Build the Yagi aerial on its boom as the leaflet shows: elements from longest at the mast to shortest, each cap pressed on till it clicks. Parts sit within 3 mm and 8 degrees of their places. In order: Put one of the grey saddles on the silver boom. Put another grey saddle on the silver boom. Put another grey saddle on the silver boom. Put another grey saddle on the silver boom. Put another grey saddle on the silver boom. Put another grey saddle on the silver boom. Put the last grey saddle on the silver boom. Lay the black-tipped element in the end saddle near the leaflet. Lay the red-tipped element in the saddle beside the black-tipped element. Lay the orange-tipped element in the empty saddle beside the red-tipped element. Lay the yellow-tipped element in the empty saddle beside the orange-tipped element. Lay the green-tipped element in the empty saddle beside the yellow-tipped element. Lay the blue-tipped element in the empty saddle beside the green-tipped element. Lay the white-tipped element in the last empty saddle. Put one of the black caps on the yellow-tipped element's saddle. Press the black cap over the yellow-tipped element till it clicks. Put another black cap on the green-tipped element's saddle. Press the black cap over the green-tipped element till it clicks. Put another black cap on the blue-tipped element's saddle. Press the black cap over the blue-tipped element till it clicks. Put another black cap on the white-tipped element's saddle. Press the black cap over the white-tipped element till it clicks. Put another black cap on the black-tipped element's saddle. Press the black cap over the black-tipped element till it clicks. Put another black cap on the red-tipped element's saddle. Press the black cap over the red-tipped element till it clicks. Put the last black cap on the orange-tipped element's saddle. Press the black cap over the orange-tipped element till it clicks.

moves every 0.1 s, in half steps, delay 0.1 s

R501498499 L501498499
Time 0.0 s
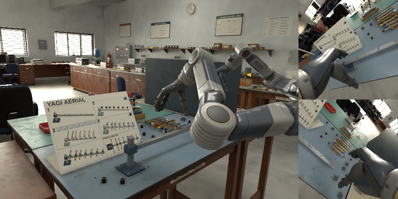C512 R593545545500600500421500561096t515488623i521606624m504606625r487607622l472604602e678533554 L525555464500600500579500439096t515512623i521394624m504394625r487393622l472396602e539541378

R501494499 L501494499
R501484499e497486500 L501484499e499486501
R503470497e500472500 L503470497e500472500
R503458497e497462500 L503458497e500462503
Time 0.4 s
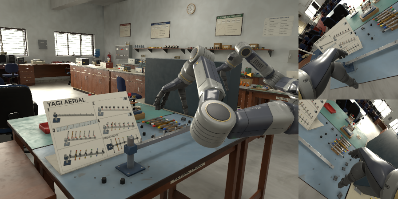C512 R593542546500600500421500561096t515488623i521606624m504606625r487607622l472604602e678531554 L525552464500600500579500439096t515512623i521394624m504394625r487393622l472396602e539539379

R503452497e494458500 L503452497e498458504
R501456499e497460500 L501456499e500460503
R501464499e497466500 L501464499e500466503
R501468499e499468501 L501468499e500468503
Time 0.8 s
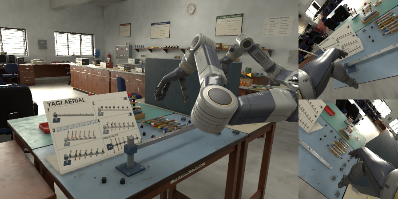C512 R593533545500600500421500561096t515488623i521606624m504606625r487607622l472604602e678522554 L525542463500600500579500439096t515512623i521394624m504394625r487393622l472396602e539530379

R501462499e499462501 L503462500e499462501
R501456499e500456500 L503456500e499456501
R503458497e500460500 L501458499e499460501
R504462499e497464500 L501462499e499464501
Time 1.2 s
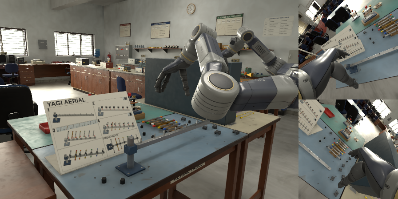C512 R593524545500600500421500561096t515488623i521606624m504606625r487607622l472604602e678514554 L525534464500600500579500439096t515512623i521394624m504394625r487393622l472396602e539521379

R501460499e497462500 L501460499e499462501
R501462499e497462500 L501462499e499464501
R501464499e499464501 L503464497e500464500
R501472499e501468501 L503472497e500468497
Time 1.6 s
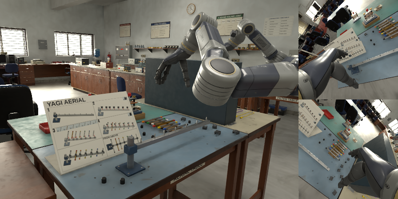C512 R593516545500600500421500561096t515488623i521606624m504606625r487607622l472604602e678505554 L525525464500600500579500439096t515512623i521394624m504394625r487393622l472396602e539513379

R503486497 L501486499
L501496499
hold
hold
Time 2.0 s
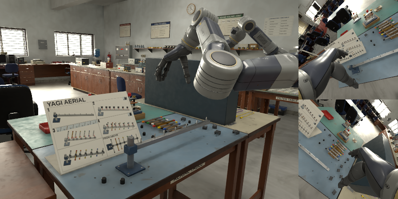C512 R593513545500600500421500561096t515488623i521606624m504606625r487607622l472604602e678501554 L525523464500600500579500439096t515512623i521394624m504394625r487393622l472396602e539509378

hold
hold
B504497497
B513491490
B525483481
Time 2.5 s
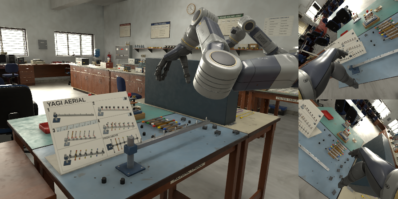C512 R594513546500600500421500561096t515488623i521606624m504606625r487607622l472604602e678501555 L525523464500600500579500439096t515512623i521394624m504394625r487393622l472396602e539509380

B535476474
B542470469
B545468467
B544469467
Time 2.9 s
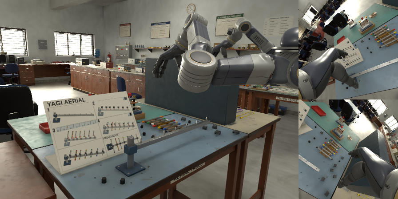C512 R597513567500600500426500567096t515488623i521606624m504606625r487607622l472604602e683501570 L523523491500600500574500433096t515512623i521394624m504394625r487393622l472396602e531509406

R506494492 B539472470
B531477475
B521485483
B510493492
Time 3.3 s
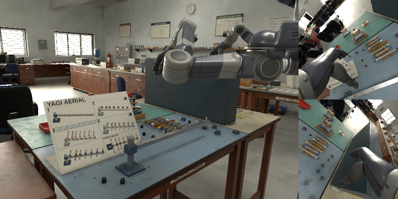C512 R605513595500600499432500573096t515488623i521606624m504606625r487607622l472604602e690501588 L524523526500600499568499427096t515512623i521394624m504394625r487393622l472396602e523509438

hold
hold
hold
hold
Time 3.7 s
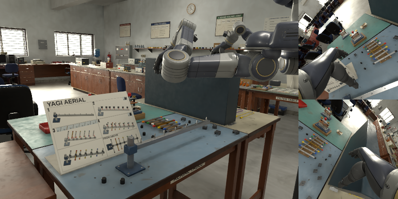C512 R607513596500600500433500574096t515488623i521606624m504606625r487607622l472604602e692501590 L524522528500600500567500426096t515512623i521394624m504394625r487393622l472396602e523509442

hold
hold
hold
hold
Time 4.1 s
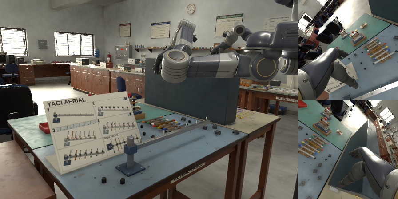C512 R606513598500600500433500574096t515488623i521606624m504606625r487607622l472604602e691501590 L524523530500600500567500426096t515512623i521394624m504394625r487393622l472396602e523509443

hold
hold
hold
Li501500500r500513502l500503502
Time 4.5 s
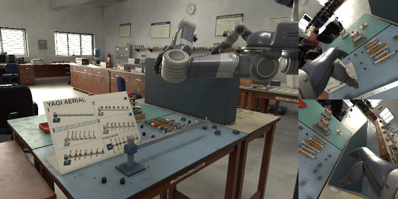C512 R607513597500600500433500574096t515488623i521606624m504606625r487607622l472604602e691501590 L524523529500600500567500426096t515512623i521394624m504394625r487393622l472396602e523509443

Li502500500m501500500r500540494l502524507
Li502500500m502500500r502561468l506556494
Lr503551450l507561465
Lr502524457l504537454
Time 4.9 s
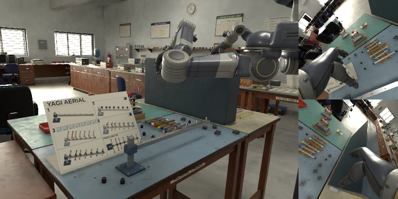C512 R607513597500600500433500574096t515488623i521606624m504606625r487607622l472604602e691501590 L524523529500600500567500426096t515512623i523395624m505394625r487436613l474425609e523509443

Lr501505478l501509465
Ll500500488
L501500499t500499501i501503501m500502500r500499494l501499495
L510506505t500490501i501513501m500510500
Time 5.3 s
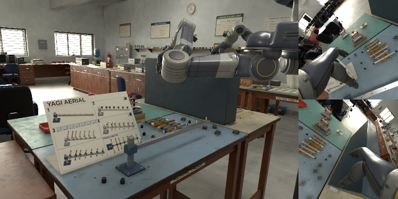C512 R607513597500600500433500574096t515488623i521606624m504606625r487607622l472604602e691501590 L524523529500600500567500426096t515512623i523394624m506394625r490461570l478462562e523509443

L522516512500502500500t500489501i500515501m500512500
L539532524500508500500t500485501i500511500m500512500
L556546535500516500500t500487500i500510500m500512500
L568556543500522500500t500487500i500511500m500512500e502524534
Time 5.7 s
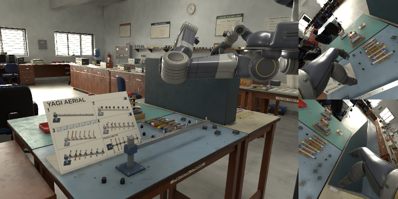C512 R607513597500600500433500574096t515488623i521606624m504606625r487607622l472604602e691501590 L529527532500600500565500424078t515500624i524409626m506406625r490460566l479461560e523511446

L574562546500524500500t500488500i500511500m500512500
L575562547501526501500t500489500i500510500m500512500
L575562547500528500500t500493500i500502500m500503500l500500499
L574562546501528499500t500502500i500501500m500501500l500500499
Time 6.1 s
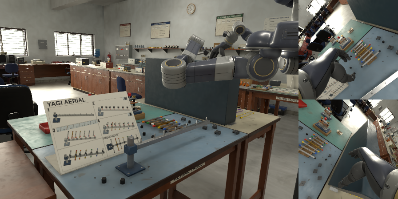C512 R607513597500600500433500574096t515488623i521606624m504606625r487607622l472604602e691501590 L544540543500600500550500413048t515485624i524422626m506421625r490460566l479461560e524517454

L574562546501528499500t500499500i500503500m500502500l501500500e513532543
L575562547500528500500t501483497i499512498m500511498r500500498l500500499e514524547
L574562549501526501500t500497500i500502500m500503500r500500501l500500501e518530549
L572562547503526500500r500500501e523532547
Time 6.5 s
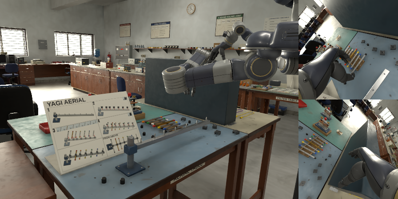C512 R607513597500600500433500574096t515488623i521606624m504606625r487607622l472604602e691501590 L561554554500600499530499405038t515479624i524428625m506426625r490460565l479461559e527524465

L574562546501528499500r500500501l500500501e526530547
L574562546500528500500e528526550
L574562546500526500500e533526552
L574562546501526499500e535528549
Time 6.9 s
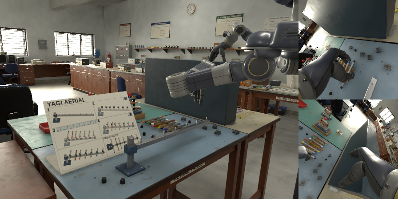C512 R607513597500600500433500574096t515488623i521606624m504606625r487607622l472604602e691501590 L577569565500600499509499400040t515481624i524426626m506426625r490460566l478461560e532530476

L572564547503526500500e538524549
L572562547503526500500e541520549
L571562546501528499500e547520549
L570562544501526499500e550520547
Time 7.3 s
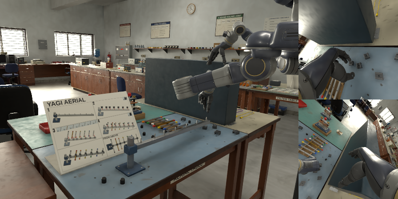C512 R607513597500600500433500574096t515488623i521606624m504606625r487607622l472604602e691501590 L593583576500600500489500401040t515481624i524426626m506426625r490460566l478461560e541535488

L565562543503522500500e552518547
L551554534503516500500
L535540522501508499500
L518526510
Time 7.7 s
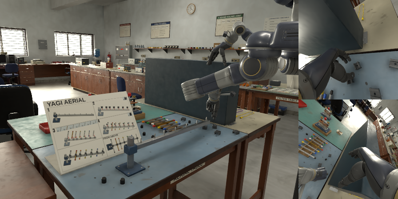C512 R607513597500600500433500574096t515488623i521606624m504606625r487607622l472604602e691501590 L608597585499600500472500404040t515481624i524426626m506426625r490460566l478461560e552539498

L504516502
L499508499
L499504496
L500502497
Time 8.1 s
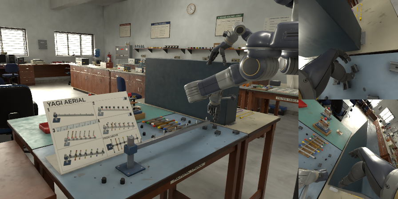C512 R607513597500600500433500574096t515488623i521606624m504606625r487607622l472604602e691501590 L610602587500600500471500404040t515481624i524426626m506426625r490460566l478461560e555541499

L500500497
hold
hold
hold
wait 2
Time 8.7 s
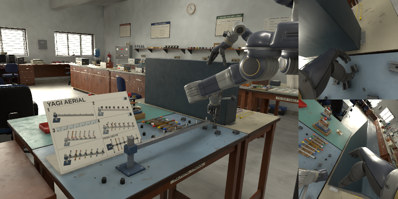C512 R607513597500600500433500574096t515488623i521606624m504606625r487607622l472604602e691501590 L610602587500600500471500404040t515481624i524426626m506426625r490460566l478461560e555541499

L500496494
hold
hold
L499512499500504500500
L497526500500506500500
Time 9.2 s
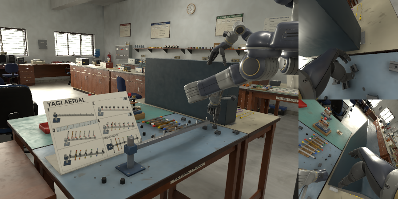C512 R607513597500600500433500574096t515488623i521606624m504606625r487607622l472604602e691501590 L610602586500600500471500404040t515481624i524426626m506426625r490460566l478461560e555541499

L499534499501504501500
L499534499501502501500
L500526497500502500500
L500516497e504500504
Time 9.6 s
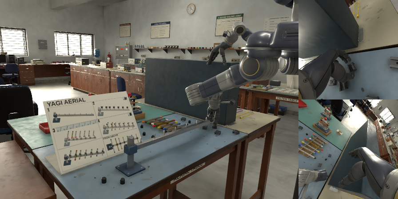C512 R607513597500600500433500574096t515488623i521606624m504606625r487607622l472604602e691501590 L610609587500600500468500405040t515481624i524426626m506426625r490460566l478461560e557544498

L500506497
hold
hold
Lt500495500i500505500m500504500
Lt500494500i500506500m500505500
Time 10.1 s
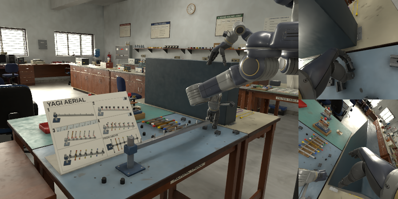C512 R607513597500600500433500574096t515488623i521606624m504606625r487607622l472604602e691501590 L610611587500600500467500405040t515481624i524426626m506426625r490460566l478461560e557544499

Li500506500m500505500
Lt500495500i500506500m500505500
Lt500496500i500506500m500505500
Lt500501500i500501500m500505500
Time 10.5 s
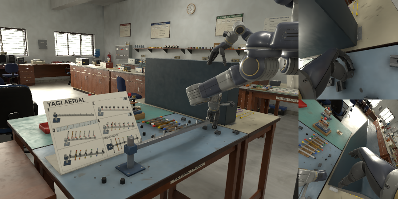C512 R607513597500600500433500574096t515488623i521606624m504606625r487607622l472604602e691501590 L610611587500600500467500405029t515475625i524432626m506431625r490460566l478461560e557544499

Lt500495499i499504499m500502499
Lt501485496i499507498m500504498r500500497l501500498
Lt502477494i499510497m500507497
Lt502477493i499511496m500509496r500500497l501500497
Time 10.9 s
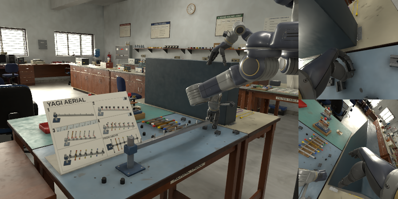C512 R607513597500600500433500574096t515488623i521606624m504606625r487607622l472604602e691501590 L610611587500600500467500405026t515475625i524434626m506433625r490460566l479461559e557544499

Lt502477493i498512496m500510496r500500497l501500497
Lr500500497
Lr500500497l500500498
Lt503478493r500500497l500500498
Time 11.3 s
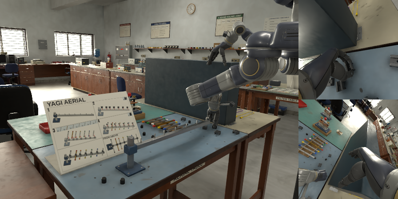C512 R607513597500600500433500574096t515488623i521606624m504606625r487607622l472604602e691501590 L610611587500600500467500405025t515474624i524435625m506434625r490460562l479461556e557544499

hold
L500496497r500499497l500499498
L499486496
L497474494
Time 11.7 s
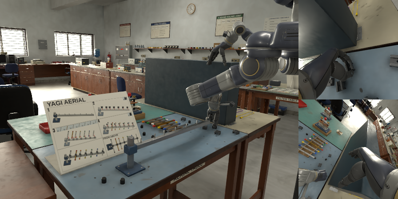C512 R607513597500600500433500574096t515488623i521606624m504606625r487607622l472604602e691501590 L610611587500600500467500405025t515474624i523434625m506434625r490460559l479460553e557544499

L488464484500496500500r500499499l500499499
L480456470500488500500
L469446455500478500500
L459442445500472500500r499499499l500499499
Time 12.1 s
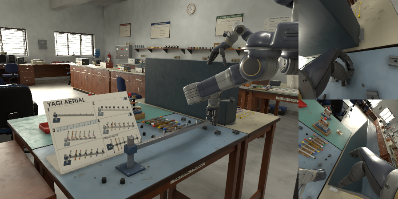C512 R607513597500600500433500574096t515488623i521606624m504606625r487607622l472604602e691501590 L607604584500600500472500404025t515474624i523434625m506434625r490459557l478459552e553543496

L454440439500468500500e456490456
L454440436500466500500
L454442436499466501500
L454444436499466501500
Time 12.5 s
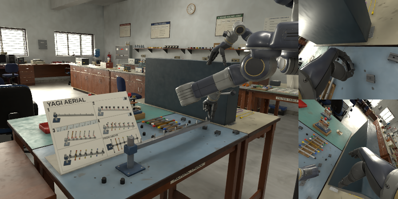C512 R607513597500600500433500574096t515488623i521606624m504606625r487607622l472604602e691501590 L597591571500600501495501400025t515474624i523434625m506434625r490458556l478458551e543542485

L452442435499464501500e473490462
L452442435499464499500e473482465
L452444435499466499500
L452446435499466501500
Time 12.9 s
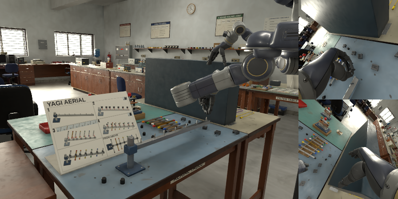C512 R607513597500600500433500574096t515488623i521606624m504606625r487607622l472604602e691501590 L587578558500600501522501402025t515474624i523434625m506434625r490458556l478458551e537540476

L450450432499466501500
L448456431497466500500e481490460
L451472434497468500500e481492457
L454492439499472501500
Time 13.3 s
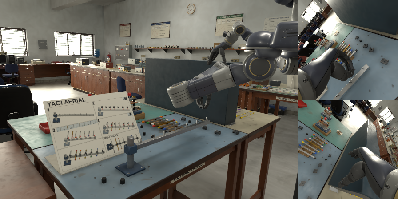C512 R607513597500600500433500574096t515488623i521606624m504606625r487607622l472604602e691501590 L576567543500600501546501411025t515474624i523434625m506434625r490458556l478458551e532538468

L463518449499474501500
L474540464499478499500
L486550480499484499500
L493546490499492501500e508516482
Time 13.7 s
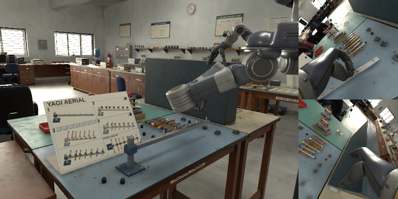C512 R607513597500600500433500574096t515488623i521606624m504606625r487607622l472604602e691501590 L567570533500600500563500422025t515474624i523434625m506434625r490458556l478458551e532542457

L499534496499496501500e503508489
L501522499e503508494
L501512499e500504497
L500506497
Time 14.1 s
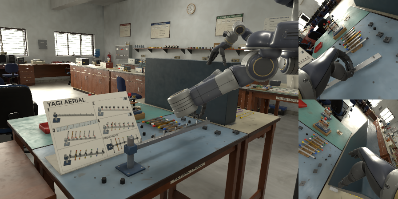C512 R607513597500600500433500574096t515488623i521606624m504606625r487607622l472604602e691501590 L566578532500600500566500425025t515474624i523434625m506434625r490458556l478458551e533545454

L500502497
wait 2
L501500499
hold
L501500499
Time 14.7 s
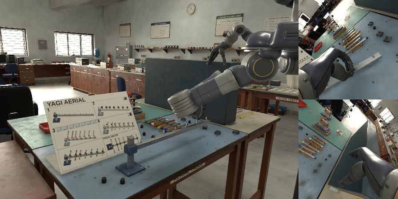C512 R607513597500600500433500574096t515488623i521606624m504606625r487607622l472604602e691501590 L566579532500600500566500425025t515474624i523434625m506434625r490458556l478458551e533545454

L503500500
hold
hold
hold
L503508497501496501500
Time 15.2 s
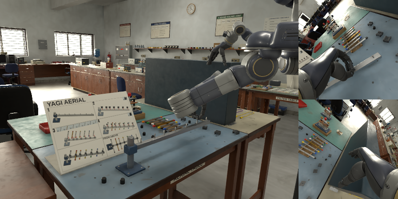C512 R607513597500600500433500574096t515488623i521606624m504606625r487607622l472604602e691501590 L566580532500600500566500425025t515474624i523434625m506434625r490458556l478458551e533545454

L503516497500494503500
L503516497499496501500
L501510499500498500500
L501508499
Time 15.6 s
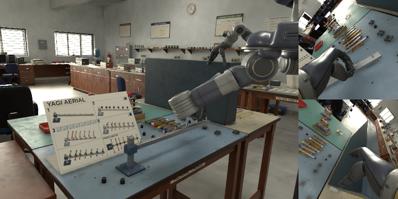C512 R607513597500600500433500574096t515488623i521606624m504606625r487607622l472604602e691501590 L567582532499600499569500427025t515474624i523434625m506434625r490458556l478458551e534547455

L500506497
L500504497
L500504497
hold
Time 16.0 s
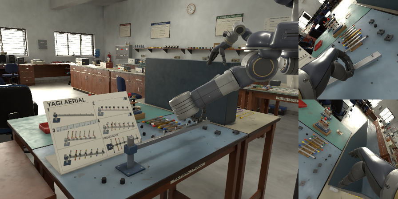C512 R607513597500600500433500574096t515488623i521606624m504606625r487607622l472604602e691501590 L567584532499600500569500427025t515474624i523434625m506434625r490458556l478458551e534547454

L501500499
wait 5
L500498497
hold
hold
L500506497
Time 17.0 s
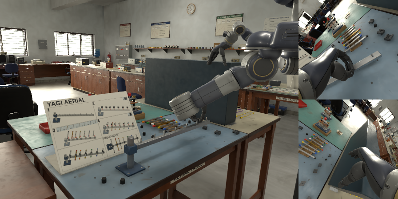C512 R607513597500600500433500574096t515488623i521606624m504606625r487607622l472604602e691501590 L567584532499600500569500427025t515474624i523434625m506434625r490458556l478458551e535547454

L500512497
L500516497
L501516499
L501512499
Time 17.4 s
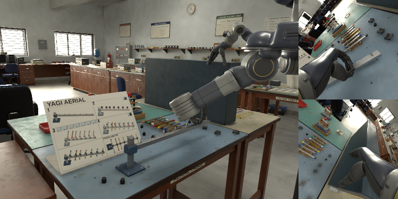C512 R607513597500600500433500574096t515488623i521606624m504606625r487607622l472604602e691501590 L567587532499600500569500427025t515474624i523434625m506434625r490458556l478458551e535548453

L501506499
hold
L500500497i499511497m499510496r500499500
hold
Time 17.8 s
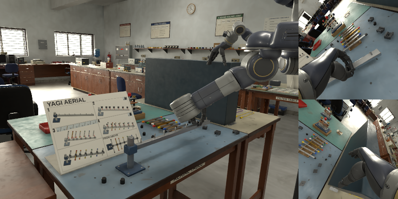C512 R607513597500600500433500574096t515488623i521606624m504606625r487607622l472604602e691501590 L567589532499600500569500427025t515474624i523434625m506434625r490458556l478458551e535549453

hold
L501500499t502483496i499509498m500508498
Lt500494499i500503499m500503499
Lt500501500i500499500m500499500
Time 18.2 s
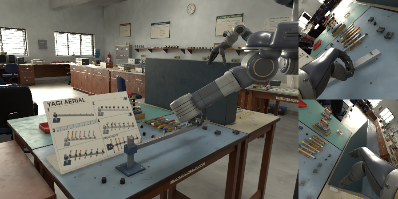C512 R607513597500600500433500574096t515488623i521606624m504606625r487607622l472604602e691501590 L567589532499600500569500427025t515474624i524434626m506433625r490457556l478458551e535549452

Lt500502500i500498500m500498500
Lt500503500i499497500m500497500
Lt500503500i500496500m500496500
Li500497500m500498500
Li500497500m500499500r500502503l501502502
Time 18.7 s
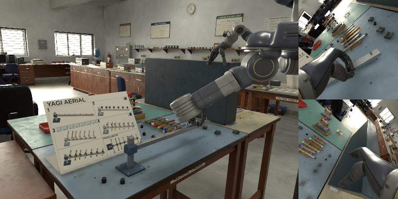C512 R607513597500600500433500574096t515488623i521606624m504606625r487607622l472604602e691501590 L567589532499600500569500427032t515477625i524431626m506430625r490457556l478458551e535549453

L500496497i500499500r500501503l500501503
L502484496m500499500r500502507l501502506
L503468497t500502500i500498500m500497500l500501504e493486513
L507448502500502500500r500500502e489478527
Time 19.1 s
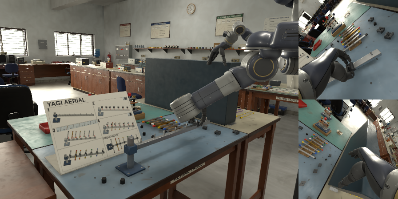C512 R607513597500600500433500574096t515488623i521606624m504606625r487607622l472604602e691501590 L567587532499600500569500427035t515478625i524428626m506429625r490459560l478460554e535549453

L517436506t500502500r500500502l500500502e492478541
L538446514500504500500r500500502
L556464524500508500500r500501503
L573488533500510500500r500500502l501500501
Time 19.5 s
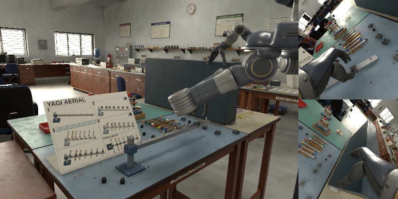C512 R607513597500600500433500574096t515488623i521606624m504606625r487607622l472604602e691501590 L571576534499600500567501426039t515480625i524426626m506426625r490459564l478461558e534545462

L587506539500510500500r500500501l501500501e536502587
L591520541500510500500e543504583
L589528539501510499500e549508572
L588534538501510499500e551510562
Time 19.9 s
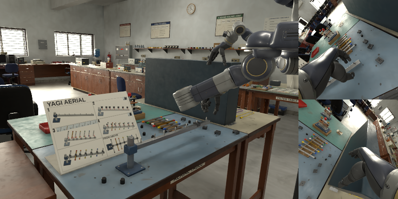C512 R607513597500600500433500574096t515488623i521606624m504606625r487607622l472604602e691501590 L589576542499600499561500421040t515481625i524426626m506426625r490460566l479461559e542545480

L587538536501510499500e554508557
L584538536501510499500e557508551
L584538536503510500500e560508548
L585538538501510499500e562506546
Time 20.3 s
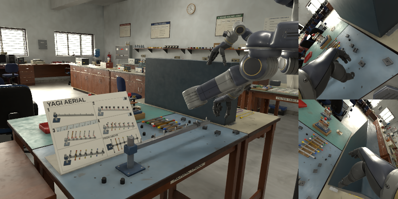C512 R607513597500600500433500574096t515488623i521606624m504606625r487607622l472604602e691501590 L608584551499600500555500417040t515481625i524426626m506426625r490460566l479461559e554547494

L584538536501510499500e563504540
L578540533501510499500e560502534
L571540532501508499500
L553536524501506499500
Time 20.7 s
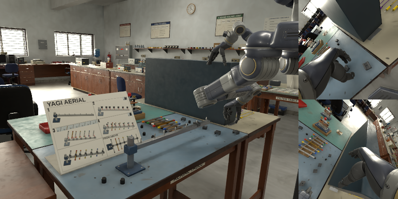C512 R607513597500600500433500574096t515488623i521606624m504606625r487607622l472604602e691501590 L627593560499600500549500413040t515481625i524426626m506426625r490460566l479461559e569548503

L534530512
L514522503
L503514500
L499508499
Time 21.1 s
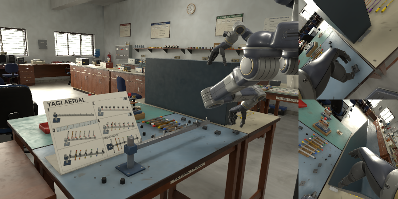C512 R607513597500600500433500574096t515488623i521606624m504606625r487607622l472604602e691501590 L635600564500600500547500411040t515481625i524426626m506426625r490460566l479461559e577549506

L500504497
hold
L500500497
hold
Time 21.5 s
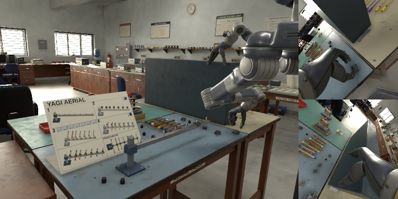C512 R607513597500600500433500574096t515488623i521606624m504606625r487607622l472604602e691501590 L635602564500600500546500411040t515481625i524426626m506426625r490460566l479461559e577550505

hold
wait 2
L500510497
L499524496500502500500
L499532496e499506496
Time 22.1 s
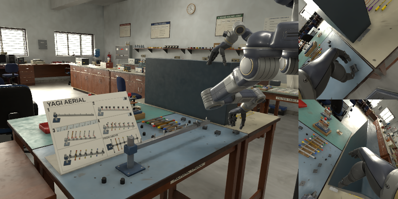C512 R607513597500600500433500574096t515488623i521606624m504606625r487607622l472604602e691501590 L635604564500600500546500411040t515481625i524426626m506426625r490460566l479461559e577550505

L499532499500502500500
L499526499
L500518497
hold
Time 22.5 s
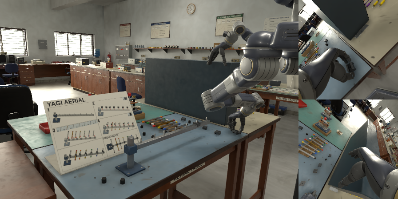C512 R607513597500600500433500574096t515488623i521606624m504606625r487607622l472604602e691501590 L635610564500600500545500411040t515481625i524426626m506426625r490460566l479461559e577552504

hold
L500498497t500495500i500505500m500504500
Lt500494500i500506500m500505500
Li500506500m500505500
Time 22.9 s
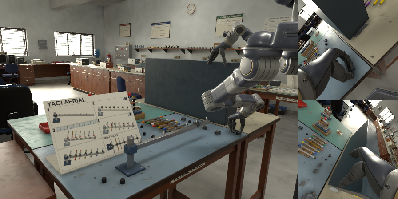C512 R607513597500600500433500574096t515488623i521606624m504606625r487607622l472604602e691501590 L635611564500600500545500411035t515478625i524429626m506428625r490460566l479461559e577552504

Lt500495500i500507500m500505500
Lt500495500i500507500m500505500
Lt500500499i500501500m500505500
Lt501494498i499504498m500502499
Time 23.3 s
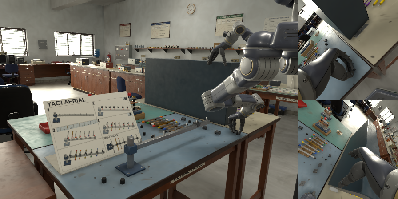C512 R607513597500600500433500574096t515488623i521606624m504606625r487607622l472604602e691501590 L635611564500600500545500411027t515476625i524434626m506433626r490460566l479461559e577552504

Lt501484496i498507497m500505497r500500498l500500498
Lt502476493i498511496m500508496r500500497
Li499511497l501500497
Li499512497r500500497
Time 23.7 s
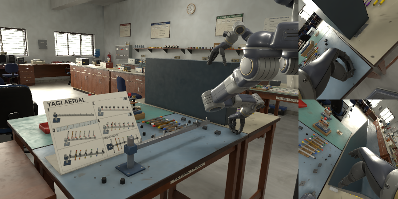C512 R607513597500600500433500574096t515488623i521606624m504606625r487607622l472604602e691501590 L635611564500600500545500411025t515474624i523435625m506434625r490460564l479461557e577552504

Lm499509497r500500497l501499498
Ll500500498
Lr500500497l500500498
hold
L500496497r500499497l500499498
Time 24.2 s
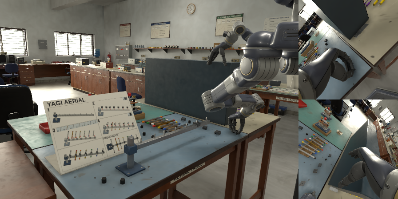C512 R607513597500600500433500574096t515488623i521606624m504606625r487607622l472604602e691501590 L635611564500600500545500411025t515474624i524434626m506433625r490460560l479460554e577552504

L499486496
L495474494
L479464487r500499498l500499498
L461456476500498500500
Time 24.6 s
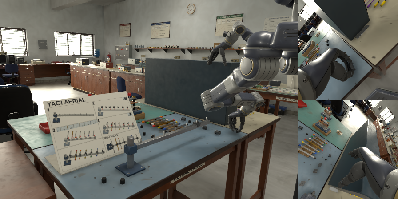C512 R607513597500600500433500574096t515488623i521606624m504606625r487607622l472604602e691501590 L634607563500600500545500411025t515474624i524434626m506433625r490459558l478459552e576552504

L442450464500494500500e444490479
L426448457500492500500t503479494r499498499e433490470
L419448453500492500500e430492461
L418448451499494501500e432492454
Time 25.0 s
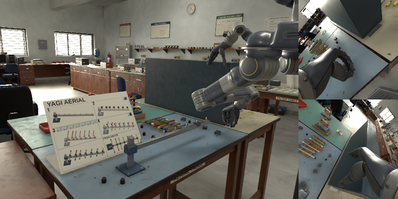C512 R607513597500600500433500574096t515488623i521606624m504606625r487607622l472604602e691501590 L620596556500600500549500413025t515474624i524434626m506434625r490457556l478458551e564550499

L418448451499494501500e435490449
L416450450500492500500e436488444
L416450450499492501500e439486442
L416450450499492501500e444484438
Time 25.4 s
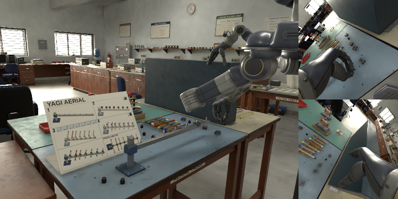C512 R607513597500600500433500574096t515488623i521606624m504606625r487607622l472604602e691501590 L602585545500600501554500416025t515474624i524434626m506434625r489457556l478458551e550549487

L415450451500492500500e447480432
L415450451499492501500e450480426
L418450451499492501500e455478424
L418452451500492500500e461478418
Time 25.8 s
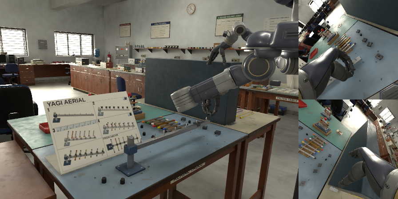C512 R607513597500600500433500574096t515488623i521606624m504606625r487607622l472604602e691501590 L583574535500600500559500419025t515474624i524434626m506434625r489457556l478458551e538545472

L415456451500494500500e469480409
L414460450499494501500e477484403
L415476448499492501500e489488398
L419494453500492500500
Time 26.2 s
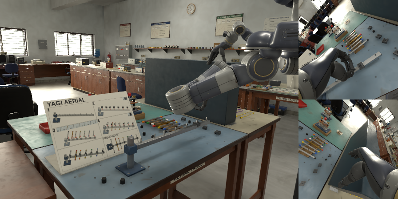C512 R607513597500600500433500574096t515488623i521606624m504606625r487607622l472604602e691501590 L564565524500600500563500422025t515474624i524434626m506434625r489457556l478458551e530541452

L435522463500494500500
L454544472500496500500
L474552484500496500500
L489550491e518516469
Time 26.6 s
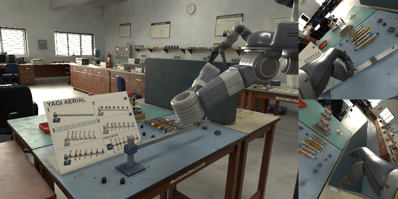C512 R607513597500600500433500574096t515488623i521606624m504606625r487607622l472604602e691501590 L551571517500600500566500425025t515474624i524434626m506434625r489457556l478458551e533543431

L499538496e510508485
L501522499
L501512499
L501506499
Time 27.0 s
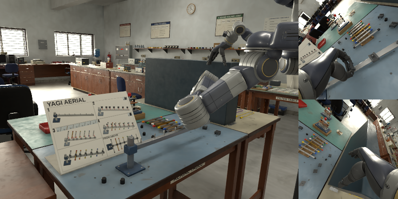C512 R607513597500600500433500574096t515488623i521606624m504606625r487607622l472604602e691501590 L550579516500600500567500425025t515474624i524434626m506434625r489457556l478458551e536545426

L501502499
L501502499
hold
hold
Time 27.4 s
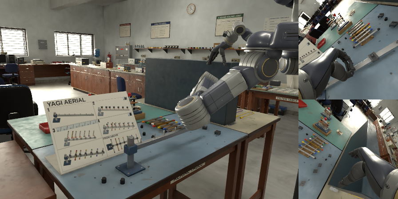C512 R607513597500600500433500574096t515488623i521606624m504606625r487607622l472604602e691501590 L550580516500600500567500425025t515474624i524434626m506434625r489457556l478458551e537546425

hold
L500508500503496500500
L500516500503494500500
L500516500
L500512500
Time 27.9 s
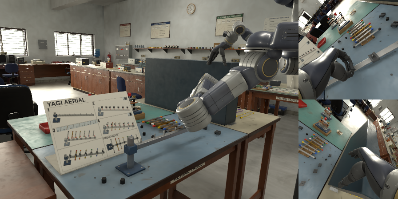C512 R607513597500600500433500574096t515488623i521606624m504606625r487607622l472604602e691501590 L550581517500600501568501427025t515474624i524434626m506434625r489457556l478458551e538547425

L500508497
L500506497
L501504499
L501504499
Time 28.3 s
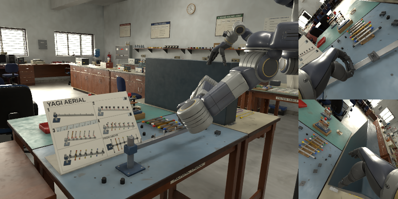C512 R607513597500600500433500574096t515488623i521606624m504606625r487607622l472604602e691501590 L550584517500600501569501427025t515474624i524434626m506434625r489457556l478458551e539548424

hold
hold
hold
L501506499
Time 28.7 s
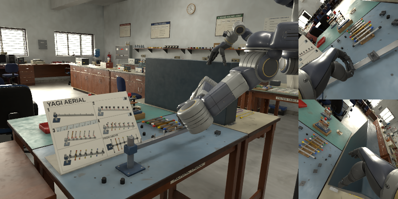C512 R607513597500600500433500574096t515488623i521606624m504606625r487607622l472604602e691501590 L550584517500600501569501427025t515474624i524434626m506434625r489457556l478458551e539548424

L501514499
L501516499
L501514499
L501510499
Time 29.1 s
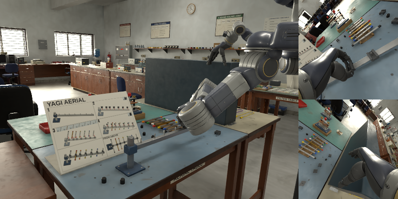C512 R607513597500600500433500574096t515488623i521606624m504606625r487607622l472604602e691501590 L550587517500600501569501427025t515474624i524435626m506434625r489457556l478458551e540549424

L500508497
hold
hold
L501500499
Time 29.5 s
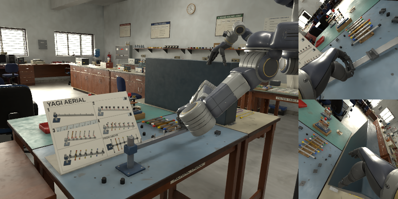C512 R607513597500600500433500574096t515488623i521606624m504606625r487607622l472604602e691501590 L550589517500600501569501427025t515474624i524435626m506434625r489457556l478458551e540550423

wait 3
Lt501489497i499506498m500505498
Lt500501500i500501500m500501500
Lt500502500i500498500m500498500
Lt500502500i500497500m500497500
Lt500502500i500496500m500496500
Lt500503500i500496500m500496500
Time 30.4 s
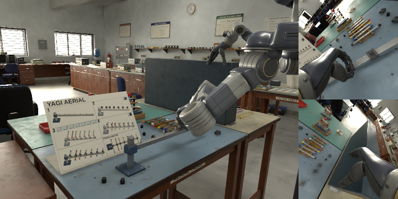C512 R607513597500600500433500574096t515488623i521606624m504606625r487607622l472604602e691501590 L550589517500600501569501427030t515477624i524432626m506431625r489457556l478458551e540550423

Lt500501500i500496500m500498500r500502502l500501502
Lm500499500r500501504l500501503
L501490499r500502507l501502506
L501476499i499500500l501500504
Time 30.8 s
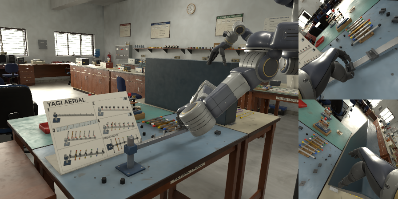C512 R607513597500600500433500574096t515488623i521606624m504606625r487607622l472604602e691501590 L550589517500600501569501427035t515478624i524428626m506429625r490458559l478459553e540550423

L504458502500502500500t500503500i499498500m500497500r500500504l500500502e483484514
L507440507500508500500r500500502l500500502e475474523
L518438522500516500500r500500502e469474537
R501500499 L529454542500524500500t500501500e470478556
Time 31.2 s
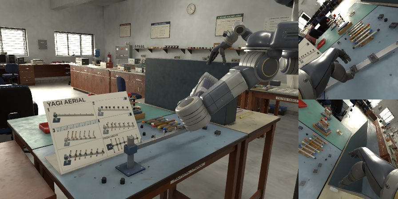C512 R607513597500600500433500574096t515488623i521606624m504606625r487607622l472604602e691501590 L551578518500600501565501424040t515480624i523426626m506426625r490459564l478460557e537547426

L538474558500530500500r500500502l501500501e474484566
L545494568500534500500l501500501e482488572
L549510572500534500500r500501501e490494570
L549520572501534501500l500501501e495498568
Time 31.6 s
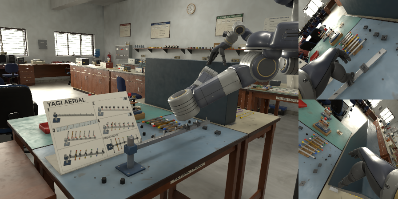C512 R607513597500600500433500574096t515488623i521606624m504606625r487607622l472604602e691501590 L559574532501600501546500411040t515481624i523426626m506426625r490459566l479460559e532543440

L549526569501536501500e500500564
L548530568500536500500e504500560
L545532568500534500500e507498560
L545534568500534500500e510500560
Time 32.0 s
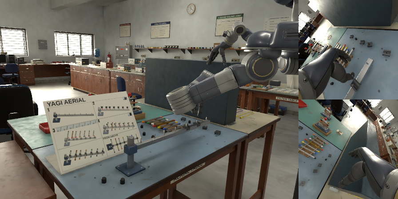C512 R607513597500600500433500574096t515488623i521606624m504606625r487607622l472604602e691501590 L570580548500600500520500402040t515481624i523426626m506426625r490460566l478461559e532542455

L545534568503534500500e512496563
L545532568503534500500
L545534568501536501500
L545536568500536500500
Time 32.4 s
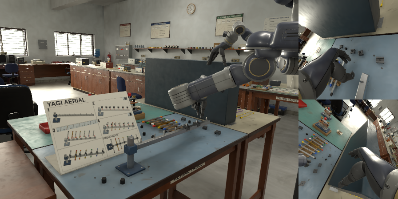C512 R607513597500600500433500574096t515488623i521606624m504606625r487607622l472604602e691501590 L580588563500600500494500400040t515481624i523426626m506426625r490460566l478461559e534541469

L542536565501534499500
L541538563503532500500
L535538552501526501500e535498555
L524534537501516501500e529500539
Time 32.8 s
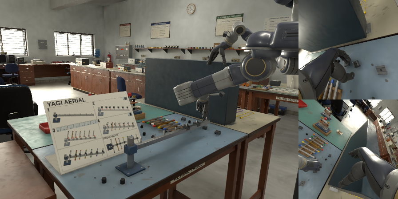C512 R607513597500600500433500574096t515488623i521606624m504606625r487607622l472604602e691501590 L590596578500600499469499405040t515481624i523426626m506426625r490460566l478461559e541540484

L512526522e521506522
L505520506501502499500e511508506
L500512497
L499506496
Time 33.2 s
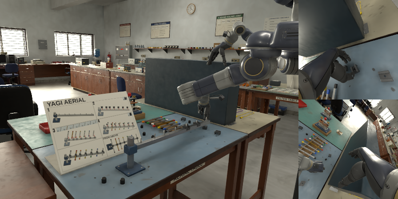C512 R607513597500600500433500574096t515488623i521606624m504606625r487607622l472604602e691501590 L593602583500600499464499407040t515481624i523426626m506426625r490460566l478461559e546541490

L499502496
hold
L500500497
hold
hold
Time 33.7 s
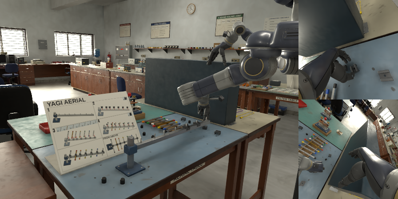C512 R607513597500600500433500574096t515488623i521606624m504606625r487607622l472604602e691501590 L592602583500600500464500407040t515481624i523426626m506426625r490460566l478461559e546541490

L500510494
L500524494
L499532496
L500532497
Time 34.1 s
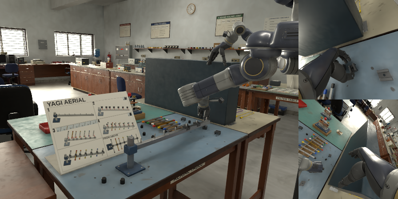C512 R607513597500600500433500574096t515488623i521606624m504606625r487607622l472604602e691501590 L592606582500600500464500407040t515481624i523426626m506426625r490460566l478461559e547543489

L502526496
L499516496
L500506497
hold
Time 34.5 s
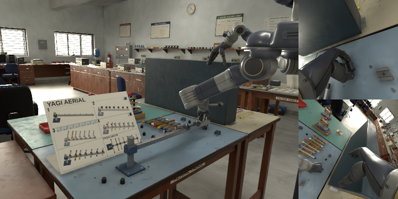C512 R607513597500600500433500574096t515488623i521606624m504606625r487607622l472604602e691501590 L592611582500600500464500407040t515481624i523426626m506426625r490460566l478461559e549546489

hold
Lt500496500i500505500m500504500
Lt500495500i500506499m500505500
Li500506499m500505500
Lt500496500i500506500m500505500
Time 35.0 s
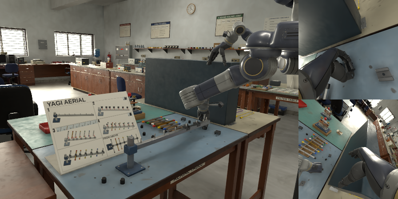C512 R607513597500600500433500574096t515488623i521606624m504606625r487607622l472604602e691501590 L593611582500600500464500407034t515478624i523429626m506429625r490460566l478461559e549546489

Lt500497500i500504500m500505500
Lt500499500i500504500m500505500
Lt500497499i500502499m500501499
Lt501488497i500505498m500504498r500499498l501499499
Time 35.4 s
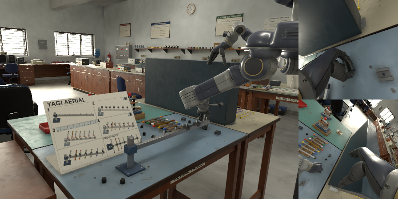C512 R607513597500600500433500574096t515488623i521606624m504606625r487607622l472604602e691501590 L592611582500600500464500407028t515476624i523434625m506434626r490460566l478461559e549546489

Lt502480495i499508498m500507497r500500497l501499497
Lt502478494i499510498m500509497
Lr500500497l501500497
Li498511496m499510496r500500497
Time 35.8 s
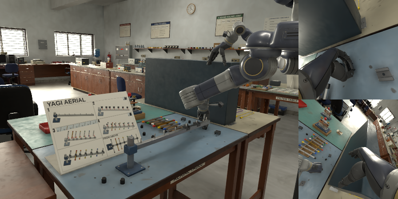C512 R607513597500600500433500574096t515488623i521606624m504606625r487607622l472604602e691501590 L592611582500600500464500407025t515474624i524434625m506434625r490460564l479460557e549546489

Ll500500498
Lr500500497l500500498
hold
Li499510498m500509497r500499497l500499498
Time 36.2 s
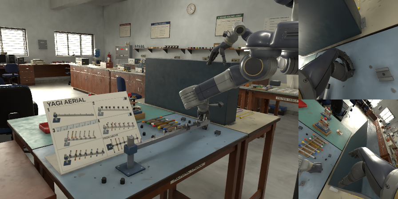C512 R607513597500600500433500574096t515488623i521606624m504606625r487607622l472604602e691501590 L592611582500600500464500407025t515474624i523435625m506434625r490460560l479460554e549546489

L499486496
L496472493
L485462478503496500500i499511497r500499498l500499498e475486482
L474458461500490500500
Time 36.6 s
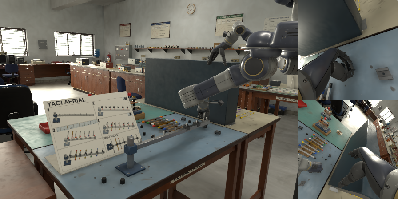C512 R607513597500600500433500574096t515488623i521606624m504606625r487607622l472604602e691501590 L592607581500600500464500407025t515474624i523434626m506434625r490459558l478459552e548545488

L461450441500482500500
L450446426500474500500r500498499
L446446419500470500500e460496422
L446448419500468500500e465494423
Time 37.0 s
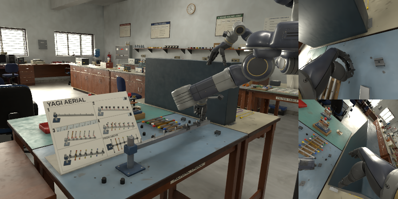C512 R607513597500600500433500574096t515488623i521606624m504606625r487607622l472604602e691501590 L582596568500600501479501402025t515474624i524434625m506434625r490458556l478458551e539543476

L444450421499468499500e472496421
L444450421497468500500e479494423
L443450419499468501500e484492422
L443450419499468501500e487490422
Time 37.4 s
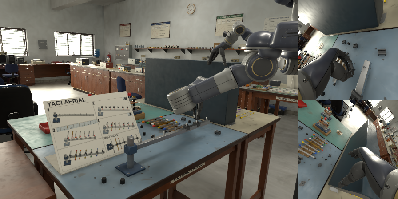C512 R607513597500600500433500574096t515488623i521606624m504606625r487607622l472604602e691501590 L570585551500600501504501400025t515474624i524434625m506434625r490457556l478458551e532543458

L444450418497468500500e491488423
L443450419499470499500e496482426
L443450419499470499500
L443452419499468501500
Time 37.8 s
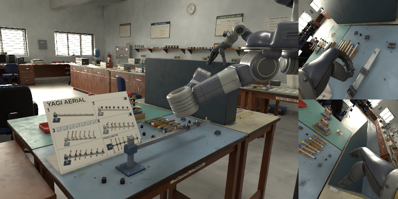C512 R607513597500600500433500574096t515488623i521606624m504606625r487607622l472604602e691501590 L557574533500600501528501404025t515474624i524434625m506434625r490457556l478458551e531540440

L443454419499468501500
L443460416499468499500e516482421
L440476416499470499500e526486417
L444494421499472501500e536498422
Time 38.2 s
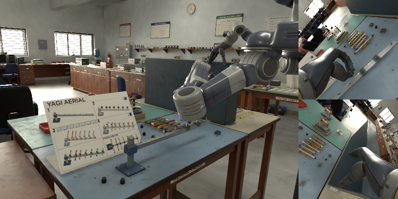C512 R607513597500600500433500574096t515488623i521606624m504606625r487607622l472604602e691501590 L544565515500600501550501414025t515474624i524434625m506434625r490457556l478458551e533537422

L456520437499474501500
L469544452499478499500
L482554473499486499500
L493552490499492501500
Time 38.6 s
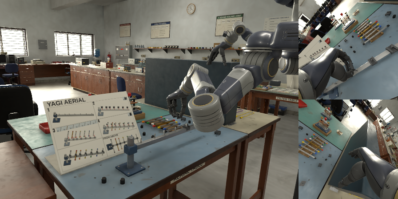C512 R607513597500600500433500574096t515488623i521606624m504606625r487607622l472604602e691501590 L535571503501600500565500424025t515474624i524434625m506434625r490457556l478458551e543540407

L500538497
L501522499
L500512497
L501506499
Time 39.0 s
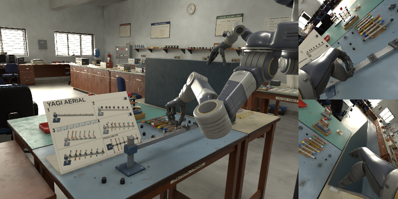C512 R606513597500600500433500574096t515488623i521606624m504606625r487607622l472604602e691501590 L534579502500600500567500426025t515474624i524434625m506434625r490457556l478458551e548545405

hold
L501502499
hold
hold
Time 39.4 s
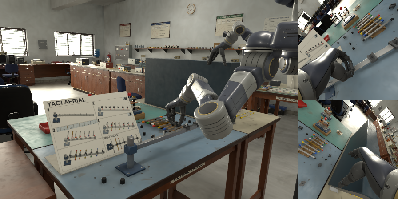C512 R607513597500600500433500574096t515488623i521606624m504606625r487607622l472604602e691501590 L534580502500600500567500425025t515474624i524434625m506434625r490457556l478458551e548545405

L501498499
hold
L501500499501500499500
L500504500506496495500
L500510500509494492500
L500510500509496495500
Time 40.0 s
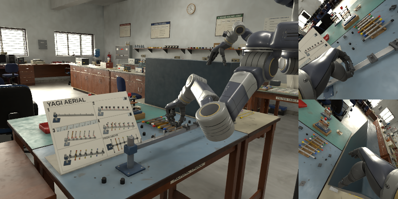C512 R607513597500600500433500574096t515488623i521606624m504606625r487607622l472604602e691501590 L534581502502600503568500427025t515474624i524434625m506434625r490457556l478458551e549546404

L501508499
L501506499500500500500
L501506499e496496501
L501506499
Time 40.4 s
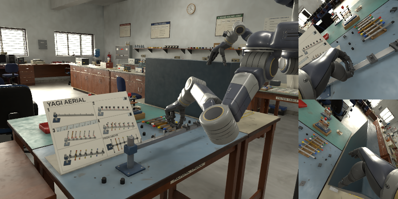C512 R607513597500600500433500574096t515488623i521606624m504606625r487607622l472604602e691501590 L534582503504600505569501428025t515474624i524434625m506434625r490457556l478458551e552548403

L501506499
L501506499
L501504499
hold
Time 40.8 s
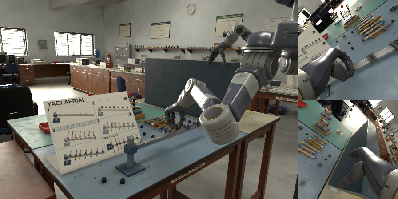C512 R607513597500600500433500574096t515488623i521606624m504606625r487607622l472604602e691501590 L534584503504600505569501428025t515474624i524434625m506434625r490457556l478458551e552548403

hold
L501506499
L501514499
L501516499
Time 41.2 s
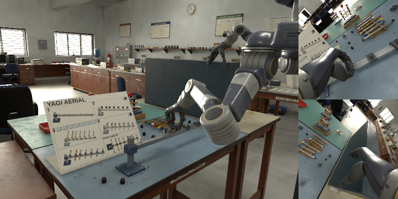C512 R607513597500600500433500574096t515488623i521606624m504606625r487607622l472604602e691501590 L534585503504600505569501428025t515474624i524435625m506434625r490457556l478458551e552548403

L501514499
L501510499
L501508499
hold
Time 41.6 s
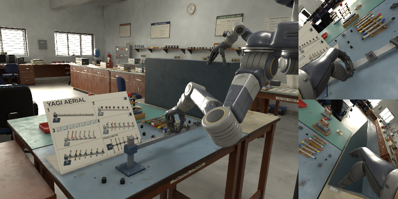C512 R607513597500600500433500574096t515488623i521606624m504606625r487607622l472604602e691501590 L534588503504600505569501428025t515474624i524435625m506434625r490457556l478458551e554549403

hold
hold
Lt501490498i499506499m500504499
Lt500501500i500501500m500501500
Lt500501500i500499500m500499500
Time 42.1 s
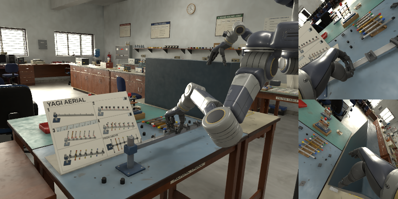C512 R607513597500600500433500574096t515488623i521606624m504606625r487607622l472604602e691501590 L534589503504600505569501428026t515474624i523434626m506434625r490457556l478458551e554550403

Lt500502500i500497500m500497500
Lt500502500i500496500m500496500
hold
Li500497500m500498500r500501501l500500501
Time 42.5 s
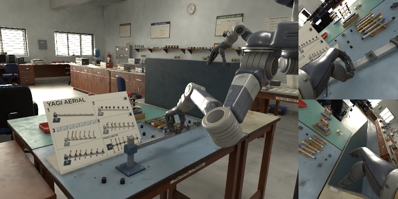C512 R607513597500600500433500574096t515488623i521606624m504606625r487607622l472604602e691501590 L534589503504600505569501428032t515477624i524431626m506430625r490457556l478458551e554550403

Lr500502504l500501503
L501490499m500499500l501503504
L503474497r500501506l500501504
L507460504500502500500t500502500i500498500m500498500l500500502
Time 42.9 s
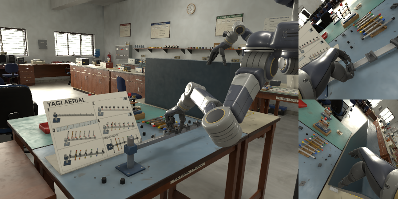C512 R607513597500600500433500574096t515488623i521606624m504606625r487607622l472604602e691501590 L534587503504600505569501428035t515478624i524429626m506429625r490459559l478461554e554549403

L511450517500506500500r500500502l500500502
L522456537500514500500r500500502e449480540
L534472562499526501500l501500502e440482559
L543488578499534501500r500500502e444488575
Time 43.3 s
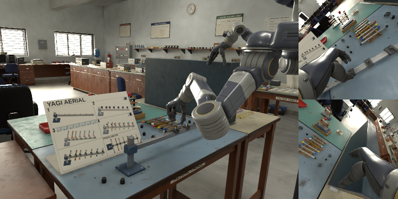C512 R607513597500600500433500574096t515488623i521606624m504606625r487607622l472604602e691501590 L537578509504600504563501422038t514480624i524427626m506427625r490459563l478461556e547546407

L547502585499536501500r500500502l500500502e451492582
L547510585501538501500l500500502e462494585
L547514585501538501500r500501501e469496581
L547518582501536501500e477496583
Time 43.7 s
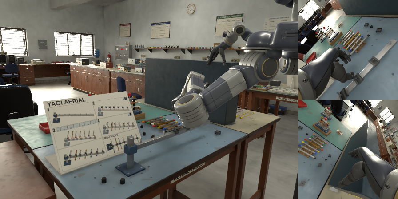C512 R606513597500600500433500574096t515488623i521606624m504606625r487607622l472604602e691501590 L547579528504600502538500408038t514480624i524427626m506427625r490459566l478461559e536544425

L547520582501536501500e482494586
L546520583501538501500
L546520583501538501500
L546520583501536501500
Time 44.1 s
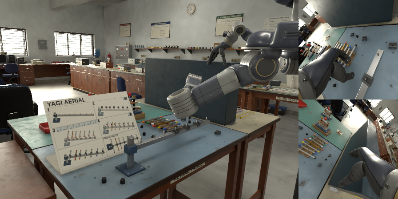C512 R607513597500600500433500574096t515488623i521606624m504606625r487607622l472604602e691501590 L558583547504600500510500401038t514480624i524427626m506427625r490460566l478460559e531542444

L546518583503536503500e503486591
L544520582503538503500
L544520582501538501500
L544520582501536501500
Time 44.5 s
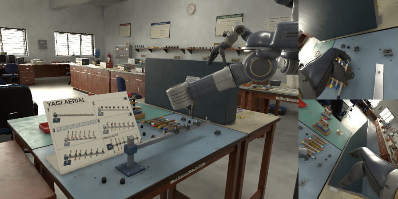C512 R607513597500600500433500574096t515488623i521606624m504606625r487607622l472604602e691501590 L568588565502600500481500402038t514480624i524427626m506427625r490460566l478460559e532540465

L543522580501536501500
L543524580503536503500
L542526579503536503500e557492589
L535528566501528501500
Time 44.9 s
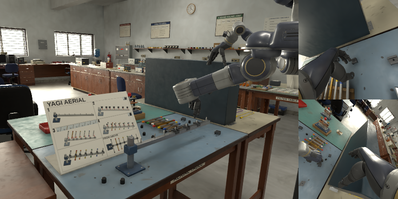C512 R607513597500600500433500574096t515488623i521606624m504606625r487607622l472604602e691501590 L578593584501600499455500411038t514480624i524427626m506427625r490460566l478460559e541539485

L524528546503516500500
L515524524
L504516507
L499510499
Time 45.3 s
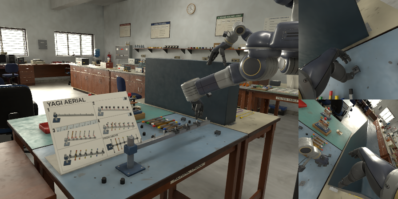C512 R607513598500600500433500574096t515488623i521606624m504606625r487607622l472604602e691501590 L583599594500600500445500416038t514480624i524427626m506427625r490460566l478460559e552538497

L499506496
L499502496
hold
hold
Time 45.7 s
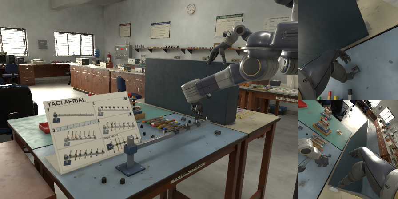C512 R607513597500600500433500574096t515488623i521606624m504606625r487607622l472604602e691501590 L583600594500600500446501416038t514480624i524427626m506427625r490460566l478460559e552539498

hold
hold
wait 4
L499512496
L497526494499498501500
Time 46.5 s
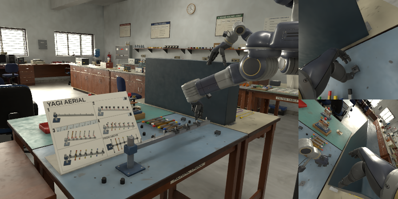C512 R607513597500600500433500574096t515488623i521606624m504606625r487607622l472604602e691501590 L583601594500600500446501416038t514480624i524427626m506427625r490460566l478460559e552539497

L499534493
L500534494500498500500
L500526497
L500516497
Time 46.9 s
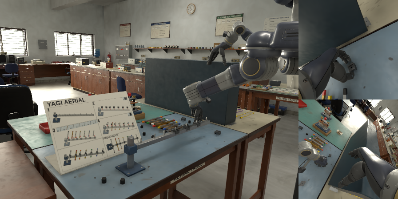C512 R607513597500600500433500574096t515488623i521606624m504606625r487607622l472604602e691501590 L582608593500600499447500415038t514480624i524427626m506427625r490460566l478460559e554542497

L499508496
hold
hold
Lt501496500i500506499m500504500
Lt501495500m500505500
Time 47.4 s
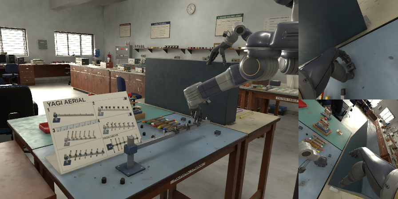C512 R607513597500600500433500574096t515488623i521606624m504606625r487607622l472604602e691501590 L582610593500600500447500415038t514480624i524427626m506427625r490460566l478460559e555544497

Li500506500m500505500
Lt500496500i500504500m500505500
Lt500496500i500504500m500505500
Lt500499500i500505500m500505500
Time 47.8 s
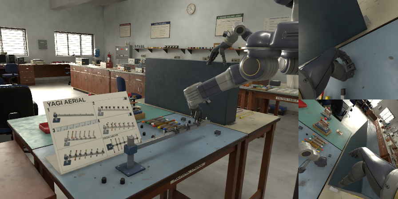C512 R607513597500600500433500574096t515488623i521606624m504606625r487607622l472604602e691501590 L582610593500600500447500415027t515475624i524433625m506433625r490460566l478460559e555544497

Lt500497499i500502499m500502499
Lt501488497i499504499m500504498r500499498l501500499
Lt502479494i499507497m500507496r500500497l501500497
Lt502478493i499509497m500509496
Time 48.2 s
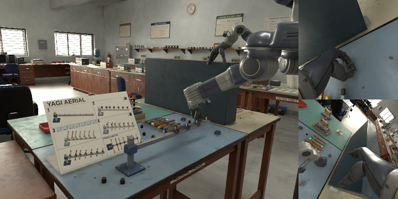C512 R607513597500600500433500574096t515488623i521606624m504606625r487607622l472604602e691501590 L582610593500600500447500415025t515475624i524435625m506435625r490460565l479460559e555544497

Lt501479494i499511497m500510496r500500497
Lr500500497l500500498
Ll500500498
Li498510497r500500497l500500498
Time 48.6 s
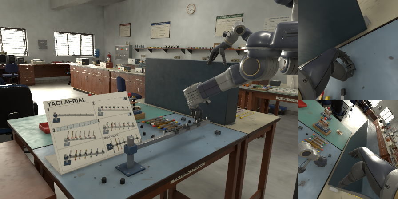C512 R607513597500600500433500574096t515488623i521606624m504606625r487607622l472604602e691501590 L582610593500600500447500415023t515473624i524436625m507435625r490460562l479460556e555544497

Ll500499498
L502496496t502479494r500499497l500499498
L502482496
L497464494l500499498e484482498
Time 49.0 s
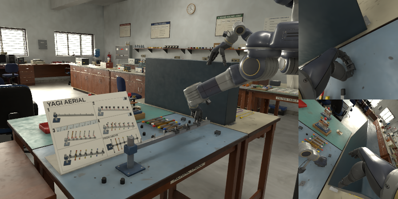C512 R607513597500600500433500574096t515488623i521606624m504606625r487607622l472604602e691501590 L583610593500600500447500415023t515473624i524436625m507435625r491459558l479459553e555544497

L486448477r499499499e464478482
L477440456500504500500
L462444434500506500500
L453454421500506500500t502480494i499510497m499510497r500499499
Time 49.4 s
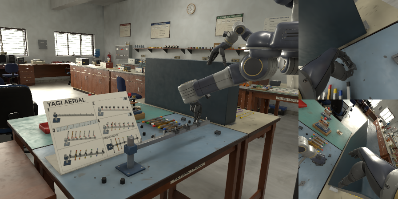C512 R607513597500600500433500574096t515488623i521606624m504606625r487607622l472604602e691501590 L579598587500600500445500416005t516462621i523442623m506441623r490458557l478458551e548540492

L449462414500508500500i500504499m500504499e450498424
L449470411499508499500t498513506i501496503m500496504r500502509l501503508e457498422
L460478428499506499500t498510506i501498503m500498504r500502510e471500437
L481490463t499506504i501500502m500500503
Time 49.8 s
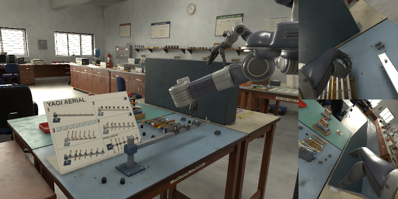C512 R607513597500600500433500574096t515488623i521606624m504606625r487607622l472604602e691501590 L567591569500600501442500419002t516460622i523443625m506443624r490460561l479461555e536540475

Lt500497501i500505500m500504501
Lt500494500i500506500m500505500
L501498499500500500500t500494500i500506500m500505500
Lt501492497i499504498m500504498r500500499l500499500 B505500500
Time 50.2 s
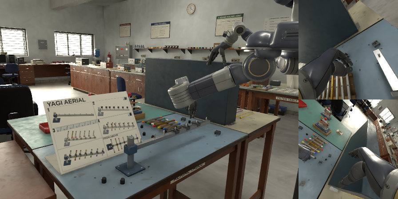C512 R607513597500600500433500574096t515488623i521606624m504606625r487607622l472604602e691501590 L566590566500600500441500419000t515460625i524447626m506447626r490460566l479461559e534540471

Lt502484494i498508497m499508496r500500497l500499498 B515500500
Lt502479491i497510496m499510495l501500497 B528500500
Lt501489496i499506498m500506498r500500497l501500497 B536499500
Lt500498500i500502500m501501500r500500497l501500497 B540499500
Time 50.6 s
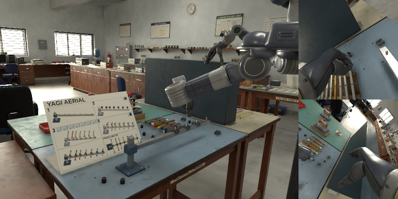C512 R602512602500600500433500574096t515488623i521606624m504606625r487607622l472604602e687501595 L561589572500600501441500419000t515455623i523449625m506450625r490460563l479461557e530540476

Lt500498499i500501499r500500497 B537499500
Lt500498499m499501499l500499498 B528500499
Lr500499499l500499500 B514500499
Lt500496498i499502499
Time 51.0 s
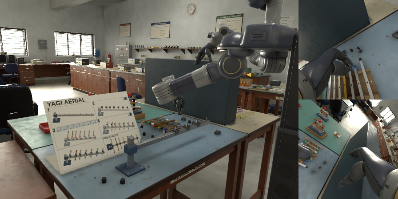C512 R591514616500600499433501575096t515488623i521606624m504606625r487607622l472604602e677501607 L550591585501600500441500419000t515457624i524448625m506449625r490460560l479460554e520540487

Lt500496499
hold
hold
hold
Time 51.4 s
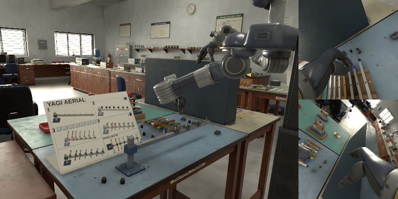C512 R593512613500600500433500575096t515488623i521606624m504606625r487607622l472604602e677501607 L552589582500600501441500420000t515457624i524448625m505449625r490459560l479460555e519540488

hold
hold
hold
hold
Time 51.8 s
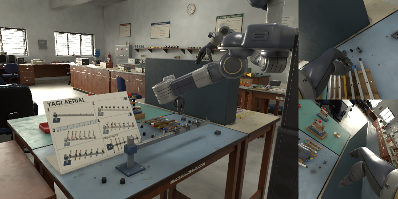C512 R592513615500600500433500575096t515488623i521606624m504606625r487607622l472604602e677501607 L551590584500600500441500420000t515457624i524448625m505449625r490459560l479460555e519540488

hold
Lt500498499i500500501m500503499
Lt500510502i502487503m500508492r500500501
Lt500526504i500470504m499514475r500500502l500500501
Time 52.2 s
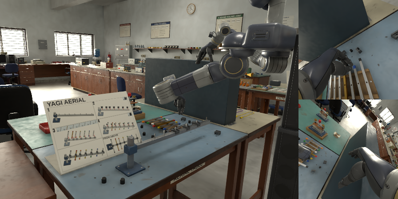C512 R592513615500600500433500575096t515488623i521606624m504606625r487607622l472604602e677501607 L551590584500600500441500419000t515457624i524447626m505450625r490459560l479460555e519540488

Lt498543501i495456499m500510459l500500502
Lt499543498i490460495m500501463r500500502l500500503
Lt501531495m501494477r500500502l500500502
Lt501516496m501496491r500500502l500500502
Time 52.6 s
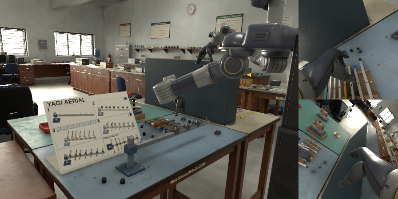C512 R592513614500600500433500575096t515488623i521606624m504606625r487607622l472604602e677501607 L551590583500600500441500419056t514502626i518402626m505460581r490459563l479460557e519540488

Lm501498496r500500502
Lr500500502l500501501
L508502503497498497500t500489501i500509501l500501501
L519506512493498490500t500483502i500511502
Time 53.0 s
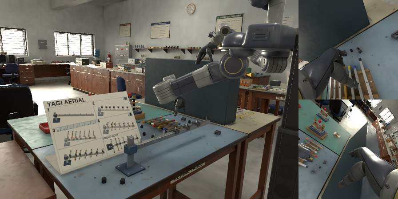C512 R592513615500600500433500575096t515488623i521606624m504606625r487607622l472604602e677501607 L551590584500600500441500419071t515511623i515395624m506457575r490459565l478460559e519540488

L529512519489496483500t500484501i500513501
L538516525484492477500t500487500i500512500
L542518529481490471500t500488500i500511500
L542518529481490471500t500488500i500511500
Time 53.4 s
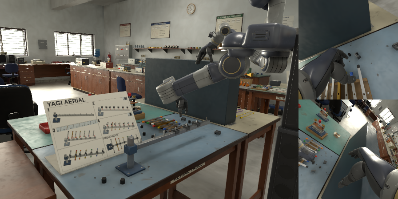C512 R592513615500600500433500575096t515488623i521606624m504606625r487607622l472604602e677501607 L559593588515598490445500417042t515492624i515413626m506457575r490459566l478461559e523541495

L539520529482490470500t500495500i500511500
L539522527482490470500t500497500i500504500
L536524524485492473500t500498500i500504500
L531524521489492477500
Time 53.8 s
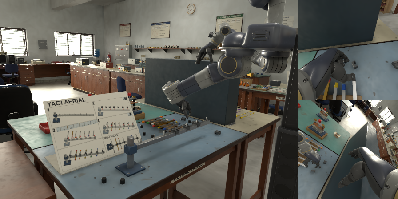C512 R592513615500600500433500575096t515488623i521606624m504606625r487607622l472604602e677501607 L569598595539590478451500413029t515483625i515423626m506457575r490459566l478461559e532544507

L521522513492494486500t501492499i501511499m500500499l501500499
L508516503497498494500t500499500i500501500l501500500
L501510499
L499506496i499496500
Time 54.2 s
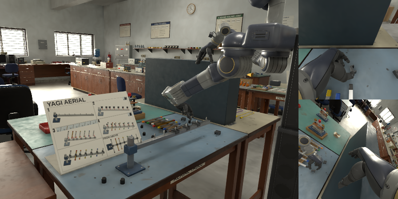C512 R592513615500600500433500575096t515488623i521606624m504606625r487607622l472604602e677501607 L573602598547584475454500411022t515479624i516428625m506457574r490459566l479461559e539545513

L499502496500500500500m500500501
hold
hold
hold
L503510494500498500500
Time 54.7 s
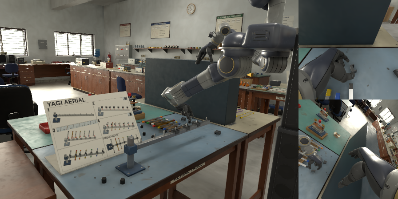C512 R592513615500600500433500575096t515488623i521606624m504606625r487607622l472604602e677501607 L573603598548584475454500411025t515481625i515425625m506457575r490459566l479461559e540545513

L506522492500496500500
L510528490501496501500e500510492
L512526489501496501500
L510520490
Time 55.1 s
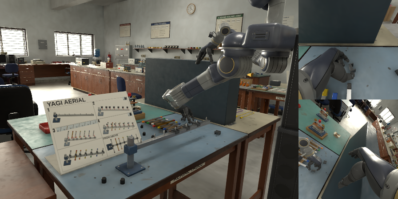C512 R592513615500600500433500575096t515488623i521606624m504606625r487607622l472604602e677501607 L574607597548585476455500411025t515481625i515425625m506457575r490459566l479461559e540547512

L507512493
L504504496
L502500496
Lt500495500i500504500
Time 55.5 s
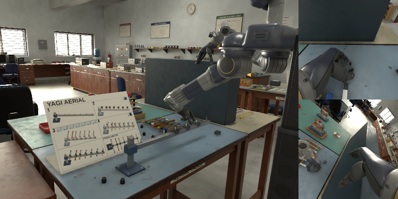C512 R592513615500600500433500575096t515488623i521606624m504606625r487607622l472604602e677501607 L575611596548585477456500410025t515481625i515425625m506457575r490459566l479461559e541549511

Lt500494500i500505500
hold
Lt500495500i500505500
Lt500495500i500505500
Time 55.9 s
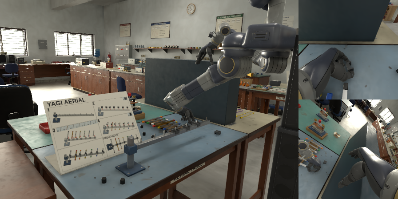C512 R592513615500600500433500575096t515488623i521606624m504606625r487607622l472604602e677501607 L575611596548585477456500410018t515476625i515429625m506457575r490459566l479461559e541549511

Li500505500
Lt500497499i500503499
Lt500491498i501509498m500500498r500500498l500500499
Lt501485496i502514496m500500497r500500497l500500497
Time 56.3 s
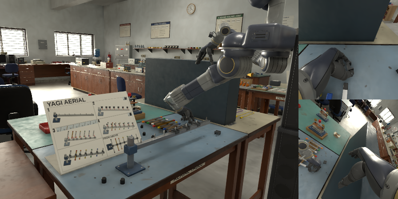C512 R592513615500600500433500575096t515488623i521606624m504606625r487607622l472604602e677501607 L576610596548585477456500410015t515474625i515432626m506457575r490459566l479461559e541549511

Lt501484496i502515496m500500497
Lt502483495i502516495m500500497r500500497l501500497
Lm500500497r500500497
Lm500500497l500500498
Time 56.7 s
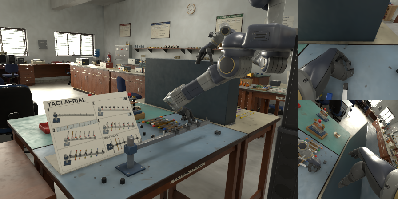C512 R592513615500600500433500575096t515488623i521606624m504606625r487607622l472604602e677501607 L575611596548585477456500410013t515472624i515433625m506457571r490459563l479461556e541549511

Lt501484496m500500497r500500497l500500498
hold
L500496497m500500497r499499497l500499498
L502484496
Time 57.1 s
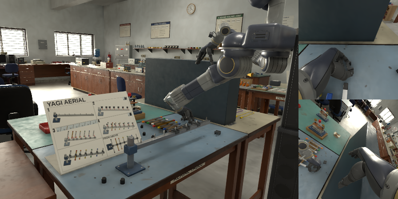C512 R592513615500600500433500575096t515488623i521606624m504606625r487607622l472604602e677501607 L575611596548585477456500410013t515473624i515433625m507457567r491460559l479461554e541549511

L502470493503498503500m500500497l500499498
L503472489507492516500
L506480483512488527500m500499498r500499499l500499499
L512486481513486531500
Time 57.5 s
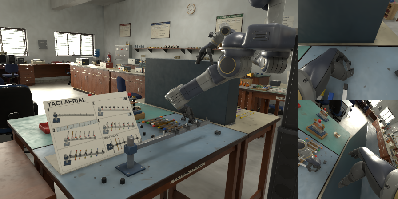C512 R592513615500600500433500575096t515488623i521606624m504606625r487607622l472604602e677501607 L576606595544588480459500409013t515473625i515433625m507457564r490459557l479459552e536549507

L513490479512486530500e465482472
L513492479510486531500m500499499r500499499e469474482
L513494479510484531500
L515496481509484533500
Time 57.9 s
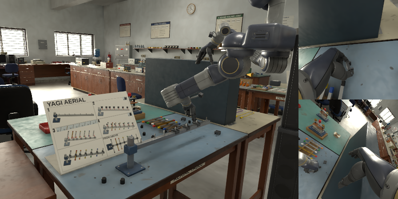C512 R592513614500600500433500575096t515488623i521606624m504606625r487607622l472604602e677501607 L577605592523597492469500405013t515473625i515433625m507455563r490458556l478459551e528546499

L513498482509486533500
L513498482508486534500
L512500481508484534500
L512500483506484533500
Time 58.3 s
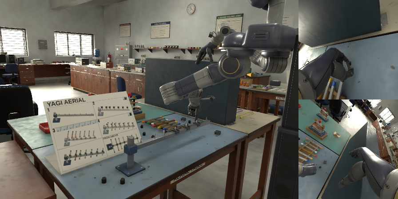C512 R592513615500600500433500575096t515488623i521606624m504606625r487607622l472604602e677501607 L579604588498600500480500402014t515473625i515433625m507455562r490457556l478459551e527544500

L512500483505486534500
L512500483503486535500
L512502483503484535500
L512502483502484534500
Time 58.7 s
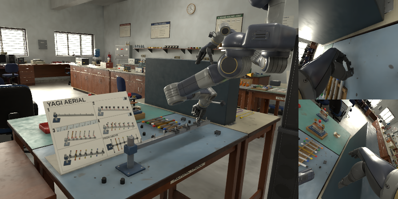C512 R592513615500600500433500575096t515488623i521606624m504606625r487607622l472604602e677501607 L581604585473596502491500400014t515473625i515433625m507455562r490457556l478459551e533546506

L512502483500486535500
L512504483500486535500e552496547
L512506483499486534500e557496545
L510506485498486535500
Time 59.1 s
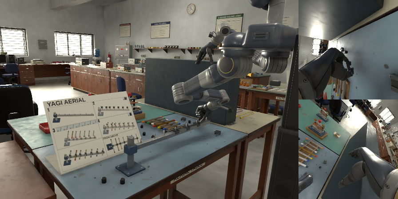C512 R592513615500600500433500575096t515488623i521606624m504606625r487607622l472604602e677501607 L583605582448586499503500400014t515473625i515433625m507455562r490457556l478459551e544546515

L510506485496484534500
L510508485496484534500
L510512485495486532500
L510516488493488531500
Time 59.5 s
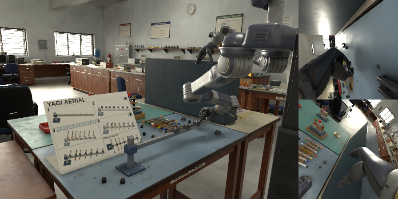C512 R592513615500600500433500575096t515488623i521606624m504606625r487607622l472604602e677501607 L584606578428569490514500401014t515473625i515433625m507455562r490457556l478459551e558547523

L507518490495488527500
L503518492497492517500
L500514494
L500510497
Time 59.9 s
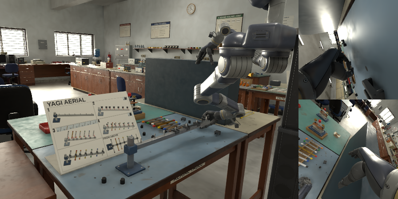C512 R592513615500600500433500575096t515488623i521606624m504606625r487607622l472604602e676501607 L585609576418553481523500403014t515473625i515433625m507455562r490457556l478459551e571549525

L499508499
L499506499
L500504497t500487496i502511497
Lt500496499i501504499
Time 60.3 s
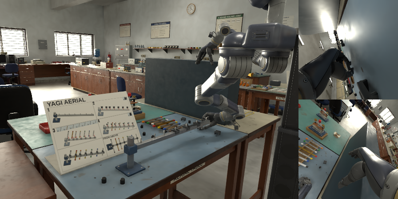C512 R592513615500600500433500575096t515488623i521606624m504606625r487607622l472604602e676501607 L585612576418553481523500403014t515473625i515433625m507455562r490457556l478459551e572550525

Lt500501500i500499500
Lt501502500i500498500
Lt501503500i500497500
Lt500504500i500496500
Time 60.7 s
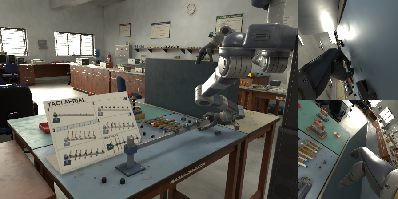C512 R592513615500600500433500575096t515488623i521606624m504606625r487607622l472604602e676501607 L585612576418553481523500403017t515474625i515431625m507455562r490457556l478459551e572550525

Lt500505500m500501505r500500503l500501501
Li500499500m500502507r500501504l501502505
Lt500502500m500501508r500502507l500501504
Lm500500506r500501504l500501503
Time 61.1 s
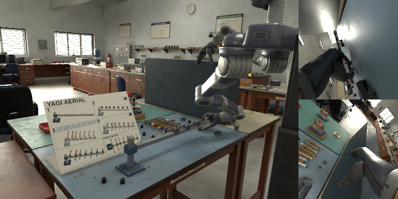C512 R592513615500600500433500575096t515488623i521606624m504606625r487607622l472604602e676501607 L585612576418553481523500403022t515479624i515427625m507456567r490458558l478460553e572550525

Lm500500505r500499503l500500502
Lm500500502r500500502
Lm500500502r500500502l501500502
L500496497
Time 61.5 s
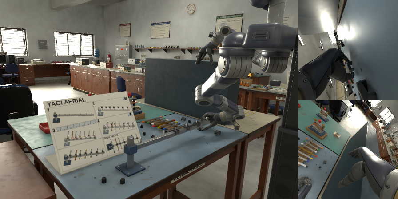C512 R592513615500600500433500575096t515488623i521606624m504606625r487607622l472604602e676501607 L585612576418553481523500403023t515480624i515428625m507457573r490459564l478460557e572550525

L500484497r500500502l500500502
L500468497501500499500r500501501l500500502
L503458494503504494500r500501501e471478508
L506454492502510490500
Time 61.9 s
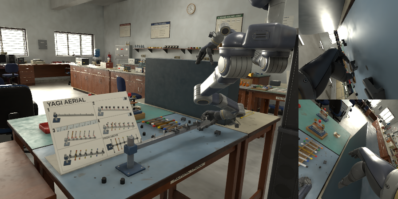C512 R592513615500600500433500575096t515488623i521606624m504606625r487607622l472604602e676501607 L586607576418554482522500402023t515480624i515428625m507457574r490459566l478461559e570549525

L509460486503516483500
L512466481503522477500
L512470481502524473500
L513472482502524473500
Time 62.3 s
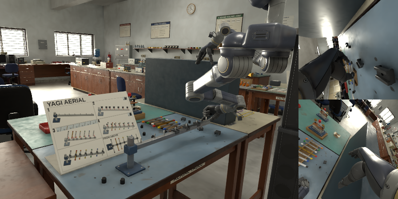C512 R592513615500600500433500575096t515488623i521606624m504606625r487607622l472604602e676501607 L588599574425566494508500400023t515480624i515428625m507457574r490460566l479461560e559545525

L515474481501522475500
L515474481498522474500
L516474482496524473500
L516474482496524473500e447486470
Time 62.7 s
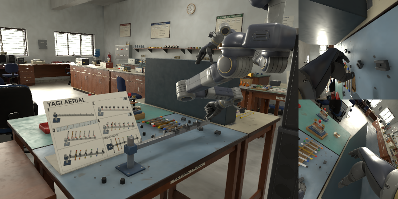C512 R592513615500600500433500575096t515488623i521606624m504606625r487607622l472604602e677501607 L592594571440580506490500401023t515480624i515428625m507457574r490460566l479461560e547544519

L515474481495524474500
L515476481495524474500
L513476482494524473500
L513476482492524474500
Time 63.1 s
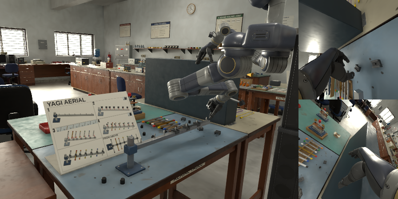C512 R592513615500600500433500575096t515488623i521606624m504606625r487607622l472604602e677501607 L596589567460591512471500404023t515480624i515428625m507457574r490460566l479461560e536542512

L516476482491522476500
L516478482489522477500
L515478483488524476500e468482469
L515478483488524476500e471480472
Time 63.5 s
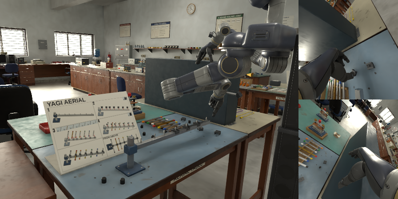C512 R592513615500600500433500575096t515488623i521606624m504606625r487607622l472604602e677501607 L600585564479597510455500411023t515480624i515428625m507457574r490460566l479461560e528540504

L517480484486524477500e477482478
L519484482485524478500
L516490485489516483500
L513498488493510490500
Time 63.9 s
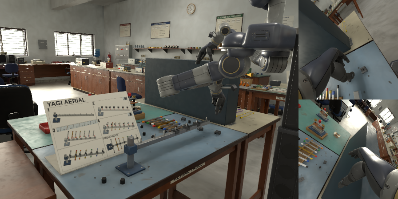C512 R592513615500600500433500575096t515488623i521606624m504606625r487607622l472604602e677501607 L605581560497600503439500420023t515480624i515428625m507457574r490460566l479461560e523536500

L509500492
L503500494
hold
hold
hold
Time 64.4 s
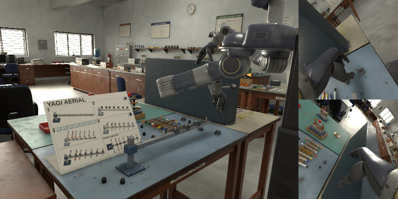C512 R592513615500600500433500575096t515488623i521606624m504606625r487607622l472604602e677501607 L606581559500600500437500422023t515480624i515428625m507457574r490460566l479461560e523536499

hold
L500500497
L500502497
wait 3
Li500498501
Lt500507501i501490502m499499511
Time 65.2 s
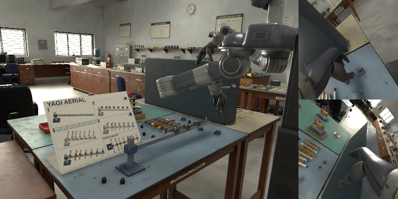C512 R592513615500600500433500575096t515488623i521606624m504606625r487607622l472604602e677501607 L606581559500600500437500422023t515480624i515427625m507457574r490460566l479461560e523536499

Lt500519501i503479501m498487533
Lt500528499i507474499m497459547
Lt500525497m500441537
Li506487497m502456516
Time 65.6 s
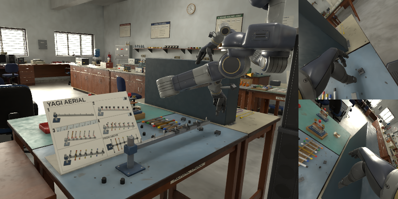C512 R592513615500600500433500575096t515488623i521606624m504606625r487607622l472604602e677501607 L606581559500600500437500422070t515502625i520402626m504432618r490460566l479461560e523536499

Lm502475502
Lm501490500
Lt500501500i500499500
hold
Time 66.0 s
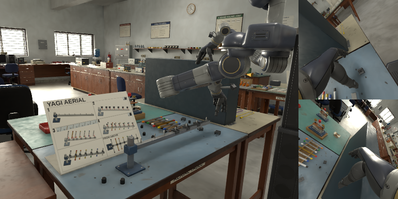C512 R592513615500600500433500575096t515488623i521606624m504606625r487607622l472604602e677501607 L606581559500600500437500422096t515512623i524394624m506395626r490460566l479461560e523536499

hold
hold
L500514497t500486501i500508501m500508499
L501534499t500483501i500512501m500512499
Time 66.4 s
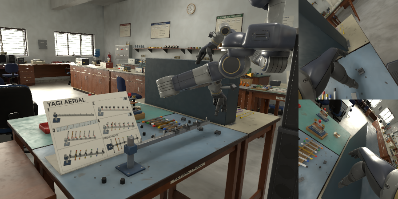C512 R592513615500600500433500575096t515488623i521606624m504606625r487607622l472604602e677501607 L606582559500600501437500422096t515512623i524394624m506394626r490460566l479461560e523536499

L501556499t500485501i500513501m500511500
L500568497t500487500i500512500m500513500e507530485
L500562497t500487500i500512500m500513500e506524486
L500548497t500488500i500511500m500512500e506520489
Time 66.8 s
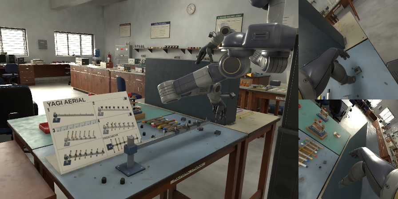C512 R592513615500600500433500575096t515488623i521606624m504606625r487607622l472604602e677501607 L606594559500600500437500422066t515492624i524412626m506410625r490460566l479461560e524542496

L500532497t500490500i500511500m500512500
L500518497t500498500i500506500m500510500
L500508497t500498500i500505500m500505500
L500504497t500501500i500501500m501500500
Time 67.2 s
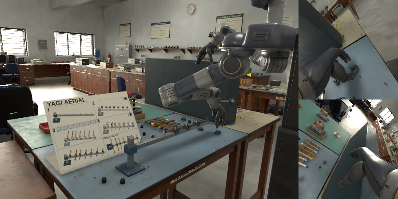C512 R592513615500600500433500575096t515488623i521606624m504606625r487607622l472604602e677501607 L606601559500600500437500422043t515482624i524423626m506425625r490460566l479461560e525545495

Lt501490499i500507499m500504499r500500499l500500499
Lt500498500i500502500m500502500r500500501l501500500
Lt501489498i500507499m500506499r500500499l500500499
Lt500503500i500499500m500499500r500500501l500500501
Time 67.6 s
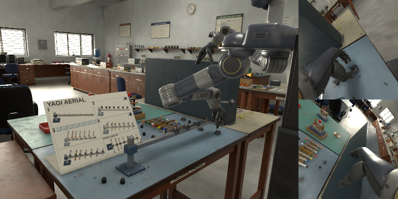C512 R592513615500600500433500575096t515488623i521606624m504606625r487607622l472604602e677501607 L606601559500600500437500422035t515477624i524428625m506428625r490460566l479461559e526546494

hold
Lt499506501m500497501
L499506499m500499501
L497518500
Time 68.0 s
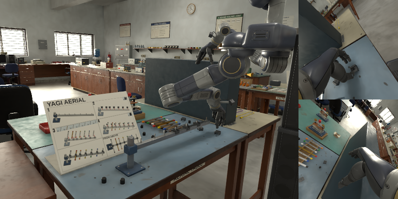C512 R592513615500600500433500575096t515488623i521606624m504606625r487607622l472604602e677501607 L606601559500600501437500422037t515479624i524427625m506426625r490460566l478461560e526546494

L497528500499502499500
L499532499
L500528500
L500522497
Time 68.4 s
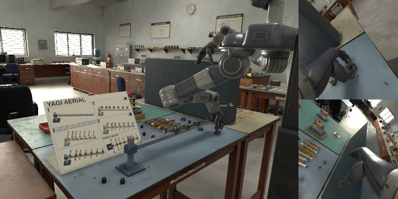C512 R592513615500600500433500575096t515488623i521606624m504606625r487607622l472604602e677501607 L606608560500600500437500423038t515480624i524427625m506426625r490460567l478461560e526547493

L500512497
hold
hold
Lt500496500i500503500m500505500
Lt500495500i500504500
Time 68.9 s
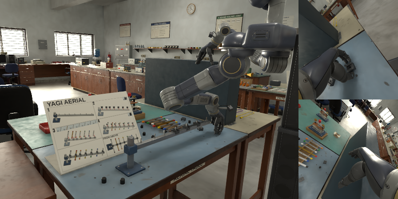C512 R592513615500600500433500575096t515488623i521606624m504606625r487607622l472604602e677501607 L606610560500600500436500423038t515480624i524427625m506426625r490460567l478461560e527549493

Lt500495500i500504500m500506500
Lt500496500i500504500m500505500
Lt500496500i500504500m500505500
Lt500496500i500504500m500506500
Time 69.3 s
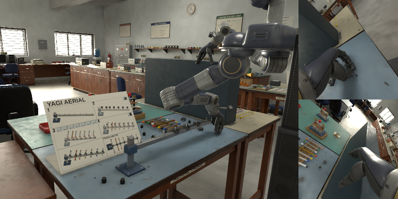C512 R592513615500600500433500575096t515488623i521606624m504606625r487607622l472604602e677501607 L606610560500600500436500423027t515475624i524432625m506433626r490460567l478461560e527549493

Lt500501500i500502500m500500499
Lt500492498i500502499m500504498r500500499l501500499
Lt501483495i499506498m500507496r500500497l501500497
Lt502477493i499509497m499511496
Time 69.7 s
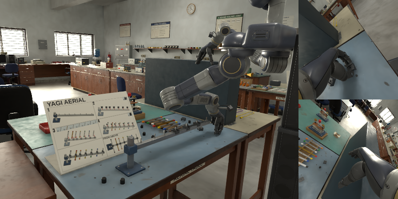C512 R592513615500600500433500575096t515488623i521606624m504606625r487607622l472604602e677501607 L606610560500600500436500423026t515475625i524434625m506435625r490460566l479461560e527549493

Lr500500497l501500497
Lt502480494r500500497l500500497
Lr500500497
Lr500500497l500500498
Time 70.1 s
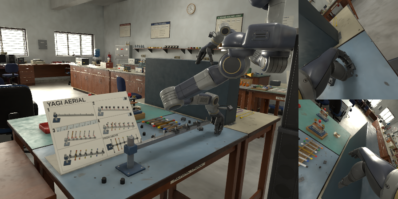C512 R592513615500600500433500575096t515488623i521606624m504606625r487607622l472604602e677501607 L606610560500600500436500423023t515473624i524434625m506435625r490460562l479461556e527549493

Lr500500497l500499498
L500498497
L500486497r500499497l500499498
L500470497
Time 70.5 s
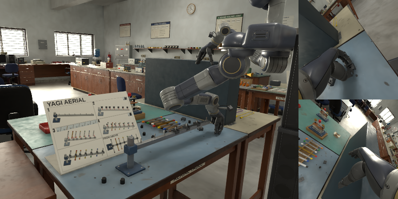C512 R592513615500600500433500575096t515488623i521606624m504606625r487607622l472604602e677501607 L606610560500600500436500423023t515473624i524434625m506435625r490460559l479460553e527549493

L495448494500502500500e483468508
L486430488500506500500r499499499l500499499e472454505
L474422481500508500500e465446492
L465418475500510500500
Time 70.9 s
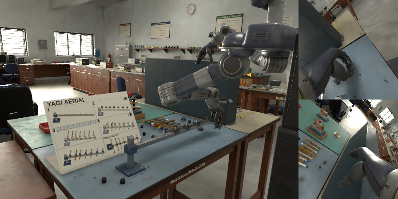C512 R592513615500600500433500575096t515488623i521606624m504606625r487607622l472604602e677501607 L604599559500600500435500424023t515473624i524434625m506435625r490459557l478459552e523543494

L457418472500510500500m500510496r500498499
L451424466500510500500
L450430465500508500500
L451440466500508500500
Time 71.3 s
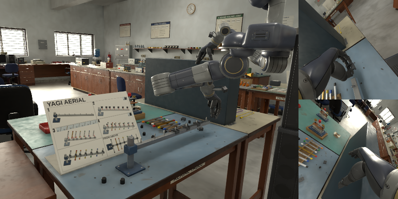C512 R592513615500600500433500575096t515488623i521606624m504606625r487607622l472604602e677501607 L595582553500600500430501429023t515473624i524434625m506435625r490457556l478458551e515531486

L458460471499508501500
L467480476e487484460
L478504485499502499500e495496472
L487522493500502500500
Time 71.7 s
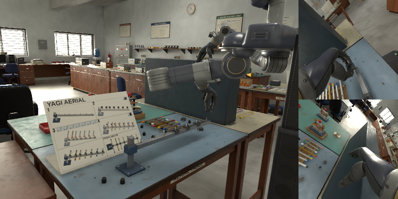C512 R592513614500600500433500575096t515488623i521606624m504606625r487607622l472604602e677501607 L586572547500600500426500433023t515473624i524434625m506435625r490457556l478458551e511525476

L496526496
L500520497
L500512497
L500506497
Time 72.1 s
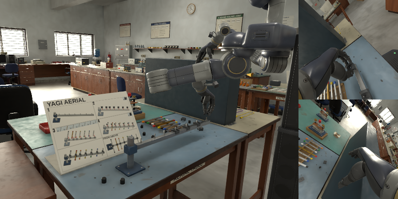C512 R592513615500600500433500575096t515488623i521606624m504606625r487607622l472604602e677501607 L584577546500600500426500433023t515473624i524434625m506435625r490457556l478458551e511527473

L501504499
hold
hold
hold
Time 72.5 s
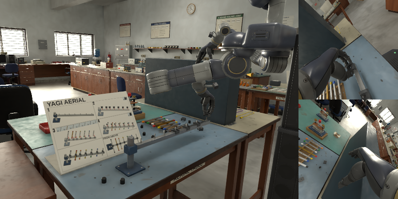C512 R592513615500600500433500575096t515488623i521606624m504606625r487607622l472604602e677501607 L584578546500600500426500433023t515473624i524434625m506435625r490457556l478458551e511527473

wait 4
L501506499500506497500
L501512501500512497500
L501512501
L501510499
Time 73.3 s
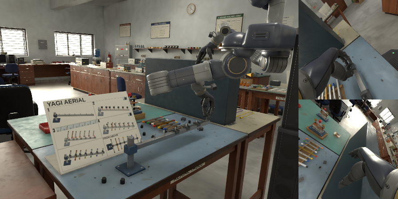C512 R592513614500600500433500575096t515488623i521606624m504606625r487607622l472604602e677501607 L584580546501600500422501437023t515473624i524434625m506435625r490457556l478458551e511528473

L500508497
L500506497
L501504499
L501504499
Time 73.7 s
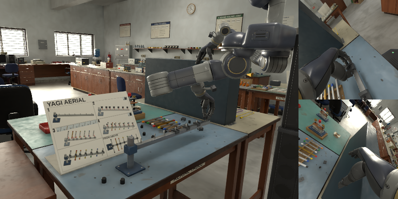C512 R592513615500600500433500575096t515488623i521606624m504606625r487607622l472604602e677501607 L584582546501600500422501437023t515473624i524434625m506435625r490457556l478458551e512530473

L501506499
hold
L500502497
hold
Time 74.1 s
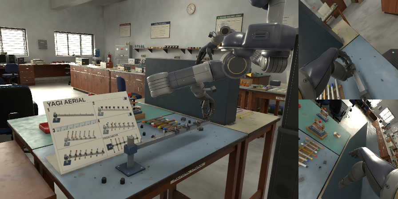C512 R592513615500600500433500575096t515488623i521606624m504606625r487607622l472604602e677501607 L584583547501600500422501437023t515473624i524435625m506435625r490457556l478458551e512530473

hold
hold
L501506499
L501512499
L503514497
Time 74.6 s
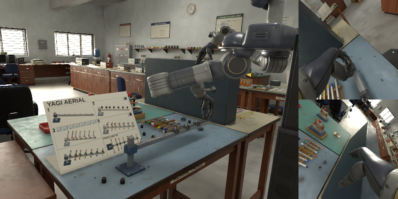C512 R592513615500600500433500575096t515488623i521606624m504606625r487607622l472604602e677501607 L584584547501600500422501437023t515473624i524435625m506435625r490457556l478458551e512531473

L503512497
L501510499
L501506499
hold
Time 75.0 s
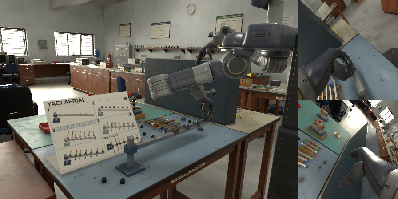C512 R592513615500600500433500575096t515488623i521606624m504606625r487607622l472604602e677501607 L584586547501600500422501437023t515473624i524435625m506435625r490457556l478458551e512532473

hold
L503500497t501484496i499507499m500507498
Lt500495499i500502499m500503499
Lt500501500i500499500m500499500
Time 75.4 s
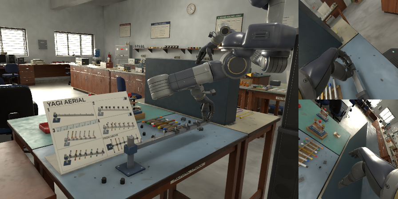C512 R592513614500600500433500575096t515488623i521606624m504606625r487607622l472604602e677501607 L584587547501600500422501437023t515473624i524435625m506435625r490457556l478458551e512532472

Lt500502500i500498500m500498500
L500500497t500503500i500496500m500497500
Li500497500m500497500
hold
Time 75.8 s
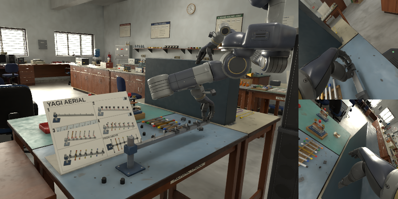C512 R592513615500600500433500575096t515488623i521606624m504606625r487607622l472604602e677501607 L584587546501600500422501437029t515476624i524431625m506433625r490457556l478458551e512532472

Lm500497500r500502504l501502502
L501496499r500501503l501503503
L501484499i500499500r500502507l500502506
L500472497t500502500i500496500m500497500r500500504e494480505
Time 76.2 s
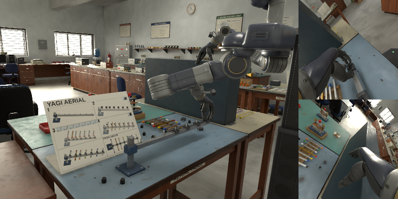C512 R592513615500600500433500575096t515488623i521606624m504606625r487607622l472604602e677501607 L584586547501600500422501437032t515477624i524430625m506429625r490458559l479461554e512532472

L493470498r500500504l500500503
L483476502500498500500t500502500r500500502l501500502
L462486506500490500500r500500502
L443496510500480500500l500500502
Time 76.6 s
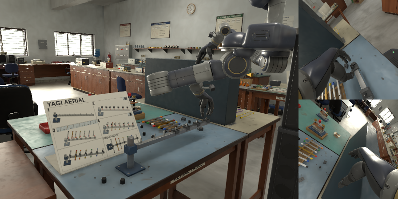C512 R592513615500600500433500575096t515488623i521606624m504606625r487607622l472604602e677501607 L581581547501600500423501436037t515479624i524427625m506427625r490459564l479461558e511529472

L433502511500472500500r500501501l500500501
L432504512500466500500r500501501e498498463
L433506514500464500500r500501501e498494469
L433508514501464501500
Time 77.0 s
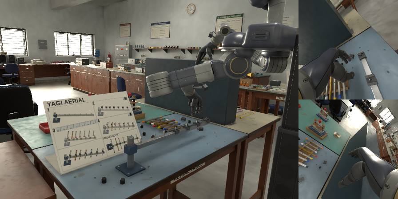C512 R592513614500600500433500575096t515488623i521606624m504606625r487607622l472604602e677501607 L566581550502600500440501420038t515479624i524427625m506427625r490460565l478461559e511528464

L432510512500466503500
L435510512499466501500
L435508512500464500500
L435508512501464501500
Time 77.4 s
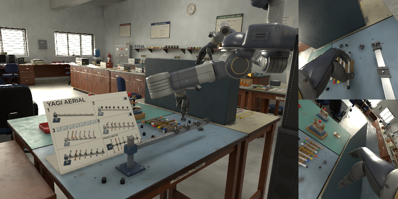C512 R592513614500600500433500575096t515488623i521606624m504606625r487607622l472604602e677501607 L551584554501600500463500407038t515479624i524427625m506427625r490460566l479461559e511529458

L433510511501464501500e502500490
L435510512500464500500
L433510514500466500500
L435510512500466500500
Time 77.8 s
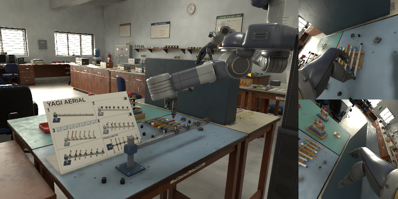C512 R592513614500600500433500575096t515488623i521606624m504606625r487607622l472604602e677501607 L536586557501600500490500400038t515479624i524427625m506427625r490460566l479461559e511529455

L435508512499464501500
L433508514500464503500
L435510512501466501500e501506516
L435510512500466500500e500504517
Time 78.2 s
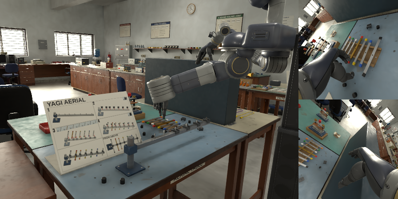C512 R592513614500600500433500575096t515488623i521606624m504606625r487607622l472604602e677501607 L521588560501600500517500402038t515479624i524427625m506427625r490460566l479461559e512532456

L435508512500464500500e501506521
L435510512501464501500e501508524
L435510512500466503500
L435508512499466501500
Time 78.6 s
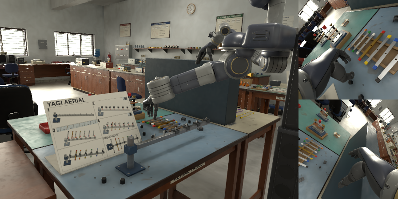C512 R592513614500600500433500575096t515488623i521606624m504606625r487607622l472604602e677501607 L506591563501600500543500410038t515479624i524427625m506427625r490460566l479461559e512533460

L435510512500464500500
L433510514501464501500
L435512512500464503500
L436512514499466501500e502494545
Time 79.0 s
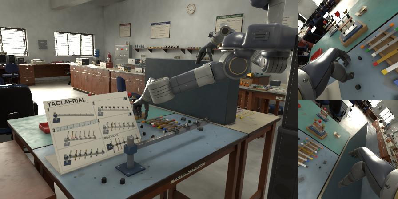C512 R592513614500600500433500575096t515488623i521606624m504606625r487607622l472604602e677501607 L490593567501600500566500425038t515479624i524427625m506427625r490460566l479461559e513535467

L435514512500466500500
L435516512501468501500
L449520510501480501500
L464520506501490501500
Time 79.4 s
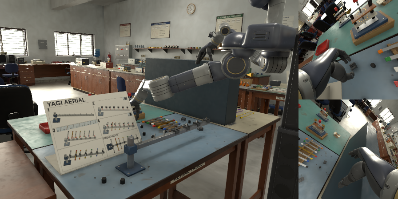C512 R592513615500600500433500575096t515488623i521606624m504606625r487607622l472604602e677501607 L476597570501600500582499443038t515479624i524427625m506427625r490460566l479461559e514534476

L482516501
L496512498
L501508499
L501504499
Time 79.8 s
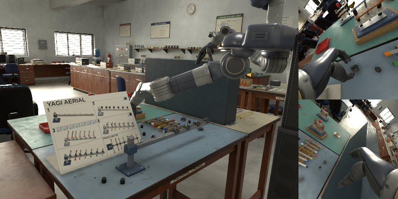C512 R592513614500600500433500575096t515488623i521606624m504606625r487607622l472604602e677501607 L472601571501600500584500445038t515479624i524427625m506427625r490460566l479461559e515536480

hold
hold
hold
L500510497
L499524496499502501500
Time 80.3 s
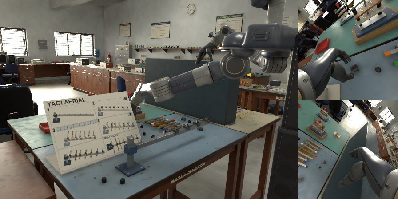C512 R592513615500600500433500575096t515488623i521606624m504606625r487607622l472604602e677501607 L472601571500600500584500445038t515479624i524427625m506427625r490460566l479461559e515536480

L500530497
L500532497e507506513
L500524497
L500514497
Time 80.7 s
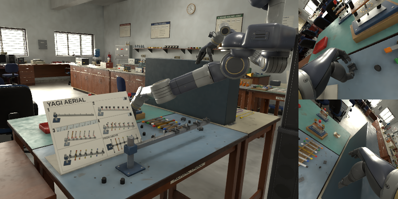C512 R592513614500600500433500575096t515488623i521606624m504606625r487607622l472604602e677501607 L472608570500600500583500445038t515479624i524427625m506427625r490460566l479461559e516538482

L503506497
hold
hold
Lt500496500i500503500m500504500
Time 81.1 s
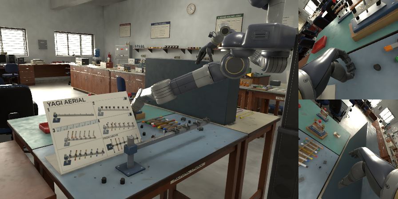C512 R592513614500600500433500575096t515488623i521606624m504606625r487607622l472604602e677501607 L472610570500600500583500445038t515479624i524427625m506427625r490460566l479461559e517539482

Lt500495500i500504500m500505500
Lm500505500
Lt500496500i500504500m500505500
Lt500496500m500505500
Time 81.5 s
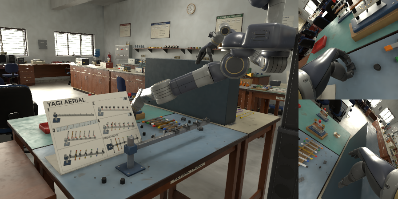C512 R592513614500600500433500575096t515488623i521606624m504606625r487607622l472604602e677501607 L472610570500600500583500445029t515475624i524430625m506432625r490460566l479461559e517539482

Lt500496500i500504500m500505500
Lt500501500i500504501m500500499
Li500501500m500499499
L501500499t501491498i499502499m500505498r500500499
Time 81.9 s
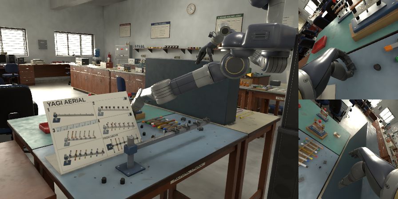C512 R592513614500600500433500575096t515488623i521606624m504606625r487607622l472604602e677501607 L472610570500600500583500445026t515475625i524434626m506434625r490460566l479461559e517539482

Lt502481495i499505498m500509497r500500497l501500498
Lt502476493i499508498m499512497
Lt502478493i499509497m499511496r500500497l501499497
Lr500500497
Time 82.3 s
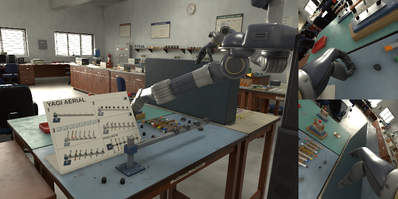C512 R592513614500600500433500575096t515488623i521606624m504606625r487607622l472604602e677501607 L472610570500600500583500445023t515472624i524434625m506435625r490460563l479461558e517539482

Lm500512495r500500497l501500498
Lr500500497l500500498
L500496497
L500482497r500499497l500500498
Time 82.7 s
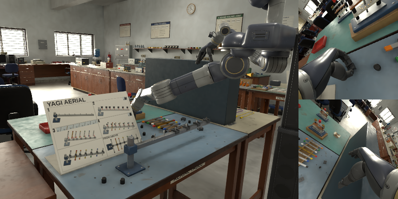C512 R592513614500600500433500575096t515488623i521606624m504606625r487607622l472604602e677501607 L472610570500600500583500445023t515472624i524434625m506435625r490460560l479460555e517539482

L501462499500502500500
L503434497500510500500t501479494l500499498
L504414493500520500500
L506406489500528500500r499499499e478460468
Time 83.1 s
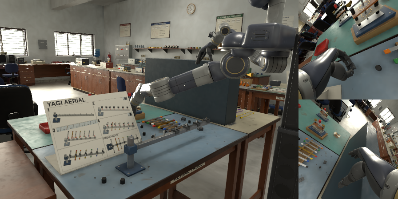C512 R592513615500600500433500575096t515488623i521606624m504606625r487607622l472604602e677501607 L472599570500600500580500440023t515472624i524434625m506435625r491459557l479460552e515536480

L507408487500534500500e480458467
L512408483499538499500t501479493i499508498l500499499e484460466
L515410478500538497500r500499499
L518414469501538499500
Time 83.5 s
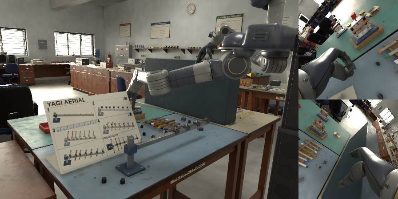C512 R592513614500600500433500575096t515488623i521606624m504606625r487607622l472604602e677501607 L474579567500600499562500421023t515472624i524434625m506435625r490458557l478459552e511527471

L524418461500538500500
L530424453500536500500
L534434443499536499500e499478449
L539448433499538499500e504490441
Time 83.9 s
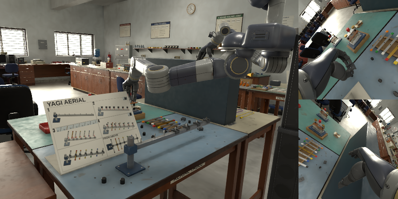C512 R592513614500600500433500575096t515488623i521606624m504606625r487607622l472604602e677501607 L479562558499600500537500407023t515472624i524434625m506435625r490458556l478458551e509523461

L543462426499538499500e509502442
L546478423500538497500e514512440
L547490419500538497500e520518437
L549496418499536499500e523520440
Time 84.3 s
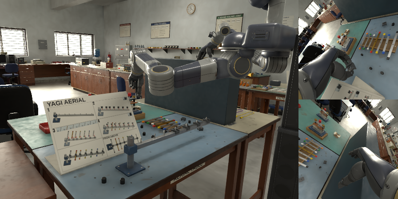C512 R592513614500600500433500575096t515488623i521606624m504606625r487607622l472604602e677501607 L488554542500600500509500400023t515472624i524434625m506435625r490458556l478458551e511522446

L549500418499536499500e526520443
L547502419499538499500e527520450
L547502419499538499500e530520453
L549502418499538499500e531518454
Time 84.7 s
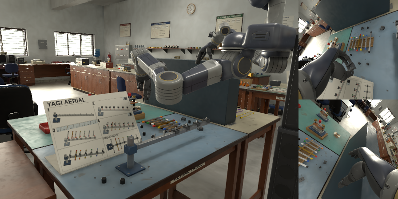C512 R592513614500600500433500575096t515488623i521606624m504606625r487607622l472604602e677501607 L499554524499600500480500402023t515472624i524434625m506435625r490458556l478458551e517526433

L549504418499536499500e532518456
L549510421499536499500e534518460
L549516421499538499500e536520463
L547526422499538499500t500480493r500499500e538522467
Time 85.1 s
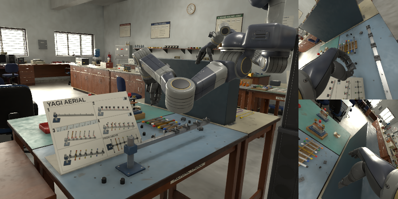C512 R592513614500600500433500575096t515488623i521606624m504606625r487607622l472604602e677501607 L509555506499600500453500412023t515472624i524434625m506435625r490458556l478458551e525531422

L543538426499536499500e541524467
L537556437497536497500
L530568450497532497500
L519566468499522499500
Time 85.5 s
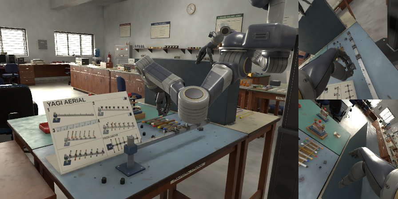C512 R592513614500600500433500575096t515488623i521606624m504606625r487607622l472604602e677501607 L518565492500600500431500428023t515472624i523434625m506435625r490457556l478458551e534536414

L510556485500510500500
L504540496
L501522499e501502501
L501510499
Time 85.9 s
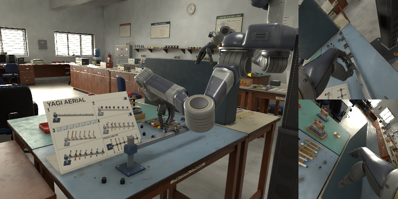C512 R592513614500600500433500575096t515488623i521606624m504606625r487607622l472604602e676501607 L520576489500600500425500433023t515472624i523434625m506435625r490457556l478458551e540543414

L501506499
L503504500
hold
hold
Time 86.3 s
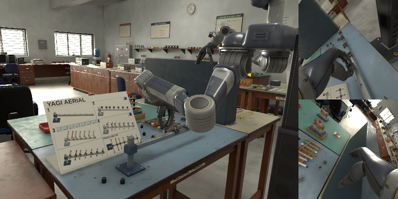C512 R592513614500600500433500575096t515488623i521606624m504606625r487607622l472604602e677501607 L520578489500600500426500433023t515472624i523434625m506435625r490457556l478458551e540543413

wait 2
L501510499501504499500
L501520499504506499500
L501518499
L501512499500502500500
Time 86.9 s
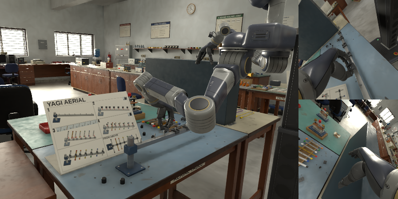C512 R592513614500600500433500575096t515488623i521606624m504606625r487607622l472604602e677501607 L520580489501600501424501435023t515472624i523434625m506435625r490457556l478458551e541544414

L501508499
L501506499
L501504499
L503504500
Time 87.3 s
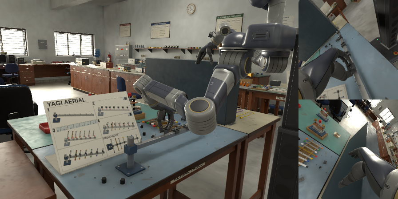C512 R592513614500600500433500575096t515488623i521606624m504606625r487607622l472604602e677501607 L519583489501600501423501436023t515472624i523434625m506435625r490457556l478458551e541545414

hold
hold
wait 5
L503504500
L503512500t501480494m499513494
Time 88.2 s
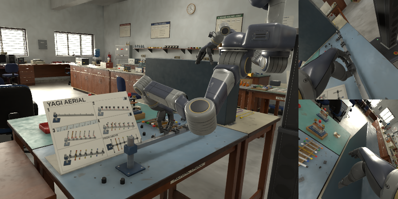C512 R592513614500600500433500575096t515488623i521606624m504606625r487607622l472604602e677501607 L519583489501600501424501436023t515472624i523434625m506435625r490457556l478458551e541546414

L501514499
L501512499
L501510499
L501508499
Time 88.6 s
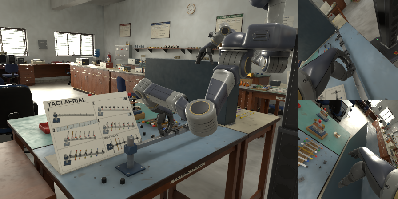C512 R592513614500600500433500575096t515488623i521606624m504606625r487607622l472604602e677501607 L520586489501600501423501436023t515472624i523434625m506435625r490457556l478458551e542547415

hold
hold
hold
Lt500489498i500504499m500506498
Lt500499500i500501500m500501500
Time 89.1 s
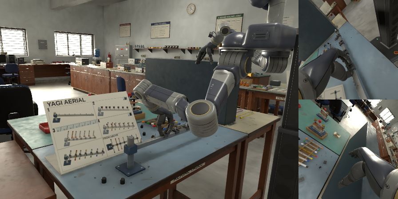C512 R592513614500600500433500575096t515488623i521606624m504606625r487607622l472604602e677501607 L519587489501600501424501436023t515473624i523434625m506435625r490457556l478458551e542547415

Lt500501500i500498500m500499500
Lt500502500i500497500m500497500
Lt500503500i500496500m500497500
hold
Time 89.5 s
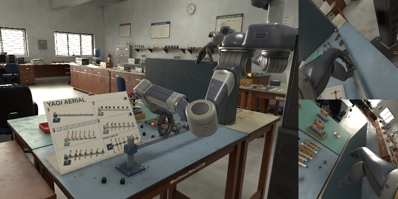C512 R592513614500600500433500575096t515488623i521606624m504606625r487607622l472604602e677501607 L519587489501600501424501436028t515475624i524432625m506433625r490457556l478458551e542547415

Li500501500
Li500502500
L503490500t500502500
L503476500t500502499
L501458499t500501500i500499500m500499500r500502503l500501501e486480497
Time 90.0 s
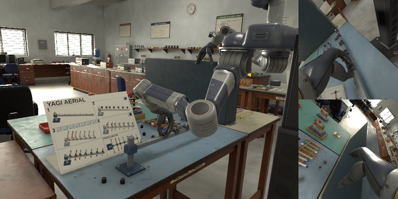C512 R592513614500600500433500575096t515488623i521606624m504606625r487607622l472604602e677501607 L520586489501600501424501436031t514477625i524432625m506431625r490457556l478458551e542547415

L501438499t501500500i500498500m500498500r500503504l501502505e479470495
L503434500r500502506l500501504e479472498
L503446500l500501503e482474498
L503466500t500499500l500500502e489484500
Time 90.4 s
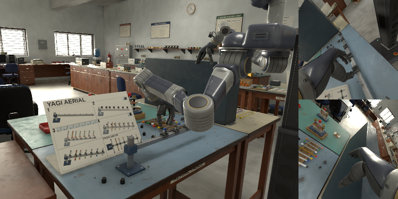C512 R592513614500600500433500575096t515488623i521606624m504606625r487607622l472604602e677501607 L519575489501600501424501436033t515478624i524430625m506430625r490460560l478460555e539542414

L501490499r500500502
Li500499500r500500502l501500502
Lr500500502
Lr500500502l500500502
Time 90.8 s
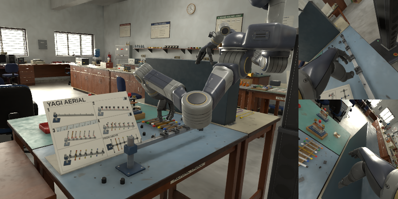C512 R592513614500600500433500575096t515488623i521606624m504606625r487607622l472604602e677501607 L520571489501600501423501436033t515477624i524430625m506429625r490460564l478460557e537540414

Lr500500502
hold
B500503500
Ll501501501 B500511500
B500523500
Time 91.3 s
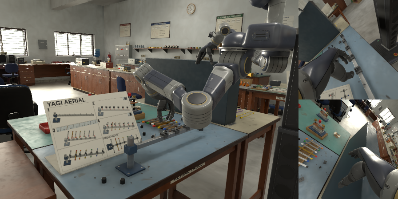C512 R592513614500600500433500575096t515488623i521606624m504606625r487607622l472604602e676501607 L519571489501600501424501436033t515477624i524429625m506429625r490460566l478460559e537540414

B500535500
B500545500
B500553500
B500557499
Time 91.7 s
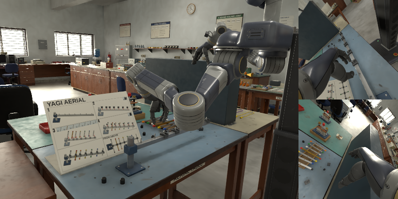C512 R581513605500600500433500575096t515488623i521606624m504606625r487607622l472604602e665501598 L509571480500600501423501436033t515477624i524429625m506429625r490460566l479461560e527540404

B499558499
B499557500
B500554500
B500547500
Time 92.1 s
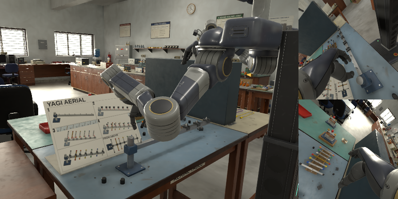C512 R562513587500600500433500575096t515488623i521606624m504606625r487607622l472604602e647501580 L489571462501600501423501436033t515477624i524429625m506429625r490460566l479461560e507540387

B500539500
B500529500
B500517500
hold
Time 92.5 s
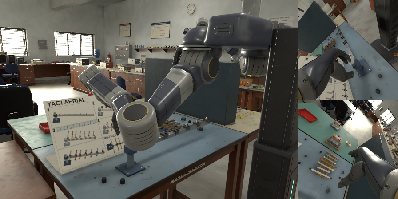C512 R548513575501600500434500575096t515488623i521606624m504606625r487607622l472604602e634501568 L475571450501600501423502436033t515477624i524429625m506429625r490460566l479461560e494540375

hold
hold
hold
hold
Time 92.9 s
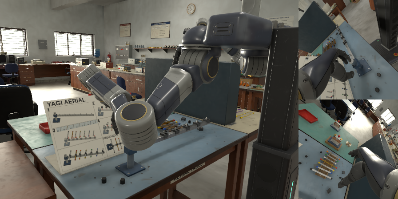C512 R549513575500600500434500575096t515488623i521606624m504606625r487607622l472604602e633501567 L476571450500600501423501436033t515477624i524429625m506429625r490460566l479461560e493540374

hold
hold
hold
hold
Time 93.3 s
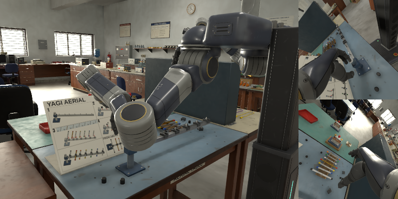C512 R547513574500600500433500575096t515488623i521606624m504606625r487607622l472604602e632501567 L475571449501600501423502436033t515477624i524429625m506429625r490460566l479461560e493540374

hold
Rr500497501
Ri501500500m501500500r500476499l501488505
Ri502500500m502500500r501442481l504457504
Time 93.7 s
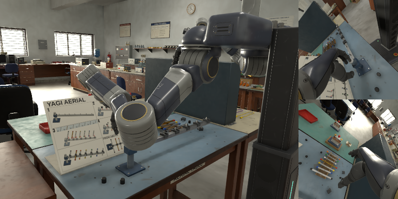C512 R548513575500600500433500575096t515488623i521606624m504606625r487606622l472604602e632501567 L475571449501600501423501436033t515477624i524429625m506429625r490460566l479461560e493540374

Ri502500500r502440455l507437480
Rr503463450l506451456
Rr501489468l502478458
Rr501499489l500498477
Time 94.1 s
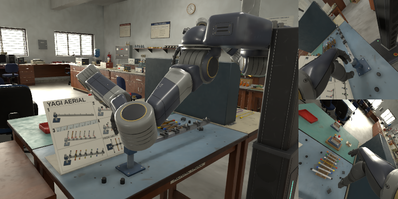C512 R548513574500600500433500575096t515488623i523606624m506606625r489540581l478540585e632501567 L475571449501600501423501436033t515477624i524429625m506429625r490460566l479461560e493540374

Rl500501494
R503504500t500505501i500491501m500494500r500501495l501501496 L497498497500498500500
R505516509t500512501i500485501m500488500 L483498491500492500500
R509532519500498500500t500512501i501486500m500488500 L466498485500482500500
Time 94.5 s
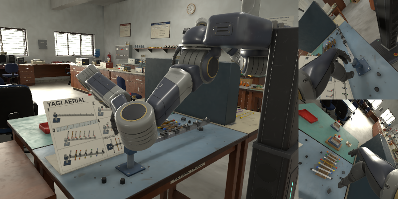C512 R548513575500600500433500575096t515489623i523603625m506605625r490540569l478539562e633501567 L475571449501600501424501435033t515477624i524429625m506429625r490460566l479461560e493540374

R513554531500494500500t500513500i501489500m500488500 L455498482499472501500
R517572542500492500500t500512500i500488500m500488500 L448496477499466501500
R519584546500490500500t500513500i500487500m500488500e539562485 L447496476499464501500e507490487
R521588549501488501500t500513500i500489500m500488500e537562481 L445498477499462501500
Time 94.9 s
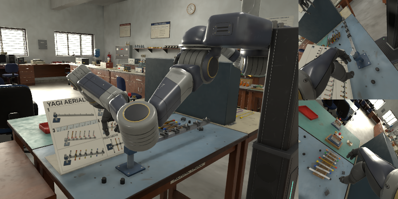C512 R550525581500600500431501572066t515505624i524585625m506589625r490540566l479539560e637511566 L465570445501600501438501422033t515477624i524429625m506429625r490460566l479461560e495540373

R521588552501488501500t500510500i500495500m501490500e535564478 L444500476499462501500
R520590550500488500500t500503500i500498500m501495500 L448502477500466500500
R520590550500490500500t500502500i500499500m500497500 L459508483501476501500
R520590550501490501500t500504499i500496499m500497499 L472510488500484503500
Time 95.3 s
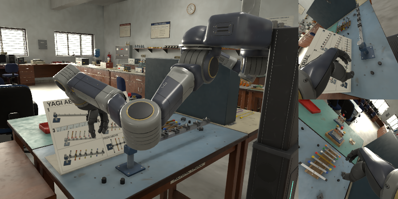C512 R554545593500600499424501565042t515518624i524575625m507576625r490540566l479539560e645525562 L453571440501600500462500408033t515477624i524429625m506429625r490460566l479461560e496538371

R520588550501488501500t500499500i500499500m500499500e512546478
R521588552501488501500t500501500i500501500e508536482 L500500497
R521588552501488501500 L503498500500500500500
R520590550500490500500t500501500
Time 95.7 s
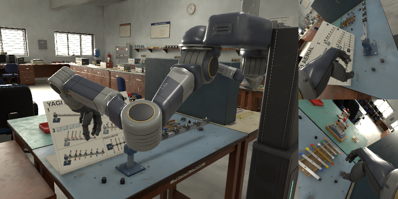C512 R558565604500600500419500558040t515519624i524573625m507574625r490540566l479539560e647535557 L449572439500600500469500405033t515477624i524429625m506429625r490460566l479461560e496539371

R518590549500490500500 L501500499
R517588547501488501500
R519584546503488500500e479520498
R517578542501490499500
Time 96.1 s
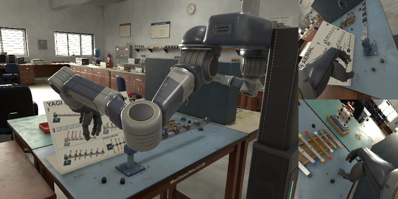C512 R562586616500600499414500551040t515519624i524575625m507574625r490540566l479539560e644543554 L449572439500600500469500405033t515477624i524429625m506429625r490460566l479461560e496539371

R512562530
R508544517501498501500 L501498499
R505526506
R503512500
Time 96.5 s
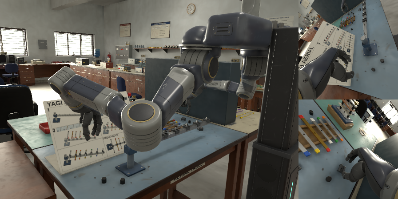C512 R564600623500600499412500547040t515519624i524575625m507574625r490540566l479539560e639547554 L449572439500600500469500405033t515477624i524429625m506429625r490460566l479461560e496539371

R501506499
R501504499
hold
hold
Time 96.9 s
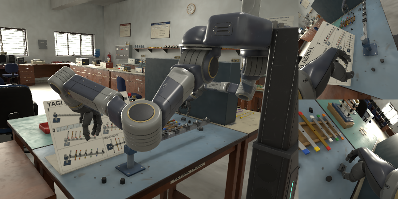C512 R565602623500600500412500547040t515519624i524575625m507574625r490540566l479539560e639548554 L449572439500600500469500405033t515477624i524429625m506429625r490460566l479461560e496539371

hold
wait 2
R503496497
hold
hold
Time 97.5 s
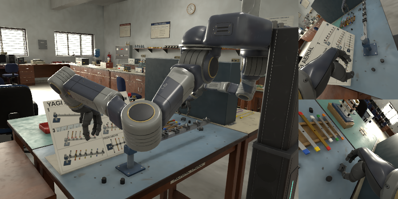C512 R565602623500600500412500547040t515519624i524575625m507574625r490540566l479539560e639548554 L449572439500600500469500405033t515477624i524429625m506429625r490460566l479461560e496539371

R501512499500502500500
R501524499500504500500
R501532499500504500500
R503534500500504500500
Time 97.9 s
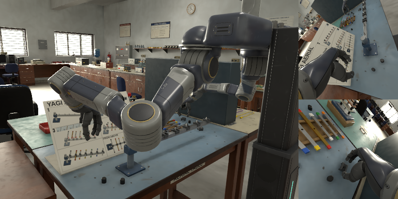C512 R565606623500600500413500549040t515519624i524575625m507574625r490540566l479539560e638549553 L449572439500600500469500405033t515477624i524429625m506429625r490460566l479461560e496539371

R503526500
R501516499
hold
R501502499
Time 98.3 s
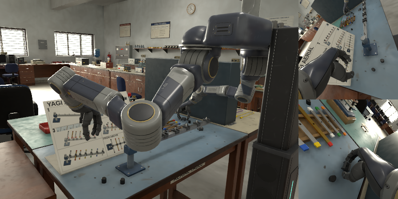C512 R565611623500600500413500550040t515519624i524575625m507574625r490540566l479539560e637551552 L449572439500600500469500405033t515477624i524429625m506429625r490460566l479461560e496539371

Rt500504500i500496500m500496500
Rm500495500
Rt500504500i500496500m500495500
Rt500504500i500496500m500495500
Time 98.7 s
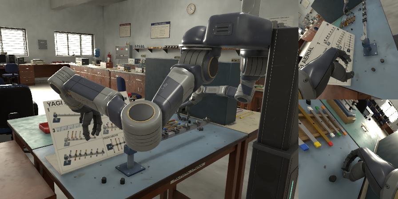C512 R565611623500600500413500550033t515523624i524571625m507571625r490540566l479539560e637551552 L449572439500600500469500405033t515477624i524429625m506429625r490460566l479461560e496539371

Ri500496500m500495500
Rt500504500i500496500m500495500
Rt500499500i500496500m500500499
Rt500501500i499500500m500499499
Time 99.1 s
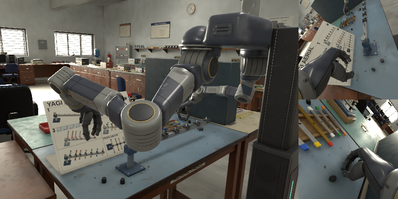C512 R565611623500600500413500550027t515524625i524567625m507566626r490540566l479539560e637551552 L449572439500600500469500405033t515477624i524429625m506429625r490460566l479461560e496539371

Rt500509498i499497499m500495498r500500499l500500499
Rt501519495i499494498m499491497r500500497l500500497
Rt502523493i499490497m499489496l501500497
Rt502521494r500500497
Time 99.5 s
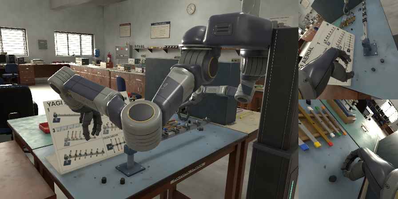C512 R565611623500600500413500550025t515526624i523566625m506566625r490540564l479539558e637551552 L449572439500600500469500405033t515477624i524429625m506429625r490460566l479461560e496539371

Rr500500497l501501497
Rm500489496
Rr500500497l500500498
R501496499r500501497l500500498
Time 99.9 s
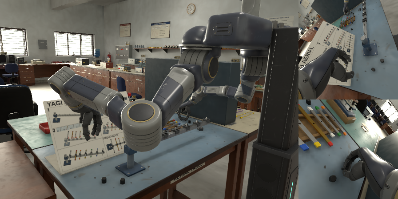C512 R565611623500600500413500550024t515526624i523566625m506565625r490540561l479540554e637551552 L449572439500600500469500405033t515477624i524429625m506429625r490460566l479461560e496539371

R501486499e505490506
R500476494e511486506
R492472477t501521494r500501498l500501498
R483470456
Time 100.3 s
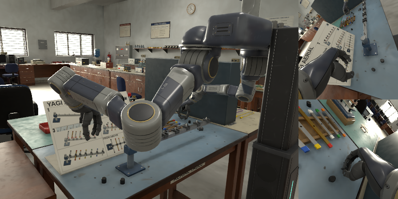C512 R564608622500600500413500550024t515526624i523566625m507565625r490541558l479540553e638550553 L449572439500600500469500405033t515477624i524429625m506429625r490460566l479461560e496539371

R471472431500502500500
R463472414500506500500r499501499l500501499
R459476404500506500500
R459478404500506500500e506516483
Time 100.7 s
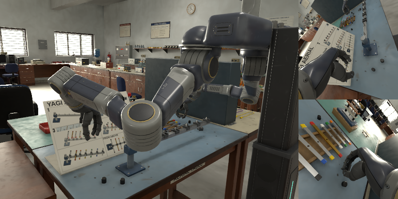C512 R557602606500600500415500552024t515526624i523566625m507566625r490542556l478541551e643552549 L449572439500600500469500405033t515477624i524429625m506429625r490460566l479461560e496539371

R457478403497506500500e499514487
R457478403499506501500e490518487
R457480403500506500500e483522488
R459480401499506499500e475522491
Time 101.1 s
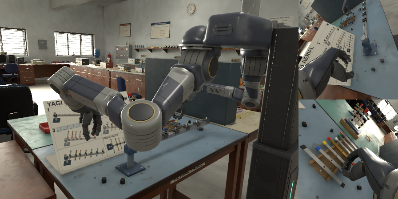C512 R547597585500600500417500556024t515526624i523566625m507566625r490542556l478542551e643556545 L449572439500600500469500405033t515477624i524429625m506429625r490460566l479461560e496539371

R457480403499506499500e468520495
R457480403500506500500e460520496
R459480404500506500500e455518499
R459480404499506501500e446514501
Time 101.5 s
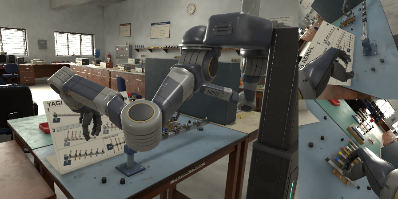C512 R537593563500600500420500560024t515526624i523566625m507566625r490542556l478542551e636561543 L449572439500600500469500405033t515477624i524429625m506429625r490460566l479461560e496539371

R457482403499506501500e438512504
R459482401500506500500
R460480403500506500500
R459480404499506499500
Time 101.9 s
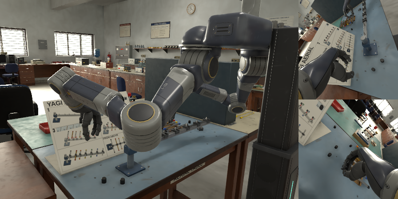C512 R528589542500600500423500564024t515526624i523566625m507566625r490542556l478542551e623564543 L449572439500600500469500405033t515477624i524429625m506429625r490460566l479461560e496539371

R459480404499506499500e405494499
R459480404500504500500e403488493
R460480403500504500500e400486482
R459480401499506501500e399484472
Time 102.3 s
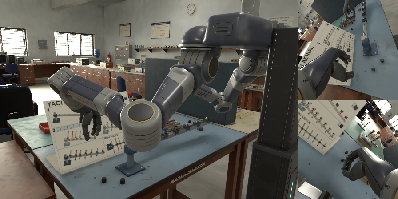C512 R518584520501600500426500567024t515526624i523566625m507566625r490542556l478542551e602563542 L448572439500600500469500405033t515477624i524429625m506429625r490460566l479461560e496539371

R459480401499506501500e399480463
R459480401500506500500e401476453
R459480401501504501500e407474445
R460480403501504501500e414472438
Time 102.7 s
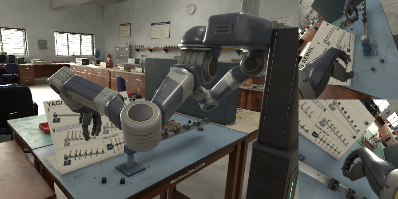C512 R508580499501600500429500571024t515526624i523566625m507566625r490542556l478542551e580559534 L449572439500600500469500405033t515477624i524429625m506429625r490460566l479461560e496539371

R460480403499506501500e421468431
R460482403499506501500
R462486407500504500500
R467492416
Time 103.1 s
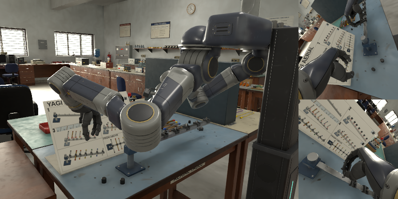C512 R498576477500600500433500574024t515526624i523566625m507566625r490542556l478542551e562552519 L449572439500600500469500405033t515477624i524429625m506429625r490460566l479461560e496539371

R476500437499502501500
R486508459
R493512481
R500514497
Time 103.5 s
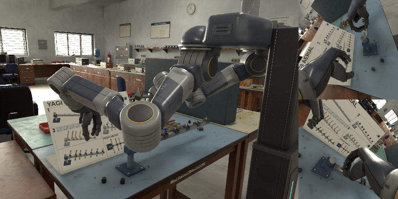C512 R493577465500600500434500575024t515526624i523566625m507566625r490542556l478542551e555548506 L449572439500600500469500405033t515477624i524429625m506429625r490460566l479461560e496539371

R504512502
R503506500
R503502500
R503502500
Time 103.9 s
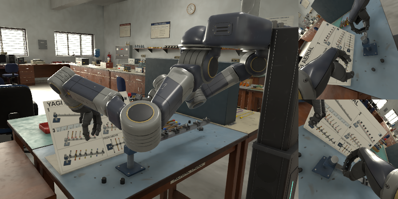C512 R493579465500600500434500575024t515526624i523566625m507566625r490542556l478542551e555549506 L449572439500600500469500405033t515477624i524429625m506429625r490460566l479461560e496539371

R503500500
hold
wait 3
R504498502
hold
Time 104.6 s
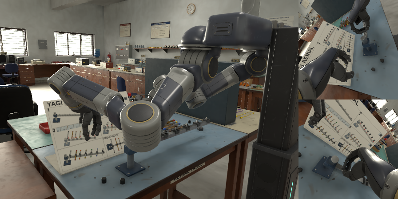C512 R493580465500600500433500575024t515526624i523566625m507566625r490542556l478542551e555549506 L449572439500600500469500405033t515477624i524429625m506429625r490460566l479461560e496539371

hold
R504500499
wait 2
R503506500501496499500
R501514499503492497500
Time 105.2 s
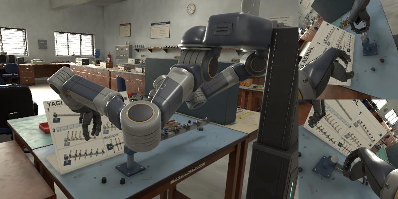C512 R493580465500600500433500574024t515526624i523566625m507566625r490542556l478542551e556549506 L449572439500600500469500405033t515477624i524429625m506429625r490460566l479461560e496539371

R503514500503494497500
R503510500e497496503
R503506500
R503504500
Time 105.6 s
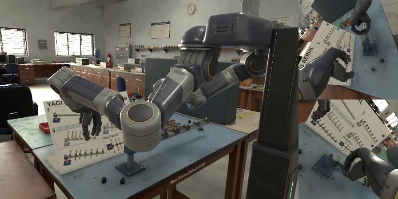C512 R493583465502600502431500572024t515526624i523566625m507566625r490542556l478542551e556549507 L449572439500600500469500405033t515477624i524429625m506429625r490460566l479461560e496539371

R503506500
R503506500
hold
hold
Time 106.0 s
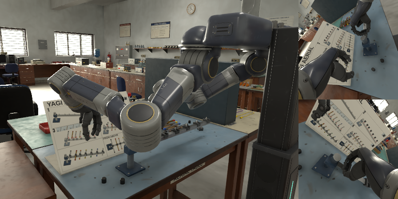C512 R493584465502600501431500572024t515526624i523566625m507565625r490542556l478542551e556550507 L449572439500600500469500405033t515477624i524429625m506429625r490460566l479461560e496539371

R503510500
R503516500
R506520500499500499500i500492498m499489496r500501499
R506524500
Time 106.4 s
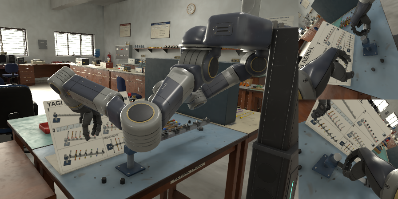C512 R493585465501600501431500572024t515526624i523566625m507565624r490542556l478542551e556550507 L449572439500600500469500405033t515477624i524429625m506429625r490460566l479461560e496539371

R503524500
R500510500i498487497m500494499
Rt505517495i497485496m500499501
Rt506513496m500498500
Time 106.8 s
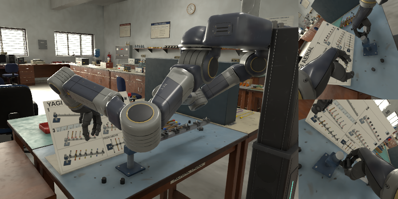C512 R493588465502600501431501572014t512533623i525570626m506555622r490543556l478542550e557551507 L449572439500600500469500405033t515477624i524429625m506429625r490460566l479461560e496539371

Rt506514496i497482495m500497499
R504502499
R504500499
R504484499t507515496i496482495
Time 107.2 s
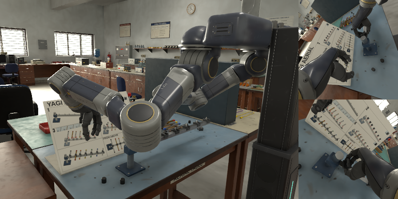C512 R493588465502600501431501572014t512532623i526569626m506554622r490543556l478542550e557551507 L449572439500600500469500405033t515477624i524429625m506429625r490460566l479461560e496539371

R504470499
R503466500
R501472499
R503478500
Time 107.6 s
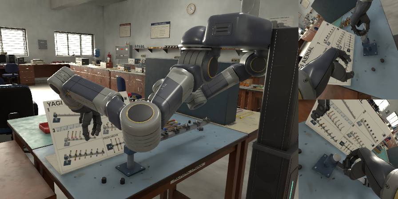C512 R493583465502600501431501572015t514531624i525569626m506553621r490543556l478542550e556550507 L449572439500600500469500405033t515477624i524429625m506429625r490460566l479461560e496539371

R504484499t506517495m500501501
R503490500
R503494500
hold
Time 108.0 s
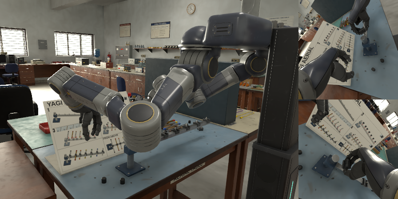C512 R493580465502600501431501572015t515531624i525569626m506553622r490543556l478542550e555549507 L449572439500600500469500405033t515477624i524429625m506429625r490460566l479461560e496539371

hold
Rm500499499
hold
R503496500
R506482500503496500500
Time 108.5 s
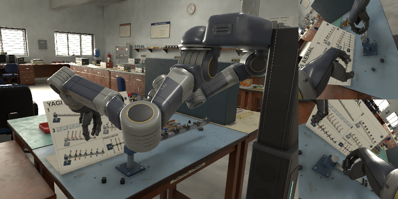C512 R493580465502600501431501572015t515531624i525569626m506553622r490543556l478542550e555549507 L449572439500600500469500405033t515477624i524429625m506429625r490460566l479461560e496539371

R508468500503490500500
R521468502504482499500
R534480504507474499500e504496527
R544502505509468497500
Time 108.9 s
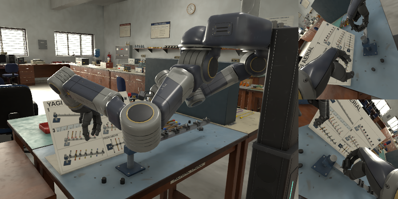C512 R495575465503600503425500566015t515531624i525569626m506553621r490543556l478542550e555547508 L448572439500600500469500405033t515477624i524429625m506429625r490460566l479461560e496539371

R549522506510466496500
R549534506510466499500
R545538504510464499500
R544540505510464499500
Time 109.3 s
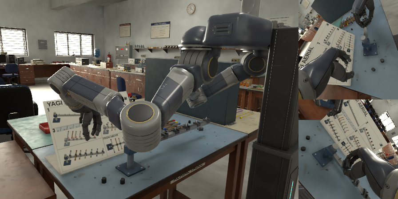C512 R504578467502599511411497545015t515531624i525569626m506553621r490543556l478542550e560551516 L449572439500600500469500405033t515477624i524429625m506429625r490460566l479461560e496539371

R541542505511464500500t506517494i497481494m500501500e536518541
R541544505510464502500e537514539
R540544504510466502500e538512541
R537546504510466505500e539510538
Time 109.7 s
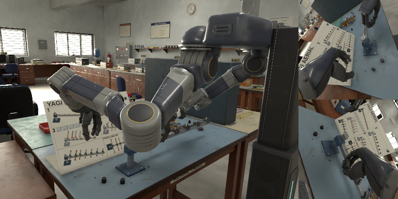C512 R513588468498598519402494518015t516530624i525569626m506554621r490543556l478542550e568556525 L449572439500600500469500405033t515477624i524429625m506429625r490460566l479461560e496539371

R534548504510464505500e537506539
R531550504508464503500e534500539
R525552504507466504500e529494536
R520552503507472504500t504517495
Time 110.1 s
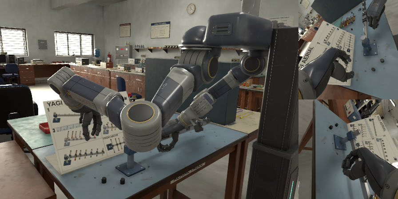C512 R520599469489596525401491490016t517530624i525569626m506554621r490543556l478542550e577557534 L449572439500600500469500405033t515477624i524429625m506429625r490460566l479461560e496539371

R513546502506480503500
R508532500501490501500
R504520499
R503512500500500500500
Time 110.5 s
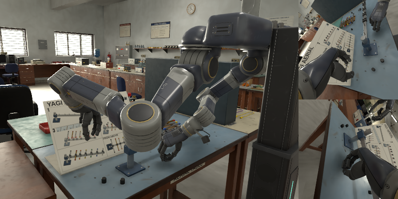C512 R522609469482595526404489474016t517530624i525568626m506554621r490543556l478542550e581557538 L449572439500600500469500405033t515477624i524429625m506429625r490460566l479461560e496539371

R503510500
R503508500
R503504500t502513496i497486496
Rt501504499i499495499
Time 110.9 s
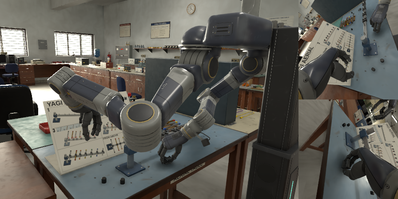C512 R522611469482595526404489474016t517530624i525568626m506554621r490543556l478542550e581557538 L449572439500600500469500405033t515477624i524429625m506429625r490460566l479461560e496539371

R501500501t500499500i500501500m500501500
Rt501498500i500502500m500502500
Rt501497500i500503500m500504500
Rt501496500i500504500m500505501
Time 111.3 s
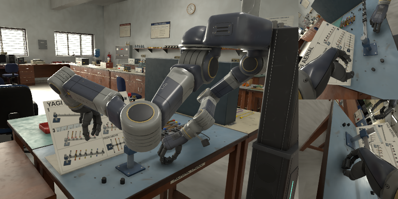C512 R522612469482595526404489474019t516528624i525571626m506555621r490543556l478542550e581557538 L449572439500600500469500405033t515477624i524429625m506429625r490460566l479461560e496539371

Rt500489500i500508499m500515502r500498504l500499504
Rt499488500i499504499m500515503r500499503l500499503
Rt498489500i499500499m500512502r500498507l501498506
Rt499492500i499498500m500506501r500499504l500500503
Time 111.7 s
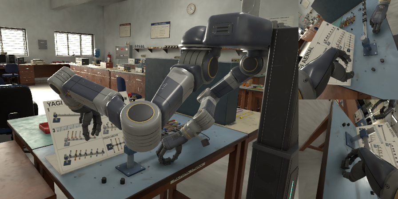C512 R522611469482595526404489474037t516521624i525577625m506568624r490541558l478541553e581557538 L449572439500600500469500405033t515477624i524429625m506429625r490460566l479461560e496539371

Rl500500503
Rt500497501m501502501r500500502l500500502
Rr500500502
Rt500499501r500500502
Rt500500501r500500502l501500501
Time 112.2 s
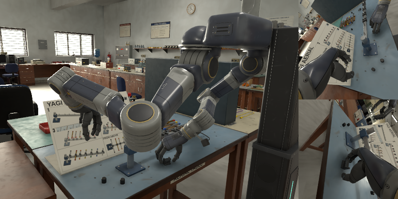C512 R522611469483595526404489474045t514515624i524575625m507575625r490540564l478540558e581557538 L449572439500600500469500405033t515477624i524429625m506429625r490460566l479461560e496539371

R503502500501500501500r500500502
R502500496513498505500t500501500
R502498493525498506500t501501500l500499501
R499498490532496508500e459500459
R499496490532496508500t501502500e460498458
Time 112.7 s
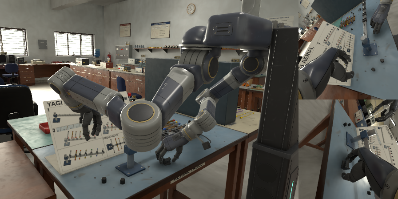C512 R522611469480592535404490473044t514516625i524575625m507575625r490540566l479540559e578558534 L449572439500600500469500405033t515477624i524429625m506429625r490460566l479461560e496539371

R502496493532498508500e467500459
R504498493531498507500t500502500
R504500493529496508500
R506500495529496508500
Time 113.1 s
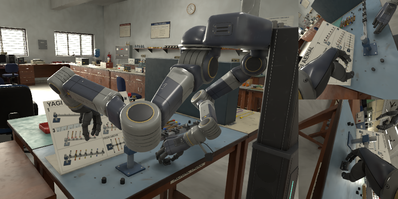C512 R521610468475579556406492468042t515518625i524575625m507575625r490540566l478539560e571558525 L449572439500600500469500405033t515477624i524429625m506429625r490460566l479461560e496539371

R506502495531498507500
R504502493531498507500
R504502493531496507500
R504504496532496508500
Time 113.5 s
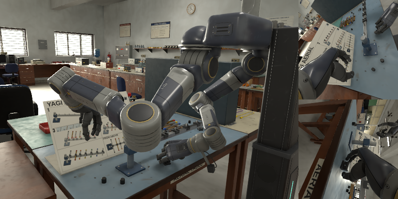C512 R522610467470563572407496464041t515518625i524575625m507575625r490540566l478539560e566559516 L449572439500600500469500405033t515477624i524429625m506429625r490460566l479461560e496539371

R504506496532496508500e486498456
R504506496528498506500
R503502497517498503500
hold
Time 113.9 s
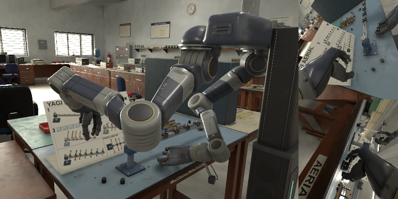C512 R522610467465542584408499462041t515518625i524575625m507575625r490540566l478539560e564559506 L449572439500600500469500405033t515477624i524429625m506429625r490460566l479461560e496539371

hold
Rt500505500i500496500m500495500
Rt500506500i500495500
Rt500506500i500495500m500495500
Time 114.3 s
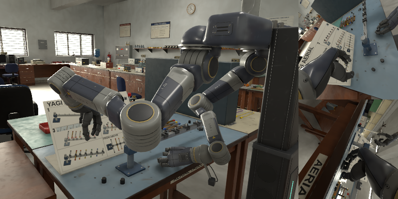C512 R522610467464540584408500461037t515521625i524573625m507573625r490540566l478539560e564559506 L449572439500600500469500405033t515477624i524429625m506429625r490460566l479461560e496539371

Rt500506500i500495500m500495500
Rt500506500i500495500m500495500
Rt500503500i500495500m500494500
Rt500506499i500499500m499498499
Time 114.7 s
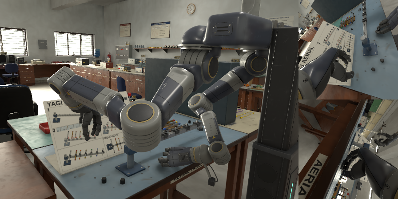C512 R522610467464540584408500461027t515525625i524568626m507568626r490540566l478539560e564559506 L449572439500600500469500405033t515477624i524429625m506429625r490460566l479461560e496539371

Rt501514496i499496499m499495498r500500498l501501498
Rt502523493i499492498m499492496r500500497
Rt502523493i499490497m500489496l501501497
Rt502522493i499488497m500487496r500500497
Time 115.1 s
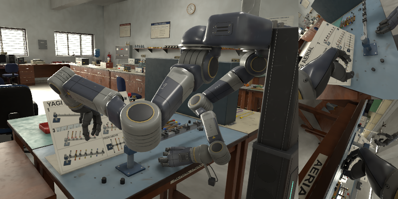C512 R522610467464540584408500461025t515528625i524568626m506568626r490540564l479540558e564559506 L449572439500600500469500405033t515477624i524429625m506429625r490460566l479461560e496539371

Rr500500497l500500498
Rr500500497l500500498
Rm499488495r500500497l500500498
hold
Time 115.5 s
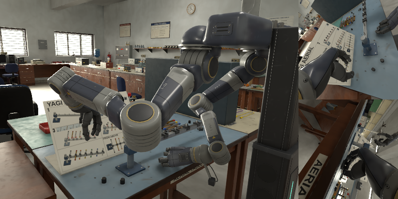C512 R522610467464540584408500461024t515528625i524567626m507567626r490540561l479540555e564559506 L449572439500600500469500405033t515477624i524429625m506429625r490460566l479461560e496539371

Rr500501497l500501498
hold
R503500500
R503502500r500501498l500501498
hold
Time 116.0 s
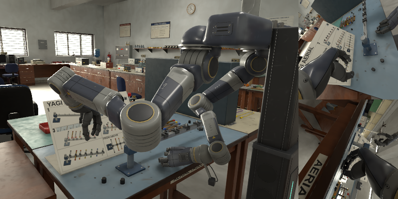C512 R522611467464540584408500461024t515528625i524567626m506567626r490541558l478541553e564559506 L449572439500600500469500405033t515477624i524429625m506429625r490460566l479461560e496539371

hold
R503496500r500502499
R503490500497500500500
R501478501489500497500
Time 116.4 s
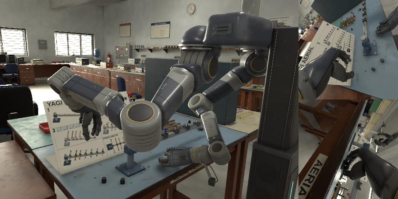C512 R522610467464540584408500461024t515527625i524567626m506567626r490542556l478542551e564559506 L449572439500600500469500405033t515477624i524429625m506429625r490460566l479461560e496539371

R501468504480500491500
R501458504472500488500
R500452503469502488500
R501452501473510489500e499488528
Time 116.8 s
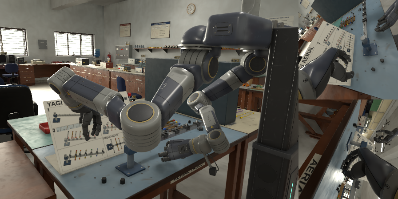C512 R522604467467554577408500461024t515527625i524567626m506567626r490543556l478542551e564557513 L449572439500600500469500405033t515477624i524429625m506429625r490460566l479461560e496539371

R500454500479516492500e495492510
R497460500479520492500
R497464503476524492500
R497466503476524492500
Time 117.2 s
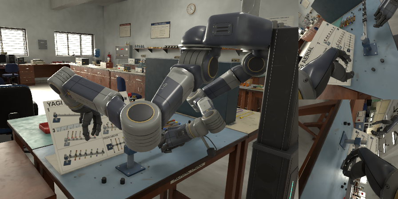C512 R522595467479570568404500471024t515527625i524567626m506567626r490543556l478542551e564555517 L449572439500600500469500405033t515477624i524429625m506429625r490460566l479461560e496539371

R497468503476524495500
R496468504476524498500
R496468504476524498500
R494468503475524496500
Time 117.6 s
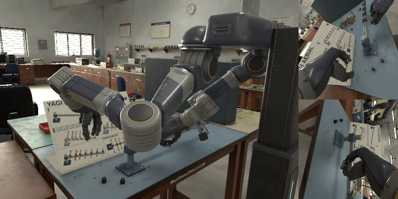C512 R521589467494583556401500489024t515527625i524567626m506567626r490543556l478542551e565557517 L449572439500600500469500405033t515477624i524429625m506429625r490460566l479461560e496539371

R493468501475524499500
R491470503476524501500
R490472504476524501500
R487472504474524502500
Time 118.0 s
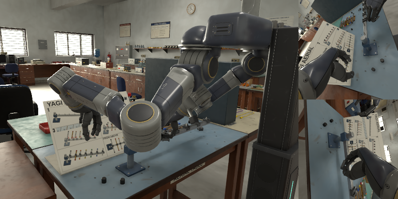C512 R519582467504592539400501507024t515527625i524567626m506567626r490543556l478542551e566558516 L449572439500600500469500405033t515477624i524429625m506429625r490460566l479461560e496539371

R484474504474524505500e499498501
R480478502476524506500
R477482502476524506500
R476488504474524508500
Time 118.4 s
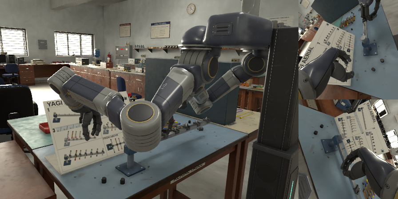C512 R515577467507598519403502526024t515527625i524567626m506567626r490543556l478542551e566558516 L449572439500600500469500405033t515477624i524429625m506429625r490460566l479461560e496539371

R476492504476524509500
R476494504476524509500
R476494504477524511500
R476494504478524512500
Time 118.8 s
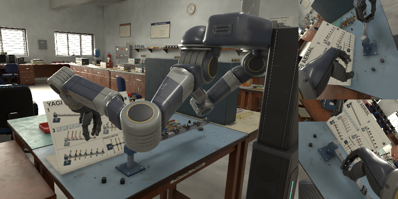C512 R509575467503600499410503543024t515527625i524567626m506567626r490543556l478542551e568560515 L449572439500600500469500405033t515477624i524429625m506429625r490460566l479461560e496539371

R476494501477524514500i498488497
R476496501478524515500
R477498502478524515500
R477500502480524516500
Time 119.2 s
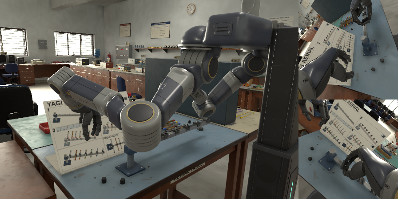C512 R502574467491598482419503558024t515527625i524567626m506567626r490543556l478542551e570563514 L449572439500600500469500405033t515477624i524429625m506429625r490460566l479461560e496539371

R477504502483522516500
R480514499484520515500
R486524500487516512500
R494522500493508507500
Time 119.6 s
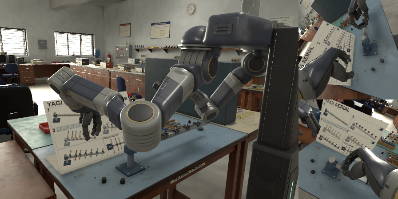C512 R496575467476593471430504571024t515527625i524567626m506567626r490543556l478542551e574566512 L449572439500600500469500405033t515477624i524429625m506429625r490460566l479461560e496539371

R500516500e507504504
R503512500
R503508500
hold
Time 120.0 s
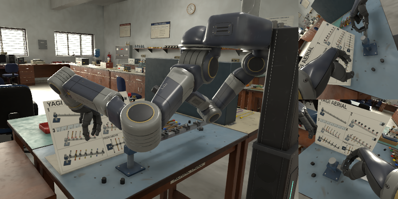C512 R495580467472591469432504573024t515527625i524567626m506567626r490543556l478542551e577568512 L449572439500600500469500405033t515477624i524429625m506429625r490460566l479461560e496539371

hold
R503500500
hold
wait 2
R506508500503502503500
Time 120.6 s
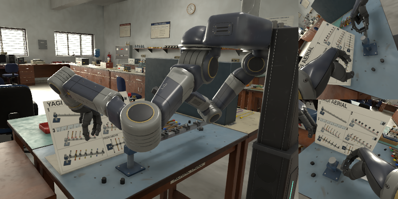C512 R495580467472591469432504573024t515527625i524567626m506567626r490543556l478542551e577569512 L449572439500600500469500405033t515477624i524429625m506429625r490460566l479461560e496539371

R506516500503504506500
R506516500
R503512500
R503508500
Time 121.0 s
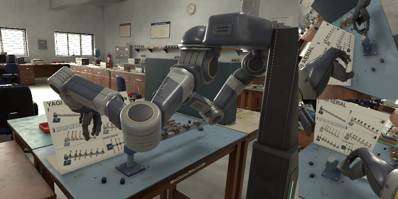C512 R495583467470591471433501574024t515527625i524567626m506567626r490543556l478542551e579570512 L449572439500600500469500405033t515477624i524429625m506429625r490460566l479461560e496539371

R503506500t501522493i498488496m500489496
R503504500501500501500
R503502500
hold
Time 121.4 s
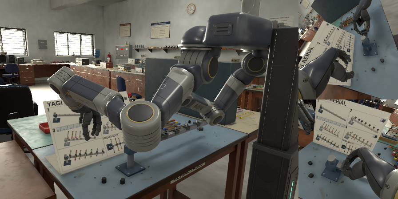C512 R495585467469591472433501574024t515527625i523567625m507567626r490543556l478542551e580571512 L449572439500600500469500405033t515477624i524429625m506429625r490460566l479461560e496539371

R504500499
hold
hold
R504508499
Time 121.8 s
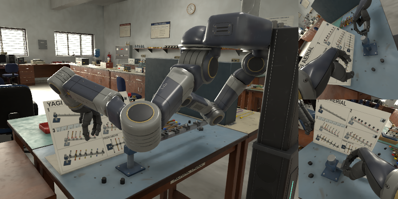C512 R495585467469591472433501575024t515527625i523567625m507567626r490543556l478542551e580571512 L449572439500600500469500405033t515477624i524429625m506429625r490460566l479461560e496539371

R504514499
R504516499
R504514499
R504512499
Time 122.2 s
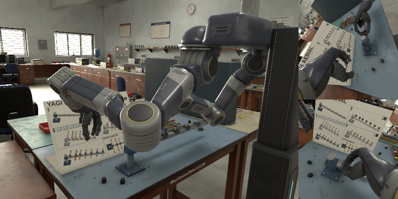C512 R495588467469591472433501575024t515527625i523567625m507567626r490543556l478542551e582571512 L448572439500600500469500405033t515477624i524429625m506429625r490460566l479461560e496539371

R504510499
R504506499
hold
hold
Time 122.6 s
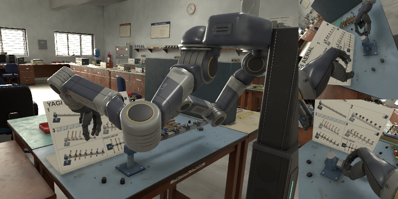C512 R495590467469591472433501575024t515527625i523567625m507567626r490543556l478542551e583572511 L449572439500600500469500405033t515477624i524429625m506429625r490460566l479461560e496539371

hold
Rt500511497i499494498m500494498
Rt499500500i500499500m500499500
Rt500498500i500501500m500501500
Rt500497500i500503500m500503500
Rt500497500i500504500m500503500
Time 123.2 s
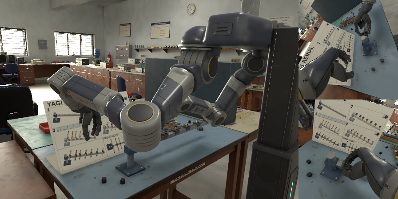C512 R495590467469591472433501575027t515526625i523568625m507568626r490543556l478542551e583572511 L449572439500600500469500405033t515477624i524429625m506429625r490460566l479461560e496539371

Rt500496500i500504500m500504500r500499502l500499501
Rm499502500r500496504l501497503
Ri501500500m499501499r500499505l500499504
R501498501i500499500r500499503l500499503
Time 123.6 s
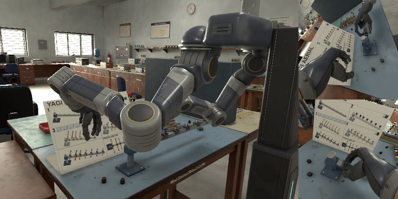C512 R495590466469591471433501574036t515522625i523573625m507573626r490542557l478540552e583572511 L449572439500600500469500405033t515477624i524429625m506429625r490460566l479461560e496539371

Ri500499500r499501505l500501504
R503490500l501499504
R503474500l501499504
R506454503t500499500i500501500m500501500r500500502
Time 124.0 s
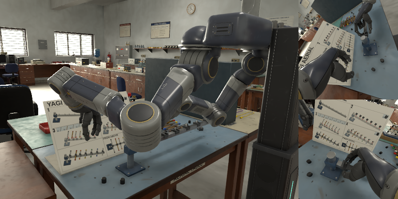C512 R495589467469591471433501574036t515521625i524572625m506572625r490541563l478540557e582572511 L449572439500600500469500405033t515477624i524429625m506429625r490460566l479461560e496539371

R510434510501496499500e473480512
R522430526503490497500r500499501e482482522
R538440546504486496500e508494531
R552460564506482495500r500499501e533508535
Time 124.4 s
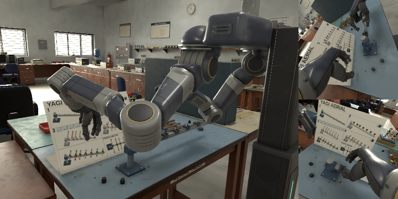C512 R497576469471591472431501572037t515521625i524573625m506573625r490541565l479539559e579569514 L448572439500600500469500405033t515477624i524429625m506429625r490460566l479461560e496539371

R563482575506478495500e560520534
R567498580507476493500
R567508580509476495500
R566516581509476495500
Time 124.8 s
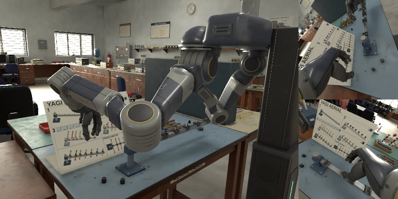C512 R510571485479594472420501560037t515520625i524573625m506573625r490540566l479539560e591573521 L449572439500600500469500405033t515477624i524429625m506429625r490460566l479461560e496539371

R567520580509478495500
R567520580509478495500
R566522581510476496500
R566522581510476496500
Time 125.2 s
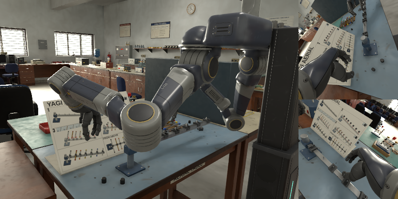C512 R525576503488596474411501546037t515520625i524573625m506573625r490540566l479539560e612579515 L449572439500600500469500405033t515477624i524429625m506429625r490460566l479461560e496539371

R566522581510476496500
R566522581510476496500
R567522580510476496500
R567522580511476497500
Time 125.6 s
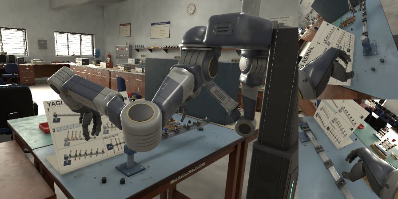C512 R539581521494598479404500529037t515520625i524573625m506573625r490540566l479539560e620582503 L449572439500600500469500405033t515477624i524429625m506429625r490460566l479461560e496539371

R569522581511476497500e511498506
R569520581511476497500e515496522
R567520580510476499500
R567522580510476499500
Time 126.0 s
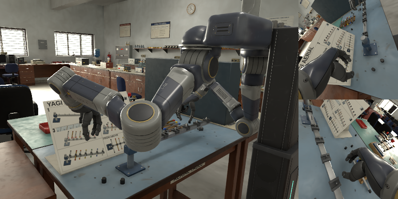C512 R554585539498599486401500511037t515520625i524573625m506573625r490540566l479539560e622582503 L449572439500600500469500405033t515477624i524429625m506429625r490460566l479461560e496539371

R567522580510476499500
R567522580511476500500
R567524577510478502500
R566526575508478500500
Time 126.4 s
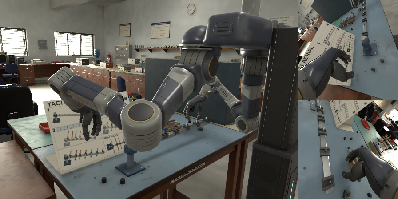C512 R568590557500600494400500493037t515520625i524573625m506573625r490540566l479539560e626580510 L449572439500600500469500405033t515477624i524429625m506429625r490460566l479461560e496539371

R563526572508480500500
R552526561507486502500e526484533
R537526542
R522522523501498499500
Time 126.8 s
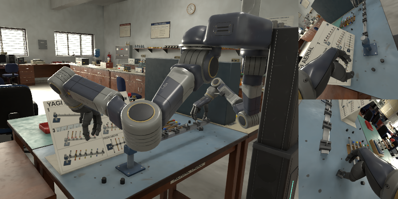C512 R581596573500600499402499479037t515520625i524573625m506573625r490540566l479539560e632577519 L449572439500600500469500405033t515477624i524429625m506429625r490460566l479461560e496539371

R508516509
R501512501
R500508497
hold
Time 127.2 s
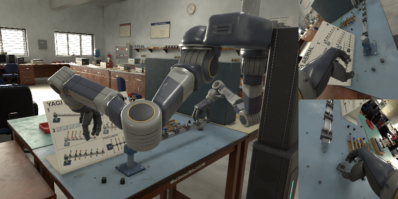C512 R584600576500600500402500478037t515520625i524573625m506573625r490540566l479539560e633576520 L449572439500600500469500405033t515477624i524429625m506429625r490460566l479461560e496539371

hold
R503500500
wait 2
Re511498503
Re528492506
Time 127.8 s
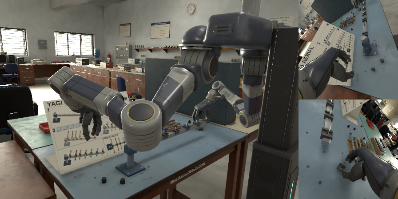C512 R584601576500600500402500478037t515520625i524573625m506573625r490540566l479539560e632576519 L449572439500600500469500405033t515477624i524429625m506429625r490460566l479461560e496539371

R503498500501500501500e539484510
Re546480511
Re548476515
Re549472517
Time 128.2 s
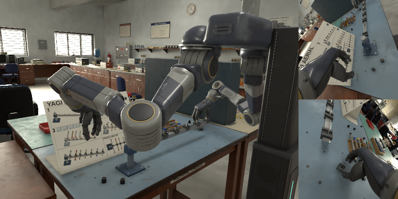C512 R584601576500600500402500478037t515520625i524573625m506573625r490540566l479539560e640573521 L449572439500600500469500405033t515477624i524429625m506429625r490460566l479461560e496539371

Re549468520
Re549464520
Re549460523
Re546454525
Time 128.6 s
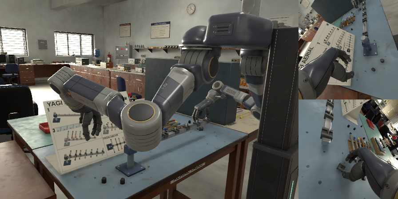C512 R584601576500600500402500478037t515520625i524573625m506573625r490540566l479539560e652566525 L449572439500600500469500405033t515477624i524429625m506429625r490460566l479461560e496539371

Re543450525
Re529462519
hold
hold
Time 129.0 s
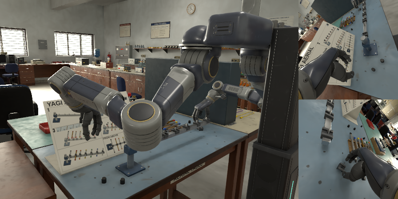C512 R584601576500600500402500478037t515520625i524573625m506573625r490540566l479539560e661557530 L449572439500600500469500405033t515477624i524429625m506429625r490460566l479461560e496539371

R500510497500504500500
R499524496500508500500
R499532496499508501500
R500534497500506500500
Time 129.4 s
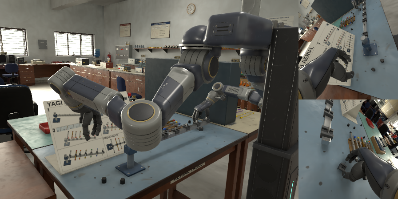C512 R584604576500600500402500481037t515520625i524573625m506573625r490540566l479539560e660558528 L449572439500600500469500405033t515477624i524429625m506429625r490460566l479461560e496539371

R501528499
R501516499
R501508499
hold
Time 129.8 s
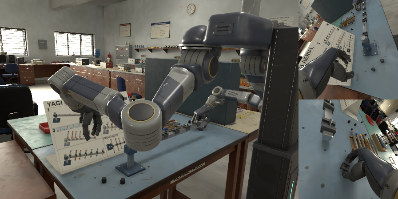C512 R584610576500600500401500484037t515520625i524573625m506573625r490540566l479539560e659561526 L449572439500600500469500405033t515477624i524429625m506429625r490460566l479461560e496539371

hold
Rt500506500i500496500m500496500
Ri500495500m500495500
Rt500506500i500495500m500495500
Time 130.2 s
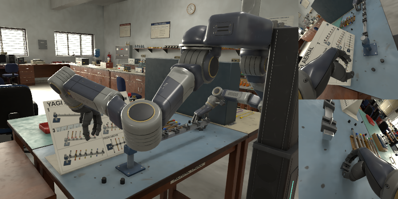C512 R584610576500600500401500484033t515523625i524571625m506571625r490540566l479539560e659561526 L449572439500600500469500405033t515477624i524429625m506429625r490460566l479461560e496539371

Rt500506500i500495500m500495500
Rt500505500i500495500m500495500
Rt500501500i500499500m500499500
Rt501509497i499496498m500497498r500500499l500500499
Rt502518494i499493497m500494497r500500497l501500497
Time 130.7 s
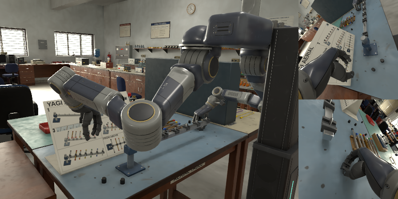C512 R584610576500600500401500483025t515526625i524567626m506567626r490540566l479539560e659561526 L449572439500600500469500405033t515477624i524429625m506429625r490460566l479461560e496539371

Rt502523492i499489497m499490496
Rr500500497l501501497
Rr500500497l501500497
Rt502520494l500500498
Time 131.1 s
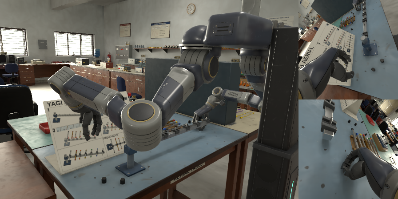C512 R584610576500600500401500483022t515529624i524567625m506567625r490540563l479539557e659561526 L449572439500600500469500405033t515477624i524429625m506429625r490460566l479461560e496539371

Rr500500497l500500498
hold
Rr500501497l500501498
hold
R500498497
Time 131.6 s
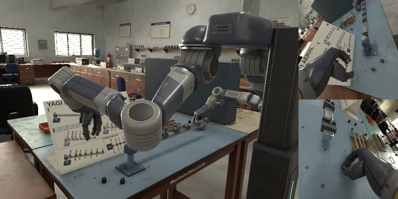C512 R584610576500600500401500483022t515529624i524566625m506567625r490540558l478540553e659561526 L449572439500600500469500405033t515477624i524429625m506429625r490460566l479461560e496539371

Rr500501498l500501499
hold
hold
R501488499r500502499l500501499
R499474496e508490509
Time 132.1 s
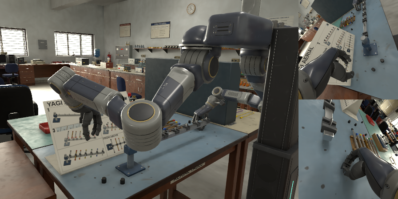C512 R584610576500600500401500483022t515529624i524566625m506567625r490541556l478541552e659561526 L449572439500600500469500405033t515477624i524429625m506429625r490460566l479461560e496539371

R488466481e508490506
R474462464499498501500
R459458445499492501500
R448456431500488500500
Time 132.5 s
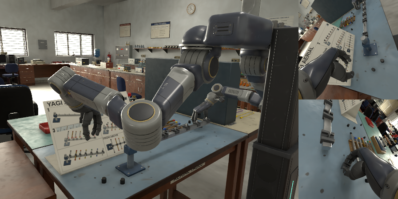C512 R580603572500600500401500483022t515529624i524566625m506567625r490543556l478542551e660559527 L449572439500600500469500405033t515477624i524429625m506429625r490460566l479461560e496539371

R444454423500488500500
R443456422500486500500e485498522
R441458421500486500500e479496531
R443460422500486500500e469498535
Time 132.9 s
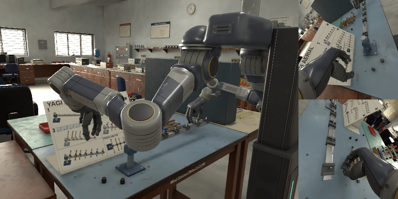C512 R568593556500600500404500473022t515529624i524566625m506567625r490543556l478542551e657560530 L449572439500600500469500405033t515477624i524429625m506429625r490460566l479461560e496539371

R443460422499486501500e462498539
R443460422499488501500e452498543
R441460421499488501500e442496547
R441460421501486501500
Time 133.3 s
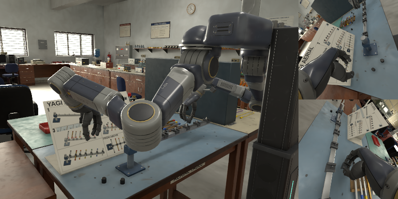C512 R554585538500600500407500464022t515529624i524566625m506567625r490543556l478542551e649559538 L449572439500600500469500405033t515477624i524429625m506429625r490460566l479461560e496539371

R441460421501486501500
R443460422499488501500
R444460421499486501500
R443460422500486500500e397470540
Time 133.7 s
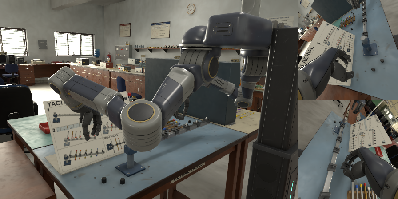C512 R541576521500600500411500454022t515529624i524566625m506567625r490543556l478542551e631556549 L449572439500600500469500405033t515477624i524429625m506429625r490460566l479461560e496539371

R441460421499486501500e392466531
R441460421500486503500e391466515
R443464419500488503500e390466503
R443470419499488501500e393466491
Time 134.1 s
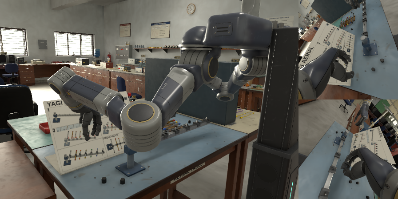C512 R527567503500600500416500445022t515529624i524566625m506567625r490543556l478542551e607549556 L449572439500600500469500405033t515477624i524429625m506429625r490460566l479461560e496539371

R443482419499486501500
R444498421500486503500
R454522436500490503500
R467544454500492500500
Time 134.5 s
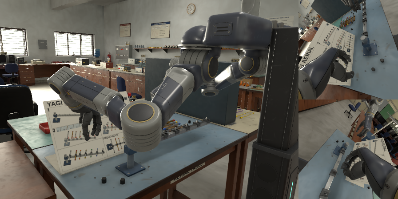C512 R514563486500600500422500437022t515529624i524566625m506567625r490543556l478542551e585543552 L448572439500600500469500405033t515477624i524429625m506429625r490460566l479461560e496539371

R484554474500494500500
R495550489i498488497m500491497e507520490
R502536496e510514496
R503522500
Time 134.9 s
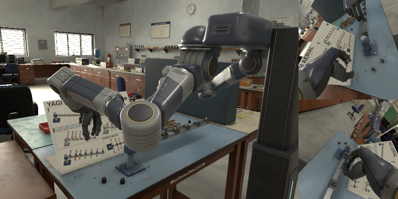C512 R508574479500600500425500434022t515529624i524566625m506567625r490543556l478542551e581546547 L449572439500600500469500405033t515477624i524429625m506429625r490460566l479461560e496539371

R503512500
R503506500
hold
R503500500
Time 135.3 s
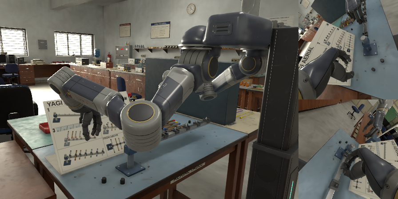C512 R508577479500600500425500434022t515529624i523566626m506567625r490543556l478542551e582548547 L449572439500600500469500405033t515477624i524429625m506429625r490460566l479461560e496539371

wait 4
R506498500
hold
hold
hold
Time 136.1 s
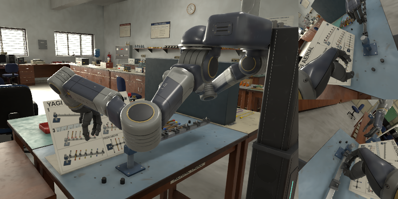C512 R508577479500600500425500434022t515529624i523566626m506567625r490543556l478542551e582548547 L449572439500600500469500405033t515477624i524429625m506429625r490460566l479461560e496539371

R504512502496498498500
R506522503492496497500
R506518503
R504512502
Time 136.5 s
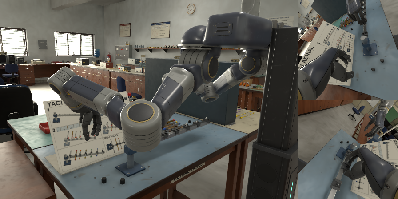C512 R509581479502600496426499432022t515529624i523566626m506567625r490543556l478542551e584550546 L449572439500600500469500405033t515477624i524429625m506429625r490460566l479461560e496539371

R503508500
R501506499
R501504499
R503504500
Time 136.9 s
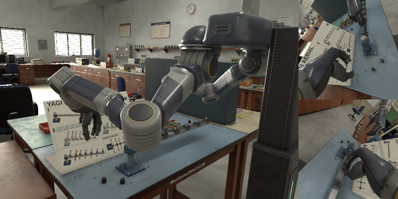C512 R509582479502600496426499432022t515529624i523566626m506567625r490543556l478542551e585551546 L449572439500600500469500405033t515477624i524429625m506429625r490460566l479461560e496539371

hold
hold
hold
R504506499
R504512499
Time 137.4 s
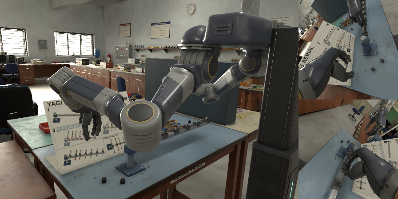C512 R509583479502600496426499432022t515529624i523566626m506567625r490543556l478542551e585552546 L449572439500600500469500405033t515477624i524429625m506429625r490460566l479461560e496539371

R504514499
R503514500
R503510500
R503506500
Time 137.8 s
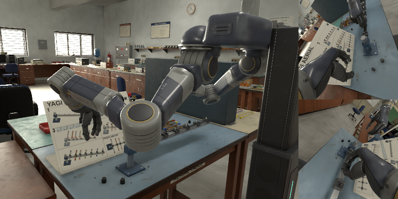C512 R509586479502600496426499432022t514529624i523566626m506567625r490543556l478542551e586553545 L449572439500600500469500405033t515477624i524429625m506429625r490460566l479461560e496539371

R504504499
hold
hold
hold
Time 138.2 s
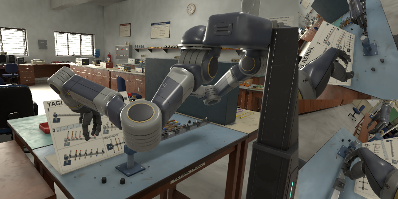C512 R509587479501600496426499432022t514529624i523566626m506567625r490543556l478542551e586554545 L449572439500600500469500405033t515477624i524429625m506429625r490460566l479461560e496539371

Lt500504501i500495502m500504498
Lt499514502i497484503m499517487
Lt500526501i496475501m499526468
Lt500529498i495473497m500522458
Lt501521497i494481496m501510468
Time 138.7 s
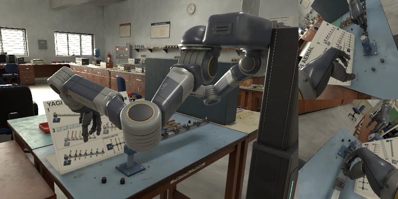C512 R509587479502600496426499432022t514529624i523566626m506567625r490543556l478542551e586554545 L449572439500600500469500405046t514491626i521413628m505447610r490460566l479461560e496539371

Lm501500483
Lm501499493
Lm500500496
Lt500501500
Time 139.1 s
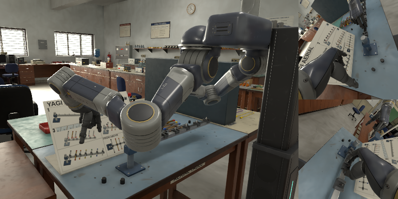C512 R509587479502600496426499432022t514529624i523566626m506567625r490543556l478542551e586554545 L449572439500600500469500405071t515511623i516395624m506456577r490460566l479461560e496539371

Lm500500499
hold
Rt502513497i499492498m500494498
Rt500503500i500498500m500498500
Rt500499500i500501500m500501500
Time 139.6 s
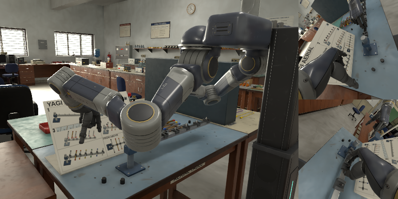C512 R509587479502600496426499432023t514528624i523566626m506567625r490543556l478542551e586554545 L449572439500600500469500405071t515512623i516396624m506456574r490460566l479461560e496539371

Rt500498500i500502500m500503500
Rt500497500i500504500m500504500
Rt500497500
Rm500501500
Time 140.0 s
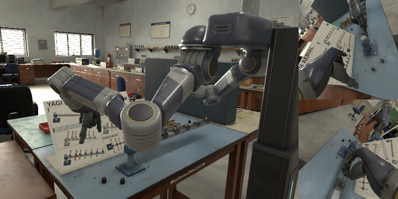C512 R509587479502600496426499432029t514526625i523570626m506570625r490543556l478542551e586554545 L449572439500600500469500405072t515512623i516396624m506456574r490460566l479461560e496539371

Rt500497500m500499500
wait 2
R501494501
R503480500t501499500
R507468502r500499502l500499501
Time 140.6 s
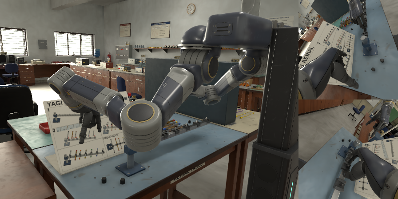C512 R509587479502600496426499432032t514523625i523571626m506570625r490543556l478542551e586553545 L449572439500600500469500405072t515512623i516396624m506456574r490460566l479461560e496539371

R513464507m500501500r500498506l501498505e497482514
R524464516i500500499r500499505l500499504
R543460531500506500500r500499503l501498504
R561454544500510500500r500500502l501498503
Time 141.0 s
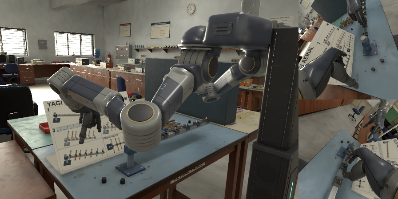C512 R511579481501600496426499432033t515522624i523571626m506571625r490541561l478540555e587551548 L448572439500600500469500405072t515512623i516396624m506456574r490460566l479461560e496539371

R572454553500512500500l501499503
R579454557500514500500r500500502e574496529
R582456557501514499500r500500502e578492528
R580458559501514499500l500500502
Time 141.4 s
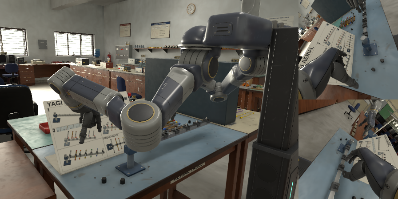C512 R526569492500600496420498440033t515522624i523571625m506571625r490541563l479539558e601551554 L449572439500600500469500405072t515512623i516396624m506456574r490460566l479461560e496539371

R580458559501514499500r500500502
R583458559501514499500
R583458559501516499500r500499501
R582458560501516499500r500499501e588488497
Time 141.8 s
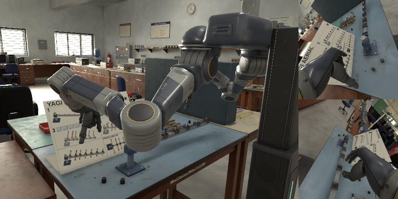C512 R543560505500600497414498449033t515522624i523571625m506571625r490541565l479539560e620550556 L449572439500600500469500405072t515512623i516396624m506456574r490460566l479461560e496539371

R582458560501514499500e587484490
R582458560501514499500e583488482
R580458559501514499500e577490477
R580458559501514499500e574488474
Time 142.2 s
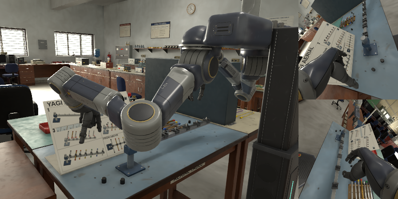C512 R561551518499600498409499459033t515522624i523571625m506571625r490540566l479539560e640548553 L449572439500600500469500405072t515512623i516396624m506456574r490460566l479461560e496539371

R582456560501514499500e586470471
R582458560501514499500e593456467
R582460560500514500500e589452457
R579462560500514500500e569468457
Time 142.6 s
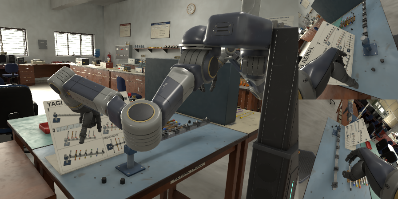C512 R578542531499600500405499470033t515522624i523571625m506571625r490540566l479539560e659543545 L449572439500600500469500405072t515512623i516396624m506456574r490460566l479461560e496539371

R573468554501512499500e543482464
R562478546501508499500e528492474
R543490534
R526500519499502499500
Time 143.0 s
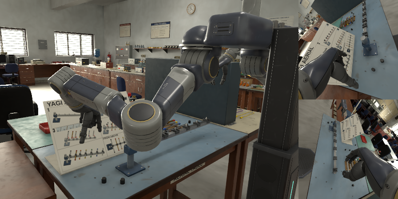C512 R594535543499600500402499478033t515522624i523571625m506571625r490540566l479539560e670539537 L449572439500600500469500405072t515512623i516396624m506456574r490460566l479461560e496539371

R513502507
hold
hold
hold
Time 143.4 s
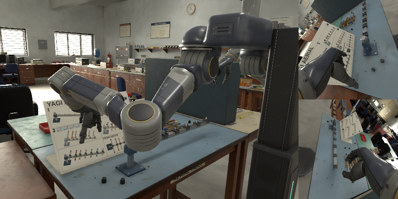C512 R598535546500600499402500479033t515522624i523571625m506571625r490540566l479539560e671539535 L449572439500600500469500405072t515512623i516396624m506456574r490460566l479461560e496539371

hold
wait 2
R501500499 L511502512t500495501i500506501
L523504528500498500500t500488501i500512501
L538508549500494500500t500485501i500512501e504512504
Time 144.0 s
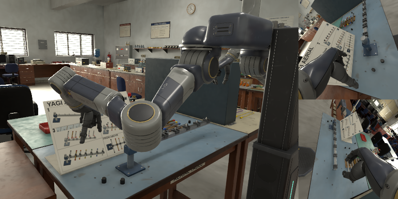C512 R597535545500600500402500479033t515522624i523571625m506571625r490540566l479539560e671539535 L449572440500600500469500405069t515511623i515398625m506456574r490460566l479461560e496539371

L549510566500488500500t500487500i500508499e507516507
L557512575500482500500t499488500i499509499e508524512
L561514582501480501500t500487500i500510500e505528514
L563516584501478501500t500487500i500512500e499526520
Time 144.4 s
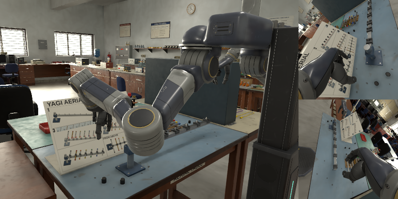C512 R597535546500600500402500479033t515522624i523571625m506571625r490540566l479539560e671539535 L459575454500600499477499403045t515494624i515412625m506456574r490460566l479461560e497543373

L563514584500478500500t500489500i500512500e492524524
L563514584501478499500t500491500i500512500e486524532
L563514584501478499500t500492500i500511500
L563514584501478501500t500492500i500506500
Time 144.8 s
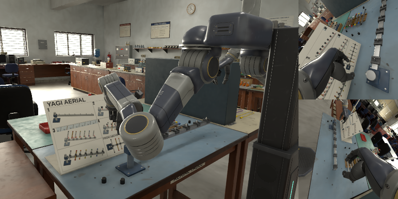C512 R597535546500600500402500479033t515522624i523571625m506571625r490540566l479539560e671539535 L473578473500600499493499400023t515480624i515427626m506456574r490460566l479461560e496549379

L563514584501478501500t500497500i500504500
L561514582500478500500t500497500
L561516582500476500500t501493498i501510498m500500499r500500499l500500499
L561516582503476500500t500498500i500501500m500500499r499500500
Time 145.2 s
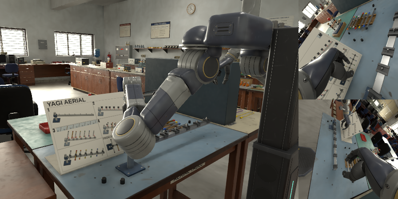C512 R597535546500600500402500479033t515522624i523571625m506571625r490540566l479539560e671539535 L487582492500600499510499400014t515474624i515434626m506456574r490460566l479461560e490555392

L561514582503478500500m499500500r499500500
L561514582500478500500m500500501r500500501e490520606
L561514582500478500500r501500500e494514610
L561516582501478501500e504510612
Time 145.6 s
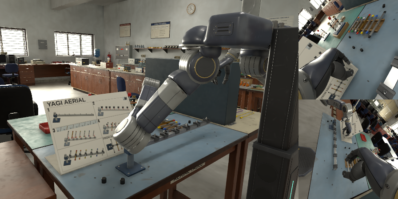C512 R598535546500600500402500479033t515522624i523571625m506571625r490540566l479539560e671539535 L501585511500600499527499404011t515471624i516436626m506456574r490460566l479461559e487561415

L563516584501478501500l500500501e511506613
L563514584501478501500e520498614
L564514582503478500500e525490611
L564514582503478500500e532484607
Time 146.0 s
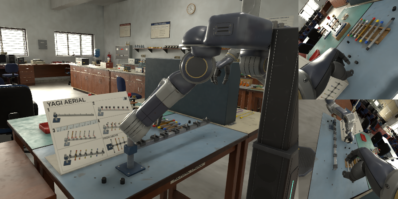C512 R598535546500600499402500479033t515522624i523571625m506571625r490540566l479539560e671539535 L514589530500600499543499410011t515472624i516435626m506456575r491460566l479461560e489562440

L561514582501478499500e542480606
L563516581501478499500e551476600
L563516581501480501500e558472594
L559516577501482501500e563470584
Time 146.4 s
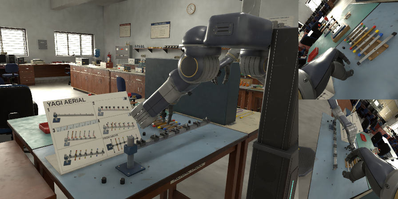C512 R598535546500600499402500479033t515522624i523571625m506571625r490540566l479539560e671539535 L528593548500600499558499419011t515472624i516435626m506456575r491460566l479461560e498558463

L553518568503486500500e563470570
L540518551501492499500
L525516532
L511514514
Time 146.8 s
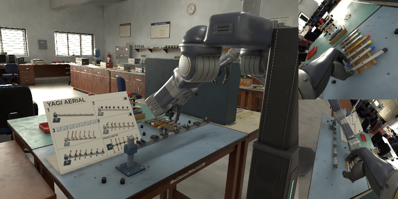C512 R598535546500600499402500479033t515522624i523571625m506571625r490540566l479539560e671539535 L539597564500600499567500425011t515472624i516435626m506456575r491460566l479461560e512551479

L503512503
L500510497
hold
L500502497
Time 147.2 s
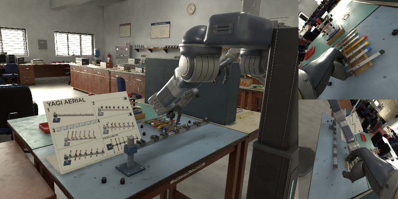C512 R598535546500600499402500479033t515522624i523571625m506571625r490540566l479539560e671539535 L541600566500600499567500425011t515472624i516435626m506456575r491460566l479461560e514551480

hold
hold
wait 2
L499498496
L497496494
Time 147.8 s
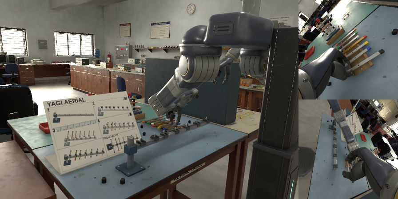C512 R598535546500600499402500479033t515522624i523571625m506571625r490540566l479539560e671539535 L541600566500600500566500425011t515472624i516435626m506456575r491460566l479461560e514551480

hold
hold
hold
L496512496
L493524496
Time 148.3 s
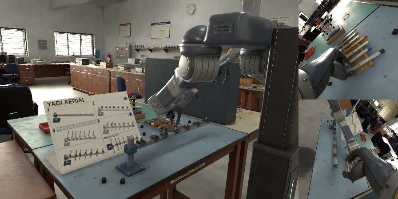C512 R598535546500600499402500479033t515522624i523571625m506571625r490540566l479539560e671539535 L540600566500600500566500425011t515472624i516435626m506456575r491460566l479461560e514552480

L494530497
L497532497
L499526496501500501500
L500516497
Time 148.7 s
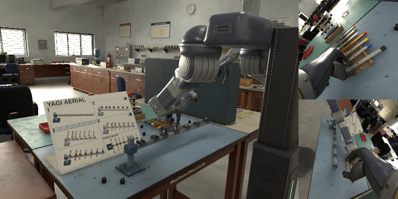C512 R598535546500600499402500479033t515522624i523571625m506571625r490540566l479539560e671539535 L539607565500600499566499425011t515472624i516435626m506456575r491460566l479461560e515554478

L502508496
hold
L500498497
Lt500495500i500505500
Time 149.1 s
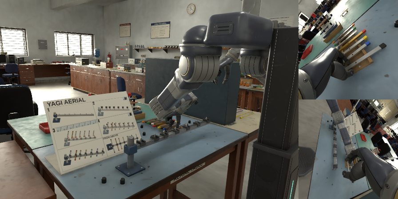C512 R598535546500600499402500479033t515522624i523571625m506571625r490540566l479539560e671539535 L539609565499600500566500425011t515472624i516435626m506456575r491460566l479461560e515554478

Li500506500
Lt500495500i500506500
Lt500495500i501506500
Lt500495500i501506500
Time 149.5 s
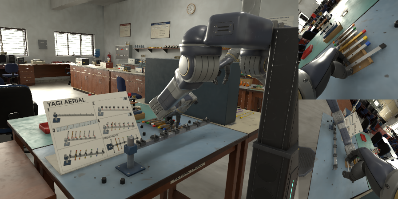C512 R598535546500600499402500479033t515522624i523571625m506571625r490540566l479539560e671539535 L539609565499600500566500425003t515467625i516441626m506456575r491460566l479461560e515554478

Lt500498499i501504499
Lt500492497i501509496m500500498r499500498l500499498
Lt501486495i502514494m500500497r499500497l501500497
Lt502483494i503515494m500500497l501499497
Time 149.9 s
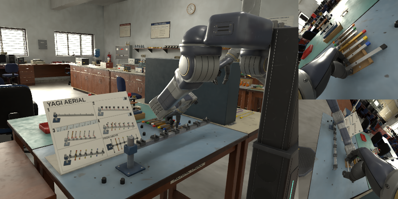C512 R598535546500600499402500479033t515522624i523571625m506571625r490540566l479539560e671539535 L539609565499600500567500425001t515466624i516443626m506456574r490460565l478461559e515554478

Li503515494m500500497r500500497l501499497
Lm500500497r500500497
Lm500500497l500500498
Lm500500497r500500497l500500498
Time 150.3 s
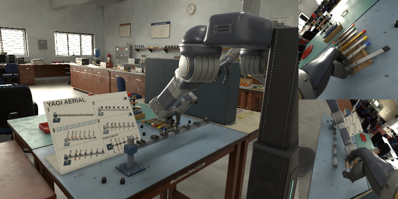C512 R598535546500600499402500479033t515522624i523571625m506571625r490540566l479539560e671539535 L539609565499600500566500425000t515465624i517443626m506456570r490460561l479460555e515554478

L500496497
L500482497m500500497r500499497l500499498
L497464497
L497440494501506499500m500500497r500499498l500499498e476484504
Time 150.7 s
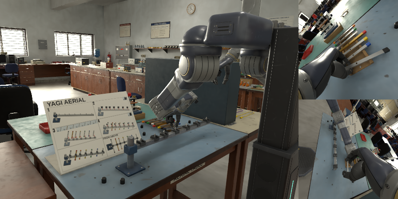C512 R598535546500600499402500479033t515522624i523571625m506571625r490540566l479539560e671539535 L539607565499600500566500425000t515465624i517443625m506456566r490459558l478459553e515554478

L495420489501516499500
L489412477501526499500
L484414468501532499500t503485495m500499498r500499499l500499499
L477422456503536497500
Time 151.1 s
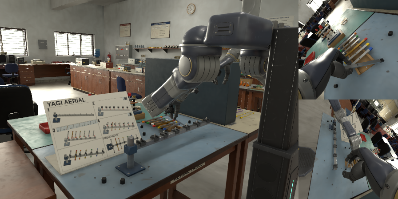C512 R598535546500600499402500479033t515522624i523571625m506571625r490540566l479539560e671539535 L538590562500600501555501416000t515465624i517443625m506456564r490459557l478459552e507552477

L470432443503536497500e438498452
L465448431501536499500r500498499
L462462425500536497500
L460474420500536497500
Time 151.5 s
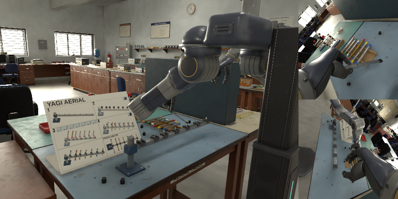C512 R598535546500600499402500479033t515522624i523571625m506571625r490540566l479539560e671539535 L531576550502600503530502405001t515465624i517444625m506455563r490457556l478458551e494552465

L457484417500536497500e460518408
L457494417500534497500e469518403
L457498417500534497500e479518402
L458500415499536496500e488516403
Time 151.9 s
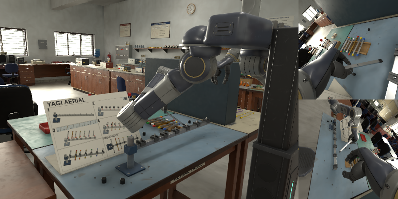C512 R598535546500600499402500479033t515522624i523571625m506571625r490540566l479539560e671539535 L521573532505600503503503400001t515465624i517444625m506455563r490456555l478458551e486557445

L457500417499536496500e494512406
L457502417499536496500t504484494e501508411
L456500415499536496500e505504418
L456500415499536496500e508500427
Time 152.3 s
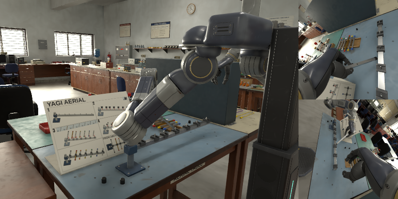C512 R598535546500600499402500479033t515522624i523571625m506571625r490540566l479539560e671539535 L512573514508600501476503403001t518465624i517444625m506455563r490456555l478458551e485560424

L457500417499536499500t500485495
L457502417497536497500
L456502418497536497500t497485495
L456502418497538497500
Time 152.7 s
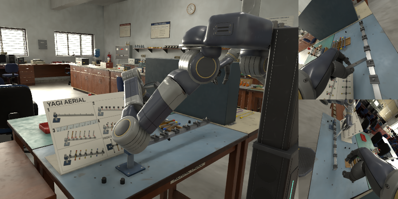C512 R598535546500600499402500479033t515522624i523571625m506571625r490540566l479539560e671539535 L502574495510600499451504413002t520466624i517444625m506455563r490456555l478458551e487560408

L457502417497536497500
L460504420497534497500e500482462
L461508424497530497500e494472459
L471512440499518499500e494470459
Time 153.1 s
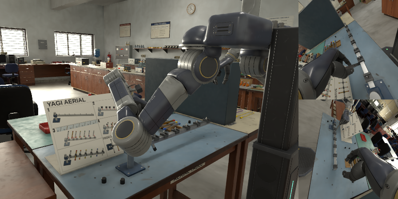C512 R597535546500600499402500479033t515522624i523571625m506571625r490540566l479539560e671539535 L493575478511599496430504428003t518467625i517444625m507455562r490456555l478458551e489557399

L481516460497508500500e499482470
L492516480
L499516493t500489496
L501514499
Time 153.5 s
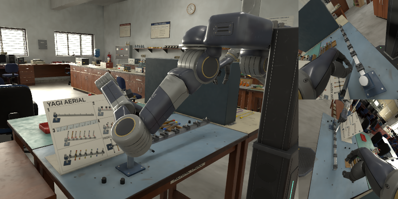C512 R597535545500600500402500479033t515522624i523571625m506571625r490540566l479539560e671539535 L489578470511599494426504433000t516460623i518451623m506455563r490456555l478458551e489554392

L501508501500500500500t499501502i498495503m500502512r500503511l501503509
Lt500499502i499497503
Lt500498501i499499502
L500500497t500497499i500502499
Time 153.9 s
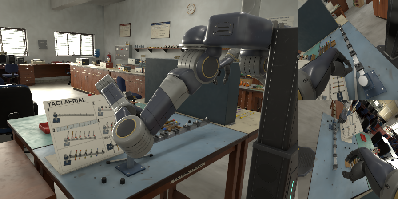C512 R597535546500600499402500479033t515522624i523571625m506571625r490540566l479539560e671539535 L489580471511599494426504433000t515461625i517446626m507457573r490459565l479461559e490555393

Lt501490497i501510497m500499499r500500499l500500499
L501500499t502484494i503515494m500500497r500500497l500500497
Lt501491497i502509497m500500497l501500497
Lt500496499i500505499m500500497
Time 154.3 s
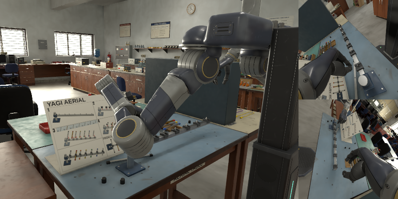C512 R597535546500600499402500479033t515522624i523571625m506571625r490540566l479539560e671539535 L489580470511599494426504433000t515458624i518449626m506457572r490459564l479461558e490555393

L497494497500498500500t500500499i499500499m500500499l501500500
L492488497500494500500t500508500i499493500m500500502r500500501l500500502
L483498497497482497500t501512500i498483502m500500504r500500502
L476512498496470496500t500511500i498486500
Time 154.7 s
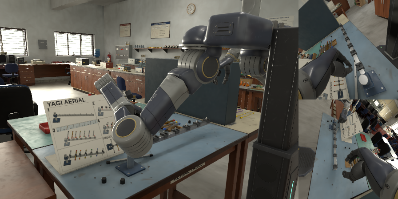C512 R597535546500600499402500479033t515522624i523571625m506571625r490540566l479539560e671539535 L488579470511599494429504430000t515463624i517446626m506457572r490459564l479461558e489554392

L473518498496466496500t500507500r500500502l500500501
L476520498496464496500l500500501
L477522497496464496500
L477522497496464496500e520510489
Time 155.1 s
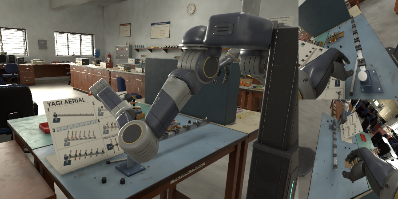C512 R597535546500600499402500479033t515522624i523571625m506571625r490540566l479539560e671539535 L482583470517598494450503414012t515472624i515434626m507456574r490460566l479461559e494557391

L479522498496464496500
L477522497496464496500
L477522497497466494500
L479522498497466494500
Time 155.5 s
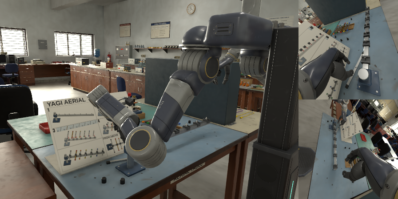C512 R597535546500600499402500479033t515522624i523571625m506571625r490540566l479539560e671539535 L477588470522597496476502403012t515472624i515434626m507456574r490460566l479461559e499560389

L480524497499464493500
L480524497499464493500
L480524497499464496500
L480524497499464496500e531514498
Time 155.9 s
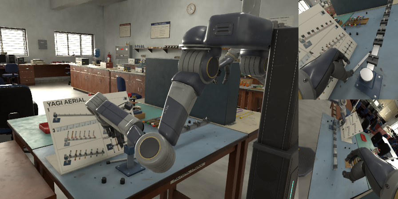C512 R597535546500600499402500479033t515522624i523571625m506571625r490540566l479539560e671539535 L472594470528596502503501400012t515472624i515434626m507456574r490460566l479461559e505564388

L482524495500464494500
L482526495500466494500
L485526495500470494500
L487528495502474496500
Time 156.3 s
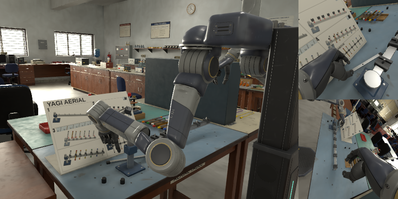C512 R597535546500600499402500479033t515522624i523571625m506571625r490540566l479539560e671539535 L468599470531595510530500404012t515472624i515434626m507456574r490460566l479461559e512568389

L493524498501484499500
L499516499
L501510499
L501506499500500500500
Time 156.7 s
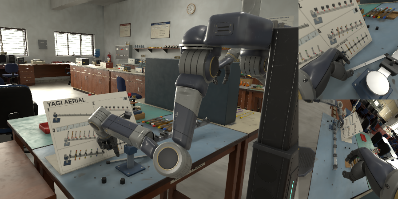C512 R597535546500600499402500479033t515522624i523571625m506571625r490540566l479539560e671539535 L467604470531594513539500408012t515472624i515434626m507456574r490460566l479461559e517571391

hold
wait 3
L501498499
L503498500
hold
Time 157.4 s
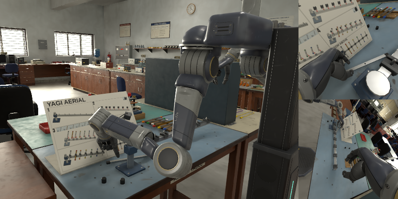C512 R597535546500600499402500479033t515522624i523571625m506571625r490540566l479539560e671539535 L467605470531594513539500408012t515472624i515434626m507456574r490460566l479461559e518571391

L501500499
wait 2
L500510497504500502500
L502522496507500502500
L502528496507500502500
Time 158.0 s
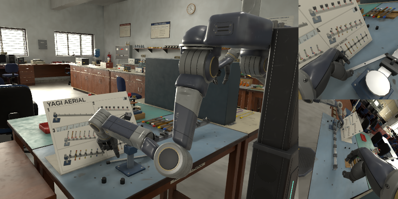C512 R597535546500600499402500479033t515522624i523571625m506571625r490540566l479539560e671539535 L467606470531594514539501408012t515472624i515434626m507456574r490460566l479461559e519572392

L500528497
L501522499
L500514497
L500506497
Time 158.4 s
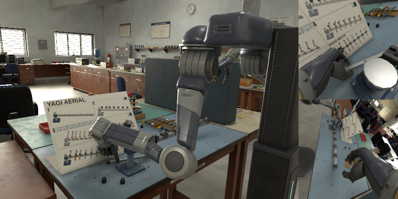C512 R597535546500600499402500479033t515522624i523571625m506571625r490540566l479539560e671539535 L467611470530594517539504408012t515472624i515434626m507456574r490460566l479461559e522574393

hold
Lt500496501i501506500
hold
Lt500495500i501507500
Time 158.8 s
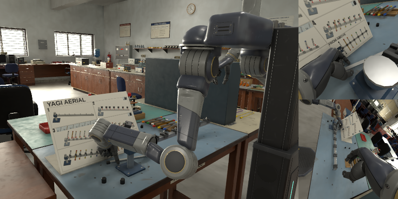C512 R598535546500600499402500479033t515522624i523571625m506571625r490540566l479539560e671539535 L467612469530594517539504408009t515471625i516437626m507456574r490460566l479461559e522574393

Lt499493499i500506499
Lt499493499i500506500
Li500506500
Li501504498
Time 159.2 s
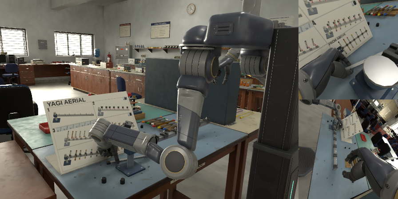C512 R598535546500600499402500479033t515522624i523571625m506571625r490540566l479539560e671539535 L467612469530594517539504408002t516467625i516443626m507456574r490460566l479461559e522574393

Lt500490496i502510495m500500497r500500498l500500498
Lt501484494i503515493r500500497
Lt501483494m500500497l501500497
Lm500500497r500500497
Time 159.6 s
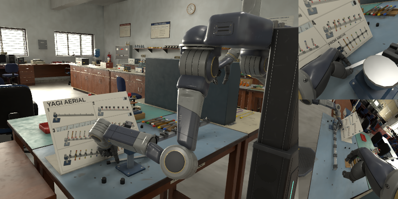C512 R598535546500600499402500479033t515522624i523571625m506571625r490540566l479539560e671539535 L467612469530594517539504408000t516466624i516444625m507456572r490459564l479461558e522574393

Li502515494m500500497r500500497l501499498
Lm500500497l500500498
Lm500500497r500500497l500500498
hold
Lm500500497r499500497l500499498
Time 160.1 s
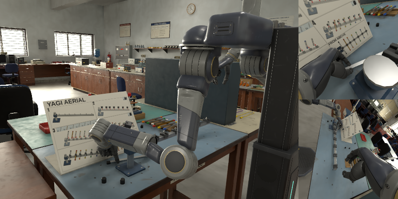C512 R598535546500600499402500479033t515522624i523571625m506571625r490540566l479539560e671539535 L467612469530594517539504408000t516466624i516444625m507456567r491460560l479460554e522574393

L500500500
L499498499m500500497r500499498l500499498
L496498493501496501500e500498494
L490498487501492501500t501489497i502510497m500499498r500499498l500499498
L485498478500488500500t500493498i501506498r499499499l500499499
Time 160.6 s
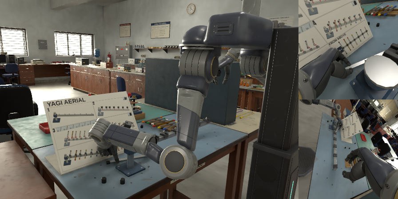C512 R597535546500600499402500479033t515522624i523571625m506571625r490540566l479539560e671539535 L466612469530594518540505408000t516465624i516444625m507456564r490459557l479459552e522574393

L478500471500484500500r499498499
L468502464500482500500m500500501r500499500l500500501e521514522
L463504458500480500500m500500502r500500501e523520539
L463504455499480499500m500501503r500500502l501501502e516518534
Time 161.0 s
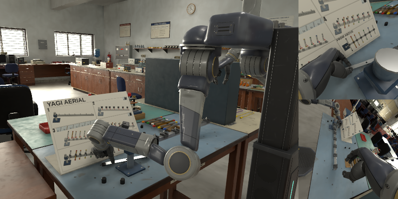C512 R598535546500600499402500479033t515522624i523571625m506571625r490540566l479539560e671539535 L461611464527594521550505413000t516462623i517446625m507455563r490457556l478458551e525575394

L462504454497482500500r500501502l501501502e505512526
L463504455500490500500m500501502r500501502l501501502e493504513
L464504457500496500500m500500502r500501502e479496501
L466504461l500500501e476494498
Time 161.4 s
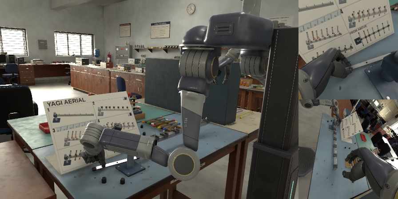C512 R598535546500600499402500479033t515522624i523571625m506571625r490540566l479539560e671539535 L453611455525594525560505420000t516462623i517446625m507456566r490459559l479459553e526577400

L471504467l500500501e477496502
L478504474e484498504
L488504481e490500504
L495506489e497502508
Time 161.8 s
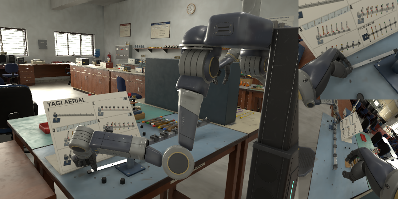C512 R598535546500600499402500479033t515522624i523571625m506571625r490540566l479539560e671539535 L447611449525594525560505420000t517460623i517446625m507456568r490459560l478460555e522576400

Lm500500501r500500501e500504511
L500508494t498502500i500501499m500500502r500500502l501500501
Lt498508501i499494500m500501504r500500503l501501503
Lt498512502i499489501m499500505r500499503
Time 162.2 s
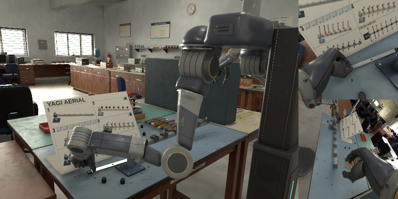C512 R598535546500600499402500479033t515522624i523571625m506571625r490540566l479539560e671539535 L446611448525594525560505420000t518460623i516445625m507456569r490459561l478460555e521577401

Lt498512502i499489501m499501504r500500502l500501503
Lm500500502r500500502
L501500499t498506501i499497500m500500501l500500502
Lt498506501
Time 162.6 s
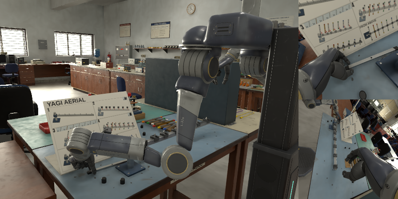C512 R597535546500600499402500479033t515522624i523571625m506571625r490540566l479539560e671539535 L446612447525594524561505421009t516470624i515434626m506457574r490459564l479461559e521577401

L501498499t498505500i500501500r500501501
L501486499t498505500e498502507
L504474502e500504514
L517470512t500499500e508506517
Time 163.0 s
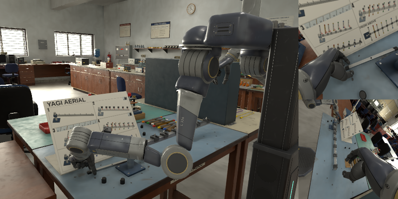C512 R597535546500600499402500479033t515522624i523571625m506571625r490540566l479539560e671539535 L446611447525594524560504420015t515475624i515434626m506457574r490460566l479461560e521577402

L531474521t501497500e520512527
L543484528e534518539
L550494532e541516541
L543500528e536512538
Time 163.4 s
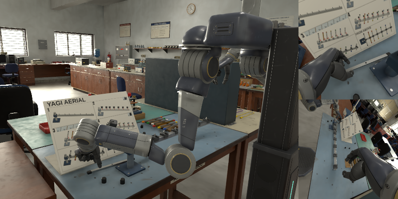C512 R597535546500600499402500479033t515522624i523571625m506571625r490540566l479539560e671539535 L452606451525594524560505420013t515473624i515434626m506457574r490460566l479461560e526580408

L529500519e526508533
L517500509
hold
hold
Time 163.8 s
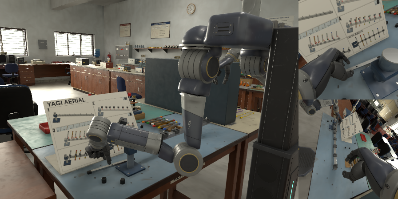C512 R598535546500600499402500479033t515522624i523571625m506571625r490540566l479539560e671539535 L459606456525594524560505420013t515473624i515434626m506457574r490460566l479461560e532582415

hold
hold
hold
L508506509501502501500t500497499i500503499
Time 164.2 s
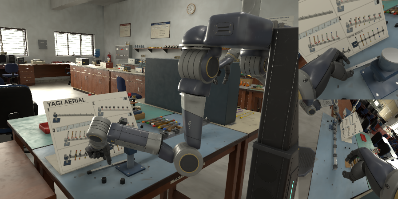C512 R597535546500600499402500479033t515522624i523571625m506571625r490540566l479539560e671539535 L459606456525594524560505420013t515473624i515434626m506457574r490460566l479461560e532582415

L515512519t501492498i501508498m500500498r500500499l500500498
L514520517501502501500t500497499i500503499m500499500r499500500l501500500
L510526510501502501500t501494499i501507499m500500498r500500498l500500499
L506526503501502501500t500489497i501511497m500500497r500500497l501500497
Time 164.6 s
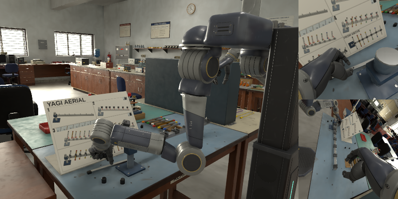C512 R598535546500600499402500479033t515522624i523571625m506571625r490540566l479539560e671539535 L461609460524594525559506419006t516468623i516439624m506456573r490460565l479461559e535582417

L501518499t501487496i502513496l501500497
Lt499507502i499492502m500500502r500500502l500500502
L500506497t498513504i498487504m500501503r500500502l500500502
Lt498505502i499496502m500500503r500500502l500500502
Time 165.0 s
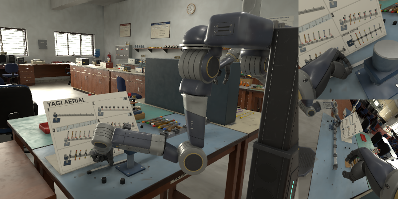C512 R598535546500600499402500479033t515522624i523571625m506571625r490540566l479539560e671539535 L461612460524594525559507419000t517463622i517444623m506457572r490460564l479461558e536582418

Lt500496499i501506498m500500499r500499499l500500499
Lt500493498i501510497m500500497r500500497l500500498
L500498500t500492498i501508498m500500497r500500497l501500497
L500492500t500492498m500500497r500500497
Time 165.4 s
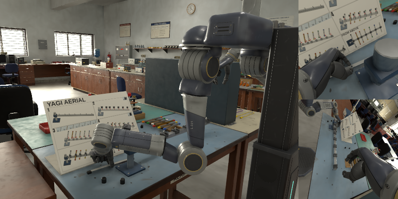C512 R598535546500600499402500479033t515522624i523571625m506571625r490540566l479539560e671539535 L461612460524594525559506419001t516466623i516443624m506457571r490460563l478461557e536582418

L500484500t500492498i501507498m500500497r500500497l501499498
L499482499t500495499i501504499m500500497r500499498l500499498
L499480499i501504499m500500497r500499498
L500480500t500497499m500500497r500499498l500499498
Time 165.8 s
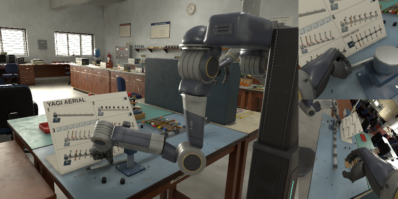C512 R597535546500600499402500479033t515522624i523571625m506571625r490540566l479539560e671539535 L461609460524594525559506419000t516462623i517446624m506457568r490459560l479460555e535582418

L500484500t500498500
Lt500497500m500499498r499499498l500499498
L500496497m500499498
Lt500496499i500504499
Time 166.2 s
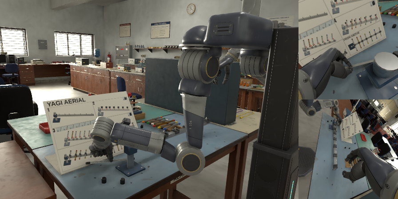C512 R598535546500600499402500479033t515522624i523571625m506571625r490540566l479539560e671539535 L461607461524594525559506419000t516462623i517446624m506456565r490458558l479459552e534582417

L501498499r500499499
Lt500496499i500505499
L499506496
L492518491t500496499i501506498
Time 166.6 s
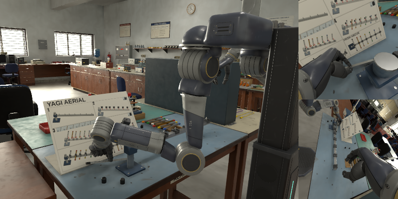C512 R598535546500600499402500479033t515522624i523571625m506571625r490540566l479539560e671539535 L461607461524594525558506419000t516461623i516446625m507455564r490457557l478459552e534582417

L484522483t500495499
L477518475
L471512469
L468506469i501507498
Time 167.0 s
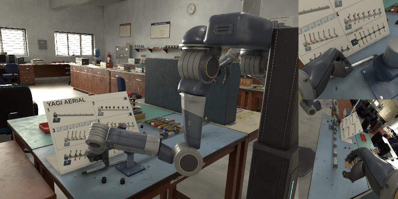C512 R598535546500600499402500479033t515522624i523571625m506571625r490540566l479539560e671539535 L457611457524594525558506419000t516461624i516446625m507455564r490457557l478459552e532582415

L467502468t500494498
L467502465t500493498i502509497l500500499
L470504468t500491497i502511496m500500499r500499499
L475506474t500489496i502512495e478492477
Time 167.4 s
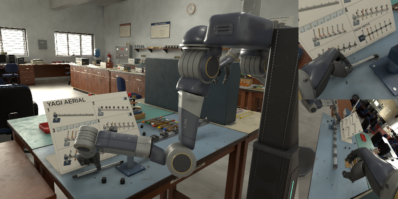C512 R598535546500600499402500479033t515522624i523571625m506571625r490540566l479539560e671539535 L449611450524594525558507419000t517461624i517446625m507455564r490457557l478459551e525580410

L484508483t500495498i501506498
L492508488t499500500i500499500m500500501r500501501l500500501
Lt499502500i499498500
Lt499503500i499496500
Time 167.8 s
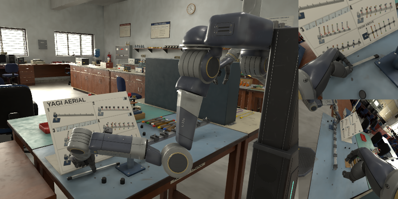C512 R598535546500600499402500479033t515522624i523571625m506571625r490540566l479539560e671539535 L446611447524594525558507419000t517462624i517447625m507455564r490457557l478459551e522579407

Lt500503500i499495501
Lt500508500i499488501m500500502r500501502l501500501
Lt499509500i498484501m500501505r500501504l501501504
Lt499506500i497483501m500500504l500500503
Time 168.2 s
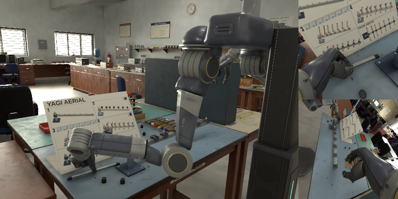C512 R598535546500600499402500479033t515522624i523571625m506571625r490540566l479539560e671539535 L446612447524594525558507419005t516468624i517442624m507456565r490458558l478459553e522579407

Li498489500m500499504r500500504l500502505
Li499499500m500499504r500499503
L503492500i500504500m500500502r500500502l501501503
L503478500t499502501m500500502r500500502
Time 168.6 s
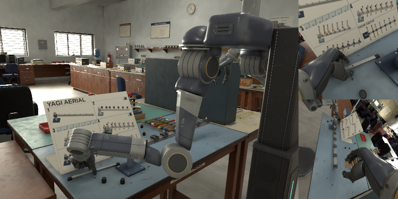C512 R597535546500600499402500479033t515522624i523571625m506571625r490540566l479539560e671539535 L446612447524594525559506419015t516472624i514429625m507455571r490458563l478461558e522579407

L503466500494498505500t499501500m499500502l501500501
L506462500484496515500r500501501
L508460503477494522500t500499500i500501500r500501501l500500501
L510460505475494523500m500501501
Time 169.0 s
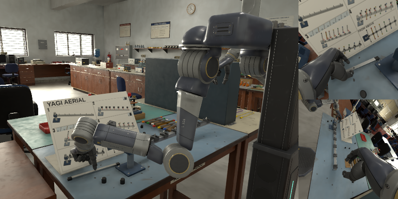C512 R597535545500600499402500479033t515522624i523571625m506571625r490540566l479539560e671539535 L447605447516597517560504420014t515473624i515433625m506456573r490459565l479461559e523579408

L510464505478494521500r500501501
L508468503480494516500m500501501
L507476502486496511500m500500501
hold
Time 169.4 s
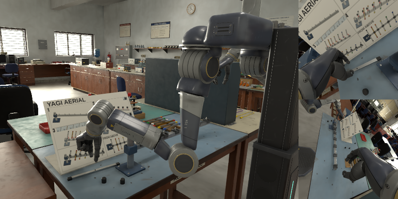C512 R598535546500600499402500479033t515522624i523571625m506571625r490540566l479539560e671539535 L448597448501600501563500423013t515472624i515433625m506457574r490460566l479461560e528581411

hold
hold
L500500497
hold
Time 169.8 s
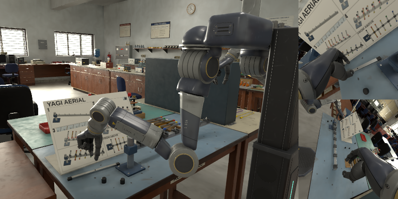C512 R597535546500600499402500479033t515522624i523571625m506571625r490540566l479539560e671539535 L448597448500600500563500423013t515472624i515433625m506457574r490460566l479461560e528581412

hold
L500502497
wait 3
Lt500501500i500499501
Lt500510502i500489502
Lt499523502i499475502
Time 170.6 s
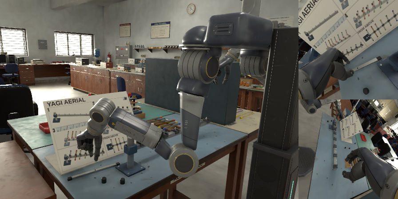C512 R597535546500600499402500479033t515522624i523571625m506571625r490540566l479539560e671539535 L448597448500600500563500423013t515473624i515433625m506457574r490460566l479461560e528581412

Lt500533500i500469499
Lt500530497i500474496
hold
hold
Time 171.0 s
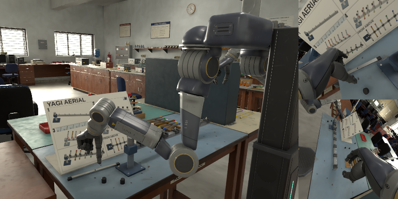C512 R597535546500600499402500479033t515522624i523571625m506571625r490540566l479539560e671539535 L448597448500600500563500423061t515504625i515401626m506456574r490460566l479461560e528581412

hold
hold
L501500499t500487501i500508501
L501502499t500484500i500511502
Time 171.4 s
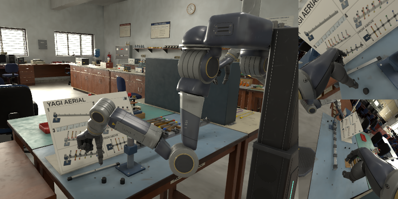C512 R597535546500600499402500479033t515522624i523571625m506571625r490540566l479539560e671539535 L448597448500600500563500423071t515512623i515395624m506456574r490460566l479461560e528581412

L501504499500502500500t500485497i500513500
L501506499t500489491i500513492
L500506500t501488484i500511488
L500508500501502501500t501490486i501511484
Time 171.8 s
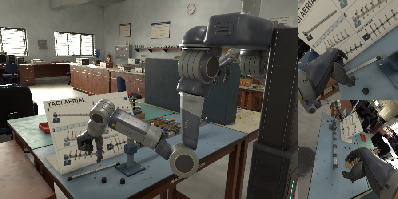C512 R597535546500600499402500479033t515522624i523571625m506571625r490540566l479539560e671539535 L448598448501600500563500422041t515491618i515415621m506456574r490460566l479461560e529581412

L501510499t501488491i502510489
L501512499500502500500t501489497i502510495
L501512499t501489499i501509499
L500512500500502500500i501505500
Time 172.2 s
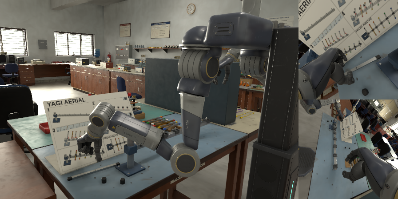C512 R598535546500600499402500479033t515522624i523571625m506571625r490540566l479539560e671539535 L448601448500600500561500421020t517477607i517427608m506456574r490460566l479461560e530581413

L500512500499504501500i501505500
L501512499t499505500i500503499
L501514499500502500500t500497498i501511496m500500498r500499498l500500498
L500514500t501499500i500501500m500500501r500499500l501500500
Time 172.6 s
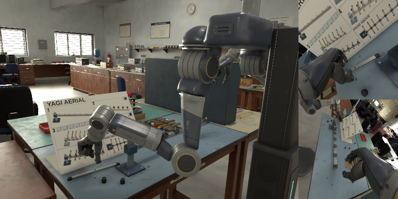C512 R597535546500600499402500479033t515522624i523571625m506571625r490540566l479539560e671539535 L448604448500600500560500420014t517474606i517434607m506456574r490460566l479461560e531581413

L500512500500502500500i500499501m500500501r500500501
L501510499m500500501l500500501
L501510499501502501500
L501510499501502501500
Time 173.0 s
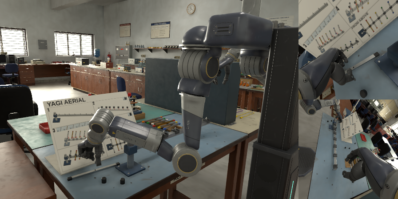C512 R597535546500600499402500479033t515522624i523571625m506571625r490540566l479539560e671539535 L448606448500600500559500419011t518472606i518435608m506457574r490460566l479461560e531581414

L501508499500502500500
L500506500
L499504499
L500502497
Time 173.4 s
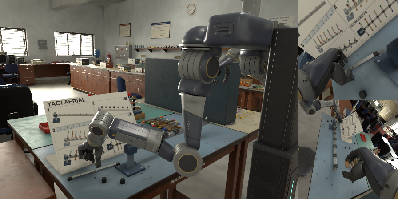C512 R598535546500600499402500479033t515522624i523571625m506571625r490540566l479539560e671539535 L448608449500600500558500418011t518472606i518434608m506457574r490460566l478461560e532582414

hold
hold
L501510499
L501524499
L500532497
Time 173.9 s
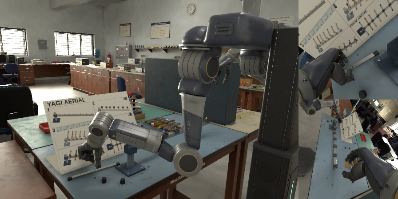C512 R598535546500600499402500479033t515522624i523571625m506571625r490540566l479539560e671539535 L448609449500600500558500418011t518472606i518434608m506457574r490460566l478461560e532582415

L500532497
L501524499500502500500
L501514499
L501508499500500500500
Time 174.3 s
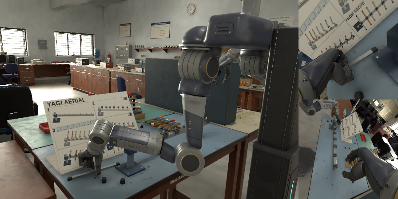C512 R597535546500600499402500479033t515522624i523571625m506571625r490540566l479539560e671539535 L448616448500600500557500418011t518472606i518434608m506457574r490460566l478461560e534582416

hold
hold
Lt500496500i500504500
Lt499495500
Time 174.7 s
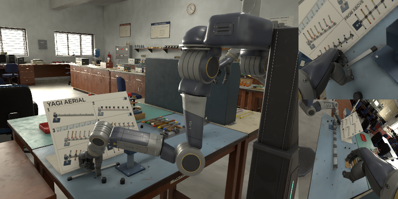C512 R598535546500600499402500479033t515522624i523571625m506571625r490540566l479539560e671539535 L448617448500600500557500418011t518472606i518435607m506457574r490460566l478461560e534582416

Li500505500
Lt500497500i501504501
Li500504501
Li500505500
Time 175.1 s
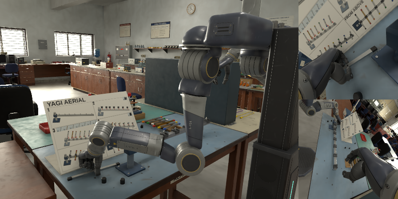C512 R598535546500600499402500479033t515522624i523571625m506571625r490540566l479539560e671539535 L448617449500600500557500418003t517466606i518440608m506457574r490460566l478461560e534582416

Lt500498500i500505500
Lt500501499i500501499r500500499
Lt500498498i500502498m500500498r500500498l500500499
Lt501495497i501504497m500500497r500500497l501500497
Li501505498m500500497r500500497
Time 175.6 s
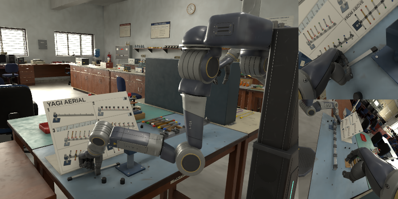C512 R598535546500600499402500479033t515522624i523571625m506571625r490540566l479539560e671539535 L448617449500600500557500418003t517467606i518442607m506457574r490460566l478461560e534582416

Lt501495498i501506498m500500497r500500497l501499497
Lm500500497r500500497
Lt500494498m500500497r500500497l500500498
Lm500500497r500500497l500500498
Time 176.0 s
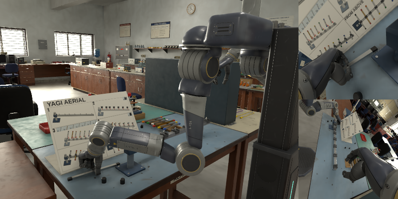C512 R598535546500600499402500479033t515522624i523571625m506571625r490540566l479539560e671539535 L448617449500600500557500418001t518466606i519443608m506457570r490460562l479460556e534582416

L500500497m500500497l500500498
L500496497m500500497r500499497l500499498
L500490497
L501484499m500499498l500499498
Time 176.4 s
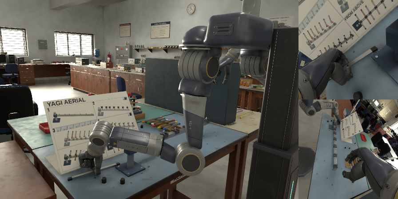C512 R598535546500600499402500479033t515522624i523571625m506571625r490540566l479539560e671539535 L448617448500600500557500418001t517466606i518443608m506457566r490460559l479460553e534582416

L501482499m500499498r499499499
L501480499
L500478500
L499480499m500499499r500499499l500499499
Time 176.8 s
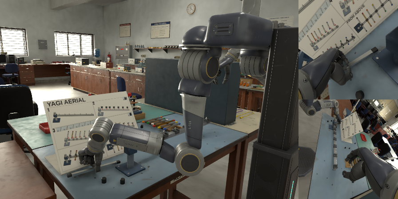C512 R597535546500600499402500479033t515522624i523571625m506571625r490540566l479539560e671539535 L448613448500600500557500418002t517466606i518443608m506456563r490459557l478459552e533582416

L500482497
L501488499
hold
hold
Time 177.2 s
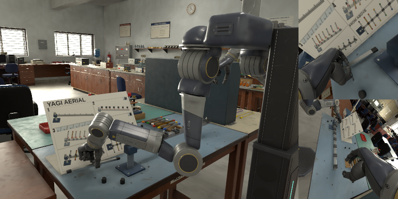C512 R597535546500600499402500479033t515522624i523571625m506571625r490540566l479539560e671539535 L448609448500600500557500418002t517466606i518443608m506455562r490458556l478458551e532582415

L500484497e495496489
L500466497e486496483
L500442497e476494481
L503422500e465492475
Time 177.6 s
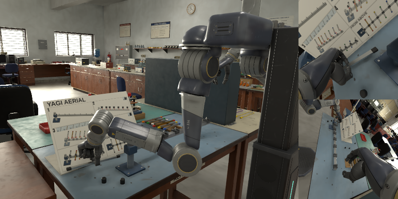C512 R597535546500600499402500479033t515522624i523571625m506571625r490540566l479539560e671539535 L448606448500600500557500418002t517466606i518443608m506455562r490458556l478458551e531581413

L507408504500498500500e458488471
L515404510500496500500e455486473
L529408522e460486480
L542420532501498499500e465488489
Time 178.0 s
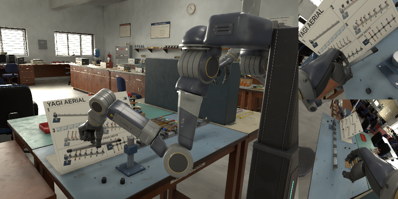C512 R597535546500600499402500479033t515522624i523571625m506571625r490540566l479539560e671539535 L450587450499600500558500419002t517466606i518443608m506455562r490458556l478458551e522579408

L555436547501496499500e476494501
L566452556e487498510
L573472560500498500500e497504517
L575486561e506508521
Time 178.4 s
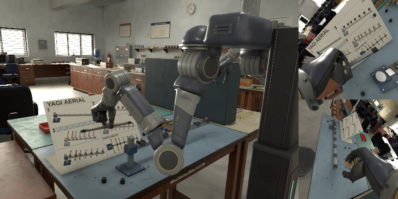C512 R597535546500600499402500479033t515522624i523571625m506571625r490540566l479539560e671539535 L461572460500600500560500420002t517466606i518443608m506455562r490458556l478458551e517577407

L571492557501498499500
L561496550
L546500537
L530500523
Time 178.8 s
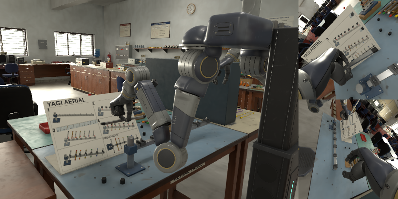C512 R598535546500600499402500479033t515522624i523571625m506571625r490540566l479539560e671539535 L476570473500600500561500421002t517466606i518443608m506455562r490458556l478458551e519579412

L514500509
L503500500
L500500497500498500500
hold
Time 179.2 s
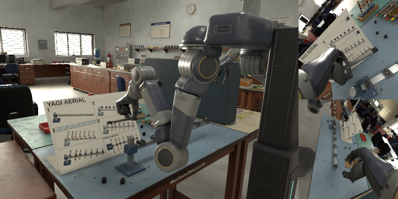C512 R598535546500600499402500479033t515522624i523571625m506571625r490540566l479539560e671539535 L480570476500600500561500421002t517466606i518443608m506455562r490458556l478458551e519579414

hold
hold
L500498497e484492480
Le469484461
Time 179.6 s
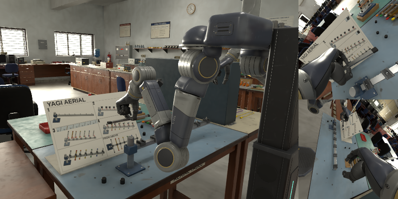C512 R598535546500600499402500479033t515522624i523571625m506571625r490540566l479539560e671539535 L481570476500600500562500422002t517466606i518443608m506455562r490458556l478458551e519579414

Le464478454
Le462474451
Le459468448
Le458462446
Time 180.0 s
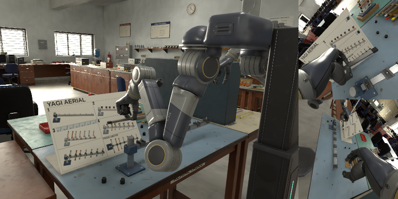C512 R597535546500600499402500479033t515522624i523571625m506571625r490540566l479539560e671539535 L480570476500600500562500422002t517466606i518443608m506455562r490458556l478458551e512575404

Le456454448
Le455448446
Le455442449
Le455436455
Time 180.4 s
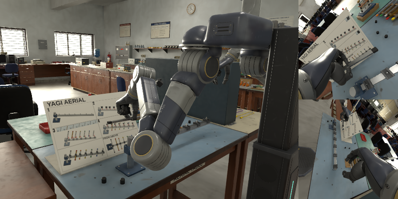C512 R597535546500600499402500479033t515522624i523571625m506571625r490540566l479539560e671539535 L480570476500600500562500422002t517466606i518443608m506455562r490458556l478458551e502565392

Le456432456
Le457426461
Le464430471
hold
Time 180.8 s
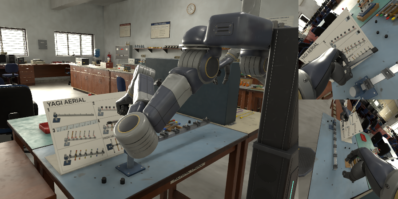C512 R597535546500600499402500479033t515522624i523571625m506571625r490540566l479539560e671539535 L480570476500600500562500422002t517466606i518443608m506455562r490458556l478458551e492550383

hold
hold
L511500509
L522500520e478502526
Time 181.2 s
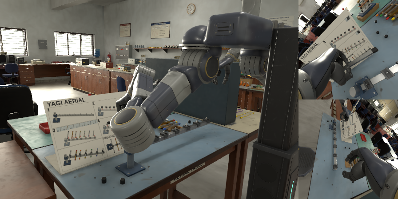C512 R597535546500600499402500479033t515522624i523571625m506571625r490540566l479539560e671539535 L481570476500600500562500422002t517466606i518443608m506455562r490458556l478458551e490545381

L537500534e465504547
L551502545e460512571
L562502557500498500500e456516596
L568502563t502495498r500499500e460516615
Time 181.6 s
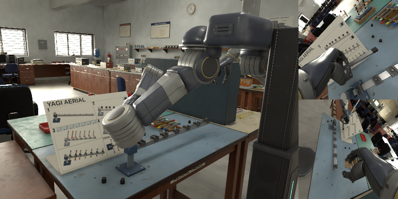C512 R597535546500600499402500479033t515522624i523571625m506571625r490540566l479539560e671539535 L490571485500600500562500422002t517466606i518443608m506455562r490458556l478458551e483547391

L570504566500498500500e470516625
L570504566e481512628
L572502564500498500500e494508627
L570502563e507506623
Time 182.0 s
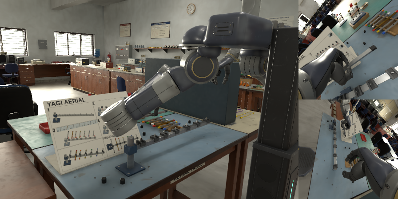C512 R597535546500600499402500479033t515522624i523571625m506571625r490540566l479539560e671539535 L505572500500600500563500423002t518466606i518443608m506455562r490457556l478458551e477550418

L569504564503498500500e517502616
L569506567e527500610
L566510570e535496601
L562514571500498500500e540494592
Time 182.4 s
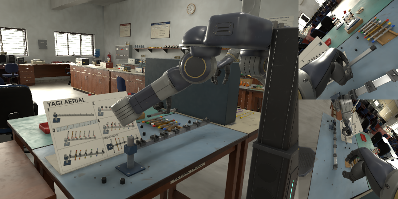C512 R598535546500600499402500479033t515522624i523571625m506571625r490540566l479539560e671539535 L520573515500600500565500424002t519466606i518443608m506455562r490457556l478458551e480550445

L558518569e542494582
L555522572e543494572
L548526573503498500500e545494562
L542530576e545492556
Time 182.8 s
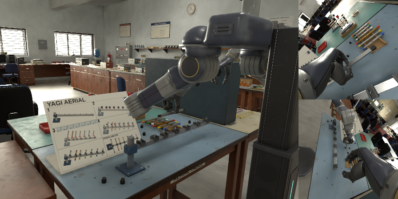C512 R598535546500600499402500479033t515522624i523571625m506571625r490540566l479539560e671539535 L533578532500600500566500425002t519466606i518443608m506455562r490457556l478458551e490549463

L536538576e544492549
L530542576501498499500
L526542577
L525544576
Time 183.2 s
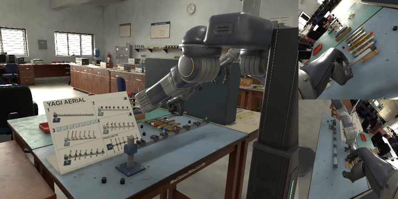C512 R598535546500600499402500479033t515522624i523571625m506571625r490540566l479539560e671539535 L541587549500600500567500426002t519466606i518443608m506455562r490457556l478458551e500547475

L525550573503498500500
L524556566
L516560549e546494525
L508560529
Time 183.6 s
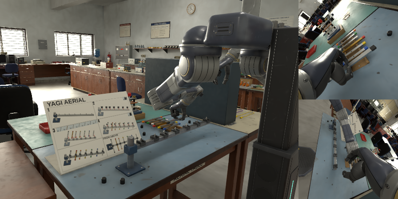C512 R598535546500600499402500479033t515522624i523571625m506571625r490540566l479539560e671539535 L546599565500600500568500427002t519466606i518443608m506455562r490457556l478458551e513546483

L503552511
L499542501
L497528497
L499516496
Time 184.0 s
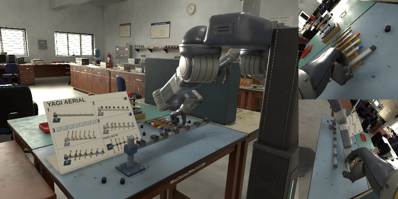C512 R598535546500600499402500479033t515522624i523571625m506571625r490540566l479539560e671539535 L547610568500600500568500427002t519466606i518443608m506455562r490457556l478458551e518548485

L500508497
L500506497
Lt499495497i501506496
L500500497
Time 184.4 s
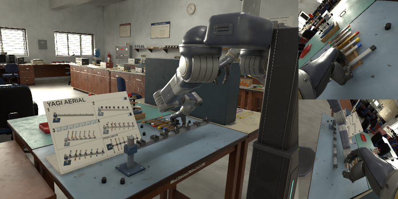C512 R598535546500600499402500479033t515522624i523571625m506571625r490540566l479539560e671539535 L547612568500600501568500427002t519466606i518443608m506455562r490457556l478458551e519549484

hold
hold
hold
hold
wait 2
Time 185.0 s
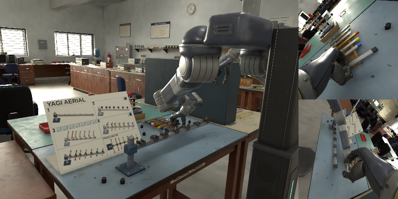C512 R598535546500600499402500479033t515522624i523571625m506571625r490540566l479539560e671539535 L547612568500600501568501427002t518466606i518443608m506455562r490457556l478458551e519549484

L499496496
hold
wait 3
Lt500496498i501505497
L500496497t500499499i500502499
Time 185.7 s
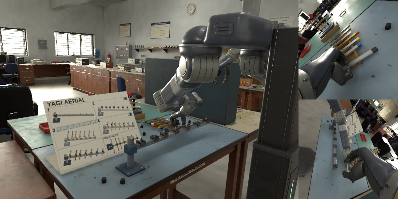C512 R598535546500600499402500479033t515522624i523571625m506571625r490540566l479539560e671539535 L547612568500600501568501427002t518466606i518443608m506455562r490457556l478458551e519549484

Lt500501500i500499500
Lt500503500i500498500
Lt500504502i500497500
Lt500505500i499496499
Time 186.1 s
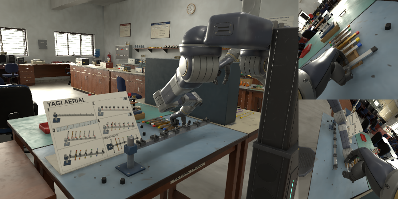C512 R598535546500600499402500479033t515522624i523571625m506571625r490540566l479539560e671539535 L547612568500600501568501427005t518468606i518441608m506455562r490457556l478458551e519549484

Lt500502500i499495500m500501505r500502503l500502503
Lm500502507r500502506l501503505
Lt500499500m500501508r500501504l501502506
Lm500500506r500500502
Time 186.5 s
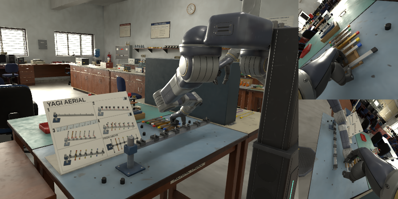C512 R598535546500600499402500479033t515522624i523571625m506571625r490540566l479539560e671539535 L547612568500600501568501427010t517471606i518436608m506456568r490459560l478460554e519549484

Lm500500505r500500502l500500504
Lm500500502l500500502
Lm500500502r500500502l500500502
Lr500500502
Rt500497501i500505502m500496498 Lr500500502
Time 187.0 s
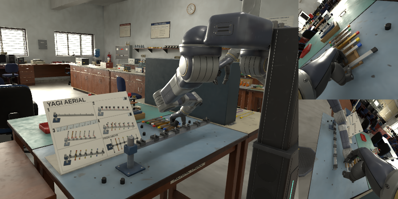C512 R598535546500600499402500479033t515522624i523571625m506571625r490540566l479539560e671539535 L547612568500600501568501427009t518470606i518436608m506456574r490459563l478461559e519549484

Rt500486502i498516503m499483487 Lr500500502
Rt500474500i496527500m499474469
Rt501471498i495527497m500478460 Lr500501501
Rt501479497i494518496m501491469
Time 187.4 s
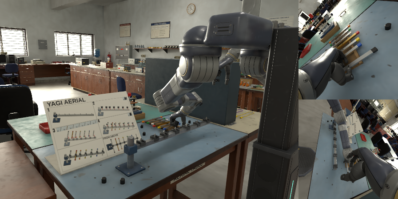C512 R598535546500600499402500479051t515504626i521593627m505548602r490540566l479539560e671539535 L547612568500600501568501427009t518470606i518436608m506456574r490459565l478461559e519549484

Rm501499481
Ri497502499m501500491
Rm500500495
Rt499503501i499496501 L500496497
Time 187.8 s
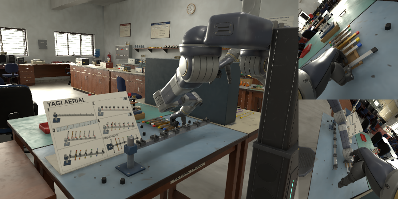C512 R598535546500600499402500479071t515489623i515605624m506544576r490540566l479539560e671539535 L547612568500600501568501427009t518470606i518436608m506456574r490460566l478461559e519549484

Rt500511501i500489501 L500484497
Ri500488501 L497470497
Rt500512500i500487500 L492462491
Rt500510500i500487500 L481460480
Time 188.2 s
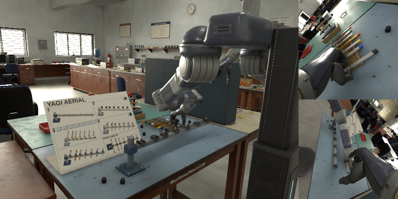C512 R598535546500600499402500479054t516499625i515593625m506544574r490540566l479539560e671539535 L547608568500600501568501427009t518470606i518436608m506456574r490460566l478461559e518548484

Rt500512500i500487500 L466456464e451498480
Rt500513500i500487500 L451450448e434498468
Rt500511500i500488500 L439446439
R497500497t500510500i500488500 L434448433
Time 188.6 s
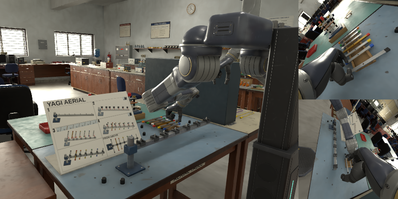C512 R598535546500600499402500479032t515513625i515577625m506544574r490540566l479539560e671539535 L538597559500600501568501427009t518470606i518436608m506456574r490460566l478461559e507548479

R489506503500502500500t500509500i500490500 L434448430497500500500
R477516511500504500500t500509500i500495500 L434450430e439498445
R463528522500514500500t500502499i500496499 L433450432e441494440
R448538530500526500500t501516496i502482495m500500498r500500498l500501498 L431450433e447496438
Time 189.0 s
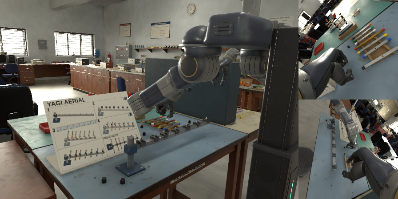C512 R594538548500600499402500482016t515524625i515567625m506544574r490540566l479539560e670540536 L523586544500600501568500427009t518470606i518436608m506456574r490460566l478461559e493549467

R438542534501532499500t500502500i500499500m501500500r499500500l500501500 L433450432e452494435
R434544535503534500500t501515496i502489496m500500499r500500499l500500499 L431450430e457494431
R434546535501534501500t499496502i498509503m500500501r500500501l500500501 L433450432e461492430
R435548534501534501500i499507502 L433450432500502500500e465490428
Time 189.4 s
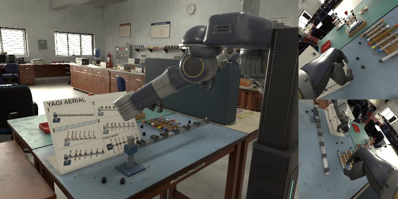C512 R580548556500600499400500506000t516535622i517556623m506544573r490540565l478539559e665543539 L508575530500600501568500427009t518470606i518436608m506456574r490460566l478461559e482548452

R438552534503536500500 L433450432e469488427
R440554532503536500500 L433450432e474486426
R443558532501536501500 L434450433e479484429
R448564530501536501500 L434452433
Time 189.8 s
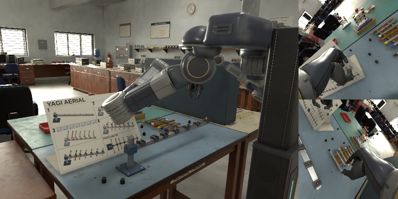C512 R567560564500600499405501532011t515528625i515565625m506544574r490540566l478539560e657548543 L493564515500600501567500426009t518470606i518436608m506456574r490460566l478461559e475546435

R454568527501536501500 L433450432
R458572523501536501500 L433450432497500500500
R466578519500536500500 L434450433e493478435
R473582515501534499500 L434450433e498478436
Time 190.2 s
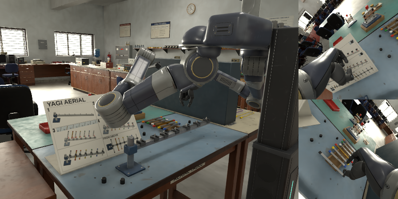C512 R557576570500600499417500556011t515528625i515565625m506544574r490540566l478539560e649555542 L478553500500600500567500426009t518470606i518436608m506456574r490460566l478461559e472543419

R480584511503532500500 L434450433e502482438
R489582505501528501500 L435452432e506482445
R496566501501518501500 L435452432500502500500e507482449
R500548500 L434454433e507482455
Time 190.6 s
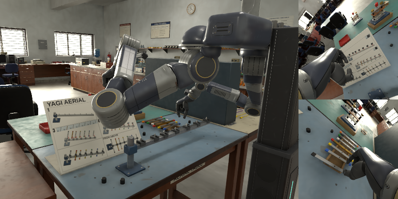C512 R553594572500600499431501573011t515528625i515565625m506544574r490540566l478539560e644564535 L463542486500600500567500426009t518470606i518436608m506456574r490460566l478461559e473538405

R501532499500502500500 L438460437e507482461
R501518499 L448468445
R501508499 L463482461
R503504500 L478496477
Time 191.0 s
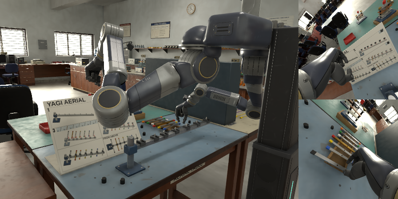C512 R552600573500600499433500574011t515528625i515565625m506544574r490540566l478539560e644567531 L449534473500600500567500425009t518470606i518436608m506456574r490460566l478461559e475535396

L490500490
L500500497
hold
hold
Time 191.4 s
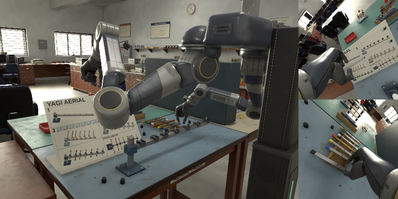C512 R552601573500600499433500574011t515528625i515565625m506544574r490540566l478539560e644567530 L447535471500600500567500425009t518470606i518436608m506456574r490460566l478461559e475535395

hold
hold
hold
L504500502
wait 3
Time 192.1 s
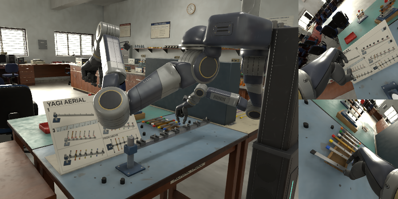C512 R552601573500600499433500574011t515528625i515565625m506544574r490540566l478539560e644567530 L447535471500600500567500425009t518470606i518436608m506456574r490460566l478461559e475535395

R503512497501498499500
R504524499501496499500
R504530502
R503530500501498501500e506502492
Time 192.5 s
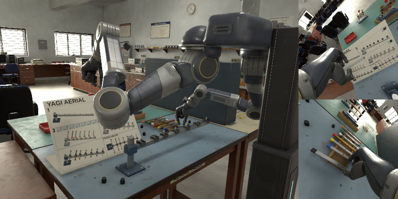C512 R553603573501600500432500573011t515528625i515565625m506544574r490540566l478539560e644568529 L447535471500600500567500425009t518470606i518436608m506456574r490460566l478461559e475535395

R501526499
R503516500
R503506500
hold
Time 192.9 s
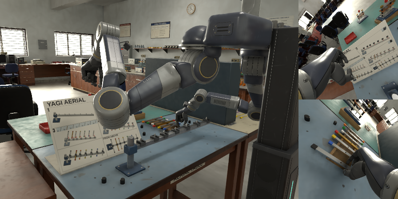C512 R553609573500600500431500572011t515528625i515565625m506544574r490540566l478539560e645569527 L448535471500600500567500425009t518470606i518436608m506456574r490460566l478461559e475535395

R501500499
Rt500507500i500495500
hold
Rt500507500i500495500
Rt500506500i500495500
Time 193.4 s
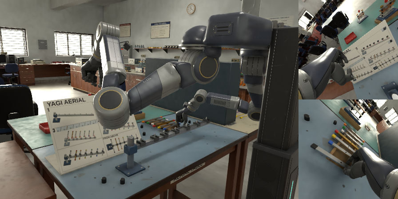C512 R553609573500600500431500572005t515533625i515562626m506544574r490540566l478539560e645569527 L447535471500600500567500425009t518470606i518436608m506456574r490460566l478461559e475535395

Rt500506500i501495500
Rt501504499i501496499
Rt501509496i502491496m500500498r500500498l501500498
Rt502515494i503485494m500500497r500500497
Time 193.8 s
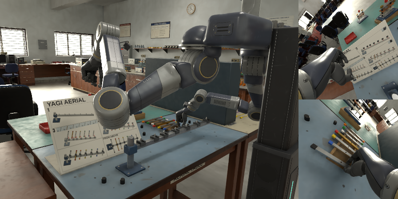C512 R553609573500600500431500572001t515536625i516560626m506544574r490540566l478539560e645569527 L447535471500600500567500425009t518470606i518436608m506456574r490460566l478461559e475535395

Rt501516494i502484494m500500497l501500497
Rm500500497r500500497
Rt502515494m500500497r500500497l501500498
Rm500500497r500500497l500500498
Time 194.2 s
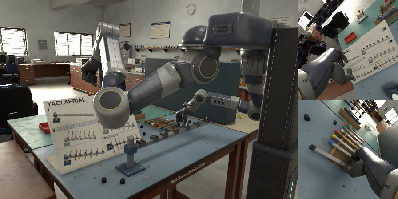C512 R553609573500600500431500572000t514537624i516558625m506544571r490540563l479539557e645569527 L447535471500600500567500425009t518470606i518436608m506456574r490460566l478461559e475535395

Rm500500497r500500497l500500498
R501496499
R501490499m500500497r500501497l500501498
R503484500
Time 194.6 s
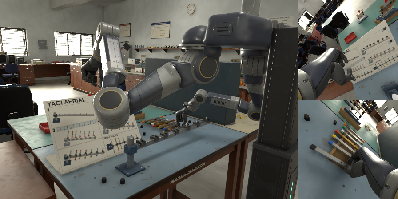C512 R553609573500600500431500572000t515537624i516558625m506544567r490540559l479540554e645569527 L447535471500600500567500425009t518470606i518436608m506456574r490460566l478461559e475535395

R503478500
R503476497m500501497r499501499l500501498
R503480497
R501486499
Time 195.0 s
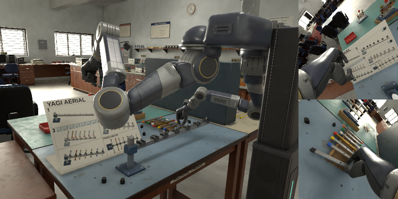C512 R553605573500600501431500572000t515537624i516558625m507544565r490541557l479541552e645568529 L447535471500600500567500425009t518470606i518436608m506456574r490460566l478461559e475535395

Rr500501499
hold
hold
R501482499
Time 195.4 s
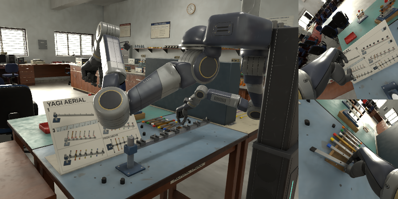C512 R553603573500600500431500572000t515537624i516558625m507545563r490542556l478541551e645568529 L447535471500600500567500425009t518470606i518436608m506456574r490460566l478461559e475535395

R500460497500496500500
R497436491499488501500
R491418481499480501500e500466550
R480412464499472501500e494460558
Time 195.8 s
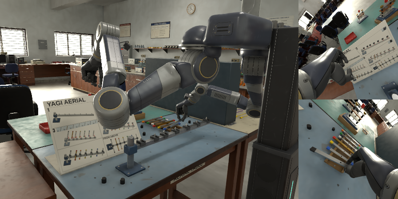C512 R552595572500600500428500569000t515537624i516558625m507545563r490542556l478541551e645565533 L447535471500600500567500425009t518470606i518436608m506456574r490460566l478461559e475535395

R469418447496466501500e481462556
R459434431496462501500e469468549
R453452418499462501500e461476543
R449470411497464503500e452484534
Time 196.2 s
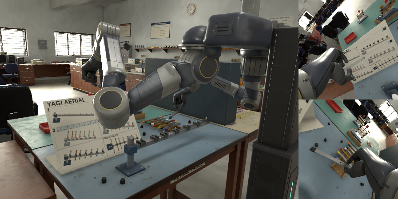C512 R545578561499600498413500549000t515537624i516558625m507545563r490542556l478541551e641557545 L448535471500600500567500425009t518470606i518436608m506456574r490460566l478461559e475535395

R444484409496464501500e447490528
R444492409496462501500e440490524
R446498411496462501500e437492518
R446500408496464501500e432492515
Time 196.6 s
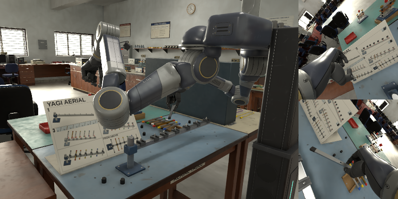C512 R533574541499600496403500523000t515537624i516558625m507545563r490542556l478541551e629554552 L447535471500600500567500425009t518470606i518436608m506456574r490460566l478461559e475535395

R446498408496464501500e426490512
R444498409496464501500e422488508
R444500409496464501500e418486503
R446500408497464500500e417486499
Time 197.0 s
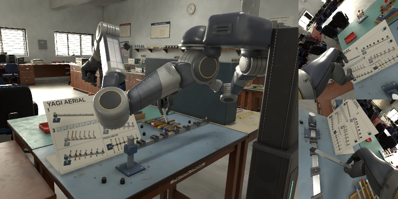C512 R520574521501600493400501494000t515537624i516558625m507545563r490542556l478541551e613551555 L447535471500600500567500425009t518470606i518436608m506456574r490460566l478461559e475535395

R446498408499464501500e413484492
R446498408496464501500e413482483
R446500408496464501500e414480476
R446500411497464500500
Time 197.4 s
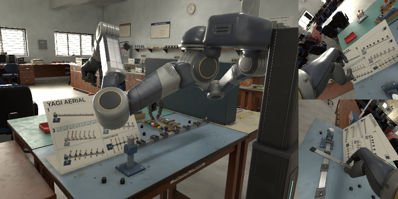C512 R507574500504600491406501467000t515537624i516558625m507545563r490542556l478541551e593547553 L447535471500600500567500425009t518470606i518436608m506456574r490460566l478461559e475535395

R446502411497464500500
R449504414497466500500
R454508420497472500500
R465512440497484500500
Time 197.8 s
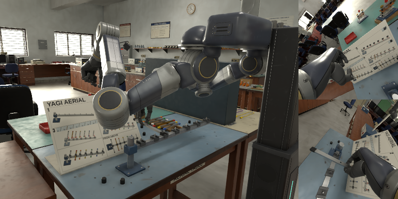C512 R495575480507599491418501442000t515537624i516558625m507545563r490542556l478541551e573543544 L447535471500600500567500425009t518470606i518436608m506456574r490460566l478461559e475535395

R480516461499494501500e472494474
R493516484
R500514497
R504510502499500501500
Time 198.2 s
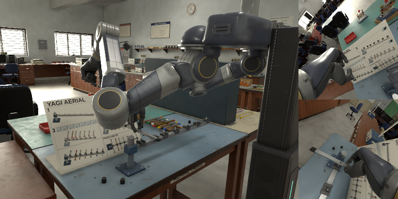C512 R489578471508599491423500436000t515537624i516558625m507545563r490542556l478541551e566541538 L447535471500600500567500425009t518470606i518436608m506456574r490460566l478461559e475535395

R503506500
R503504500
hold
Rt503515495r500501500
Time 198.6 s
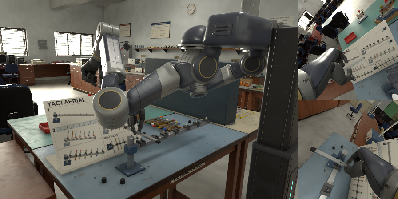C512 R489580471508599490423500436000t515537624i516558625m507545563r490542556l478541551e566543537 L447535471500600500567500425009t518470606i518436608m506456574r490460566l478461559e475535395

hold
hold
hold
hold
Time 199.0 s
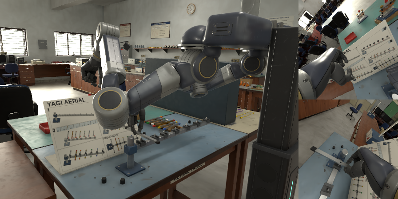C512 R489580471508599490423500436000t515537624i516558625m507545563r490543556l478541551e567543537 L447535471500600500567500425009t518470606i518436608m506456574r490460566l478461559e475535395

R504498502
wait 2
R504498499
hold
R503500500
R503506500500496497500
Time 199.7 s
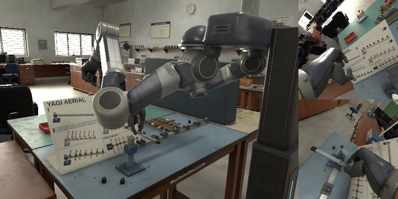C512 R489580471508599490423500436000t515537624i516558625m507545563r490543556l478541551e567543538 L447535471500600500567500425009t518470606i518436608m506456574r490460566l478461559e475535395

R500514500499494496500
R500514500
R503510500
R504506499
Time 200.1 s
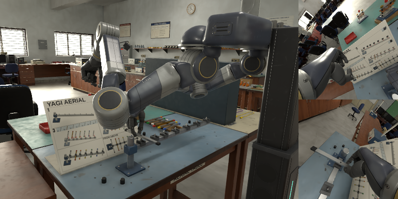C512 R489583471510599490425501434000t515537624i516558625m507545563r490543556l478541551e566543536 L447535471500600500567500425009t518470606i518436608m506456574r490460566l478461559e475535395

R503504497
R501502499
R501500501
R503500503
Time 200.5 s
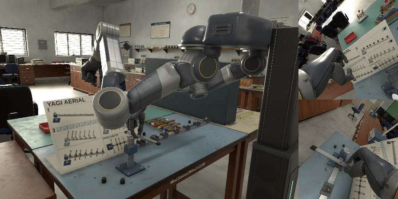C512 R489584471510599490425501434000t515537624i516558625m507545563r490543556l478541551e566544536 L447535471500600500567500425009t518470606i518436608m506456574r490460566l478461559e475535395

R506502503
R506502500
hold
hold
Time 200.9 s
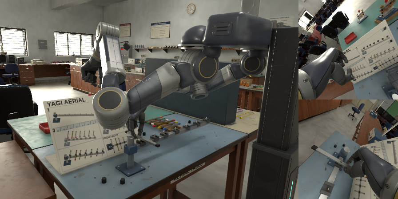C512 R489585471510599490425501434000t516537624i516558625m507545563r490543556l478541551e567544536 L447535471500600500567500425009t518470606i518436608m506456574r490460566l478461559e475535395

hold
R503500497
R503502497t501514496i503484494
R501502499
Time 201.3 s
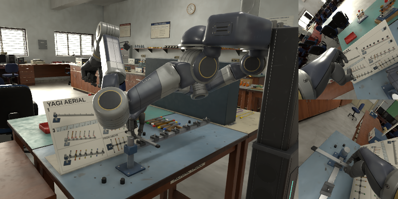C512 R489585471510599490425501434000t516537624i516558625m507545563r490543556l478541551e567544536 L447535471500600500567500425009t518470606i518436608m506456574r490460566l478461559e475535395

R501502501
R503502503t502515495
R506504503
R506506500
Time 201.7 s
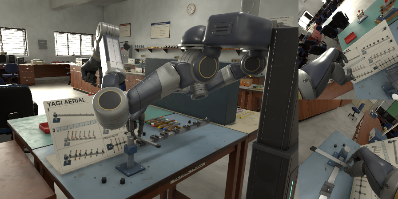C512 R489586471510599490425501434000t515536625i516558625m507545563r490543556l478541551e567545536 L447535471500600500567500425009t518470606i518436608m506456574r490460566l478461559e475535395

R504508499
R501508499
R501506499
hold
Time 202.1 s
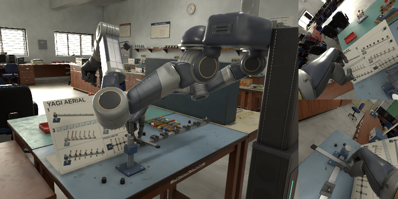C512 R489588471510599490425501434000t516536625i516558625m507545563r490543556l478541551e567546536 L447535471500600500567500425009t518470606i518436608m506456574r490460566l478461559e475535395

hold
Rt501512496i501488496
Rt500504499i500496499
Rt500499500i500501500
R503500500t500498500i500502500
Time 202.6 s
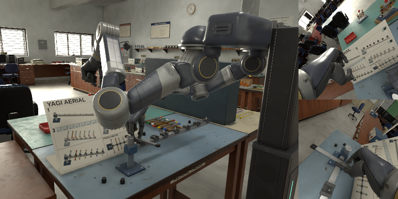C512 R489588471510599490425501434001t515535625i516558626m507545563r490543556l478541551e567546535 L447535471500600500567500425009t518470606i518436608m506456574r490460566l478461559e475535395

Rt500497500i500503500
Rt500496500i500504500
Rt500495500i500504500m500499505r500499502l500500503
Rt500497500i499502500m500499504r500498506l500499503
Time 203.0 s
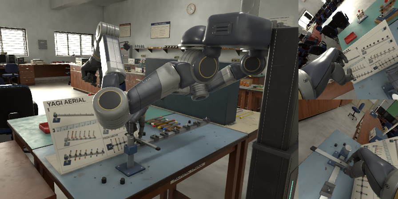C512 R489588471510599490425501434007t515532625i516562625m507545563r490543556l478541551e567546535 L447535471500600500567500425009t518470606i518436608m506456574r490460566l478461559e475535395

Rm500499507r500499504l501498506
hold
R503496500t500499500i500501500m500501504r500500502l500500503
R503482500m499501503l500500502
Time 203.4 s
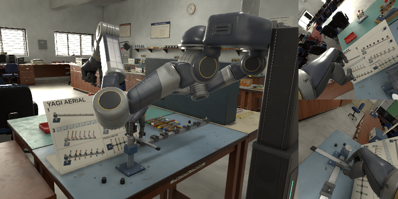C512 R489588471510599490425501434009t515529625i515564626m507544570r490541561l479539557e567546535 L447535471500600500567500425009t518470606i518436608m506456574r490460566l478461559e475535395

R506466503r500500502l500500502
R509456519500504500500m500500502r500500502e502480520
R515456536500510500500r500500502
R522468561501520501500m500500501r500500502
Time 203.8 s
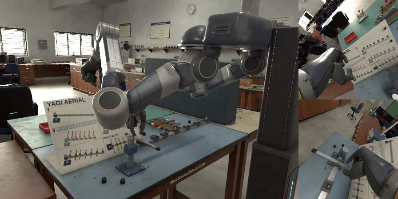C512 R489581474510599490423501436011t515529625i515565626m506544573r490541564l478539559e567543538 L447535471500600500567500425009t518470606i518436608m506456574r490460566l478461559e475535395

R532482583503530503500m500499501
R534494591503534503500r500499501
R534502591503536500500r500499501e565512540
R534510591503536500500e566512534
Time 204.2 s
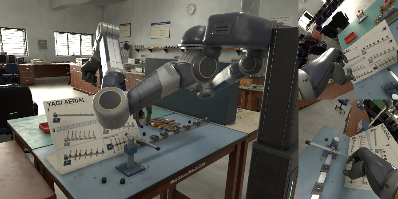C512 R495578492505599489411500455010t515529625i515565626m506543574r490541566l478539559e579545547 L447535471500600500567500425009t518470606i518436608m506456574r490460566l478461559e475535395

R531512591504536502500
R533514590504536502500
R534514591503536500500
R533514593504534499500
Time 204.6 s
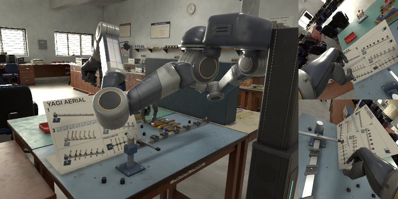C512 R502581512502600491402500482010t515529625i515565626m506543574r490540566l478540559e595549552 L447535471500600500567500425009t518470606i518436608m506456574r490460566l478461559e475535395

R531514591504534499500e555510506
R533516590503536500500e552508503
R533514590504536502500
R531514591506536500500
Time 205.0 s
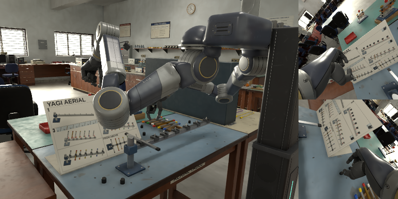C512 R509584533499600493400500509010t515529625i515565626m506543574r490540566l478540559e608553553 L447535471500600500567500425009t518470606i518436608m506456574r490460566l478461559e475535395

R531514591504536499500
R531514591504536499500e531504498
R531514591504536499500
R531516591504536499500
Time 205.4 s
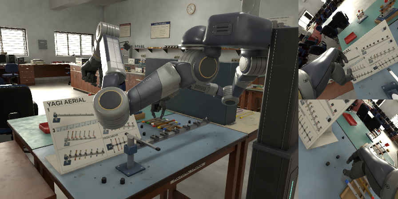C512 R516587554498600496407500536010t515529625i515565626m506543574r490540566l478540559e617555552 L447535471500600500567500425009t518470606i518436608m506456574r490460566l478461559e475535395

R531516591504536499500
R531516591503536497500e511498500
R532518589503536497500e507496504
R530518587504534499500e504498502
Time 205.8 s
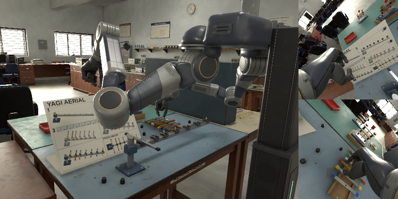C512 R522591574499600498420500561010t515529625i515565626m506543574r490540566l478540559e621556551 L447535471500600500567500425009t518470606i518436608m506456574r490460566l478461559e475535395

R527520581503528500500e501498501
R522522561501518499500
R516522540501508499500
R508518520
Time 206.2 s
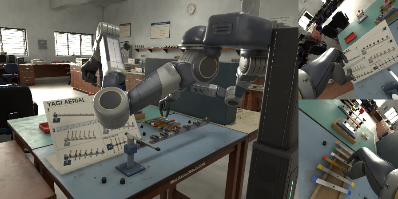C512 R528596590500600500433500574010t515529625i515565626m506543574r490540566l478540559e622556551 L447535471500600500567500425009t518470606i518436608m506456574r490460566l478461559e475535395

R504514504
R501508499
R501504499
hold
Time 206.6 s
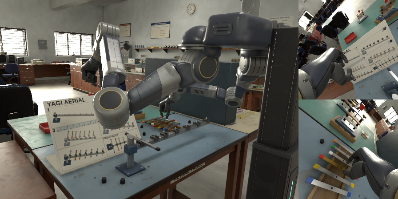C512 R528599592500600500433500574010t515529625i515565626m506543574r490540566l478540559e622556551 L447535471500600500567500425009t518470606i518436608m506456574r490460566l478461559e475535395

R503500497
hold
hold
R501498499
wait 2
R499498499
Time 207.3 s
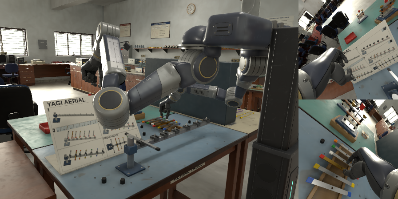C512 R528599592500600500433500574010t515529625i515565626m506543574r490540566l478540559e622557551 L447535471500600500567500425009t518470606i518436608m506456574r490460566l478461559e475535395

hold
hold
hold
R503512497500502500500
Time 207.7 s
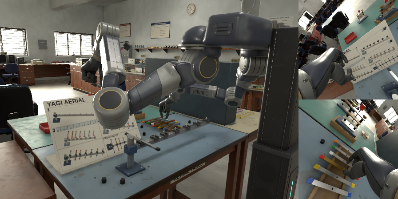C512 R528599592500600500433500574010t515529625i515565626m506543574r490540566l478540559e621557551 L447535471500600500567500425009t518470606i518436608m506456574r490460566l478461559e475535395

R503526497
R501536499
R501538499500502500500
R501530499
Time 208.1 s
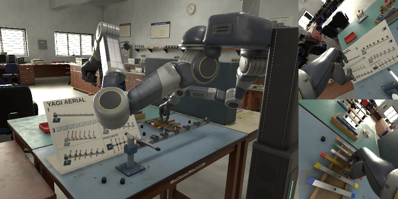C512 R528606591500600500434500575010t515529625i515565626m506543574r490540566l478540559e621558549 L447535471500600500567500425009t518470606i518436608m506456574r490460566l478461559e475535395

R503518500
hold
hold
Rt500506500i500495500
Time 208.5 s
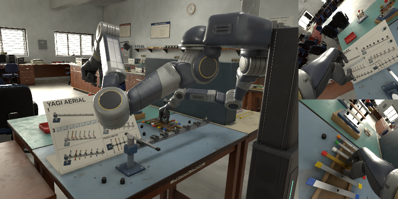C512 R528609591500600500434500575010t515529625i515565626m506543574r490540566l478540559e621560548 L447535471500600500567500425009t518470606i518436608m506456574r490460566l478461559e475535395

hold
Rt500506500i500494500
Rt500506500i501494500
Rt500501500i501494500
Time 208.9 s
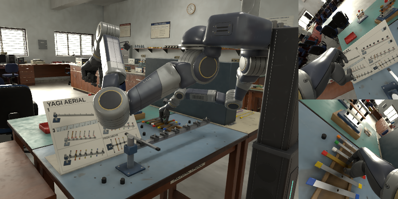C512 R528609591500600500434500575002t515534625i516560626m506543574r490540566l478540559e621560548 L447535471500600500567500425009t518470606i518436608m506456574r490460566l478461559e475535395

R501500499t500505498i501495498
Rt501511496i502490496m500500498r500500498l500500499
Rt502519493i503485493m500500497r500500497l501500497
Rt502519493i503484493m500500497
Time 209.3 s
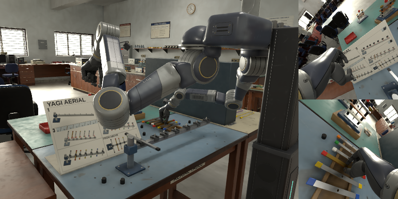C512 R528609591500600500434500575000t515535625i516558625m506543573r490540565l478540559e620560548 L447535471500600500567500425009t518470606i518436608m506456574r490460566l478461559e475535395

Rm500500497r500500497
Rm500500497r500500497l500500498
Rm500500497l500500498
Rt502517494i501483494m500500497r500500497l500501498
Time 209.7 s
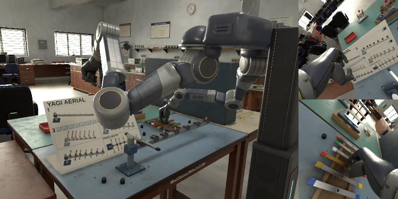C512 R528609591500600500434500575000t515536624i517558625m506543569r490540561l479540555e620560548 L447535471500600500567500425009t518470606i518436608m506456574r490460566l478461559e475535395

R503496500
R503484500m500500497r500501497l500501498e503492509
R502470496e503488511
R499466482501498501500e504492507
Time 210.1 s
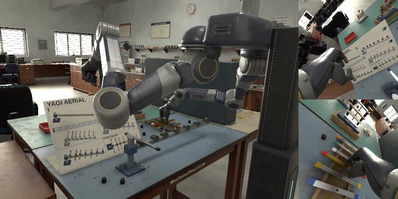C512 R528607591500600500434500575000t515536624i516558626m507544565r490541558l479541553e621559548 L447535471500600500567500425009t518470606i518436608m506456574r490460566l478461559e475535395

R497464465501492501500i503483493m500501498r499501498l500501498
R492462442500482500500
R488464423500472500500
R488466415500464500500t503517494r500502499
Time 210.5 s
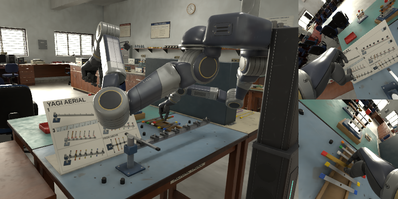C512 R526599582500600501427499568000t515536624i516557625m507545563r490541556l478542551e622559549 L448535471500600500567500425009t518470606i518436608m506456574r490460566l478461559e475535395

R487466413500462500500
R487468413500464500500e501492507
R487470413499464501500e498490510
R487472413499462501500e493490510
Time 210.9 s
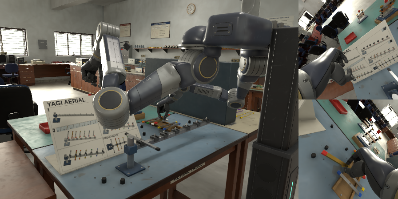C512 R522593563499600501411499545000t515536624i516557625m507545563r490543556l478542551e624558549 L447535471500600500567500425009t518470606i518436608m506456574r490460566l478461559e475535395

R487472411500462500500e487490510
R488472412500464500500e483488511
R488472412499464501500e478488512
R487470413499464501500e473486515
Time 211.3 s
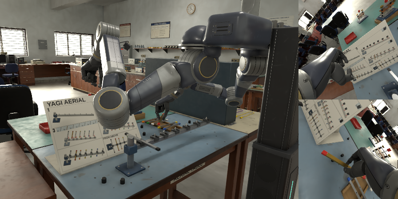C512 R519587543499600501402499518000t515536624i516557625m507545563r490543556l478542551e621556551 L447535471500600500567500425009t518470606i518436608m506456574r490460566l478461559e475535395

R487470413499464501500e466484513
R488470415500464503500e461484512
R488472415500464503500
R487472413499462501500
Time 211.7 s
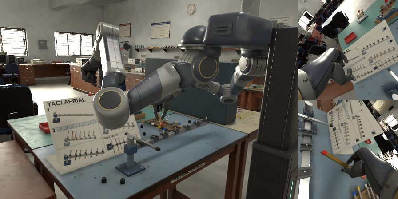C512 R516581524497600500401497490000t515536624i516557625m507545563r490543556l478542551e614553554 L447535471500600500567500425009t518470606i518436608m506456574r490460566l478461559e475535395

R487470413500462500500
R487472413500464500500
R488474412499464501500
R488478412499464501500e439478494
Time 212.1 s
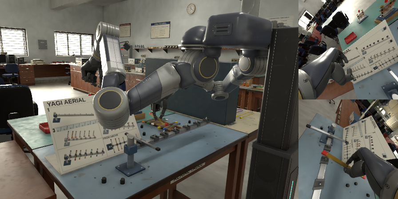C512 R512575504497600500407498462000t515536624i516557625m507545563r490543556l478542551e601549555 L447535471500600500567500425009t518470606i518436608m506456574r490460566l478461559e475535395

R488482412499464501500e438478490
R488494415499466501500e440486483
R489506422499470501500e448496477
R493520443499482501500e469506479
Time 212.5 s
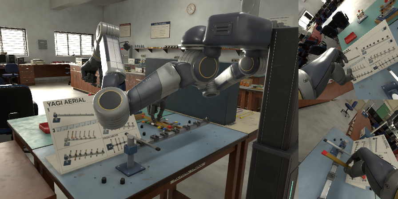C512 R509573485497600498421497439000t515536624i516557625m507545563r490543556l478542551e587545552 L447535471500600500567500425009t518470606i518436608m506456574r490460566l478461559e475535395

R498530469499492501500
R502528487
R503518497
R504512502
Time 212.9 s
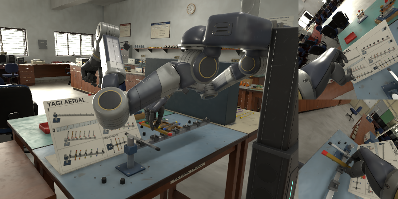C512 R508578479497600498425496434000t516536624i516557625m507545563r490543556l478542551e583547549 L447535471500600500567500425009t518470606i518436608m506456574r490460566l478461559e475535395

R503506500
R503502500
hold
R503498500
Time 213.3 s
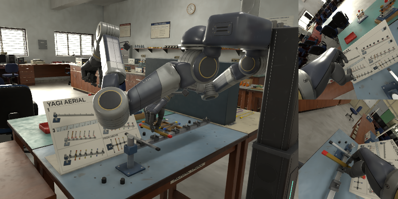C512 R508580479497600498425496434000t516536624i516557625m507545563r490543556l478542551e584548548 L447535471500600500567500425009t518470606i518436608m506456574r490460566l478461559e475535395

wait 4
R506498500
hold
hold
hold
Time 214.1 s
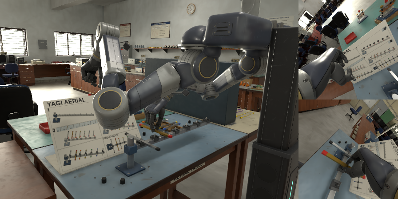C512 R508580479497600498425496434000t516536624i516557625m507545563r490543556l478542551e585548548 L447535471500600500567500425009t518470606i518436608m506456574r490460566l478461559e475535395

R506504500503498500500
R507510499504498499500
R507512499
R504510499
R503506500501500501500
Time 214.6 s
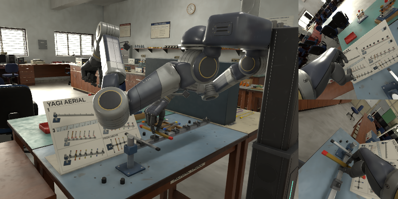C512 R509582479498600499425498433000t516536624i516557625m507545563r490543556l478542551e585548548 L447535471500600500567500425009t518470606i518436608m506456574r490460566l478461559e475535395

R501502499
R501500499
R501500501
R503502503
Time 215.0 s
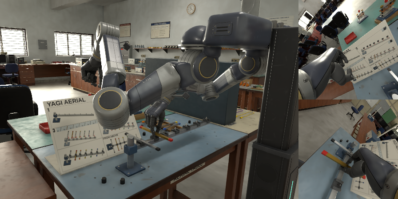C512 R508583479497600500425498433000t516536624i516557625m507545563r490543556l478542551e585549548 L447535471500600500567500425009t518470606i518436608m506456574r490460566l478461559e475535395

R506502503
R506500500
R504500499
hold
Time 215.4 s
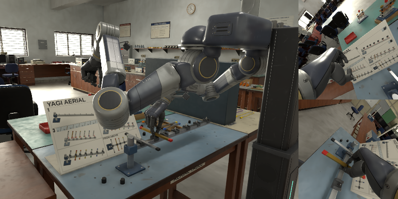C512 R508584479497600500425498433000t516536624i516558626m507545563r490543556l478542551e585549548 L447535471500600500567500425009t518470606i518436608m506456574r490460566l478461559e475535395

hold
hold
R503502500
R503506500t501512496i502487495
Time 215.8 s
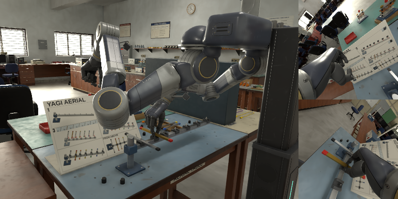C512 R508584479497600500425498433000t516536624i516558626m507545563r490543556l478542551e585549548 L447535471500600500567500425009t518470606i518436608m506456574r490460566l478461559e475535395

Rt501504499i501496499
Rt500499500i500501500
Rt500498500i500502500
Rt500497500i499503500
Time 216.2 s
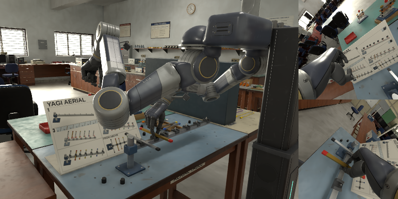C512 R508585479497600500425498433001t516535625i516558626m507545563r490543556l478542551e586550548 L447535471500600500567500425009t518470606i518436608m506456574r490460566l478461559e475535395

Rt500497500i499505500
Rt500496500i499505500m500500502r500498504l500498504
Rt500496500m500499507l500499503
Rt500498500i500501500m500499505r500498507l501498506
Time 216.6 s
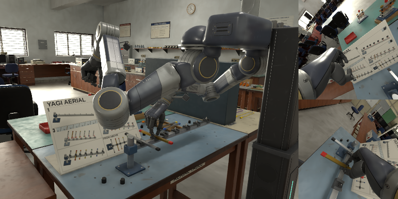C512 R508585479497600500425498433007t515532625i515563625m507545564r490543556l478541552e586550548 L447535471500600500567500425009t518470606i518436608m506456574r490460566l478461559e475535395

Rl500500503
Rm500499504r500500504l500500503
Rr500500502l500500502
Rr500500502
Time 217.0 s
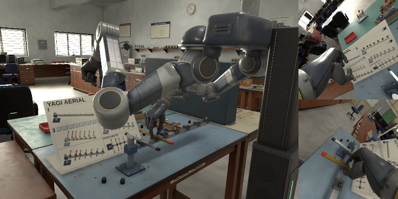C512 R508585479497600500425498433009t515529625i515565626m507543569r490541563l478540557e586550548 L447535471500600500567500425009t518470606i518436608m506456574r490460566l478461559e475535395

Rm499500502r500500502
Rm499501502l501500501
R503498500t500499500i500501500
R503488500
R504478504l500499501
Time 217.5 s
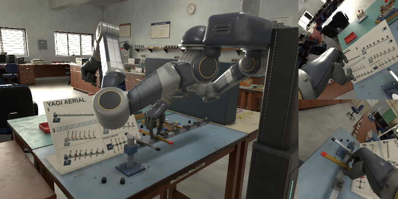C512 R508585479497600500425498433010t515529625i515565626m506543574r490541566l479540559e585550548 L447535471500600500567500425009t518470606i518436608m506456574r490460566l478461559e475535395

R505478523500502500500
R504486548500508500500
R504494574500518500500e539496524
R507500592500528500500e553500524
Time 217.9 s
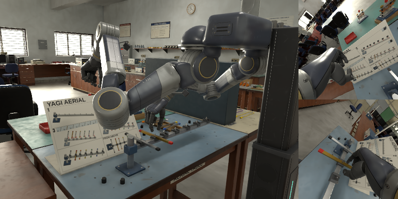C512 R509581486497600500422498437011t515528625i515566626m506543574r490541566l479539560e588549550 L447535471500600500567500425009t518470606i518436608m506456574r490460566l478461559e475535395

R507504601499534499500e557506520
R506508602499536499500e553508513
R504510603501536499500e552508509
R506510602501536499500e547506506
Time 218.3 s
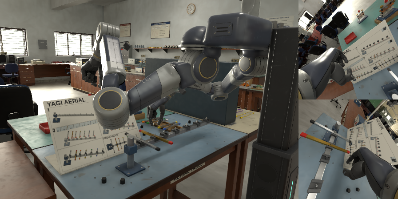C512 R510582509498600500409498459011t515528625i515566626m506543574r490541566l479539560e600550554 L447535471500600500567500425009t518470606i518436608m506456574r490460566l478461559e475535395

R507512603500538500500e542506504
R506512605500538500500
R506510605501536499500
R504510603501536499500
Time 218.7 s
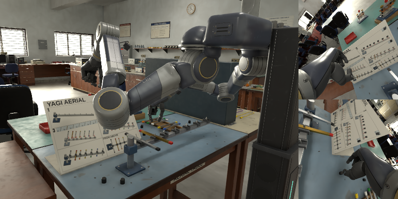C512 R511585532499600500401499487011t515528625i515566626m506543574r490541566l479539560e610551555 L447535471500600500567500425009t518470606i518436608m506456574r490460566l478461559e475535395

R506512602500536500500
R506512602500536500500e514496503
R506510602500538500500e508492506
R506510602500538500500
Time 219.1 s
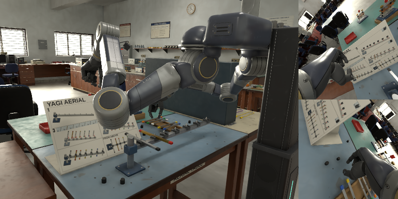C512 R511588555500600500401500515011t515528625i515566626m506543574r490541566l479539560e614551555 L447535471500600500567500425009t518470606i518436608m506456574r490460566l478461559e475535395

R507510603503536500500
R506510602503536500500
R506510602500538500500
R506512602500538500500e479482509
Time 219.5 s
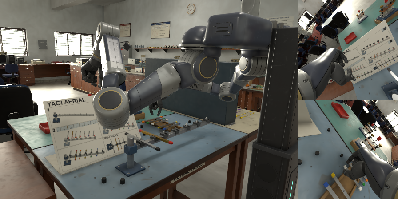C512 R512591579500600500409500542011t515528625i515566626m506543574r490541566l479539560e614550556 L447535471500600500567500425009t518470606i518436608m506456574r490460566l478461559e475535395

R504512603500536500500e474478511
R506514602500536500500e467480509
R504516598501534501500e463482507
R505518589501528501500e460480505
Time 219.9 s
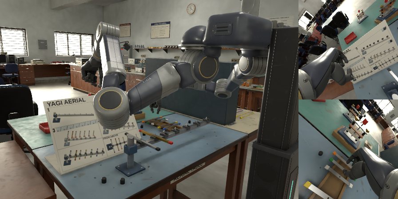C512 R513594602500600499425501566011t515528625i515566626m506543574r490541566l479539560e608546558 L447535471500600500567500425009t518470606i518436608m506456574r490460566l478461559e475535395

R504520568503518500500
R503518544503508500500
R504516518
R503514503
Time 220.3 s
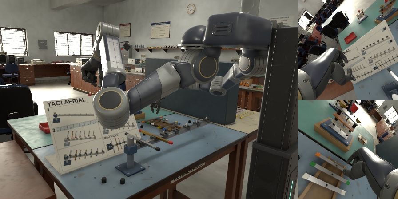C512 R514598615500600500433500574011t515528625i515566626m506543574r490541566l479539560e601543558 L447535471500600500567500425009t518470606i518436608m506456574r490460566l478461559e475535395

R501510499500500500500
R501504499
hold
hold
hold
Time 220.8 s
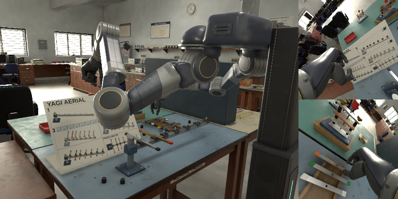C512 R514600615500600500433500574011t515528625i515566626m506543574r490541566l479539560e600543558 L447535471500600500567500425009t518470606i518436608m506456574r490460566l478461559e475535395

R504512496
R506524497501502501500
R506532497
R503532497
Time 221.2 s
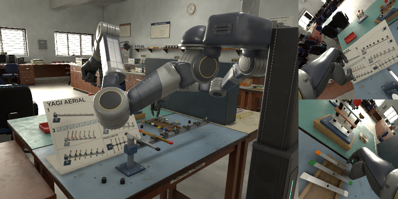C512 R514604615500600500433500575011t515528625i515566626m506543574r490541566l479539560e600545557 L447535471500600500567500425009t518470606i518436608m506456574r490460566l478461559e475535395

R503526497
R503516500
hold
R501500499
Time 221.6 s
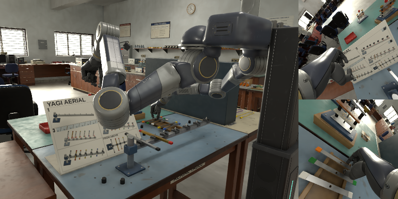C512 R514609615500600500434500575011t515528625i515566626m506543574r490541566l479539560e599547556 L447535471500600500567500425009t518470606i518436608m506456574r490460566l478461559e475535395

hold
Rt500506500i500494500
hold
Rt500506500i500494500
Rt500505500i501494500
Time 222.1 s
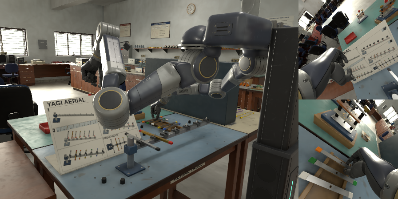C512 R514609615500600500433500575003t515533625i515561626m506543574r490541566l479539560e599547556 L447535471500600500567500425009t518470606i518436608m506456574r490460566l478461559e475535395

Rt500505500i501494500
Rt500503499i501496499
Rt501509496i502491496m500500498r500500498l500501498
R503500497t501515494i502485494m501500497r500500497l501500497
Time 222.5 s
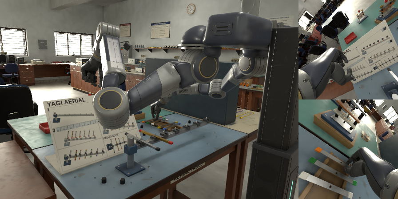C512 R514609615500600500433499575001t515535625i516558626m506543574r490541566l479539560e599547556 L447535471500600500567500425009t518470606i518436608m506456574r490460566l478461559e475535395

Rt501516494i502485494l501501497
Ri502485494m500500497r500500497l501501497
Rt502515495m500500497r500500497
Rm500500497l500500498
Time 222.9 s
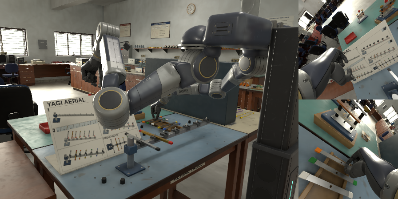C512 R514609615500600500433500575000t515536624i516557625m506544570r490541562l479540556e599547556 L447535471500600500567500425009t518470606i518436608m506456574r490460566l478461559e475535395

Rm500500497r500500497l500500498
hold
R501496499m500500497r500501497l500501498
R503484500
R502472496m500500497r500501498l500501498
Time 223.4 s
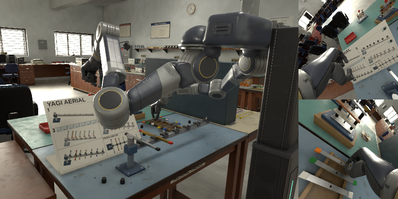C512 R514609615500600500433500575000t515536624i516557625m507544567r490541559l479540553e599547556 L447535471500600500567500425009t518470606i518436608m506456574r490460566l478461559e475535395

R503466480500498500500
R504466460499494501500
R505468438499482501500t503516495m500501499r499501499e537508504
R504470419499472501500e542512501
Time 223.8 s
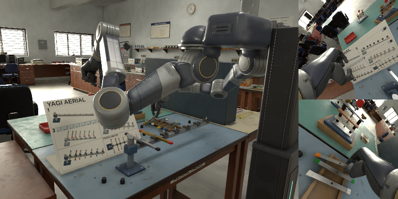C512 R514603611499600500432499573000t515536624i516557625m507544564r490542557l478541551e603547556 L447535471500600500567500425009t518470606i518436608m506456574r490460566l478461559e475535395

R505472410499466501500e540516495
R503474407499462501500e534514492
R503476407497462503500e527510494
R503478407496462501500e523508495
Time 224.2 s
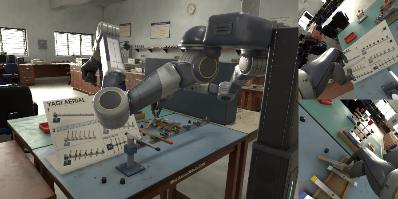C512 R514597592498600500416498554000t516536624i516557625m507545563r490542556l478541551e613550556 L448535471500600500567500425009t518470606i518436608m506456574r490460566l478461559e475535395

R503478407496462501500e516508496
R503478407497462503500e513506496
R503478407497462500500e509502497
R503478407497462500500e503500500
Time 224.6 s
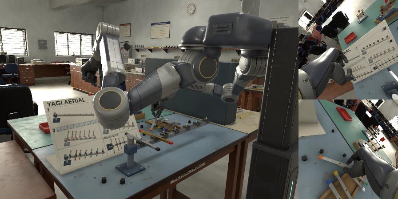C512 R514592571497600497404498528000t516536624i516557625m507545563r490542556l478541551e618552554 L447535471500600500567500425009t518470606i518436608m506456574r490460566l478461559e475535395

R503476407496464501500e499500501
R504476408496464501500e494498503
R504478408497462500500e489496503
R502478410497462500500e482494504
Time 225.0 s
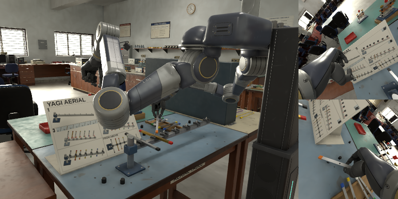C512 R515587551498600495400498500000t516536624i516557625m507545563r490542556l478541551e618552554 L447535471500600500567500425009t518470606i518436608m506456574r490460566l478461559e475535395

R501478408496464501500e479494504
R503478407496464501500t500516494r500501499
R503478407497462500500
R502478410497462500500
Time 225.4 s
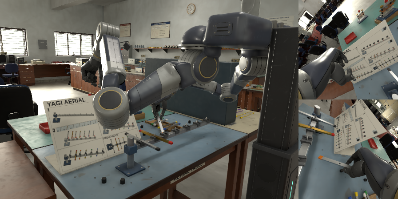C512 R515582530499600492404497472000t516536624i516557625m507545563r490543556l478541551e614551555 L447535471500600500567500425009t518470606i518436608m506456574r490460566l478461559e475535395

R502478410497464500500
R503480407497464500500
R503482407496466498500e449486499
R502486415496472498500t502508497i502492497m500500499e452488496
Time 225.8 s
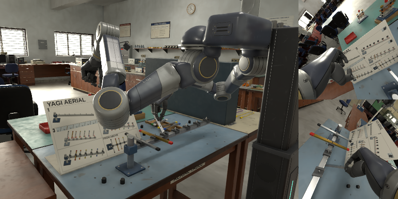C512 R515578509502600491416497446000t515542622i517552623m507545563r490543556l478541551e604550555 L447535471500600500567500425009t518470606i518436608m506456574r490460566l478461559e475535395

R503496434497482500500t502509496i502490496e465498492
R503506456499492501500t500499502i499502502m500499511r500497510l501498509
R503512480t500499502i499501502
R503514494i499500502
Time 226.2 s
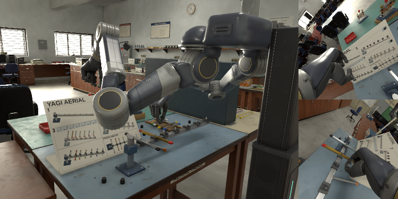C512 R514577495504599490425496434000t515541623i517552624m507544565r490542558l479541553e596548554 L447535471500600500567500425009t518470606i518436608m506456574r490460566l478461559e475535395

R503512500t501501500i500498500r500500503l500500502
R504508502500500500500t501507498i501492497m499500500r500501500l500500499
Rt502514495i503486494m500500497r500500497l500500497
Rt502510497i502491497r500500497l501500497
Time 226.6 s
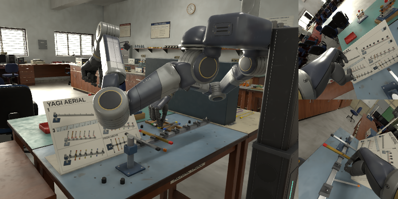C512 R515580494504599490425496434000t515540624i517552625m506544574r490540566l479539560e597550553 L447535471500600500567500425009t518470606i518436608m506456574r490460566l478461559e475535395

Rt501504499i500497499m500500497r500500497l501501497
R500504506500508500500m500500497r500500497l501501498
R497512514501518501500i500497499m500500497l500500498
R497516517501528501500r500501498l500500498
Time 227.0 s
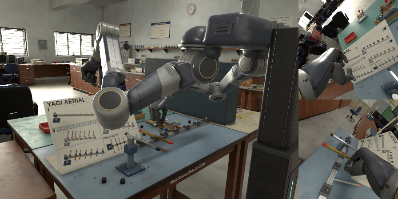C512 R514580494503599490424496436000t515541624i517552625m506544570r490540562l479540556e597550553 L447535471500600500567500425009t518470606i518436608m506456574r490460566l478461559e475535395

R497516517503534500500l500500499
R495514515503536500500t501503499r500501500
R494514517504538502500
R495516515504538502500
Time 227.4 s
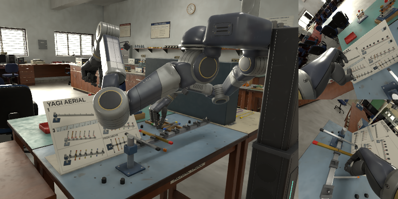C512 R513584498501600491410497456000t515541624i517552626m506544568r490541560l479540554e601554551 L447535471500600500567500425009t518470606i518436608m506456574r490460566l478461559e475535395

R495516515503536500500
R495514515503536500500e502514487
R495514515504536499500
R495516515504536499500
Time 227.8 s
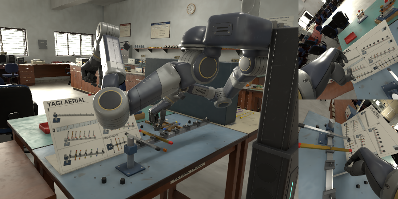C512 R511588502498600493401497483000t515541624i517552626m506544568r490541560l479540554e603558548 L447535471500600500567500425009t518470606i518436608m506456574r490460566l478461559e475535395

R494516514503538500500
R495516515503538500500
R495516515504538499500
R495516515503536497500i501497499
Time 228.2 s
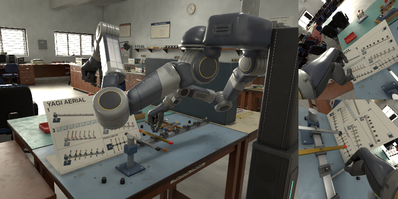C512 R509591506498600496401498512000t515541624i517552626m506544568r490541560l479540554e602562543 L447535471500600500567500425009t518470606i518436608m506456574r490460566l478461559e475535395

R495516515501536499500e481506485
R495516515503538497500
R495516515503536497500t500503498
R494520514503534500500
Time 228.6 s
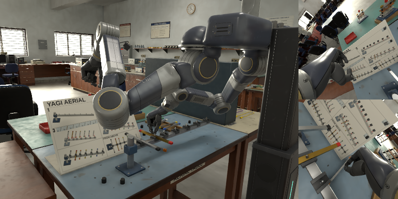C512 R507595509499600498408500539000t515541624i518552626m506544568r490541560l479540554e598565539 L447535471500600500567500425009t518470606i518436608m506456574r490460566l478461559e475535395

R495522513503530500500
R500520508501520499500
R501514504
R501508501
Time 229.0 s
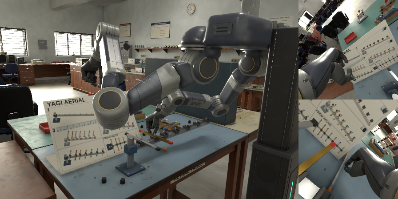C512 R506600512500600500419500558000t514540623i518552625m506544568r490541560l479540554e595566535 L447535471500600500567500425009t518470606i518436608m506456574r490460566l478461559e475535395

R503506500
hold
hold
R501510499500512500500
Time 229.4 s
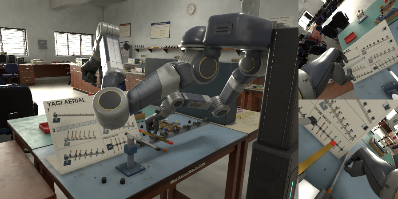C512 R506602512500600500419500559000t514540623i518552625m506544568r490541560l479540554e595567535 L447535471500600500567500425009t518470606i518436608m506456574r490460566l478461559e475535395

R501520499500524500500
R503524500500530500500
R503526500500530500500e482502484
R503526500500520500500
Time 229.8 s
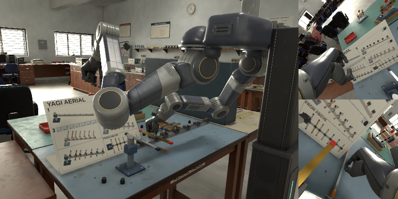C512 R506605512500600500429500570000t514540623i518552625m506544568r490541560l479540554e593568532 L447535471500600500567500425009t518470606i518436608m506456574r490460566l478461559e475535395

R503524500
R507514504500502500500i500497499
R510510507t501504499
R512510510t501510497i500493497
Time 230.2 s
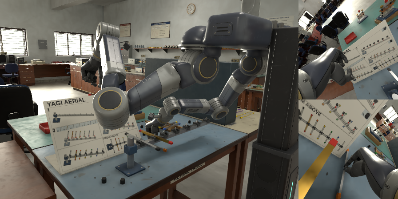C512 R506609513500600500436500577000t514540624i518551625m506544568r490541560l479540554e592569530 L447535471500600500567500425009t518470606i518436608m506456574r490460566l478461559e475535395

R514510512t502516495i502488495m500500499r500501499
R514512517i502487494m500500497r500501498l500501498
R514512520r500501497
R511508517t502516494i500487494m500500497l500501498
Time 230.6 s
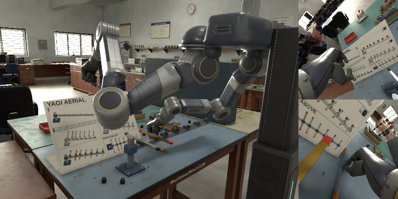C512 R508610516500600500436500577000t514541624i519549625m506544567r490542559l479540554e595569531 L448535471500600500567500425009t518470606i518436608m506456574r490460566l478461559e475535395

R508498520m500501498r499501498l500501498
R509498519m500501498
R509498519r500501499
R507498513r500500499
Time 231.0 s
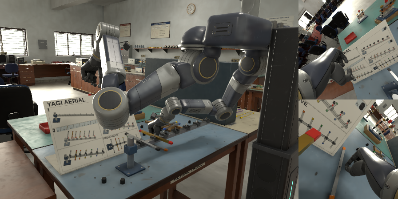C512 R509611520500600500436500577000t513542623i517551625m506545563r490543557l478542551e599570531 L447535471500600500567500425009t518470606i518436608m506456574r490460566l478461559e475535395

R504498504r500500499
R503490500t503506498i501494498m500501498r500501498l500501498
R503478500t502502499i500498499m500501500r500500499l501500500e493492510
R503464500i501498499m500499502r500499502l501499502e488488514
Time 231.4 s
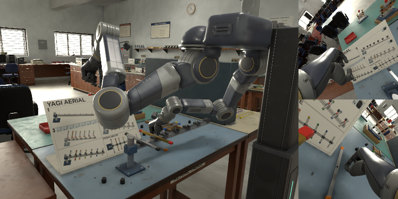C512 R510610521500600500436500576000t513542624i517551625m506545562r490543556l478542550e600570532 L447535471500600500567500425009t518470606i518436608m506456574r490460566l478461559e475535395

R503456500i501498499m500499504r500498504l501498504e487488512
R503464500m500499504
R501476499r500499502l500499502
Rm500500502r500500501
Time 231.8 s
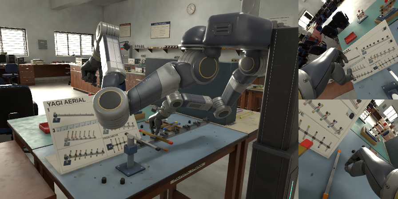C512 R510602521500600500436500577000t514541623i517552625m506544566r490542559l479540553e597568534 L447535471500600500567500425009t518470606i518436608m506456574r490460566l478461559e475535395

R503496500t501502499r500500501
Rl501500501
hold
R503500497
R495504486501504501500
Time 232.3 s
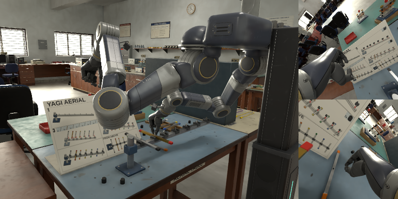C512 R510601521500600500436500577000t514541623i517552625m506544568r490541560l479540555e597568534 L447535471500600500567500425009t518470606i518436608m506456574r490460566l478461559e475535395

R488508470501506501500
R481514457500510500500
R477522453500512500500
R484532463500510500500
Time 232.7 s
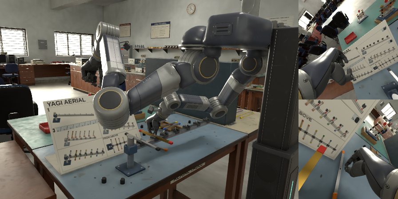C512 R506604514500600500440500580000t514541623i517552625m506544568r490542560l479540555e591568531 L447535471500600500567500425009t518470606i518436608m506456574r490460566l478461559e475535395

R492536480501508501500
R499530493t501503499e497502494
R504522499e501500501
R508510509499500501500
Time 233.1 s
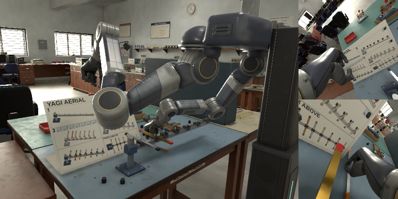C512 R504611510500600501444499583000t514541623i517552625m506544568r490542560l479540555e587568527 L447535471500600500567500425009t518470606i518436608m506456574r490460566l478461559e475535395

R512502516
R512498519
R512498519t501505499i500495499m500499501r500500501
R514500517t502510498i501490497m500500499r500500499l500500499
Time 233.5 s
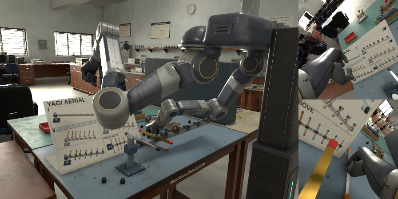C512 R506612513499600500444500583000t514541623i517552625m506544568r490541560l479540555e590569528 L447535471500600500567500425009t518470606i518436608m506456574r490460566l478461559e475535395

R514500517m500500497r500501498l500501498
R514498520t502506499i501494498
R512498519t502508498i501492497m500500497r500501497l500501498
Rt502510497i501490496m500501498
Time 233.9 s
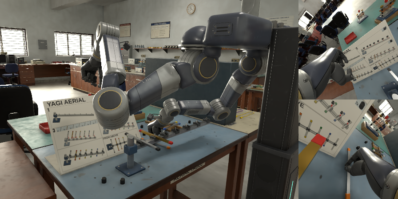C512 R508611518499600500444499583000t514541624i517551626m506544565r490542559l479541553e594570529 L447535471500600500567500425009t518470606i518436608m506456574r490460566l478461559e475535395

R504498502t502512496i501488496
R503492497t503510496i502490496l500501499
R502482496t503512496i502488495m500500499r499501499
R501464499t503514495i502486494
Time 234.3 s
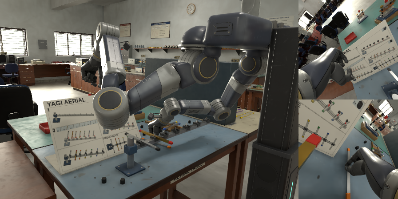C512 R509610518500600500444500583000t513542624i517551625m506545563r490543557l478542551e595570530 L447535471500600500567500425009t518470606i518436608m506456574r490460566l478461559e475535395

R503448503t503516495i502485494e484486515
R507452510t504516494i503484494e490486518
R511466514
R510480510t503507497i502492497m500501498r500501498l500500498
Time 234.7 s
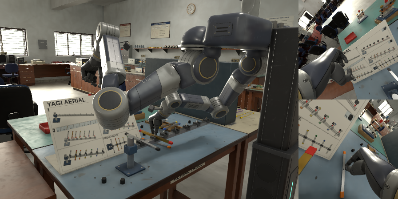C512 R509601519499600500444499583000t513543624i517551626m507545563r489543556l478542551e593568532 L447535471500600500567500425009t518470606i518436608m506456574r490460566l478461559e475535395

Rt503502499i501499499m500500501r500499501l501499501
Rt502500500i500502501m500499506r500498504l501498504
Rm500498509r500497507l501498506
Rt501503499i500501500m500499508r500498506l501498506
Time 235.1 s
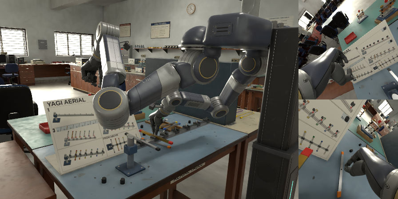C512 R510599520499600500444499583000t513539625i517551625m507544566r490542558l478541553e594568533 L447535471500600500567500425009t518470606i518436608m506456574r490460566l478461559e475535395

Rt502507498i501497499m500500504l501499503
Rm499500500r500500501l501500500
Rt501503499i500501500m500500499l500501500
Rm500500501r500500501l500500501
Rm500500502
Rm500500502r500500502
Rl500500501
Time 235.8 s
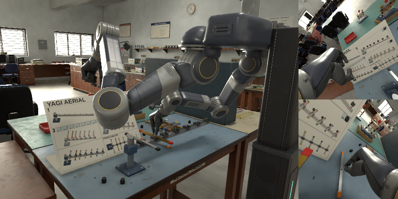C512 R510600520499600500444499583000t513539624i518550625m506544572r490540564l479539558e594568533 L447535471500600500567500425009t518470606i518436608m506456574r490460566l478461559e475535395

Rm500500501
hold
hold
Rt501503499
Ri500502500
hold
Rt501504499i500501500
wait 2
Ri500502500
Rt501501499i499505501
Rt500488502i499515503
Rt500472502i498535503
Rt501457500i498547500m500500501r500500501
Rt502462497i499543496l501500501
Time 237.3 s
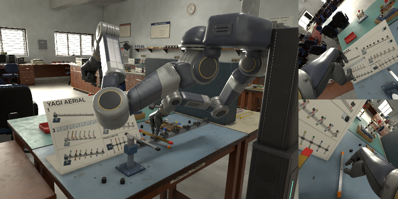C512 R510600520499600500444500583010t513528626i517562628m506544573r490541565l478539559e594568533 L447535471500600500567500425009t518470606i518436608m506456574r490460566l478461559e475535395

hold
Rt501487497i500512496
hold
hold
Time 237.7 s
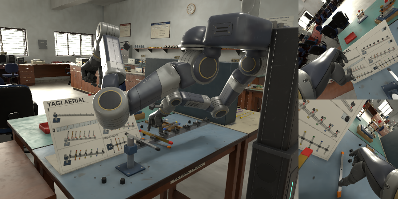C512 R510600520499600500444500583068t515490623i516603625m506544574r490541566l479539560e594568533 L447535471500600500567500425009t518470606i518436608m506456574r490460566l478461559e475535395

hold
Rt500501501
hold
R503500500500498500500t500510502i499496501
R503500500500486500500t500514502i499488501
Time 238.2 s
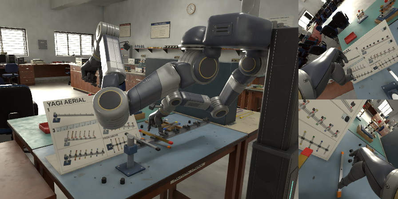C512 R510600520499600500444500583070t515487623i516602625m506544574r490541566l479539560e594568533 L447535471500600500567500425009t518470606i518436608m506456574r490460566l478461559e475535395

R503498500500472500500t500514501
R503498500500464500500i500494498
R503498500500464500500i500494490
R503498500500464500500t500501497i501490484
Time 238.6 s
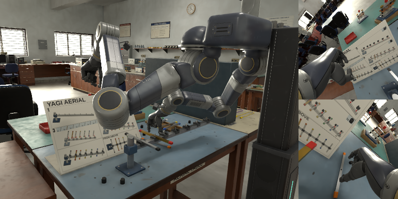C512 R510600520500600500430500571048t515504626i515590626m506544574r490541566l479539560e598568535 L447535471500600500567500425009t518470606i518436608m506456574r490460566l478461559e475535395

R503498500500464500500t500506493i501490484e525492520
R503498500499466501500t500511485i501490491
R503498500499466501500t500510484i501490497
R503500500500464500500t500510488i501490499
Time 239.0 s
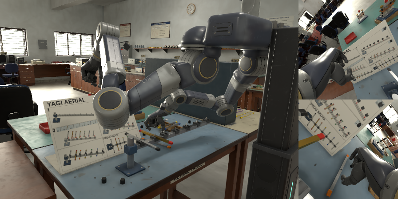C512 R510600520500600500413500550034t516511618i516577608m506544574r490541566l479539560e604567538 L447535471500600500567500425009t518470606i518436608m506456574r490460566l478461559e475535395

R501500501500464500500t501510495i501494499
R503500500500466500500t502511499i501496500e513480526
R503498500500466500500t500501499i500498499
R503498500499464501500t500506498i501491496m500500498r500500498l500500498
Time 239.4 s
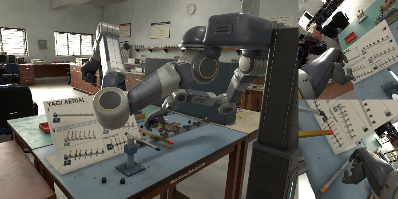C512 R510600520500600500403500525017t517523606i517567608m506544574r490541566l479539560e607564543 L447535471500600500567500425009t518470606i518436608m506456574r490460566l478461559e475535395

R503500500499464501500t500501500i500499500m500500501r500499500l500499500
R503504500500466500500m500500501l500500501
R503508500500466500500i500501501m500500501r500500501l500500501
R504510502500464500500t501508497i502492497m500500498r500501498l500501498
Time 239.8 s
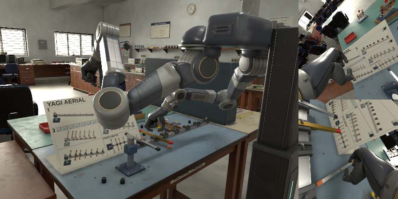C512 R510600520500600500400500497012t517527606i518564607m506543574r490540566l479539559e609559548 L447535471500600500567500425009t518470606i518436608m506456574r490460566l478461559e475535395

R504510502500464500500t500502500i499501500m500500499r500501500l501500500
R504512502500464500500m500500501r500500501l500500501
R504514502500464500500i499506502m500500501l500500501e491478517
R504514502500464500500e488480514
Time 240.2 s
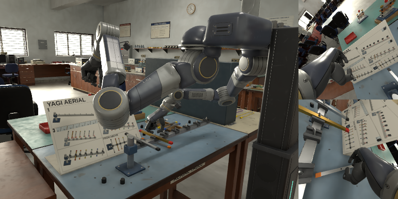C512 R510603521500600500405500470009t517530606i518564607m506543574r490541566l479539559e609555552 L447535471500600500567500425009t518470606i518436608m506456574r490460566l478461559e475535395

R504514502500466500500e487486510
R504514502499466501500
R504512502500464500500
R503510500500464500500
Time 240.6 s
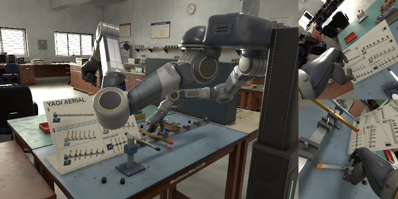C512 R510606521500600500416500446011t517528606i518566608m506543574r490540566l478539560e606552554 L447535471500600500567500425009t518470606i518436608m506456574r490460566l478461559e475535395

R503510500500464500500
R504508499500464500500
R503502500500468500500
R503500500500480500500
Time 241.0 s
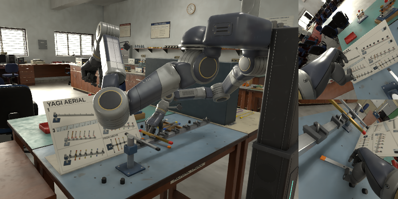C512 R511609521501600500434500425011t517528606i518566608m506543574r490540566l478539560e601551553 L447535471500600500567500425009t518470606i518436608m506456574r490460566l478461559e475535395

hold
hold
hold
R503510500501498501500
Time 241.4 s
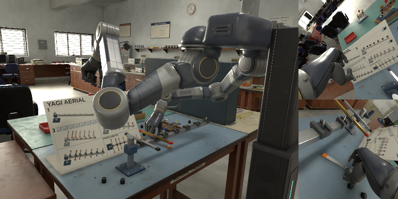C512 R511609521501600500441500419011t517528606i518566608m506543574r490540566l478539560e599550553 L447535471500600500567500425009t518470606i518436608m506456574r490460566l478461559e475535395

R503522500500494503500e493502496
R501530499
R500530500500498500500
R503524500
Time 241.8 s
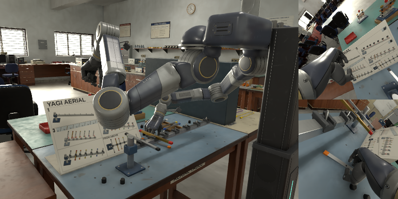C512 R510614521500600500443500418011t517528606i518566608m506543574r490540566l478539560e599551552 L447535471500600500567500425009t518470606i518436608m506456574r490460566l478461559e475535395

R503514500
R503506500
hold
hold
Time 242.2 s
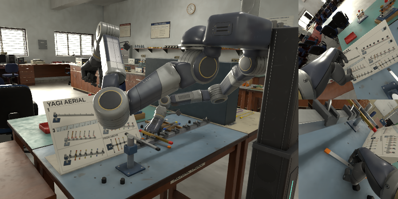C512 R510617521500600500443500418011t517528606i518566607m506543574r490540566l478539560e598553551 L447535471500600500567500425009t518470606i518436608m506456574r490460566l478461559e475535395

Rt500505500i500495500
hold
Ri500495500
Ri501495500
Ri501495500
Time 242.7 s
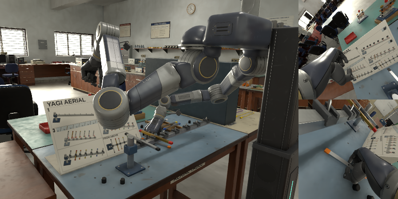C512 R510617521500600500443500418004t517533606i518561608m506543574r490540566l478539560e598553551 L447535471500600500567500425009t518470606i518436608m506456574r490460566l478461559e475535395

Rt500501500i500495500
Rt501498500i499500500
R503500500t501501499i500499499m500500499r500500499l501500499
Rt501504497i501497497m500500497r500500497l501500497
Rt501506497i501495497
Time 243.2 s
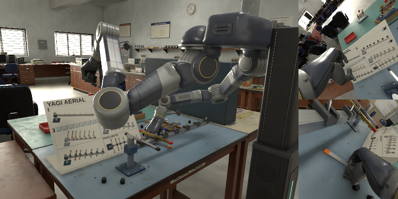C512 R510617521500600500443500418003t518532606i518558608m506543574r490540566l479539559e598553551 L447535471500600500567500425009t518470606i518436608m506456574r490460566l478461559e475535395

Rt500504498m500500497r500500497l501500497
Rt500505499i501494498m500500497r500500497l501500498
Rm500500497l500500498
Rt500505498m500500497r500500497l500500498
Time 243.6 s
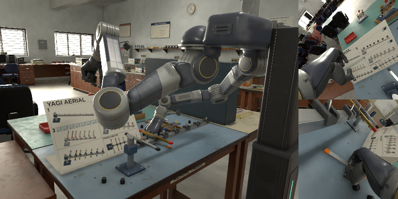C512 R510617521500600500443500418001t518534606i519557607m506543570r490540562l479539556e598553551 L447535471500600500567500425009t518470606i518436608m506456574r490460566l478461559e475535395

Rm500500497l500500498
R503498500i501494497m500500497r500501497l500501498
R503492500
R503486500m500501497r500501498l500501498
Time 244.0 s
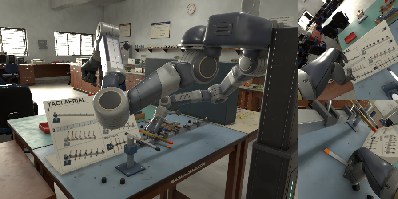C512 R510617521500600500443500418001t518534606i519557608m506544566r490540559l479540553e598553551 L447535471500600500567500425009t518470606i518436608m506456574r490460566l478461559e475535395

R503482500
R503480500r500501498l500501499
R503480500
R504480499
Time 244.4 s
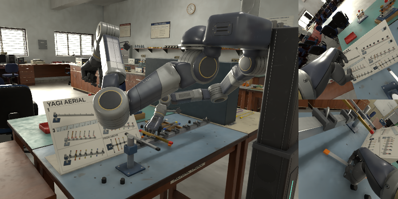C512 R510614521500600500443500418001t518534606i519557608m506544563r490541557l478541551e598552552 L447535471500600500567500425009t518470606i518436608m506456574r490460566l478461559e475535395

R503480500r499502499
R501484499
hold
hold
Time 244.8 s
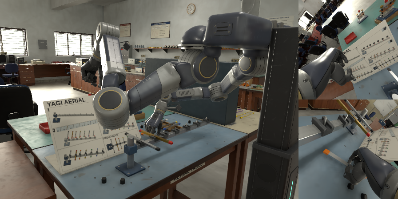C512 R510610521500600500443500418001t518534606i519557608m506544563r490543556l478541551e599551553 L447535471500600500567500425009t518470606i518436608m506456574r490460566l478461559e475535395

R503498500
hold
R501492501
R501480504
R498464507e495480513
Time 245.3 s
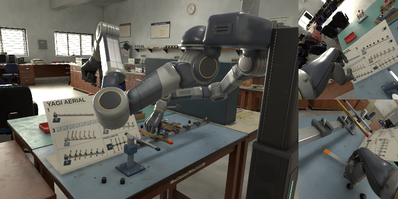C512 R510608521500600500443500418001t518534606i519557608m506544563r490543556l478541551e598550553 L447535471500600500567500425009t518470606i518436608m506456574r490460566l478461559e475535395

R497448511e494472517
R498434510e492470518
R498424507e495468518
R501420504e492466518
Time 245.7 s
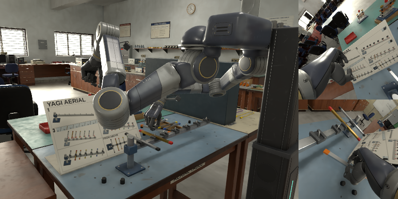C512 R509596523500600500443500418001t518534606i519557608m506544563r490543556l478541551e598545556 L447535471500600500567500425009t518470606i518436608m506456574r490460566l478461559e475535395

R501420501e494464517
R506432495500502500500e495470513
R507444485500504500500e501478510
R512458466501508501500e504486507
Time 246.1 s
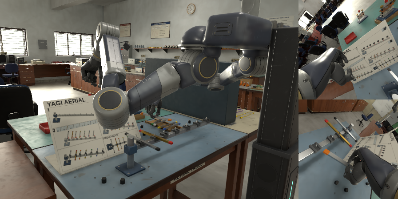C512 R509580523500600500442500418001t518534606i519557608m506544563r490543556l478541551e597538560 L447535471500600500567500425009t518470606i518436608m506456574r490460566l478461559e475535395

R518472447501514501500e508492506
R523484434501516501500
R525492424501516501500
R525498421501516501500
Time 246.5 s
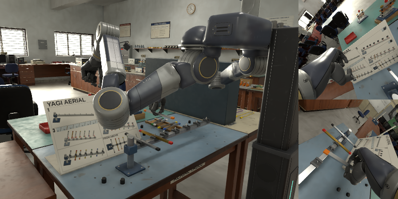C512 R513575511499600502434501425001t518534606i519557608m506544563r490543556l478541551e598536561 L447535471500600500567500425009t518470606i518436608m506456574r490460566l478461559e475535395

R526502420501516501500
R525506427501516501500e483502494
R520514440501512501500
R515522458501508501500
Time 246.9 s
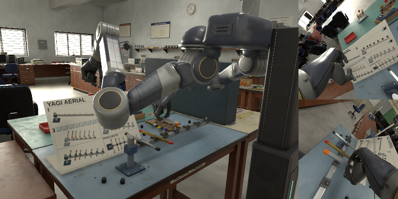C512 R517576494498600504426501433001t518534606i519557608m506544563r490543556l478541551e596537560 L447535471500600500567500425009t518470606i518436608m506456574r490460566l478461559e475535395

R509526478
R506524492
R504520499
R503512500
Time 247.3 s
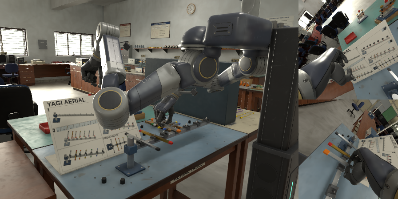C512 R519581490498600504424501435001t518534606i519557608m506544563r490543556l478541551e595540558 L447535471500600500567500425009t518470606i518436608m506456574r490460566l478461559e475535395

R503506500
R503504500
hold
hold
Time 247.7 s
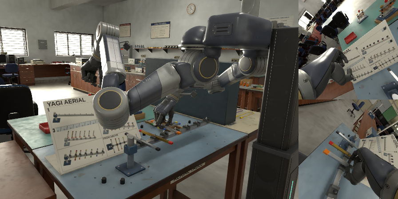C512 R519583490498600504424501435001t518534606i519557608m506544563r490543556l478541551e596541558 L447535471500600500567500425009t518470606i518436608m506456574r490460566l478461559e475535395

hold
R501508499497500497500
R500516500496500496500
R500514500497498497500
R503510500
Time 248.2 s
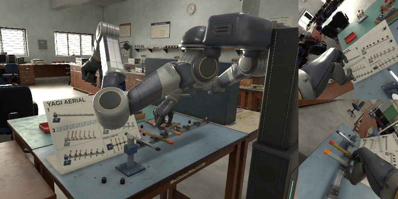C512 R519585490500600502424501435001t518534606i519557608m506544563r490543556l478541551e596542557 L447535471500600500567500425009t518470606i518436608m506456574r490460566l478461559e475535395

R504506499
R503504497
R501502499
R500502503
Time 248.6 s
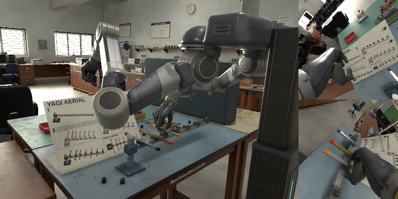C512 R518587490500600502425501434001t518534606i519557608m506544563r490543556l478541551e596543557 L447535471500600500567500425009t518470606i518436608m506456574r490460566l478461559e475535395

R503502503
R506502503
R506502500
R504502499
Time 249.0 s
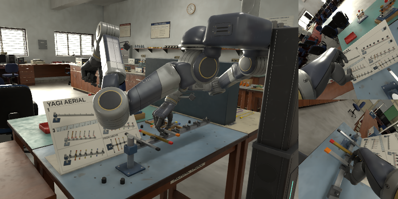C512 R518588490500600502425501434001t518534606i519557608m506544563r490543556l478541551e596543557 L447535471500600500567500425009t518470606i518436608m506456574r490460566l478461559e475535395

hold
hold
hold
R503504500e499496501
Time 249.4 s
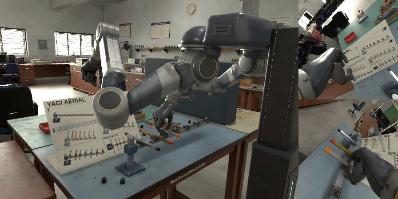C512 R518588490500600502425501434001t518534606i519557608m506544563r490543556l478541551e596543557 L447535471500600500567500425009t518470606i518436608m506456574r490460566l478461559e475535395

R503510500t501504498i501495497
Rt500501499i500498499
Rt500499500i500501500
Rt500498500i500502500
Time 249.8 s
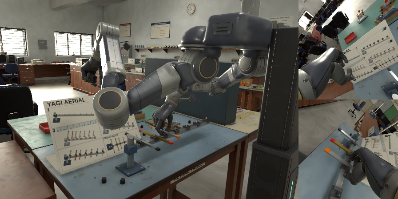C512 R518589490500600502425501434001t518534606i519557608m506544563r490543556l478541551e596543557 L447535471500600500567500425009t518470606i518436608m506456574r490460566l478461559e475535395

Rt500496501i500504500
R503500500t500495501i500504500
Rt500498500i500504500
Ri499503500
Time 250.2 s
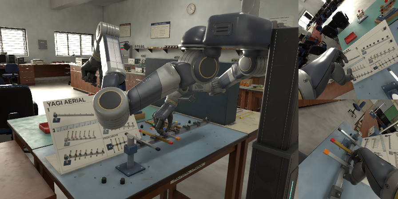C512 R518589490500600502425501434007t518530607i519561607m506544563r490543556l478541551e596543557 L447535471500600500567500425009t518470606i518436608m506456574r490460566l478461559e475535395

hold
Ri499502501
hold
Ri500501501
hold
R503498500
R503484500i500500501
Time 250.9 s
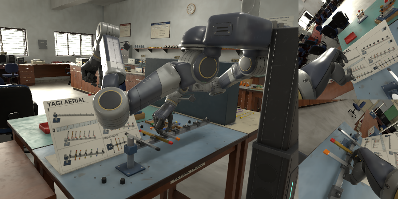C512 R518589490500600502425501434009t518530606i518563607m506544563r490543556l478541551e596543557 L447535471500600500567500425009t518470606i518436608m506456574r490460566l478461559e475535395

R504468504
R506456524i500501500m500499504r500499502l500499503
R510450548i500500499m500499507r500498506
R514446573m500499508r500499504l501497504
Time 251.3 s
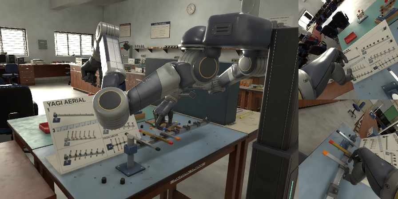C512 R519583492500600502425501434009t518530606i518564608m506544564r490543556l478541552e597541559 L447535471500600500567500425009t518470606i518436608m506456574r490460566l478461559e475535395

R516448587m500500506r501497504l501499504e546466525
R516456587m500500504r500498504l501499504
R515466577
R511486555r500500502
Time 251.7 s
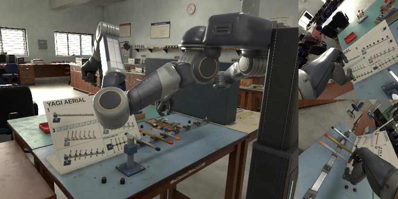C512 R522572510500600502425501434008t518530606i518564607m506543573r490540562l479539557e607534564 L447535471500600500567500425009t518470606i518436608m506456574r490460566l478461559e475535395

R508502531m500500501r500500502l500500501
R504504513l500500501
Rr500501501
Rr500501501
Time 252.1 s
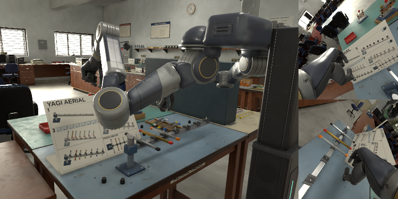C512 R523571518500600502425501434008t518530606i518564607m506543574r490539565l478539559e611534564 L447535471500600500567500425009t518470606i518436608m506456574r490460566l478461559e475535395

hold
hold
Rt500497504i499504506
Rt500486514i497517515
Rt501474518i497532517
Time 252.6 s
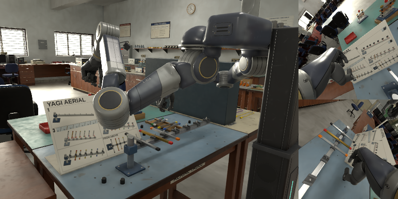C512 R523571518500600502425501434012t518528609i517567612m506543574r490540566l478539559e611534564 L447535471500600500567500425009t518470606i518436608m506456574r490460566l478461559e475535395

Rt499466512i499535508
Rt499472503
Rt497484499
Rt498493498
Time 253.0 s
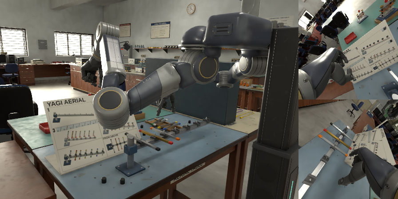C512 R523571518500600502425501434066t517492624i515604624m506543574r490540566l478539559e611534564 L447535471500600500567500425009t518470606i518436608m506456574r490460566l478461559e475535395

Rt498498499i500501500
hold
hold
hold
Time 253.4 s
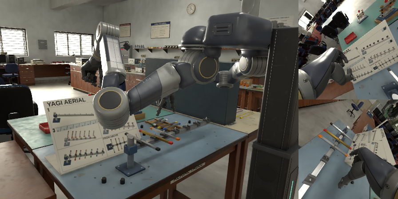C512 R523571518500600502425501434071t515488623i515606624m506543574r490540566l478539559e611534564 L447535471500600500567500425009t518470606i518436608m506456574r490460566l478461559e475535395

R504500502500502500500t500504502i500499500
R505504514500504500500t500513502i500491502
R506510527500508500500t500514501i500486501
R509514538500520500500i500484501
R511516547500530500500i500488500
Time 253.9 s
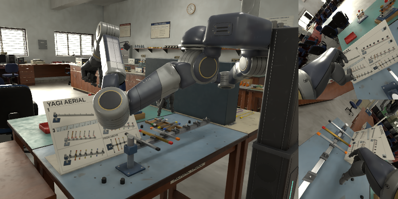C512 R524573522500600502421502438053t515500624i515594625m506543574r490540566l478539559e613535564 L447535471500600500567500425009t518470606i518436608m506456574r490460566l478461559e475535395

R511518550500534500500i500487500e537504498
R510518548500534500500t500502498i500488500
R510516546500534500500t500510500i500488500
R510516546501536501500t500512500i500488500
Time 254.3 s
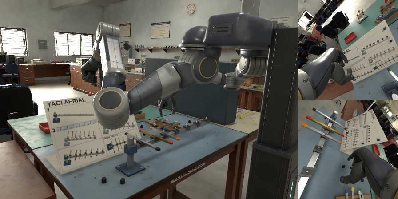C512 R526577533501600501408502460040t515505624i515578625m506543574r490540566l478539559e621537563 L448535471500600500567500425009t518470606i518436608m506456574r490460566l478461559e475535395

R509516547501536501500t500511500i500489500
R509516547500534500500t500510500i500495500
R510516548500534500500t500510500i500497500e521506494
R511518547500534500500t500510500e520508492
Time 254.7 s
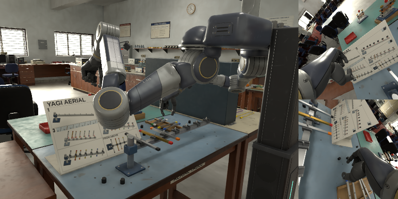C512 R527581544501600501401501486021t515519625i515567626m507543574r490540566l478539559e628540561 L447535471500600500567500425009t518470606i518436608m506456574r490460566l478461559e475535395

R510518546500534500500t500503499i500493499e516512491
R509516547500534500500t502516496i503481494m500500498r500500498l500501498e512512492
R509516547501536501500t500504499i500496499m500501500r500500499l501500500e509514492
R510518546501536501500t501515496i501490496m500500498r500500498l501500499e507516490
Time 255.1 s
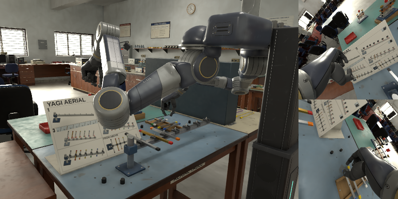C512 R529585555501600500401501513002t516532623i517554622m507543573r490540565l478539558e631542559 L447535471500600500567500425009t518470606i518436608m506456574r490460566l478461559e475535395

R510516546500534500500t499495502i498512503m500500501r500500501l500500501
R510516548500534500500l500500501
R509518547501534501500
R510518546501534501500
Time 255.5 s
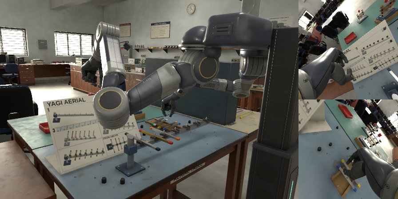C512 R531589565501600500408501539008t515530624i515563625m507543574r490540566l479539559e633545557 L447535471500600500567500425009t518470606i518436608m506456574r490460566l478461559e475535395

R510518546500534500500
R510520546500536500500
R509520544500536500500e487510495
R509520544500532500500e487506498
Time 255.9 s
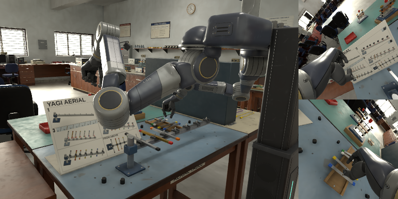C512 R533593576500600499422501563011t515528624i515565625m507543574r490540566l479539560e632550555 L447535471500600500567500425009t518470606i518436608m506456574r490460566l478461559e475535395

R507522540503524500500e489508497
R508524531503514500500
R505518517500506500500
R503512503
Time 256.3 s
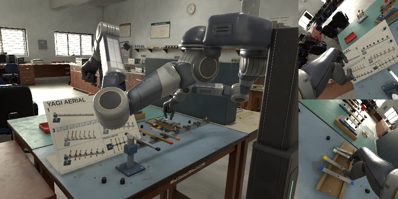C512 R534599584500600500433500574011t515528624i515565625m507543574r490540566l479539560e630551554 L447535471500600500567500425009t518470606i518436608m506456574r490460566l478461559e475535395

R501508499
R501506499
hold
hold
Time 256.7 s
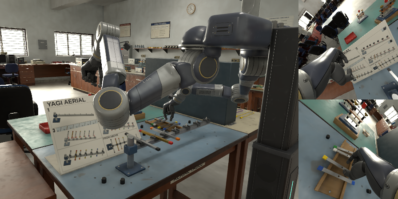C512 R534600584501600499433501574011t515528624i515565625m507543574r490540566l479539560e630552553 L447535471500600500567500425009t518470606i518436608m506456574r490460566l478461559e475535395

hold
R500510497501500501500
R500522497
R501530499
R501532499
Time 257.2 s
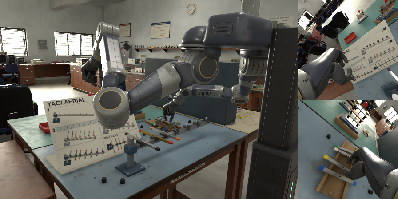C512 R533603584500600500433500574011t515528624i515565625m507543574r490540566l479539560e630553552 L447535471500600500567500425009t518470606i518436608m506456574r490460566l478461559e475535395

R501526499
R501516499
R501508499
hold
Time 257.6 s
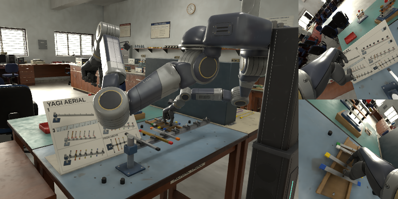C512 R533609584500600500433500574011t515528624i515565625m507543574r490540566l479539560e629556550 L447535471500600500567500425009t518470606i518436608m506456574r490460566l478461559e475535395

hold
Rt500505500i500497500
Ri500496500
Rt500505500i500496500
Rt500505500i500496500
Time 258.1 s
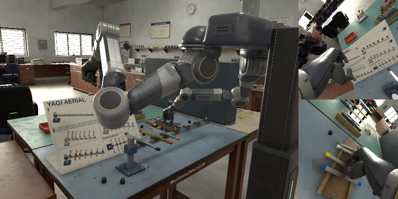C512 R533609584500600500433500574006t515532624i515563625m507543574r490540566l479539560e629556550 L447535471500600500567500425009t518470606i518436608m506456574r490460566l478461559e475535395

Rt500504500i500496500
Rt500505500i501496500
Rt500503499
Rt501509497i502491497m500500498r500500498l500500498
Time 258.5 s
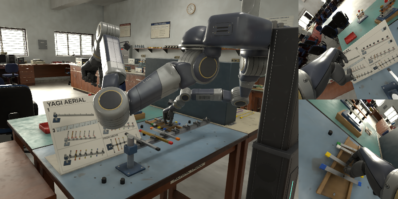C512 R533609584500600500433500574001t515535625i516560626m507543574r490540566l479539560e629556550 L447535471500600500567500425009t518470606i518436608m506456574r490460566l478461559e475535395

Rt501515494i502485494m500500497r500500497
Rt501516494i502484493m500500497l501500497
Rt502517494i503484494m500500497r500500497
Ri503484494m500500497r500500497l501501497
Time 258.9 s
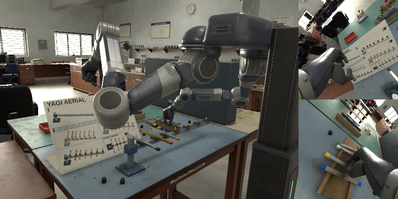C512 R533609584500600500433500574000t515537624i516558625m507544571r490540563l479539557e629556550 L447535471500600500567500425009t518470606i518436608m506456574r490460566l478461559e475535395

Rm500500497
Rm500500497r500500497l500500498
Rm500500497l500500498
R501496499m500500497r500501497l500500498
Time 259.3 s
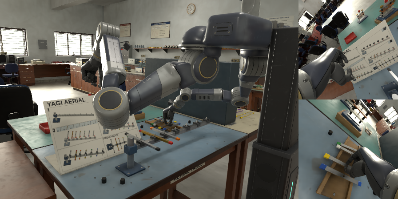C512 R533609584500600500433500574000t515537624i517558625m507544568r490540560l479540554e629556550 L447535471500600500567500425009t518470606i518436608m506456574r490460566l478461559e475535395

R501486499e500490508
R502472496501498501500m500501497l500501498e503486511
R503466483500494500500t503517494r499501498
R504466469500490500500
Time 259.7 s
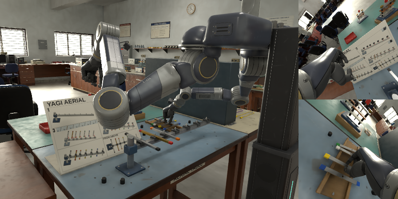C512 R533606583500600501432499574000t515537624i517558625m507544564r490541557l479540552e630554551 L447535471500600500567500425009t518470606i518436608m506456574r490460566l478461559e475535395

R504468455500480500500
R503470445500470500500r500502499l500501500
R503472442501464501500
R502476441500464503500e520480509
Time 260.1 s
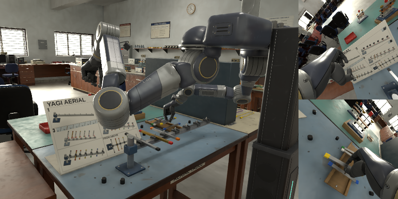C512 R533599574500600501422499563000t515537624i517558625m507545563r490542556l478541551e633553552 L447535471500600500567500425009t518470606i518436608m506456574r490460566l478461559e475535395

R502476441499464501500
R503476439500464500500
R503476439500464500500
R503478439500464500500
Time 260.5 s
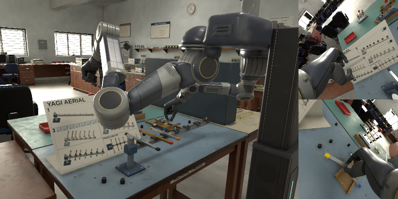C512 R533594561499600501408498539000t515537624i517558625m507545563r490543556l478542551e637549554 L447535471500600500567500425009t518470606i518436608m506456574r490460566l478461559e475535395

R503478439499466501500
R503478439499466501500
R504478441500464500500
R503478439500464500500e491476517
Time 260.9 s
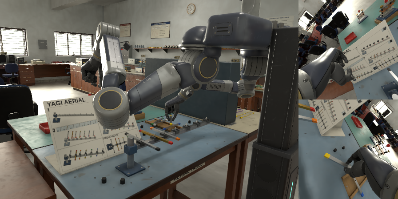C512 R534589548498600501401498513000t515537624i517558625m507545563r490543556l478542551e638545556 L447535471500600500567500425009t518470606i518436608m506456574r490460566l478461559e475535395

R502478441499464501500e488476517
R503478439499464501500t504516494e487480515
R503478439499466501500
R503478439499466501500
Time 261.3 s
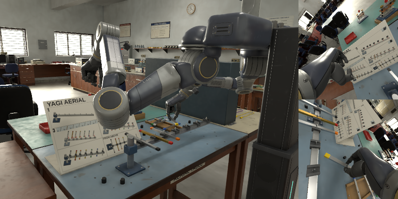C512 R534585534497600500401497485000t515537624i517558625m507545563r490543556l478542551e636540559 L447535471500600500567500425009t518470606i518436608m506456574r490460566l478461559e475535395

R503478439500464500500
R503480439500464500500
R503482439499466501500
R503482439499466501500
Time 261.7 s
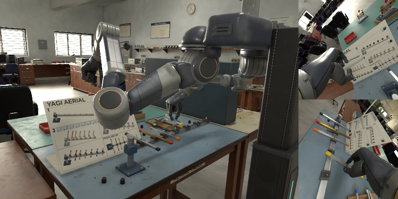C512 R534580521497600499409497459000t517537624i517558625m507545563r490543556l478542551e630537562 L447535471500600500567500425009t518470606i518436608m506456574r490460566l478461559e475535395

R505482438499466501500e460488510
R503486439499468501500
R501494449500478500500
R502502462500490500500
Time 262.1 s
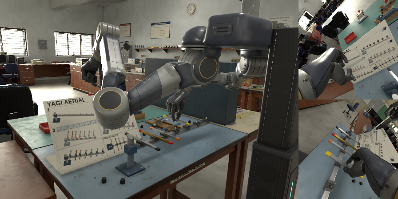C512 R534577507497600498423496437000t517537624i517558625m507545563r490543556l478542551e622535564 L447535471500600500567500425009t518470606i518436608m506456574r490460566l478461559e475535395

R503510480
R503514494
R503512500499500501500
R503506500
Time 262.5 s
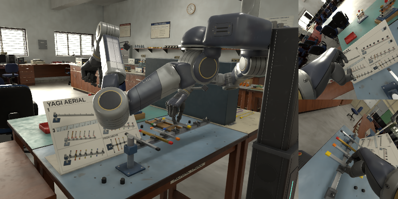C512 R534578502497600498426496433000t517537624i517558625m507545563r490543556l478542551e619537564 L447535471500600500567500425009t518470606i518436608m506456574r490460566l478461559e475535395

R503504500
hold
hold
hold
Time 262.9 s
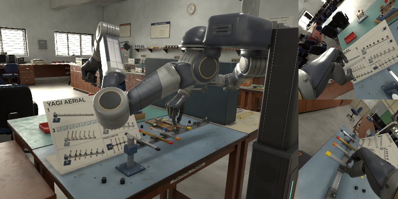C512 R534580502497600497426496433000t517537624i517558625m507545563r490543556l478542551e619538563 L447535471500600500567500425009t518470606i518436608m506456574r490460566l478461559e475535395

R503506503506498500500
R503514503510496502500
R503514500
R501510499t501516494
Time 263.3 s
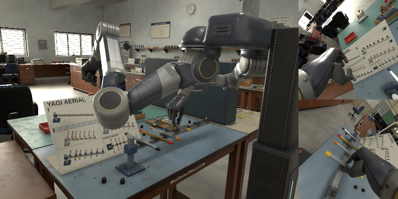C512 R534582503496600501427498432000t517537624i517558625m507545563r490543556l478542551e619537563 L447535471500600500567500425009t518470606i518436608m506456574r490460566l478461559e475535395

R503506500
R503504497
R501502499
R501502501
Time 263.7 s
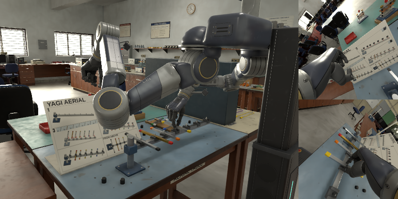C512 R534583502496600501427498432000t516537624i517558625m507545563r490543556l478542551e619538563 L447535471500600500567500425009t518470606i518436608m506456574r490460566l478461559e475535395

R503502503
R504502502
R503502500
R501502499
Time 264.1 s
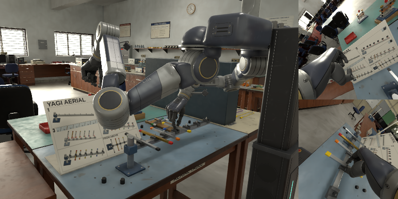C512 R534584503496600501427498432000t516537624i517559625m507545563r490543556l478542551e619539563 L447535471500600500567500425009t518470606i518436608m506456574r490460566l478461559e475535395

hold
hold
hold
R503502500
R503506500t501512496i501487495
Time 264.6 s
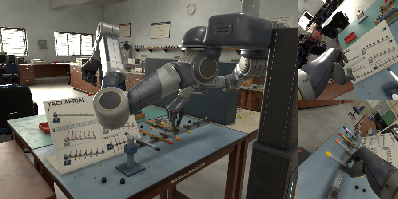C512 R534584503496600501427498432000t516537624i517558625m507545563r490543556l478542551e619539563 L447535471500600500567500425009t518470606i518436608m506456574r490460566l478461559e475535395

Rt500504499i500496499
Rt500499500i500501500
Rt500498500i500503500
Rt500498500i500504500
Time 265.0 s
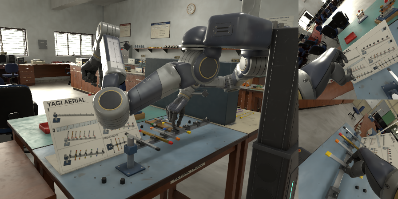C512 R534585503496600501427498432002t516535625i516559625m507545563r490543556l478542551e619539562 L448535471500600500567500425009t518470606i518436608m506456574r490460566l478461559e475535395

R503504500t500497499i500504500
Rt500498500i500504501
Ri500505501
hold
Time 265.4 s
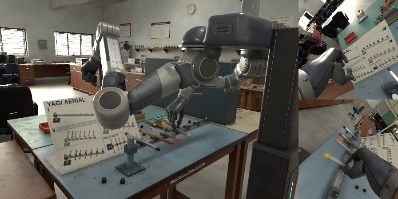C512 R534585503496600501427498432005t516532624i516561625m507545563r490543556l478542551e619539562 L447535471500600500567500425009t518470606i518436608m506456574r490460566l478461559e475535395

Ri499506501
Rt500499500i499501500m500500502r500499501l500499501
hold
Ri500498500
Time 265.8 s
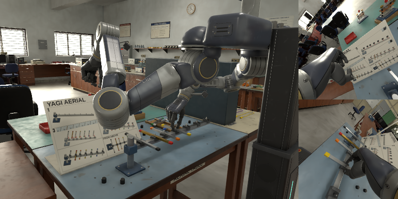C512 R534585503496600501427498432008t516532624i516565625m507545564r490543556l478541551e619539562 L447535471500600500567500425009t518470606i518436608m506456574r490460566l478461559e475536395

R503496500i500498500m499499510r500498510l501498508
R503484500t500505499i501495499m499499509r500498509l501498507
R501472504t499500500i499498500m500500505r500500505l500500504e494480508
R498466521500506500500i499500500m500500502r500500502l501500502
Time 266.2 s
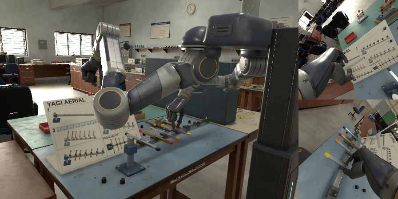C512 R534583503496600501427498432004t516533624i516562625m506543573r490540565l478539558e619539563 L447535471500600500567500425009t518470606i518436608m506456574r490460566l478461559e475535395

R496468542500512500500
R494480566500522500500m500500502l501500501
R492494587500530500500t500499500
R490504595499534499500e535496497
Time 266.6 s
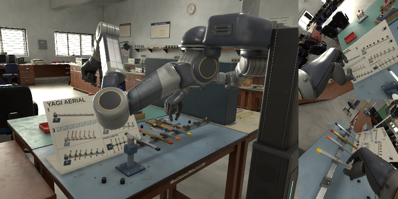C512 R533578515496600502419498441007t515531624i515563625m506543574r490540566l479539559e623535564 L447535471500600500567500425009t518470606i518436608m506456574r490460566l478461559e475535395

R489510596499534499500e530496497
R489514596500534500500e524500496
R490516595501536499500
R489516593501536499500
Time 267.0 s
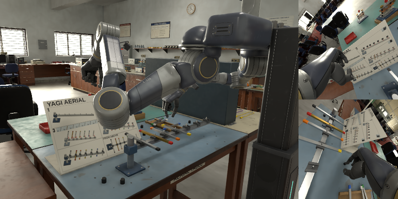C512 R530580536498600502406499465007t515531624i515563625m506544574r490540566l479539559e630534563 L447535471500600500567500425009t518470606i518436608m506456574r490460566l478461559e475535395

R489518593500534500500
R490520595500534500500e503504497
R490518595500536500500e497500500
R489518593500536500500e490500501
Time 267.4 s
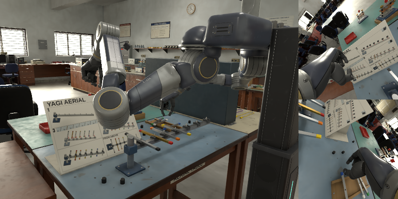C512 R527585558499600501400499491007t515531624i515563625m506544574r490540566l479539559e631536562 L447535471500600500567500425009t518470606i518436608m506456574r490460566l478461559e475535395

R489518593500534500500e483502502
R489518593500534500500e479502504
R489518593500536500500e476502504
R489518593501536501500e470500503
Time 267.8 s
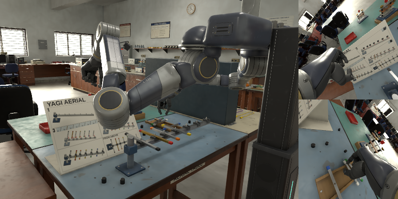C512 R525589579500600500402500518007t515531624i515563625m506544574r490540566l479539559e628536563 L447535471500600500567500425009t518470606i518436608m506456574r490460566l478461559e475535395

R489520593503534500500
R490524589500532500500
R491524580500528500500
R494524561501518501500
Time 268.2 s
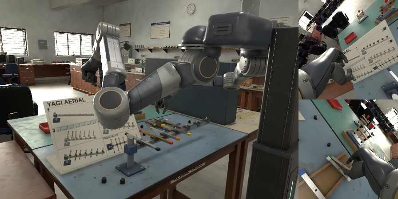C512 R522594599500600500410501543007t515531624i515563625m506544574r490540566l479539559e621536563 L447535471500600500567500425009t518470606i518436608m506456574r490460566l478461559e475535395

R496522540501510501500
R498518518
R500512503
R503508497
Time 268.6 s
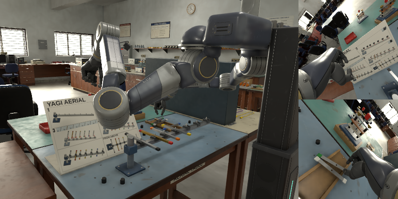C512 R521599607500600500413500549007t515531624i515563625m506544574r490540566l479539559e615537563 L447535471500600500567500425009t518470606i518436608m506456574r490460566l478461559e475535395

R503506497
hold
hold
hold
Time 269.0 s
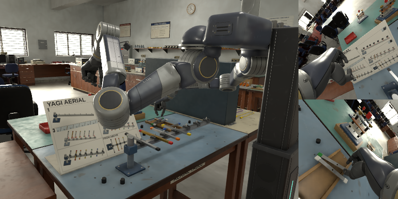C512 R521600607500600500413500549007t515531624i515563625m506544574r490540566l479539559e615538563 L447535471500600500567500425009t518470606i518436608m506456574r490460566l478461559e475535395

hold
hold
R500496497
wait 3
R501512499
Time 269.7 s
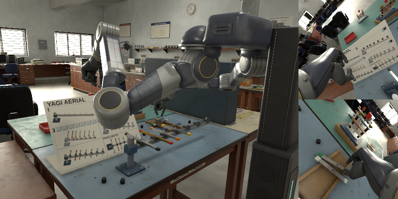C512 R521600607500600500413500549007t515531624i515563625m506544574r490540566l479539559e615538563 L447535471500600500567500425009t518470606i518436608m506456574r490460566l478461559e475535395

R500526497500498500500e490506498
R500534497
R501534499
R501528499
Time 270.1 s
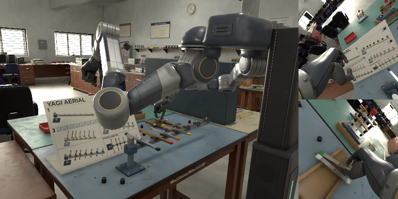C512 R520606606500600500412500548007t515531624i515563625m506544574r490540566l479539559e614540562 L447535471500600500567500425009t518470606i518436608m506456574r490460566l478461559e475536395

R501518499
R501508499
hold
hold
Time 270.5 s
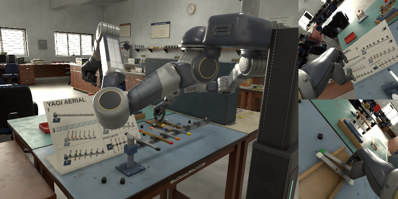C512 R520610606500600500412500548007t515531624i515563625m506544574r490540566l479539559e612542561 L447535471500600500567500425009t518470606i518436608m506456574r490460566l478461559e475535395

Rt500504500i500496500
Rt500505500i500495500
Ri501495500
Rt500504500i501495500
Rt500502499i500497499
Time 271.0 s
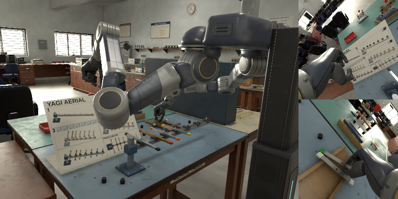C512 R520610606500600500412500548002t515534625i516559626m506544574r490540566l479539559e612542561 L447535471500600500567500425009t518470606i518436608m506456574r490460566l478461559e475536395

Rt501508497i501491497m500500498r500500499l500500499
Rt501514495i502486494m500500497r500500497l500500497
Rt502516494i503486494m500500497
Ri503486495m500500497r500500497
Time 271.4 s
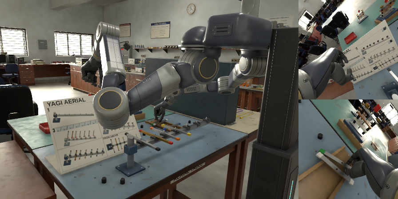C512 R520610606500600500412500548000t515535624i516557625m506544572r490540564l479539557e612542561 L447535471500600500567500425009t518470606i518436608m506456574r490460566l478461559e475536395

Rm500500497r500500497l501501498
Rt501514495m500500497l501501498
Rt501513496i501484494m500500497r500500497l501501498
Rm500500497l500500498
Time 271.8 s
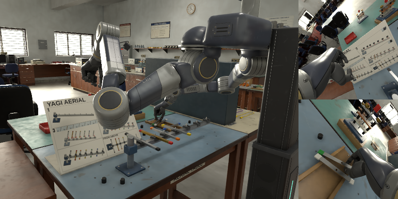C512 R520610606500600500412500548000t515537623i517558626m506544569r490540561l479540555e612542561 L447535471500600500567500425009t518470606i518436608m506456574r490460566l478461559e475536395

Rm500500497r500501497l500500498
Rt503515495i503486494m500500497l500500498
R501492499
R501486499m500501498r499501498l500501499
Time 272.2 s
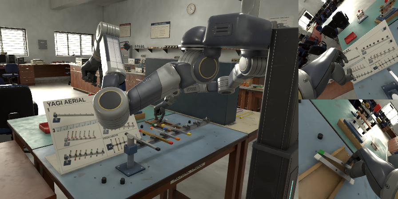C512 R520609606500600500412500548000t515536624i516557625m507544565r490541558l479540552e612542561 L447535471500600500567500425009t518470606i518436608m506456574r490460566l478461559e475535395

R504480499
R504476499
R501476499i501486495m500500499r500502499l500501499
R501480499
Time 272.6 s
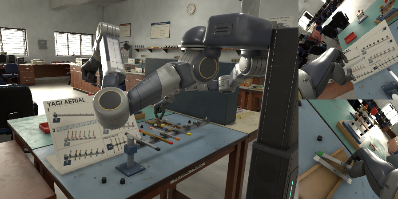C512 R520605606500600500412500548000t515536624i517557625m507545564r490542556l478541551e614541562 L447535471500600500567500425009t518470606i518436608m506456574r490460566l478461559e475536395

R501488499
hold
hold
hold
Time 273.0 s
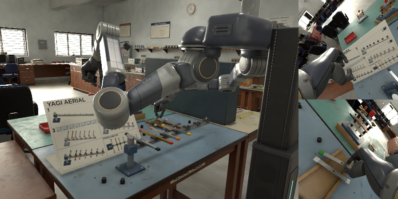C512 R520603606500600500412500548000t515536624i516558625m507545563r490543556l478542551e614540562 L447535471500600500567500425009t518470606i518436608m506456574r490460566l478461559e475536395

R501486499
R501472499
R504454499e505474511
R504440496500498500500
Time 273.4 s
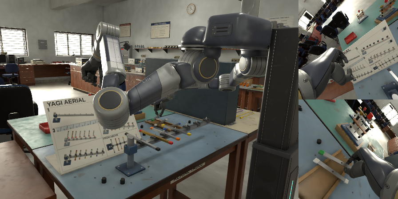C512 R520599606500600500412500548000t515536624i516558625m507545563r490543556l478542551e614539563 L447535471500600500567500425009t518470606i518436608m506456574r490460566l478461559e475535395

R506426486499488499500
R509418475497478500500
R514422459496470501500e527472508
R519432444496466501500
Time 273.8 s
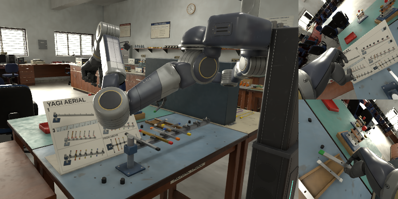C512 R522583602500600499407500537000t515536624i516558625m507545563r490543556l478542551e618532565 L447535471500600500567500425009t518470606i518436608m506456574r490460566l478461559e475535395

R525446430497464500500
R526460420497464500500
R528476413494464500500e531504495
R528488410494464500500e527506494
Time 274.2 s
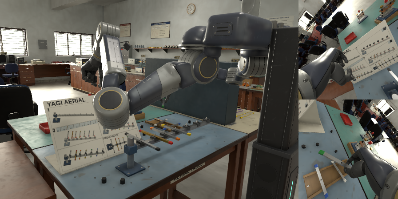C512 R526572587500600498401500511000t515536624i516558625m507545563r490543556l478542551e626529566 L448535471500600500567500425009t518470606i518436608m506456574r490460566l478461559e475535395

R528492410496464498500e523510492
R529496409496464498500e519510493
R529498409496464498500
R529496409496464498500
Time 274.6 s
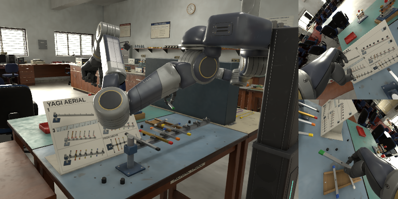C512 R533571567502600495401501483000t515536624i516558625m507545563r490543556l478542551e632531564 L448535471500600500567500425009t518470606i518436608m506456574r490460566l478461559e475535395

R528496410496464498500
R528496410496464498500e503506497
R528496410496464498500e500500500
R528496410496466498500
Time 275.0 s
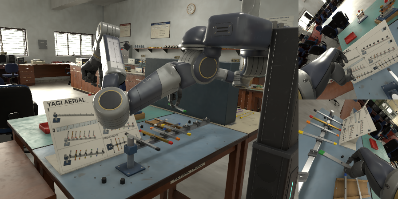C512 R538570546504600494410501457000t515536624i516558625m507545563r490543556l478542551e634533563 L448535471500600500567500425009t518470606i518436608m506456574r490460566l478461559e475535395

R529500412497466497500
R528506416497470497500
R523516428497480497500e494510497
R517524445499490499500e500512494
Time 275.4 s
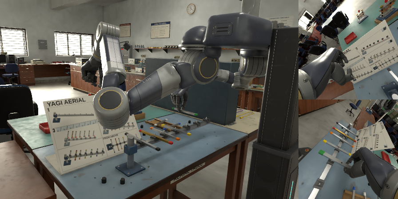C512 R544571528508600494423502437000t515536624i516558625m507545563r490543556l478542551e633535562 L447535471500600500567500425009t518470606i518436608m506456574r490460566l478461559e475535395

R512530466e504516493
R507532485
R503524494
R503516497
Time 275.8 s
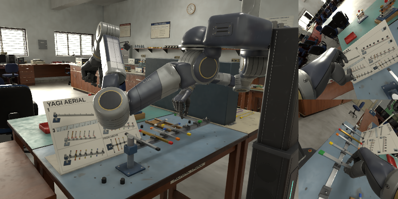C512 R546578521508599493424502435000t515536624i516558625m507545563r490543556l478542551e634538561 L447535471500600500567500425009t518470606i518436608m506456574r490460566l478461559e475536395

R503510500
R503506500
R501502499
R501500499
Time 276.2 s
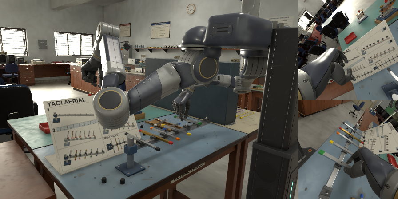C512 R546580521508599493424502435000t515536624i516558625m507545563r490543556l478542551e634540560 L447535471500600500567500425009t518470606i518436608m506456574r490460566l478461559e475535395

hold
hold
hold
R500508500
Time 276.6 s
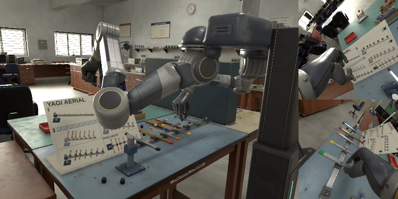C512 R546580521508599493424502435000t515536624i516558625m507545563r490543556l478542551e634540560 L447535471500600500567500425009t518470606i518436608m506456574r490460566l478461559e475535395

R499516499499498501500
R500514500
R503510500
R503506497
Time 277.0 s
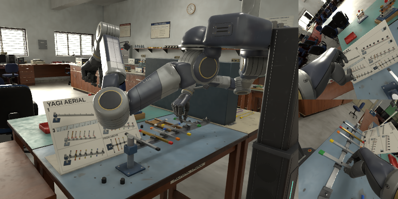C512 R546583521508599493425501434000t515536624i516558625m507545563r490543556l478542551e634542559 L447535471500600500567500425009t518470606i518436608m506456574r490460566l478461559e475535395

R503504497
R501502499
R499502501
R501502501
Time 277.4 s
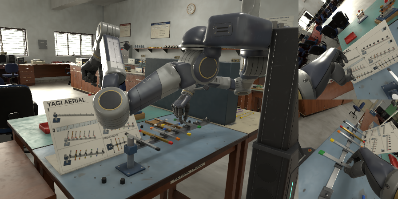C512 R546584521508599493425501434000t515536624i516558625m507545563r490543556l478542551e635542558 L447535471500600500567500425009t518470606i518436608m506456574r490460566l478461559e475535395

R504502502
R503502500
R501502499
hold
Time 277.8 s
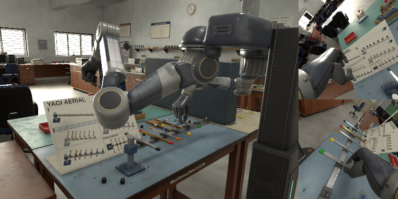C512 R546585521508599493425501434000t516536624i516558625m507545563r490543556l478542551e635543558 L447535471500600500567500425009t518470606i518436608m506456574r490460566l478461559e475535395

hold
hold
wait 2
R503500500
hold
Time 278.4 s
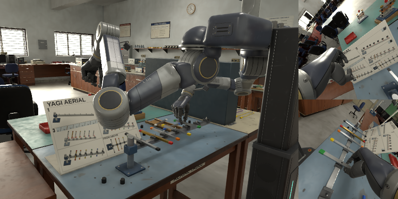C512 R546585521508599493425501434000t516536624i516558625m507545563r490543556l478542551e635543558 L447535471500600500567500425009t518470606i518436608m506456574r490460566l478461559e475535395

hold
R501504499
R501510499
R501512499
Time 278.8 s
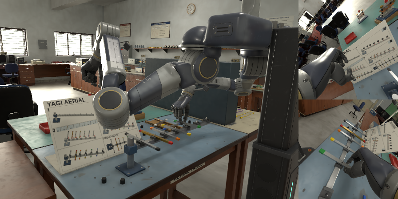C512 R546586521508599493425501434000t516536624i516558625m507545563r490543556l478542551e635543558 L447535471500600500567500425009t518470606i518436608m506456574r490460566l478461559e475535395

R503510500
R503508500
R501506499
hold
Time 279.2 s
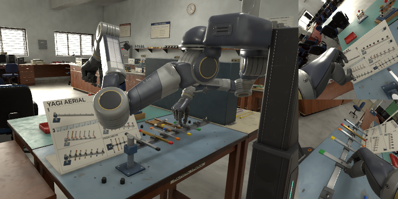C512 R546588521508599493425501434000t516536624i516558625m507545563r490543556l478542551e635544557 L447535471500600500567500425009t518470606i518436608m506456574r490460566l478461559e475535395

hold
R501502501t501511496i502489496
Rt500504499i500496499
Rt500499500i500501500
Rt500498500i500502500
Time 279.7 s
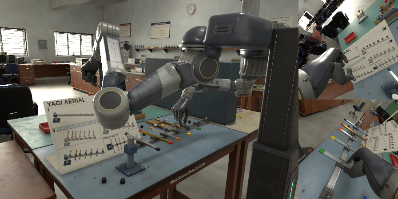C512 R546588521508599493425501434001t516535624i516558625m507545563r490543556l478542551e635544557 L448535471500600500567500425009t518470606i518436608m506456574r490460566l478461559e475535395

Rt500497500i500503500
Rt500497500i500503500
hold
R503498497t500498500i500502500m500499505r500498504l500498503
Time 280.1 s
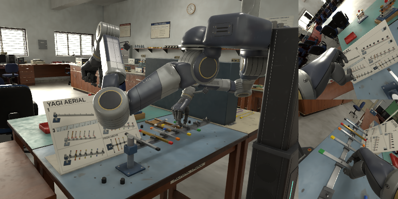C512 R546588522508599493425501434006t516532624i516562625m507545563r490543556l478542551e635544557 L447535471500600500567500425009t518470606i518436608m506456574r490460566l478461559e475535395

R503496497t499497500i499503500m500499504l500499503
R501482499m500499508r500498507l501498506
R501468501500502500500r500500504l501499503e497480511
R501462513501512501500t500499500m500501504r500500504
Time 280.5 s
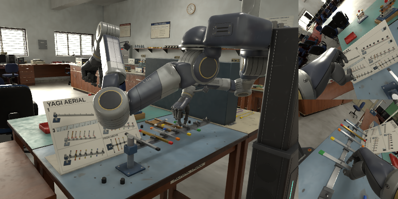C512 R546586521508599493425501434010t515529624i515565625m507543569r490541561l478540555e635544558 L447535471500600500567500425009t518470606i518436608m506456574r490460566l478461559e475535395

R501462524501522501500m500500502r500500502l500500502
R499474537501530501500m499500502r500500502
R497490544501534501500r500500502
R497498547501536501500m500500502l500500502
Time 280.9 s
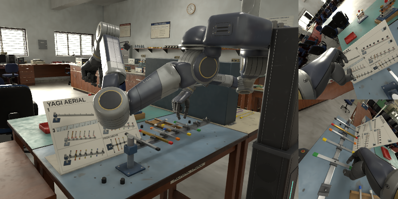C512 R545579528506600493414501449010t515529624i515565625m506543573r490541564l478540558e638540558 L447535471500600500567500425009t518470606i518436608m506456574r490460566l478461559e475535395

R499504545503536503500r500499501
R497508544503536503500e520500492
R497510544503536500500l501499501
R497512544503536500500
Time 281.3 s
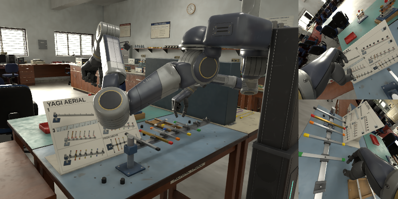C512 R544581538502600493403501475010t515529624i515565625m507543574r490540566l478540559e643541556 L448535471500600500567500425009t518470606i518436608m506456574r490460566l478461559e475535395

R496514542503536500500
R496514542503536500500
R497514544504536502500
R497516544504536502500
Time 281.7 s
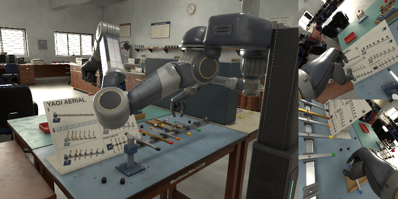C512 R543584548501600494400501503010t515529624i515565625m507543574r490540566l479539560e645543554 L447535471500600500567500425009t518470606i518436608m506456574r490460566l478461559e475535395

R497516541503534500500
R497516541503534500500
R496516542503536500500e490512495
R496516542503536500500
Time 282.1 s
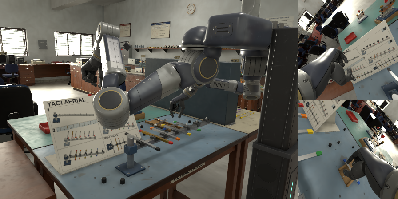C512 R542588558499600496404500529010t515529624i515565625m507543574r490540566l479539560e645547552 L448535471500600500567500425009t518470606i518436608m506456574r490460566l478461559e475535395

R497516541503536500500
R497518541503536500500
R497518541504536499500
R496520540503536497500
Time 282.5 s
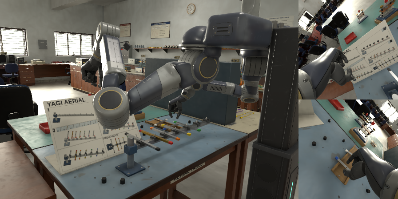C512 R541592568499600498416500555010t515529624i515565625m507543574r490540566l479539560e642551550 L448535471500600500567500425009t518470606i518436608m506456574r490460566l478461559e475535395

R496522540501534499500
R498524535501526499500
R499526528503518500500e484506501
R500522517503510500500
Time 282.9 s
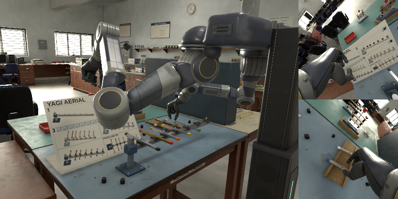C512 R540597576500600499431500572010t515529624i515565625m507543574r490540566l479539560e637555549 L447535471500600500567500425009t518470606i518436608m506456574r490460566l478461559e475535395

R501514504
R501508499
R501504499
R501502499
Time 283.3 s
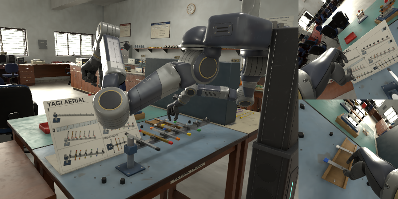C512 R539600578500600500433500574010t515529624i515565625m507543574r490540566l479539560e636555549 L448535471500600500567500425009t518470606i518436608m506456574r490460566l478461559e475535395

hold
hold
hold
R503510497500496500500
R503524497500492500500
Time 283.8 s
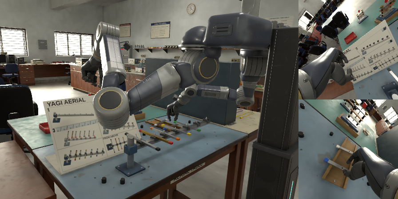C512 R539600578500600500433500574010t515529624i515565625m507543574r490540566l479539560e636556549 L447535471500600500567500425009t518470606i518436608m506456574r490460566l478461559e475535395

R503532497500492500500
R501532499
R501526499500498500500
R501516499
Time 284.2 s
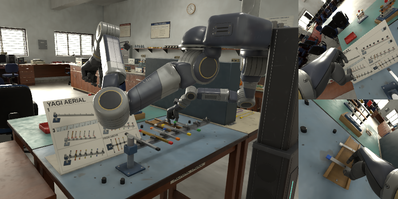C512 R539607577500600500429500571010t515529624i515565625m507543574r490540566l479539560e637557547 L448535471500600500567500425009t518470606i518436608m506456574r490460566l478461559e475535395

R503506500
hold
hold
Rt500503500i500496500
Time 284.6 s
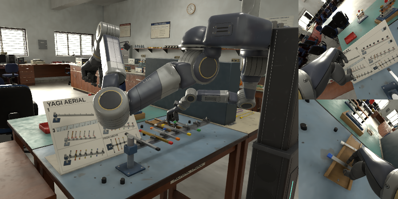C512 R539609577500600500429500570010t515529624i515565625m507543574r490540566l479539560e637558546 L447535471500600500567500425009t518470606i518436608m506456574r490460566l478461559e475535395

Rt500504500i500495500
Rt500504500i501495500
Rt500504500i501494500
Rt500504500i501495500
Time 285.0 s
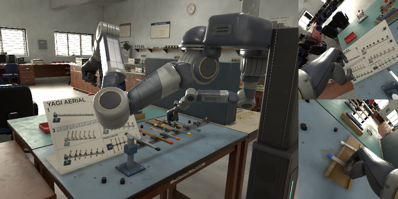C512 R539609577500600500429500570004t515532624i516560626m507543574r490540566l479539560e637558546 L447535471500600500567500425009t518470606i518436608m506456574r490460566l478461559e475535395

Ri500494500
Ri500496498l500500499
Rt501509497i502490496m500500498r500500498l500500498
Rt502516494i503485493m500500497r500500497l501500497
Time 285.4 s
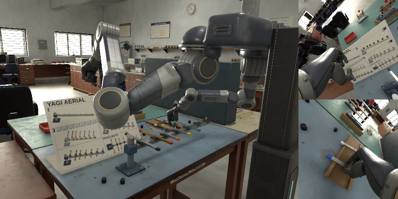C512 R539609577500600500429500570002t515533625i516557626m507543574r490540566l479539560e637558546 L447535471500600500567500425009t518470606i518436608m506456574r490460566l478461559e475535395

Rt502517494i503484494m500500497r500500497
Rt502517494m500500497r500500497l501501497
Ri502484494m500500497r500500497
Rm500500497r500500497l500500498
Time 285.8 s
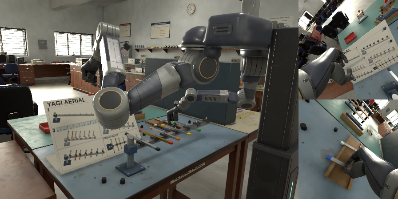C512 R539609577500600500429500570000t515535624i517556625m507543570r490540562l479539556e637558546 L447535471500600500567500425009t518470606i518436608m506456574r490460566l478461559e475535395

Rm500500497r500500497l500500498
hold
R501496499m500500497r500501497l500501498
R501484499
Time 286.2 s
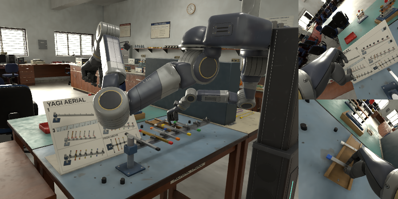C512 R539609577500600500429500570000t515535624i516556625m507544567r490540559l479540554e637558546 L447535471500600500567500425009t518470606i518436608m506456574r490460566l478461559e475535395

R503472497500498500500m500500497l500501498
R509464489500492500500e511482512
R516462476500484500500m500501498r499501499l500501499e524478511
R521464469501474501500e532474508
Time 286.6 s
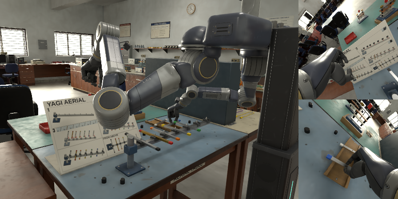C512 R540603576500600500426500567000t515535624i516556625m507544564r490541557l479541552e638556548 L447535471500600500567500425009t518470606i518436608m506456574r490460566l478461559e475535395

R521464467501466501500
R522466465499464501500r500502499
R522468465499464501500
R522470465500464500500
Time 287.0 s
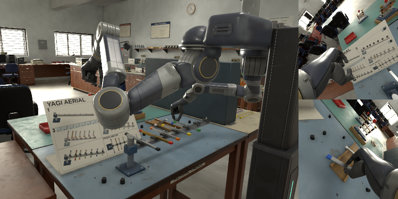C512 R545596568499600500412499547001t515535624i516556625m507545563r490542556l478541551e646550549 L448535471500600500567500425009t518470606i518436608m506456574r490460566l478461559e475535395

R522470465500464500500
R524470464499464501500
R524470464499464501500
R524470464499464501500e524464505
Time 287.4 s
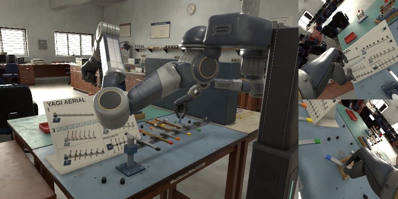C512 R549589561498600500402498520000t516540622i517550624m507545563r490543556l478541551e653543550 L448535471500600500567500425009t518470606i518436608m506456574r490460566l478461559e475535395

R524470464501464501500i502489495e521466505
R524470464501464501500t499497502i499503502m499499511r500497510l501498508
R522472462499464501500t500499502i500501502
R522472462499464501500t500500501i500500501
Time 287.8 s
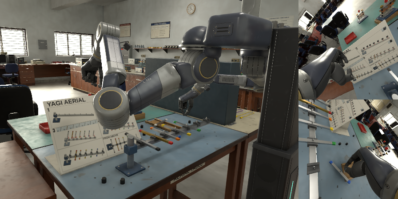C512 R554582553497600500400497493000t515539623i517552625m506543569r490541561l479540555e658536550 L448535471500600500567500425009t518470606i518436608m506456574r490460566l478461559e475536395

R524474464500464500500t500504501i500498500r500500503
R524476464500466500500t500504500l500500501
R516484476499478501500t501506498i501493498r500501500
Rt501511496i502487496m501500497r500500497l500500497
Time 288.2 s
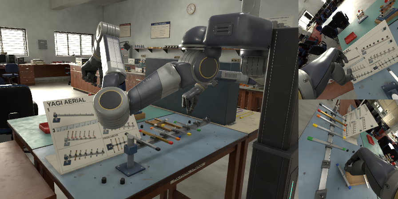C512 R559577545497600499406497467000t515540625i516553626m506544574r490540566l479539559e661533550 L448535471500600500567500425009t518470606i518436608m506456574r490460566l478461559e475535395

R501500499499500499500t500505498i501494498l501500497
Rm500500497r500500497
Rt501504499m500500497r500500497l500501498
R500502500500502500500i501496499r500500498l500500499
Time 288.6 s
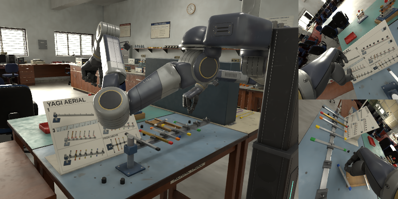C512 R559577545497600499406497466000t515540624i517551626m506544571r490540563l479539557e661533550 L447535471500600500567500425009t518470606i518436608m506456574r490460566l478461559e475535395

R498512507501508501500t500499499i500502500m500499500r500500501
R495522515503516500500t500492500i499510501m500500504l500499502
R491530522506524500500t500488500i498515500m500500505r500500502l500499504
R489534524506530500500r500500502
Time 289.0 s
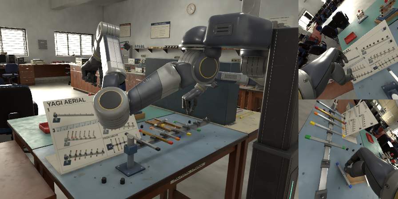C512 R558581547497600500403497475000t515536624i517554626m506543572r490540563l479539557e661534549 L448535471500600500567500425009t518470606i518436608m506456574r490460566l478461559e475535395

R489536524507532499500i499508498r500500502
R489534524507534499500r500500502
R488534522507534499500
R488536522507532499500
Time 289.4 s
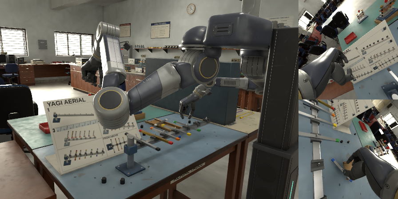C512 R555589553499600505400499500011t515528624i515565625m506544574r490540565l479539560e660539547 L448535471500600500567500425009t518470606i518436608m506456574r490460566l478461559e475535395

R488536522507532499500
R491536522507532499500e478538488
R491534520506526497500
R494530514504518499500
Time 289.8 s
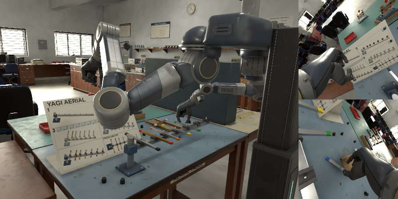C512 R552597558502599510403500524011t515528624i515565625m506544574r490540566l479539560e656547545 L448535471500600500567500425009t518470606i518436608m506456574r490460566l478461559e475535395

R498522507503510500500
R501514501
R503508500
hold
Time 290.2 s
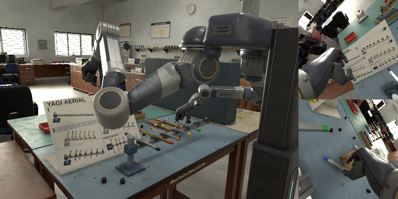C512 R552601560503599511405500530011t515528624i515565625m507544574r490540566l479539560e654552543 L447535471500600500567500425009t518470606i518436608m506456574r490460566l478461559e475535395

hold
R501514499
R501526499499500499500
R501534499
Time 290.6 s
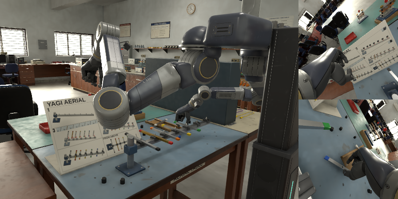C512 R552604560504599511404500530011t515528624i515565625m506544574r490540566l479539560e654552542 L448535471500600500567500425009t518470606i518436608m506456574r490460566l478461559e475535395

R500536500
R503528500
R503516500
R501508499
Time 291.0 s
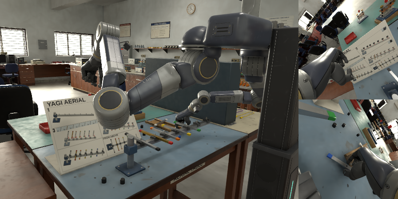C512 R552611560504599510404501530011t515528624i515565625m506544574r490540566l479539560e653555540 L447535471500600500567500425009t518470606i518436608m506456574r490460566l478461559e475535395

hold
hold
Rt500505500i500498500
Rt500506500i500497500
hold
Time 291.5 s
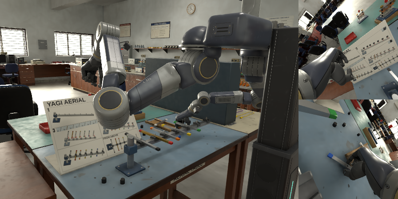C512 R552611560504599510404501530010t515529624i515565625m506544574r490540566l479539560e653555540 L447535471500600500567500425009t518470606i518436608m506456574r490460566l478461559e475535395

Rt500505500i500497500
Rt500504500i500497500
Rt500505500i500497500
Rt500505500i500496500
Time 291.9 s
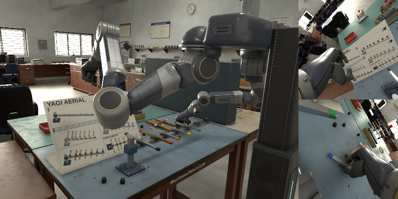C512 R552611560504599510404501530002t515535625i515561625m507544574r490540566l479539560e653555540 L448535471500600500567500425009t518470606i518436608m506456574r490460566l478461559e475535395

Rt500503499i500497499
Rt501509497i502491497m500500498r500500498l500501498
Rt502515494i503485494m500500497r500500497l501500497
Rt502517493i503484494m500500497l501501497
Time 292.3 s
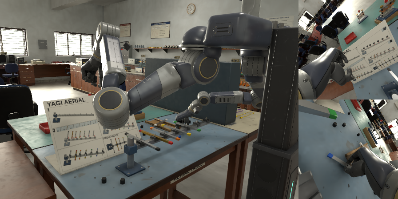C512 R552611560504599510404501530000t515537625i516560625m507544573r490540565l478539559e653555540 L448535471500600500567500425009t518470606i518436608m506456574r490460566l478461559e475535395

Ri502484494m500500497r500500497l501501497
Rm500500497r500500497
Rm500500497l500500498
Rm500500497r500500497l500500498
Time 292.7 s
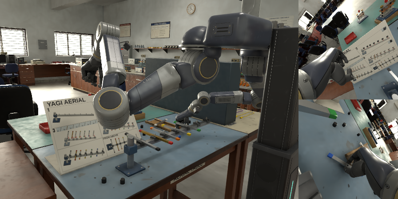C512 R552611560504599510404501530000t515538624i516559625m507544569r490540561l479540555e653555540 L448535471500600500567500425009t518470606i518436608m506456574r490460566l478461559e475535395

R501498499
R501492499m500500497r500501497l500501498
R503486500
R503482500m500500497l500501498
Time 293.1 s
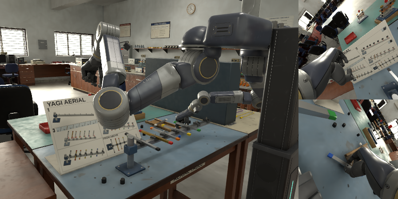C512 R552610560504599510404501530000t515538624i516559625m507544566r491541558l479541553e653555540 L447535471500600500567500425009t518470606i518436608m506456574r490460566l478461559e475535395

R501478499r499501499
R501478499
R501480499m500501499r499501499l500501499
hold
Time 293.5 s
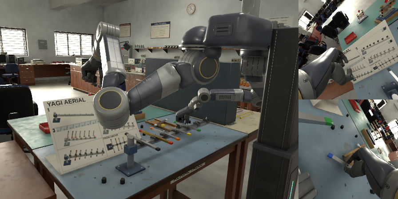C512 R552606560504599510405501530000t515538624i516559625m507544564r490542557l478541551e653554541 L448535471500600500567500425009t518470606i518436608m506456574r490460566l478461559e475535395

hold
hold
R500488500
R501474499500498500500
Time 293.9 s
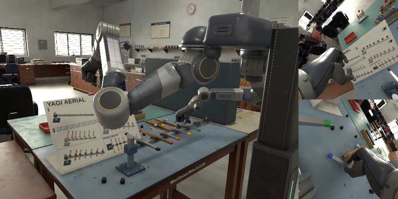C512 R552605560504599510405501530000t515538624i516559625m507545563r490542556l478542551e653553542 L448535471500600500567500425009t518470606i518436608m506456574r490460566l478461559e475535395

R501458499500496500500
R503448500499492501500e502468526
R503444500499482501500e506452533
R503444500497472500500
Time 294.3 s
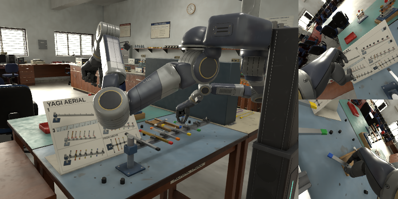C512 R552596560503599510403500525000t515538624i516559625m507545563r490542556l478542551e654549545 L447535471500600500567500425009t518470606i518436608m506456574r490460566l478461559e475536395

R503446497496466501500
R506446495496466501500
R509448489496466501500
R510450482494466500500
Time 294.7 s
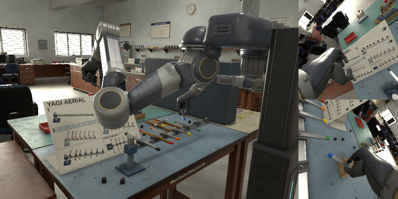C512 R552584560500600508400500500000t515538624i516559625m507545563r490542556l478542551e656537552 L448535471500600500567500425009t518470606i518436608m506456574r490460566l478461559e475535395

R515454475494466500500
R519460468494466500500e505476506
R524472461496466498500e507484502
R525482457496466498500e507494499
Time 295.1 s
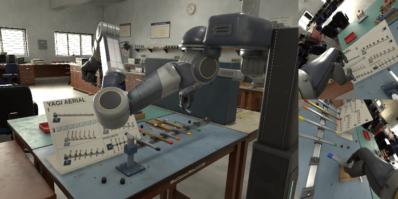C512 R556574554499600505404500474000t515538624i516559625m507545563r490542556l478542551e657530553 L448535471500600500567500425009t518470606i518436608m506456574r490460566l478461559e475535395

R525488454496466498500e506500497
R527494453496466498500e503500497
R527500453496466498500e503502497
R528504454496468498500e500504497
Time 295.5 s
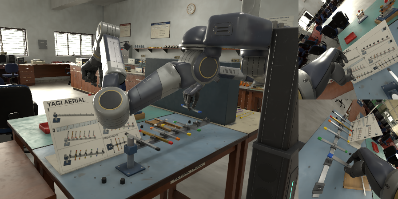C512 R561572543499600502414500449000t515538624i516559625m507545563r490542556l478542551e659530553 L448535471500600500567500425009t518470606i518436608m506456574r490460566l478461559e475535395

R528508454497474497500
R527514455499480499500
R518522467
R510526482
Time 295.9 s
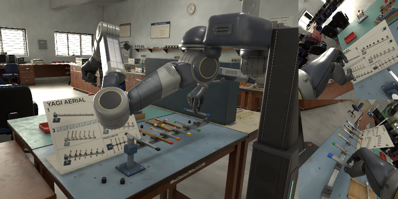C512 R566575534500600500425500434000t515538624i516559625m507545563r490542556l478542551e660531551 L448535471500600500567500425009t518470606i518436608m506456574r490460566l478461559e475535395

R506522492499500499500
R503516497
R500510500
R501506499
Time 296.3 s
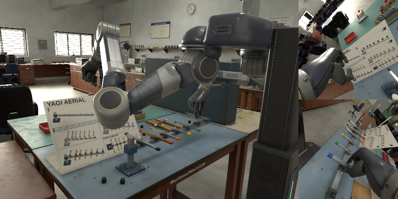C512 R567580532500600499425500434000t515538624i516559625m507545563r490542556l478542551e661534549 L448535471500600500567500425009t518470606i518436608m506456574r490460566l478461559e475535395

hold
R501502499
hold
hold
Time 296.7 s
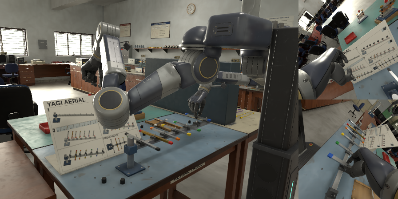C512 R567580532501600499425500434000t515538624i516559625m507545563r490542556l478542551e661534549 L448535471500600500567500425009t518470606i518436608m506456574r490460566l478461559e475535395

R503498500
hold
R501500499
R500506497
R502512496
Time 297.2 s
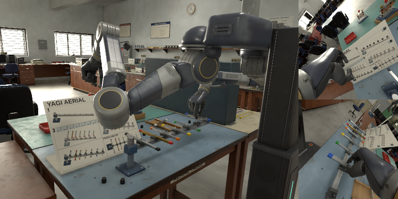C512 R567580532501600499425500434000t515538624i516559625m507545563r490542556l478542551e661535549 L448535471500600500567500425009t518470606i518436608m506456574r490460566l478461559e475535395

R503512497
R501508499
R501506499
R500504497
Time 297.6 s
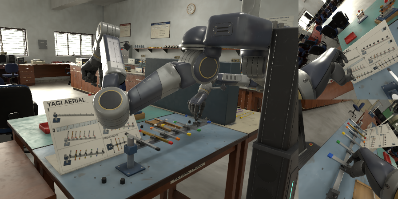C512 R567583532501600499425500434000t515538624i516559625m507545563r490542556l478542551e661536548 L448535471500600500567500425009t518470606i518436608m506456574r490460566l478461559e475535395

R500502500
R500502500e497494506
R503502500
R504502502
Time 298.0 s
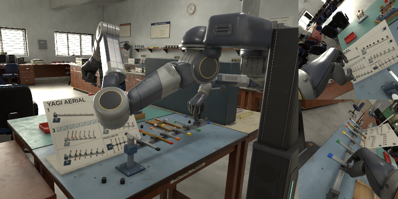C512 R567584532501600499425500434000t515538624i516559625m507545563r490542556l478542551e661536548 L448535471500600500567500425009t518470606i518436608m506456574r490460566l478461559e475535395

R503502500
R503502497
hold
R501500499
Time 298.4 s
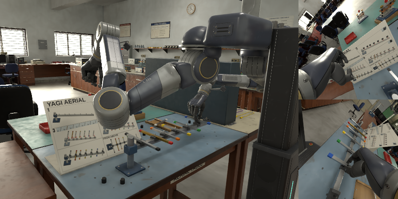C512 R567585532501600499425500434000t515538624i516559625m507545563r490542556l478542551e661536548 L448535471500600500567500425009t518470606i518436608m506456574r490460566l478461559e475535395

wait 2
R501502499
R501504499t502512497i502487496r500501500
Rt501504499i501496499
Rt500500499i500501500r500499500
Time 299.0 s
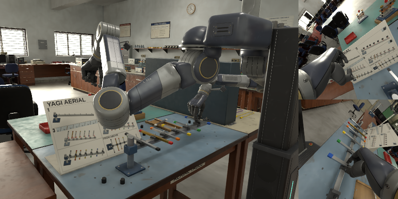C512 R567585532500600499425500434000t515537624i516559625m507545563r490542556l478542551e661536548 L448535471500600500567500425009t518470606i518436608m506456574r490460566l478461559e475535395

Rt500499499i500503500r500499500
Rt500498499i499504500
Rt500498500i499504500
hold
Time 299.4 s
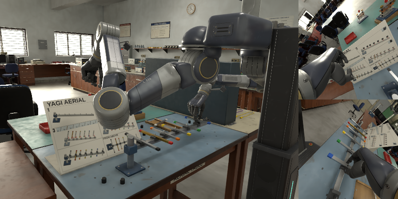C512 R567585532500600499425500434002t515535624i516560624m507545563r490541556l478542551e661536548 L448535471500600500567500425009t518470606i518436608m506456574r490460566l478461559e475535395

Ri499504501
Rt500499500m500500501l500500501
Rt500499500
Ri500501500
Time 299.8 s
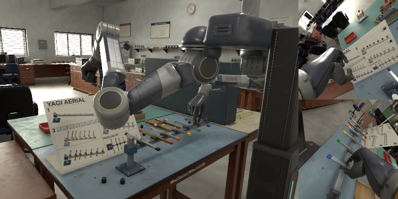C512 R567585532501600499425500434005t515534624i515563625m507545563r490541556l478542551e661536548 L448535471500600500567500425009t518470606i518436608m506456574r490460566l478461559e475535395

R501502499
hold
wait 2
R501486499t500496500i500503501m500500502r500499504l500500501
R501470501i500504501m500497505l501498505
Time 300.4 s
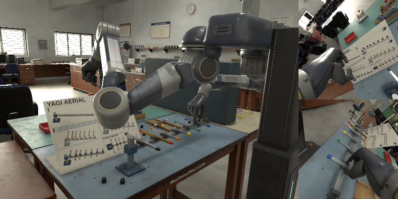C512 R567585532500600499425500434006t515533624i515564625m507545564r490541556l478542551e661536548 L448535471500600500567500425009t518470606i518436608m506456574r490460566l478461559e475535395

R491466514500506500500i500501501m500499504r500499507l501498503
R481470529500514500500i500499500l501498505
R470482544500524500500m499500502r500500504
R465494553500532500500t500499501m499500502r500500502l501499503e484494515
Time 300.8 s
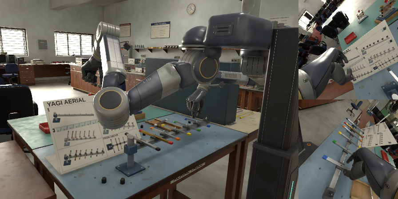C512 R565579535501600499421500438011t515529624i515566626m507543568r490540563l478540556e659534550 L448535471500600500567500425009t518470606i518436608m506456574r490460566l478461559e475535395

R463504557500536500500m500500502r500500502l500500502e483496514
R463508557501536501500m500500502e481500512
R462512556501534501500m500500502l500500501e478504512
R462514556501534501500m500500502e477504514
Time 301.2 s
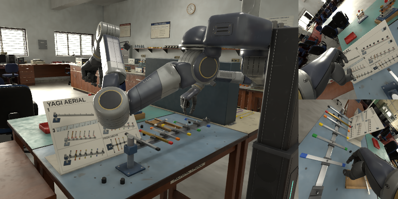C512 R556579548501600499408500461011t515528625i515566626m506543570r490540566l478539559e655533553 L447535471500600500567500425009t518470606i518436608m506456574r490460566l478461559e475535395

R462516556501536501500m500500502e474504513
R463516554501536501500m500500502e471504513
R463516554501536501500e471504513
R465516556501534501500m500501502
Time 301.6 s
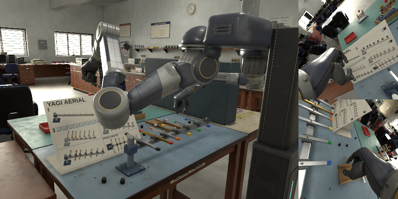C512 R547583561500600499401500487011t515528625i515566626m506543573r490540566l478539559e650534556 L448535471500600500567500425009t518470606i518436608m506456574r490460566l478461559e475535395

R465518556501534501500m500501501
R463518554501536501500
R463518554501536499500
R463518554501534499500e454500516
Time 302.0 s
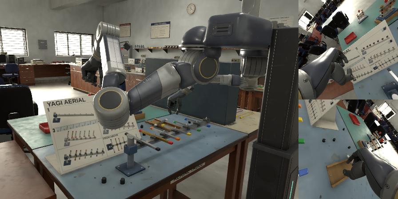C512 R539587573499600499401499514011t515528625i515566626m506544574r490540566l478539559e642536559 L448535471500600500567500425009t518470606i518436608m506456574r490460566l478461559e475535395

R463518554501534501500e454500513
R463520554501536501500
R465522553503536500500
R466524551503532500500
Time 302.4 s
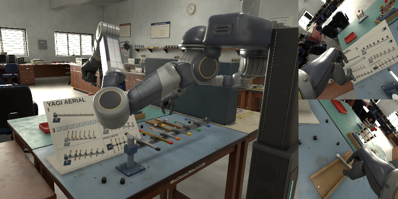C512 R530592586500600499408500540011t515528625i515566626m506544574r490540566l478539559e632536562 L447535471500600500567500425009t518470606i518436608m506456574r490460566l478461559e475535395

R472526540501522501500
R481524529501514501500
R493520515
R500514503
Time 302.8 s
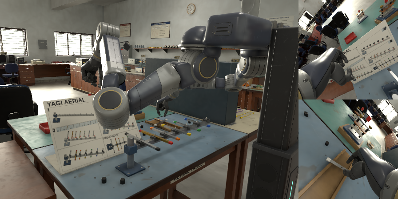C512 R524597595500600500417500556011t515528625i515566626m506544574r490540566l478539559e622539562 L447535471500600500567500425009t518470606i518436608m506456574r490460566l478461559e475535395

R501508499
R501504499e494496503
hold
hold
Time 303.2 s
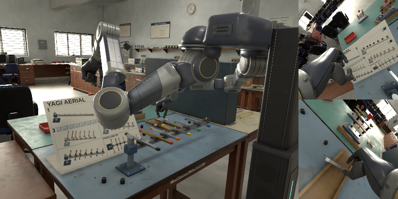C512 R523600596500600500417499556011t515528625i515566626m506544574r490540566l478539559e622539562 L448535471500600500567500425009t518470606i518436608m506456574r490460566l478461559e475535395

hold
R503512497
R503526497
R502534496499500499500
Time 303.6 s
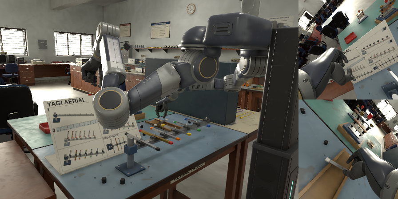C512 R523601596500600500417499556011t515528625i515566626m506544574r490540566l478539559e621540562 L447535471500600500567500425009t518470606i518436608m506456574r490460566l478461559e475535395

R501534499
R501528499
R501518499
hold
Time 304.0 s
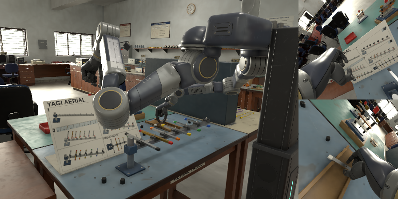C512 R523608596500600500417500556011t515528625i515566626m506544574r490540566l478539559e620543560 L447535471500600500567500425009t518470606i518436608m506456574r490460566l478461559e475535395

hold
Rt500506500i500496500
Ri500495500
Rt500506500i500495500
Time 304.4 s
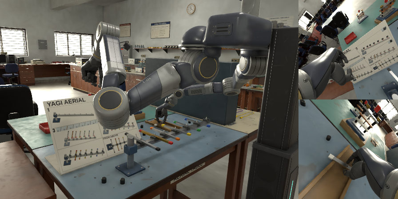C512 R523609596500600500417500556010t515529625i515565626m506544574r490540566l478539559e620543560 L448535471500600500567500425009t518470606i518436608m506456574r490460566l478461559e475535395

Rt500506500i500494500
Rt500506500i500494500
Rt500503499i500497499
Rt501507497i501493497m500500499r500500499l500500499
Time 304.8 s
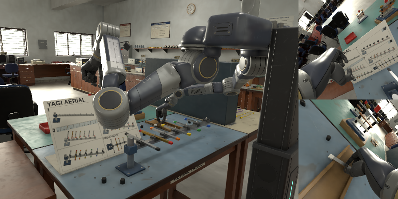C512 R523609596500600500417500556001t515535625i515560626m506544574r490540566l478539559e620543560 L447535471500600500567500425009t518470606i518436608m506456574r490460566l478461559e475535395

Rt501514495i502487495m500500497r500500497l501500497
Rt502518493i503483493
Rm500500497r500500497l501501497
Rm500500497r500500497l501500498
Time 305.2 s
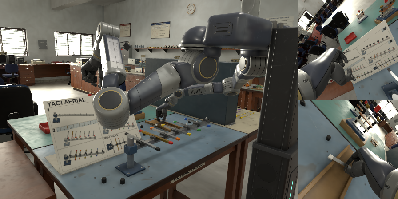C512 R523609596500600500417500556000t515537624i516558625m506544572r490540563l479539557e620543560 L447535471500600500567500425009t518470606i518436608m506456574r490460566l478461559e475535395

Rm500500497l500500498
Rm500500497r500500497l500500498
hold
R503494500m500500497r500501497l500501498
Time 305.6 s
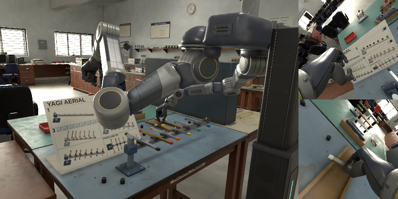C512 R523609596500600500417500556000t515537624i516558625m507544568r490540560l479540554e620543560 L447535471500600500567500425009t518470606i518436608m506456574r490460566l478461559e475535395

R503488500
R501480499
R501476499m500500497r500501498l500501498
R501476499e501486507
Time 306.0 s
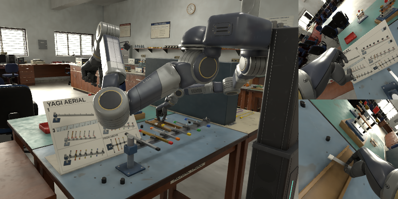C512 R523607596500600500417500556000t515537624i516558625m507544566r490541558l479541553e620543561 L447535471500600500567500425009t518470606i518436608m506456574r490460566l478461559e475535395

R503480500e501486507
Rm500501499r499502499
hold
R501498499
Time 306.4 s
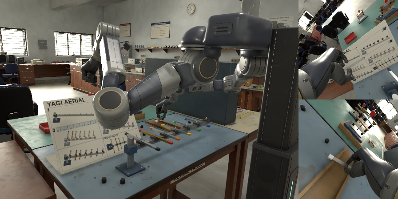C512 R523603596500600500417500556000t515537624i516558625m507545563r490542556l478541551e621540562 L447535471500600500567500425009t518470606i518436608m506456574r490460566l478461559e475535395

hold
R501496499
R503486497
R503472497
R503456500500498500500
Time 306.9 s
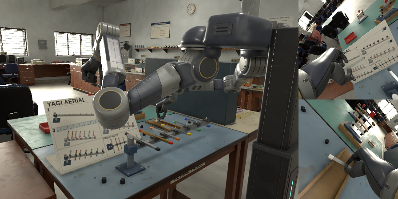C512 R523601596500600500417500556000t515537624i516558625m507545563r490543556l478542551e621540562 L447535471500600500567500425009t518470606i518436608m506456574r490460566l478461559e475535395

R501440499500494500500
R503426497500484500500e508462514
R509422492500472500500e514458515
R520426486500468500500e525466509
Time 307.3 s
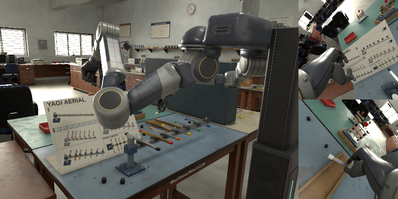C512 R524587595500600500413500549000t515537624i516558625m507545563r490543556l478542551e623534564 L447535471500600500567500425009t518470606i518436608m506456574r490460566l478461559e475535395

R532434475500466500500e534476504
R545448466500466500500e542486498
R555462456500466500500e550496491
R562478449500464500500e553504486
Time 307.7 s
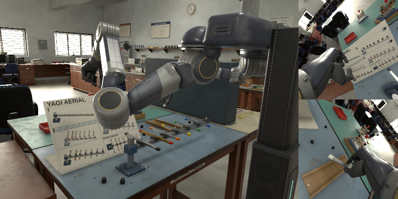C512 R531575589500600501403500524000t515537624i516558625m507545563r490543556l478542551e631529565 L447535471500600500567500425009t518470606i518436608m506456574r490460566l478461559e475536395

R565490447499464499500e556510480
R567498448499464499500e553514477
R567500448500464500500e550514474
R565500447500464500500e549514473
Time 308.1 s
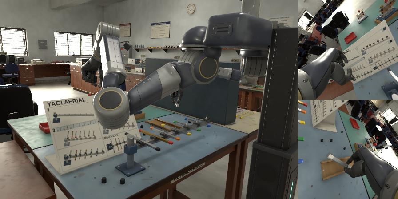C512 R545572578500600502400500497000t515537624i516558625m507545563r490543556l478542551e644530561 L448535471500600500567500425009t518470606i518436608m506456574r490460566l478461559e475536395

R565500447500464497500t503517494e543514473
R567500445500464497500e542510471
R565500447500464500500e543506470
R567500448500464500500
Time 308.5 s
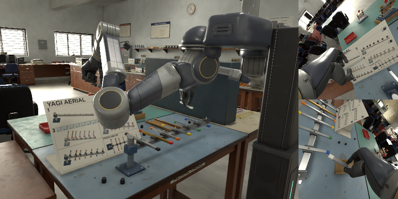C512 R560572566500600503405501470000t515537624i516558625m507545563r490543556l478542551e655533554 L448535471500600500567500425009t518470606i518436608m506456574r490460566l478461559e475535395

R567500448499464499500
R567500445499464499500
R565504447499466499500e536502466
R559510452500476500500e536500463
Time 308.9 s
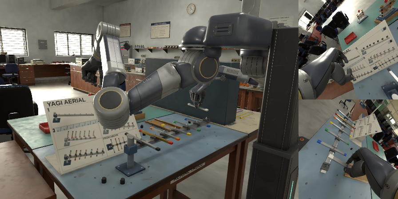C512 R574572555499600503417501445000t515537624i516558625m507545563r490543556l478542551e664535546 L448535471500600500567500425009t518470606i518436608m506456574r490460566l478461559e475535395

R552514459501486499500
R536520471
R520524484499498499500
R510522493
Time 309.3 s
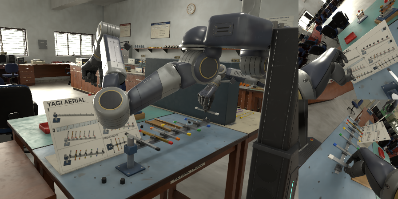C512 R583576547499600503422501437000t515537624i516558625m507545563r490543556l478541551e671536537 L448535471500600500567500425009t518470606i518436608m506456574r490460566l478461559e475535395

R503516497
R500510500
R500506500
R501504499
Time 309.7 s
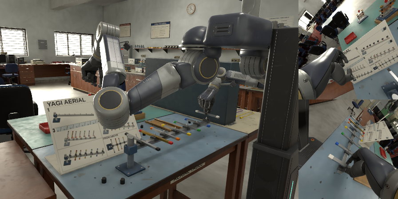C512 R584579547499600503423501437000t515537624i516558625m507545563r490543556l478541551e672538535 L447535471500600500567500425009t518470606i518436608m506456574r490460566l478461559e475535395

hold
hold
hold
R501506499500498500500
R500514497501496501500
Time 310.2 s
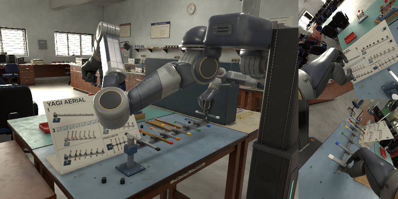C512 R584580547499600503423501437000t515537624i516558625m507545563r490543556l478542551e672539535 L448535471500600500567500425009t518470606i518436608m506456574r490460566l478461559e475535395

R500514497
R501510499
R503506497
R502504496
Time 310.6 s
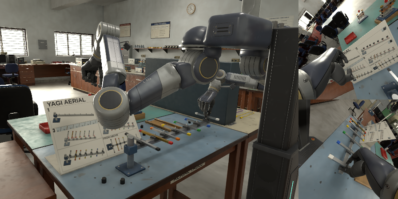C512 R584583547499600503424501435000t515537624i516558625m507545563r490543556l478542551e671540534 L448535471500600500567500425009t518470606i518436608m506456574r490460566l478461559e475535395

R499502499
R499502501
R501502501
R506502500
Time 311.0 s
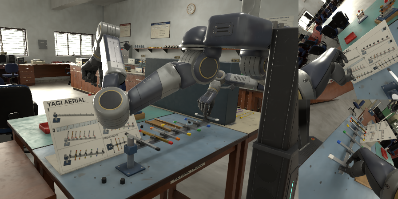C512 R583584547499600503424501435000t516537624i516558625m507545563r490543556l478541551e671541534 L448535471500600500567500425009t518470606i518436608m506456574r490460566l478461559e475535395

hold
R503502497
hold
hold
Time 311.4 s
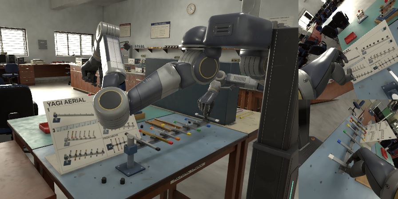C512 R584584547499600503424501435000t516537624i516558625m507545563r490543556l478541551e671541534 L447535471500600500567500425009t518470606i518436608m506456574r490460566l478461559e475535395

R501498499
hold
hold
R501502499
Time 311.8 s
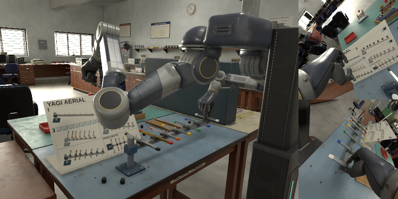C512 R584584547499600503424501435000t516537624i516558625m507545563r490543556l478542551e671541534 L448535471500600500567500425009t518470606i518436608m506456574r490460566l478461559e475535395

R501506499t501513496i502487496
R501506499t501504499i501496499
Rt500499500i500501500
Rt500499500i500503500
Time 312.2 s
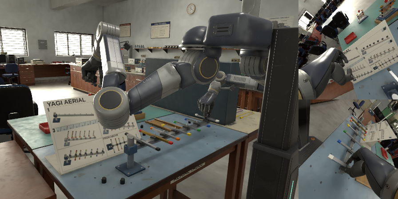C512 R584585547499600503424501435001t515536625i516558625m507545563r490543556l478541551e671541534 L448535471500600500567500425009t518470606i518436608m506456574r490460566l478461559e475535395

Rt500498499i499504500
Rt500497499i499505500
Ri499504500
Rt500498500
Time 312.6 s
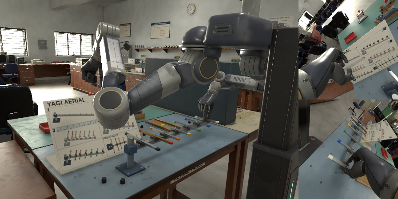C512 R584585547499600503424501435005t515533624i516561625m507545563r490543556l478541551e671541534 L448535471500600500567500425009t518470606i518436608m506456574r490460566l478461559e475536395

Ri499503500
Ri500502500
hold
Rt500499500i500499500m500500502r500499502l500499501
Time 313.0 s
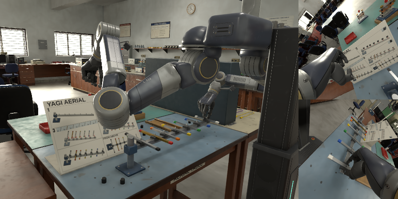C512 R584585547499600503424501435009t515531624i515565625m507545563r490543556l478542551e671541533 L448535471500600500567500425009t518470606i518436608m506456574r490460566l478461559e475535395

Rm500499506r501497503l501497503
R501496499m500499504r500498506l501498505
R501486499m499499507r500499504
R497474497
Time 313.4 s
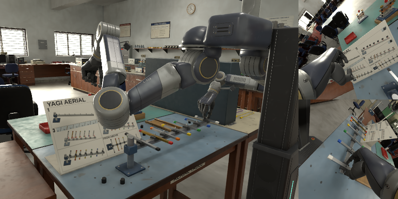C512 R584585547499600503424501435008t515531624i515564625m507544567r490540560l479539555e671541534 L448535471500600500567500425009t518470606i518436608m506456574r490460566l478461559e475535395

R482462495m500500505r500500502l500500502e489480529
R462456495r500500502
R441454493m500500502r500500502l500500502
R427458490r500500502
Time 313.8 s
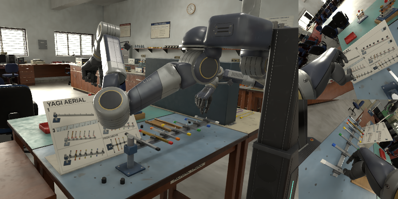C512 R578576546499600503424501435008t515530624i515564625m507544573r490540563l478539557e669538539 L448535471500600500567500425009t518470606i518436608m506456574r490460566l478461559e475536395

R430468490r500500502l501500502
R442478491m500500501r500500502
R461492493e465490527
R482506495
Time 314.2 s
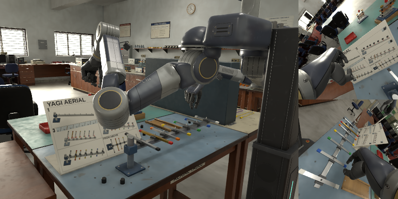C512 R563570544499600503424501435008t515530624i515564625m506543574r490540565l479539559e657535552 L447535471500600500567500425009t518470606i518436608m506456574r490460566l478461559e475535395

R494508497
hold
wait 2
Rt500498501i500502501m500500501
Rt500489503i500512503m499501512
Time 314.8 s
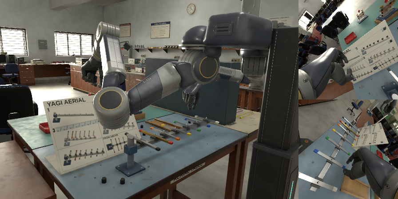C512 R561571544499600503424501435008t515530624i515564625m506543574r490540566l479539559e654535553 L448535471500600500567500425009t518470606i518436608m506456574r490460566l478461559e475535395

Rt500475502i503526502m498513533
Rt500465499i507534499m497541546
Rt500469496i506526497m499554537
Ri506516497m502548517
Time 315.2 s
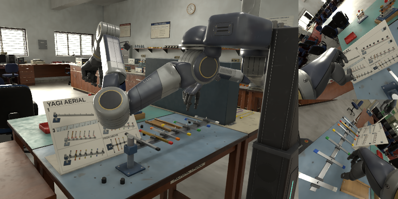C512 R561571544499600503424501435050t515507627i518590627m504556609r490540566l479539559e654535553 L448535471500600500567500425009t518470606i518436608m506456574r490460566l478461559e475535395

Rm503527502
Rm502512499
hold
Rt500499500
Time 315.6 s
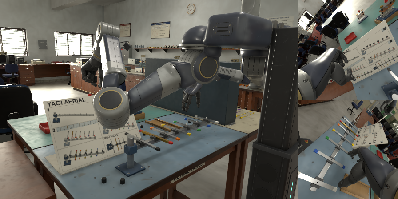C512 R561571544499600503424501435096t515489623i524606624m506605625r490540566l479539559e654535553 L448535471500600500567500425009t518470606i518436608m506456574r490460566l478461559e475535395

hold
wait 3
R489504497t500511502i500495501m500495500
R470510495t500517502i500488501m500488500
R449520493500498500500t500516501i500487500m500488500
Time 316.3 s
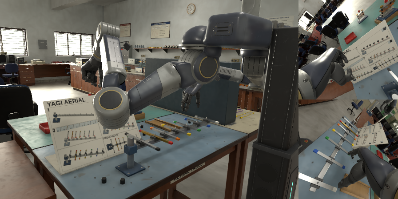C512 R560572544499600503424501435096t515490623i524604625m506606625r490540566l479539559e653535554 L448535471500600500567500425009t518470606i518436608m506456574r490460566l478461559e475535395

R431528491t500511500i500489500m500488500
R418534489499500499500t500511500i500489500m500488500e421508530
R411536488497500500500t500514500i500487500m500488500e414506526
R411536488t500514500i500489500m500488500e412510517
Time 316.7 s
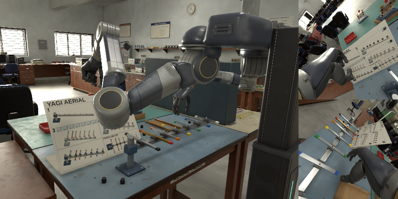C512 R545578542500600502424501435065t515508625i524588626m506589625r490540566l479539559e639537560 L447535471500600500567500425009t518470606i518436608m506456574r490460566l478461559e475535395

R411538488499498501500t500510500i500488500m500488500e411512510
R411542488t500509500i500488500m500488500e409512503
R414544488t500502500i500495500m500490500
R421548489499500501500t500503500i500495500m500495500
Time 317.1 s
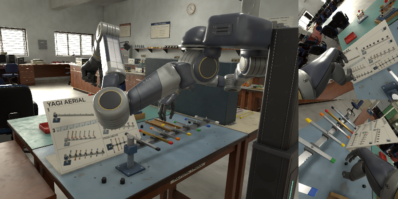C512 R525587540500600501425501434035t515523625i524572626m506574625r490540566l479539559e619539562 L447535471500600500567500425009t518470606i518436608m506456574r490460566l478461559e475535395

R431550491t500504499i500497499m500498499
R453544494t501516496i499491498m500494498r500500498l500500498
R476536498t500505499i500497500m500497500r500499500l500501500
R492526500t501511497i499495499m500494498r500500498l500501498
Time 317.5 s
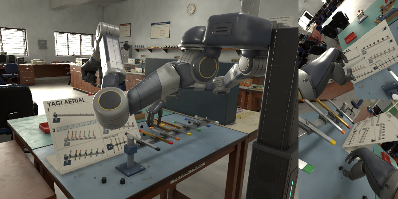C512 R510598538500600500425500434022t515530624i524566625m506567624r490540565l479539559e604543559 L447535471500600500567500425009t518470606i518436608m506456574r490460566l478461559e475535395

R501516499t499492502i500504501m500502501r500500502l500500501
R503508500m500503501r500500501
R503504500
Re496494504
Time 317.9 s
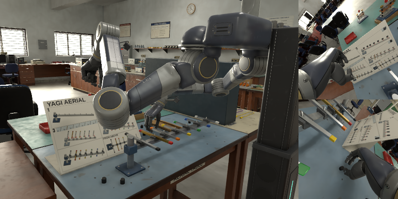C512 R508602538500600500425500434021t515530624i523566625m506566625r490540566l478539559e603545558 L447535471500600500567500425009t518470606i518436608m506456574r490460566l478461559e475535395

R503500500500498500500
hold
hold
R503510500
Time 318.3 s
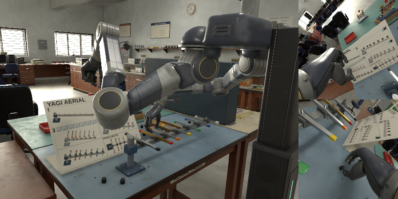C512 R508602538500600500426500433025t514527624i523567625m506567625r490540566l478539559e602544558 L447535471500600500567500425009t518470606i518436608m506456574r490460566l478461559e475536395

R503524500
R503532497
R503532500
R503526500500502500500
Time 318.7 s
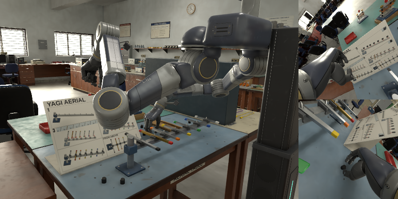C512 R508607538500600500426500433025t514526624i523567625m506567625r490540566l478539559e602546557 L447535471500600500567500425009t518470606i518436608m506456574r490460566l478461559e475535395

R503516500
R501508499
hold
hold
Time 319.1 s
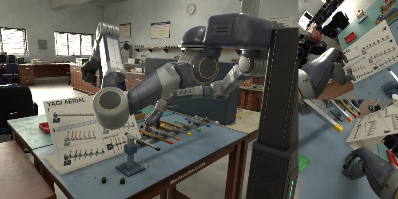C512 R508611538500600500425500434025t514526624i523567625m506567625r490540566l478539559e602548556 L447535471500600500567500425009t518470606i518436608m506456574r490460566l478461559e475535395

Rt501505500i500496500m500496500
Rt501506500i500490500m500490500
Ri500495500m500495500
Rt500505500i500495500m500495500
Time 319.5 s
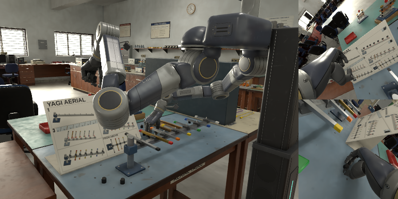C512 R508611538500600500425500434015t515531624i524561626m506561625r490540566l478539559e602548556 L447535471500600500567500425009t518470606i518436608m506456574r490460566l478461559e475536395

Rt500501500i500499500m500499500
Rt500505498i500496499m500497499r500500499l501500499
Rt501508497i499495498m500496498r500500497l501500497
hold
Rt501508498i499495499m500495498r500500497l501500497
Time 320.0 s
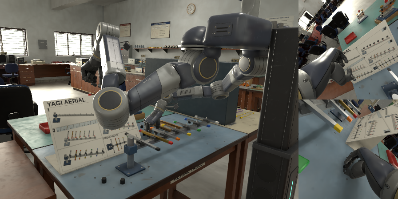C512 R508611538500600500425500434011t515533624i524559625m506560625r490540565l479539558e602548556 L447535471500600500567500425009t518470606i518436608m506456574r490460566l478461559e475536395

Rr500500497l501500498
Rt500508498l500500498
R503496500t500509497r500500497l500500498
R503484500l500500498
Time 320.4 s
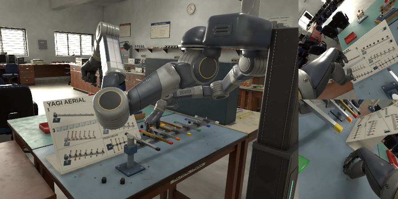C512 R508611538500600500425500434011t515533624i524559626m507559625r490540561l479539555e602548556 L447535471500600500567500425009t518470606i518436608m506456574r490460566l478461559e475535395

R503466500r500501497l500501498
R506442497500506500500t501510498i499495498m499495498l500501498e508474517
R506422495500514500500e515464524
R512410489500520500500r500501499l500501499e521462525
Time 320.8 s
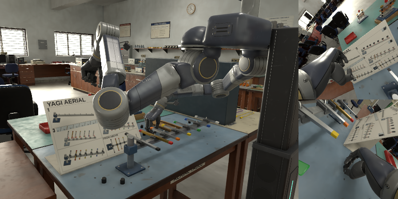C512 R508604538500600500424500435010t515533624i524558626m507559625r490540558l479540552e603545558 L447535471500600500567500425009t518470606i518436608m506456574r490460566l478461559e475535395

R516404482500522500500t501510497e523458525
R523406470500524500500t501511497r499501499l500501499
R534416457500524500500r499501499
R544434445500524500500i499494498m500494498
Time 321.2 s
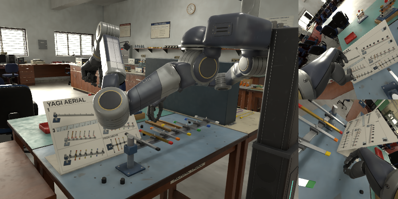C512 R511584534500600500414500449010t515533624i524559625m506559625r490541557l478541551e608536563 L447535471500600500567500425009t518470606i518436608m506456574r490460566l478461559e475535395

R553452431497524500500e528480509
R559472422497524500500
R562488420499524499500
R559498422499522499500
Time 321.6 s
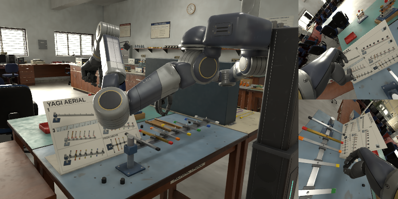C512 R522573519499600500406500465010t515533624i524558625m506559625r490542556l478542551e615532565 L447535471500600500567500425009t518470606i518436608m506456574r490460566l478461559e475535395

R553504428500520500500
R540512446500514500500
R526516464
R515516483499502499500e500508497
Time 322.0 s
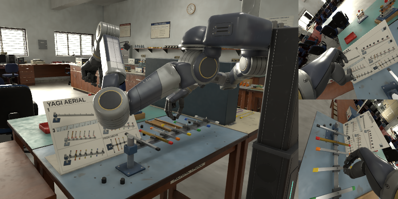C512 R533574504499600500402500479010t515533624i524558625m506559625r490542556l478542551e615537563 L447535471500600500567500425009t518470606i518436608m506456574r490460566l478461559e475535395

R507516496e503502500
R503512500
R501508499
hold
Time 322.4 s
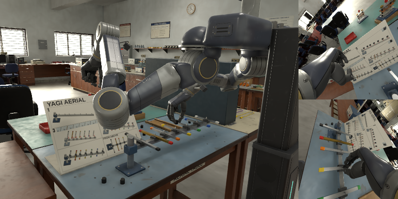C512 R535577502500600500402500480010t515533624i524558625m506559625r490542556l478542551e615539563 L447535471500600500567500425009t518470606i518436608m506456574r490460566l478461559e475536395

R503502500
hold
hold
hold
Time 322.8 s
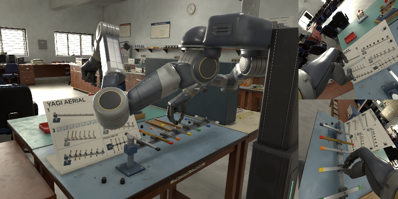C512 R534578502500600500402500480010t515533624i524558625m506559625r490542556l478542551e615539563 L447535471500600500567500425009t518470606i518436608m506456574r490460566l478461559e475536395

R503506500
R501512501
R501512501499500501500
R503508500
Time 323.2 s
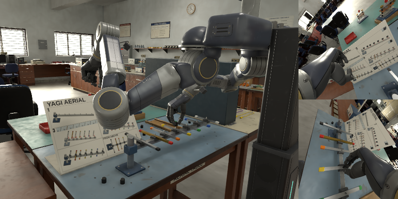C512 R534580502500600500402500480010t515533624i524558625m506559625r490542556l478542551e616540562 L447535471500600500567500425009t518470606i518436608m506456574r490460566l478461559e475536395

R503508500
R501506499
R501504499
R501504499
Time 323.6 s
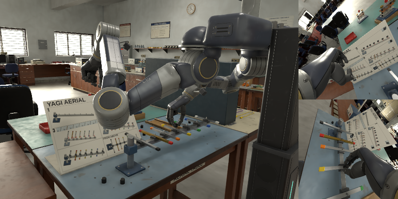C512 R534581502500600499402500480010t515533624i524558625m506559625r490542556l478542551e617541562 L447535471500600500567500425009t518470606i518436608m506456574r490460566l478461559e475536395

hold
R504500499
hold
hold
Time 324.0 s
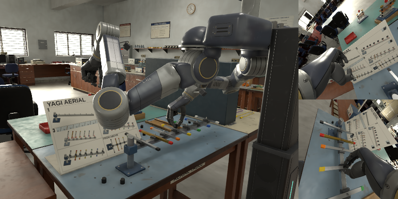C512 R534582502500600499402500480010t515533624i524558625m506559625r490542556l478542551e617541562 L447535471500600500567500425009t518470606i518436608m506456574r490460566l478461559e475536395

R503504500t501513496m500493497r500501500
R503506500t501511496m500495497
R503504500t500504499i500498499m500498499
Rt500499500i500501500m500501500r500499500
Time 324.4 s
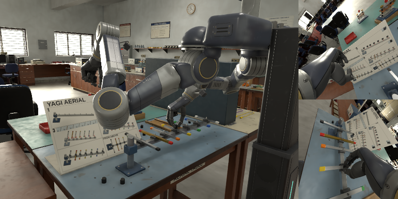C512 R534583502500600499402500480010t515533624i524558625m506559625r490543556l478542551e618542561 L447535471500600500567500425009t518470606i518436608m506456574r490460566l478461559e475536395

Rt500498500i500502500m500502500
Rt500497500i500503500m500503500
Rt500497500i500504500m500503500
hold
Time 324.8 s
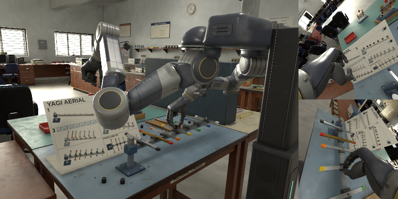C512 R534583502500600499402500480016t515531624i524561625m506562625r490541556l478541551e618542561 L447535471500600500567500425009t518470606i518436608m506456574r490460566l478461559e475536395

R501500499t500499500m500502500r500500503l500499503
R501496499r500499504
R503480500r500499507l501498506
R500464500l501499503
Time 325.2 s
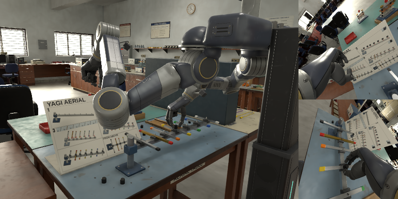C512 R534582502500600499402500480020t515529624i524564625m506564625r490541560l478540553e618542561 L447535471500600500567500425009t518470606i518436608m506456574r490460566l478461559e475536395

R483476497r500500504
R468496498503500500500r500500502l500500502
R477504499r500500502
R494506500
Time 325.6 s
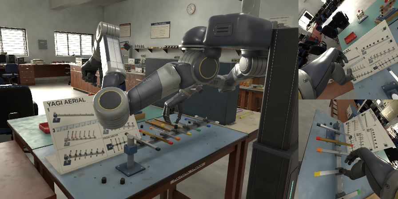C512 R530578502500600500402500480020t515529624i524564625m506564625r490540565l478539557e612540562 L447535471500600500567500425009t518470606i518436608m506456574r490460566l478461559e475536395

R503512500r500500501l500500502
R504518499
R504522499
R503528500e509506497
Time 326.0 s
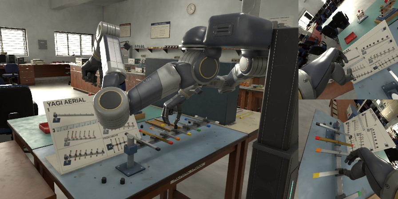C512 R529580502500600500402500480019t514530624i524564625m506564625r490540566l478539559e611541562 L448535471500600500567500425009t518470606i518436608m506456574r490460566l478461559e475535395

R501528501l501500500
R500526503t502499501
R500516503
R501504501t503498502
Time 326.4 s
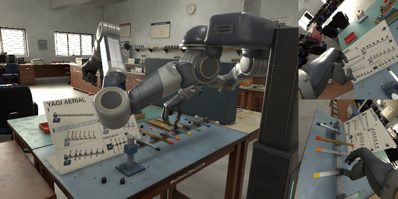C512 R529580502500600500402500480019t514530623i524564625m506564625r490540566l479539559e611540562 L448535471500600500567500425009t518470606i518436608m506456574r490460566l478461559e475535395

R501494501
R506488500
R526490498
R541496497t499501500
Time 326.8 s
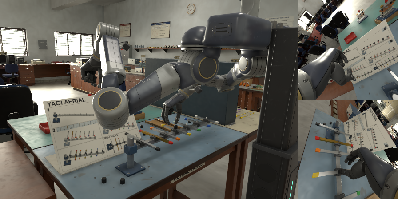C512 R530579502500600500402500480021t516528625i524564625m506564625r490540566l479539559e611539562 L447535471501600500567499425009t518470606i518436608m506456574r490460566l478461559e475535395

R530506499t499501499
R513514502
R501518501
R500520500
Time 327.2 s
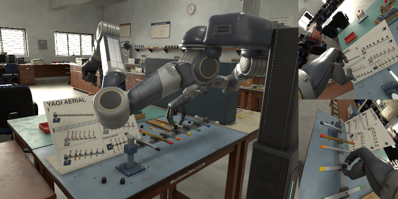C512 R535580502500600500402500480020t515529624i524564625m506564625r490540566l479539559e617541562 L448535471500600500567500425009t518470606i518436608m506456574r490460566l478461559e475535395

R501512499
hold
hold
Rt500504500i500496500m500495500
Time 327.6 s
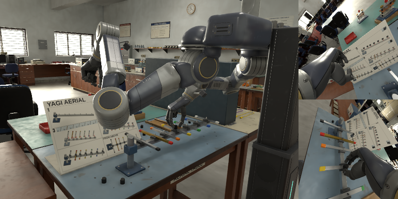C512 R534583502500600500402500480020t515529624i524564625m506564625r490540566l479539559e617542561 L447535471500600500567500425009t518470606i518436608m506456574r490460566l478461559e475535395

Ri500495500
Rt500504500i500495500m500495500
Rt499504500i500496500m500499500
Rt500503499i499498499m500497499
Rt501509497i499496498m500495497r500500498l500500498
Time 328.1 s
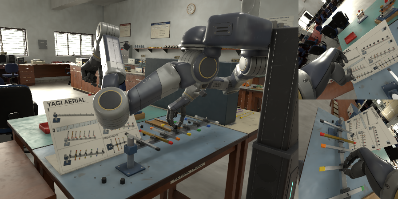C512 R534583502500600500402500480012t515533625i524559626m506561626r490540566l479539559e617542561 L447535471500600500567500425009t518470606i518436608m506456574r490460566l478461559e475535395

Rt501514495i498493497m499492496r500500497
Rt501514495l501500497
Ri499493498m499492497r500500497
R503498500t501514496r500500497l501500498
R503496500l500500498
R503494500r500500497l500500498
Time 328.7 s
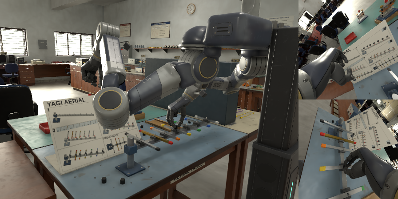C512 R534583502500600500402500480009t515534624i524559625m506559625r490540562l479539556e617542561 L447535471500600500567500425009t518470606i518436608m506456574r490460566l478461559e475535395

R503494500
R503494500i498492497r500501497l500501498
hold
hold
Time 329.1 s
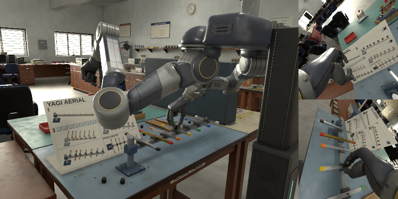C512 R535582502500600500402500480009t516535624i524559625m506559625r490540559l479540554e617542561 L447535471500600500567500425009t518470606i518436608m506456574r490460566l478461559e475535395

R503498500t501521492i498489496m500489495r500501499l500501499
R503502500t501518493i498490496m500491495
Rt500506498i499497499m500497499
Rt500499500i500501500m500501500r500499500l500499501
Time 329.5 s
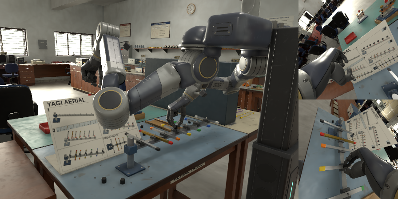C512 R534583502500600500402500480009t516535624i524558625m506559625r490541557l478541552e618542561 L447535471500600500567500425009t518470606i518436608m506456574r490460566l478461559e475535395

Rt500498500i500503500m500503500
Rt500497500i500504500m500504500
Rt500497500
Rm500502500
Ri500501500m500501500r500500502l500500502
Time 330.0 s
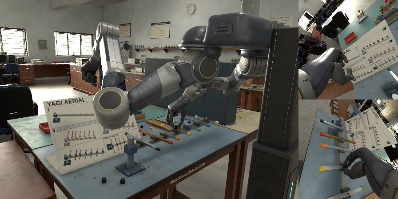C512 R535583502500600500402500480017t516531624i524563625m506563625r491540557l478540553e618542561 L447535471500600500567500425009t518470606i518436608m506456574r490460566l478461559e475535395

R503498497r500501505l500500503
R503486497r500500505
R501474501t499496500i500504500m500503500e490482510
R497474506r499500502l500500502
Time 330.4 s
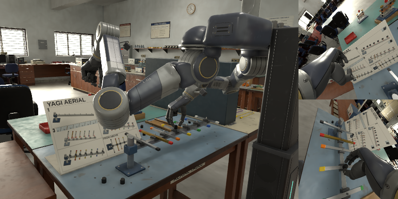C512 R535581502500600500402500480019t516530624i524564625m506564625r491541562l478540556e617542561 L447535471500600500567500425009t518470606i518436608m506456574r490460566l478461559e475535395

R491478511r499500502
R478488529t500499500r500500502
R463500549r500500502l501500502
R452510562r500500502
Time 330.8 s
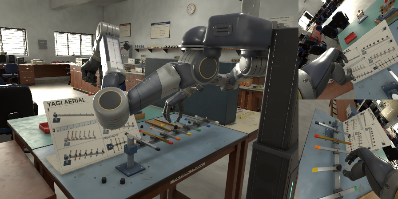C512 R530577507500600500402500480026t515526624i524568625m506567625r490540565l478540557e615538563 L447535471500600500567500425009t518470606i518436608m506456574r490460566l478461559e475536395

R443516571e491486505
R441518575l500499501e484486504
R441520575e480492502
R443522573e475498499
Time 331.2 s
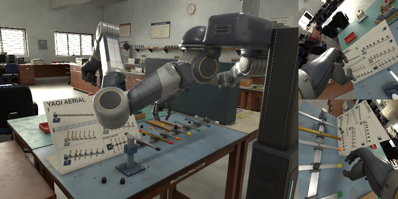C512 R517581523500600500402500480026t515526624i524568625m506567625r490540566l479539559e613535564 L447535471500600500567500425009t518470606i518436608m506456574r490460566l478461559e475535395

R443526573e469502496
R443530571e463504493
R446536568e461508490
R452546562e459514486
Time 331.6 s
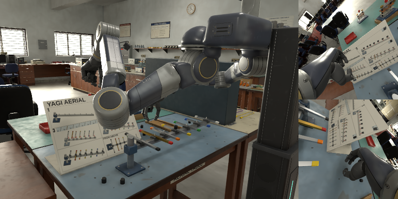C512 R504587539500600500402500480026t515526624i524568625m506567625r490540566l478539560e606535564 L447535471500600500567500425009t518470606i518436608m506456574r490460566l478461559e475535395

R460552551
R476550533
R490540515
R500526506
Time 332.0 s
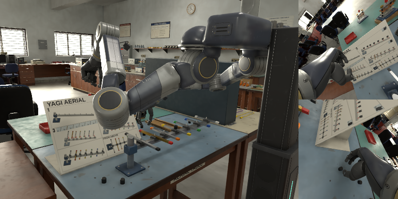C512 R496599549500600500402500480026t515526624i524568625m506567625r490540566l478539560e599539560 L447535471500600500567500425009t518470606i518436608m506456574r490460566l478461559e475535395

R503516500
R503510500
R503504500
hold
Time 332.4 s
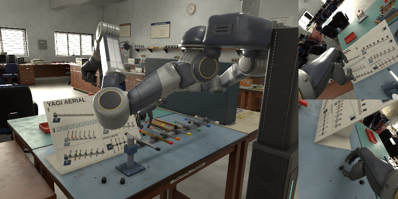C512 R496602550500600500402500480026t515526624i524568625m506567625r490540566l478539560e598541559 L447535471500600500567500425009t518470606i518436608m506456574r490460566l478461559e475535395

hold
R503512497
R503524497500498500500
R503532497
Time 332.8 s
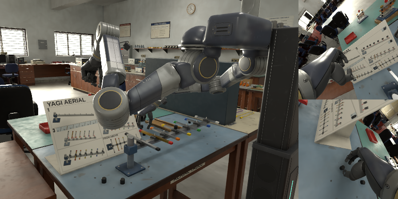C512 R496604549500600500402500480026t515526624i524568625m506567625r490540566l478539560e598542559 L447535471500600500567500425009t518470606i518436608m506456574r490460566l478461559e475535395

R503534500e493510493
R503526500
R503516500
hold
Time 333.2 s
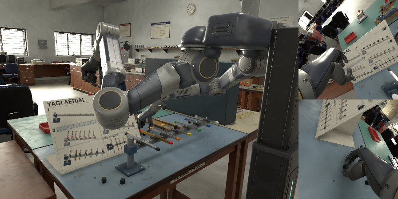C512 R496611549500600500402500479026t515526624i524568625m506567625r490540566l478539560e597544557 L447535471500600500567500425009t518470606i518436608m506456574r490460566l478461559e475535395

R503500500500500500500
Rt500504500i500496500m501496500
Rt500510500i500490500m501495500
Rt500505500i500495500m500495500
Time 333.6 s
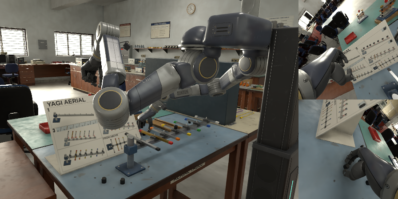C512 R496611549500600500402500479022t515528624i524566625m506565625r490540566l478539560e597545557 L447535471500600500567500425009t518470606i518436608m506456574r490460566l478461559e475535395

Rt500504500i499494500m500495500
Ri499498500m500499500
Rt501506498i499496499m500498499r500500499l501500499
Rt501511497i499496498m500497498r500500497l501500497
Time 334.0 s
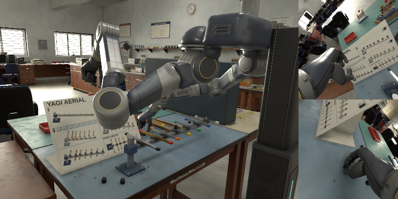C512 R496611549500600500402500479013t515532625i524560626m507561626r490540566l478539560e597545557 L447535471500600500567500425009t518470606i518436608m506456574r490460566l478461559e475535395

Rt501512496i499495498m500496497
Rt501507498m500496499r500500497l501500497
Rr500500497l501500498
Rm499496499l500500498
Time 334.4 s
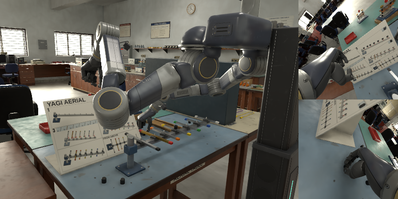C512 R496611549500600500402500479011t515534624i524559625m507561625r490540563l479539556e597545557 L447535471500600500567500425009t518470606i518436608m506456574r490460566l478461559e475535395

Ri500496499r500500497l500500498
hold
R503498497r500501497l500501498
R503486497
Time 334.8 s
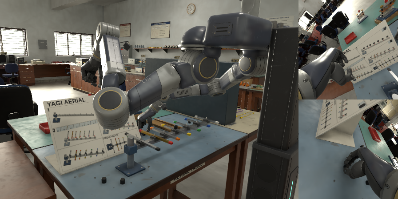C512 R496611549500600500402500479011t515534624i524559625m506561625r490540560l479539554e597545557 L447535471500600500567500425009t518470606i518436608m506456574r490460566l478461559e475535395

R506474497
R519462491t500507498r500501498l500501499
R536456480
R555446470
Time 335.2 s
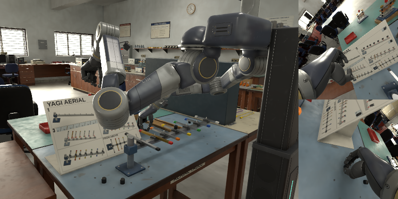C512 R498605548500600500402500479010t515534624i524558625m506561625r490541557l478541552e599543558 L447535471500600500567500425009t518470606i518436608m506456574r490460566l478461559e475535395

R569440462t500508498r499501499l500501499e560480520
R575440457t500509498m500496498e562478519
R576440455t501510497i499496499m500495498r500501499e562482513
R576442455t501510497e558482509
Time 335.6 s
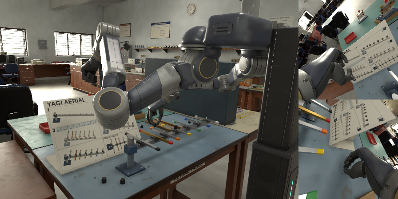C512 R513592539499600501402500479010t515534624i524558625m506561625r490542556l478542551e613539562 L448535471500600500567500425009t518470606i518436608m506456574r490460566l478461559e475536395

R576442455499500499500t501510497i499495499m500494498e558482506
R578444454e558482503
R579446453e555482500
R581450451e555482497
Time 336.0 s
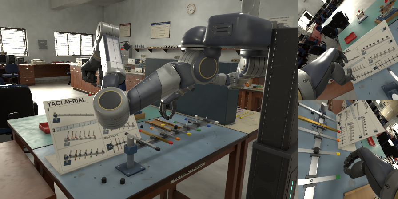C512 R530580529499600500402500479010t515535624i524558626m506561625r490543556l478542551e626536563 L447535471500600500567500425009t518470606i518436608m506456574r490460566l478461559e475535395

R581454451e555484494
R575470457e551490490
R562488463e546498487
R542508474
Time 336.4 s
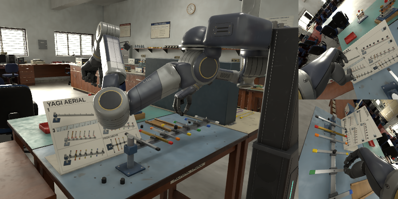C512 R546572519500600500402500479010t515535624i524558626m506561625r490543556l478542551e639533562 L448535471500600500567500425009t518470606i518436608m506456574r490460566l478461559e475536395

R524524485
R510526493
R503520497
R503512500
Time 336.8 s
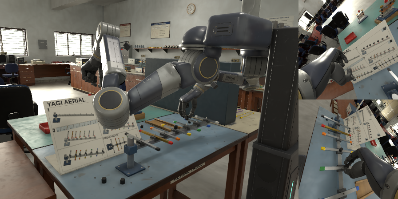C512 R550576517500600500402500479010t515535624i524558626m506561625r490543556l478542551e645535558 L448535471500600500567500425009t518470606i518436608m506456574r490460566l478461559e475535395

R503506500
R501504499
hold
hold
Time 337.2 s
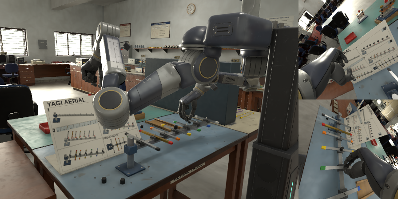C512 R551578517500600500402500479010t515535624i524558626m506561625r490543556l478542551e645536558 L448535471500600500567500425009t518470606i518436608m506456574r490460566l478461559e475535395

hold
R503506497499500501500
R502514496497500503500
R502514496i498495498m500493497
R501510499
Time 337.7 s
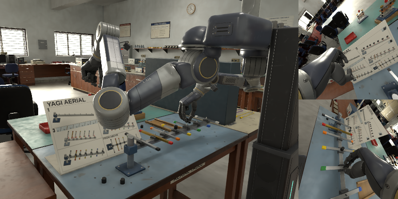C512 R550579516499600499402499479010t515535624i524558626m506561625r490543556l478542551e646537557 L447535471500600500567500425009t518470606i518436608m506456574r490460566l478461559e475535395

R503508500
R503506500t500507498i499497499m500496498
R501506499
R501506499
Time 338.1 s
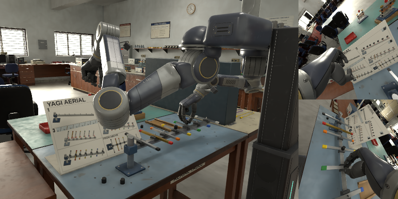C512 R550581516499600498402499479010t515534624i523558625m506561625r490543556l478542551e647538556 L447535471500600500567500425009t518470606i518436608m506456574r490460566l478461559e475535395

hold
hold
hold
R503504500t501510497i499495498m500494498
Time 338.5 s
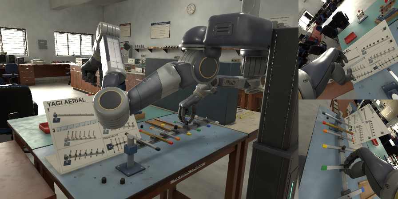C512 R550582516499600498402499479010t514534624i523558625m506561625r490543556l478542551e647539556 L447535471500600500567500425009t518470606i518436608m506456574r490460566l478461559e475535395

R503506500t500508498i500496499m500496499
R501504499t500502500i500499500m500499500
Rt500499500i500501500m500501500
Rt500498500i499503500m500502500
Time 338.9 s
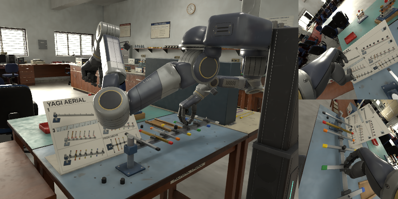C512 R550583516499600499402499479010t514534624i524558625m506561626r490543556l478542551e647539555 L448535471500600500567500425009t518470606i518436608m506456574r490460566l478461559e475535395

Rt500497500i500504500m500504500
Ri500504500
R503500500t500498500
Rt501499500i500503500m500499500r500498502l500499501
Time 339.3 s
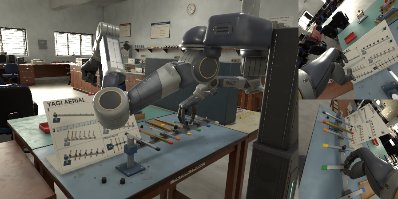C512 R550583516499600499402499479018t514530625i523562625m506565626r490543556l478542551e647539555 L447535471500600500567500425009t518470606i518436608m506456574r490460566l478461559e475535395

R501496499i500502500m500499500r500498506l501498505
R501480499r500500505l500499503
R499464499r500499503l501499506
R480476499501500499500r500500502
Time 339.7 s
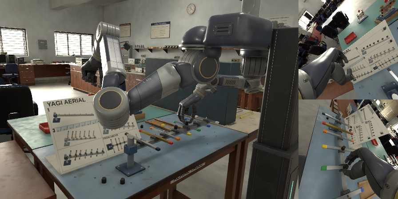C512 R550580516499600499402499479019t515530624i523564625m506564626r490541561l478540555e647538556 L448535471500600500567500425009t518470606i518436608m506456574r490460566l478461559e475535395

R466496499r500500502l501499504
R475506499501500499500r500500502
R492506500r500500502
R501510499r500500502
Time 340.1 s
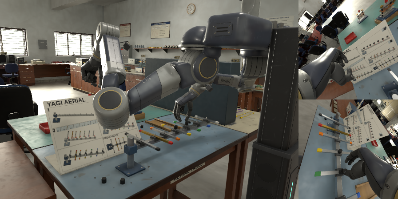C512 R545579516500600499402500479019t515530624i523564625m506564626r490541563l479539559e639538559 L447535471500600500567500425009t518470606i518436608m506456574r490460566l478461559e475535395

R504518499r500500502
R504524499
R503528500t500498500
R501530501t501498501
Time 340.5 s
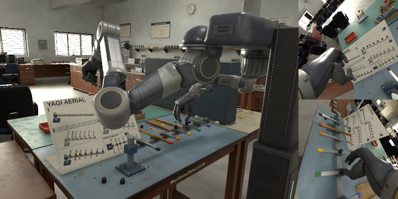C512 R545580516500600500402500479018t514531624i523564625m506564626r490541565l479539559e639539559 L448535471500600500567500425009t518470606i518436608m506456574r490460566l478461559e475535395

R501526504
R501516504t502498502
R501506501t502497502
R503498500
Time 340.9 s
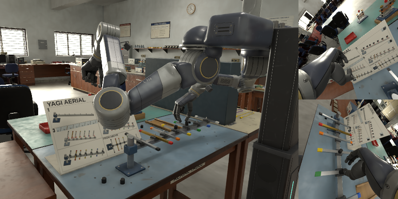C512 R545580516501600500402501479019t515530624i523564625m506564626r490541566l479539559e638539559 L448535471500600500567500425009t518470606i518436608m506456574r490460566l478461559e475536395

R507492499500500503500
R524492499t500498501e530490494
R540498498t499500500e546488487
R531506498t499501499
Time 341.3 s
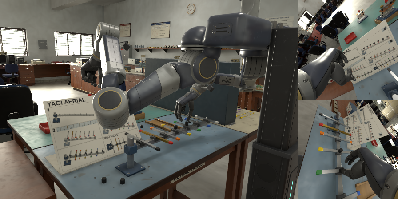C512 R548579516500600500402500479021t516528625i523564625m506564626r490541566l479539559e641538559 L447535471500600500567500425009t518470606i518436608m506456574r490460566l478461559e475535395

R511512500
R501518501
R500520500
R501512499
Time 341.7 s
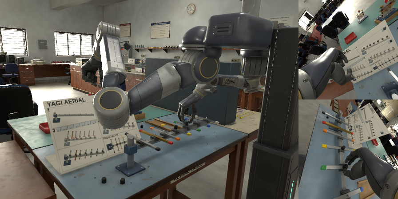C512 R550582517500600500402500479020t515529624i523564625m506564626r490541566l479539559e646538556 L447535471500600500567500425009t518470606i518436608m506456574r490460566l478461559e475535395

R503504497
hold
Rt500504500i500496500m500495500
hold
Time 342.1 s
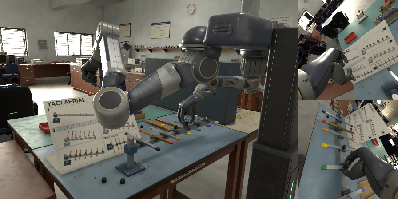C512 R550583516500600500402500479020t515529624i523564625m506564626r490541566l479539559e646539556 L448535471500600500567500425009t518470606i518436608m506456574r490460566l478461559e475535395

Rt500504500i500495500m500494500
Rt500504500i500496500m500499499
Rt500503499i500499499m500498498
Rt501509497i499497498m500495497r500500498l500500498
Rt501510497m500494498r500500497
R501498499t500507498m500496499l501500497
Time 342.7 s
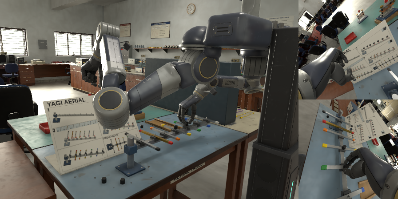C512 R550583516500600500402500479012t515533624i524560625m506560625r490541565l479539559e646539556 L447535471500600500567500425009t518470606i518436608m506456574r490460566l478461559e475535395

R501496499t500508497m500495498r500500497
R501494499t500509497r500500497l501501498
Ri500496499m500494498l500500498
R501494499t501511497i500495499r500500497l500500498
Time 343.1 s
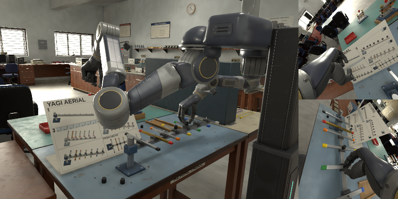C512 R550583516500600500402500479011t515533624i523560625m506560625r490541561l479539556e646539556 L447535471500600500567500425009t518470606i518436608m506456574r490460566l478461559e475535395

Rt501512496m500493497l500500498
Rt501514495i499494498m500492496r499501497l500501498
R501496499l500501498
Rt501519493i498492497m499489495
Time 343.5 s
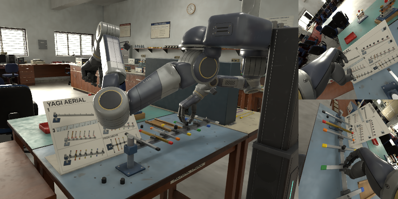C512 R550583517500600500402500479010t516534624i524559625m507559625r490541558l479540552e646539556 L447535471500600500567500425009t518470606i518436608m506456574r490460566l478461559e475535395

R501500499t503531486i497486495m498484492r500502499l500501499
R501502499t503529488i497487495m499485493r500501500
Rt501510497i500496499m500496498
Rt500499500i501502500m501502500r500499500l500499501
Rt500497500i501503500m501503500r500499500
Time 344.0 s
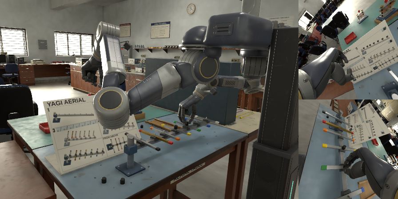C512 R550583516500600500402499479009t516534624i523558625m506559625r490542557l478541552e646539556 L448535471500600500567500425009t518470606i518436608m506456574r490460566l478461559e475535395

Rt500497500i500504500m501503500
hold
hold
Ri500501500m500503500r500500502l501500501
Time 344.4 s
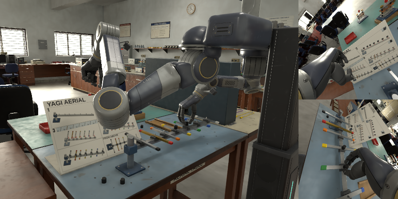C512 R550583516500600500402500479016t516530624i524562625m507562625r490541557l478540552e646539556 L447535471500600500567500425009t518470606i518436608m506456574r490460566l478461559e475535395

R503498500t499500500i500501500
R503484500t499499500i500502500r500499506l501498503
R503472500t499496500i500504500m499503500l500499505
R505472509i500504501r500500503
R509480524500502500500r500500502
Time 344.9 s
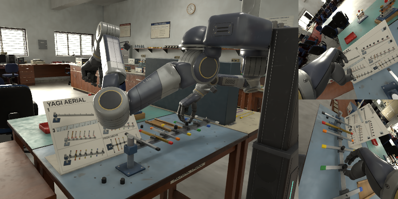C512 R550580517500600500402500479020t515529624i524564625m507565625r490540562l479539556e646538557 L447535471500600500567500425009t518470606i518436608m506456574r490460566l478461559e475535395

R516490551500510500500m500501500r500500502l501500502
R521498577500516500500r500500502
R526506594500520500500r500500502
R527510601500524500500e547484474
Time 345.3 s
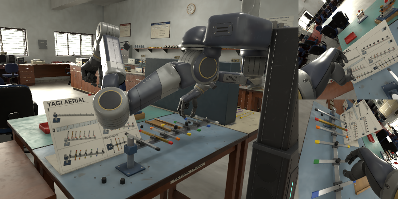C512 R553577528500600500401500486025t515527624i524567626m506567625r490540565l479539559e653534555 L447535471500600500567500425009t518470606i518436608m506456574r490460566l478461559e475535395

R527512604500526500500e540488476
R527514604500526500500e532496478
R527516604501526501500e522498482
R527514604501526501500
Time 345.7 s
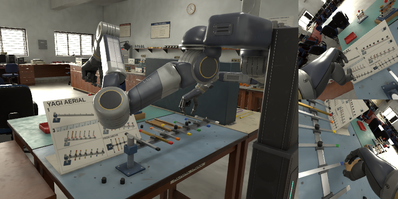C512 R559580551500600499400500505026t515526624i524567626m506567625r490540566l479539559e663531549 L448535471500600500567500425009t518470606i518436608m506456574r490460566l478461559e475535395

R527514604501526499500
R525516603501526499500
R525516603500526500500
R525518603500528500500e490504507
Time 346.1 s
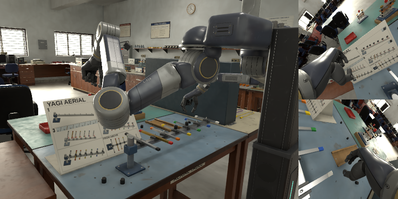C512 R564584574500600500403500525026t515526624i524567626m506567625r490540566l479539559e664532547 L448535471500600500567500425009t518470606i518436608m506456574r490460566l478461559e475535395

R527522601503526500500e486502511
R527528598503526500500e481506512
R523538591500526500500e478512512
R520546580500522500500e473518512
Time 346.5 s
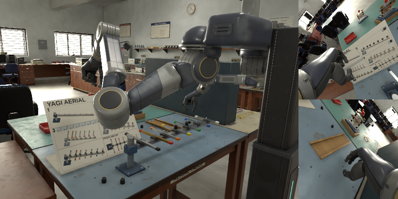C512 R570589597500600499410500544026t515526624i524567626m506567625r490540566l479539559e662533549 L448535471500600500567500425009t518470606i518436608m506456574r490460566l478461559e475535395

R514548553503514500500e479520506
R508544526503508500500
R504532507
R501518499
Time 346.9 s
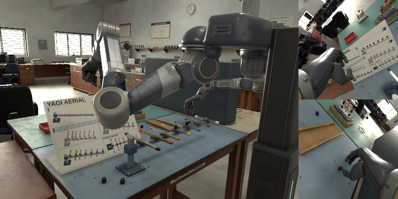C512 R573600610500600499416500555026t515526624i524567626m506567625r490540566l479539559e657537550 L448535471500600500567500425009t518470606i518436608m506456574r490460566l478461559e475536395

R500508497
hold
R501500499
hold
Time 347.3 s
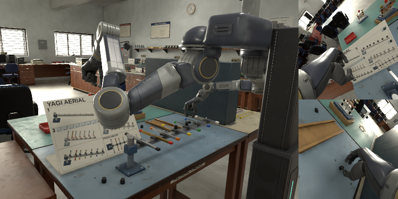C512 R573602610500600500416500555026t515526624i524567626m506567625r490540566l479539559e657539550 L448535471500600500567500425009t518470606i518436608m506456574r490460566l478461559e475535395

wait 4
R500498497
hold
hold
hold
R500512497
R499524496
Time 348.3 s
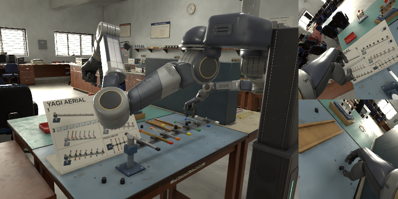C512 R573602610500600500416500555026t515526624i524567626m506567625r490540566l479539559e657539550 L448535471500600500567500425009t518470606i518436608m506456574r490460566l478461559e475535395

R499532496
R500532497
R501526499
R501516499
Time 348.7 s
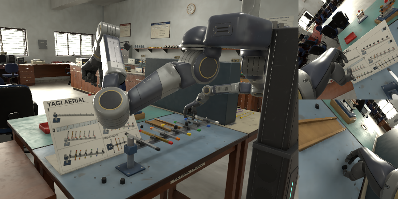C512 R573609610500600500416500555026t515526624i524567626m506567625r490540566l479539559e655542549 L448535471500600500567500425009t518470606i518436608m506456574r490460566l478461559e475535395

R501508499
hold
hold
Rt500503501i500494500m500496500
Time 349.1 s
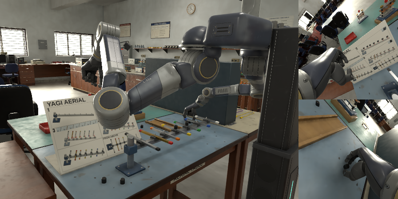C512 R573611610500600500416500555026t515526624i524567626m506567625r490540566l479539559e654544549 L448535471500600500567500425009t518470606i518436608m506456574r490460566l478461559e475535395

Rt500510501m500495500
Rt500507500i499493499m500495500
Rt500506500i499494500m500495500
Rt500501500m500495500
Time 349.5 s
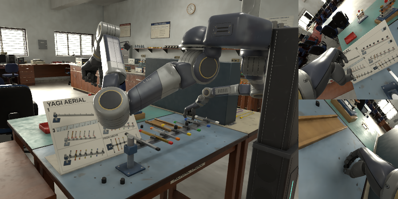C512 R573611610500600500416500555013t515533625i524561626m506563626r490540566l479539559e654544549 L448535471500600500567500425009t518470606i518436608m506456574r490460566l478461559e475535395

Rt501505498i500499499m500499499
Rt501510496i500498498m500498498r500500498l500500498
Rt501514496i499497498m500497498r500500497l500500497
Ri499495498m500495498r500500497l501500497
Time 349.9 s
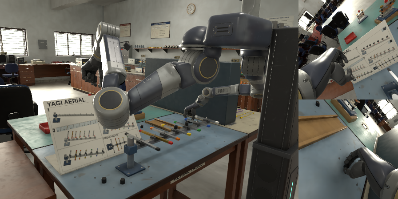C512 R573611610500600500416500555011t515535624i524560625m506562625r490540565l479539558e654544549 L448535471500600500567500425009t518470606i518436608m506456574r490460566l478461559e475535395

Rt501510497i499494498r500500497l501501497
Rr500500497
Rr500500497l500500498
Rr500500497l500500498
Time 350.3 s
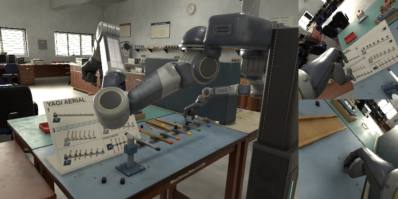C512 R573611610500600500416500555010t515535624i524560625m506562625r490540561l479540555e654544549 L448535471500600500567500425009t518470606i518436608m506456574r490460566l478461559e475535395

R501496499
R500484497r500501497l500501498
R500466494500498500500e508480506
R501448477500492500500e518472505
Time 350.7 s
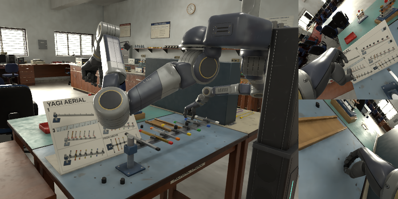C512 R573609610500600500416500555010t515535624i524560625m506562625r491541558l479540553e655543549 L448535471500600500567500425009t518470606i518436608m506456574r490460566l478461559e475535395

R500436459500486500500r499501499l500501499e527470499
R497434439500480500500
R495438422500476500500
R494446412500472500500r500501499
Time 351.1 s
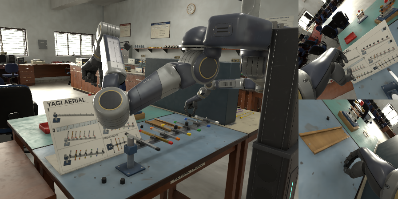C512 R572596599500600500410500544010t515535624i524560625m506562625r490541557l478541551e661537548 L448535471500600500567500425009t518470606i518436608m506456574r490460566l478461559e475536395

R495452408500472500500e526478487
R494458406497472500500
R494460406497472500500
R494460406499474501500
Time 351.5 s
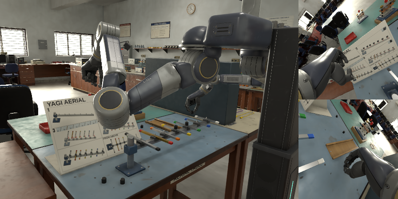C512 R571585579500600500403500524010t515535624i524560625m506562625r490542556l478541551e667533544 L448535471500600500567500425009t518470606i518436608m506456574r490460566l478461559e475535395

R496462405500474500500e513482493
R494462404499472499500e511478500
R494464404497472500500e503484503
R494468404499474501500e500488503
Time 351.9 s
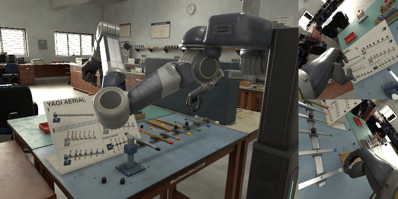C512 R569577558500600500400500503010t515535624i524560625m506562625r490542556l478541551e670529542 L448535471500600500567500425009t518470606i518436608m506456574r490460566l478461559e475535395

R493472405500474500500
R494482409500476500500
R497494421499480501500
R499510443499486501500
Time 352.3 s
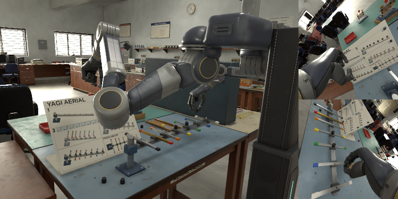C512 R567572538500600501401500484010t515535624i524560625m506562625r490542556l478541551e670527543 L448535471500600500567500425009t518470606i518436608m506456574r490460566l478461559e475535395

R498522466
R499524484500498500500
R502520496
R503512500m499494497r500501500
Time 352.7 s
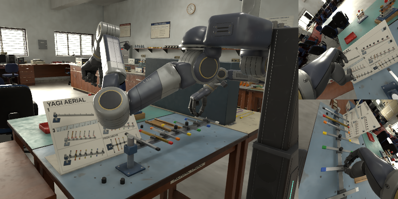C512 R567577531500600500402500480010t515535624i524560625m506562625r490542556l478541551e669530543 L448535471500600500567500425009t518470606i518436608m506456574r490460566l478461559e475535395

R501506499
R501504499
hold
hold
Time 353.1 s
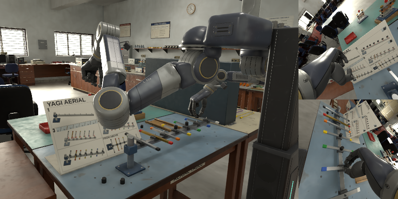C512 R567578531500600500402500480010t515535624i524560625m506561625r490543556l478541551e669531543 L448535471500600500567500425009t518470606i518436608m506456574r490460566l478461559e475535395

hold
R504506499
R506512497
R504512499501500499500
R501510499
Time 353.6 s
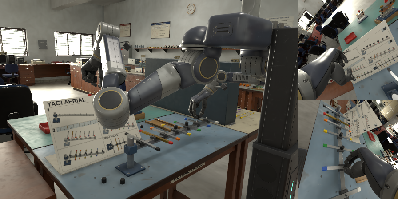C512 R567580531500600500402500480010t515535624i524559625m506561625r490543556l478541551e670531542 L448535471500600500567500425009t518470606i518436608m506456574r490460566l478461559e475535395

R501508499
R501506499
R501506499
R501506499t500509497
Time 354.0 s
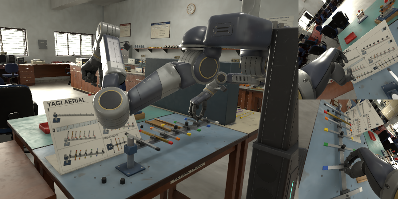C512 R567582531501600501402501480010t515535624i524559625m506561625r490543556l478541551e670532542 L447535471500600500567500425009t518470606i518436608m506456574r490460566l478461559e475535395

hold
hold
hold
R501502499t501513496i499494498m500494498
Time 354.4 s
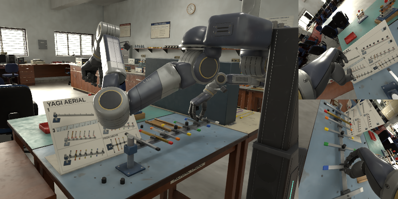C512 R567582531501600501402501480010t515535624i524559625m506561624r490543556l478541551e669533542 L448535471500600500567500425009t518470606i518436608m506456574r490460566l478461559e475535395

R501506499t500510497i499495498m500495498
Rt500503499i500498499m500498499
Rt500499500i500501500m500501500
R503500497t500498500i500503500m500502500
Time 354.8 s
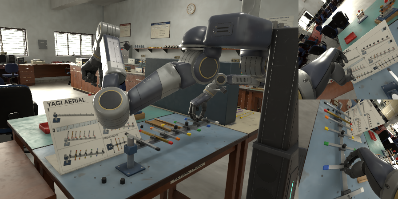C512 R567583531501600501402501480010t514535624i524559625m506561625r490543556l478541551e669533541 L448535471500600500567500425009t518470606i518436608m506456574r490460566l478461559e475535395

Rt500497500i500503500m500503500
hold
R501496499
R501478499t501498500i500501500m500499500r500498504l500499503
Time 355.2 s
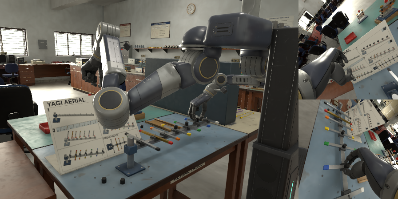C512 R567583531501600501402501480016t514532624i524562625m506564625r490543556l478541551e670533541 L448535471500600500567500425009t518470606i518436608m506456574r490460566l478461559e475535395

R499464499i500502500r500499503e495480515
R480476502499500501500m501500500r500497504l501497504e477490528
R463496502r500499505l501499505
R473504501497500500500i499500501
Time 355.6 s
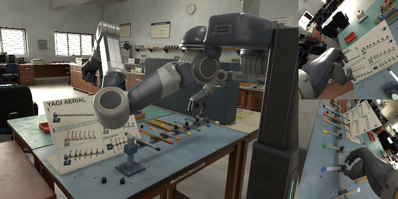C512 R565578531500600501402500479019t515530624i524564625m506564625r490541560l478540554e668531545 L448535471500600500567500425009t518470606i518436608m506456574r490460566l478461559e475535395

R492506500r500501503
R501512499r500500502l500500502
R503516497m500500501r500500502
R504522499
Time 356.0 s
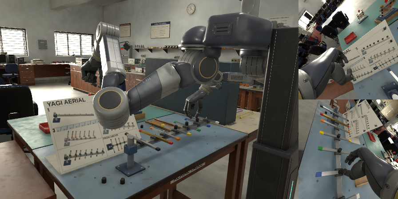C512 R561580532500600499402500479019t515530624i523564626m507564625r490541564l479539559e664532547 L447535471500600500567500425009t518470606i518436608m506456574r490460566l478461559e475535395

R503526500t501498501
R503526500
R503524500500500500500t503498502
R501516501t503497502
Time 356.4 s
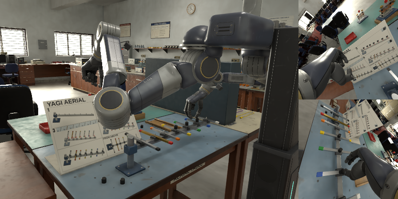C512 R562580531500600500402500480018t513531623i523564626m507565626r490540566l479539560e663533548 L448535471500600500567500425009t518470606i518436608m506456574r490460566l478461559e475535395

R503506503t504497503
R504498502t504497502
R507492499
R524492496
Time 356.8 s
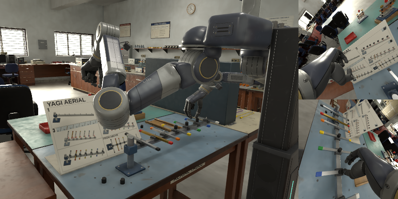C512 R561580532501600500402501479019t516530625i523564626m507565626r490541566l479539560e663532548 L447535471500600500567499425009t518470606i518436608m506456574r490460566l478461559e475536395

R538498497t499500500
R528506498t498501499
R511512500
R503518500
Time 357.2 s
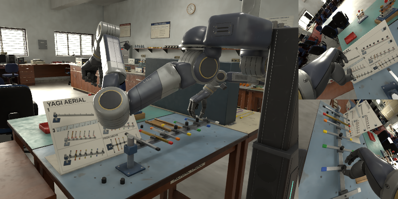C512 R567579531500600500402500480020t516528625i523564626m507565626r490541566l479539560e669531542 L448535471500600500567500425009t518470606i518436608m506456574r490460566l478461559e475535395

R500520500
R501512499
hold
R503500497
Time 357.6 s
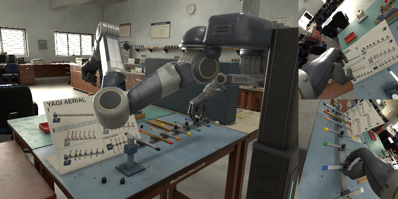C512 R567583532500600500402500480020t515529625i523564626m507565626r490541566l479539560e670533541 L447535471500600500567499425009t518470606i518436608m506456574r490460566l478461559e475535395

R501500499t500505500i500495500m500495500
Rt500506500i500494500m500494500
Ri500494500m500494500
Rt500503499i500498499m500498499
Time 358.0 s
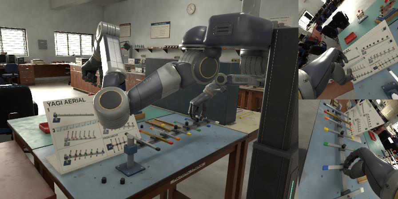C512 R567583532500600500402500480013t515532625i523561626m507561626r490541566l479539560e669533541 L448535471500600500567500425009t518470606i518436608m506456574r490460566l478461559e475535395

Rt501509497i499496498m499496497r500500498l500500498
Rt501515494i499494497m499494496r500500497l501500497
Rt501515495i499493498m499493497
R501498499t501515495i499492498m500492497r500500497l501501497
R501496499r500500497
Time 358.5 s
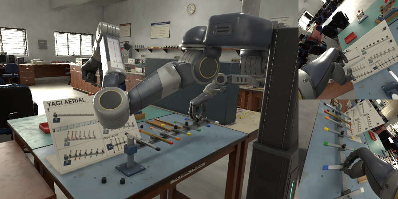C512 R567583532500600500402500479010t515535624i524559625m506560625r490540563l479539557e670533541 L448535471500600500567500425009t518470606i518436608m506456574r490460566l478461559e475535395

R501494499l500500498
R501492499r500500497l500500498
hold
R501494499r500501497l500501498
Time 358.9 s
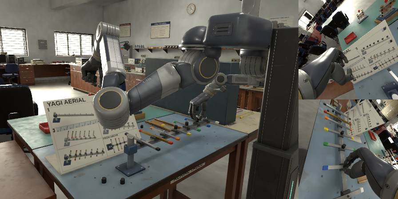C512 R567583532500600500402500480010t515534624i524559626m507560625r490540560l479540554e670533541 L447535471500600500567500425009t518470606i518436608m506456574r490460566l478461559e475535395

hold
hold
R501498499t502521492i498489496m499489495r499501499l500501499
R501500499t501518493i498491496m499491495
R501500499t500506498i499497499m500497499r500500499
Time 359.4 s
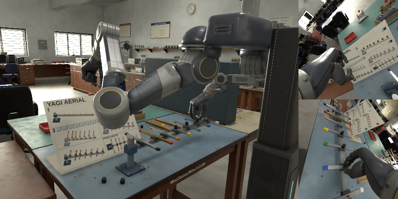C512 R567583532500600500402500480009t516534624i524558626m506560625r490541557l479541552e670533541 L448535471500600500567500425009t518470606i518436608m506456574r490460566l478461559e475535395

Rt500499500i500502500m501502500r501499501l500499501
Rt500498500i500503500m501503500
Rt500497500i500504500m500504500
Rt500497500i500504500m500504500
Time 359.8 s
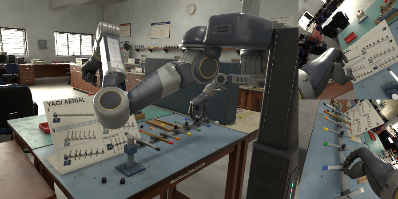C512 R567583532500600500402500480014t515532624i524561625m507562625r491541558l478541553e670533541 L448535471500600500567500425009t518470606i518436608m506456574r490460566l478461559e475535395

hold
Rt500499500i500502500m500501500r500499502l501499502
R501498499r499499502l501498503
R501486499r499501504l501498503
R501472499t500497500i500503500m500502500r499500504l500499503
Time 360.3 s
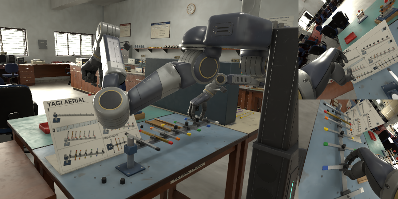C512 R567583532500600500402500480020t515530624i524564625m507565625r491540559l479539554e669533541 L448535471500600500567500425009t518470606i518436608m506456574r490460566l478461559e475535395

R496472504r500499503
R484478512500502500500t500497500r500499503l500500502e481488526
R463490524500506500500e461494540
R444500537500510500500
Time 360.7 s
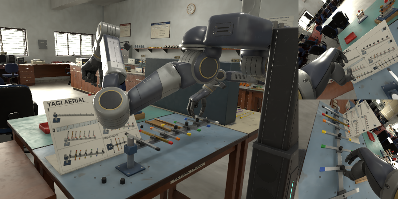C512 R565577533500600500402500480025t515527624i524567625m507567625r490539564l479538558e667531545 L448535471500600500567500425009t518470606i518436608m506456574r490460566l478461559e475536395

R429510545500514500500r500501501l500501501
R421516550500516500500r500501501
R419520552501518501500
R419522552501518501500r500500501e424510533
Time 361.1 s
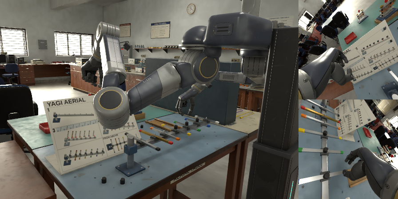C512 R550579543501600499401501490025t515526624i524567625m507567625r490540565l478539559e653533555 L447535471500600500567500425009t518470606i518436608m506456574r490460566l478461559e475535395

R421522553501518501500e423506529
R421524553501518501500e422510522
R418526553501518501500e420510518
R419526554501518501500e419508513
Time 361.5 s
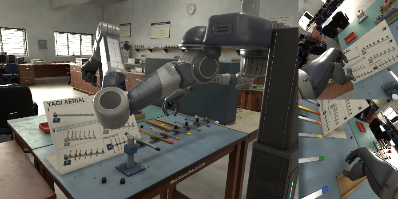C512 R532585555501600499400501503025t515526624i524567625m507567625r490540566l478539559e635535562 L448535471500600500567500425009t518470606i518436608m506456574r490460566l478461559e475535395

R421524553501518501500e419506508
R421524553501518501500e418504503
R422526554501518501500e417502499
R422528554501518501500e414500493
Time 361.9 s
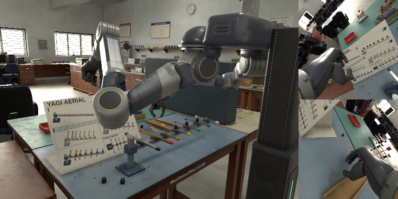C512 R513590567501600499401501517026t515526624i524567625m507567625r490540566l478539559e617536564 L447535471500600500567500425009t518470606i518436608m506456574r490460566l478461559e475535395

R426528550503516500500e415500486
R434528546504514502500e420500482
R451528535503510503500e437502483
R470524523501506501500
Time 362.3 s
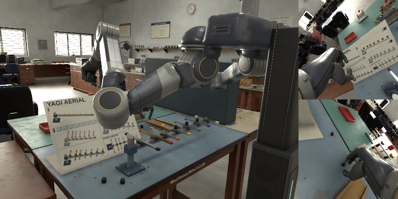C512 R496597578501600499404501529026t515526624i524567625m507567625r490540566l478539559e599536561 L447535471500600500567500425009t518470606i518436608m506456574r490460566l478461559e475535395

R488520511
R498514504
R504508502
R504504502
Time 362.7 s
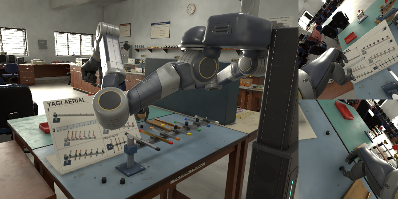C512 R492602581500600499405501531026t515526624i524567625m507567625r490540566l478539559e593537559 L447535471500600500567500425009t518470606i518436608m506456574r490460566l478461559e475535395

hold
hold
hold
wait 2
R506498500
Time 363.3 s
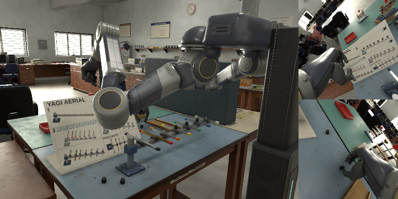C512 R492603581500600500405500531026t515526624i524567625m507567625r490540566l478539559e593538559 L447535471500600500567500425009t518470606i518436608m506456574r490460566l478461559e475535395

hold
hold
hold
R503512500
R503524500
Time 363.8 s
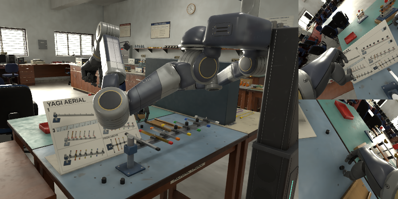C512 R492602581500600500405500531026t515526624i524567625m507567625r490540566l478539559e593538559 L447535471500600500567500425009t518470606i518436608m506456574r490460566l478461559e475535395

R504530499501500501500
R504532499
R501526499
R501516499
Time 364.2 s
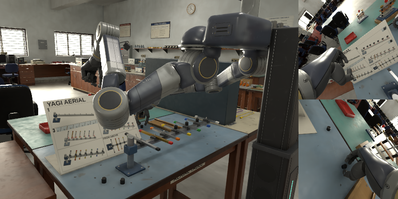C512 R492609581500600500405500531026t515526624i524567625m507567625r490540566l478539559e592541557 L447535471500600500567500425009t518470606i518436608m506456574r490460566l478461559e475535395

R503506500
hold
hold
Rt500508500i500495500m500495500
Rt500510500
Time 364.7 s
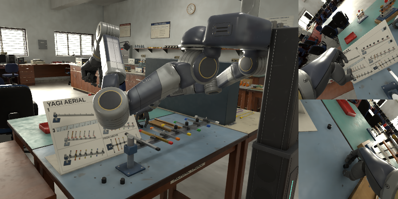C512 R492611581500600500405500531026t515526624i524567625m507567625r490540566l478539559e591542556 L447535471500600500567500425009t518470606i518436608m506456574r490460566l478461559e475535395

Rt500504500i500494500m500495500
Rt500504500i500494500m500495500
Rt500501499i499499499m500499499
Rt501507498i499498499m499498499r500500499l501500499
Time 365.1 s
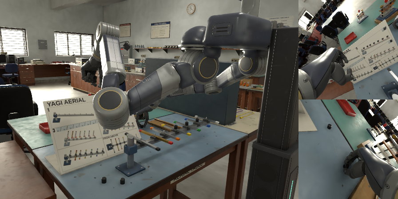C512 R492611581500600500405500531013t515533624i524562626m507561626r490540566l478539559e591542556 L447535471500600500567500425009t518470606i518436608m506456574r490460566l478461559e475535395

Rt501511496i499497498m499497498r500500497l501500497
Rt501511497i499495499
Rm500496498r500500497
Ri499494498m500495498r500500497l501500498
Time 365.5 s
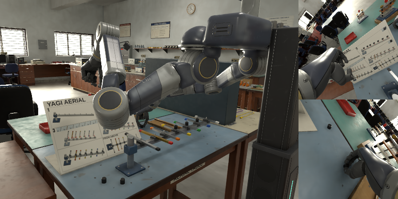C512 R492611581500600500405500531011t515535623i524562625m506561625r490540564l479539557e591542556 L447535471500600500567500425009t518470606i518436608m506456574r490460566l478461559e475535395

Rl501501498
Rr500500497l500501498
Rr500500497l500500498
R504492499
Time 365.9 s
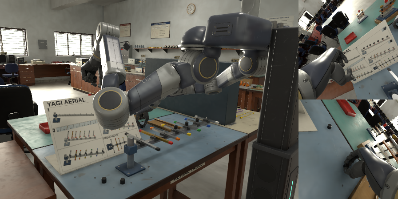C512 R492611581500600500405500531010t515535624i524561625m506560625r490540561l479540554e591542556 L447535471500600500567500425009t518470606i518436608m506456574r490460566l478461559e475535395

R504480499i499495499r500501497l500501498
R514470495500498500500
R534466487500494500500e539488521
R557462479500486500500e566492523
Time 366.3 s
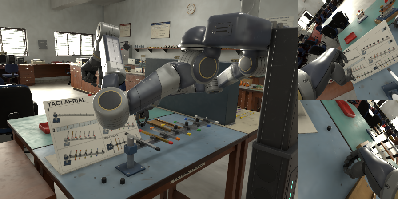C512 R493608581500600500405500531010t515535624i524561625m506560625r490541557l479541552e594541557 L447535471500600500567500425009t518470606i518436608m506456574r490460566l478461559e475535395

R580460471500476500500t500509497r499501499l500501499e586498521
R591460466500470500500e593500514
R596462464497466500500e595500507
R597462463497466500500r500502499e591498500
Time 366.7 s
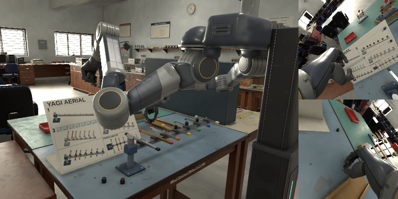C512 R509599575500600501401499515010t515535624i524561625m506560625r490542556l478542551e612540562 L447535471500600500567500425009t518470606i518436608m506456574r490460566l478461559e475535395

R597464463499466499500e588496494
R597466463499464499500e582496488
R597466463499464499500e578496484
R597464463499466499500e576492481
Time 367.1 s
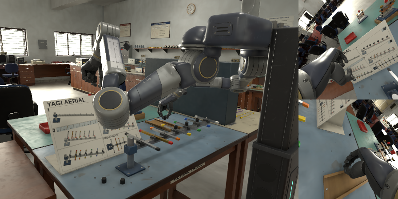C512 R530592567499600501401499489010t515535624i524561625m506560625r490543556l478542551e633539561 L447535471500600500567500425009t518470606i518436608m506456574r490460566l478461559e475535395

R597464463499466499500e573490478
R597466463499466499500e569490474
R596466464499466499500e566488471
R596466464499464499500e563486468
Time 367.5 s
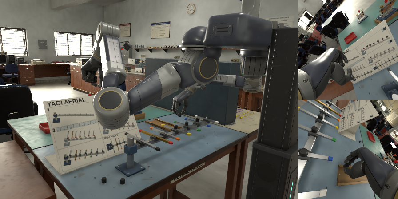C512 R551584559500600501407500464010t515535624i524561625m506560625r490543556l478542551e650537555 L448535471500600500567500425009t518470606i518436608m506456574r490460566l478461559e475536395

R597466463499464499500e562486463
R596470464499468499500e556488461
R590474467499470499500e551490460
R573484472499478501500e542490463
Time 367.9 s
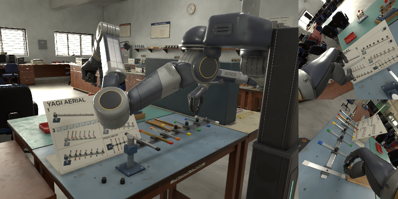C512 R572577551500600501418500442010t515535624i524561625m506560625r490543556l478542551e664535546 L448535471500600500567500425009t518470606i518436608m506456574r490460566l478461559e475535395

R551496482499488501500
R529506489m500497499
R511512495499498499500
R504514499
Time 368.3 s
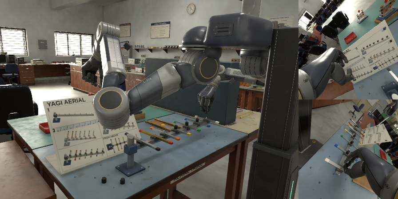C512 R584576547499600500425499434010t515535624i524561625m506560625r490543556l478542551e672534538 L448535471500600500567500425009t518470606i518436608m506456574r490460566l478461559e475535395

R500510500
R500504500
R501502499
hold
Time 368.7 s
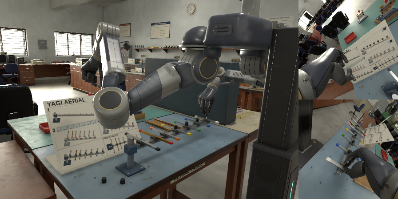C512 R584578547500600500425500433010t515536624i524561625m506561625r490543556l478542551e671535538 L448535471500600500567500425009t518470606i518436608m506456574r490460566l478461559e475535395

hold
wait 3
R500500497
hold
hold
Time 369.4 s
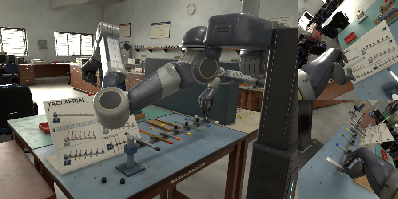C512 R584578547500600500425500433010t515536624i524561625m506561625r490543556l478542551e671535538 L448535471500600500567500425009t518470606i518436608m506456574r490460566l478461559e475535395

hold
R503504500
R504508502500500503500
R504510499t500508498i499494498
R503510497
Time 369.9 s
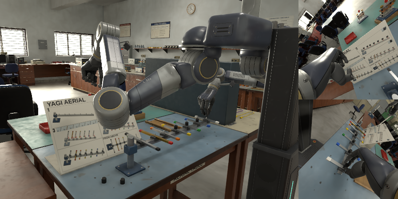C512 R584580547499600500426499433010t515536624i524561625m506561625r490543556l478542551e671536537 L448535471500600500567500425009t518470606i518436608m506456574r490460566l478461559e475535395

R501508499
R501506499
R501506499
R501504499
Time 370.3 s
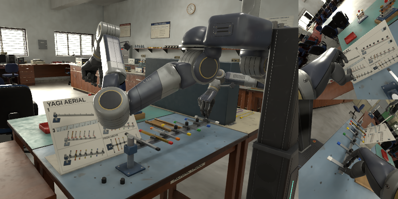C512 R584582547499600500426499433010t514535624i524561625m506561625r490543556l478542551e672537536 L448535471500600500567500425009t518470606i518436608m506456574r490460566l478461559e475535395

R501502499
hold
hold
R501504499t502511496i499494498m500495498
R501506499t502509497i499495498m500496498
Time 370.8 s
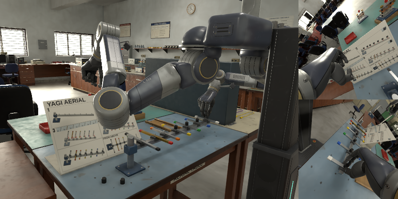C512 R584582547499600500426499433010t514535624i524561625m506561625r490543556l478542551e671537536 L448535471500600500567500425009t518470606i518436608m506456574r490460566l478461559e475535395

R501504499t500503499i500498499m500499499
Rt500499500i500501500m500501500
Rt500498500i500503500m500502500
Rt500497500i500504500m500503500
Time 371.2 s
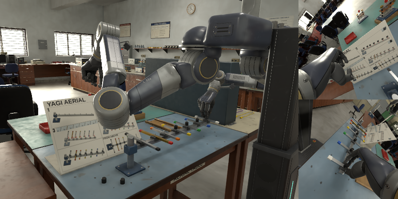C512 R584583547499600500425499433012t514534624i524561625m506562625r490543556l478542551e671538536 L448535471500600500567500425009t518470606i518436608m506456574r490460566l478461559e475535395

hold
R501496499i500500501
R501480499t501498500i500499500r500499502l500499501
R499464496i500499500r500498506l501498505
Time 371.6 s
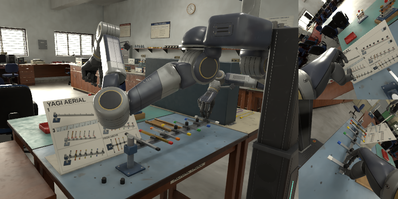C512 R584582547499600500426499433017t514532624i524564625m506564625r490543556l478542551e671538536 L448535471500600500567500425009t518470606i518436608m506456574r490460566l478461559e475536395

R483474488501500499500r500498504l500498504e490484521
R468494481i500501500r500497504l500500504e479492528
R476506487500500497500r500499505l500499504
R492508494l501499504
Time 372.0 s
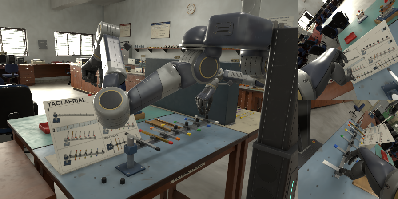C512 R580579544500600500426500433019t515530624i524564625m506564625r490540561l478540556e669535540 L448535471500600500567500425009t518470606i518436608m506456574r490460566l478461559e475535395

R501512499
R504516499r500500502
R504520499t501499501r500500501
R504526499
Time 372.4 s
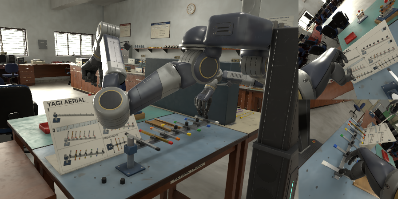C512 R579580544500600501425501433018t513531623i524564625m506564625r490540566l479539559e668536541 L448535471500600500567500425009t518470606i518436608m506456574r490460566l478461559e475535395

R503526500t503497502
R503524500
R503514500t503496502
R503504500t503496502
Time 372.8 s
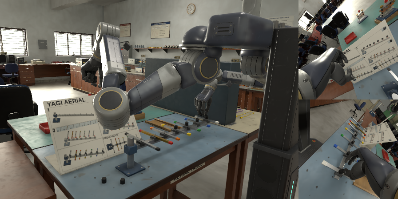C512 R579580544501600501425502433018t513531623i524564625m506564625r490540566l479539559e668536541 L448535471500600500567500425009t518470606i518436608m506456574r490460566l478461559e475536395

R504496499t504496502
R508490500
R522492509
R534498515t499501499
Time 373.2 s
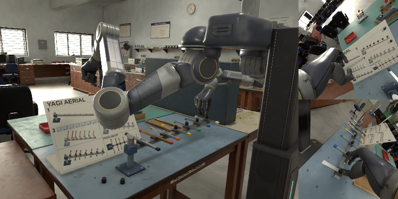C512 R580579545501600500426501433022t517527626i524564625m506564625r490540566l479539559e669536541 L447535471500600500567499425009t518470606i518436608m506456574r490460566l478461559e475536395

R525506512t498502499
R508512503
R501518499e499504499
R500520500e501502499
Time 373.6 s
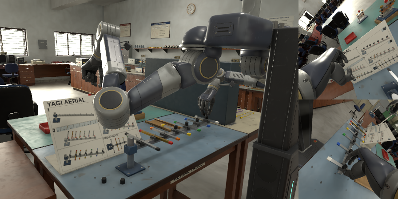C512 R584581547500600500426500433020t516529625i524564625m506564625r490540566l479539559e671536538 L448535471500600500567500425009t518470606i518436608m506456574r490460566l478461559e475535395

R501512499
hold
hold
R501500499t500505500i500497501m500497501
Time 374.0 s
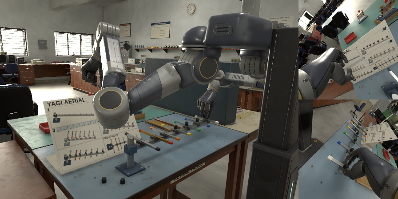C512 R584583547500600500425500433020t515529625i524564625m506564625r490540566l479539559e671537537 L448535471500600500567500425009t518470606i518436608m506456574r490460566l478461559e475535395

Rt500506500i500496501m500496501
Ri499495500m500495500
Rt500502499i499498499m500498499
Rt500506498i499497499m500497498r500500499l500500499
Rt500511496i499495498m500495497r500500497l500500497
Rt501511496l501500497
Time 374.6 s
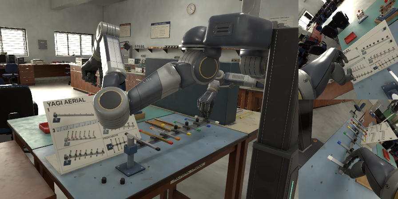C512 R584583547500600500426500433012t515533624i523560625m506561625r490540566l479539559e671537537 L448535471500600500567500425009t518470606i518436608m506456574r490460566l478461559e475535395

R501498499t501511497i499495498m500495498r500500497
R501494499r500500497l501501498
Rm500494498l501501498
R500494497t501511496i499495498r500500497l500500498
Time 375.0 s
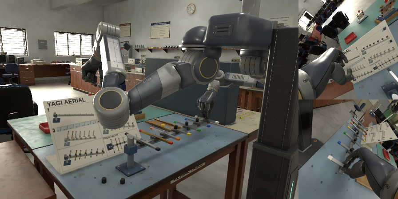C512 R584583547500600500426500433010t515535624i523560625m506561625r490540562l479539556e671537537 L448535471500600500567500425009t518470606i518436608m506456574r490460566l478461559e475535395

Rt501513496i499494498m500493497r500500497l500500498
Rt501514495i499493498m499492496l500500498
Rr500501498l500501498
hold
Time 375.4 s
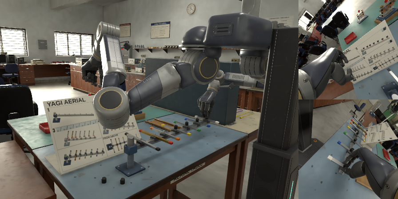C512 R584583547500600500426500433010t515535624i524559625m506561625r490540558l479540553e671537537 L448535471500600500567500425009t518470606i518436608m506456574r490460566l478461559e475535395

hold
R501498499i499494498m500494497r499501499l500501499
R501500499t501511496i499495498m500495498
Rt500504499i500498500m500498500r500501500
Rt500499500i500501500m500501500r501499501l500499501
R501500499t500498500i500502500m500502500
Rt500497500i500504500m500503500
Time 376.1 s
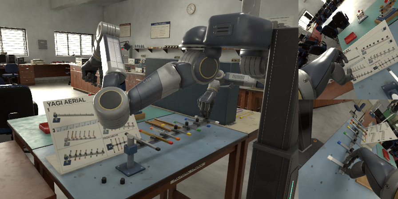C512 R584583547500600500425500433011t515534624i524560625m505561625r490541557l478541551e671537537 L448535471500600500567500425009t518470606i518436608m506456574r490460566l478461559e475535395

Ri500503500
Rt500498500
Rr499500503l501499502
R501496499t500499500i500501500r499500504l501499505
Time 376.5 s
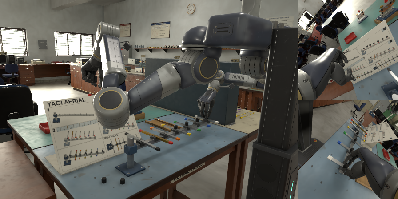C512 R584583547500600500426500433017t515531624i524563625m506563625r491540558l478540552e671537537 L448535471500600500567500425009t518470606i518436608m506456574r490460566l478461559e475535395

R501484499t500499500m501501500r500499504
R500472497r500501504l500499503
R495470489r500501504l500500502
R488474476l500500502
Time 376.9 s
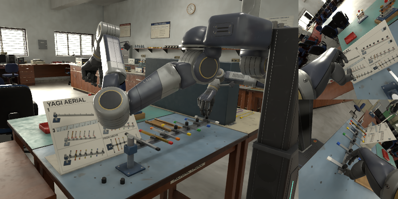C512 R584580547500600500425500433019t515530624i524564625m506564625r490540563l479539557e671536538 L448535471500600500567500425009t518470606i518436608m506456574r490460566l478461559e475535395

R476478454500504500500r500500502
R461480432500506500500l500500501e488498517
R453484418500506500500e478498526
R449488411500508500500e468504533
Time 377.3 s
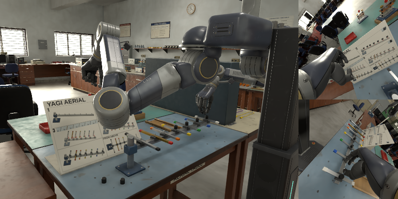C512 R578575537500600500424501435019t515530624i524564625m506564625r490540566l479539559e669535541 L448535471500600500567500425009t518470606i518436608m506456574r490460566l478461559e475535395

R447490407500508503500e454508538
R447492407500508503500
R449492408500508500500
R447492409500510500500
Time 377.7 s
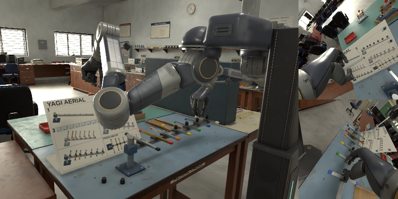C512 R566573517500600501420501439019t515530624i524564625m506564625r490540566l478539559e659536550 L448535471500600500567500425009t518470606i518436608m506456574r490460566l478461559e475536395

R447492409499510501500
R449492408499508501500
R449492408499508501500
R447492407499510501500
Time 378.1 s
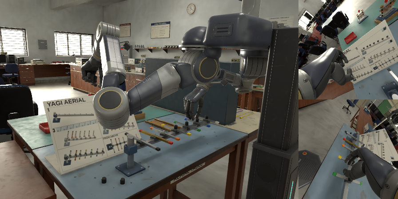C512 R554571498501600501417501444019t515530624i524564625m506564625r490540566l478539559e632540560 L447535471500600500567500425009t518470606i518436608m506456574r490460566l478461559e475535395

R447494407500510500500
R447494407500508500500
R450494407499508501500
R452496408500508503500e374496440
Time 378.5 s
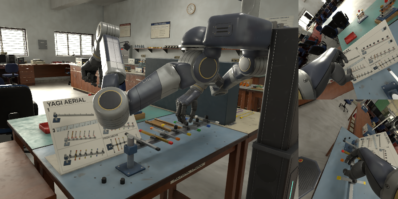C512 R541570477501600501413501450019t515530624i524564625m506564625r490540566l478539559e596544557 L447535471500600500567500425009t518470606i518436608m506456574r490460566l478461559e475535395

R454500414501506501500e391490438
R460504425500506500500e418494440
R473508446499504501500
R487510469
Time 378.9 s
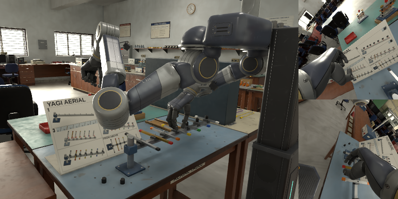C512 R530570459501600501411501455019t515530624i524564625m506564625r490540566l478539559e572543543 L447535471500600500567500425009t518470606i518436608m506456574r490460566l478461559e475535395

R496508487
hold
hold
hold
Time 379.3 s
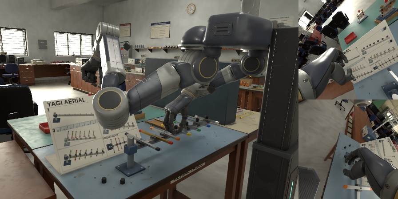C512 R528572455500600501410501456019t515530624i524564625m506564625r490540566l478539559e569544539 L447535471500600500567500425009t518470606i518436608m506456574r490460566l478461559e475535395

hold
hold
hold
R506498500
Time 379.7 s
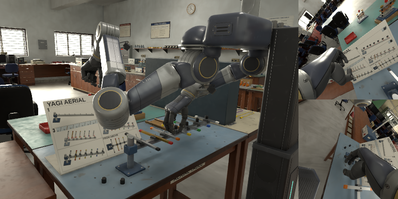C512 R528572454500600500410500456019t515530624i524564625m506564625r490540566l478539559e569544539 L447535471500600500567500425009t518470606i518436608m506456574r490460566l478461559e475535395

hold
hold
hold
B501503500
B503511500
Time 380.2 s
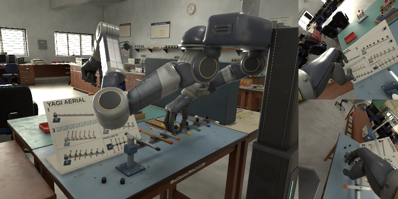C512 R528571455500600500410500456019t515530624i524564625m506564625r490540566l478539559e569544539 L447535471500600500567500425009t518470606i518436608m506456574r490460566l478461559e475535395

B507523500
B511534500
B514543501
B515549501
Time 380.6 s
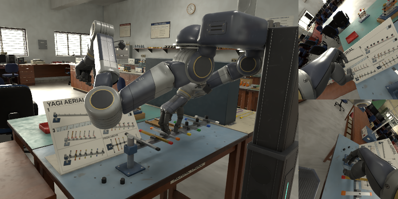C512 R521571451500600500410500456019t515530624i524564625m506564625r490540566l478539559e560544535 L440534468500600499567500425009t518470606i518436608m506456574r490460566l478461559e467535391

B516553500
B517554500
B516552501
B515547501
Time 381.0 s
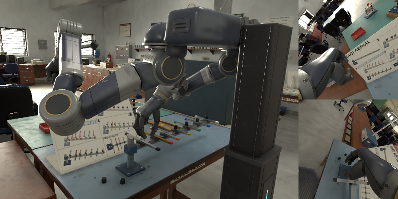C512 R497572440500600500410501456019t515530624i524564625m506564625r490540566l478539559e538544525 L416535457500600500567500426009t518470606i518436608m506456574r490460566l478461559e445535381

B513540500
B510531500
B506520500
B502508500
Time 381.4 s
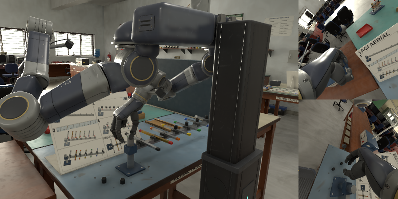C512 R479572432501600501410501455019t515530624i524564625m506564625r490540566l478539559e521544518 L398535448501600500567499426009t518470606i518436608m506456574r490460566l478461559e427535373

hold
hold
hold
hold
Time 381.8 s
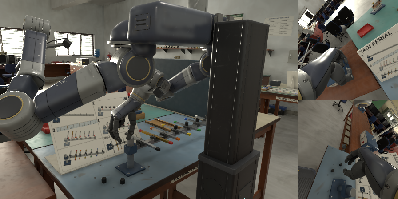C512 R479571432500600500410500455019t515530624i524564625m506564625r490540566l478539559e519544517 L398534448500600500567500426009t518470606i518436608m506456574r490460566l478461559e425535372

hold
hold
hold
hold
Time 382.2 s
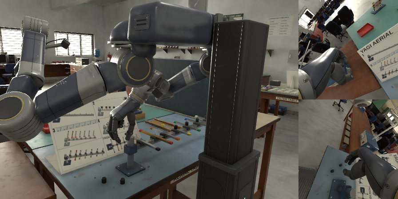C512 R478572431500600500411501455019t515530624i524564625m506564625r490540566l478539559e519544516 L397535448501600500567499426009t518470606i518436608m506456574r490460566l478461559e426535372

hold
R503514500t500497500i500503500m500503500
R501534499
R501558499t500497500
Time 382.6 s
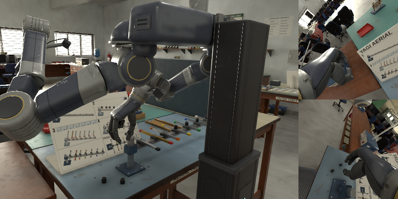C512 R478573432500600500411500455021t515529624i524565625m506565625r490540566l478539559e519544517 L398535448500600500567500426009t518470606i518436608m506456574r490460566l478461559e425535372

R503576497e532532505
R504586499e535532502
R504586499e535532502
R503572497
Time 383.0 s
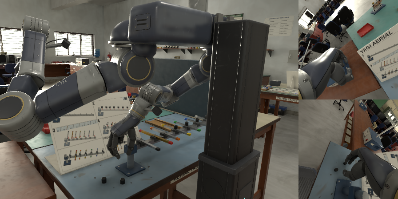C512 R478589431500600500410501455026t515526624i524567625m507567625r490540566l478539559e526551517 L397535448500600500567500426009t518470606i518436608m506456574r490460566l478461559e426535372

R501552499
R503530500499498501500
R503516500
R503508500
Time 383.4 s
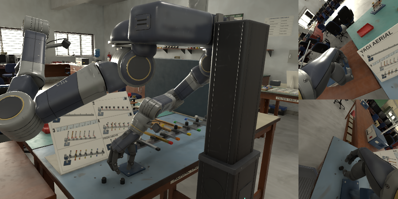C512 R478601431500600500411500455026t515526624i524567625m507567625r490540566l478539559e531556516 L397535448500600500567500426009t518470606i518436608m506456574r490460566l478461559e426535372

R503504500
hold
R503500500
hold
hold
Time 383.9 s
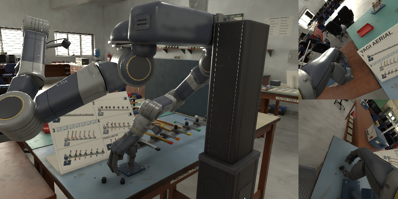C512 R478602431500600500411500455026t515526624i524567625m507567625r490540566l478539559e532556516 L397535448500600500567500426009t518470606i518436608m506456574r490460566l478461559e426535372

R503512500
R500524500500502500500
R500532500
R503532500
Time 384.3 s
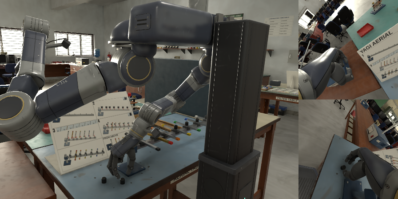C512 R478606431500600500411500455026t515526624i524567625m507567625r490540566l478539559e532557516 L397535448500600500567500426009t518470606i518436608m506456574r490460566l478461559e426535372

R503526500
R501516501e499500499
R503508500
hold
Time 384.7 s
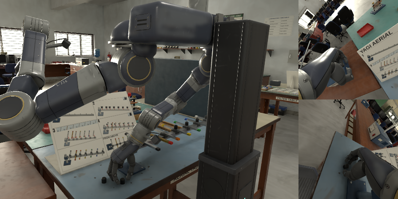C512 R478611431500600500410500455026t515526624i524567625m507567625r490540566l478539559e534559515 L397535448500600500567500426009t518470606i518436608m506456574r490460566l478461559e425535372

hold
Rt500504500i500496500m500496500
Rt500505500i500490500m500495500
Rt500505500i500495500m500495500
Rt500504500i500495500m500495500
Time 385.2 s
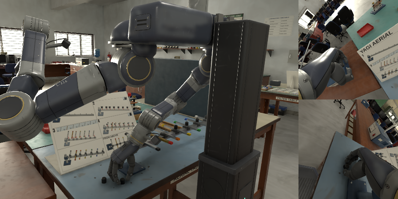C512 R478611431500600500411500455019t515529624i524563625m506564625r490540566l478539559e534559515 L397535448500600500567500426009t518470606i518436608m506456574r490460566l478461559e425535372

Rt500504500i500497500m500495500
Rt500504500m500496500
Rt500503499i499498499m500499499
Rt501508497i499497498m500498498r500500498l500501498
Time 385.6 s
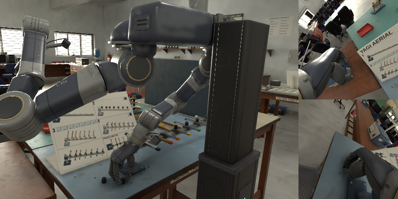C512 R478611431500600500411500455012t515532625i524559626m507560626r490540566l478539559e534559515 L397535448500600500567500426009t518470606i518436608m506456574r490460566l478461559e425535372

Rt501511496i499496498m499496497r500500497l501500497
Rl501501497
Ri499495498m500494498r500500497l501501498
Rr500500497l501501498
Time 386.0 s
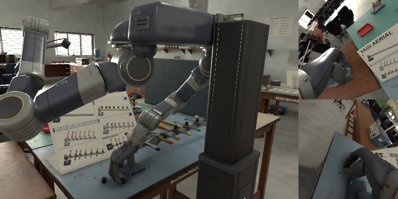C512 R478611431500600500411500455010t515534624i524559625m506560625r490540563l479539557e534559515 L397535448500600500567500426009t518470606i518436608m506456574r490460566l478461559e425535372

Ri499495499l500500498
R503496500r500500497l500500498
R503482500
R503462500m499495498r500501497l500501498
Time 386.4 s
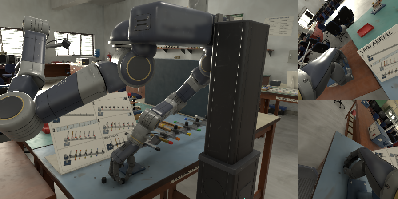C512 R478611431500600500411500455010t515534624i524558625m507560625r491540560l479540554e534559515 L397535448500600500567500426009t518470606i518436608m506456574r490460566l478461559e425535372

R504436502501494501500
R505414506501490499500e470458520
R510400513501488499500r499501498l500501499e471448527
R514396523500486500500e482446533
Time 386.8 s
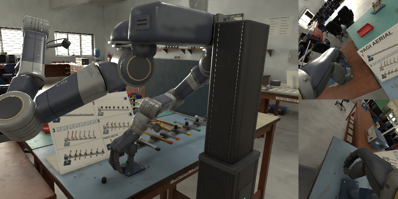C512 R478598432500600500412500452010t515534624i524558625m506560625r491541558l479541552e530554518 L397535448500600500567500426009t518470606i518436608m506456574r490460566l478461559e425535372

R520404539500486500500e502448545
R528416556500486500500e527450554
R536442573500488500500e562460563
R543468586500488500500e594470565
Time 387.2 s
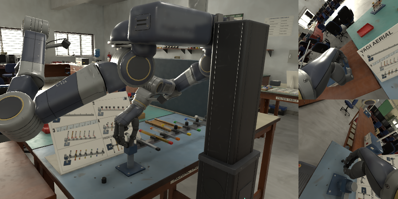C512 R482577440500600500418500443010t515534624i524558625m506560625r490542556l478542551e531542527 L397535448500600500567500426009t518470606i518436608m506456574r490460566l478461559e426535372

R546488592500486500500
R543500589501488499500t499509497r500501499
R532510566500492497500
R520518542
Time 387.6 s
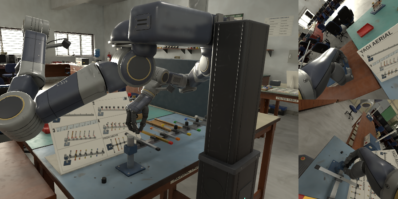C512 R491573460499600500424500436010t515534624i524558625m506560625r490542556l478542551e555537540 L398535448500600500567500426009t518470606i518436608m506456574r490460566l478461559e426535372

R511518520500498500500
R505516506
R501512501
R501508499
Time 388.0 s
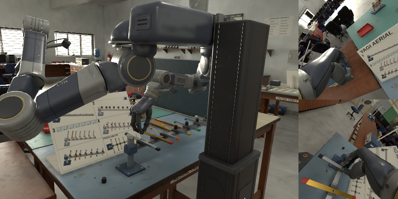C512 R494577465500600500425500434010t514533623i524558625m506560625r490543556l478542551e565538540 L397535448500600500567500426009t518470606i518436608m506456574r490460566l478461559e426535372

R501504499
hold
hold
R504508499499500501500
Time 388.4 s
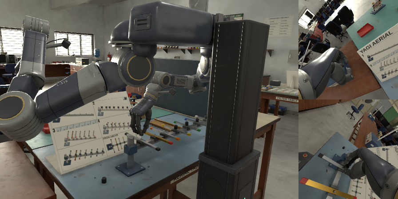C512 R494578466500600500425500434010t514533623i524558625m506560625r490543556l478542551e565538540 L397535448500600500567500426009t518470606i518436608m506456574r490460566l478461559e426535372

R503514497496500504500
R503512497
R503510500
R503508500
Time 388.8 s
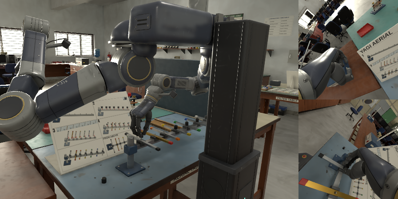C512 R494580465498600498425498434010t514533623i524558625m506560625r490543556l478542551e567540539 L397535448500600500567500426009t518470606i518436608m506456574r490460566l478461559e426535372

R503506500
R503506500
R503506500
hold
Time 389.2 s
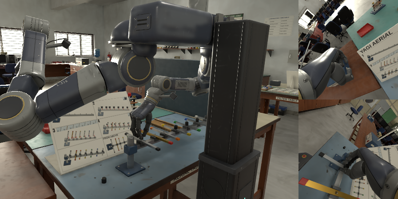C512 R494582465498600498425498434010t514533623i524558625m506560625r490543556l478542551e568541539 L397535448500600500567500426009t518470606i518436608m506456574r490460566l478461559e426535372

hold
hold
R501502499t501512496i498494497m500493497
R501506499t501510498i499495498m500495498
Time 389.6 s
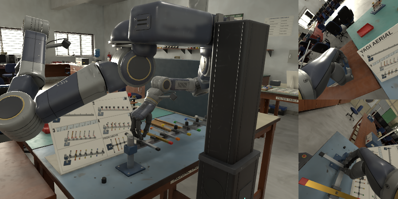C512 R494582465498600498425498434010t514534623i524558625m506560625r490543556l478542551e568541539 L397535448500600500567500426009t518470606i518436608m506456574r490460566l478461559e426535372

R503506500t500503499i500499499m500498499
Rt500499500i501501501m500501500
Rt500498500i500503501m500502500
Rt500497500i500503500m500503500
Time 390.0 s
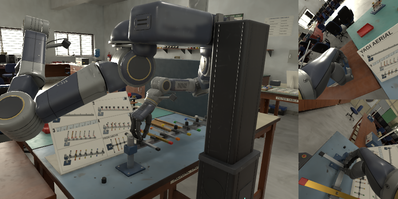C512 R494583465498600498425497434011t514533624i524558625m506560625r490543556l478542551e569541538 L397535448500600500567500426009t518470606i518436608m506456574r490460566l478461559e426535372

hold
hold
Rt501501500i500503500m500501500r500499502l500499502
R501494499t501500500r500499503
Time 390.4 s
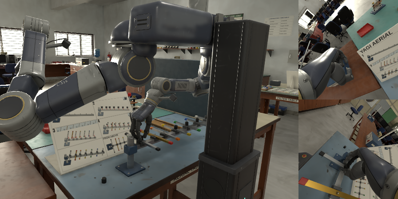C512 R494583465498600498425498434017t514530624i524561625m506563625r490543556l478542551e569542538 L397535448500600500567500426009t518470606i518436608m506456574r490460566l478461559e426535372

R501478499r500498507l501498505
R504466499r500500505l500499504e487478510
R500476497501500499500r500499503l500500503e480482508
R497494497503500497500r500500502l500500502
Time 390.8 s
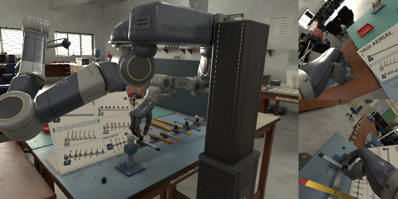C512 R494579465498600498425498434018t515530624i524564625m506564625r490541562l478540556e567539540 L397535448500600500567500426009t518470606i518436608m506456574r490460566l478461559e426535372

R499502499503500497500t500499501r500500502
Rr500500502
Rr500500502l500500501
Rt500504500i500497500m500496500r500499502l501499502
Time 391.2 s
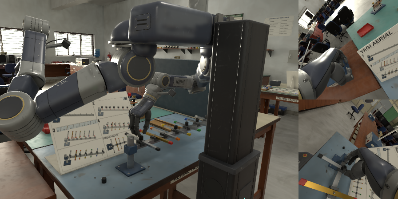C512 R493579465500600500425500434019t515529624i524564625m506564625r490541564l478540558e564538540 L397535448500600500567500426009t518470606i518436608m506456574r490460566l478461559e426535372

Rt500506500i500496500
Ri500496500m500495500r500500501
Rt500505500i500496500m500495500
Rt500505500i500496500m500495500
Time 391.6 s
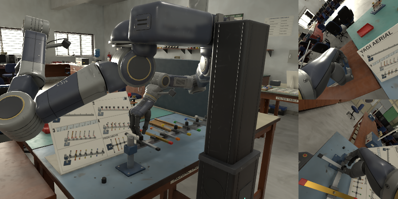C512 R493579465500600500425500434010t515535625i524560625m506559625r490540566l479539560e564538540 L397535448500600500567500426009t518470606i518436608m506456574r490460566l478461559e426535372

Rt500505500i500496500m500495500
Rt500505500i500495500m500495500
Rt500505500i500495500m500495500
Ri500495500
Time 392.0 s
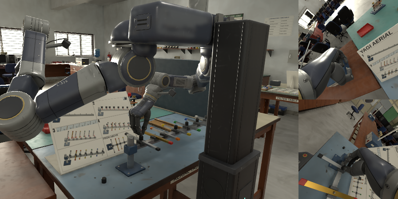C512 R493579465500600500425500434000t515540625i524554625m506553625r490540566l479539560e564538540 L397535448500600500567500426009t518470606i518436608m506456574r490460566l478461559e426535372

R501502499t500504498i499499499m500499499r500500499
R501506499t501510497i498497499m500496498r500500498l500500498
R504512499i499497499r500500497l501500497
R503518500t500505499i500498500m500497499r500500497
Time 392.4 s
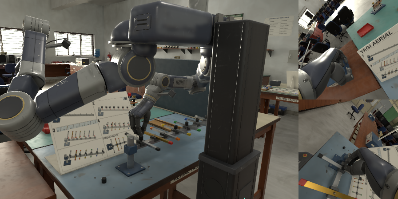C512 R493579465500600500425500434000t515543624i523552625m506551625r490540565l479539559e564539540 L397535448500600500567500426009t518470606i518436608m506456574r490460566l478461559e426535372

R503524500t501510497i499496499m500495498r500500497l500500497
R501528501t501515494i498494497m500494497r500500497
R501530501r500500497l500500498
R501528501t501513495m499494497r500500497l501501498
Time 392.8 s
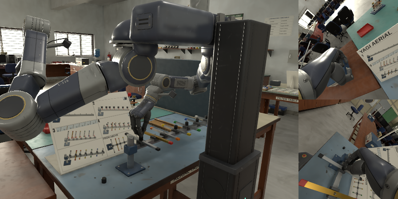C512 R493580465499600500425499434000t515544624i523551625m507550625r490540561l479539555e565539539 L398535448500600500567500426009t518470606i518436608m506456574r490460566l478461559e426535372

R501518501t502515494i499493498m499493497l501501498
R501506501r500501498l500501498
R501498501r500501498
R503492500t501513495i498495497m499494497
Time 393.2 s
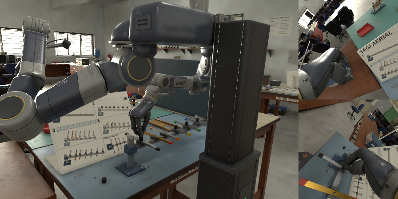C512 R493580465500600500425500434000t516545624i524551625m507550625r490540558l479540553e564539540 L397535448500600500567500426009t518470606i518436608m506456574r490460566l478461559e426536372

Rt500507497i499499498m499498498r500500501l500500501
R504494499t500494499i500507500m500507499r500500504l500500503
Rt500486500i501512501m500513500r500499504l500499503
Rt499485501m500512501r500500507l500499506
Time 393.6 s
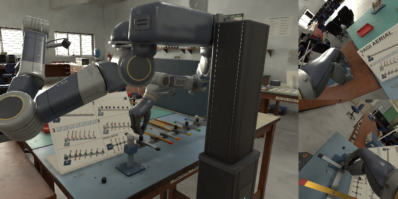C512 R493579465500600500425500434000t516543623i524555625m507554624r491541560l478540554e564539540 L397535448500600500567500426009t518470606i518436608m506456574r490460566l478461559e425535372

Ri500507500
hold
hold
hold
R504502502
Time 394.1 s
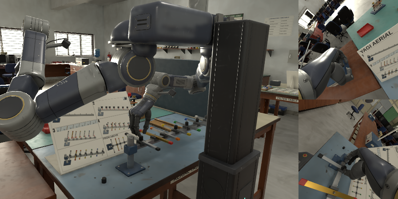C512 R493579465500600500425500434019t515530624i524564625m506564625r491541566l478539559e564539540 L397535448500600500567500426009t518470606i518436608m506456574r490460566l478461559e426535372

R506504503
R504508502
R503512500
R503516500
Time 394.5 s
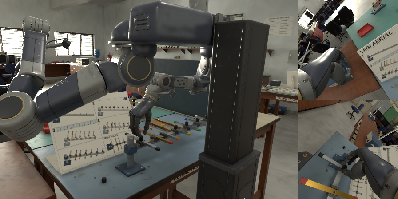C512 R494580465500600500425500434020t515529624i524564625m506564625r491541566l478539560e565539540 L397535448500600500567500426009t518470606i518436608m506456574r490460566l478461559e426535372

R503520500
hold
hold
hold
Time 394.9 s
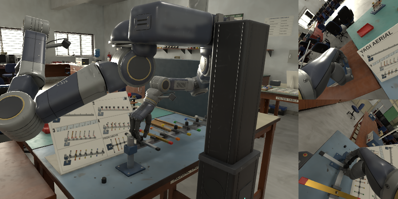C512 R494583466500600500425500434020t515529624i524564625m506564625r491541566l478539560e566541539 L397535448500600500567500426009t518470606i518436608m506456574r490460566l478461559e426535372

Rt500506500i500496500m500495500
hold
Rt500506500i500495500m500494500
Rt500501499i500499500m500498499
Rt501507498i499498499m500496498r500500499l501500499
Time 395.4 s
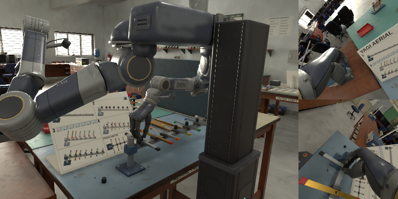C512 R494583466500600500425500434012t515533625i524561625m507561626r491541566l478539560e566541539 L397535448500600500567500426009t518470606i518436608m506456574r490460566l478461559e426535372

Rt502513495i499496498m499494496r500500497l501500497
Rt502516495i499494498m499492496
Rt501513496i499496499m499493497r499500497l501500497
Rt501510497i499497499m500494498r499500497l500500498
Rl500500498
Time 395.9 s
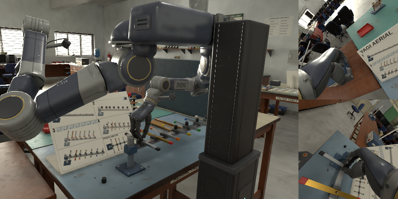C512 R494583466500600500425500434010t515535624i524559625m506560625r490541563l479539557e566541539 L397535448500600500567500426009t518470606i518436608m506456574r490460566l478461559e426535372

R501496499r500500497l500500498
R501494499l500501498
Rr500501497l500501498
Rt501512496i499496499m500493497r500501497l500501498
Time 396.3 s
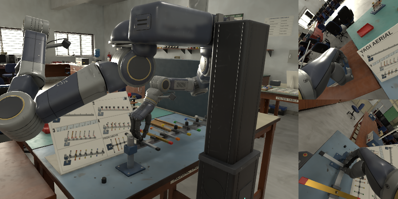C512 R494583466500600500425500434010t515535624i523559625m506561626r490540560l479540554e566541539 L397535448500600500567500426009t518470606i518436608m506456574r490460566l478461559e426535372

Rt501514495i499495498m500492496l500501498
Rr500501498
Rt501515495i499494498m499491496l500501499
Rt502525490i498490497m499486494r500501500
R501500499t505537481i497483493m498480490l501500500
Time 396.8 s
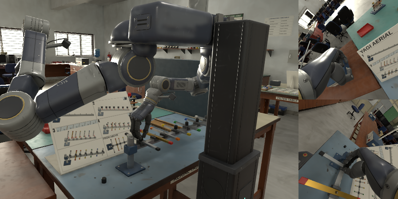C512 R494583466500600500425500434010t515535624i523559624m506560625r490542556l478542551e566541539 L397535448500600500567500426009t518470606i518436608m506456574r490460566l478461559e426535372

R501502499t502520493i499492497m499490496
Rt499500500i500501500m499500500l500499500
Rt499499500i500503500m498502500
Rt500497500i500504500m500504500
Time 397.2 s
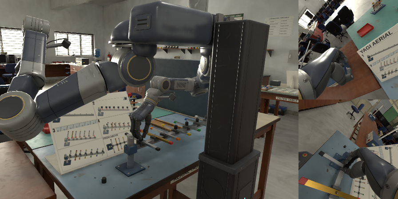C512 R494583465500600500425500434011t515533624i523559625m507561626r490542557l478541551e566541539 L397535448500600500567500426009t518470606i518436608m506456574r490460566l478461559e426535372

Ri500503500l500501500
R503500500i500501500
Ri500499500
Rt500499500i500499500m500501500r500499501l500499501
R503492500i500501501r500498504l501498503
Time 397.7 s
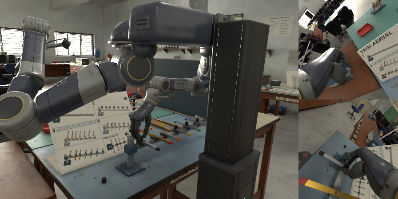C512 R494583465500600500425500434016t515531624i523562625m507564626r490542557l478542551e566541539 L397535448500600500567500426009t518470606i518436608m506456574r490460566l478461559e426535372

R503476500t500498500i500502501r500499504l501498505
R499468493t500496500i500505501m500503500l501499503
R489468486i500504500r500500502
R474472470r500500502l500500502e435488498
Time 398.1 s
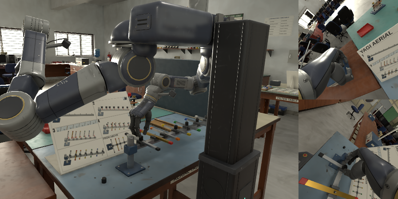C512 R493579465500600500425500434020t514529624i523564626m507565626r490541561l478540555e564539539 L397535448500600500567500426009t518470606i518436608m506456574r490460566l478461559e426535372

R455478449e404492489
R438486435i500501500r500500502e386498473
R431494427r500500502l500500502e385498460
R431502425r500500502e395500450
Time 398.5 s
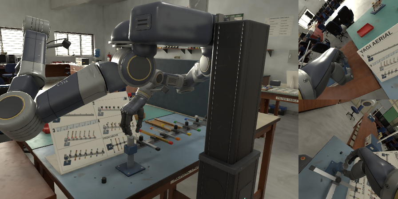C512 R484574455500600500425500434025t514527624i523567625m507567626r490541563l478539557e545538537 L397535448500600500567500426009t518470606i518436608m506456574r490460566l478461559e426535372

R434514425r500500502e408504444
R441534432500498503500l501500501e429514443
R448558442e452522449
R460576458
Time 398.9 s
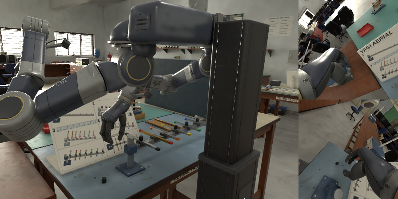C512 R468578439501600500425501433025t514527624i523567625m507568626r490541565l478539559e524538525 L397535448500600500567500426009t518470606i518436608m506456574r490460566l478461559e426535372

R475588474
R488582487
R497564494
R501544499e507514496
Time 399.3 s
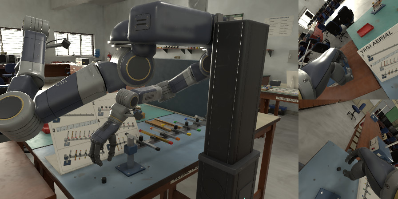C512 R461595432500600500426500433025t514527624i523567625m507568626r490541566l479539559e521546517 L397535448500600500567500426009t518470606i518436608m506456574r490460566l478461559e425535372

R503526500e504506499
R503512503
R501506501
hold
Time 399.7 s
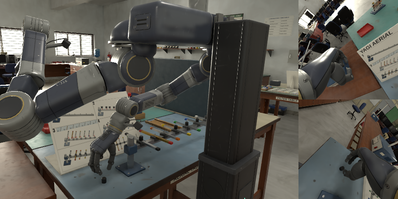C512 R461602432500600500426500433025t514527624i523567625m507568626r490541566l479539559e522548516 L397535448500600500567500426009t518470606i518436608m506456574r490460566l478461559e426535372

R503500500
hold
hold
R504512502
R504524502
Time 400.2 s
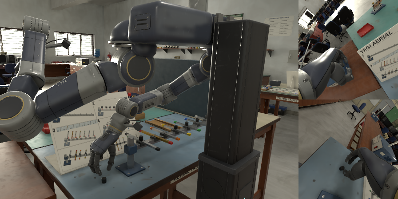C512 R461603432500600500426500433025t514527624i523567625m507568626r490541566l479539559e522549516 L397535448500600500567500426009t518470606i518436608m506456574r490460566l478461559e426535372

R503532500
R503532500
R503526500
R503516500
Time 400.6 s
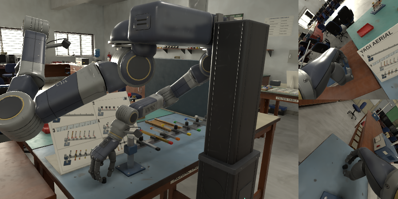C512 R461610432500600500426500433025t514527624i523567625m507568626r490541566l479539559e524551515 L397535448500600500567500426009t518470606i518436608m506456574r490460566l478461559e426535372

R503508500
hold
hold
Rt501504500i500496500m500495500
Rt501505500i500495500m500494500
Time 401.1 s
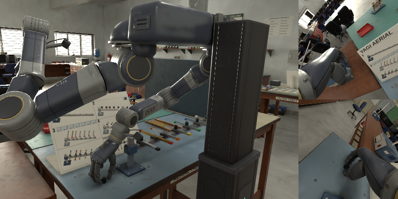C512 R461612432500600500426500433025t514527624i523567625m507568626r490541566l479539559e524552514 L397535448500600500567500426009t518470606i518436608m506456574r490460566l478461559e426535372

Ri500495500m500494500
Rt500504500i500495500m500494500
Rt500504500i500495500
Rt500501500i500499500m500498499
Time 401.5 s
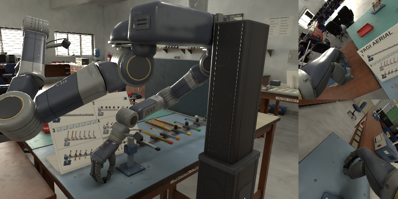C512 R461611432500600500426500433015t515531624i523562626m507561626r490541566l479539559e524552514 L397535448500600500567500426009t518470606i518436608m506456574r490460566l478461559e426535372

Rt500505498i500499499m499497498r500500499l500500499
Rt501510497i499497498m499495497r500500497l500500497
Rt501511496i499496498
Rt500511497i499496499m500494498r500500497
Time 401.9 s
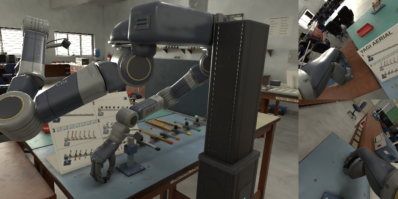C512 R461611432500600500426500433012t515533624i523559625m506560625r490541564l479539558e524552514 L397535448500600500567500426009t518470606i518436608m506456574r490460566l478461559e426535372

Rt500510497r500500497l501501498
Rm500493497l501501498
Rr500500497l501501498
R503496500l500500498
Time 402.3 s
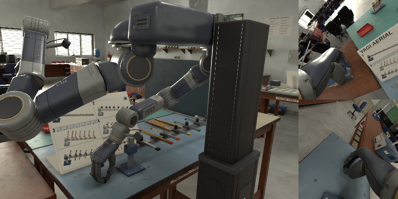C512 R461611432500600500426500433011t516534624i523559625m506560626r490541561l479540555e524552514 L397535448500600500567500426009t518470606i518436608m506456574r490460566l478461559e426535372

R503484500r500501497l500500498
R503466500
R506442503499498499500r499501498l500501498e487472515
R508424506499496499500e482460522
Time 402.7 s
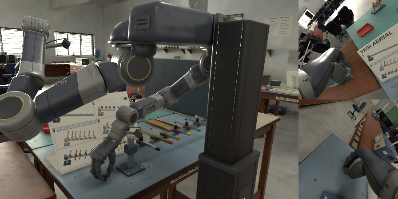C512 R461608432500600500426500433011t516533624i523559625m506560625r491541558l479540553e524551515 L397535448500600500567500426009t518470606i518436608m506456574r490460566l478461559e426535372

R515412513500494500500e489456527
R522406520500492500500r500501499l500501499e498456532
R535410531500490500500e512458539
R546420539500490500500e526462545
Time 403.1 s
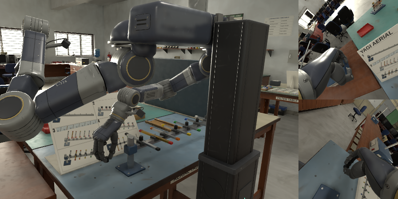C512 R464589435500600500429500430011t516533624i523559625m506560625r490542557l478542551e522542521 L397535448500600500567500426009t518470606i518436608m506456574r490460566l478461559e425535372

R554432551500492500500
R562446560501492499500
R568460566501490499500
R572472567500490500500e589486548
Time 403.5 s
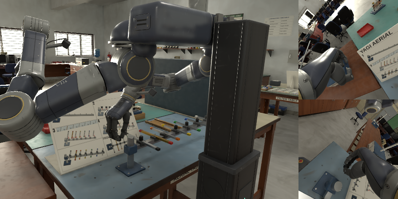C512 R475574446500600500433500425011t516533624i523559625m506560625r490543556l478542551e532536532 L397535448500600500567500426009t518470606i518436608m506456574r490460566l478461559e426535372

R573482568499492499500
R574490570500492497500
R573494571501490499500
R573500571500490500500e628498511
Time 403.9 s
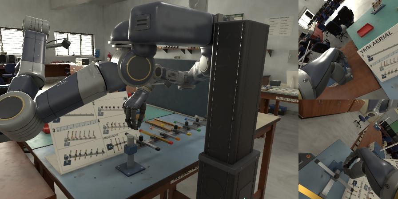C512 R491569461500600500439500421011t516533624i523559625m506560625r490543556l478542551e554534541 L397535448500600500567500426009t518470606i518436608m506456574r490460566l478461559e426535372

R570508568499492499500t499509497
R563518561500492497500
R544528541
R525534523500498500500
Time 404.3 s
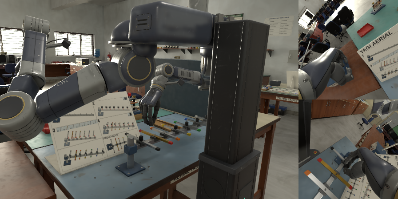C512 R506571476500600500444500417011t515533624i523559625m506560625r490543556l478542551e581535540 L398535448500600500567500426009t518470606i518436608m506456574r490460566l478461559e426535372

R511528512
R504520502
R501512499
R500506500
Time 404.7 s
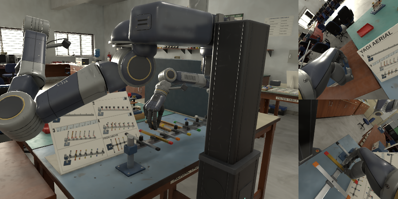C512 R509577479500600499445500416011t515533624i523559625m506560625r490543556l478542551e589537537 L397535448500600500567500426009t518470606i518436608m506456574r490460566l478461559e426535372

R501504499
hold
hold
hold
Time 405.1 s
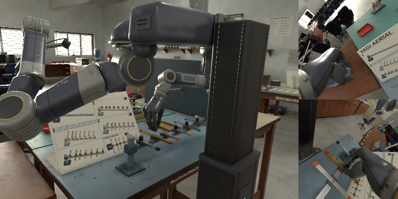C512 R509578479500600500445500416011t515533624i523559625m506560625r490543556l478542551e589538537 L397535448500600500567500426009t518470606i518436608m506456574r490460566l478461559e426535372

R501506499503500500500
R502512496504500499500
R502512496
R500508497
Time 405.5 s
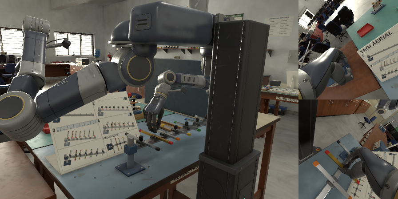C512 R509580479501600502445502416011t515533624i523559625m506560625r490543556l478542551e588538537 L397535448500600500567500426009t518470606i518436608m506456574r490460566l478461559e426535372

R501508499
R503508500
R503506500
R501504499
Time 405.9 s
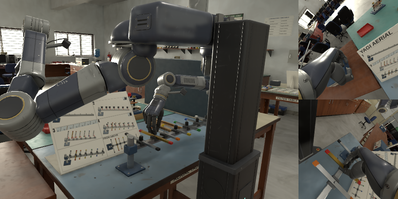C512 R508582479501600502445502417011t515533624i523559625m506560625r490543556l478542551e588539536 L397535448500600500567500426009t518470606i518436608m506456574r490460566l478461559e426535372

hold
hold
hold
R503504500t500513496i500495498m499492497r500501500e500494503
R503506500t500510497i500496499m500494498
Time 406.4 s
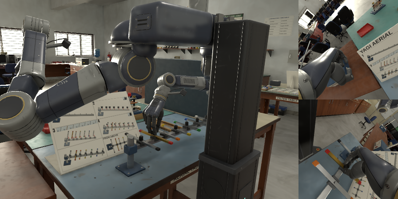C512 R508582479501600502445502417011t515533624i523559625m506560625r490543556l478542551e588539536 L397535448500600500567500426009t518470606i518436608m506456574r490460566l478461559e426535372

R501504499t500503499i500499500m500498499r499500500
Rt500499500i499502500m500501500r500499500
Rt500498500i499503500m500502500
Rt500498500i500503500m500503500
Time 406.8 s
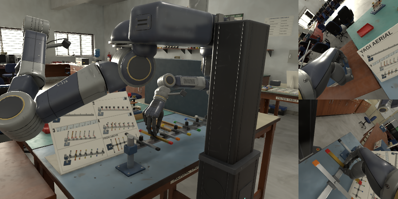C512 R508583479501600502445502417012t514532624i523559625m506560626r490543556l478542551e588539537 L397535448500600500567500426009t518470606i518436608m506456574r490460566l478461559e426535372

R503500500
R503496500
R504480499i500502500m500502500r500499502l500499502
R502464496r500499504l500499503
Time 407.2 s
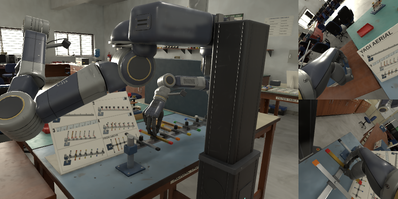C512 R508583479501600502445502417017t514530624i523561625m506563626r490542556l478542551e588539537 L397535448500600500567500426009t518470606i518436608m506456574r490460566l478461559e425535372

R486476485499500501500l501498506
R475496477i500501501r500499506l500499504
R482504484497500500500
R495506494r500499504l500500502
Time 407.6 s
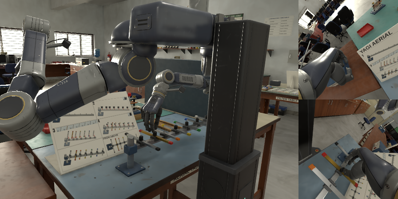C512 R506578476500600501445501416019t514530624i523563625m506565626r490541561l478540556e582538538 L398535448500600500567500426009t518470606i518436608m506456574r490460566l478461559e426535372

R501512499
R506516500r500500502
R506520500t501499501l500500501
R503524500
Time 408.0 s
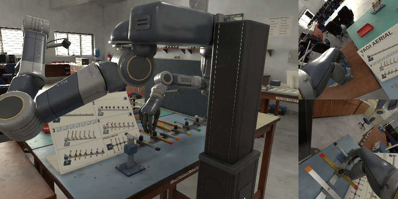C512 R505580475500600500445500417018t514531623i523564626m506565626r490540565l478540558e582539538 L398535448500600500567500426009t518470606i518436608m506456574r490460566l478461559e426535372

hold
Rt503498502l501499501
R501514501
R503504500t503497502
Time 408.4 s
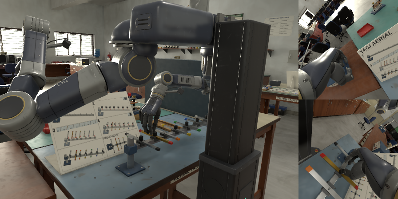C512 R505580475500600501445501417018t513531623i523564626m506565626r490540566l478540559e581539538 L398535448500600500567500426009t518470606i518436608m506456574r490460566l478461559e426535372

R503498500t503497502
R507492502t503496501
R518492513
R528498523t499500500
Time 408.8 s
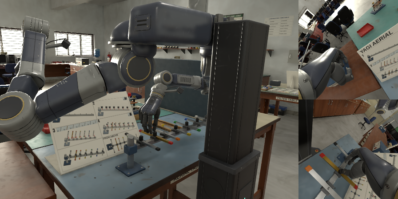C512 R505579476501600500445501416021t517528625i523564626m506565626r490540566l479539559e582539538 L397535448500600500567499426009t518470606i518436608m506456574r490460566l478461559e425536372

R522506518t498502499
R510512505
R501518501e504500499
R500520500
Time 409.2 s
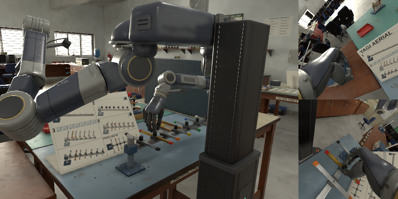C512 R509580479500600500445500416020t516529625i523564626m506565626r490540566l479539559e589539536 L398535448500600500567500426009t518470606i518436608m506456574r490460566l478461559e425535372

R501512499 L501500499
hold
hold
Rt500504500i501494500m500495500
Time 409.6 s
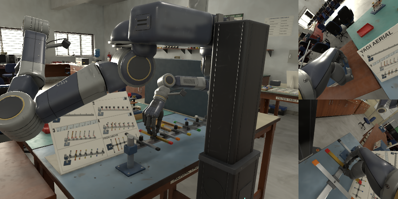C512 R508583479500600500445500416020t515529625i523564626m506565626r490540566l479539559e589539536 L397535448500600500567500426009t518470606i518436608m506456574r490460566l478461559e426535372

Rt500505500m500494500
Rt500505500m500494500
Rt500502499i499497499m500498499
Rt500508497i499495498m500496498r500500499l500500499
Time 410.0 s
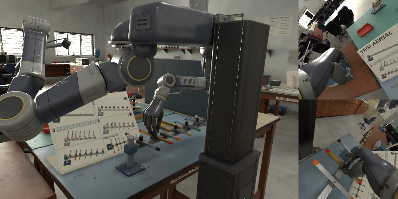C512 R508583479500600500445500416012t515532625i524559626m507560626r490540566l479539559e589539536 L397535448500600500567500426009t518470606i518436608m506456574r490460566l478461559e426535372

Rt501514495i498493497m499494496r500500497l500500497
Rt501516495i498492497m499493496l501500497
Rm499493497r500500497
R501496501r500500497l501501498
R500494500l500500498
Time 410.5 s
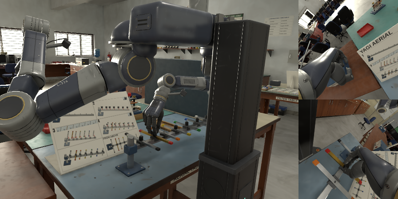C512 R508583479500600500445500416010t515534624i523558625m506560625r490540563l479539556e589539536 L397535448500600500567500426009t518470606i518436608m506456574r490460566l478461559e426535372

R500494500r500500497l500500498
Rr500500497l500500498
hold
Ri499491497r500501498l500501498
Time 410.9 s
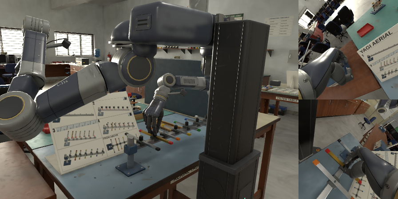C512 R508583479501600500445500416009t515534624i523558626m506560625r491540559l479540553e589539536 L397535448500600500567500426009t518470606i518436608m506456574r490460566l478461559e426535372

hold
Rt501517494i498490496m500491496l500501499
R501498499t502527489i497485494m500487494r499501499l500501499
R501502499t501521492i497488496m500490496
Rt500507498i499496499m500497499r500501500
Rt500499500i500502500m500501500r501499501l500499501
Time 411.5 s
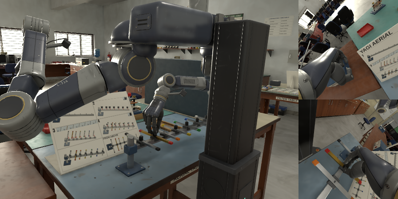C512 R508583479500600500445500417009t516534624i524558626m506559625r490541557l478541551e589539536 L398535448500600500567500426009t518470606i518436608m506456574r490460566l478461559e426535372

Rt500498500i500503500m500503500
Rt500497500i500504500m500504500
Rt500497500m500504500
Ri500502500m500502500
Rt500499500i500503500r500500502l500500502
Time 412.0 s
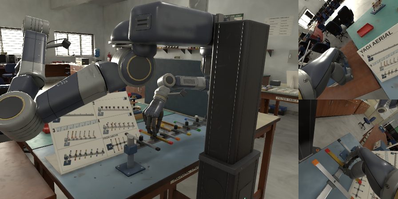C512 R508583479500600500445500417017t516531624i524562626m506563625r491540558l478540552e589539536 L397535448500600500567500426009t518470606i518436608m506456574r490460566l478461559e426536372

R503496497i500502500r499500504l501498503
R503484497r499499504l501499505
R503474500t499497500i500503500m500504500
R501474510r500500502l500500503
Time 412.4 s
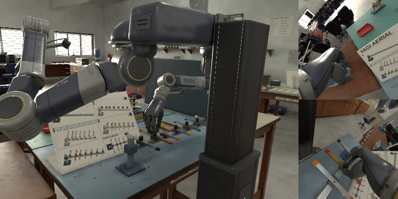C512 R508581479500600500445500416019t516530624i524564626m506564625r490540562l479539555e589539536 L397535448500600500567500426009t518470606i518436608m506456574r490460566l478461559e426535372

R501478521r500500502
R502486545r500500502l500500502
R500494569t500499500r500500502
R496498589500502500500
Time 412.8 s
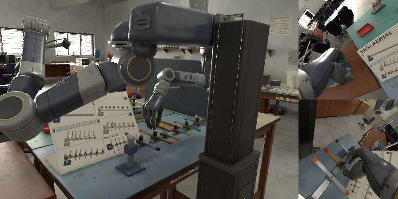C512 R508577485500600500445500416025t515527624i524567626m506568625r490539564l479539559e590536537 L397535448500600500567500426009t518470606i518436608m506456574r490460566l478461559e426535372

R496502600500506500500r500501501e520486498
R493506603500510500500e516488499
R490506603501514501500e507494499
R487508600503516500500e497496503
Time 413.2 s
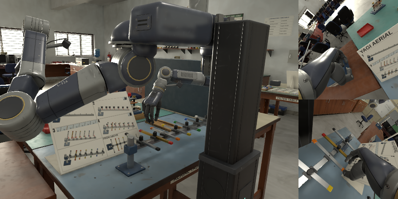C512 R507577506500600499441500419026t515526624i524567626m506568625r490540566l479539559e595534536 L397535448500600500567500426009t518470606i518436608m506456574r490460566l478461559e426536372

R485508600501516499500e486494508
R477510598500516500500e477494511
R470512597501516501500e469496513
R461514592503516500500e454496519
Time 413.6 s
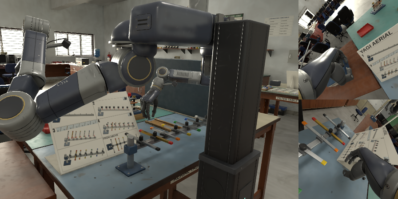C512 R503579529500600499432500427026t515526624i524567626m506568625r490540566l479539560e593533537 L398535448500600500567500426009t518470606i518436608m506456574r490460566l478461559e426535372

R448514585501516499500e441494520
R433516569500516500500e427494519
R419518554501516501500e419496516
R410520539503516500500e416496510
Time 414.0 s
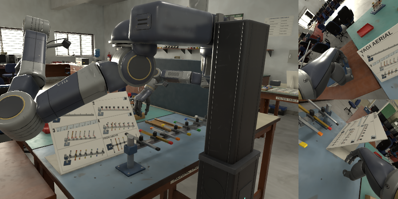C512 R491583548501600499423500436026t515526624i524567626m506568625r490540566l479539560e581532541 L398535448500600500567500426009t518470606i518436608m506456574r490460566l478461559e426535372

R405522524503516500500e408500505
R402528513501512501500e402504496
R402532504501508501500e398502489
R409538500e396502480
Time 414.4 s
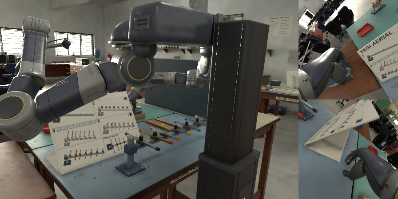C512 R470588555501600499417500444026t515526624i524567626m506568625r490540566l479539560e560532542 L397535448500600500567500426009t518470606i518436608m506456574r490460566l478461559e426536371

R419542499
R444542496
R469538496
R490526498
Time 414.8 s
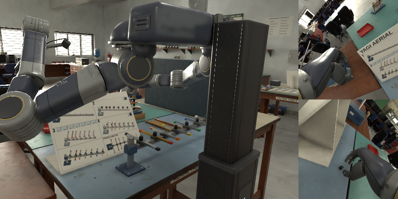C512 R453597555501600499416500446026t515526624i524567626m506568625r490540566l479539560e540533537 L397535448500600500567500426009t518470606i518436608m506456574r490460566l478461559e426535371

R500516497
R504510499
hold
R501500499
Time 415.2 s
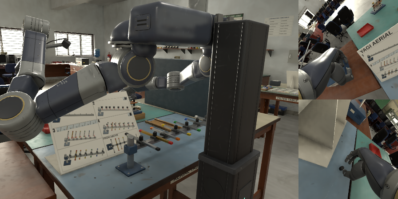C512 R451602555500600500416500446026t515526624i524567626m506568625r490540566l479539560e536535535 L397535448500600500567500426009t518470606i518436608m506456574r490460566l478461559e426536371

hold
hold
hold
R504510499
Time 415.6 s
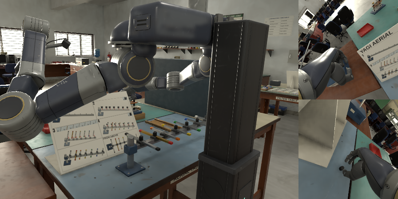C512 R451602555500600500416500446026t515526624i524567626m506568625r490540566l479539560e536535534 L397535448500600500567500426009t518470606i518436608m506456574r490460566l478461559e426536371

R504524499
R504532499
R503534497
R503528497
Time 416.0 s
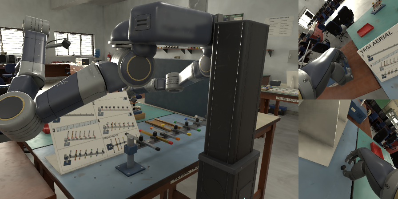C512 R451607555500600500416500446026t515526624i524567626m506568625r490540566l479539560e534536533 L397535448500600500567500426009t518470606i518436608m506456574r490460566l478461559e426536371

R503516497
hold
R504500499
Rt500504500i500495500m500496500
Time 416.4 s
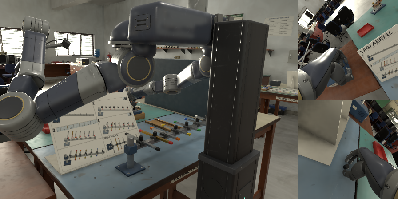C512 R451611555500600500416500446026t515526624i524567626m506568625r490540566l479539560e532538531 L397535448500600500567500426009t518470606i518436608m506456574r490460566l478461559e426536371

Rt500510500i500494500m500490500
Rt500505500i500494500
Rt500504500i499494500m500495500
Ri499498499m500500499
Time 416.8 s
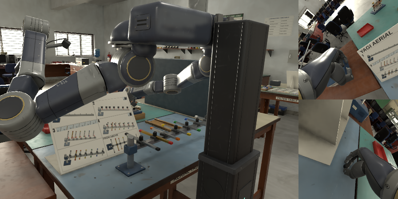C512 R451612555500600500416500446013t515532625i524562626m506560625r490540566l479539560e532538531 L397535448500600500567500426009t518470606i518436608m506456574r490460566l478461559e426536371

Rt501507498i499497499m500499499r500500499l500500499
Rt501510497m500498499r500500497l501500497
Rt501508497i500497499m500497499
Ri499495498m500496498r500500497
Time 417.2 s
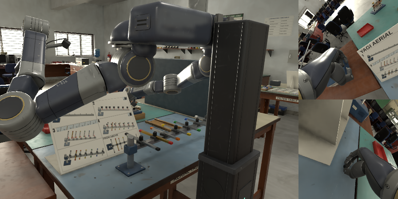C512 R451611555500600500416500446012t515534624i524561626m506560625r490540565l479539558e532538531 L397535448500600500567500426009t518470606i518436608m506456574r490460566l478461559e426536371

Rt500506498r500500497l500500497
hold
Rm500496499r500500497
Rr500500497l500501498
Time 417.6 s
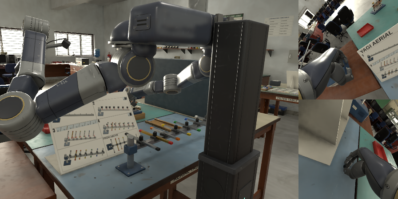C512 R451612555500600500416500446011t515534624i523560625m506560625r490540561l479539555e532538531 L397535448500600500567500426009t518470606i518436608m506456574r490460566l478461559e426536371

R503496497
hold
Rt500508498i500496499r500501499l500501499
hold
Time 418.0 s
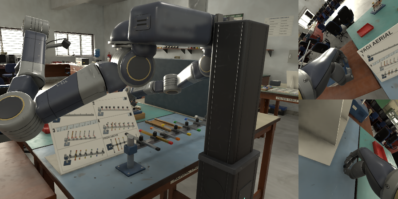C512 R451611555500600500416500446011t515533624i523560625m506560625r490540558l479540553e532538531 L397535448500600500567500426009t518470606i518436608m506456574r490460566l478461559e426536371

hold
R506486497r499501499l500501499
R509472497
R524464496
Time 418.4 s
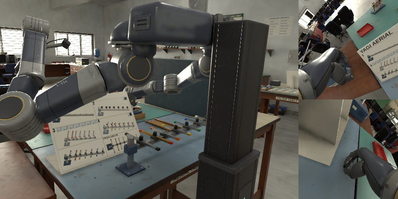C512 R451610555500600500416500446011t515534624i524560625m506560625r490541557l478541552e533538531 L397535448500600500567500426009t518470606i518436608m506456574r490460566l478461559e426536371

R545460493e573494533
R571454491e598494537
R587450487t501508498r500501499e608494530
R594450483499498501500t501509498i499496499m500495498e607494520
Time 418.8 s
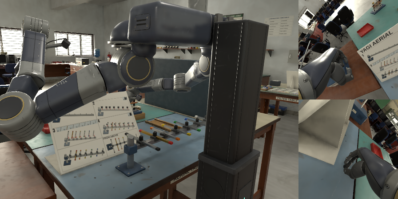C512 R460602554500600501416500446011t515534624i524560625m506560625r490542557l478542551e549537538 L397535448500600500567500426009t518470606i518436608m506456574r490460566l478461559e426536371

R594450483499494501500t501510498i499495499r500501499
R592448481499486499500t501511497
R590446478499480499500m499494498
R584446470499476499500e567482498
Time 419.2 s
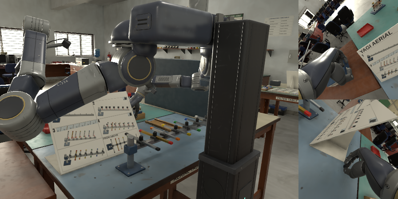C512 R481591550500600501419500442010t515534624i524560626m507560625r490543556l478542551e572535541 L398535448500600500567500426009t518470606i518436608m506456574r490460566l478461559e426535371

R579446455499476499500e561478497
R568452438499476499500e555488492
R559462422499476499500e547494489
R551470411500476500500e539496488
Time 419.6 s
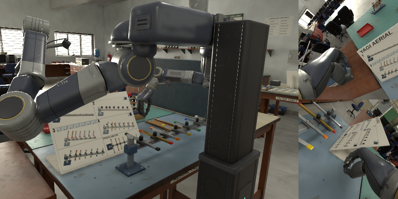C512 R498580541500600501430500429010t515534624i524560626m506560625r490543556l478542551e587532540 L398535448500600500567500426009t518470606i518436608m506456574r490460566l478461559e426536372

R545478405500476500500e536498488
R541484404497482500500e531502487
R541488404497486500500e529508484
R541490404e530506482
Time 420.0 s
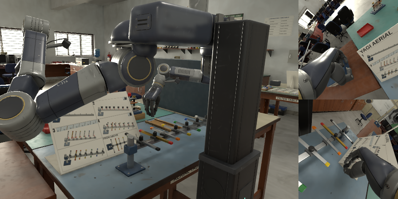C512 R508574520500600501442500418010t515534624i524560626m506560625r490543556l478542551e596532536 L397535448500600500567500426009t518470606i518436608m506456574r490460566l478461559e426535372

R539492402
R538496406t500506498i499496499m500496498
R534502413
R526508434e513506488
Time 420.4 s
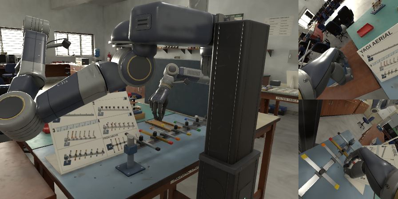C512 R516573499499600500445500417010t515534624i524560626m506560625r490543556l478542551e603534532 L398535448500600500567500426009t518470606i518436608m506456574r490460566l478461559e426535372

R517514457t501508498i499497499
R508516479
R503516494
R503512500
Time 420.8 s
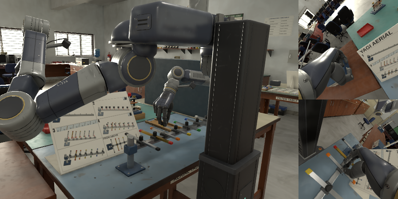C512 R520576489500600500445500417010t515534624i524559626m506559625r490543556l478542551e606535529 L397535448500600500567500426009t518470606i518436608m506456574r490460566l478461559e426535372

R503508500
hold
hold
R501500499
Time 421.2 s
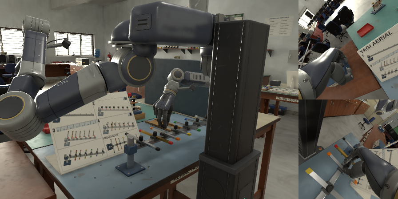C512 R520578489500600500445500417010t515534624i524560626m506559625r490543556l478542551e606536529 L397535448500600500567500426009t518470606i518436608m506456574r490460566l478461559e426535372

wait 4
R501500499t500507498
hold
R500500500
hold
R503500500
hold
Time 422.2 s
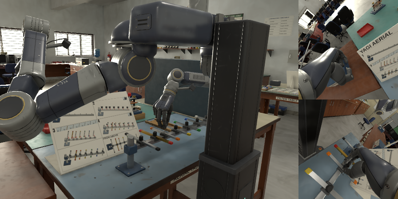C512 R520578489500600500445500417011t515534624i524560626m506559625r490543556l478542551e606536529 L397535448500600500567500426009t518470606i518436608m506456574r490460566l478461559e426535372

R501502499501498499500
R500508500502498496500
R499512501
R500510500
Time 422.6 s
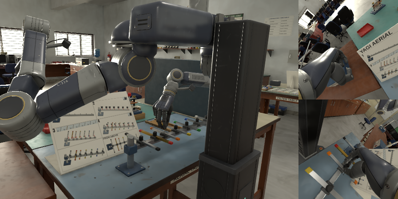C512 R520579489501600500446501416011t515534624i524560626m506559625r490543556l478542551e605536530 L398535448500600500567500426009t518470606i518436608m506456574r490460566l478461559e426535372

R501508499
R503508500
R503506500
R503504500
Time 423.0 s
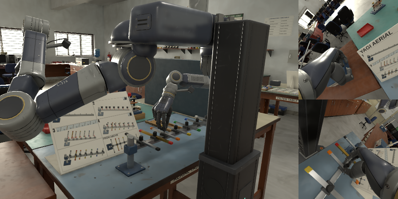C512 R519581489502600500446501416011t515534624i524560626m506559625r490543556l478542551e605537529 L397535448500600500567500426009t518470606i518436608m506456574r490460566l478461559e426535372

R501504499
hold
hold
Rt499507498
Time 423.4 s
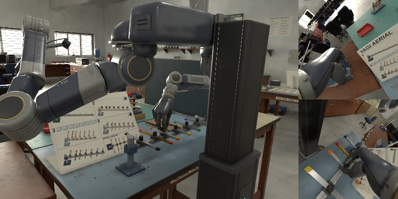C512 R519582489502600500446501416011t515534624i524560626m506559625r490543556l478542551e605538529 L397535448500600500567500426009t518470606i518436608m506456574r490460566l478461559e426535372

hold
R503502500t499509497i499495498m500495498
R503506500t500510497
R501506499t500505499i500498499m500497499
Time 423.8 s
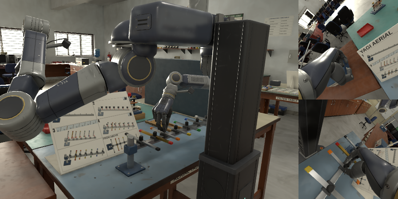C512 R519582489502600500446501416010t514534624i524559626m506560625r490543556l478542551e605538529 L397535448500600500567500426009t518470606i518436608m506456574r490460566l478461559e426535372

Rt501500500i500501500m500499500
Rt500498500i500502500m500502500
Rt500497500i500503501m500503500
Rt500497500i500504501m500504500
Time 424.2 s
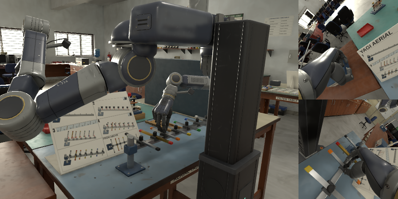C512 R519583489502600500445501416013t514532624i524560625m506560625r490543556l478542551e605538529 L397535448500600500567500426009t518470606i518436608m506456574r490460566l478461559e426535372

Ri500503500
Rr500500503l501498502
Rr500499504l500499503
R501488499t501500500r500498507l500498506
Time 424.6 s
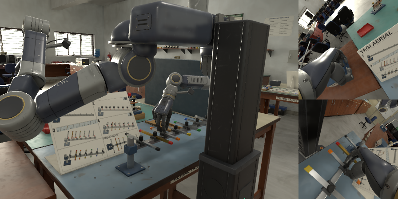C512 R519583489502600501445501416019t514530624i524564626m506564625r490542557l478541552e605538529 L397535448500600500567500426009t518470606i518436608m506456574r490460566l478461559e426535372

R501470499
R495470491r500500503l500500503
R482488478500500503500r500500502l501500502
R479500475r500500502
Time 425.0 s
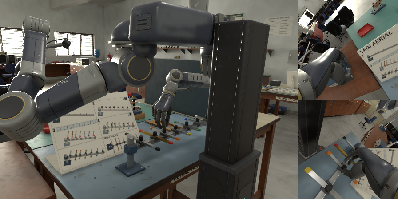C512 R519579488502600500445501416019t515530624i524564626m506564625r490541563l478539557e603537530 L398535448500600500567500426009t518470606i518436608m506456574r490460566l478461559e426535372

R492504486
R499510496r500500502l500500501
R501514499e504502499
R503518500e504500499
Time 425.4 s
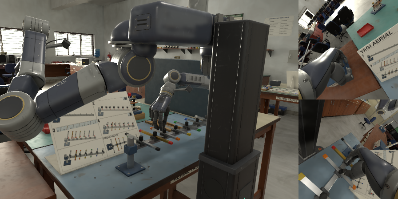C512 R516579485500600500445500416020t515529624i524564626m506564625r490541565l479539559e600538531 L397535448500600500567500426009t518470606i518436608m506456574r490460566l478461559e426535372

R503524500
R501526501
hold
R503520503
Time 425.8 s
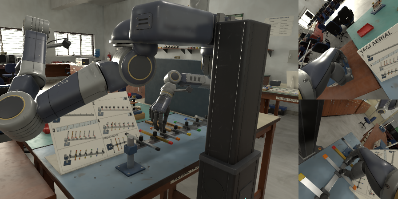C512 R516580485500600501445501416020t515529624i524564626m506564625r490541566l478539559e599537532 L398535448500600500567500426009t518470606i518436608m506456574r490460566l478461559e426535372

R503510503
R503500500
R503492500t500499501
R510490507t500499501
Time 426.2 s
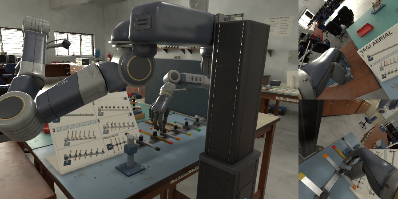C512 R516580485501600501446502416019t515530624i524564626m506564625r490541566l478539559e599538532 L397535448500600500567499426009t518470606i518436608m506456574r490460566l478461559e426536372

R524494519
R526502522
R515510510
R504518502
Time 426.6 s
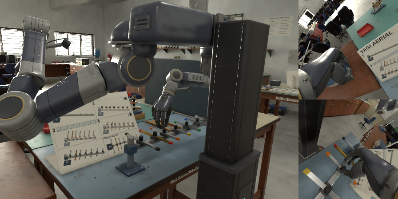C512 R519579489500600500445500416020t515529625i524564626m506564625r490541566l478539559e605537529 L397535448500600500567500426009t518470606i518436608m506456574r490460566l478461559e426535372

R500520500t500500499
R501516499
R501508499
hold
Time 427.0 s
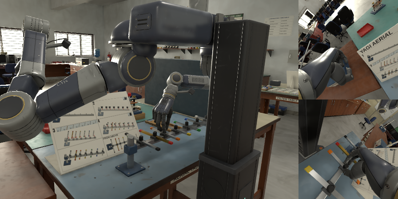C512 R519583489500600500445501416020t515529624i524564626m506564625r490541566l478539559e606538528 L397535448500600500567500426009t518470606i518436608m506456574r490460566l478461559e426535372

hold
Rt500504500i500494500m501495500
hold
Ri500494500m500495500
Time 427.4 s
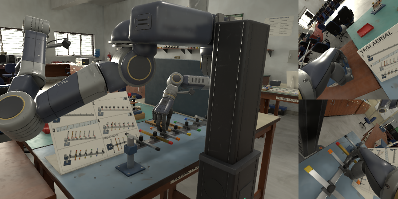C512 R519583489500600500445501416018t515530624i524563626m506563626r490541566l478539559e606538528 L398535448500600500567500426009t518470606i518436608m506456574r490460566l478461559e426535372

Rt500504500i500498499m500499499
Rt500503499i499497499m500497499
Rt501509497i499495498m500495498r500500498l501500498
Rt501512496i498493498m499493497r500500497
Rl501500497
Ri498493498m499493497r500500497
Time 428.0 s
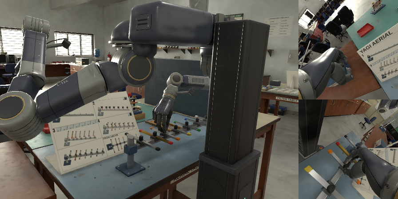C512 R519583489500600500445501416010t515533624i524559625m506560625r490541565l479539558e606538528 L397535448500600500567500426009t518470606i518436608m506456574r490460566l478461559e426535372

R503496500t500509497i499494498m500495498r500500497l501500498
R503494500r500500497l501500498
R500494500t501510497m500494498r500500497l500500498
R501494499t501511497i499493498m500493497l500500498
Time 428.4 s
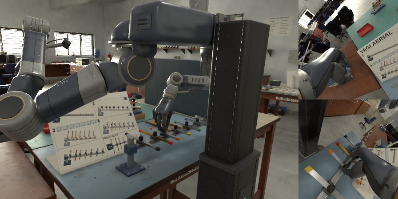C512 R520583489500600500445500416010t515534624i524558626m506559625r490540561l479539555e606538528 L397535448500600500567500426009t518470606i518436608m506456574r490460566l478461559e426535372

R503494500t501513496i499492497r500501497l500500498
Rt501514495m500492496l500501498
Rr500501498
Ri498492497r500501498l500501499
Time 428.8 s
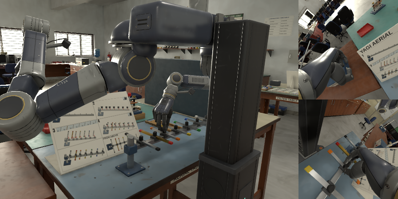C512 R519583489500600500445500416009t516534624i525558625m506559626r490541558l479540552e606538528 L397535448500600500567500426009t518470606i518436608m506456574r490460566l478461559e426535372

R501496499
R501500499
R503502500t500507498i499496499m500496498
Rt500501500i500501500m500500501r500500501
Rt500499500i500502500m500502500
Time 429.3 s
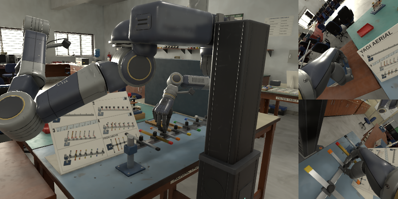C512 R519583489500600500445500416010t516534624i525558626m507559625r490542556l478541552e606538528 L397535448500600500567500426009t518470606i518436608m506456574r490460566l478461559e426535372

Rt500498500i500503500m500503500
Rt500497500i500503500m500503500
hold
Rt500499500
Ri500502500m500502500r500498503l500500503
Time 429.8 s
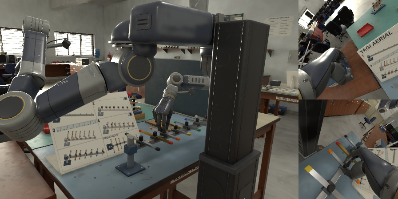C512 R520583489500600500445501416017t515530624i525562626m507563626r490542557l478541552e606538528 L397535448500600500567500426009t518470606i518436608m506456574r490460566l478461559e426535372

R501492499r500497504l500499503
R501478499t500499501i499501500r500499506l500498506
R506464500t500492501i499508500m500507500
R514454503t500484500i499516500m500515499r500501503l501500504e508474509
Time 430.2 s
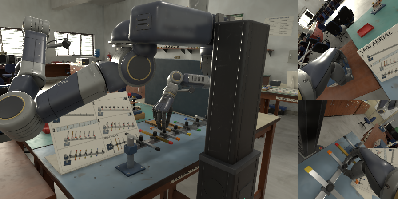C512 R520580489500600500445500416020t515529624i524564626m507565626r491540563l478539556e606538528 L397535448500600500567500426009t518470606i518436608m506456574r490460566l478461559e426535372

R528444509t500481500i500519500m500518500r500500502l501500502
R546434517m500513500r500500502
R557430523
R563430526
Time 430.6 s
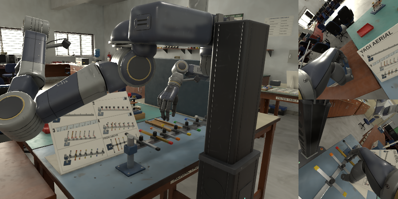C512 R527567492500600501445500416058t515511625i524584626m507583626r491540565l479539559e611531527 L397535448500600500567500426009t518470606i518436608m506456574r490460566l478461559e426535372

R560438526
R552452523e542474466
R539470515
R525488509
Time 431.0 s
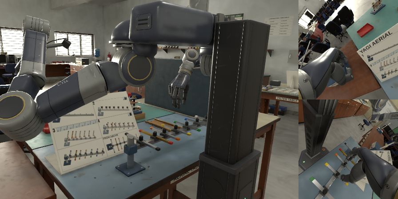C512 R539554498500600501445500416060t515509625i524584626m507584626r491540566l479539559e622526519 L398535448500600500567500426009t518470606i518436608m506456574r490460566l478461559e426535372

R514498506
hold
hold
hold
R503500497
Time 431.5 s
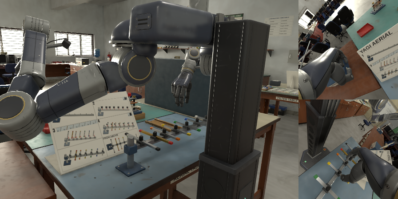C512 R541554499500600500445500416060t515509625i524584626m507584626r491540566l479539559e625525516 L397535448500600500567500426009t518470606i518436608m506456574r490460566l478461559e426535372

hold
hold
R501500499
hold
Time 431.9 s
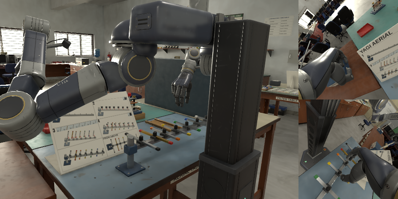C512 R541554499500600500445500416060t515509625i524584626m507584626r491540566l479539559e625525516 L398535448500600500567500426009t518470606i518436608m506456574r490460566l478461559e426535372

hold
hold
hold
hold
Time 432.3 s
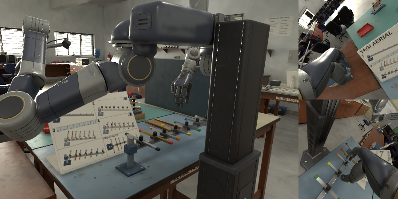C512 R541554499500600500445500416060t515509625i524584626m507584626r491540566l479539559e625525516 L398535448500600500567500426009t518470606i518436608m506456574r490460566l478461559e426535372

hold
hold
hold
hold
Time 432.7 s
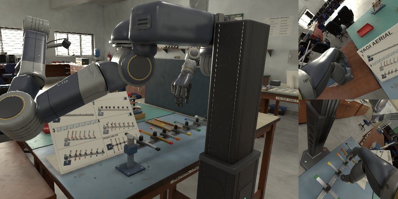C512 R541554499500600500445500416060t515509625i524584626m507584626r491540566l479539559e625525516 L398535448500600500567500426009t518470606i518436608m506456574r490460566l478461559e426535372

done
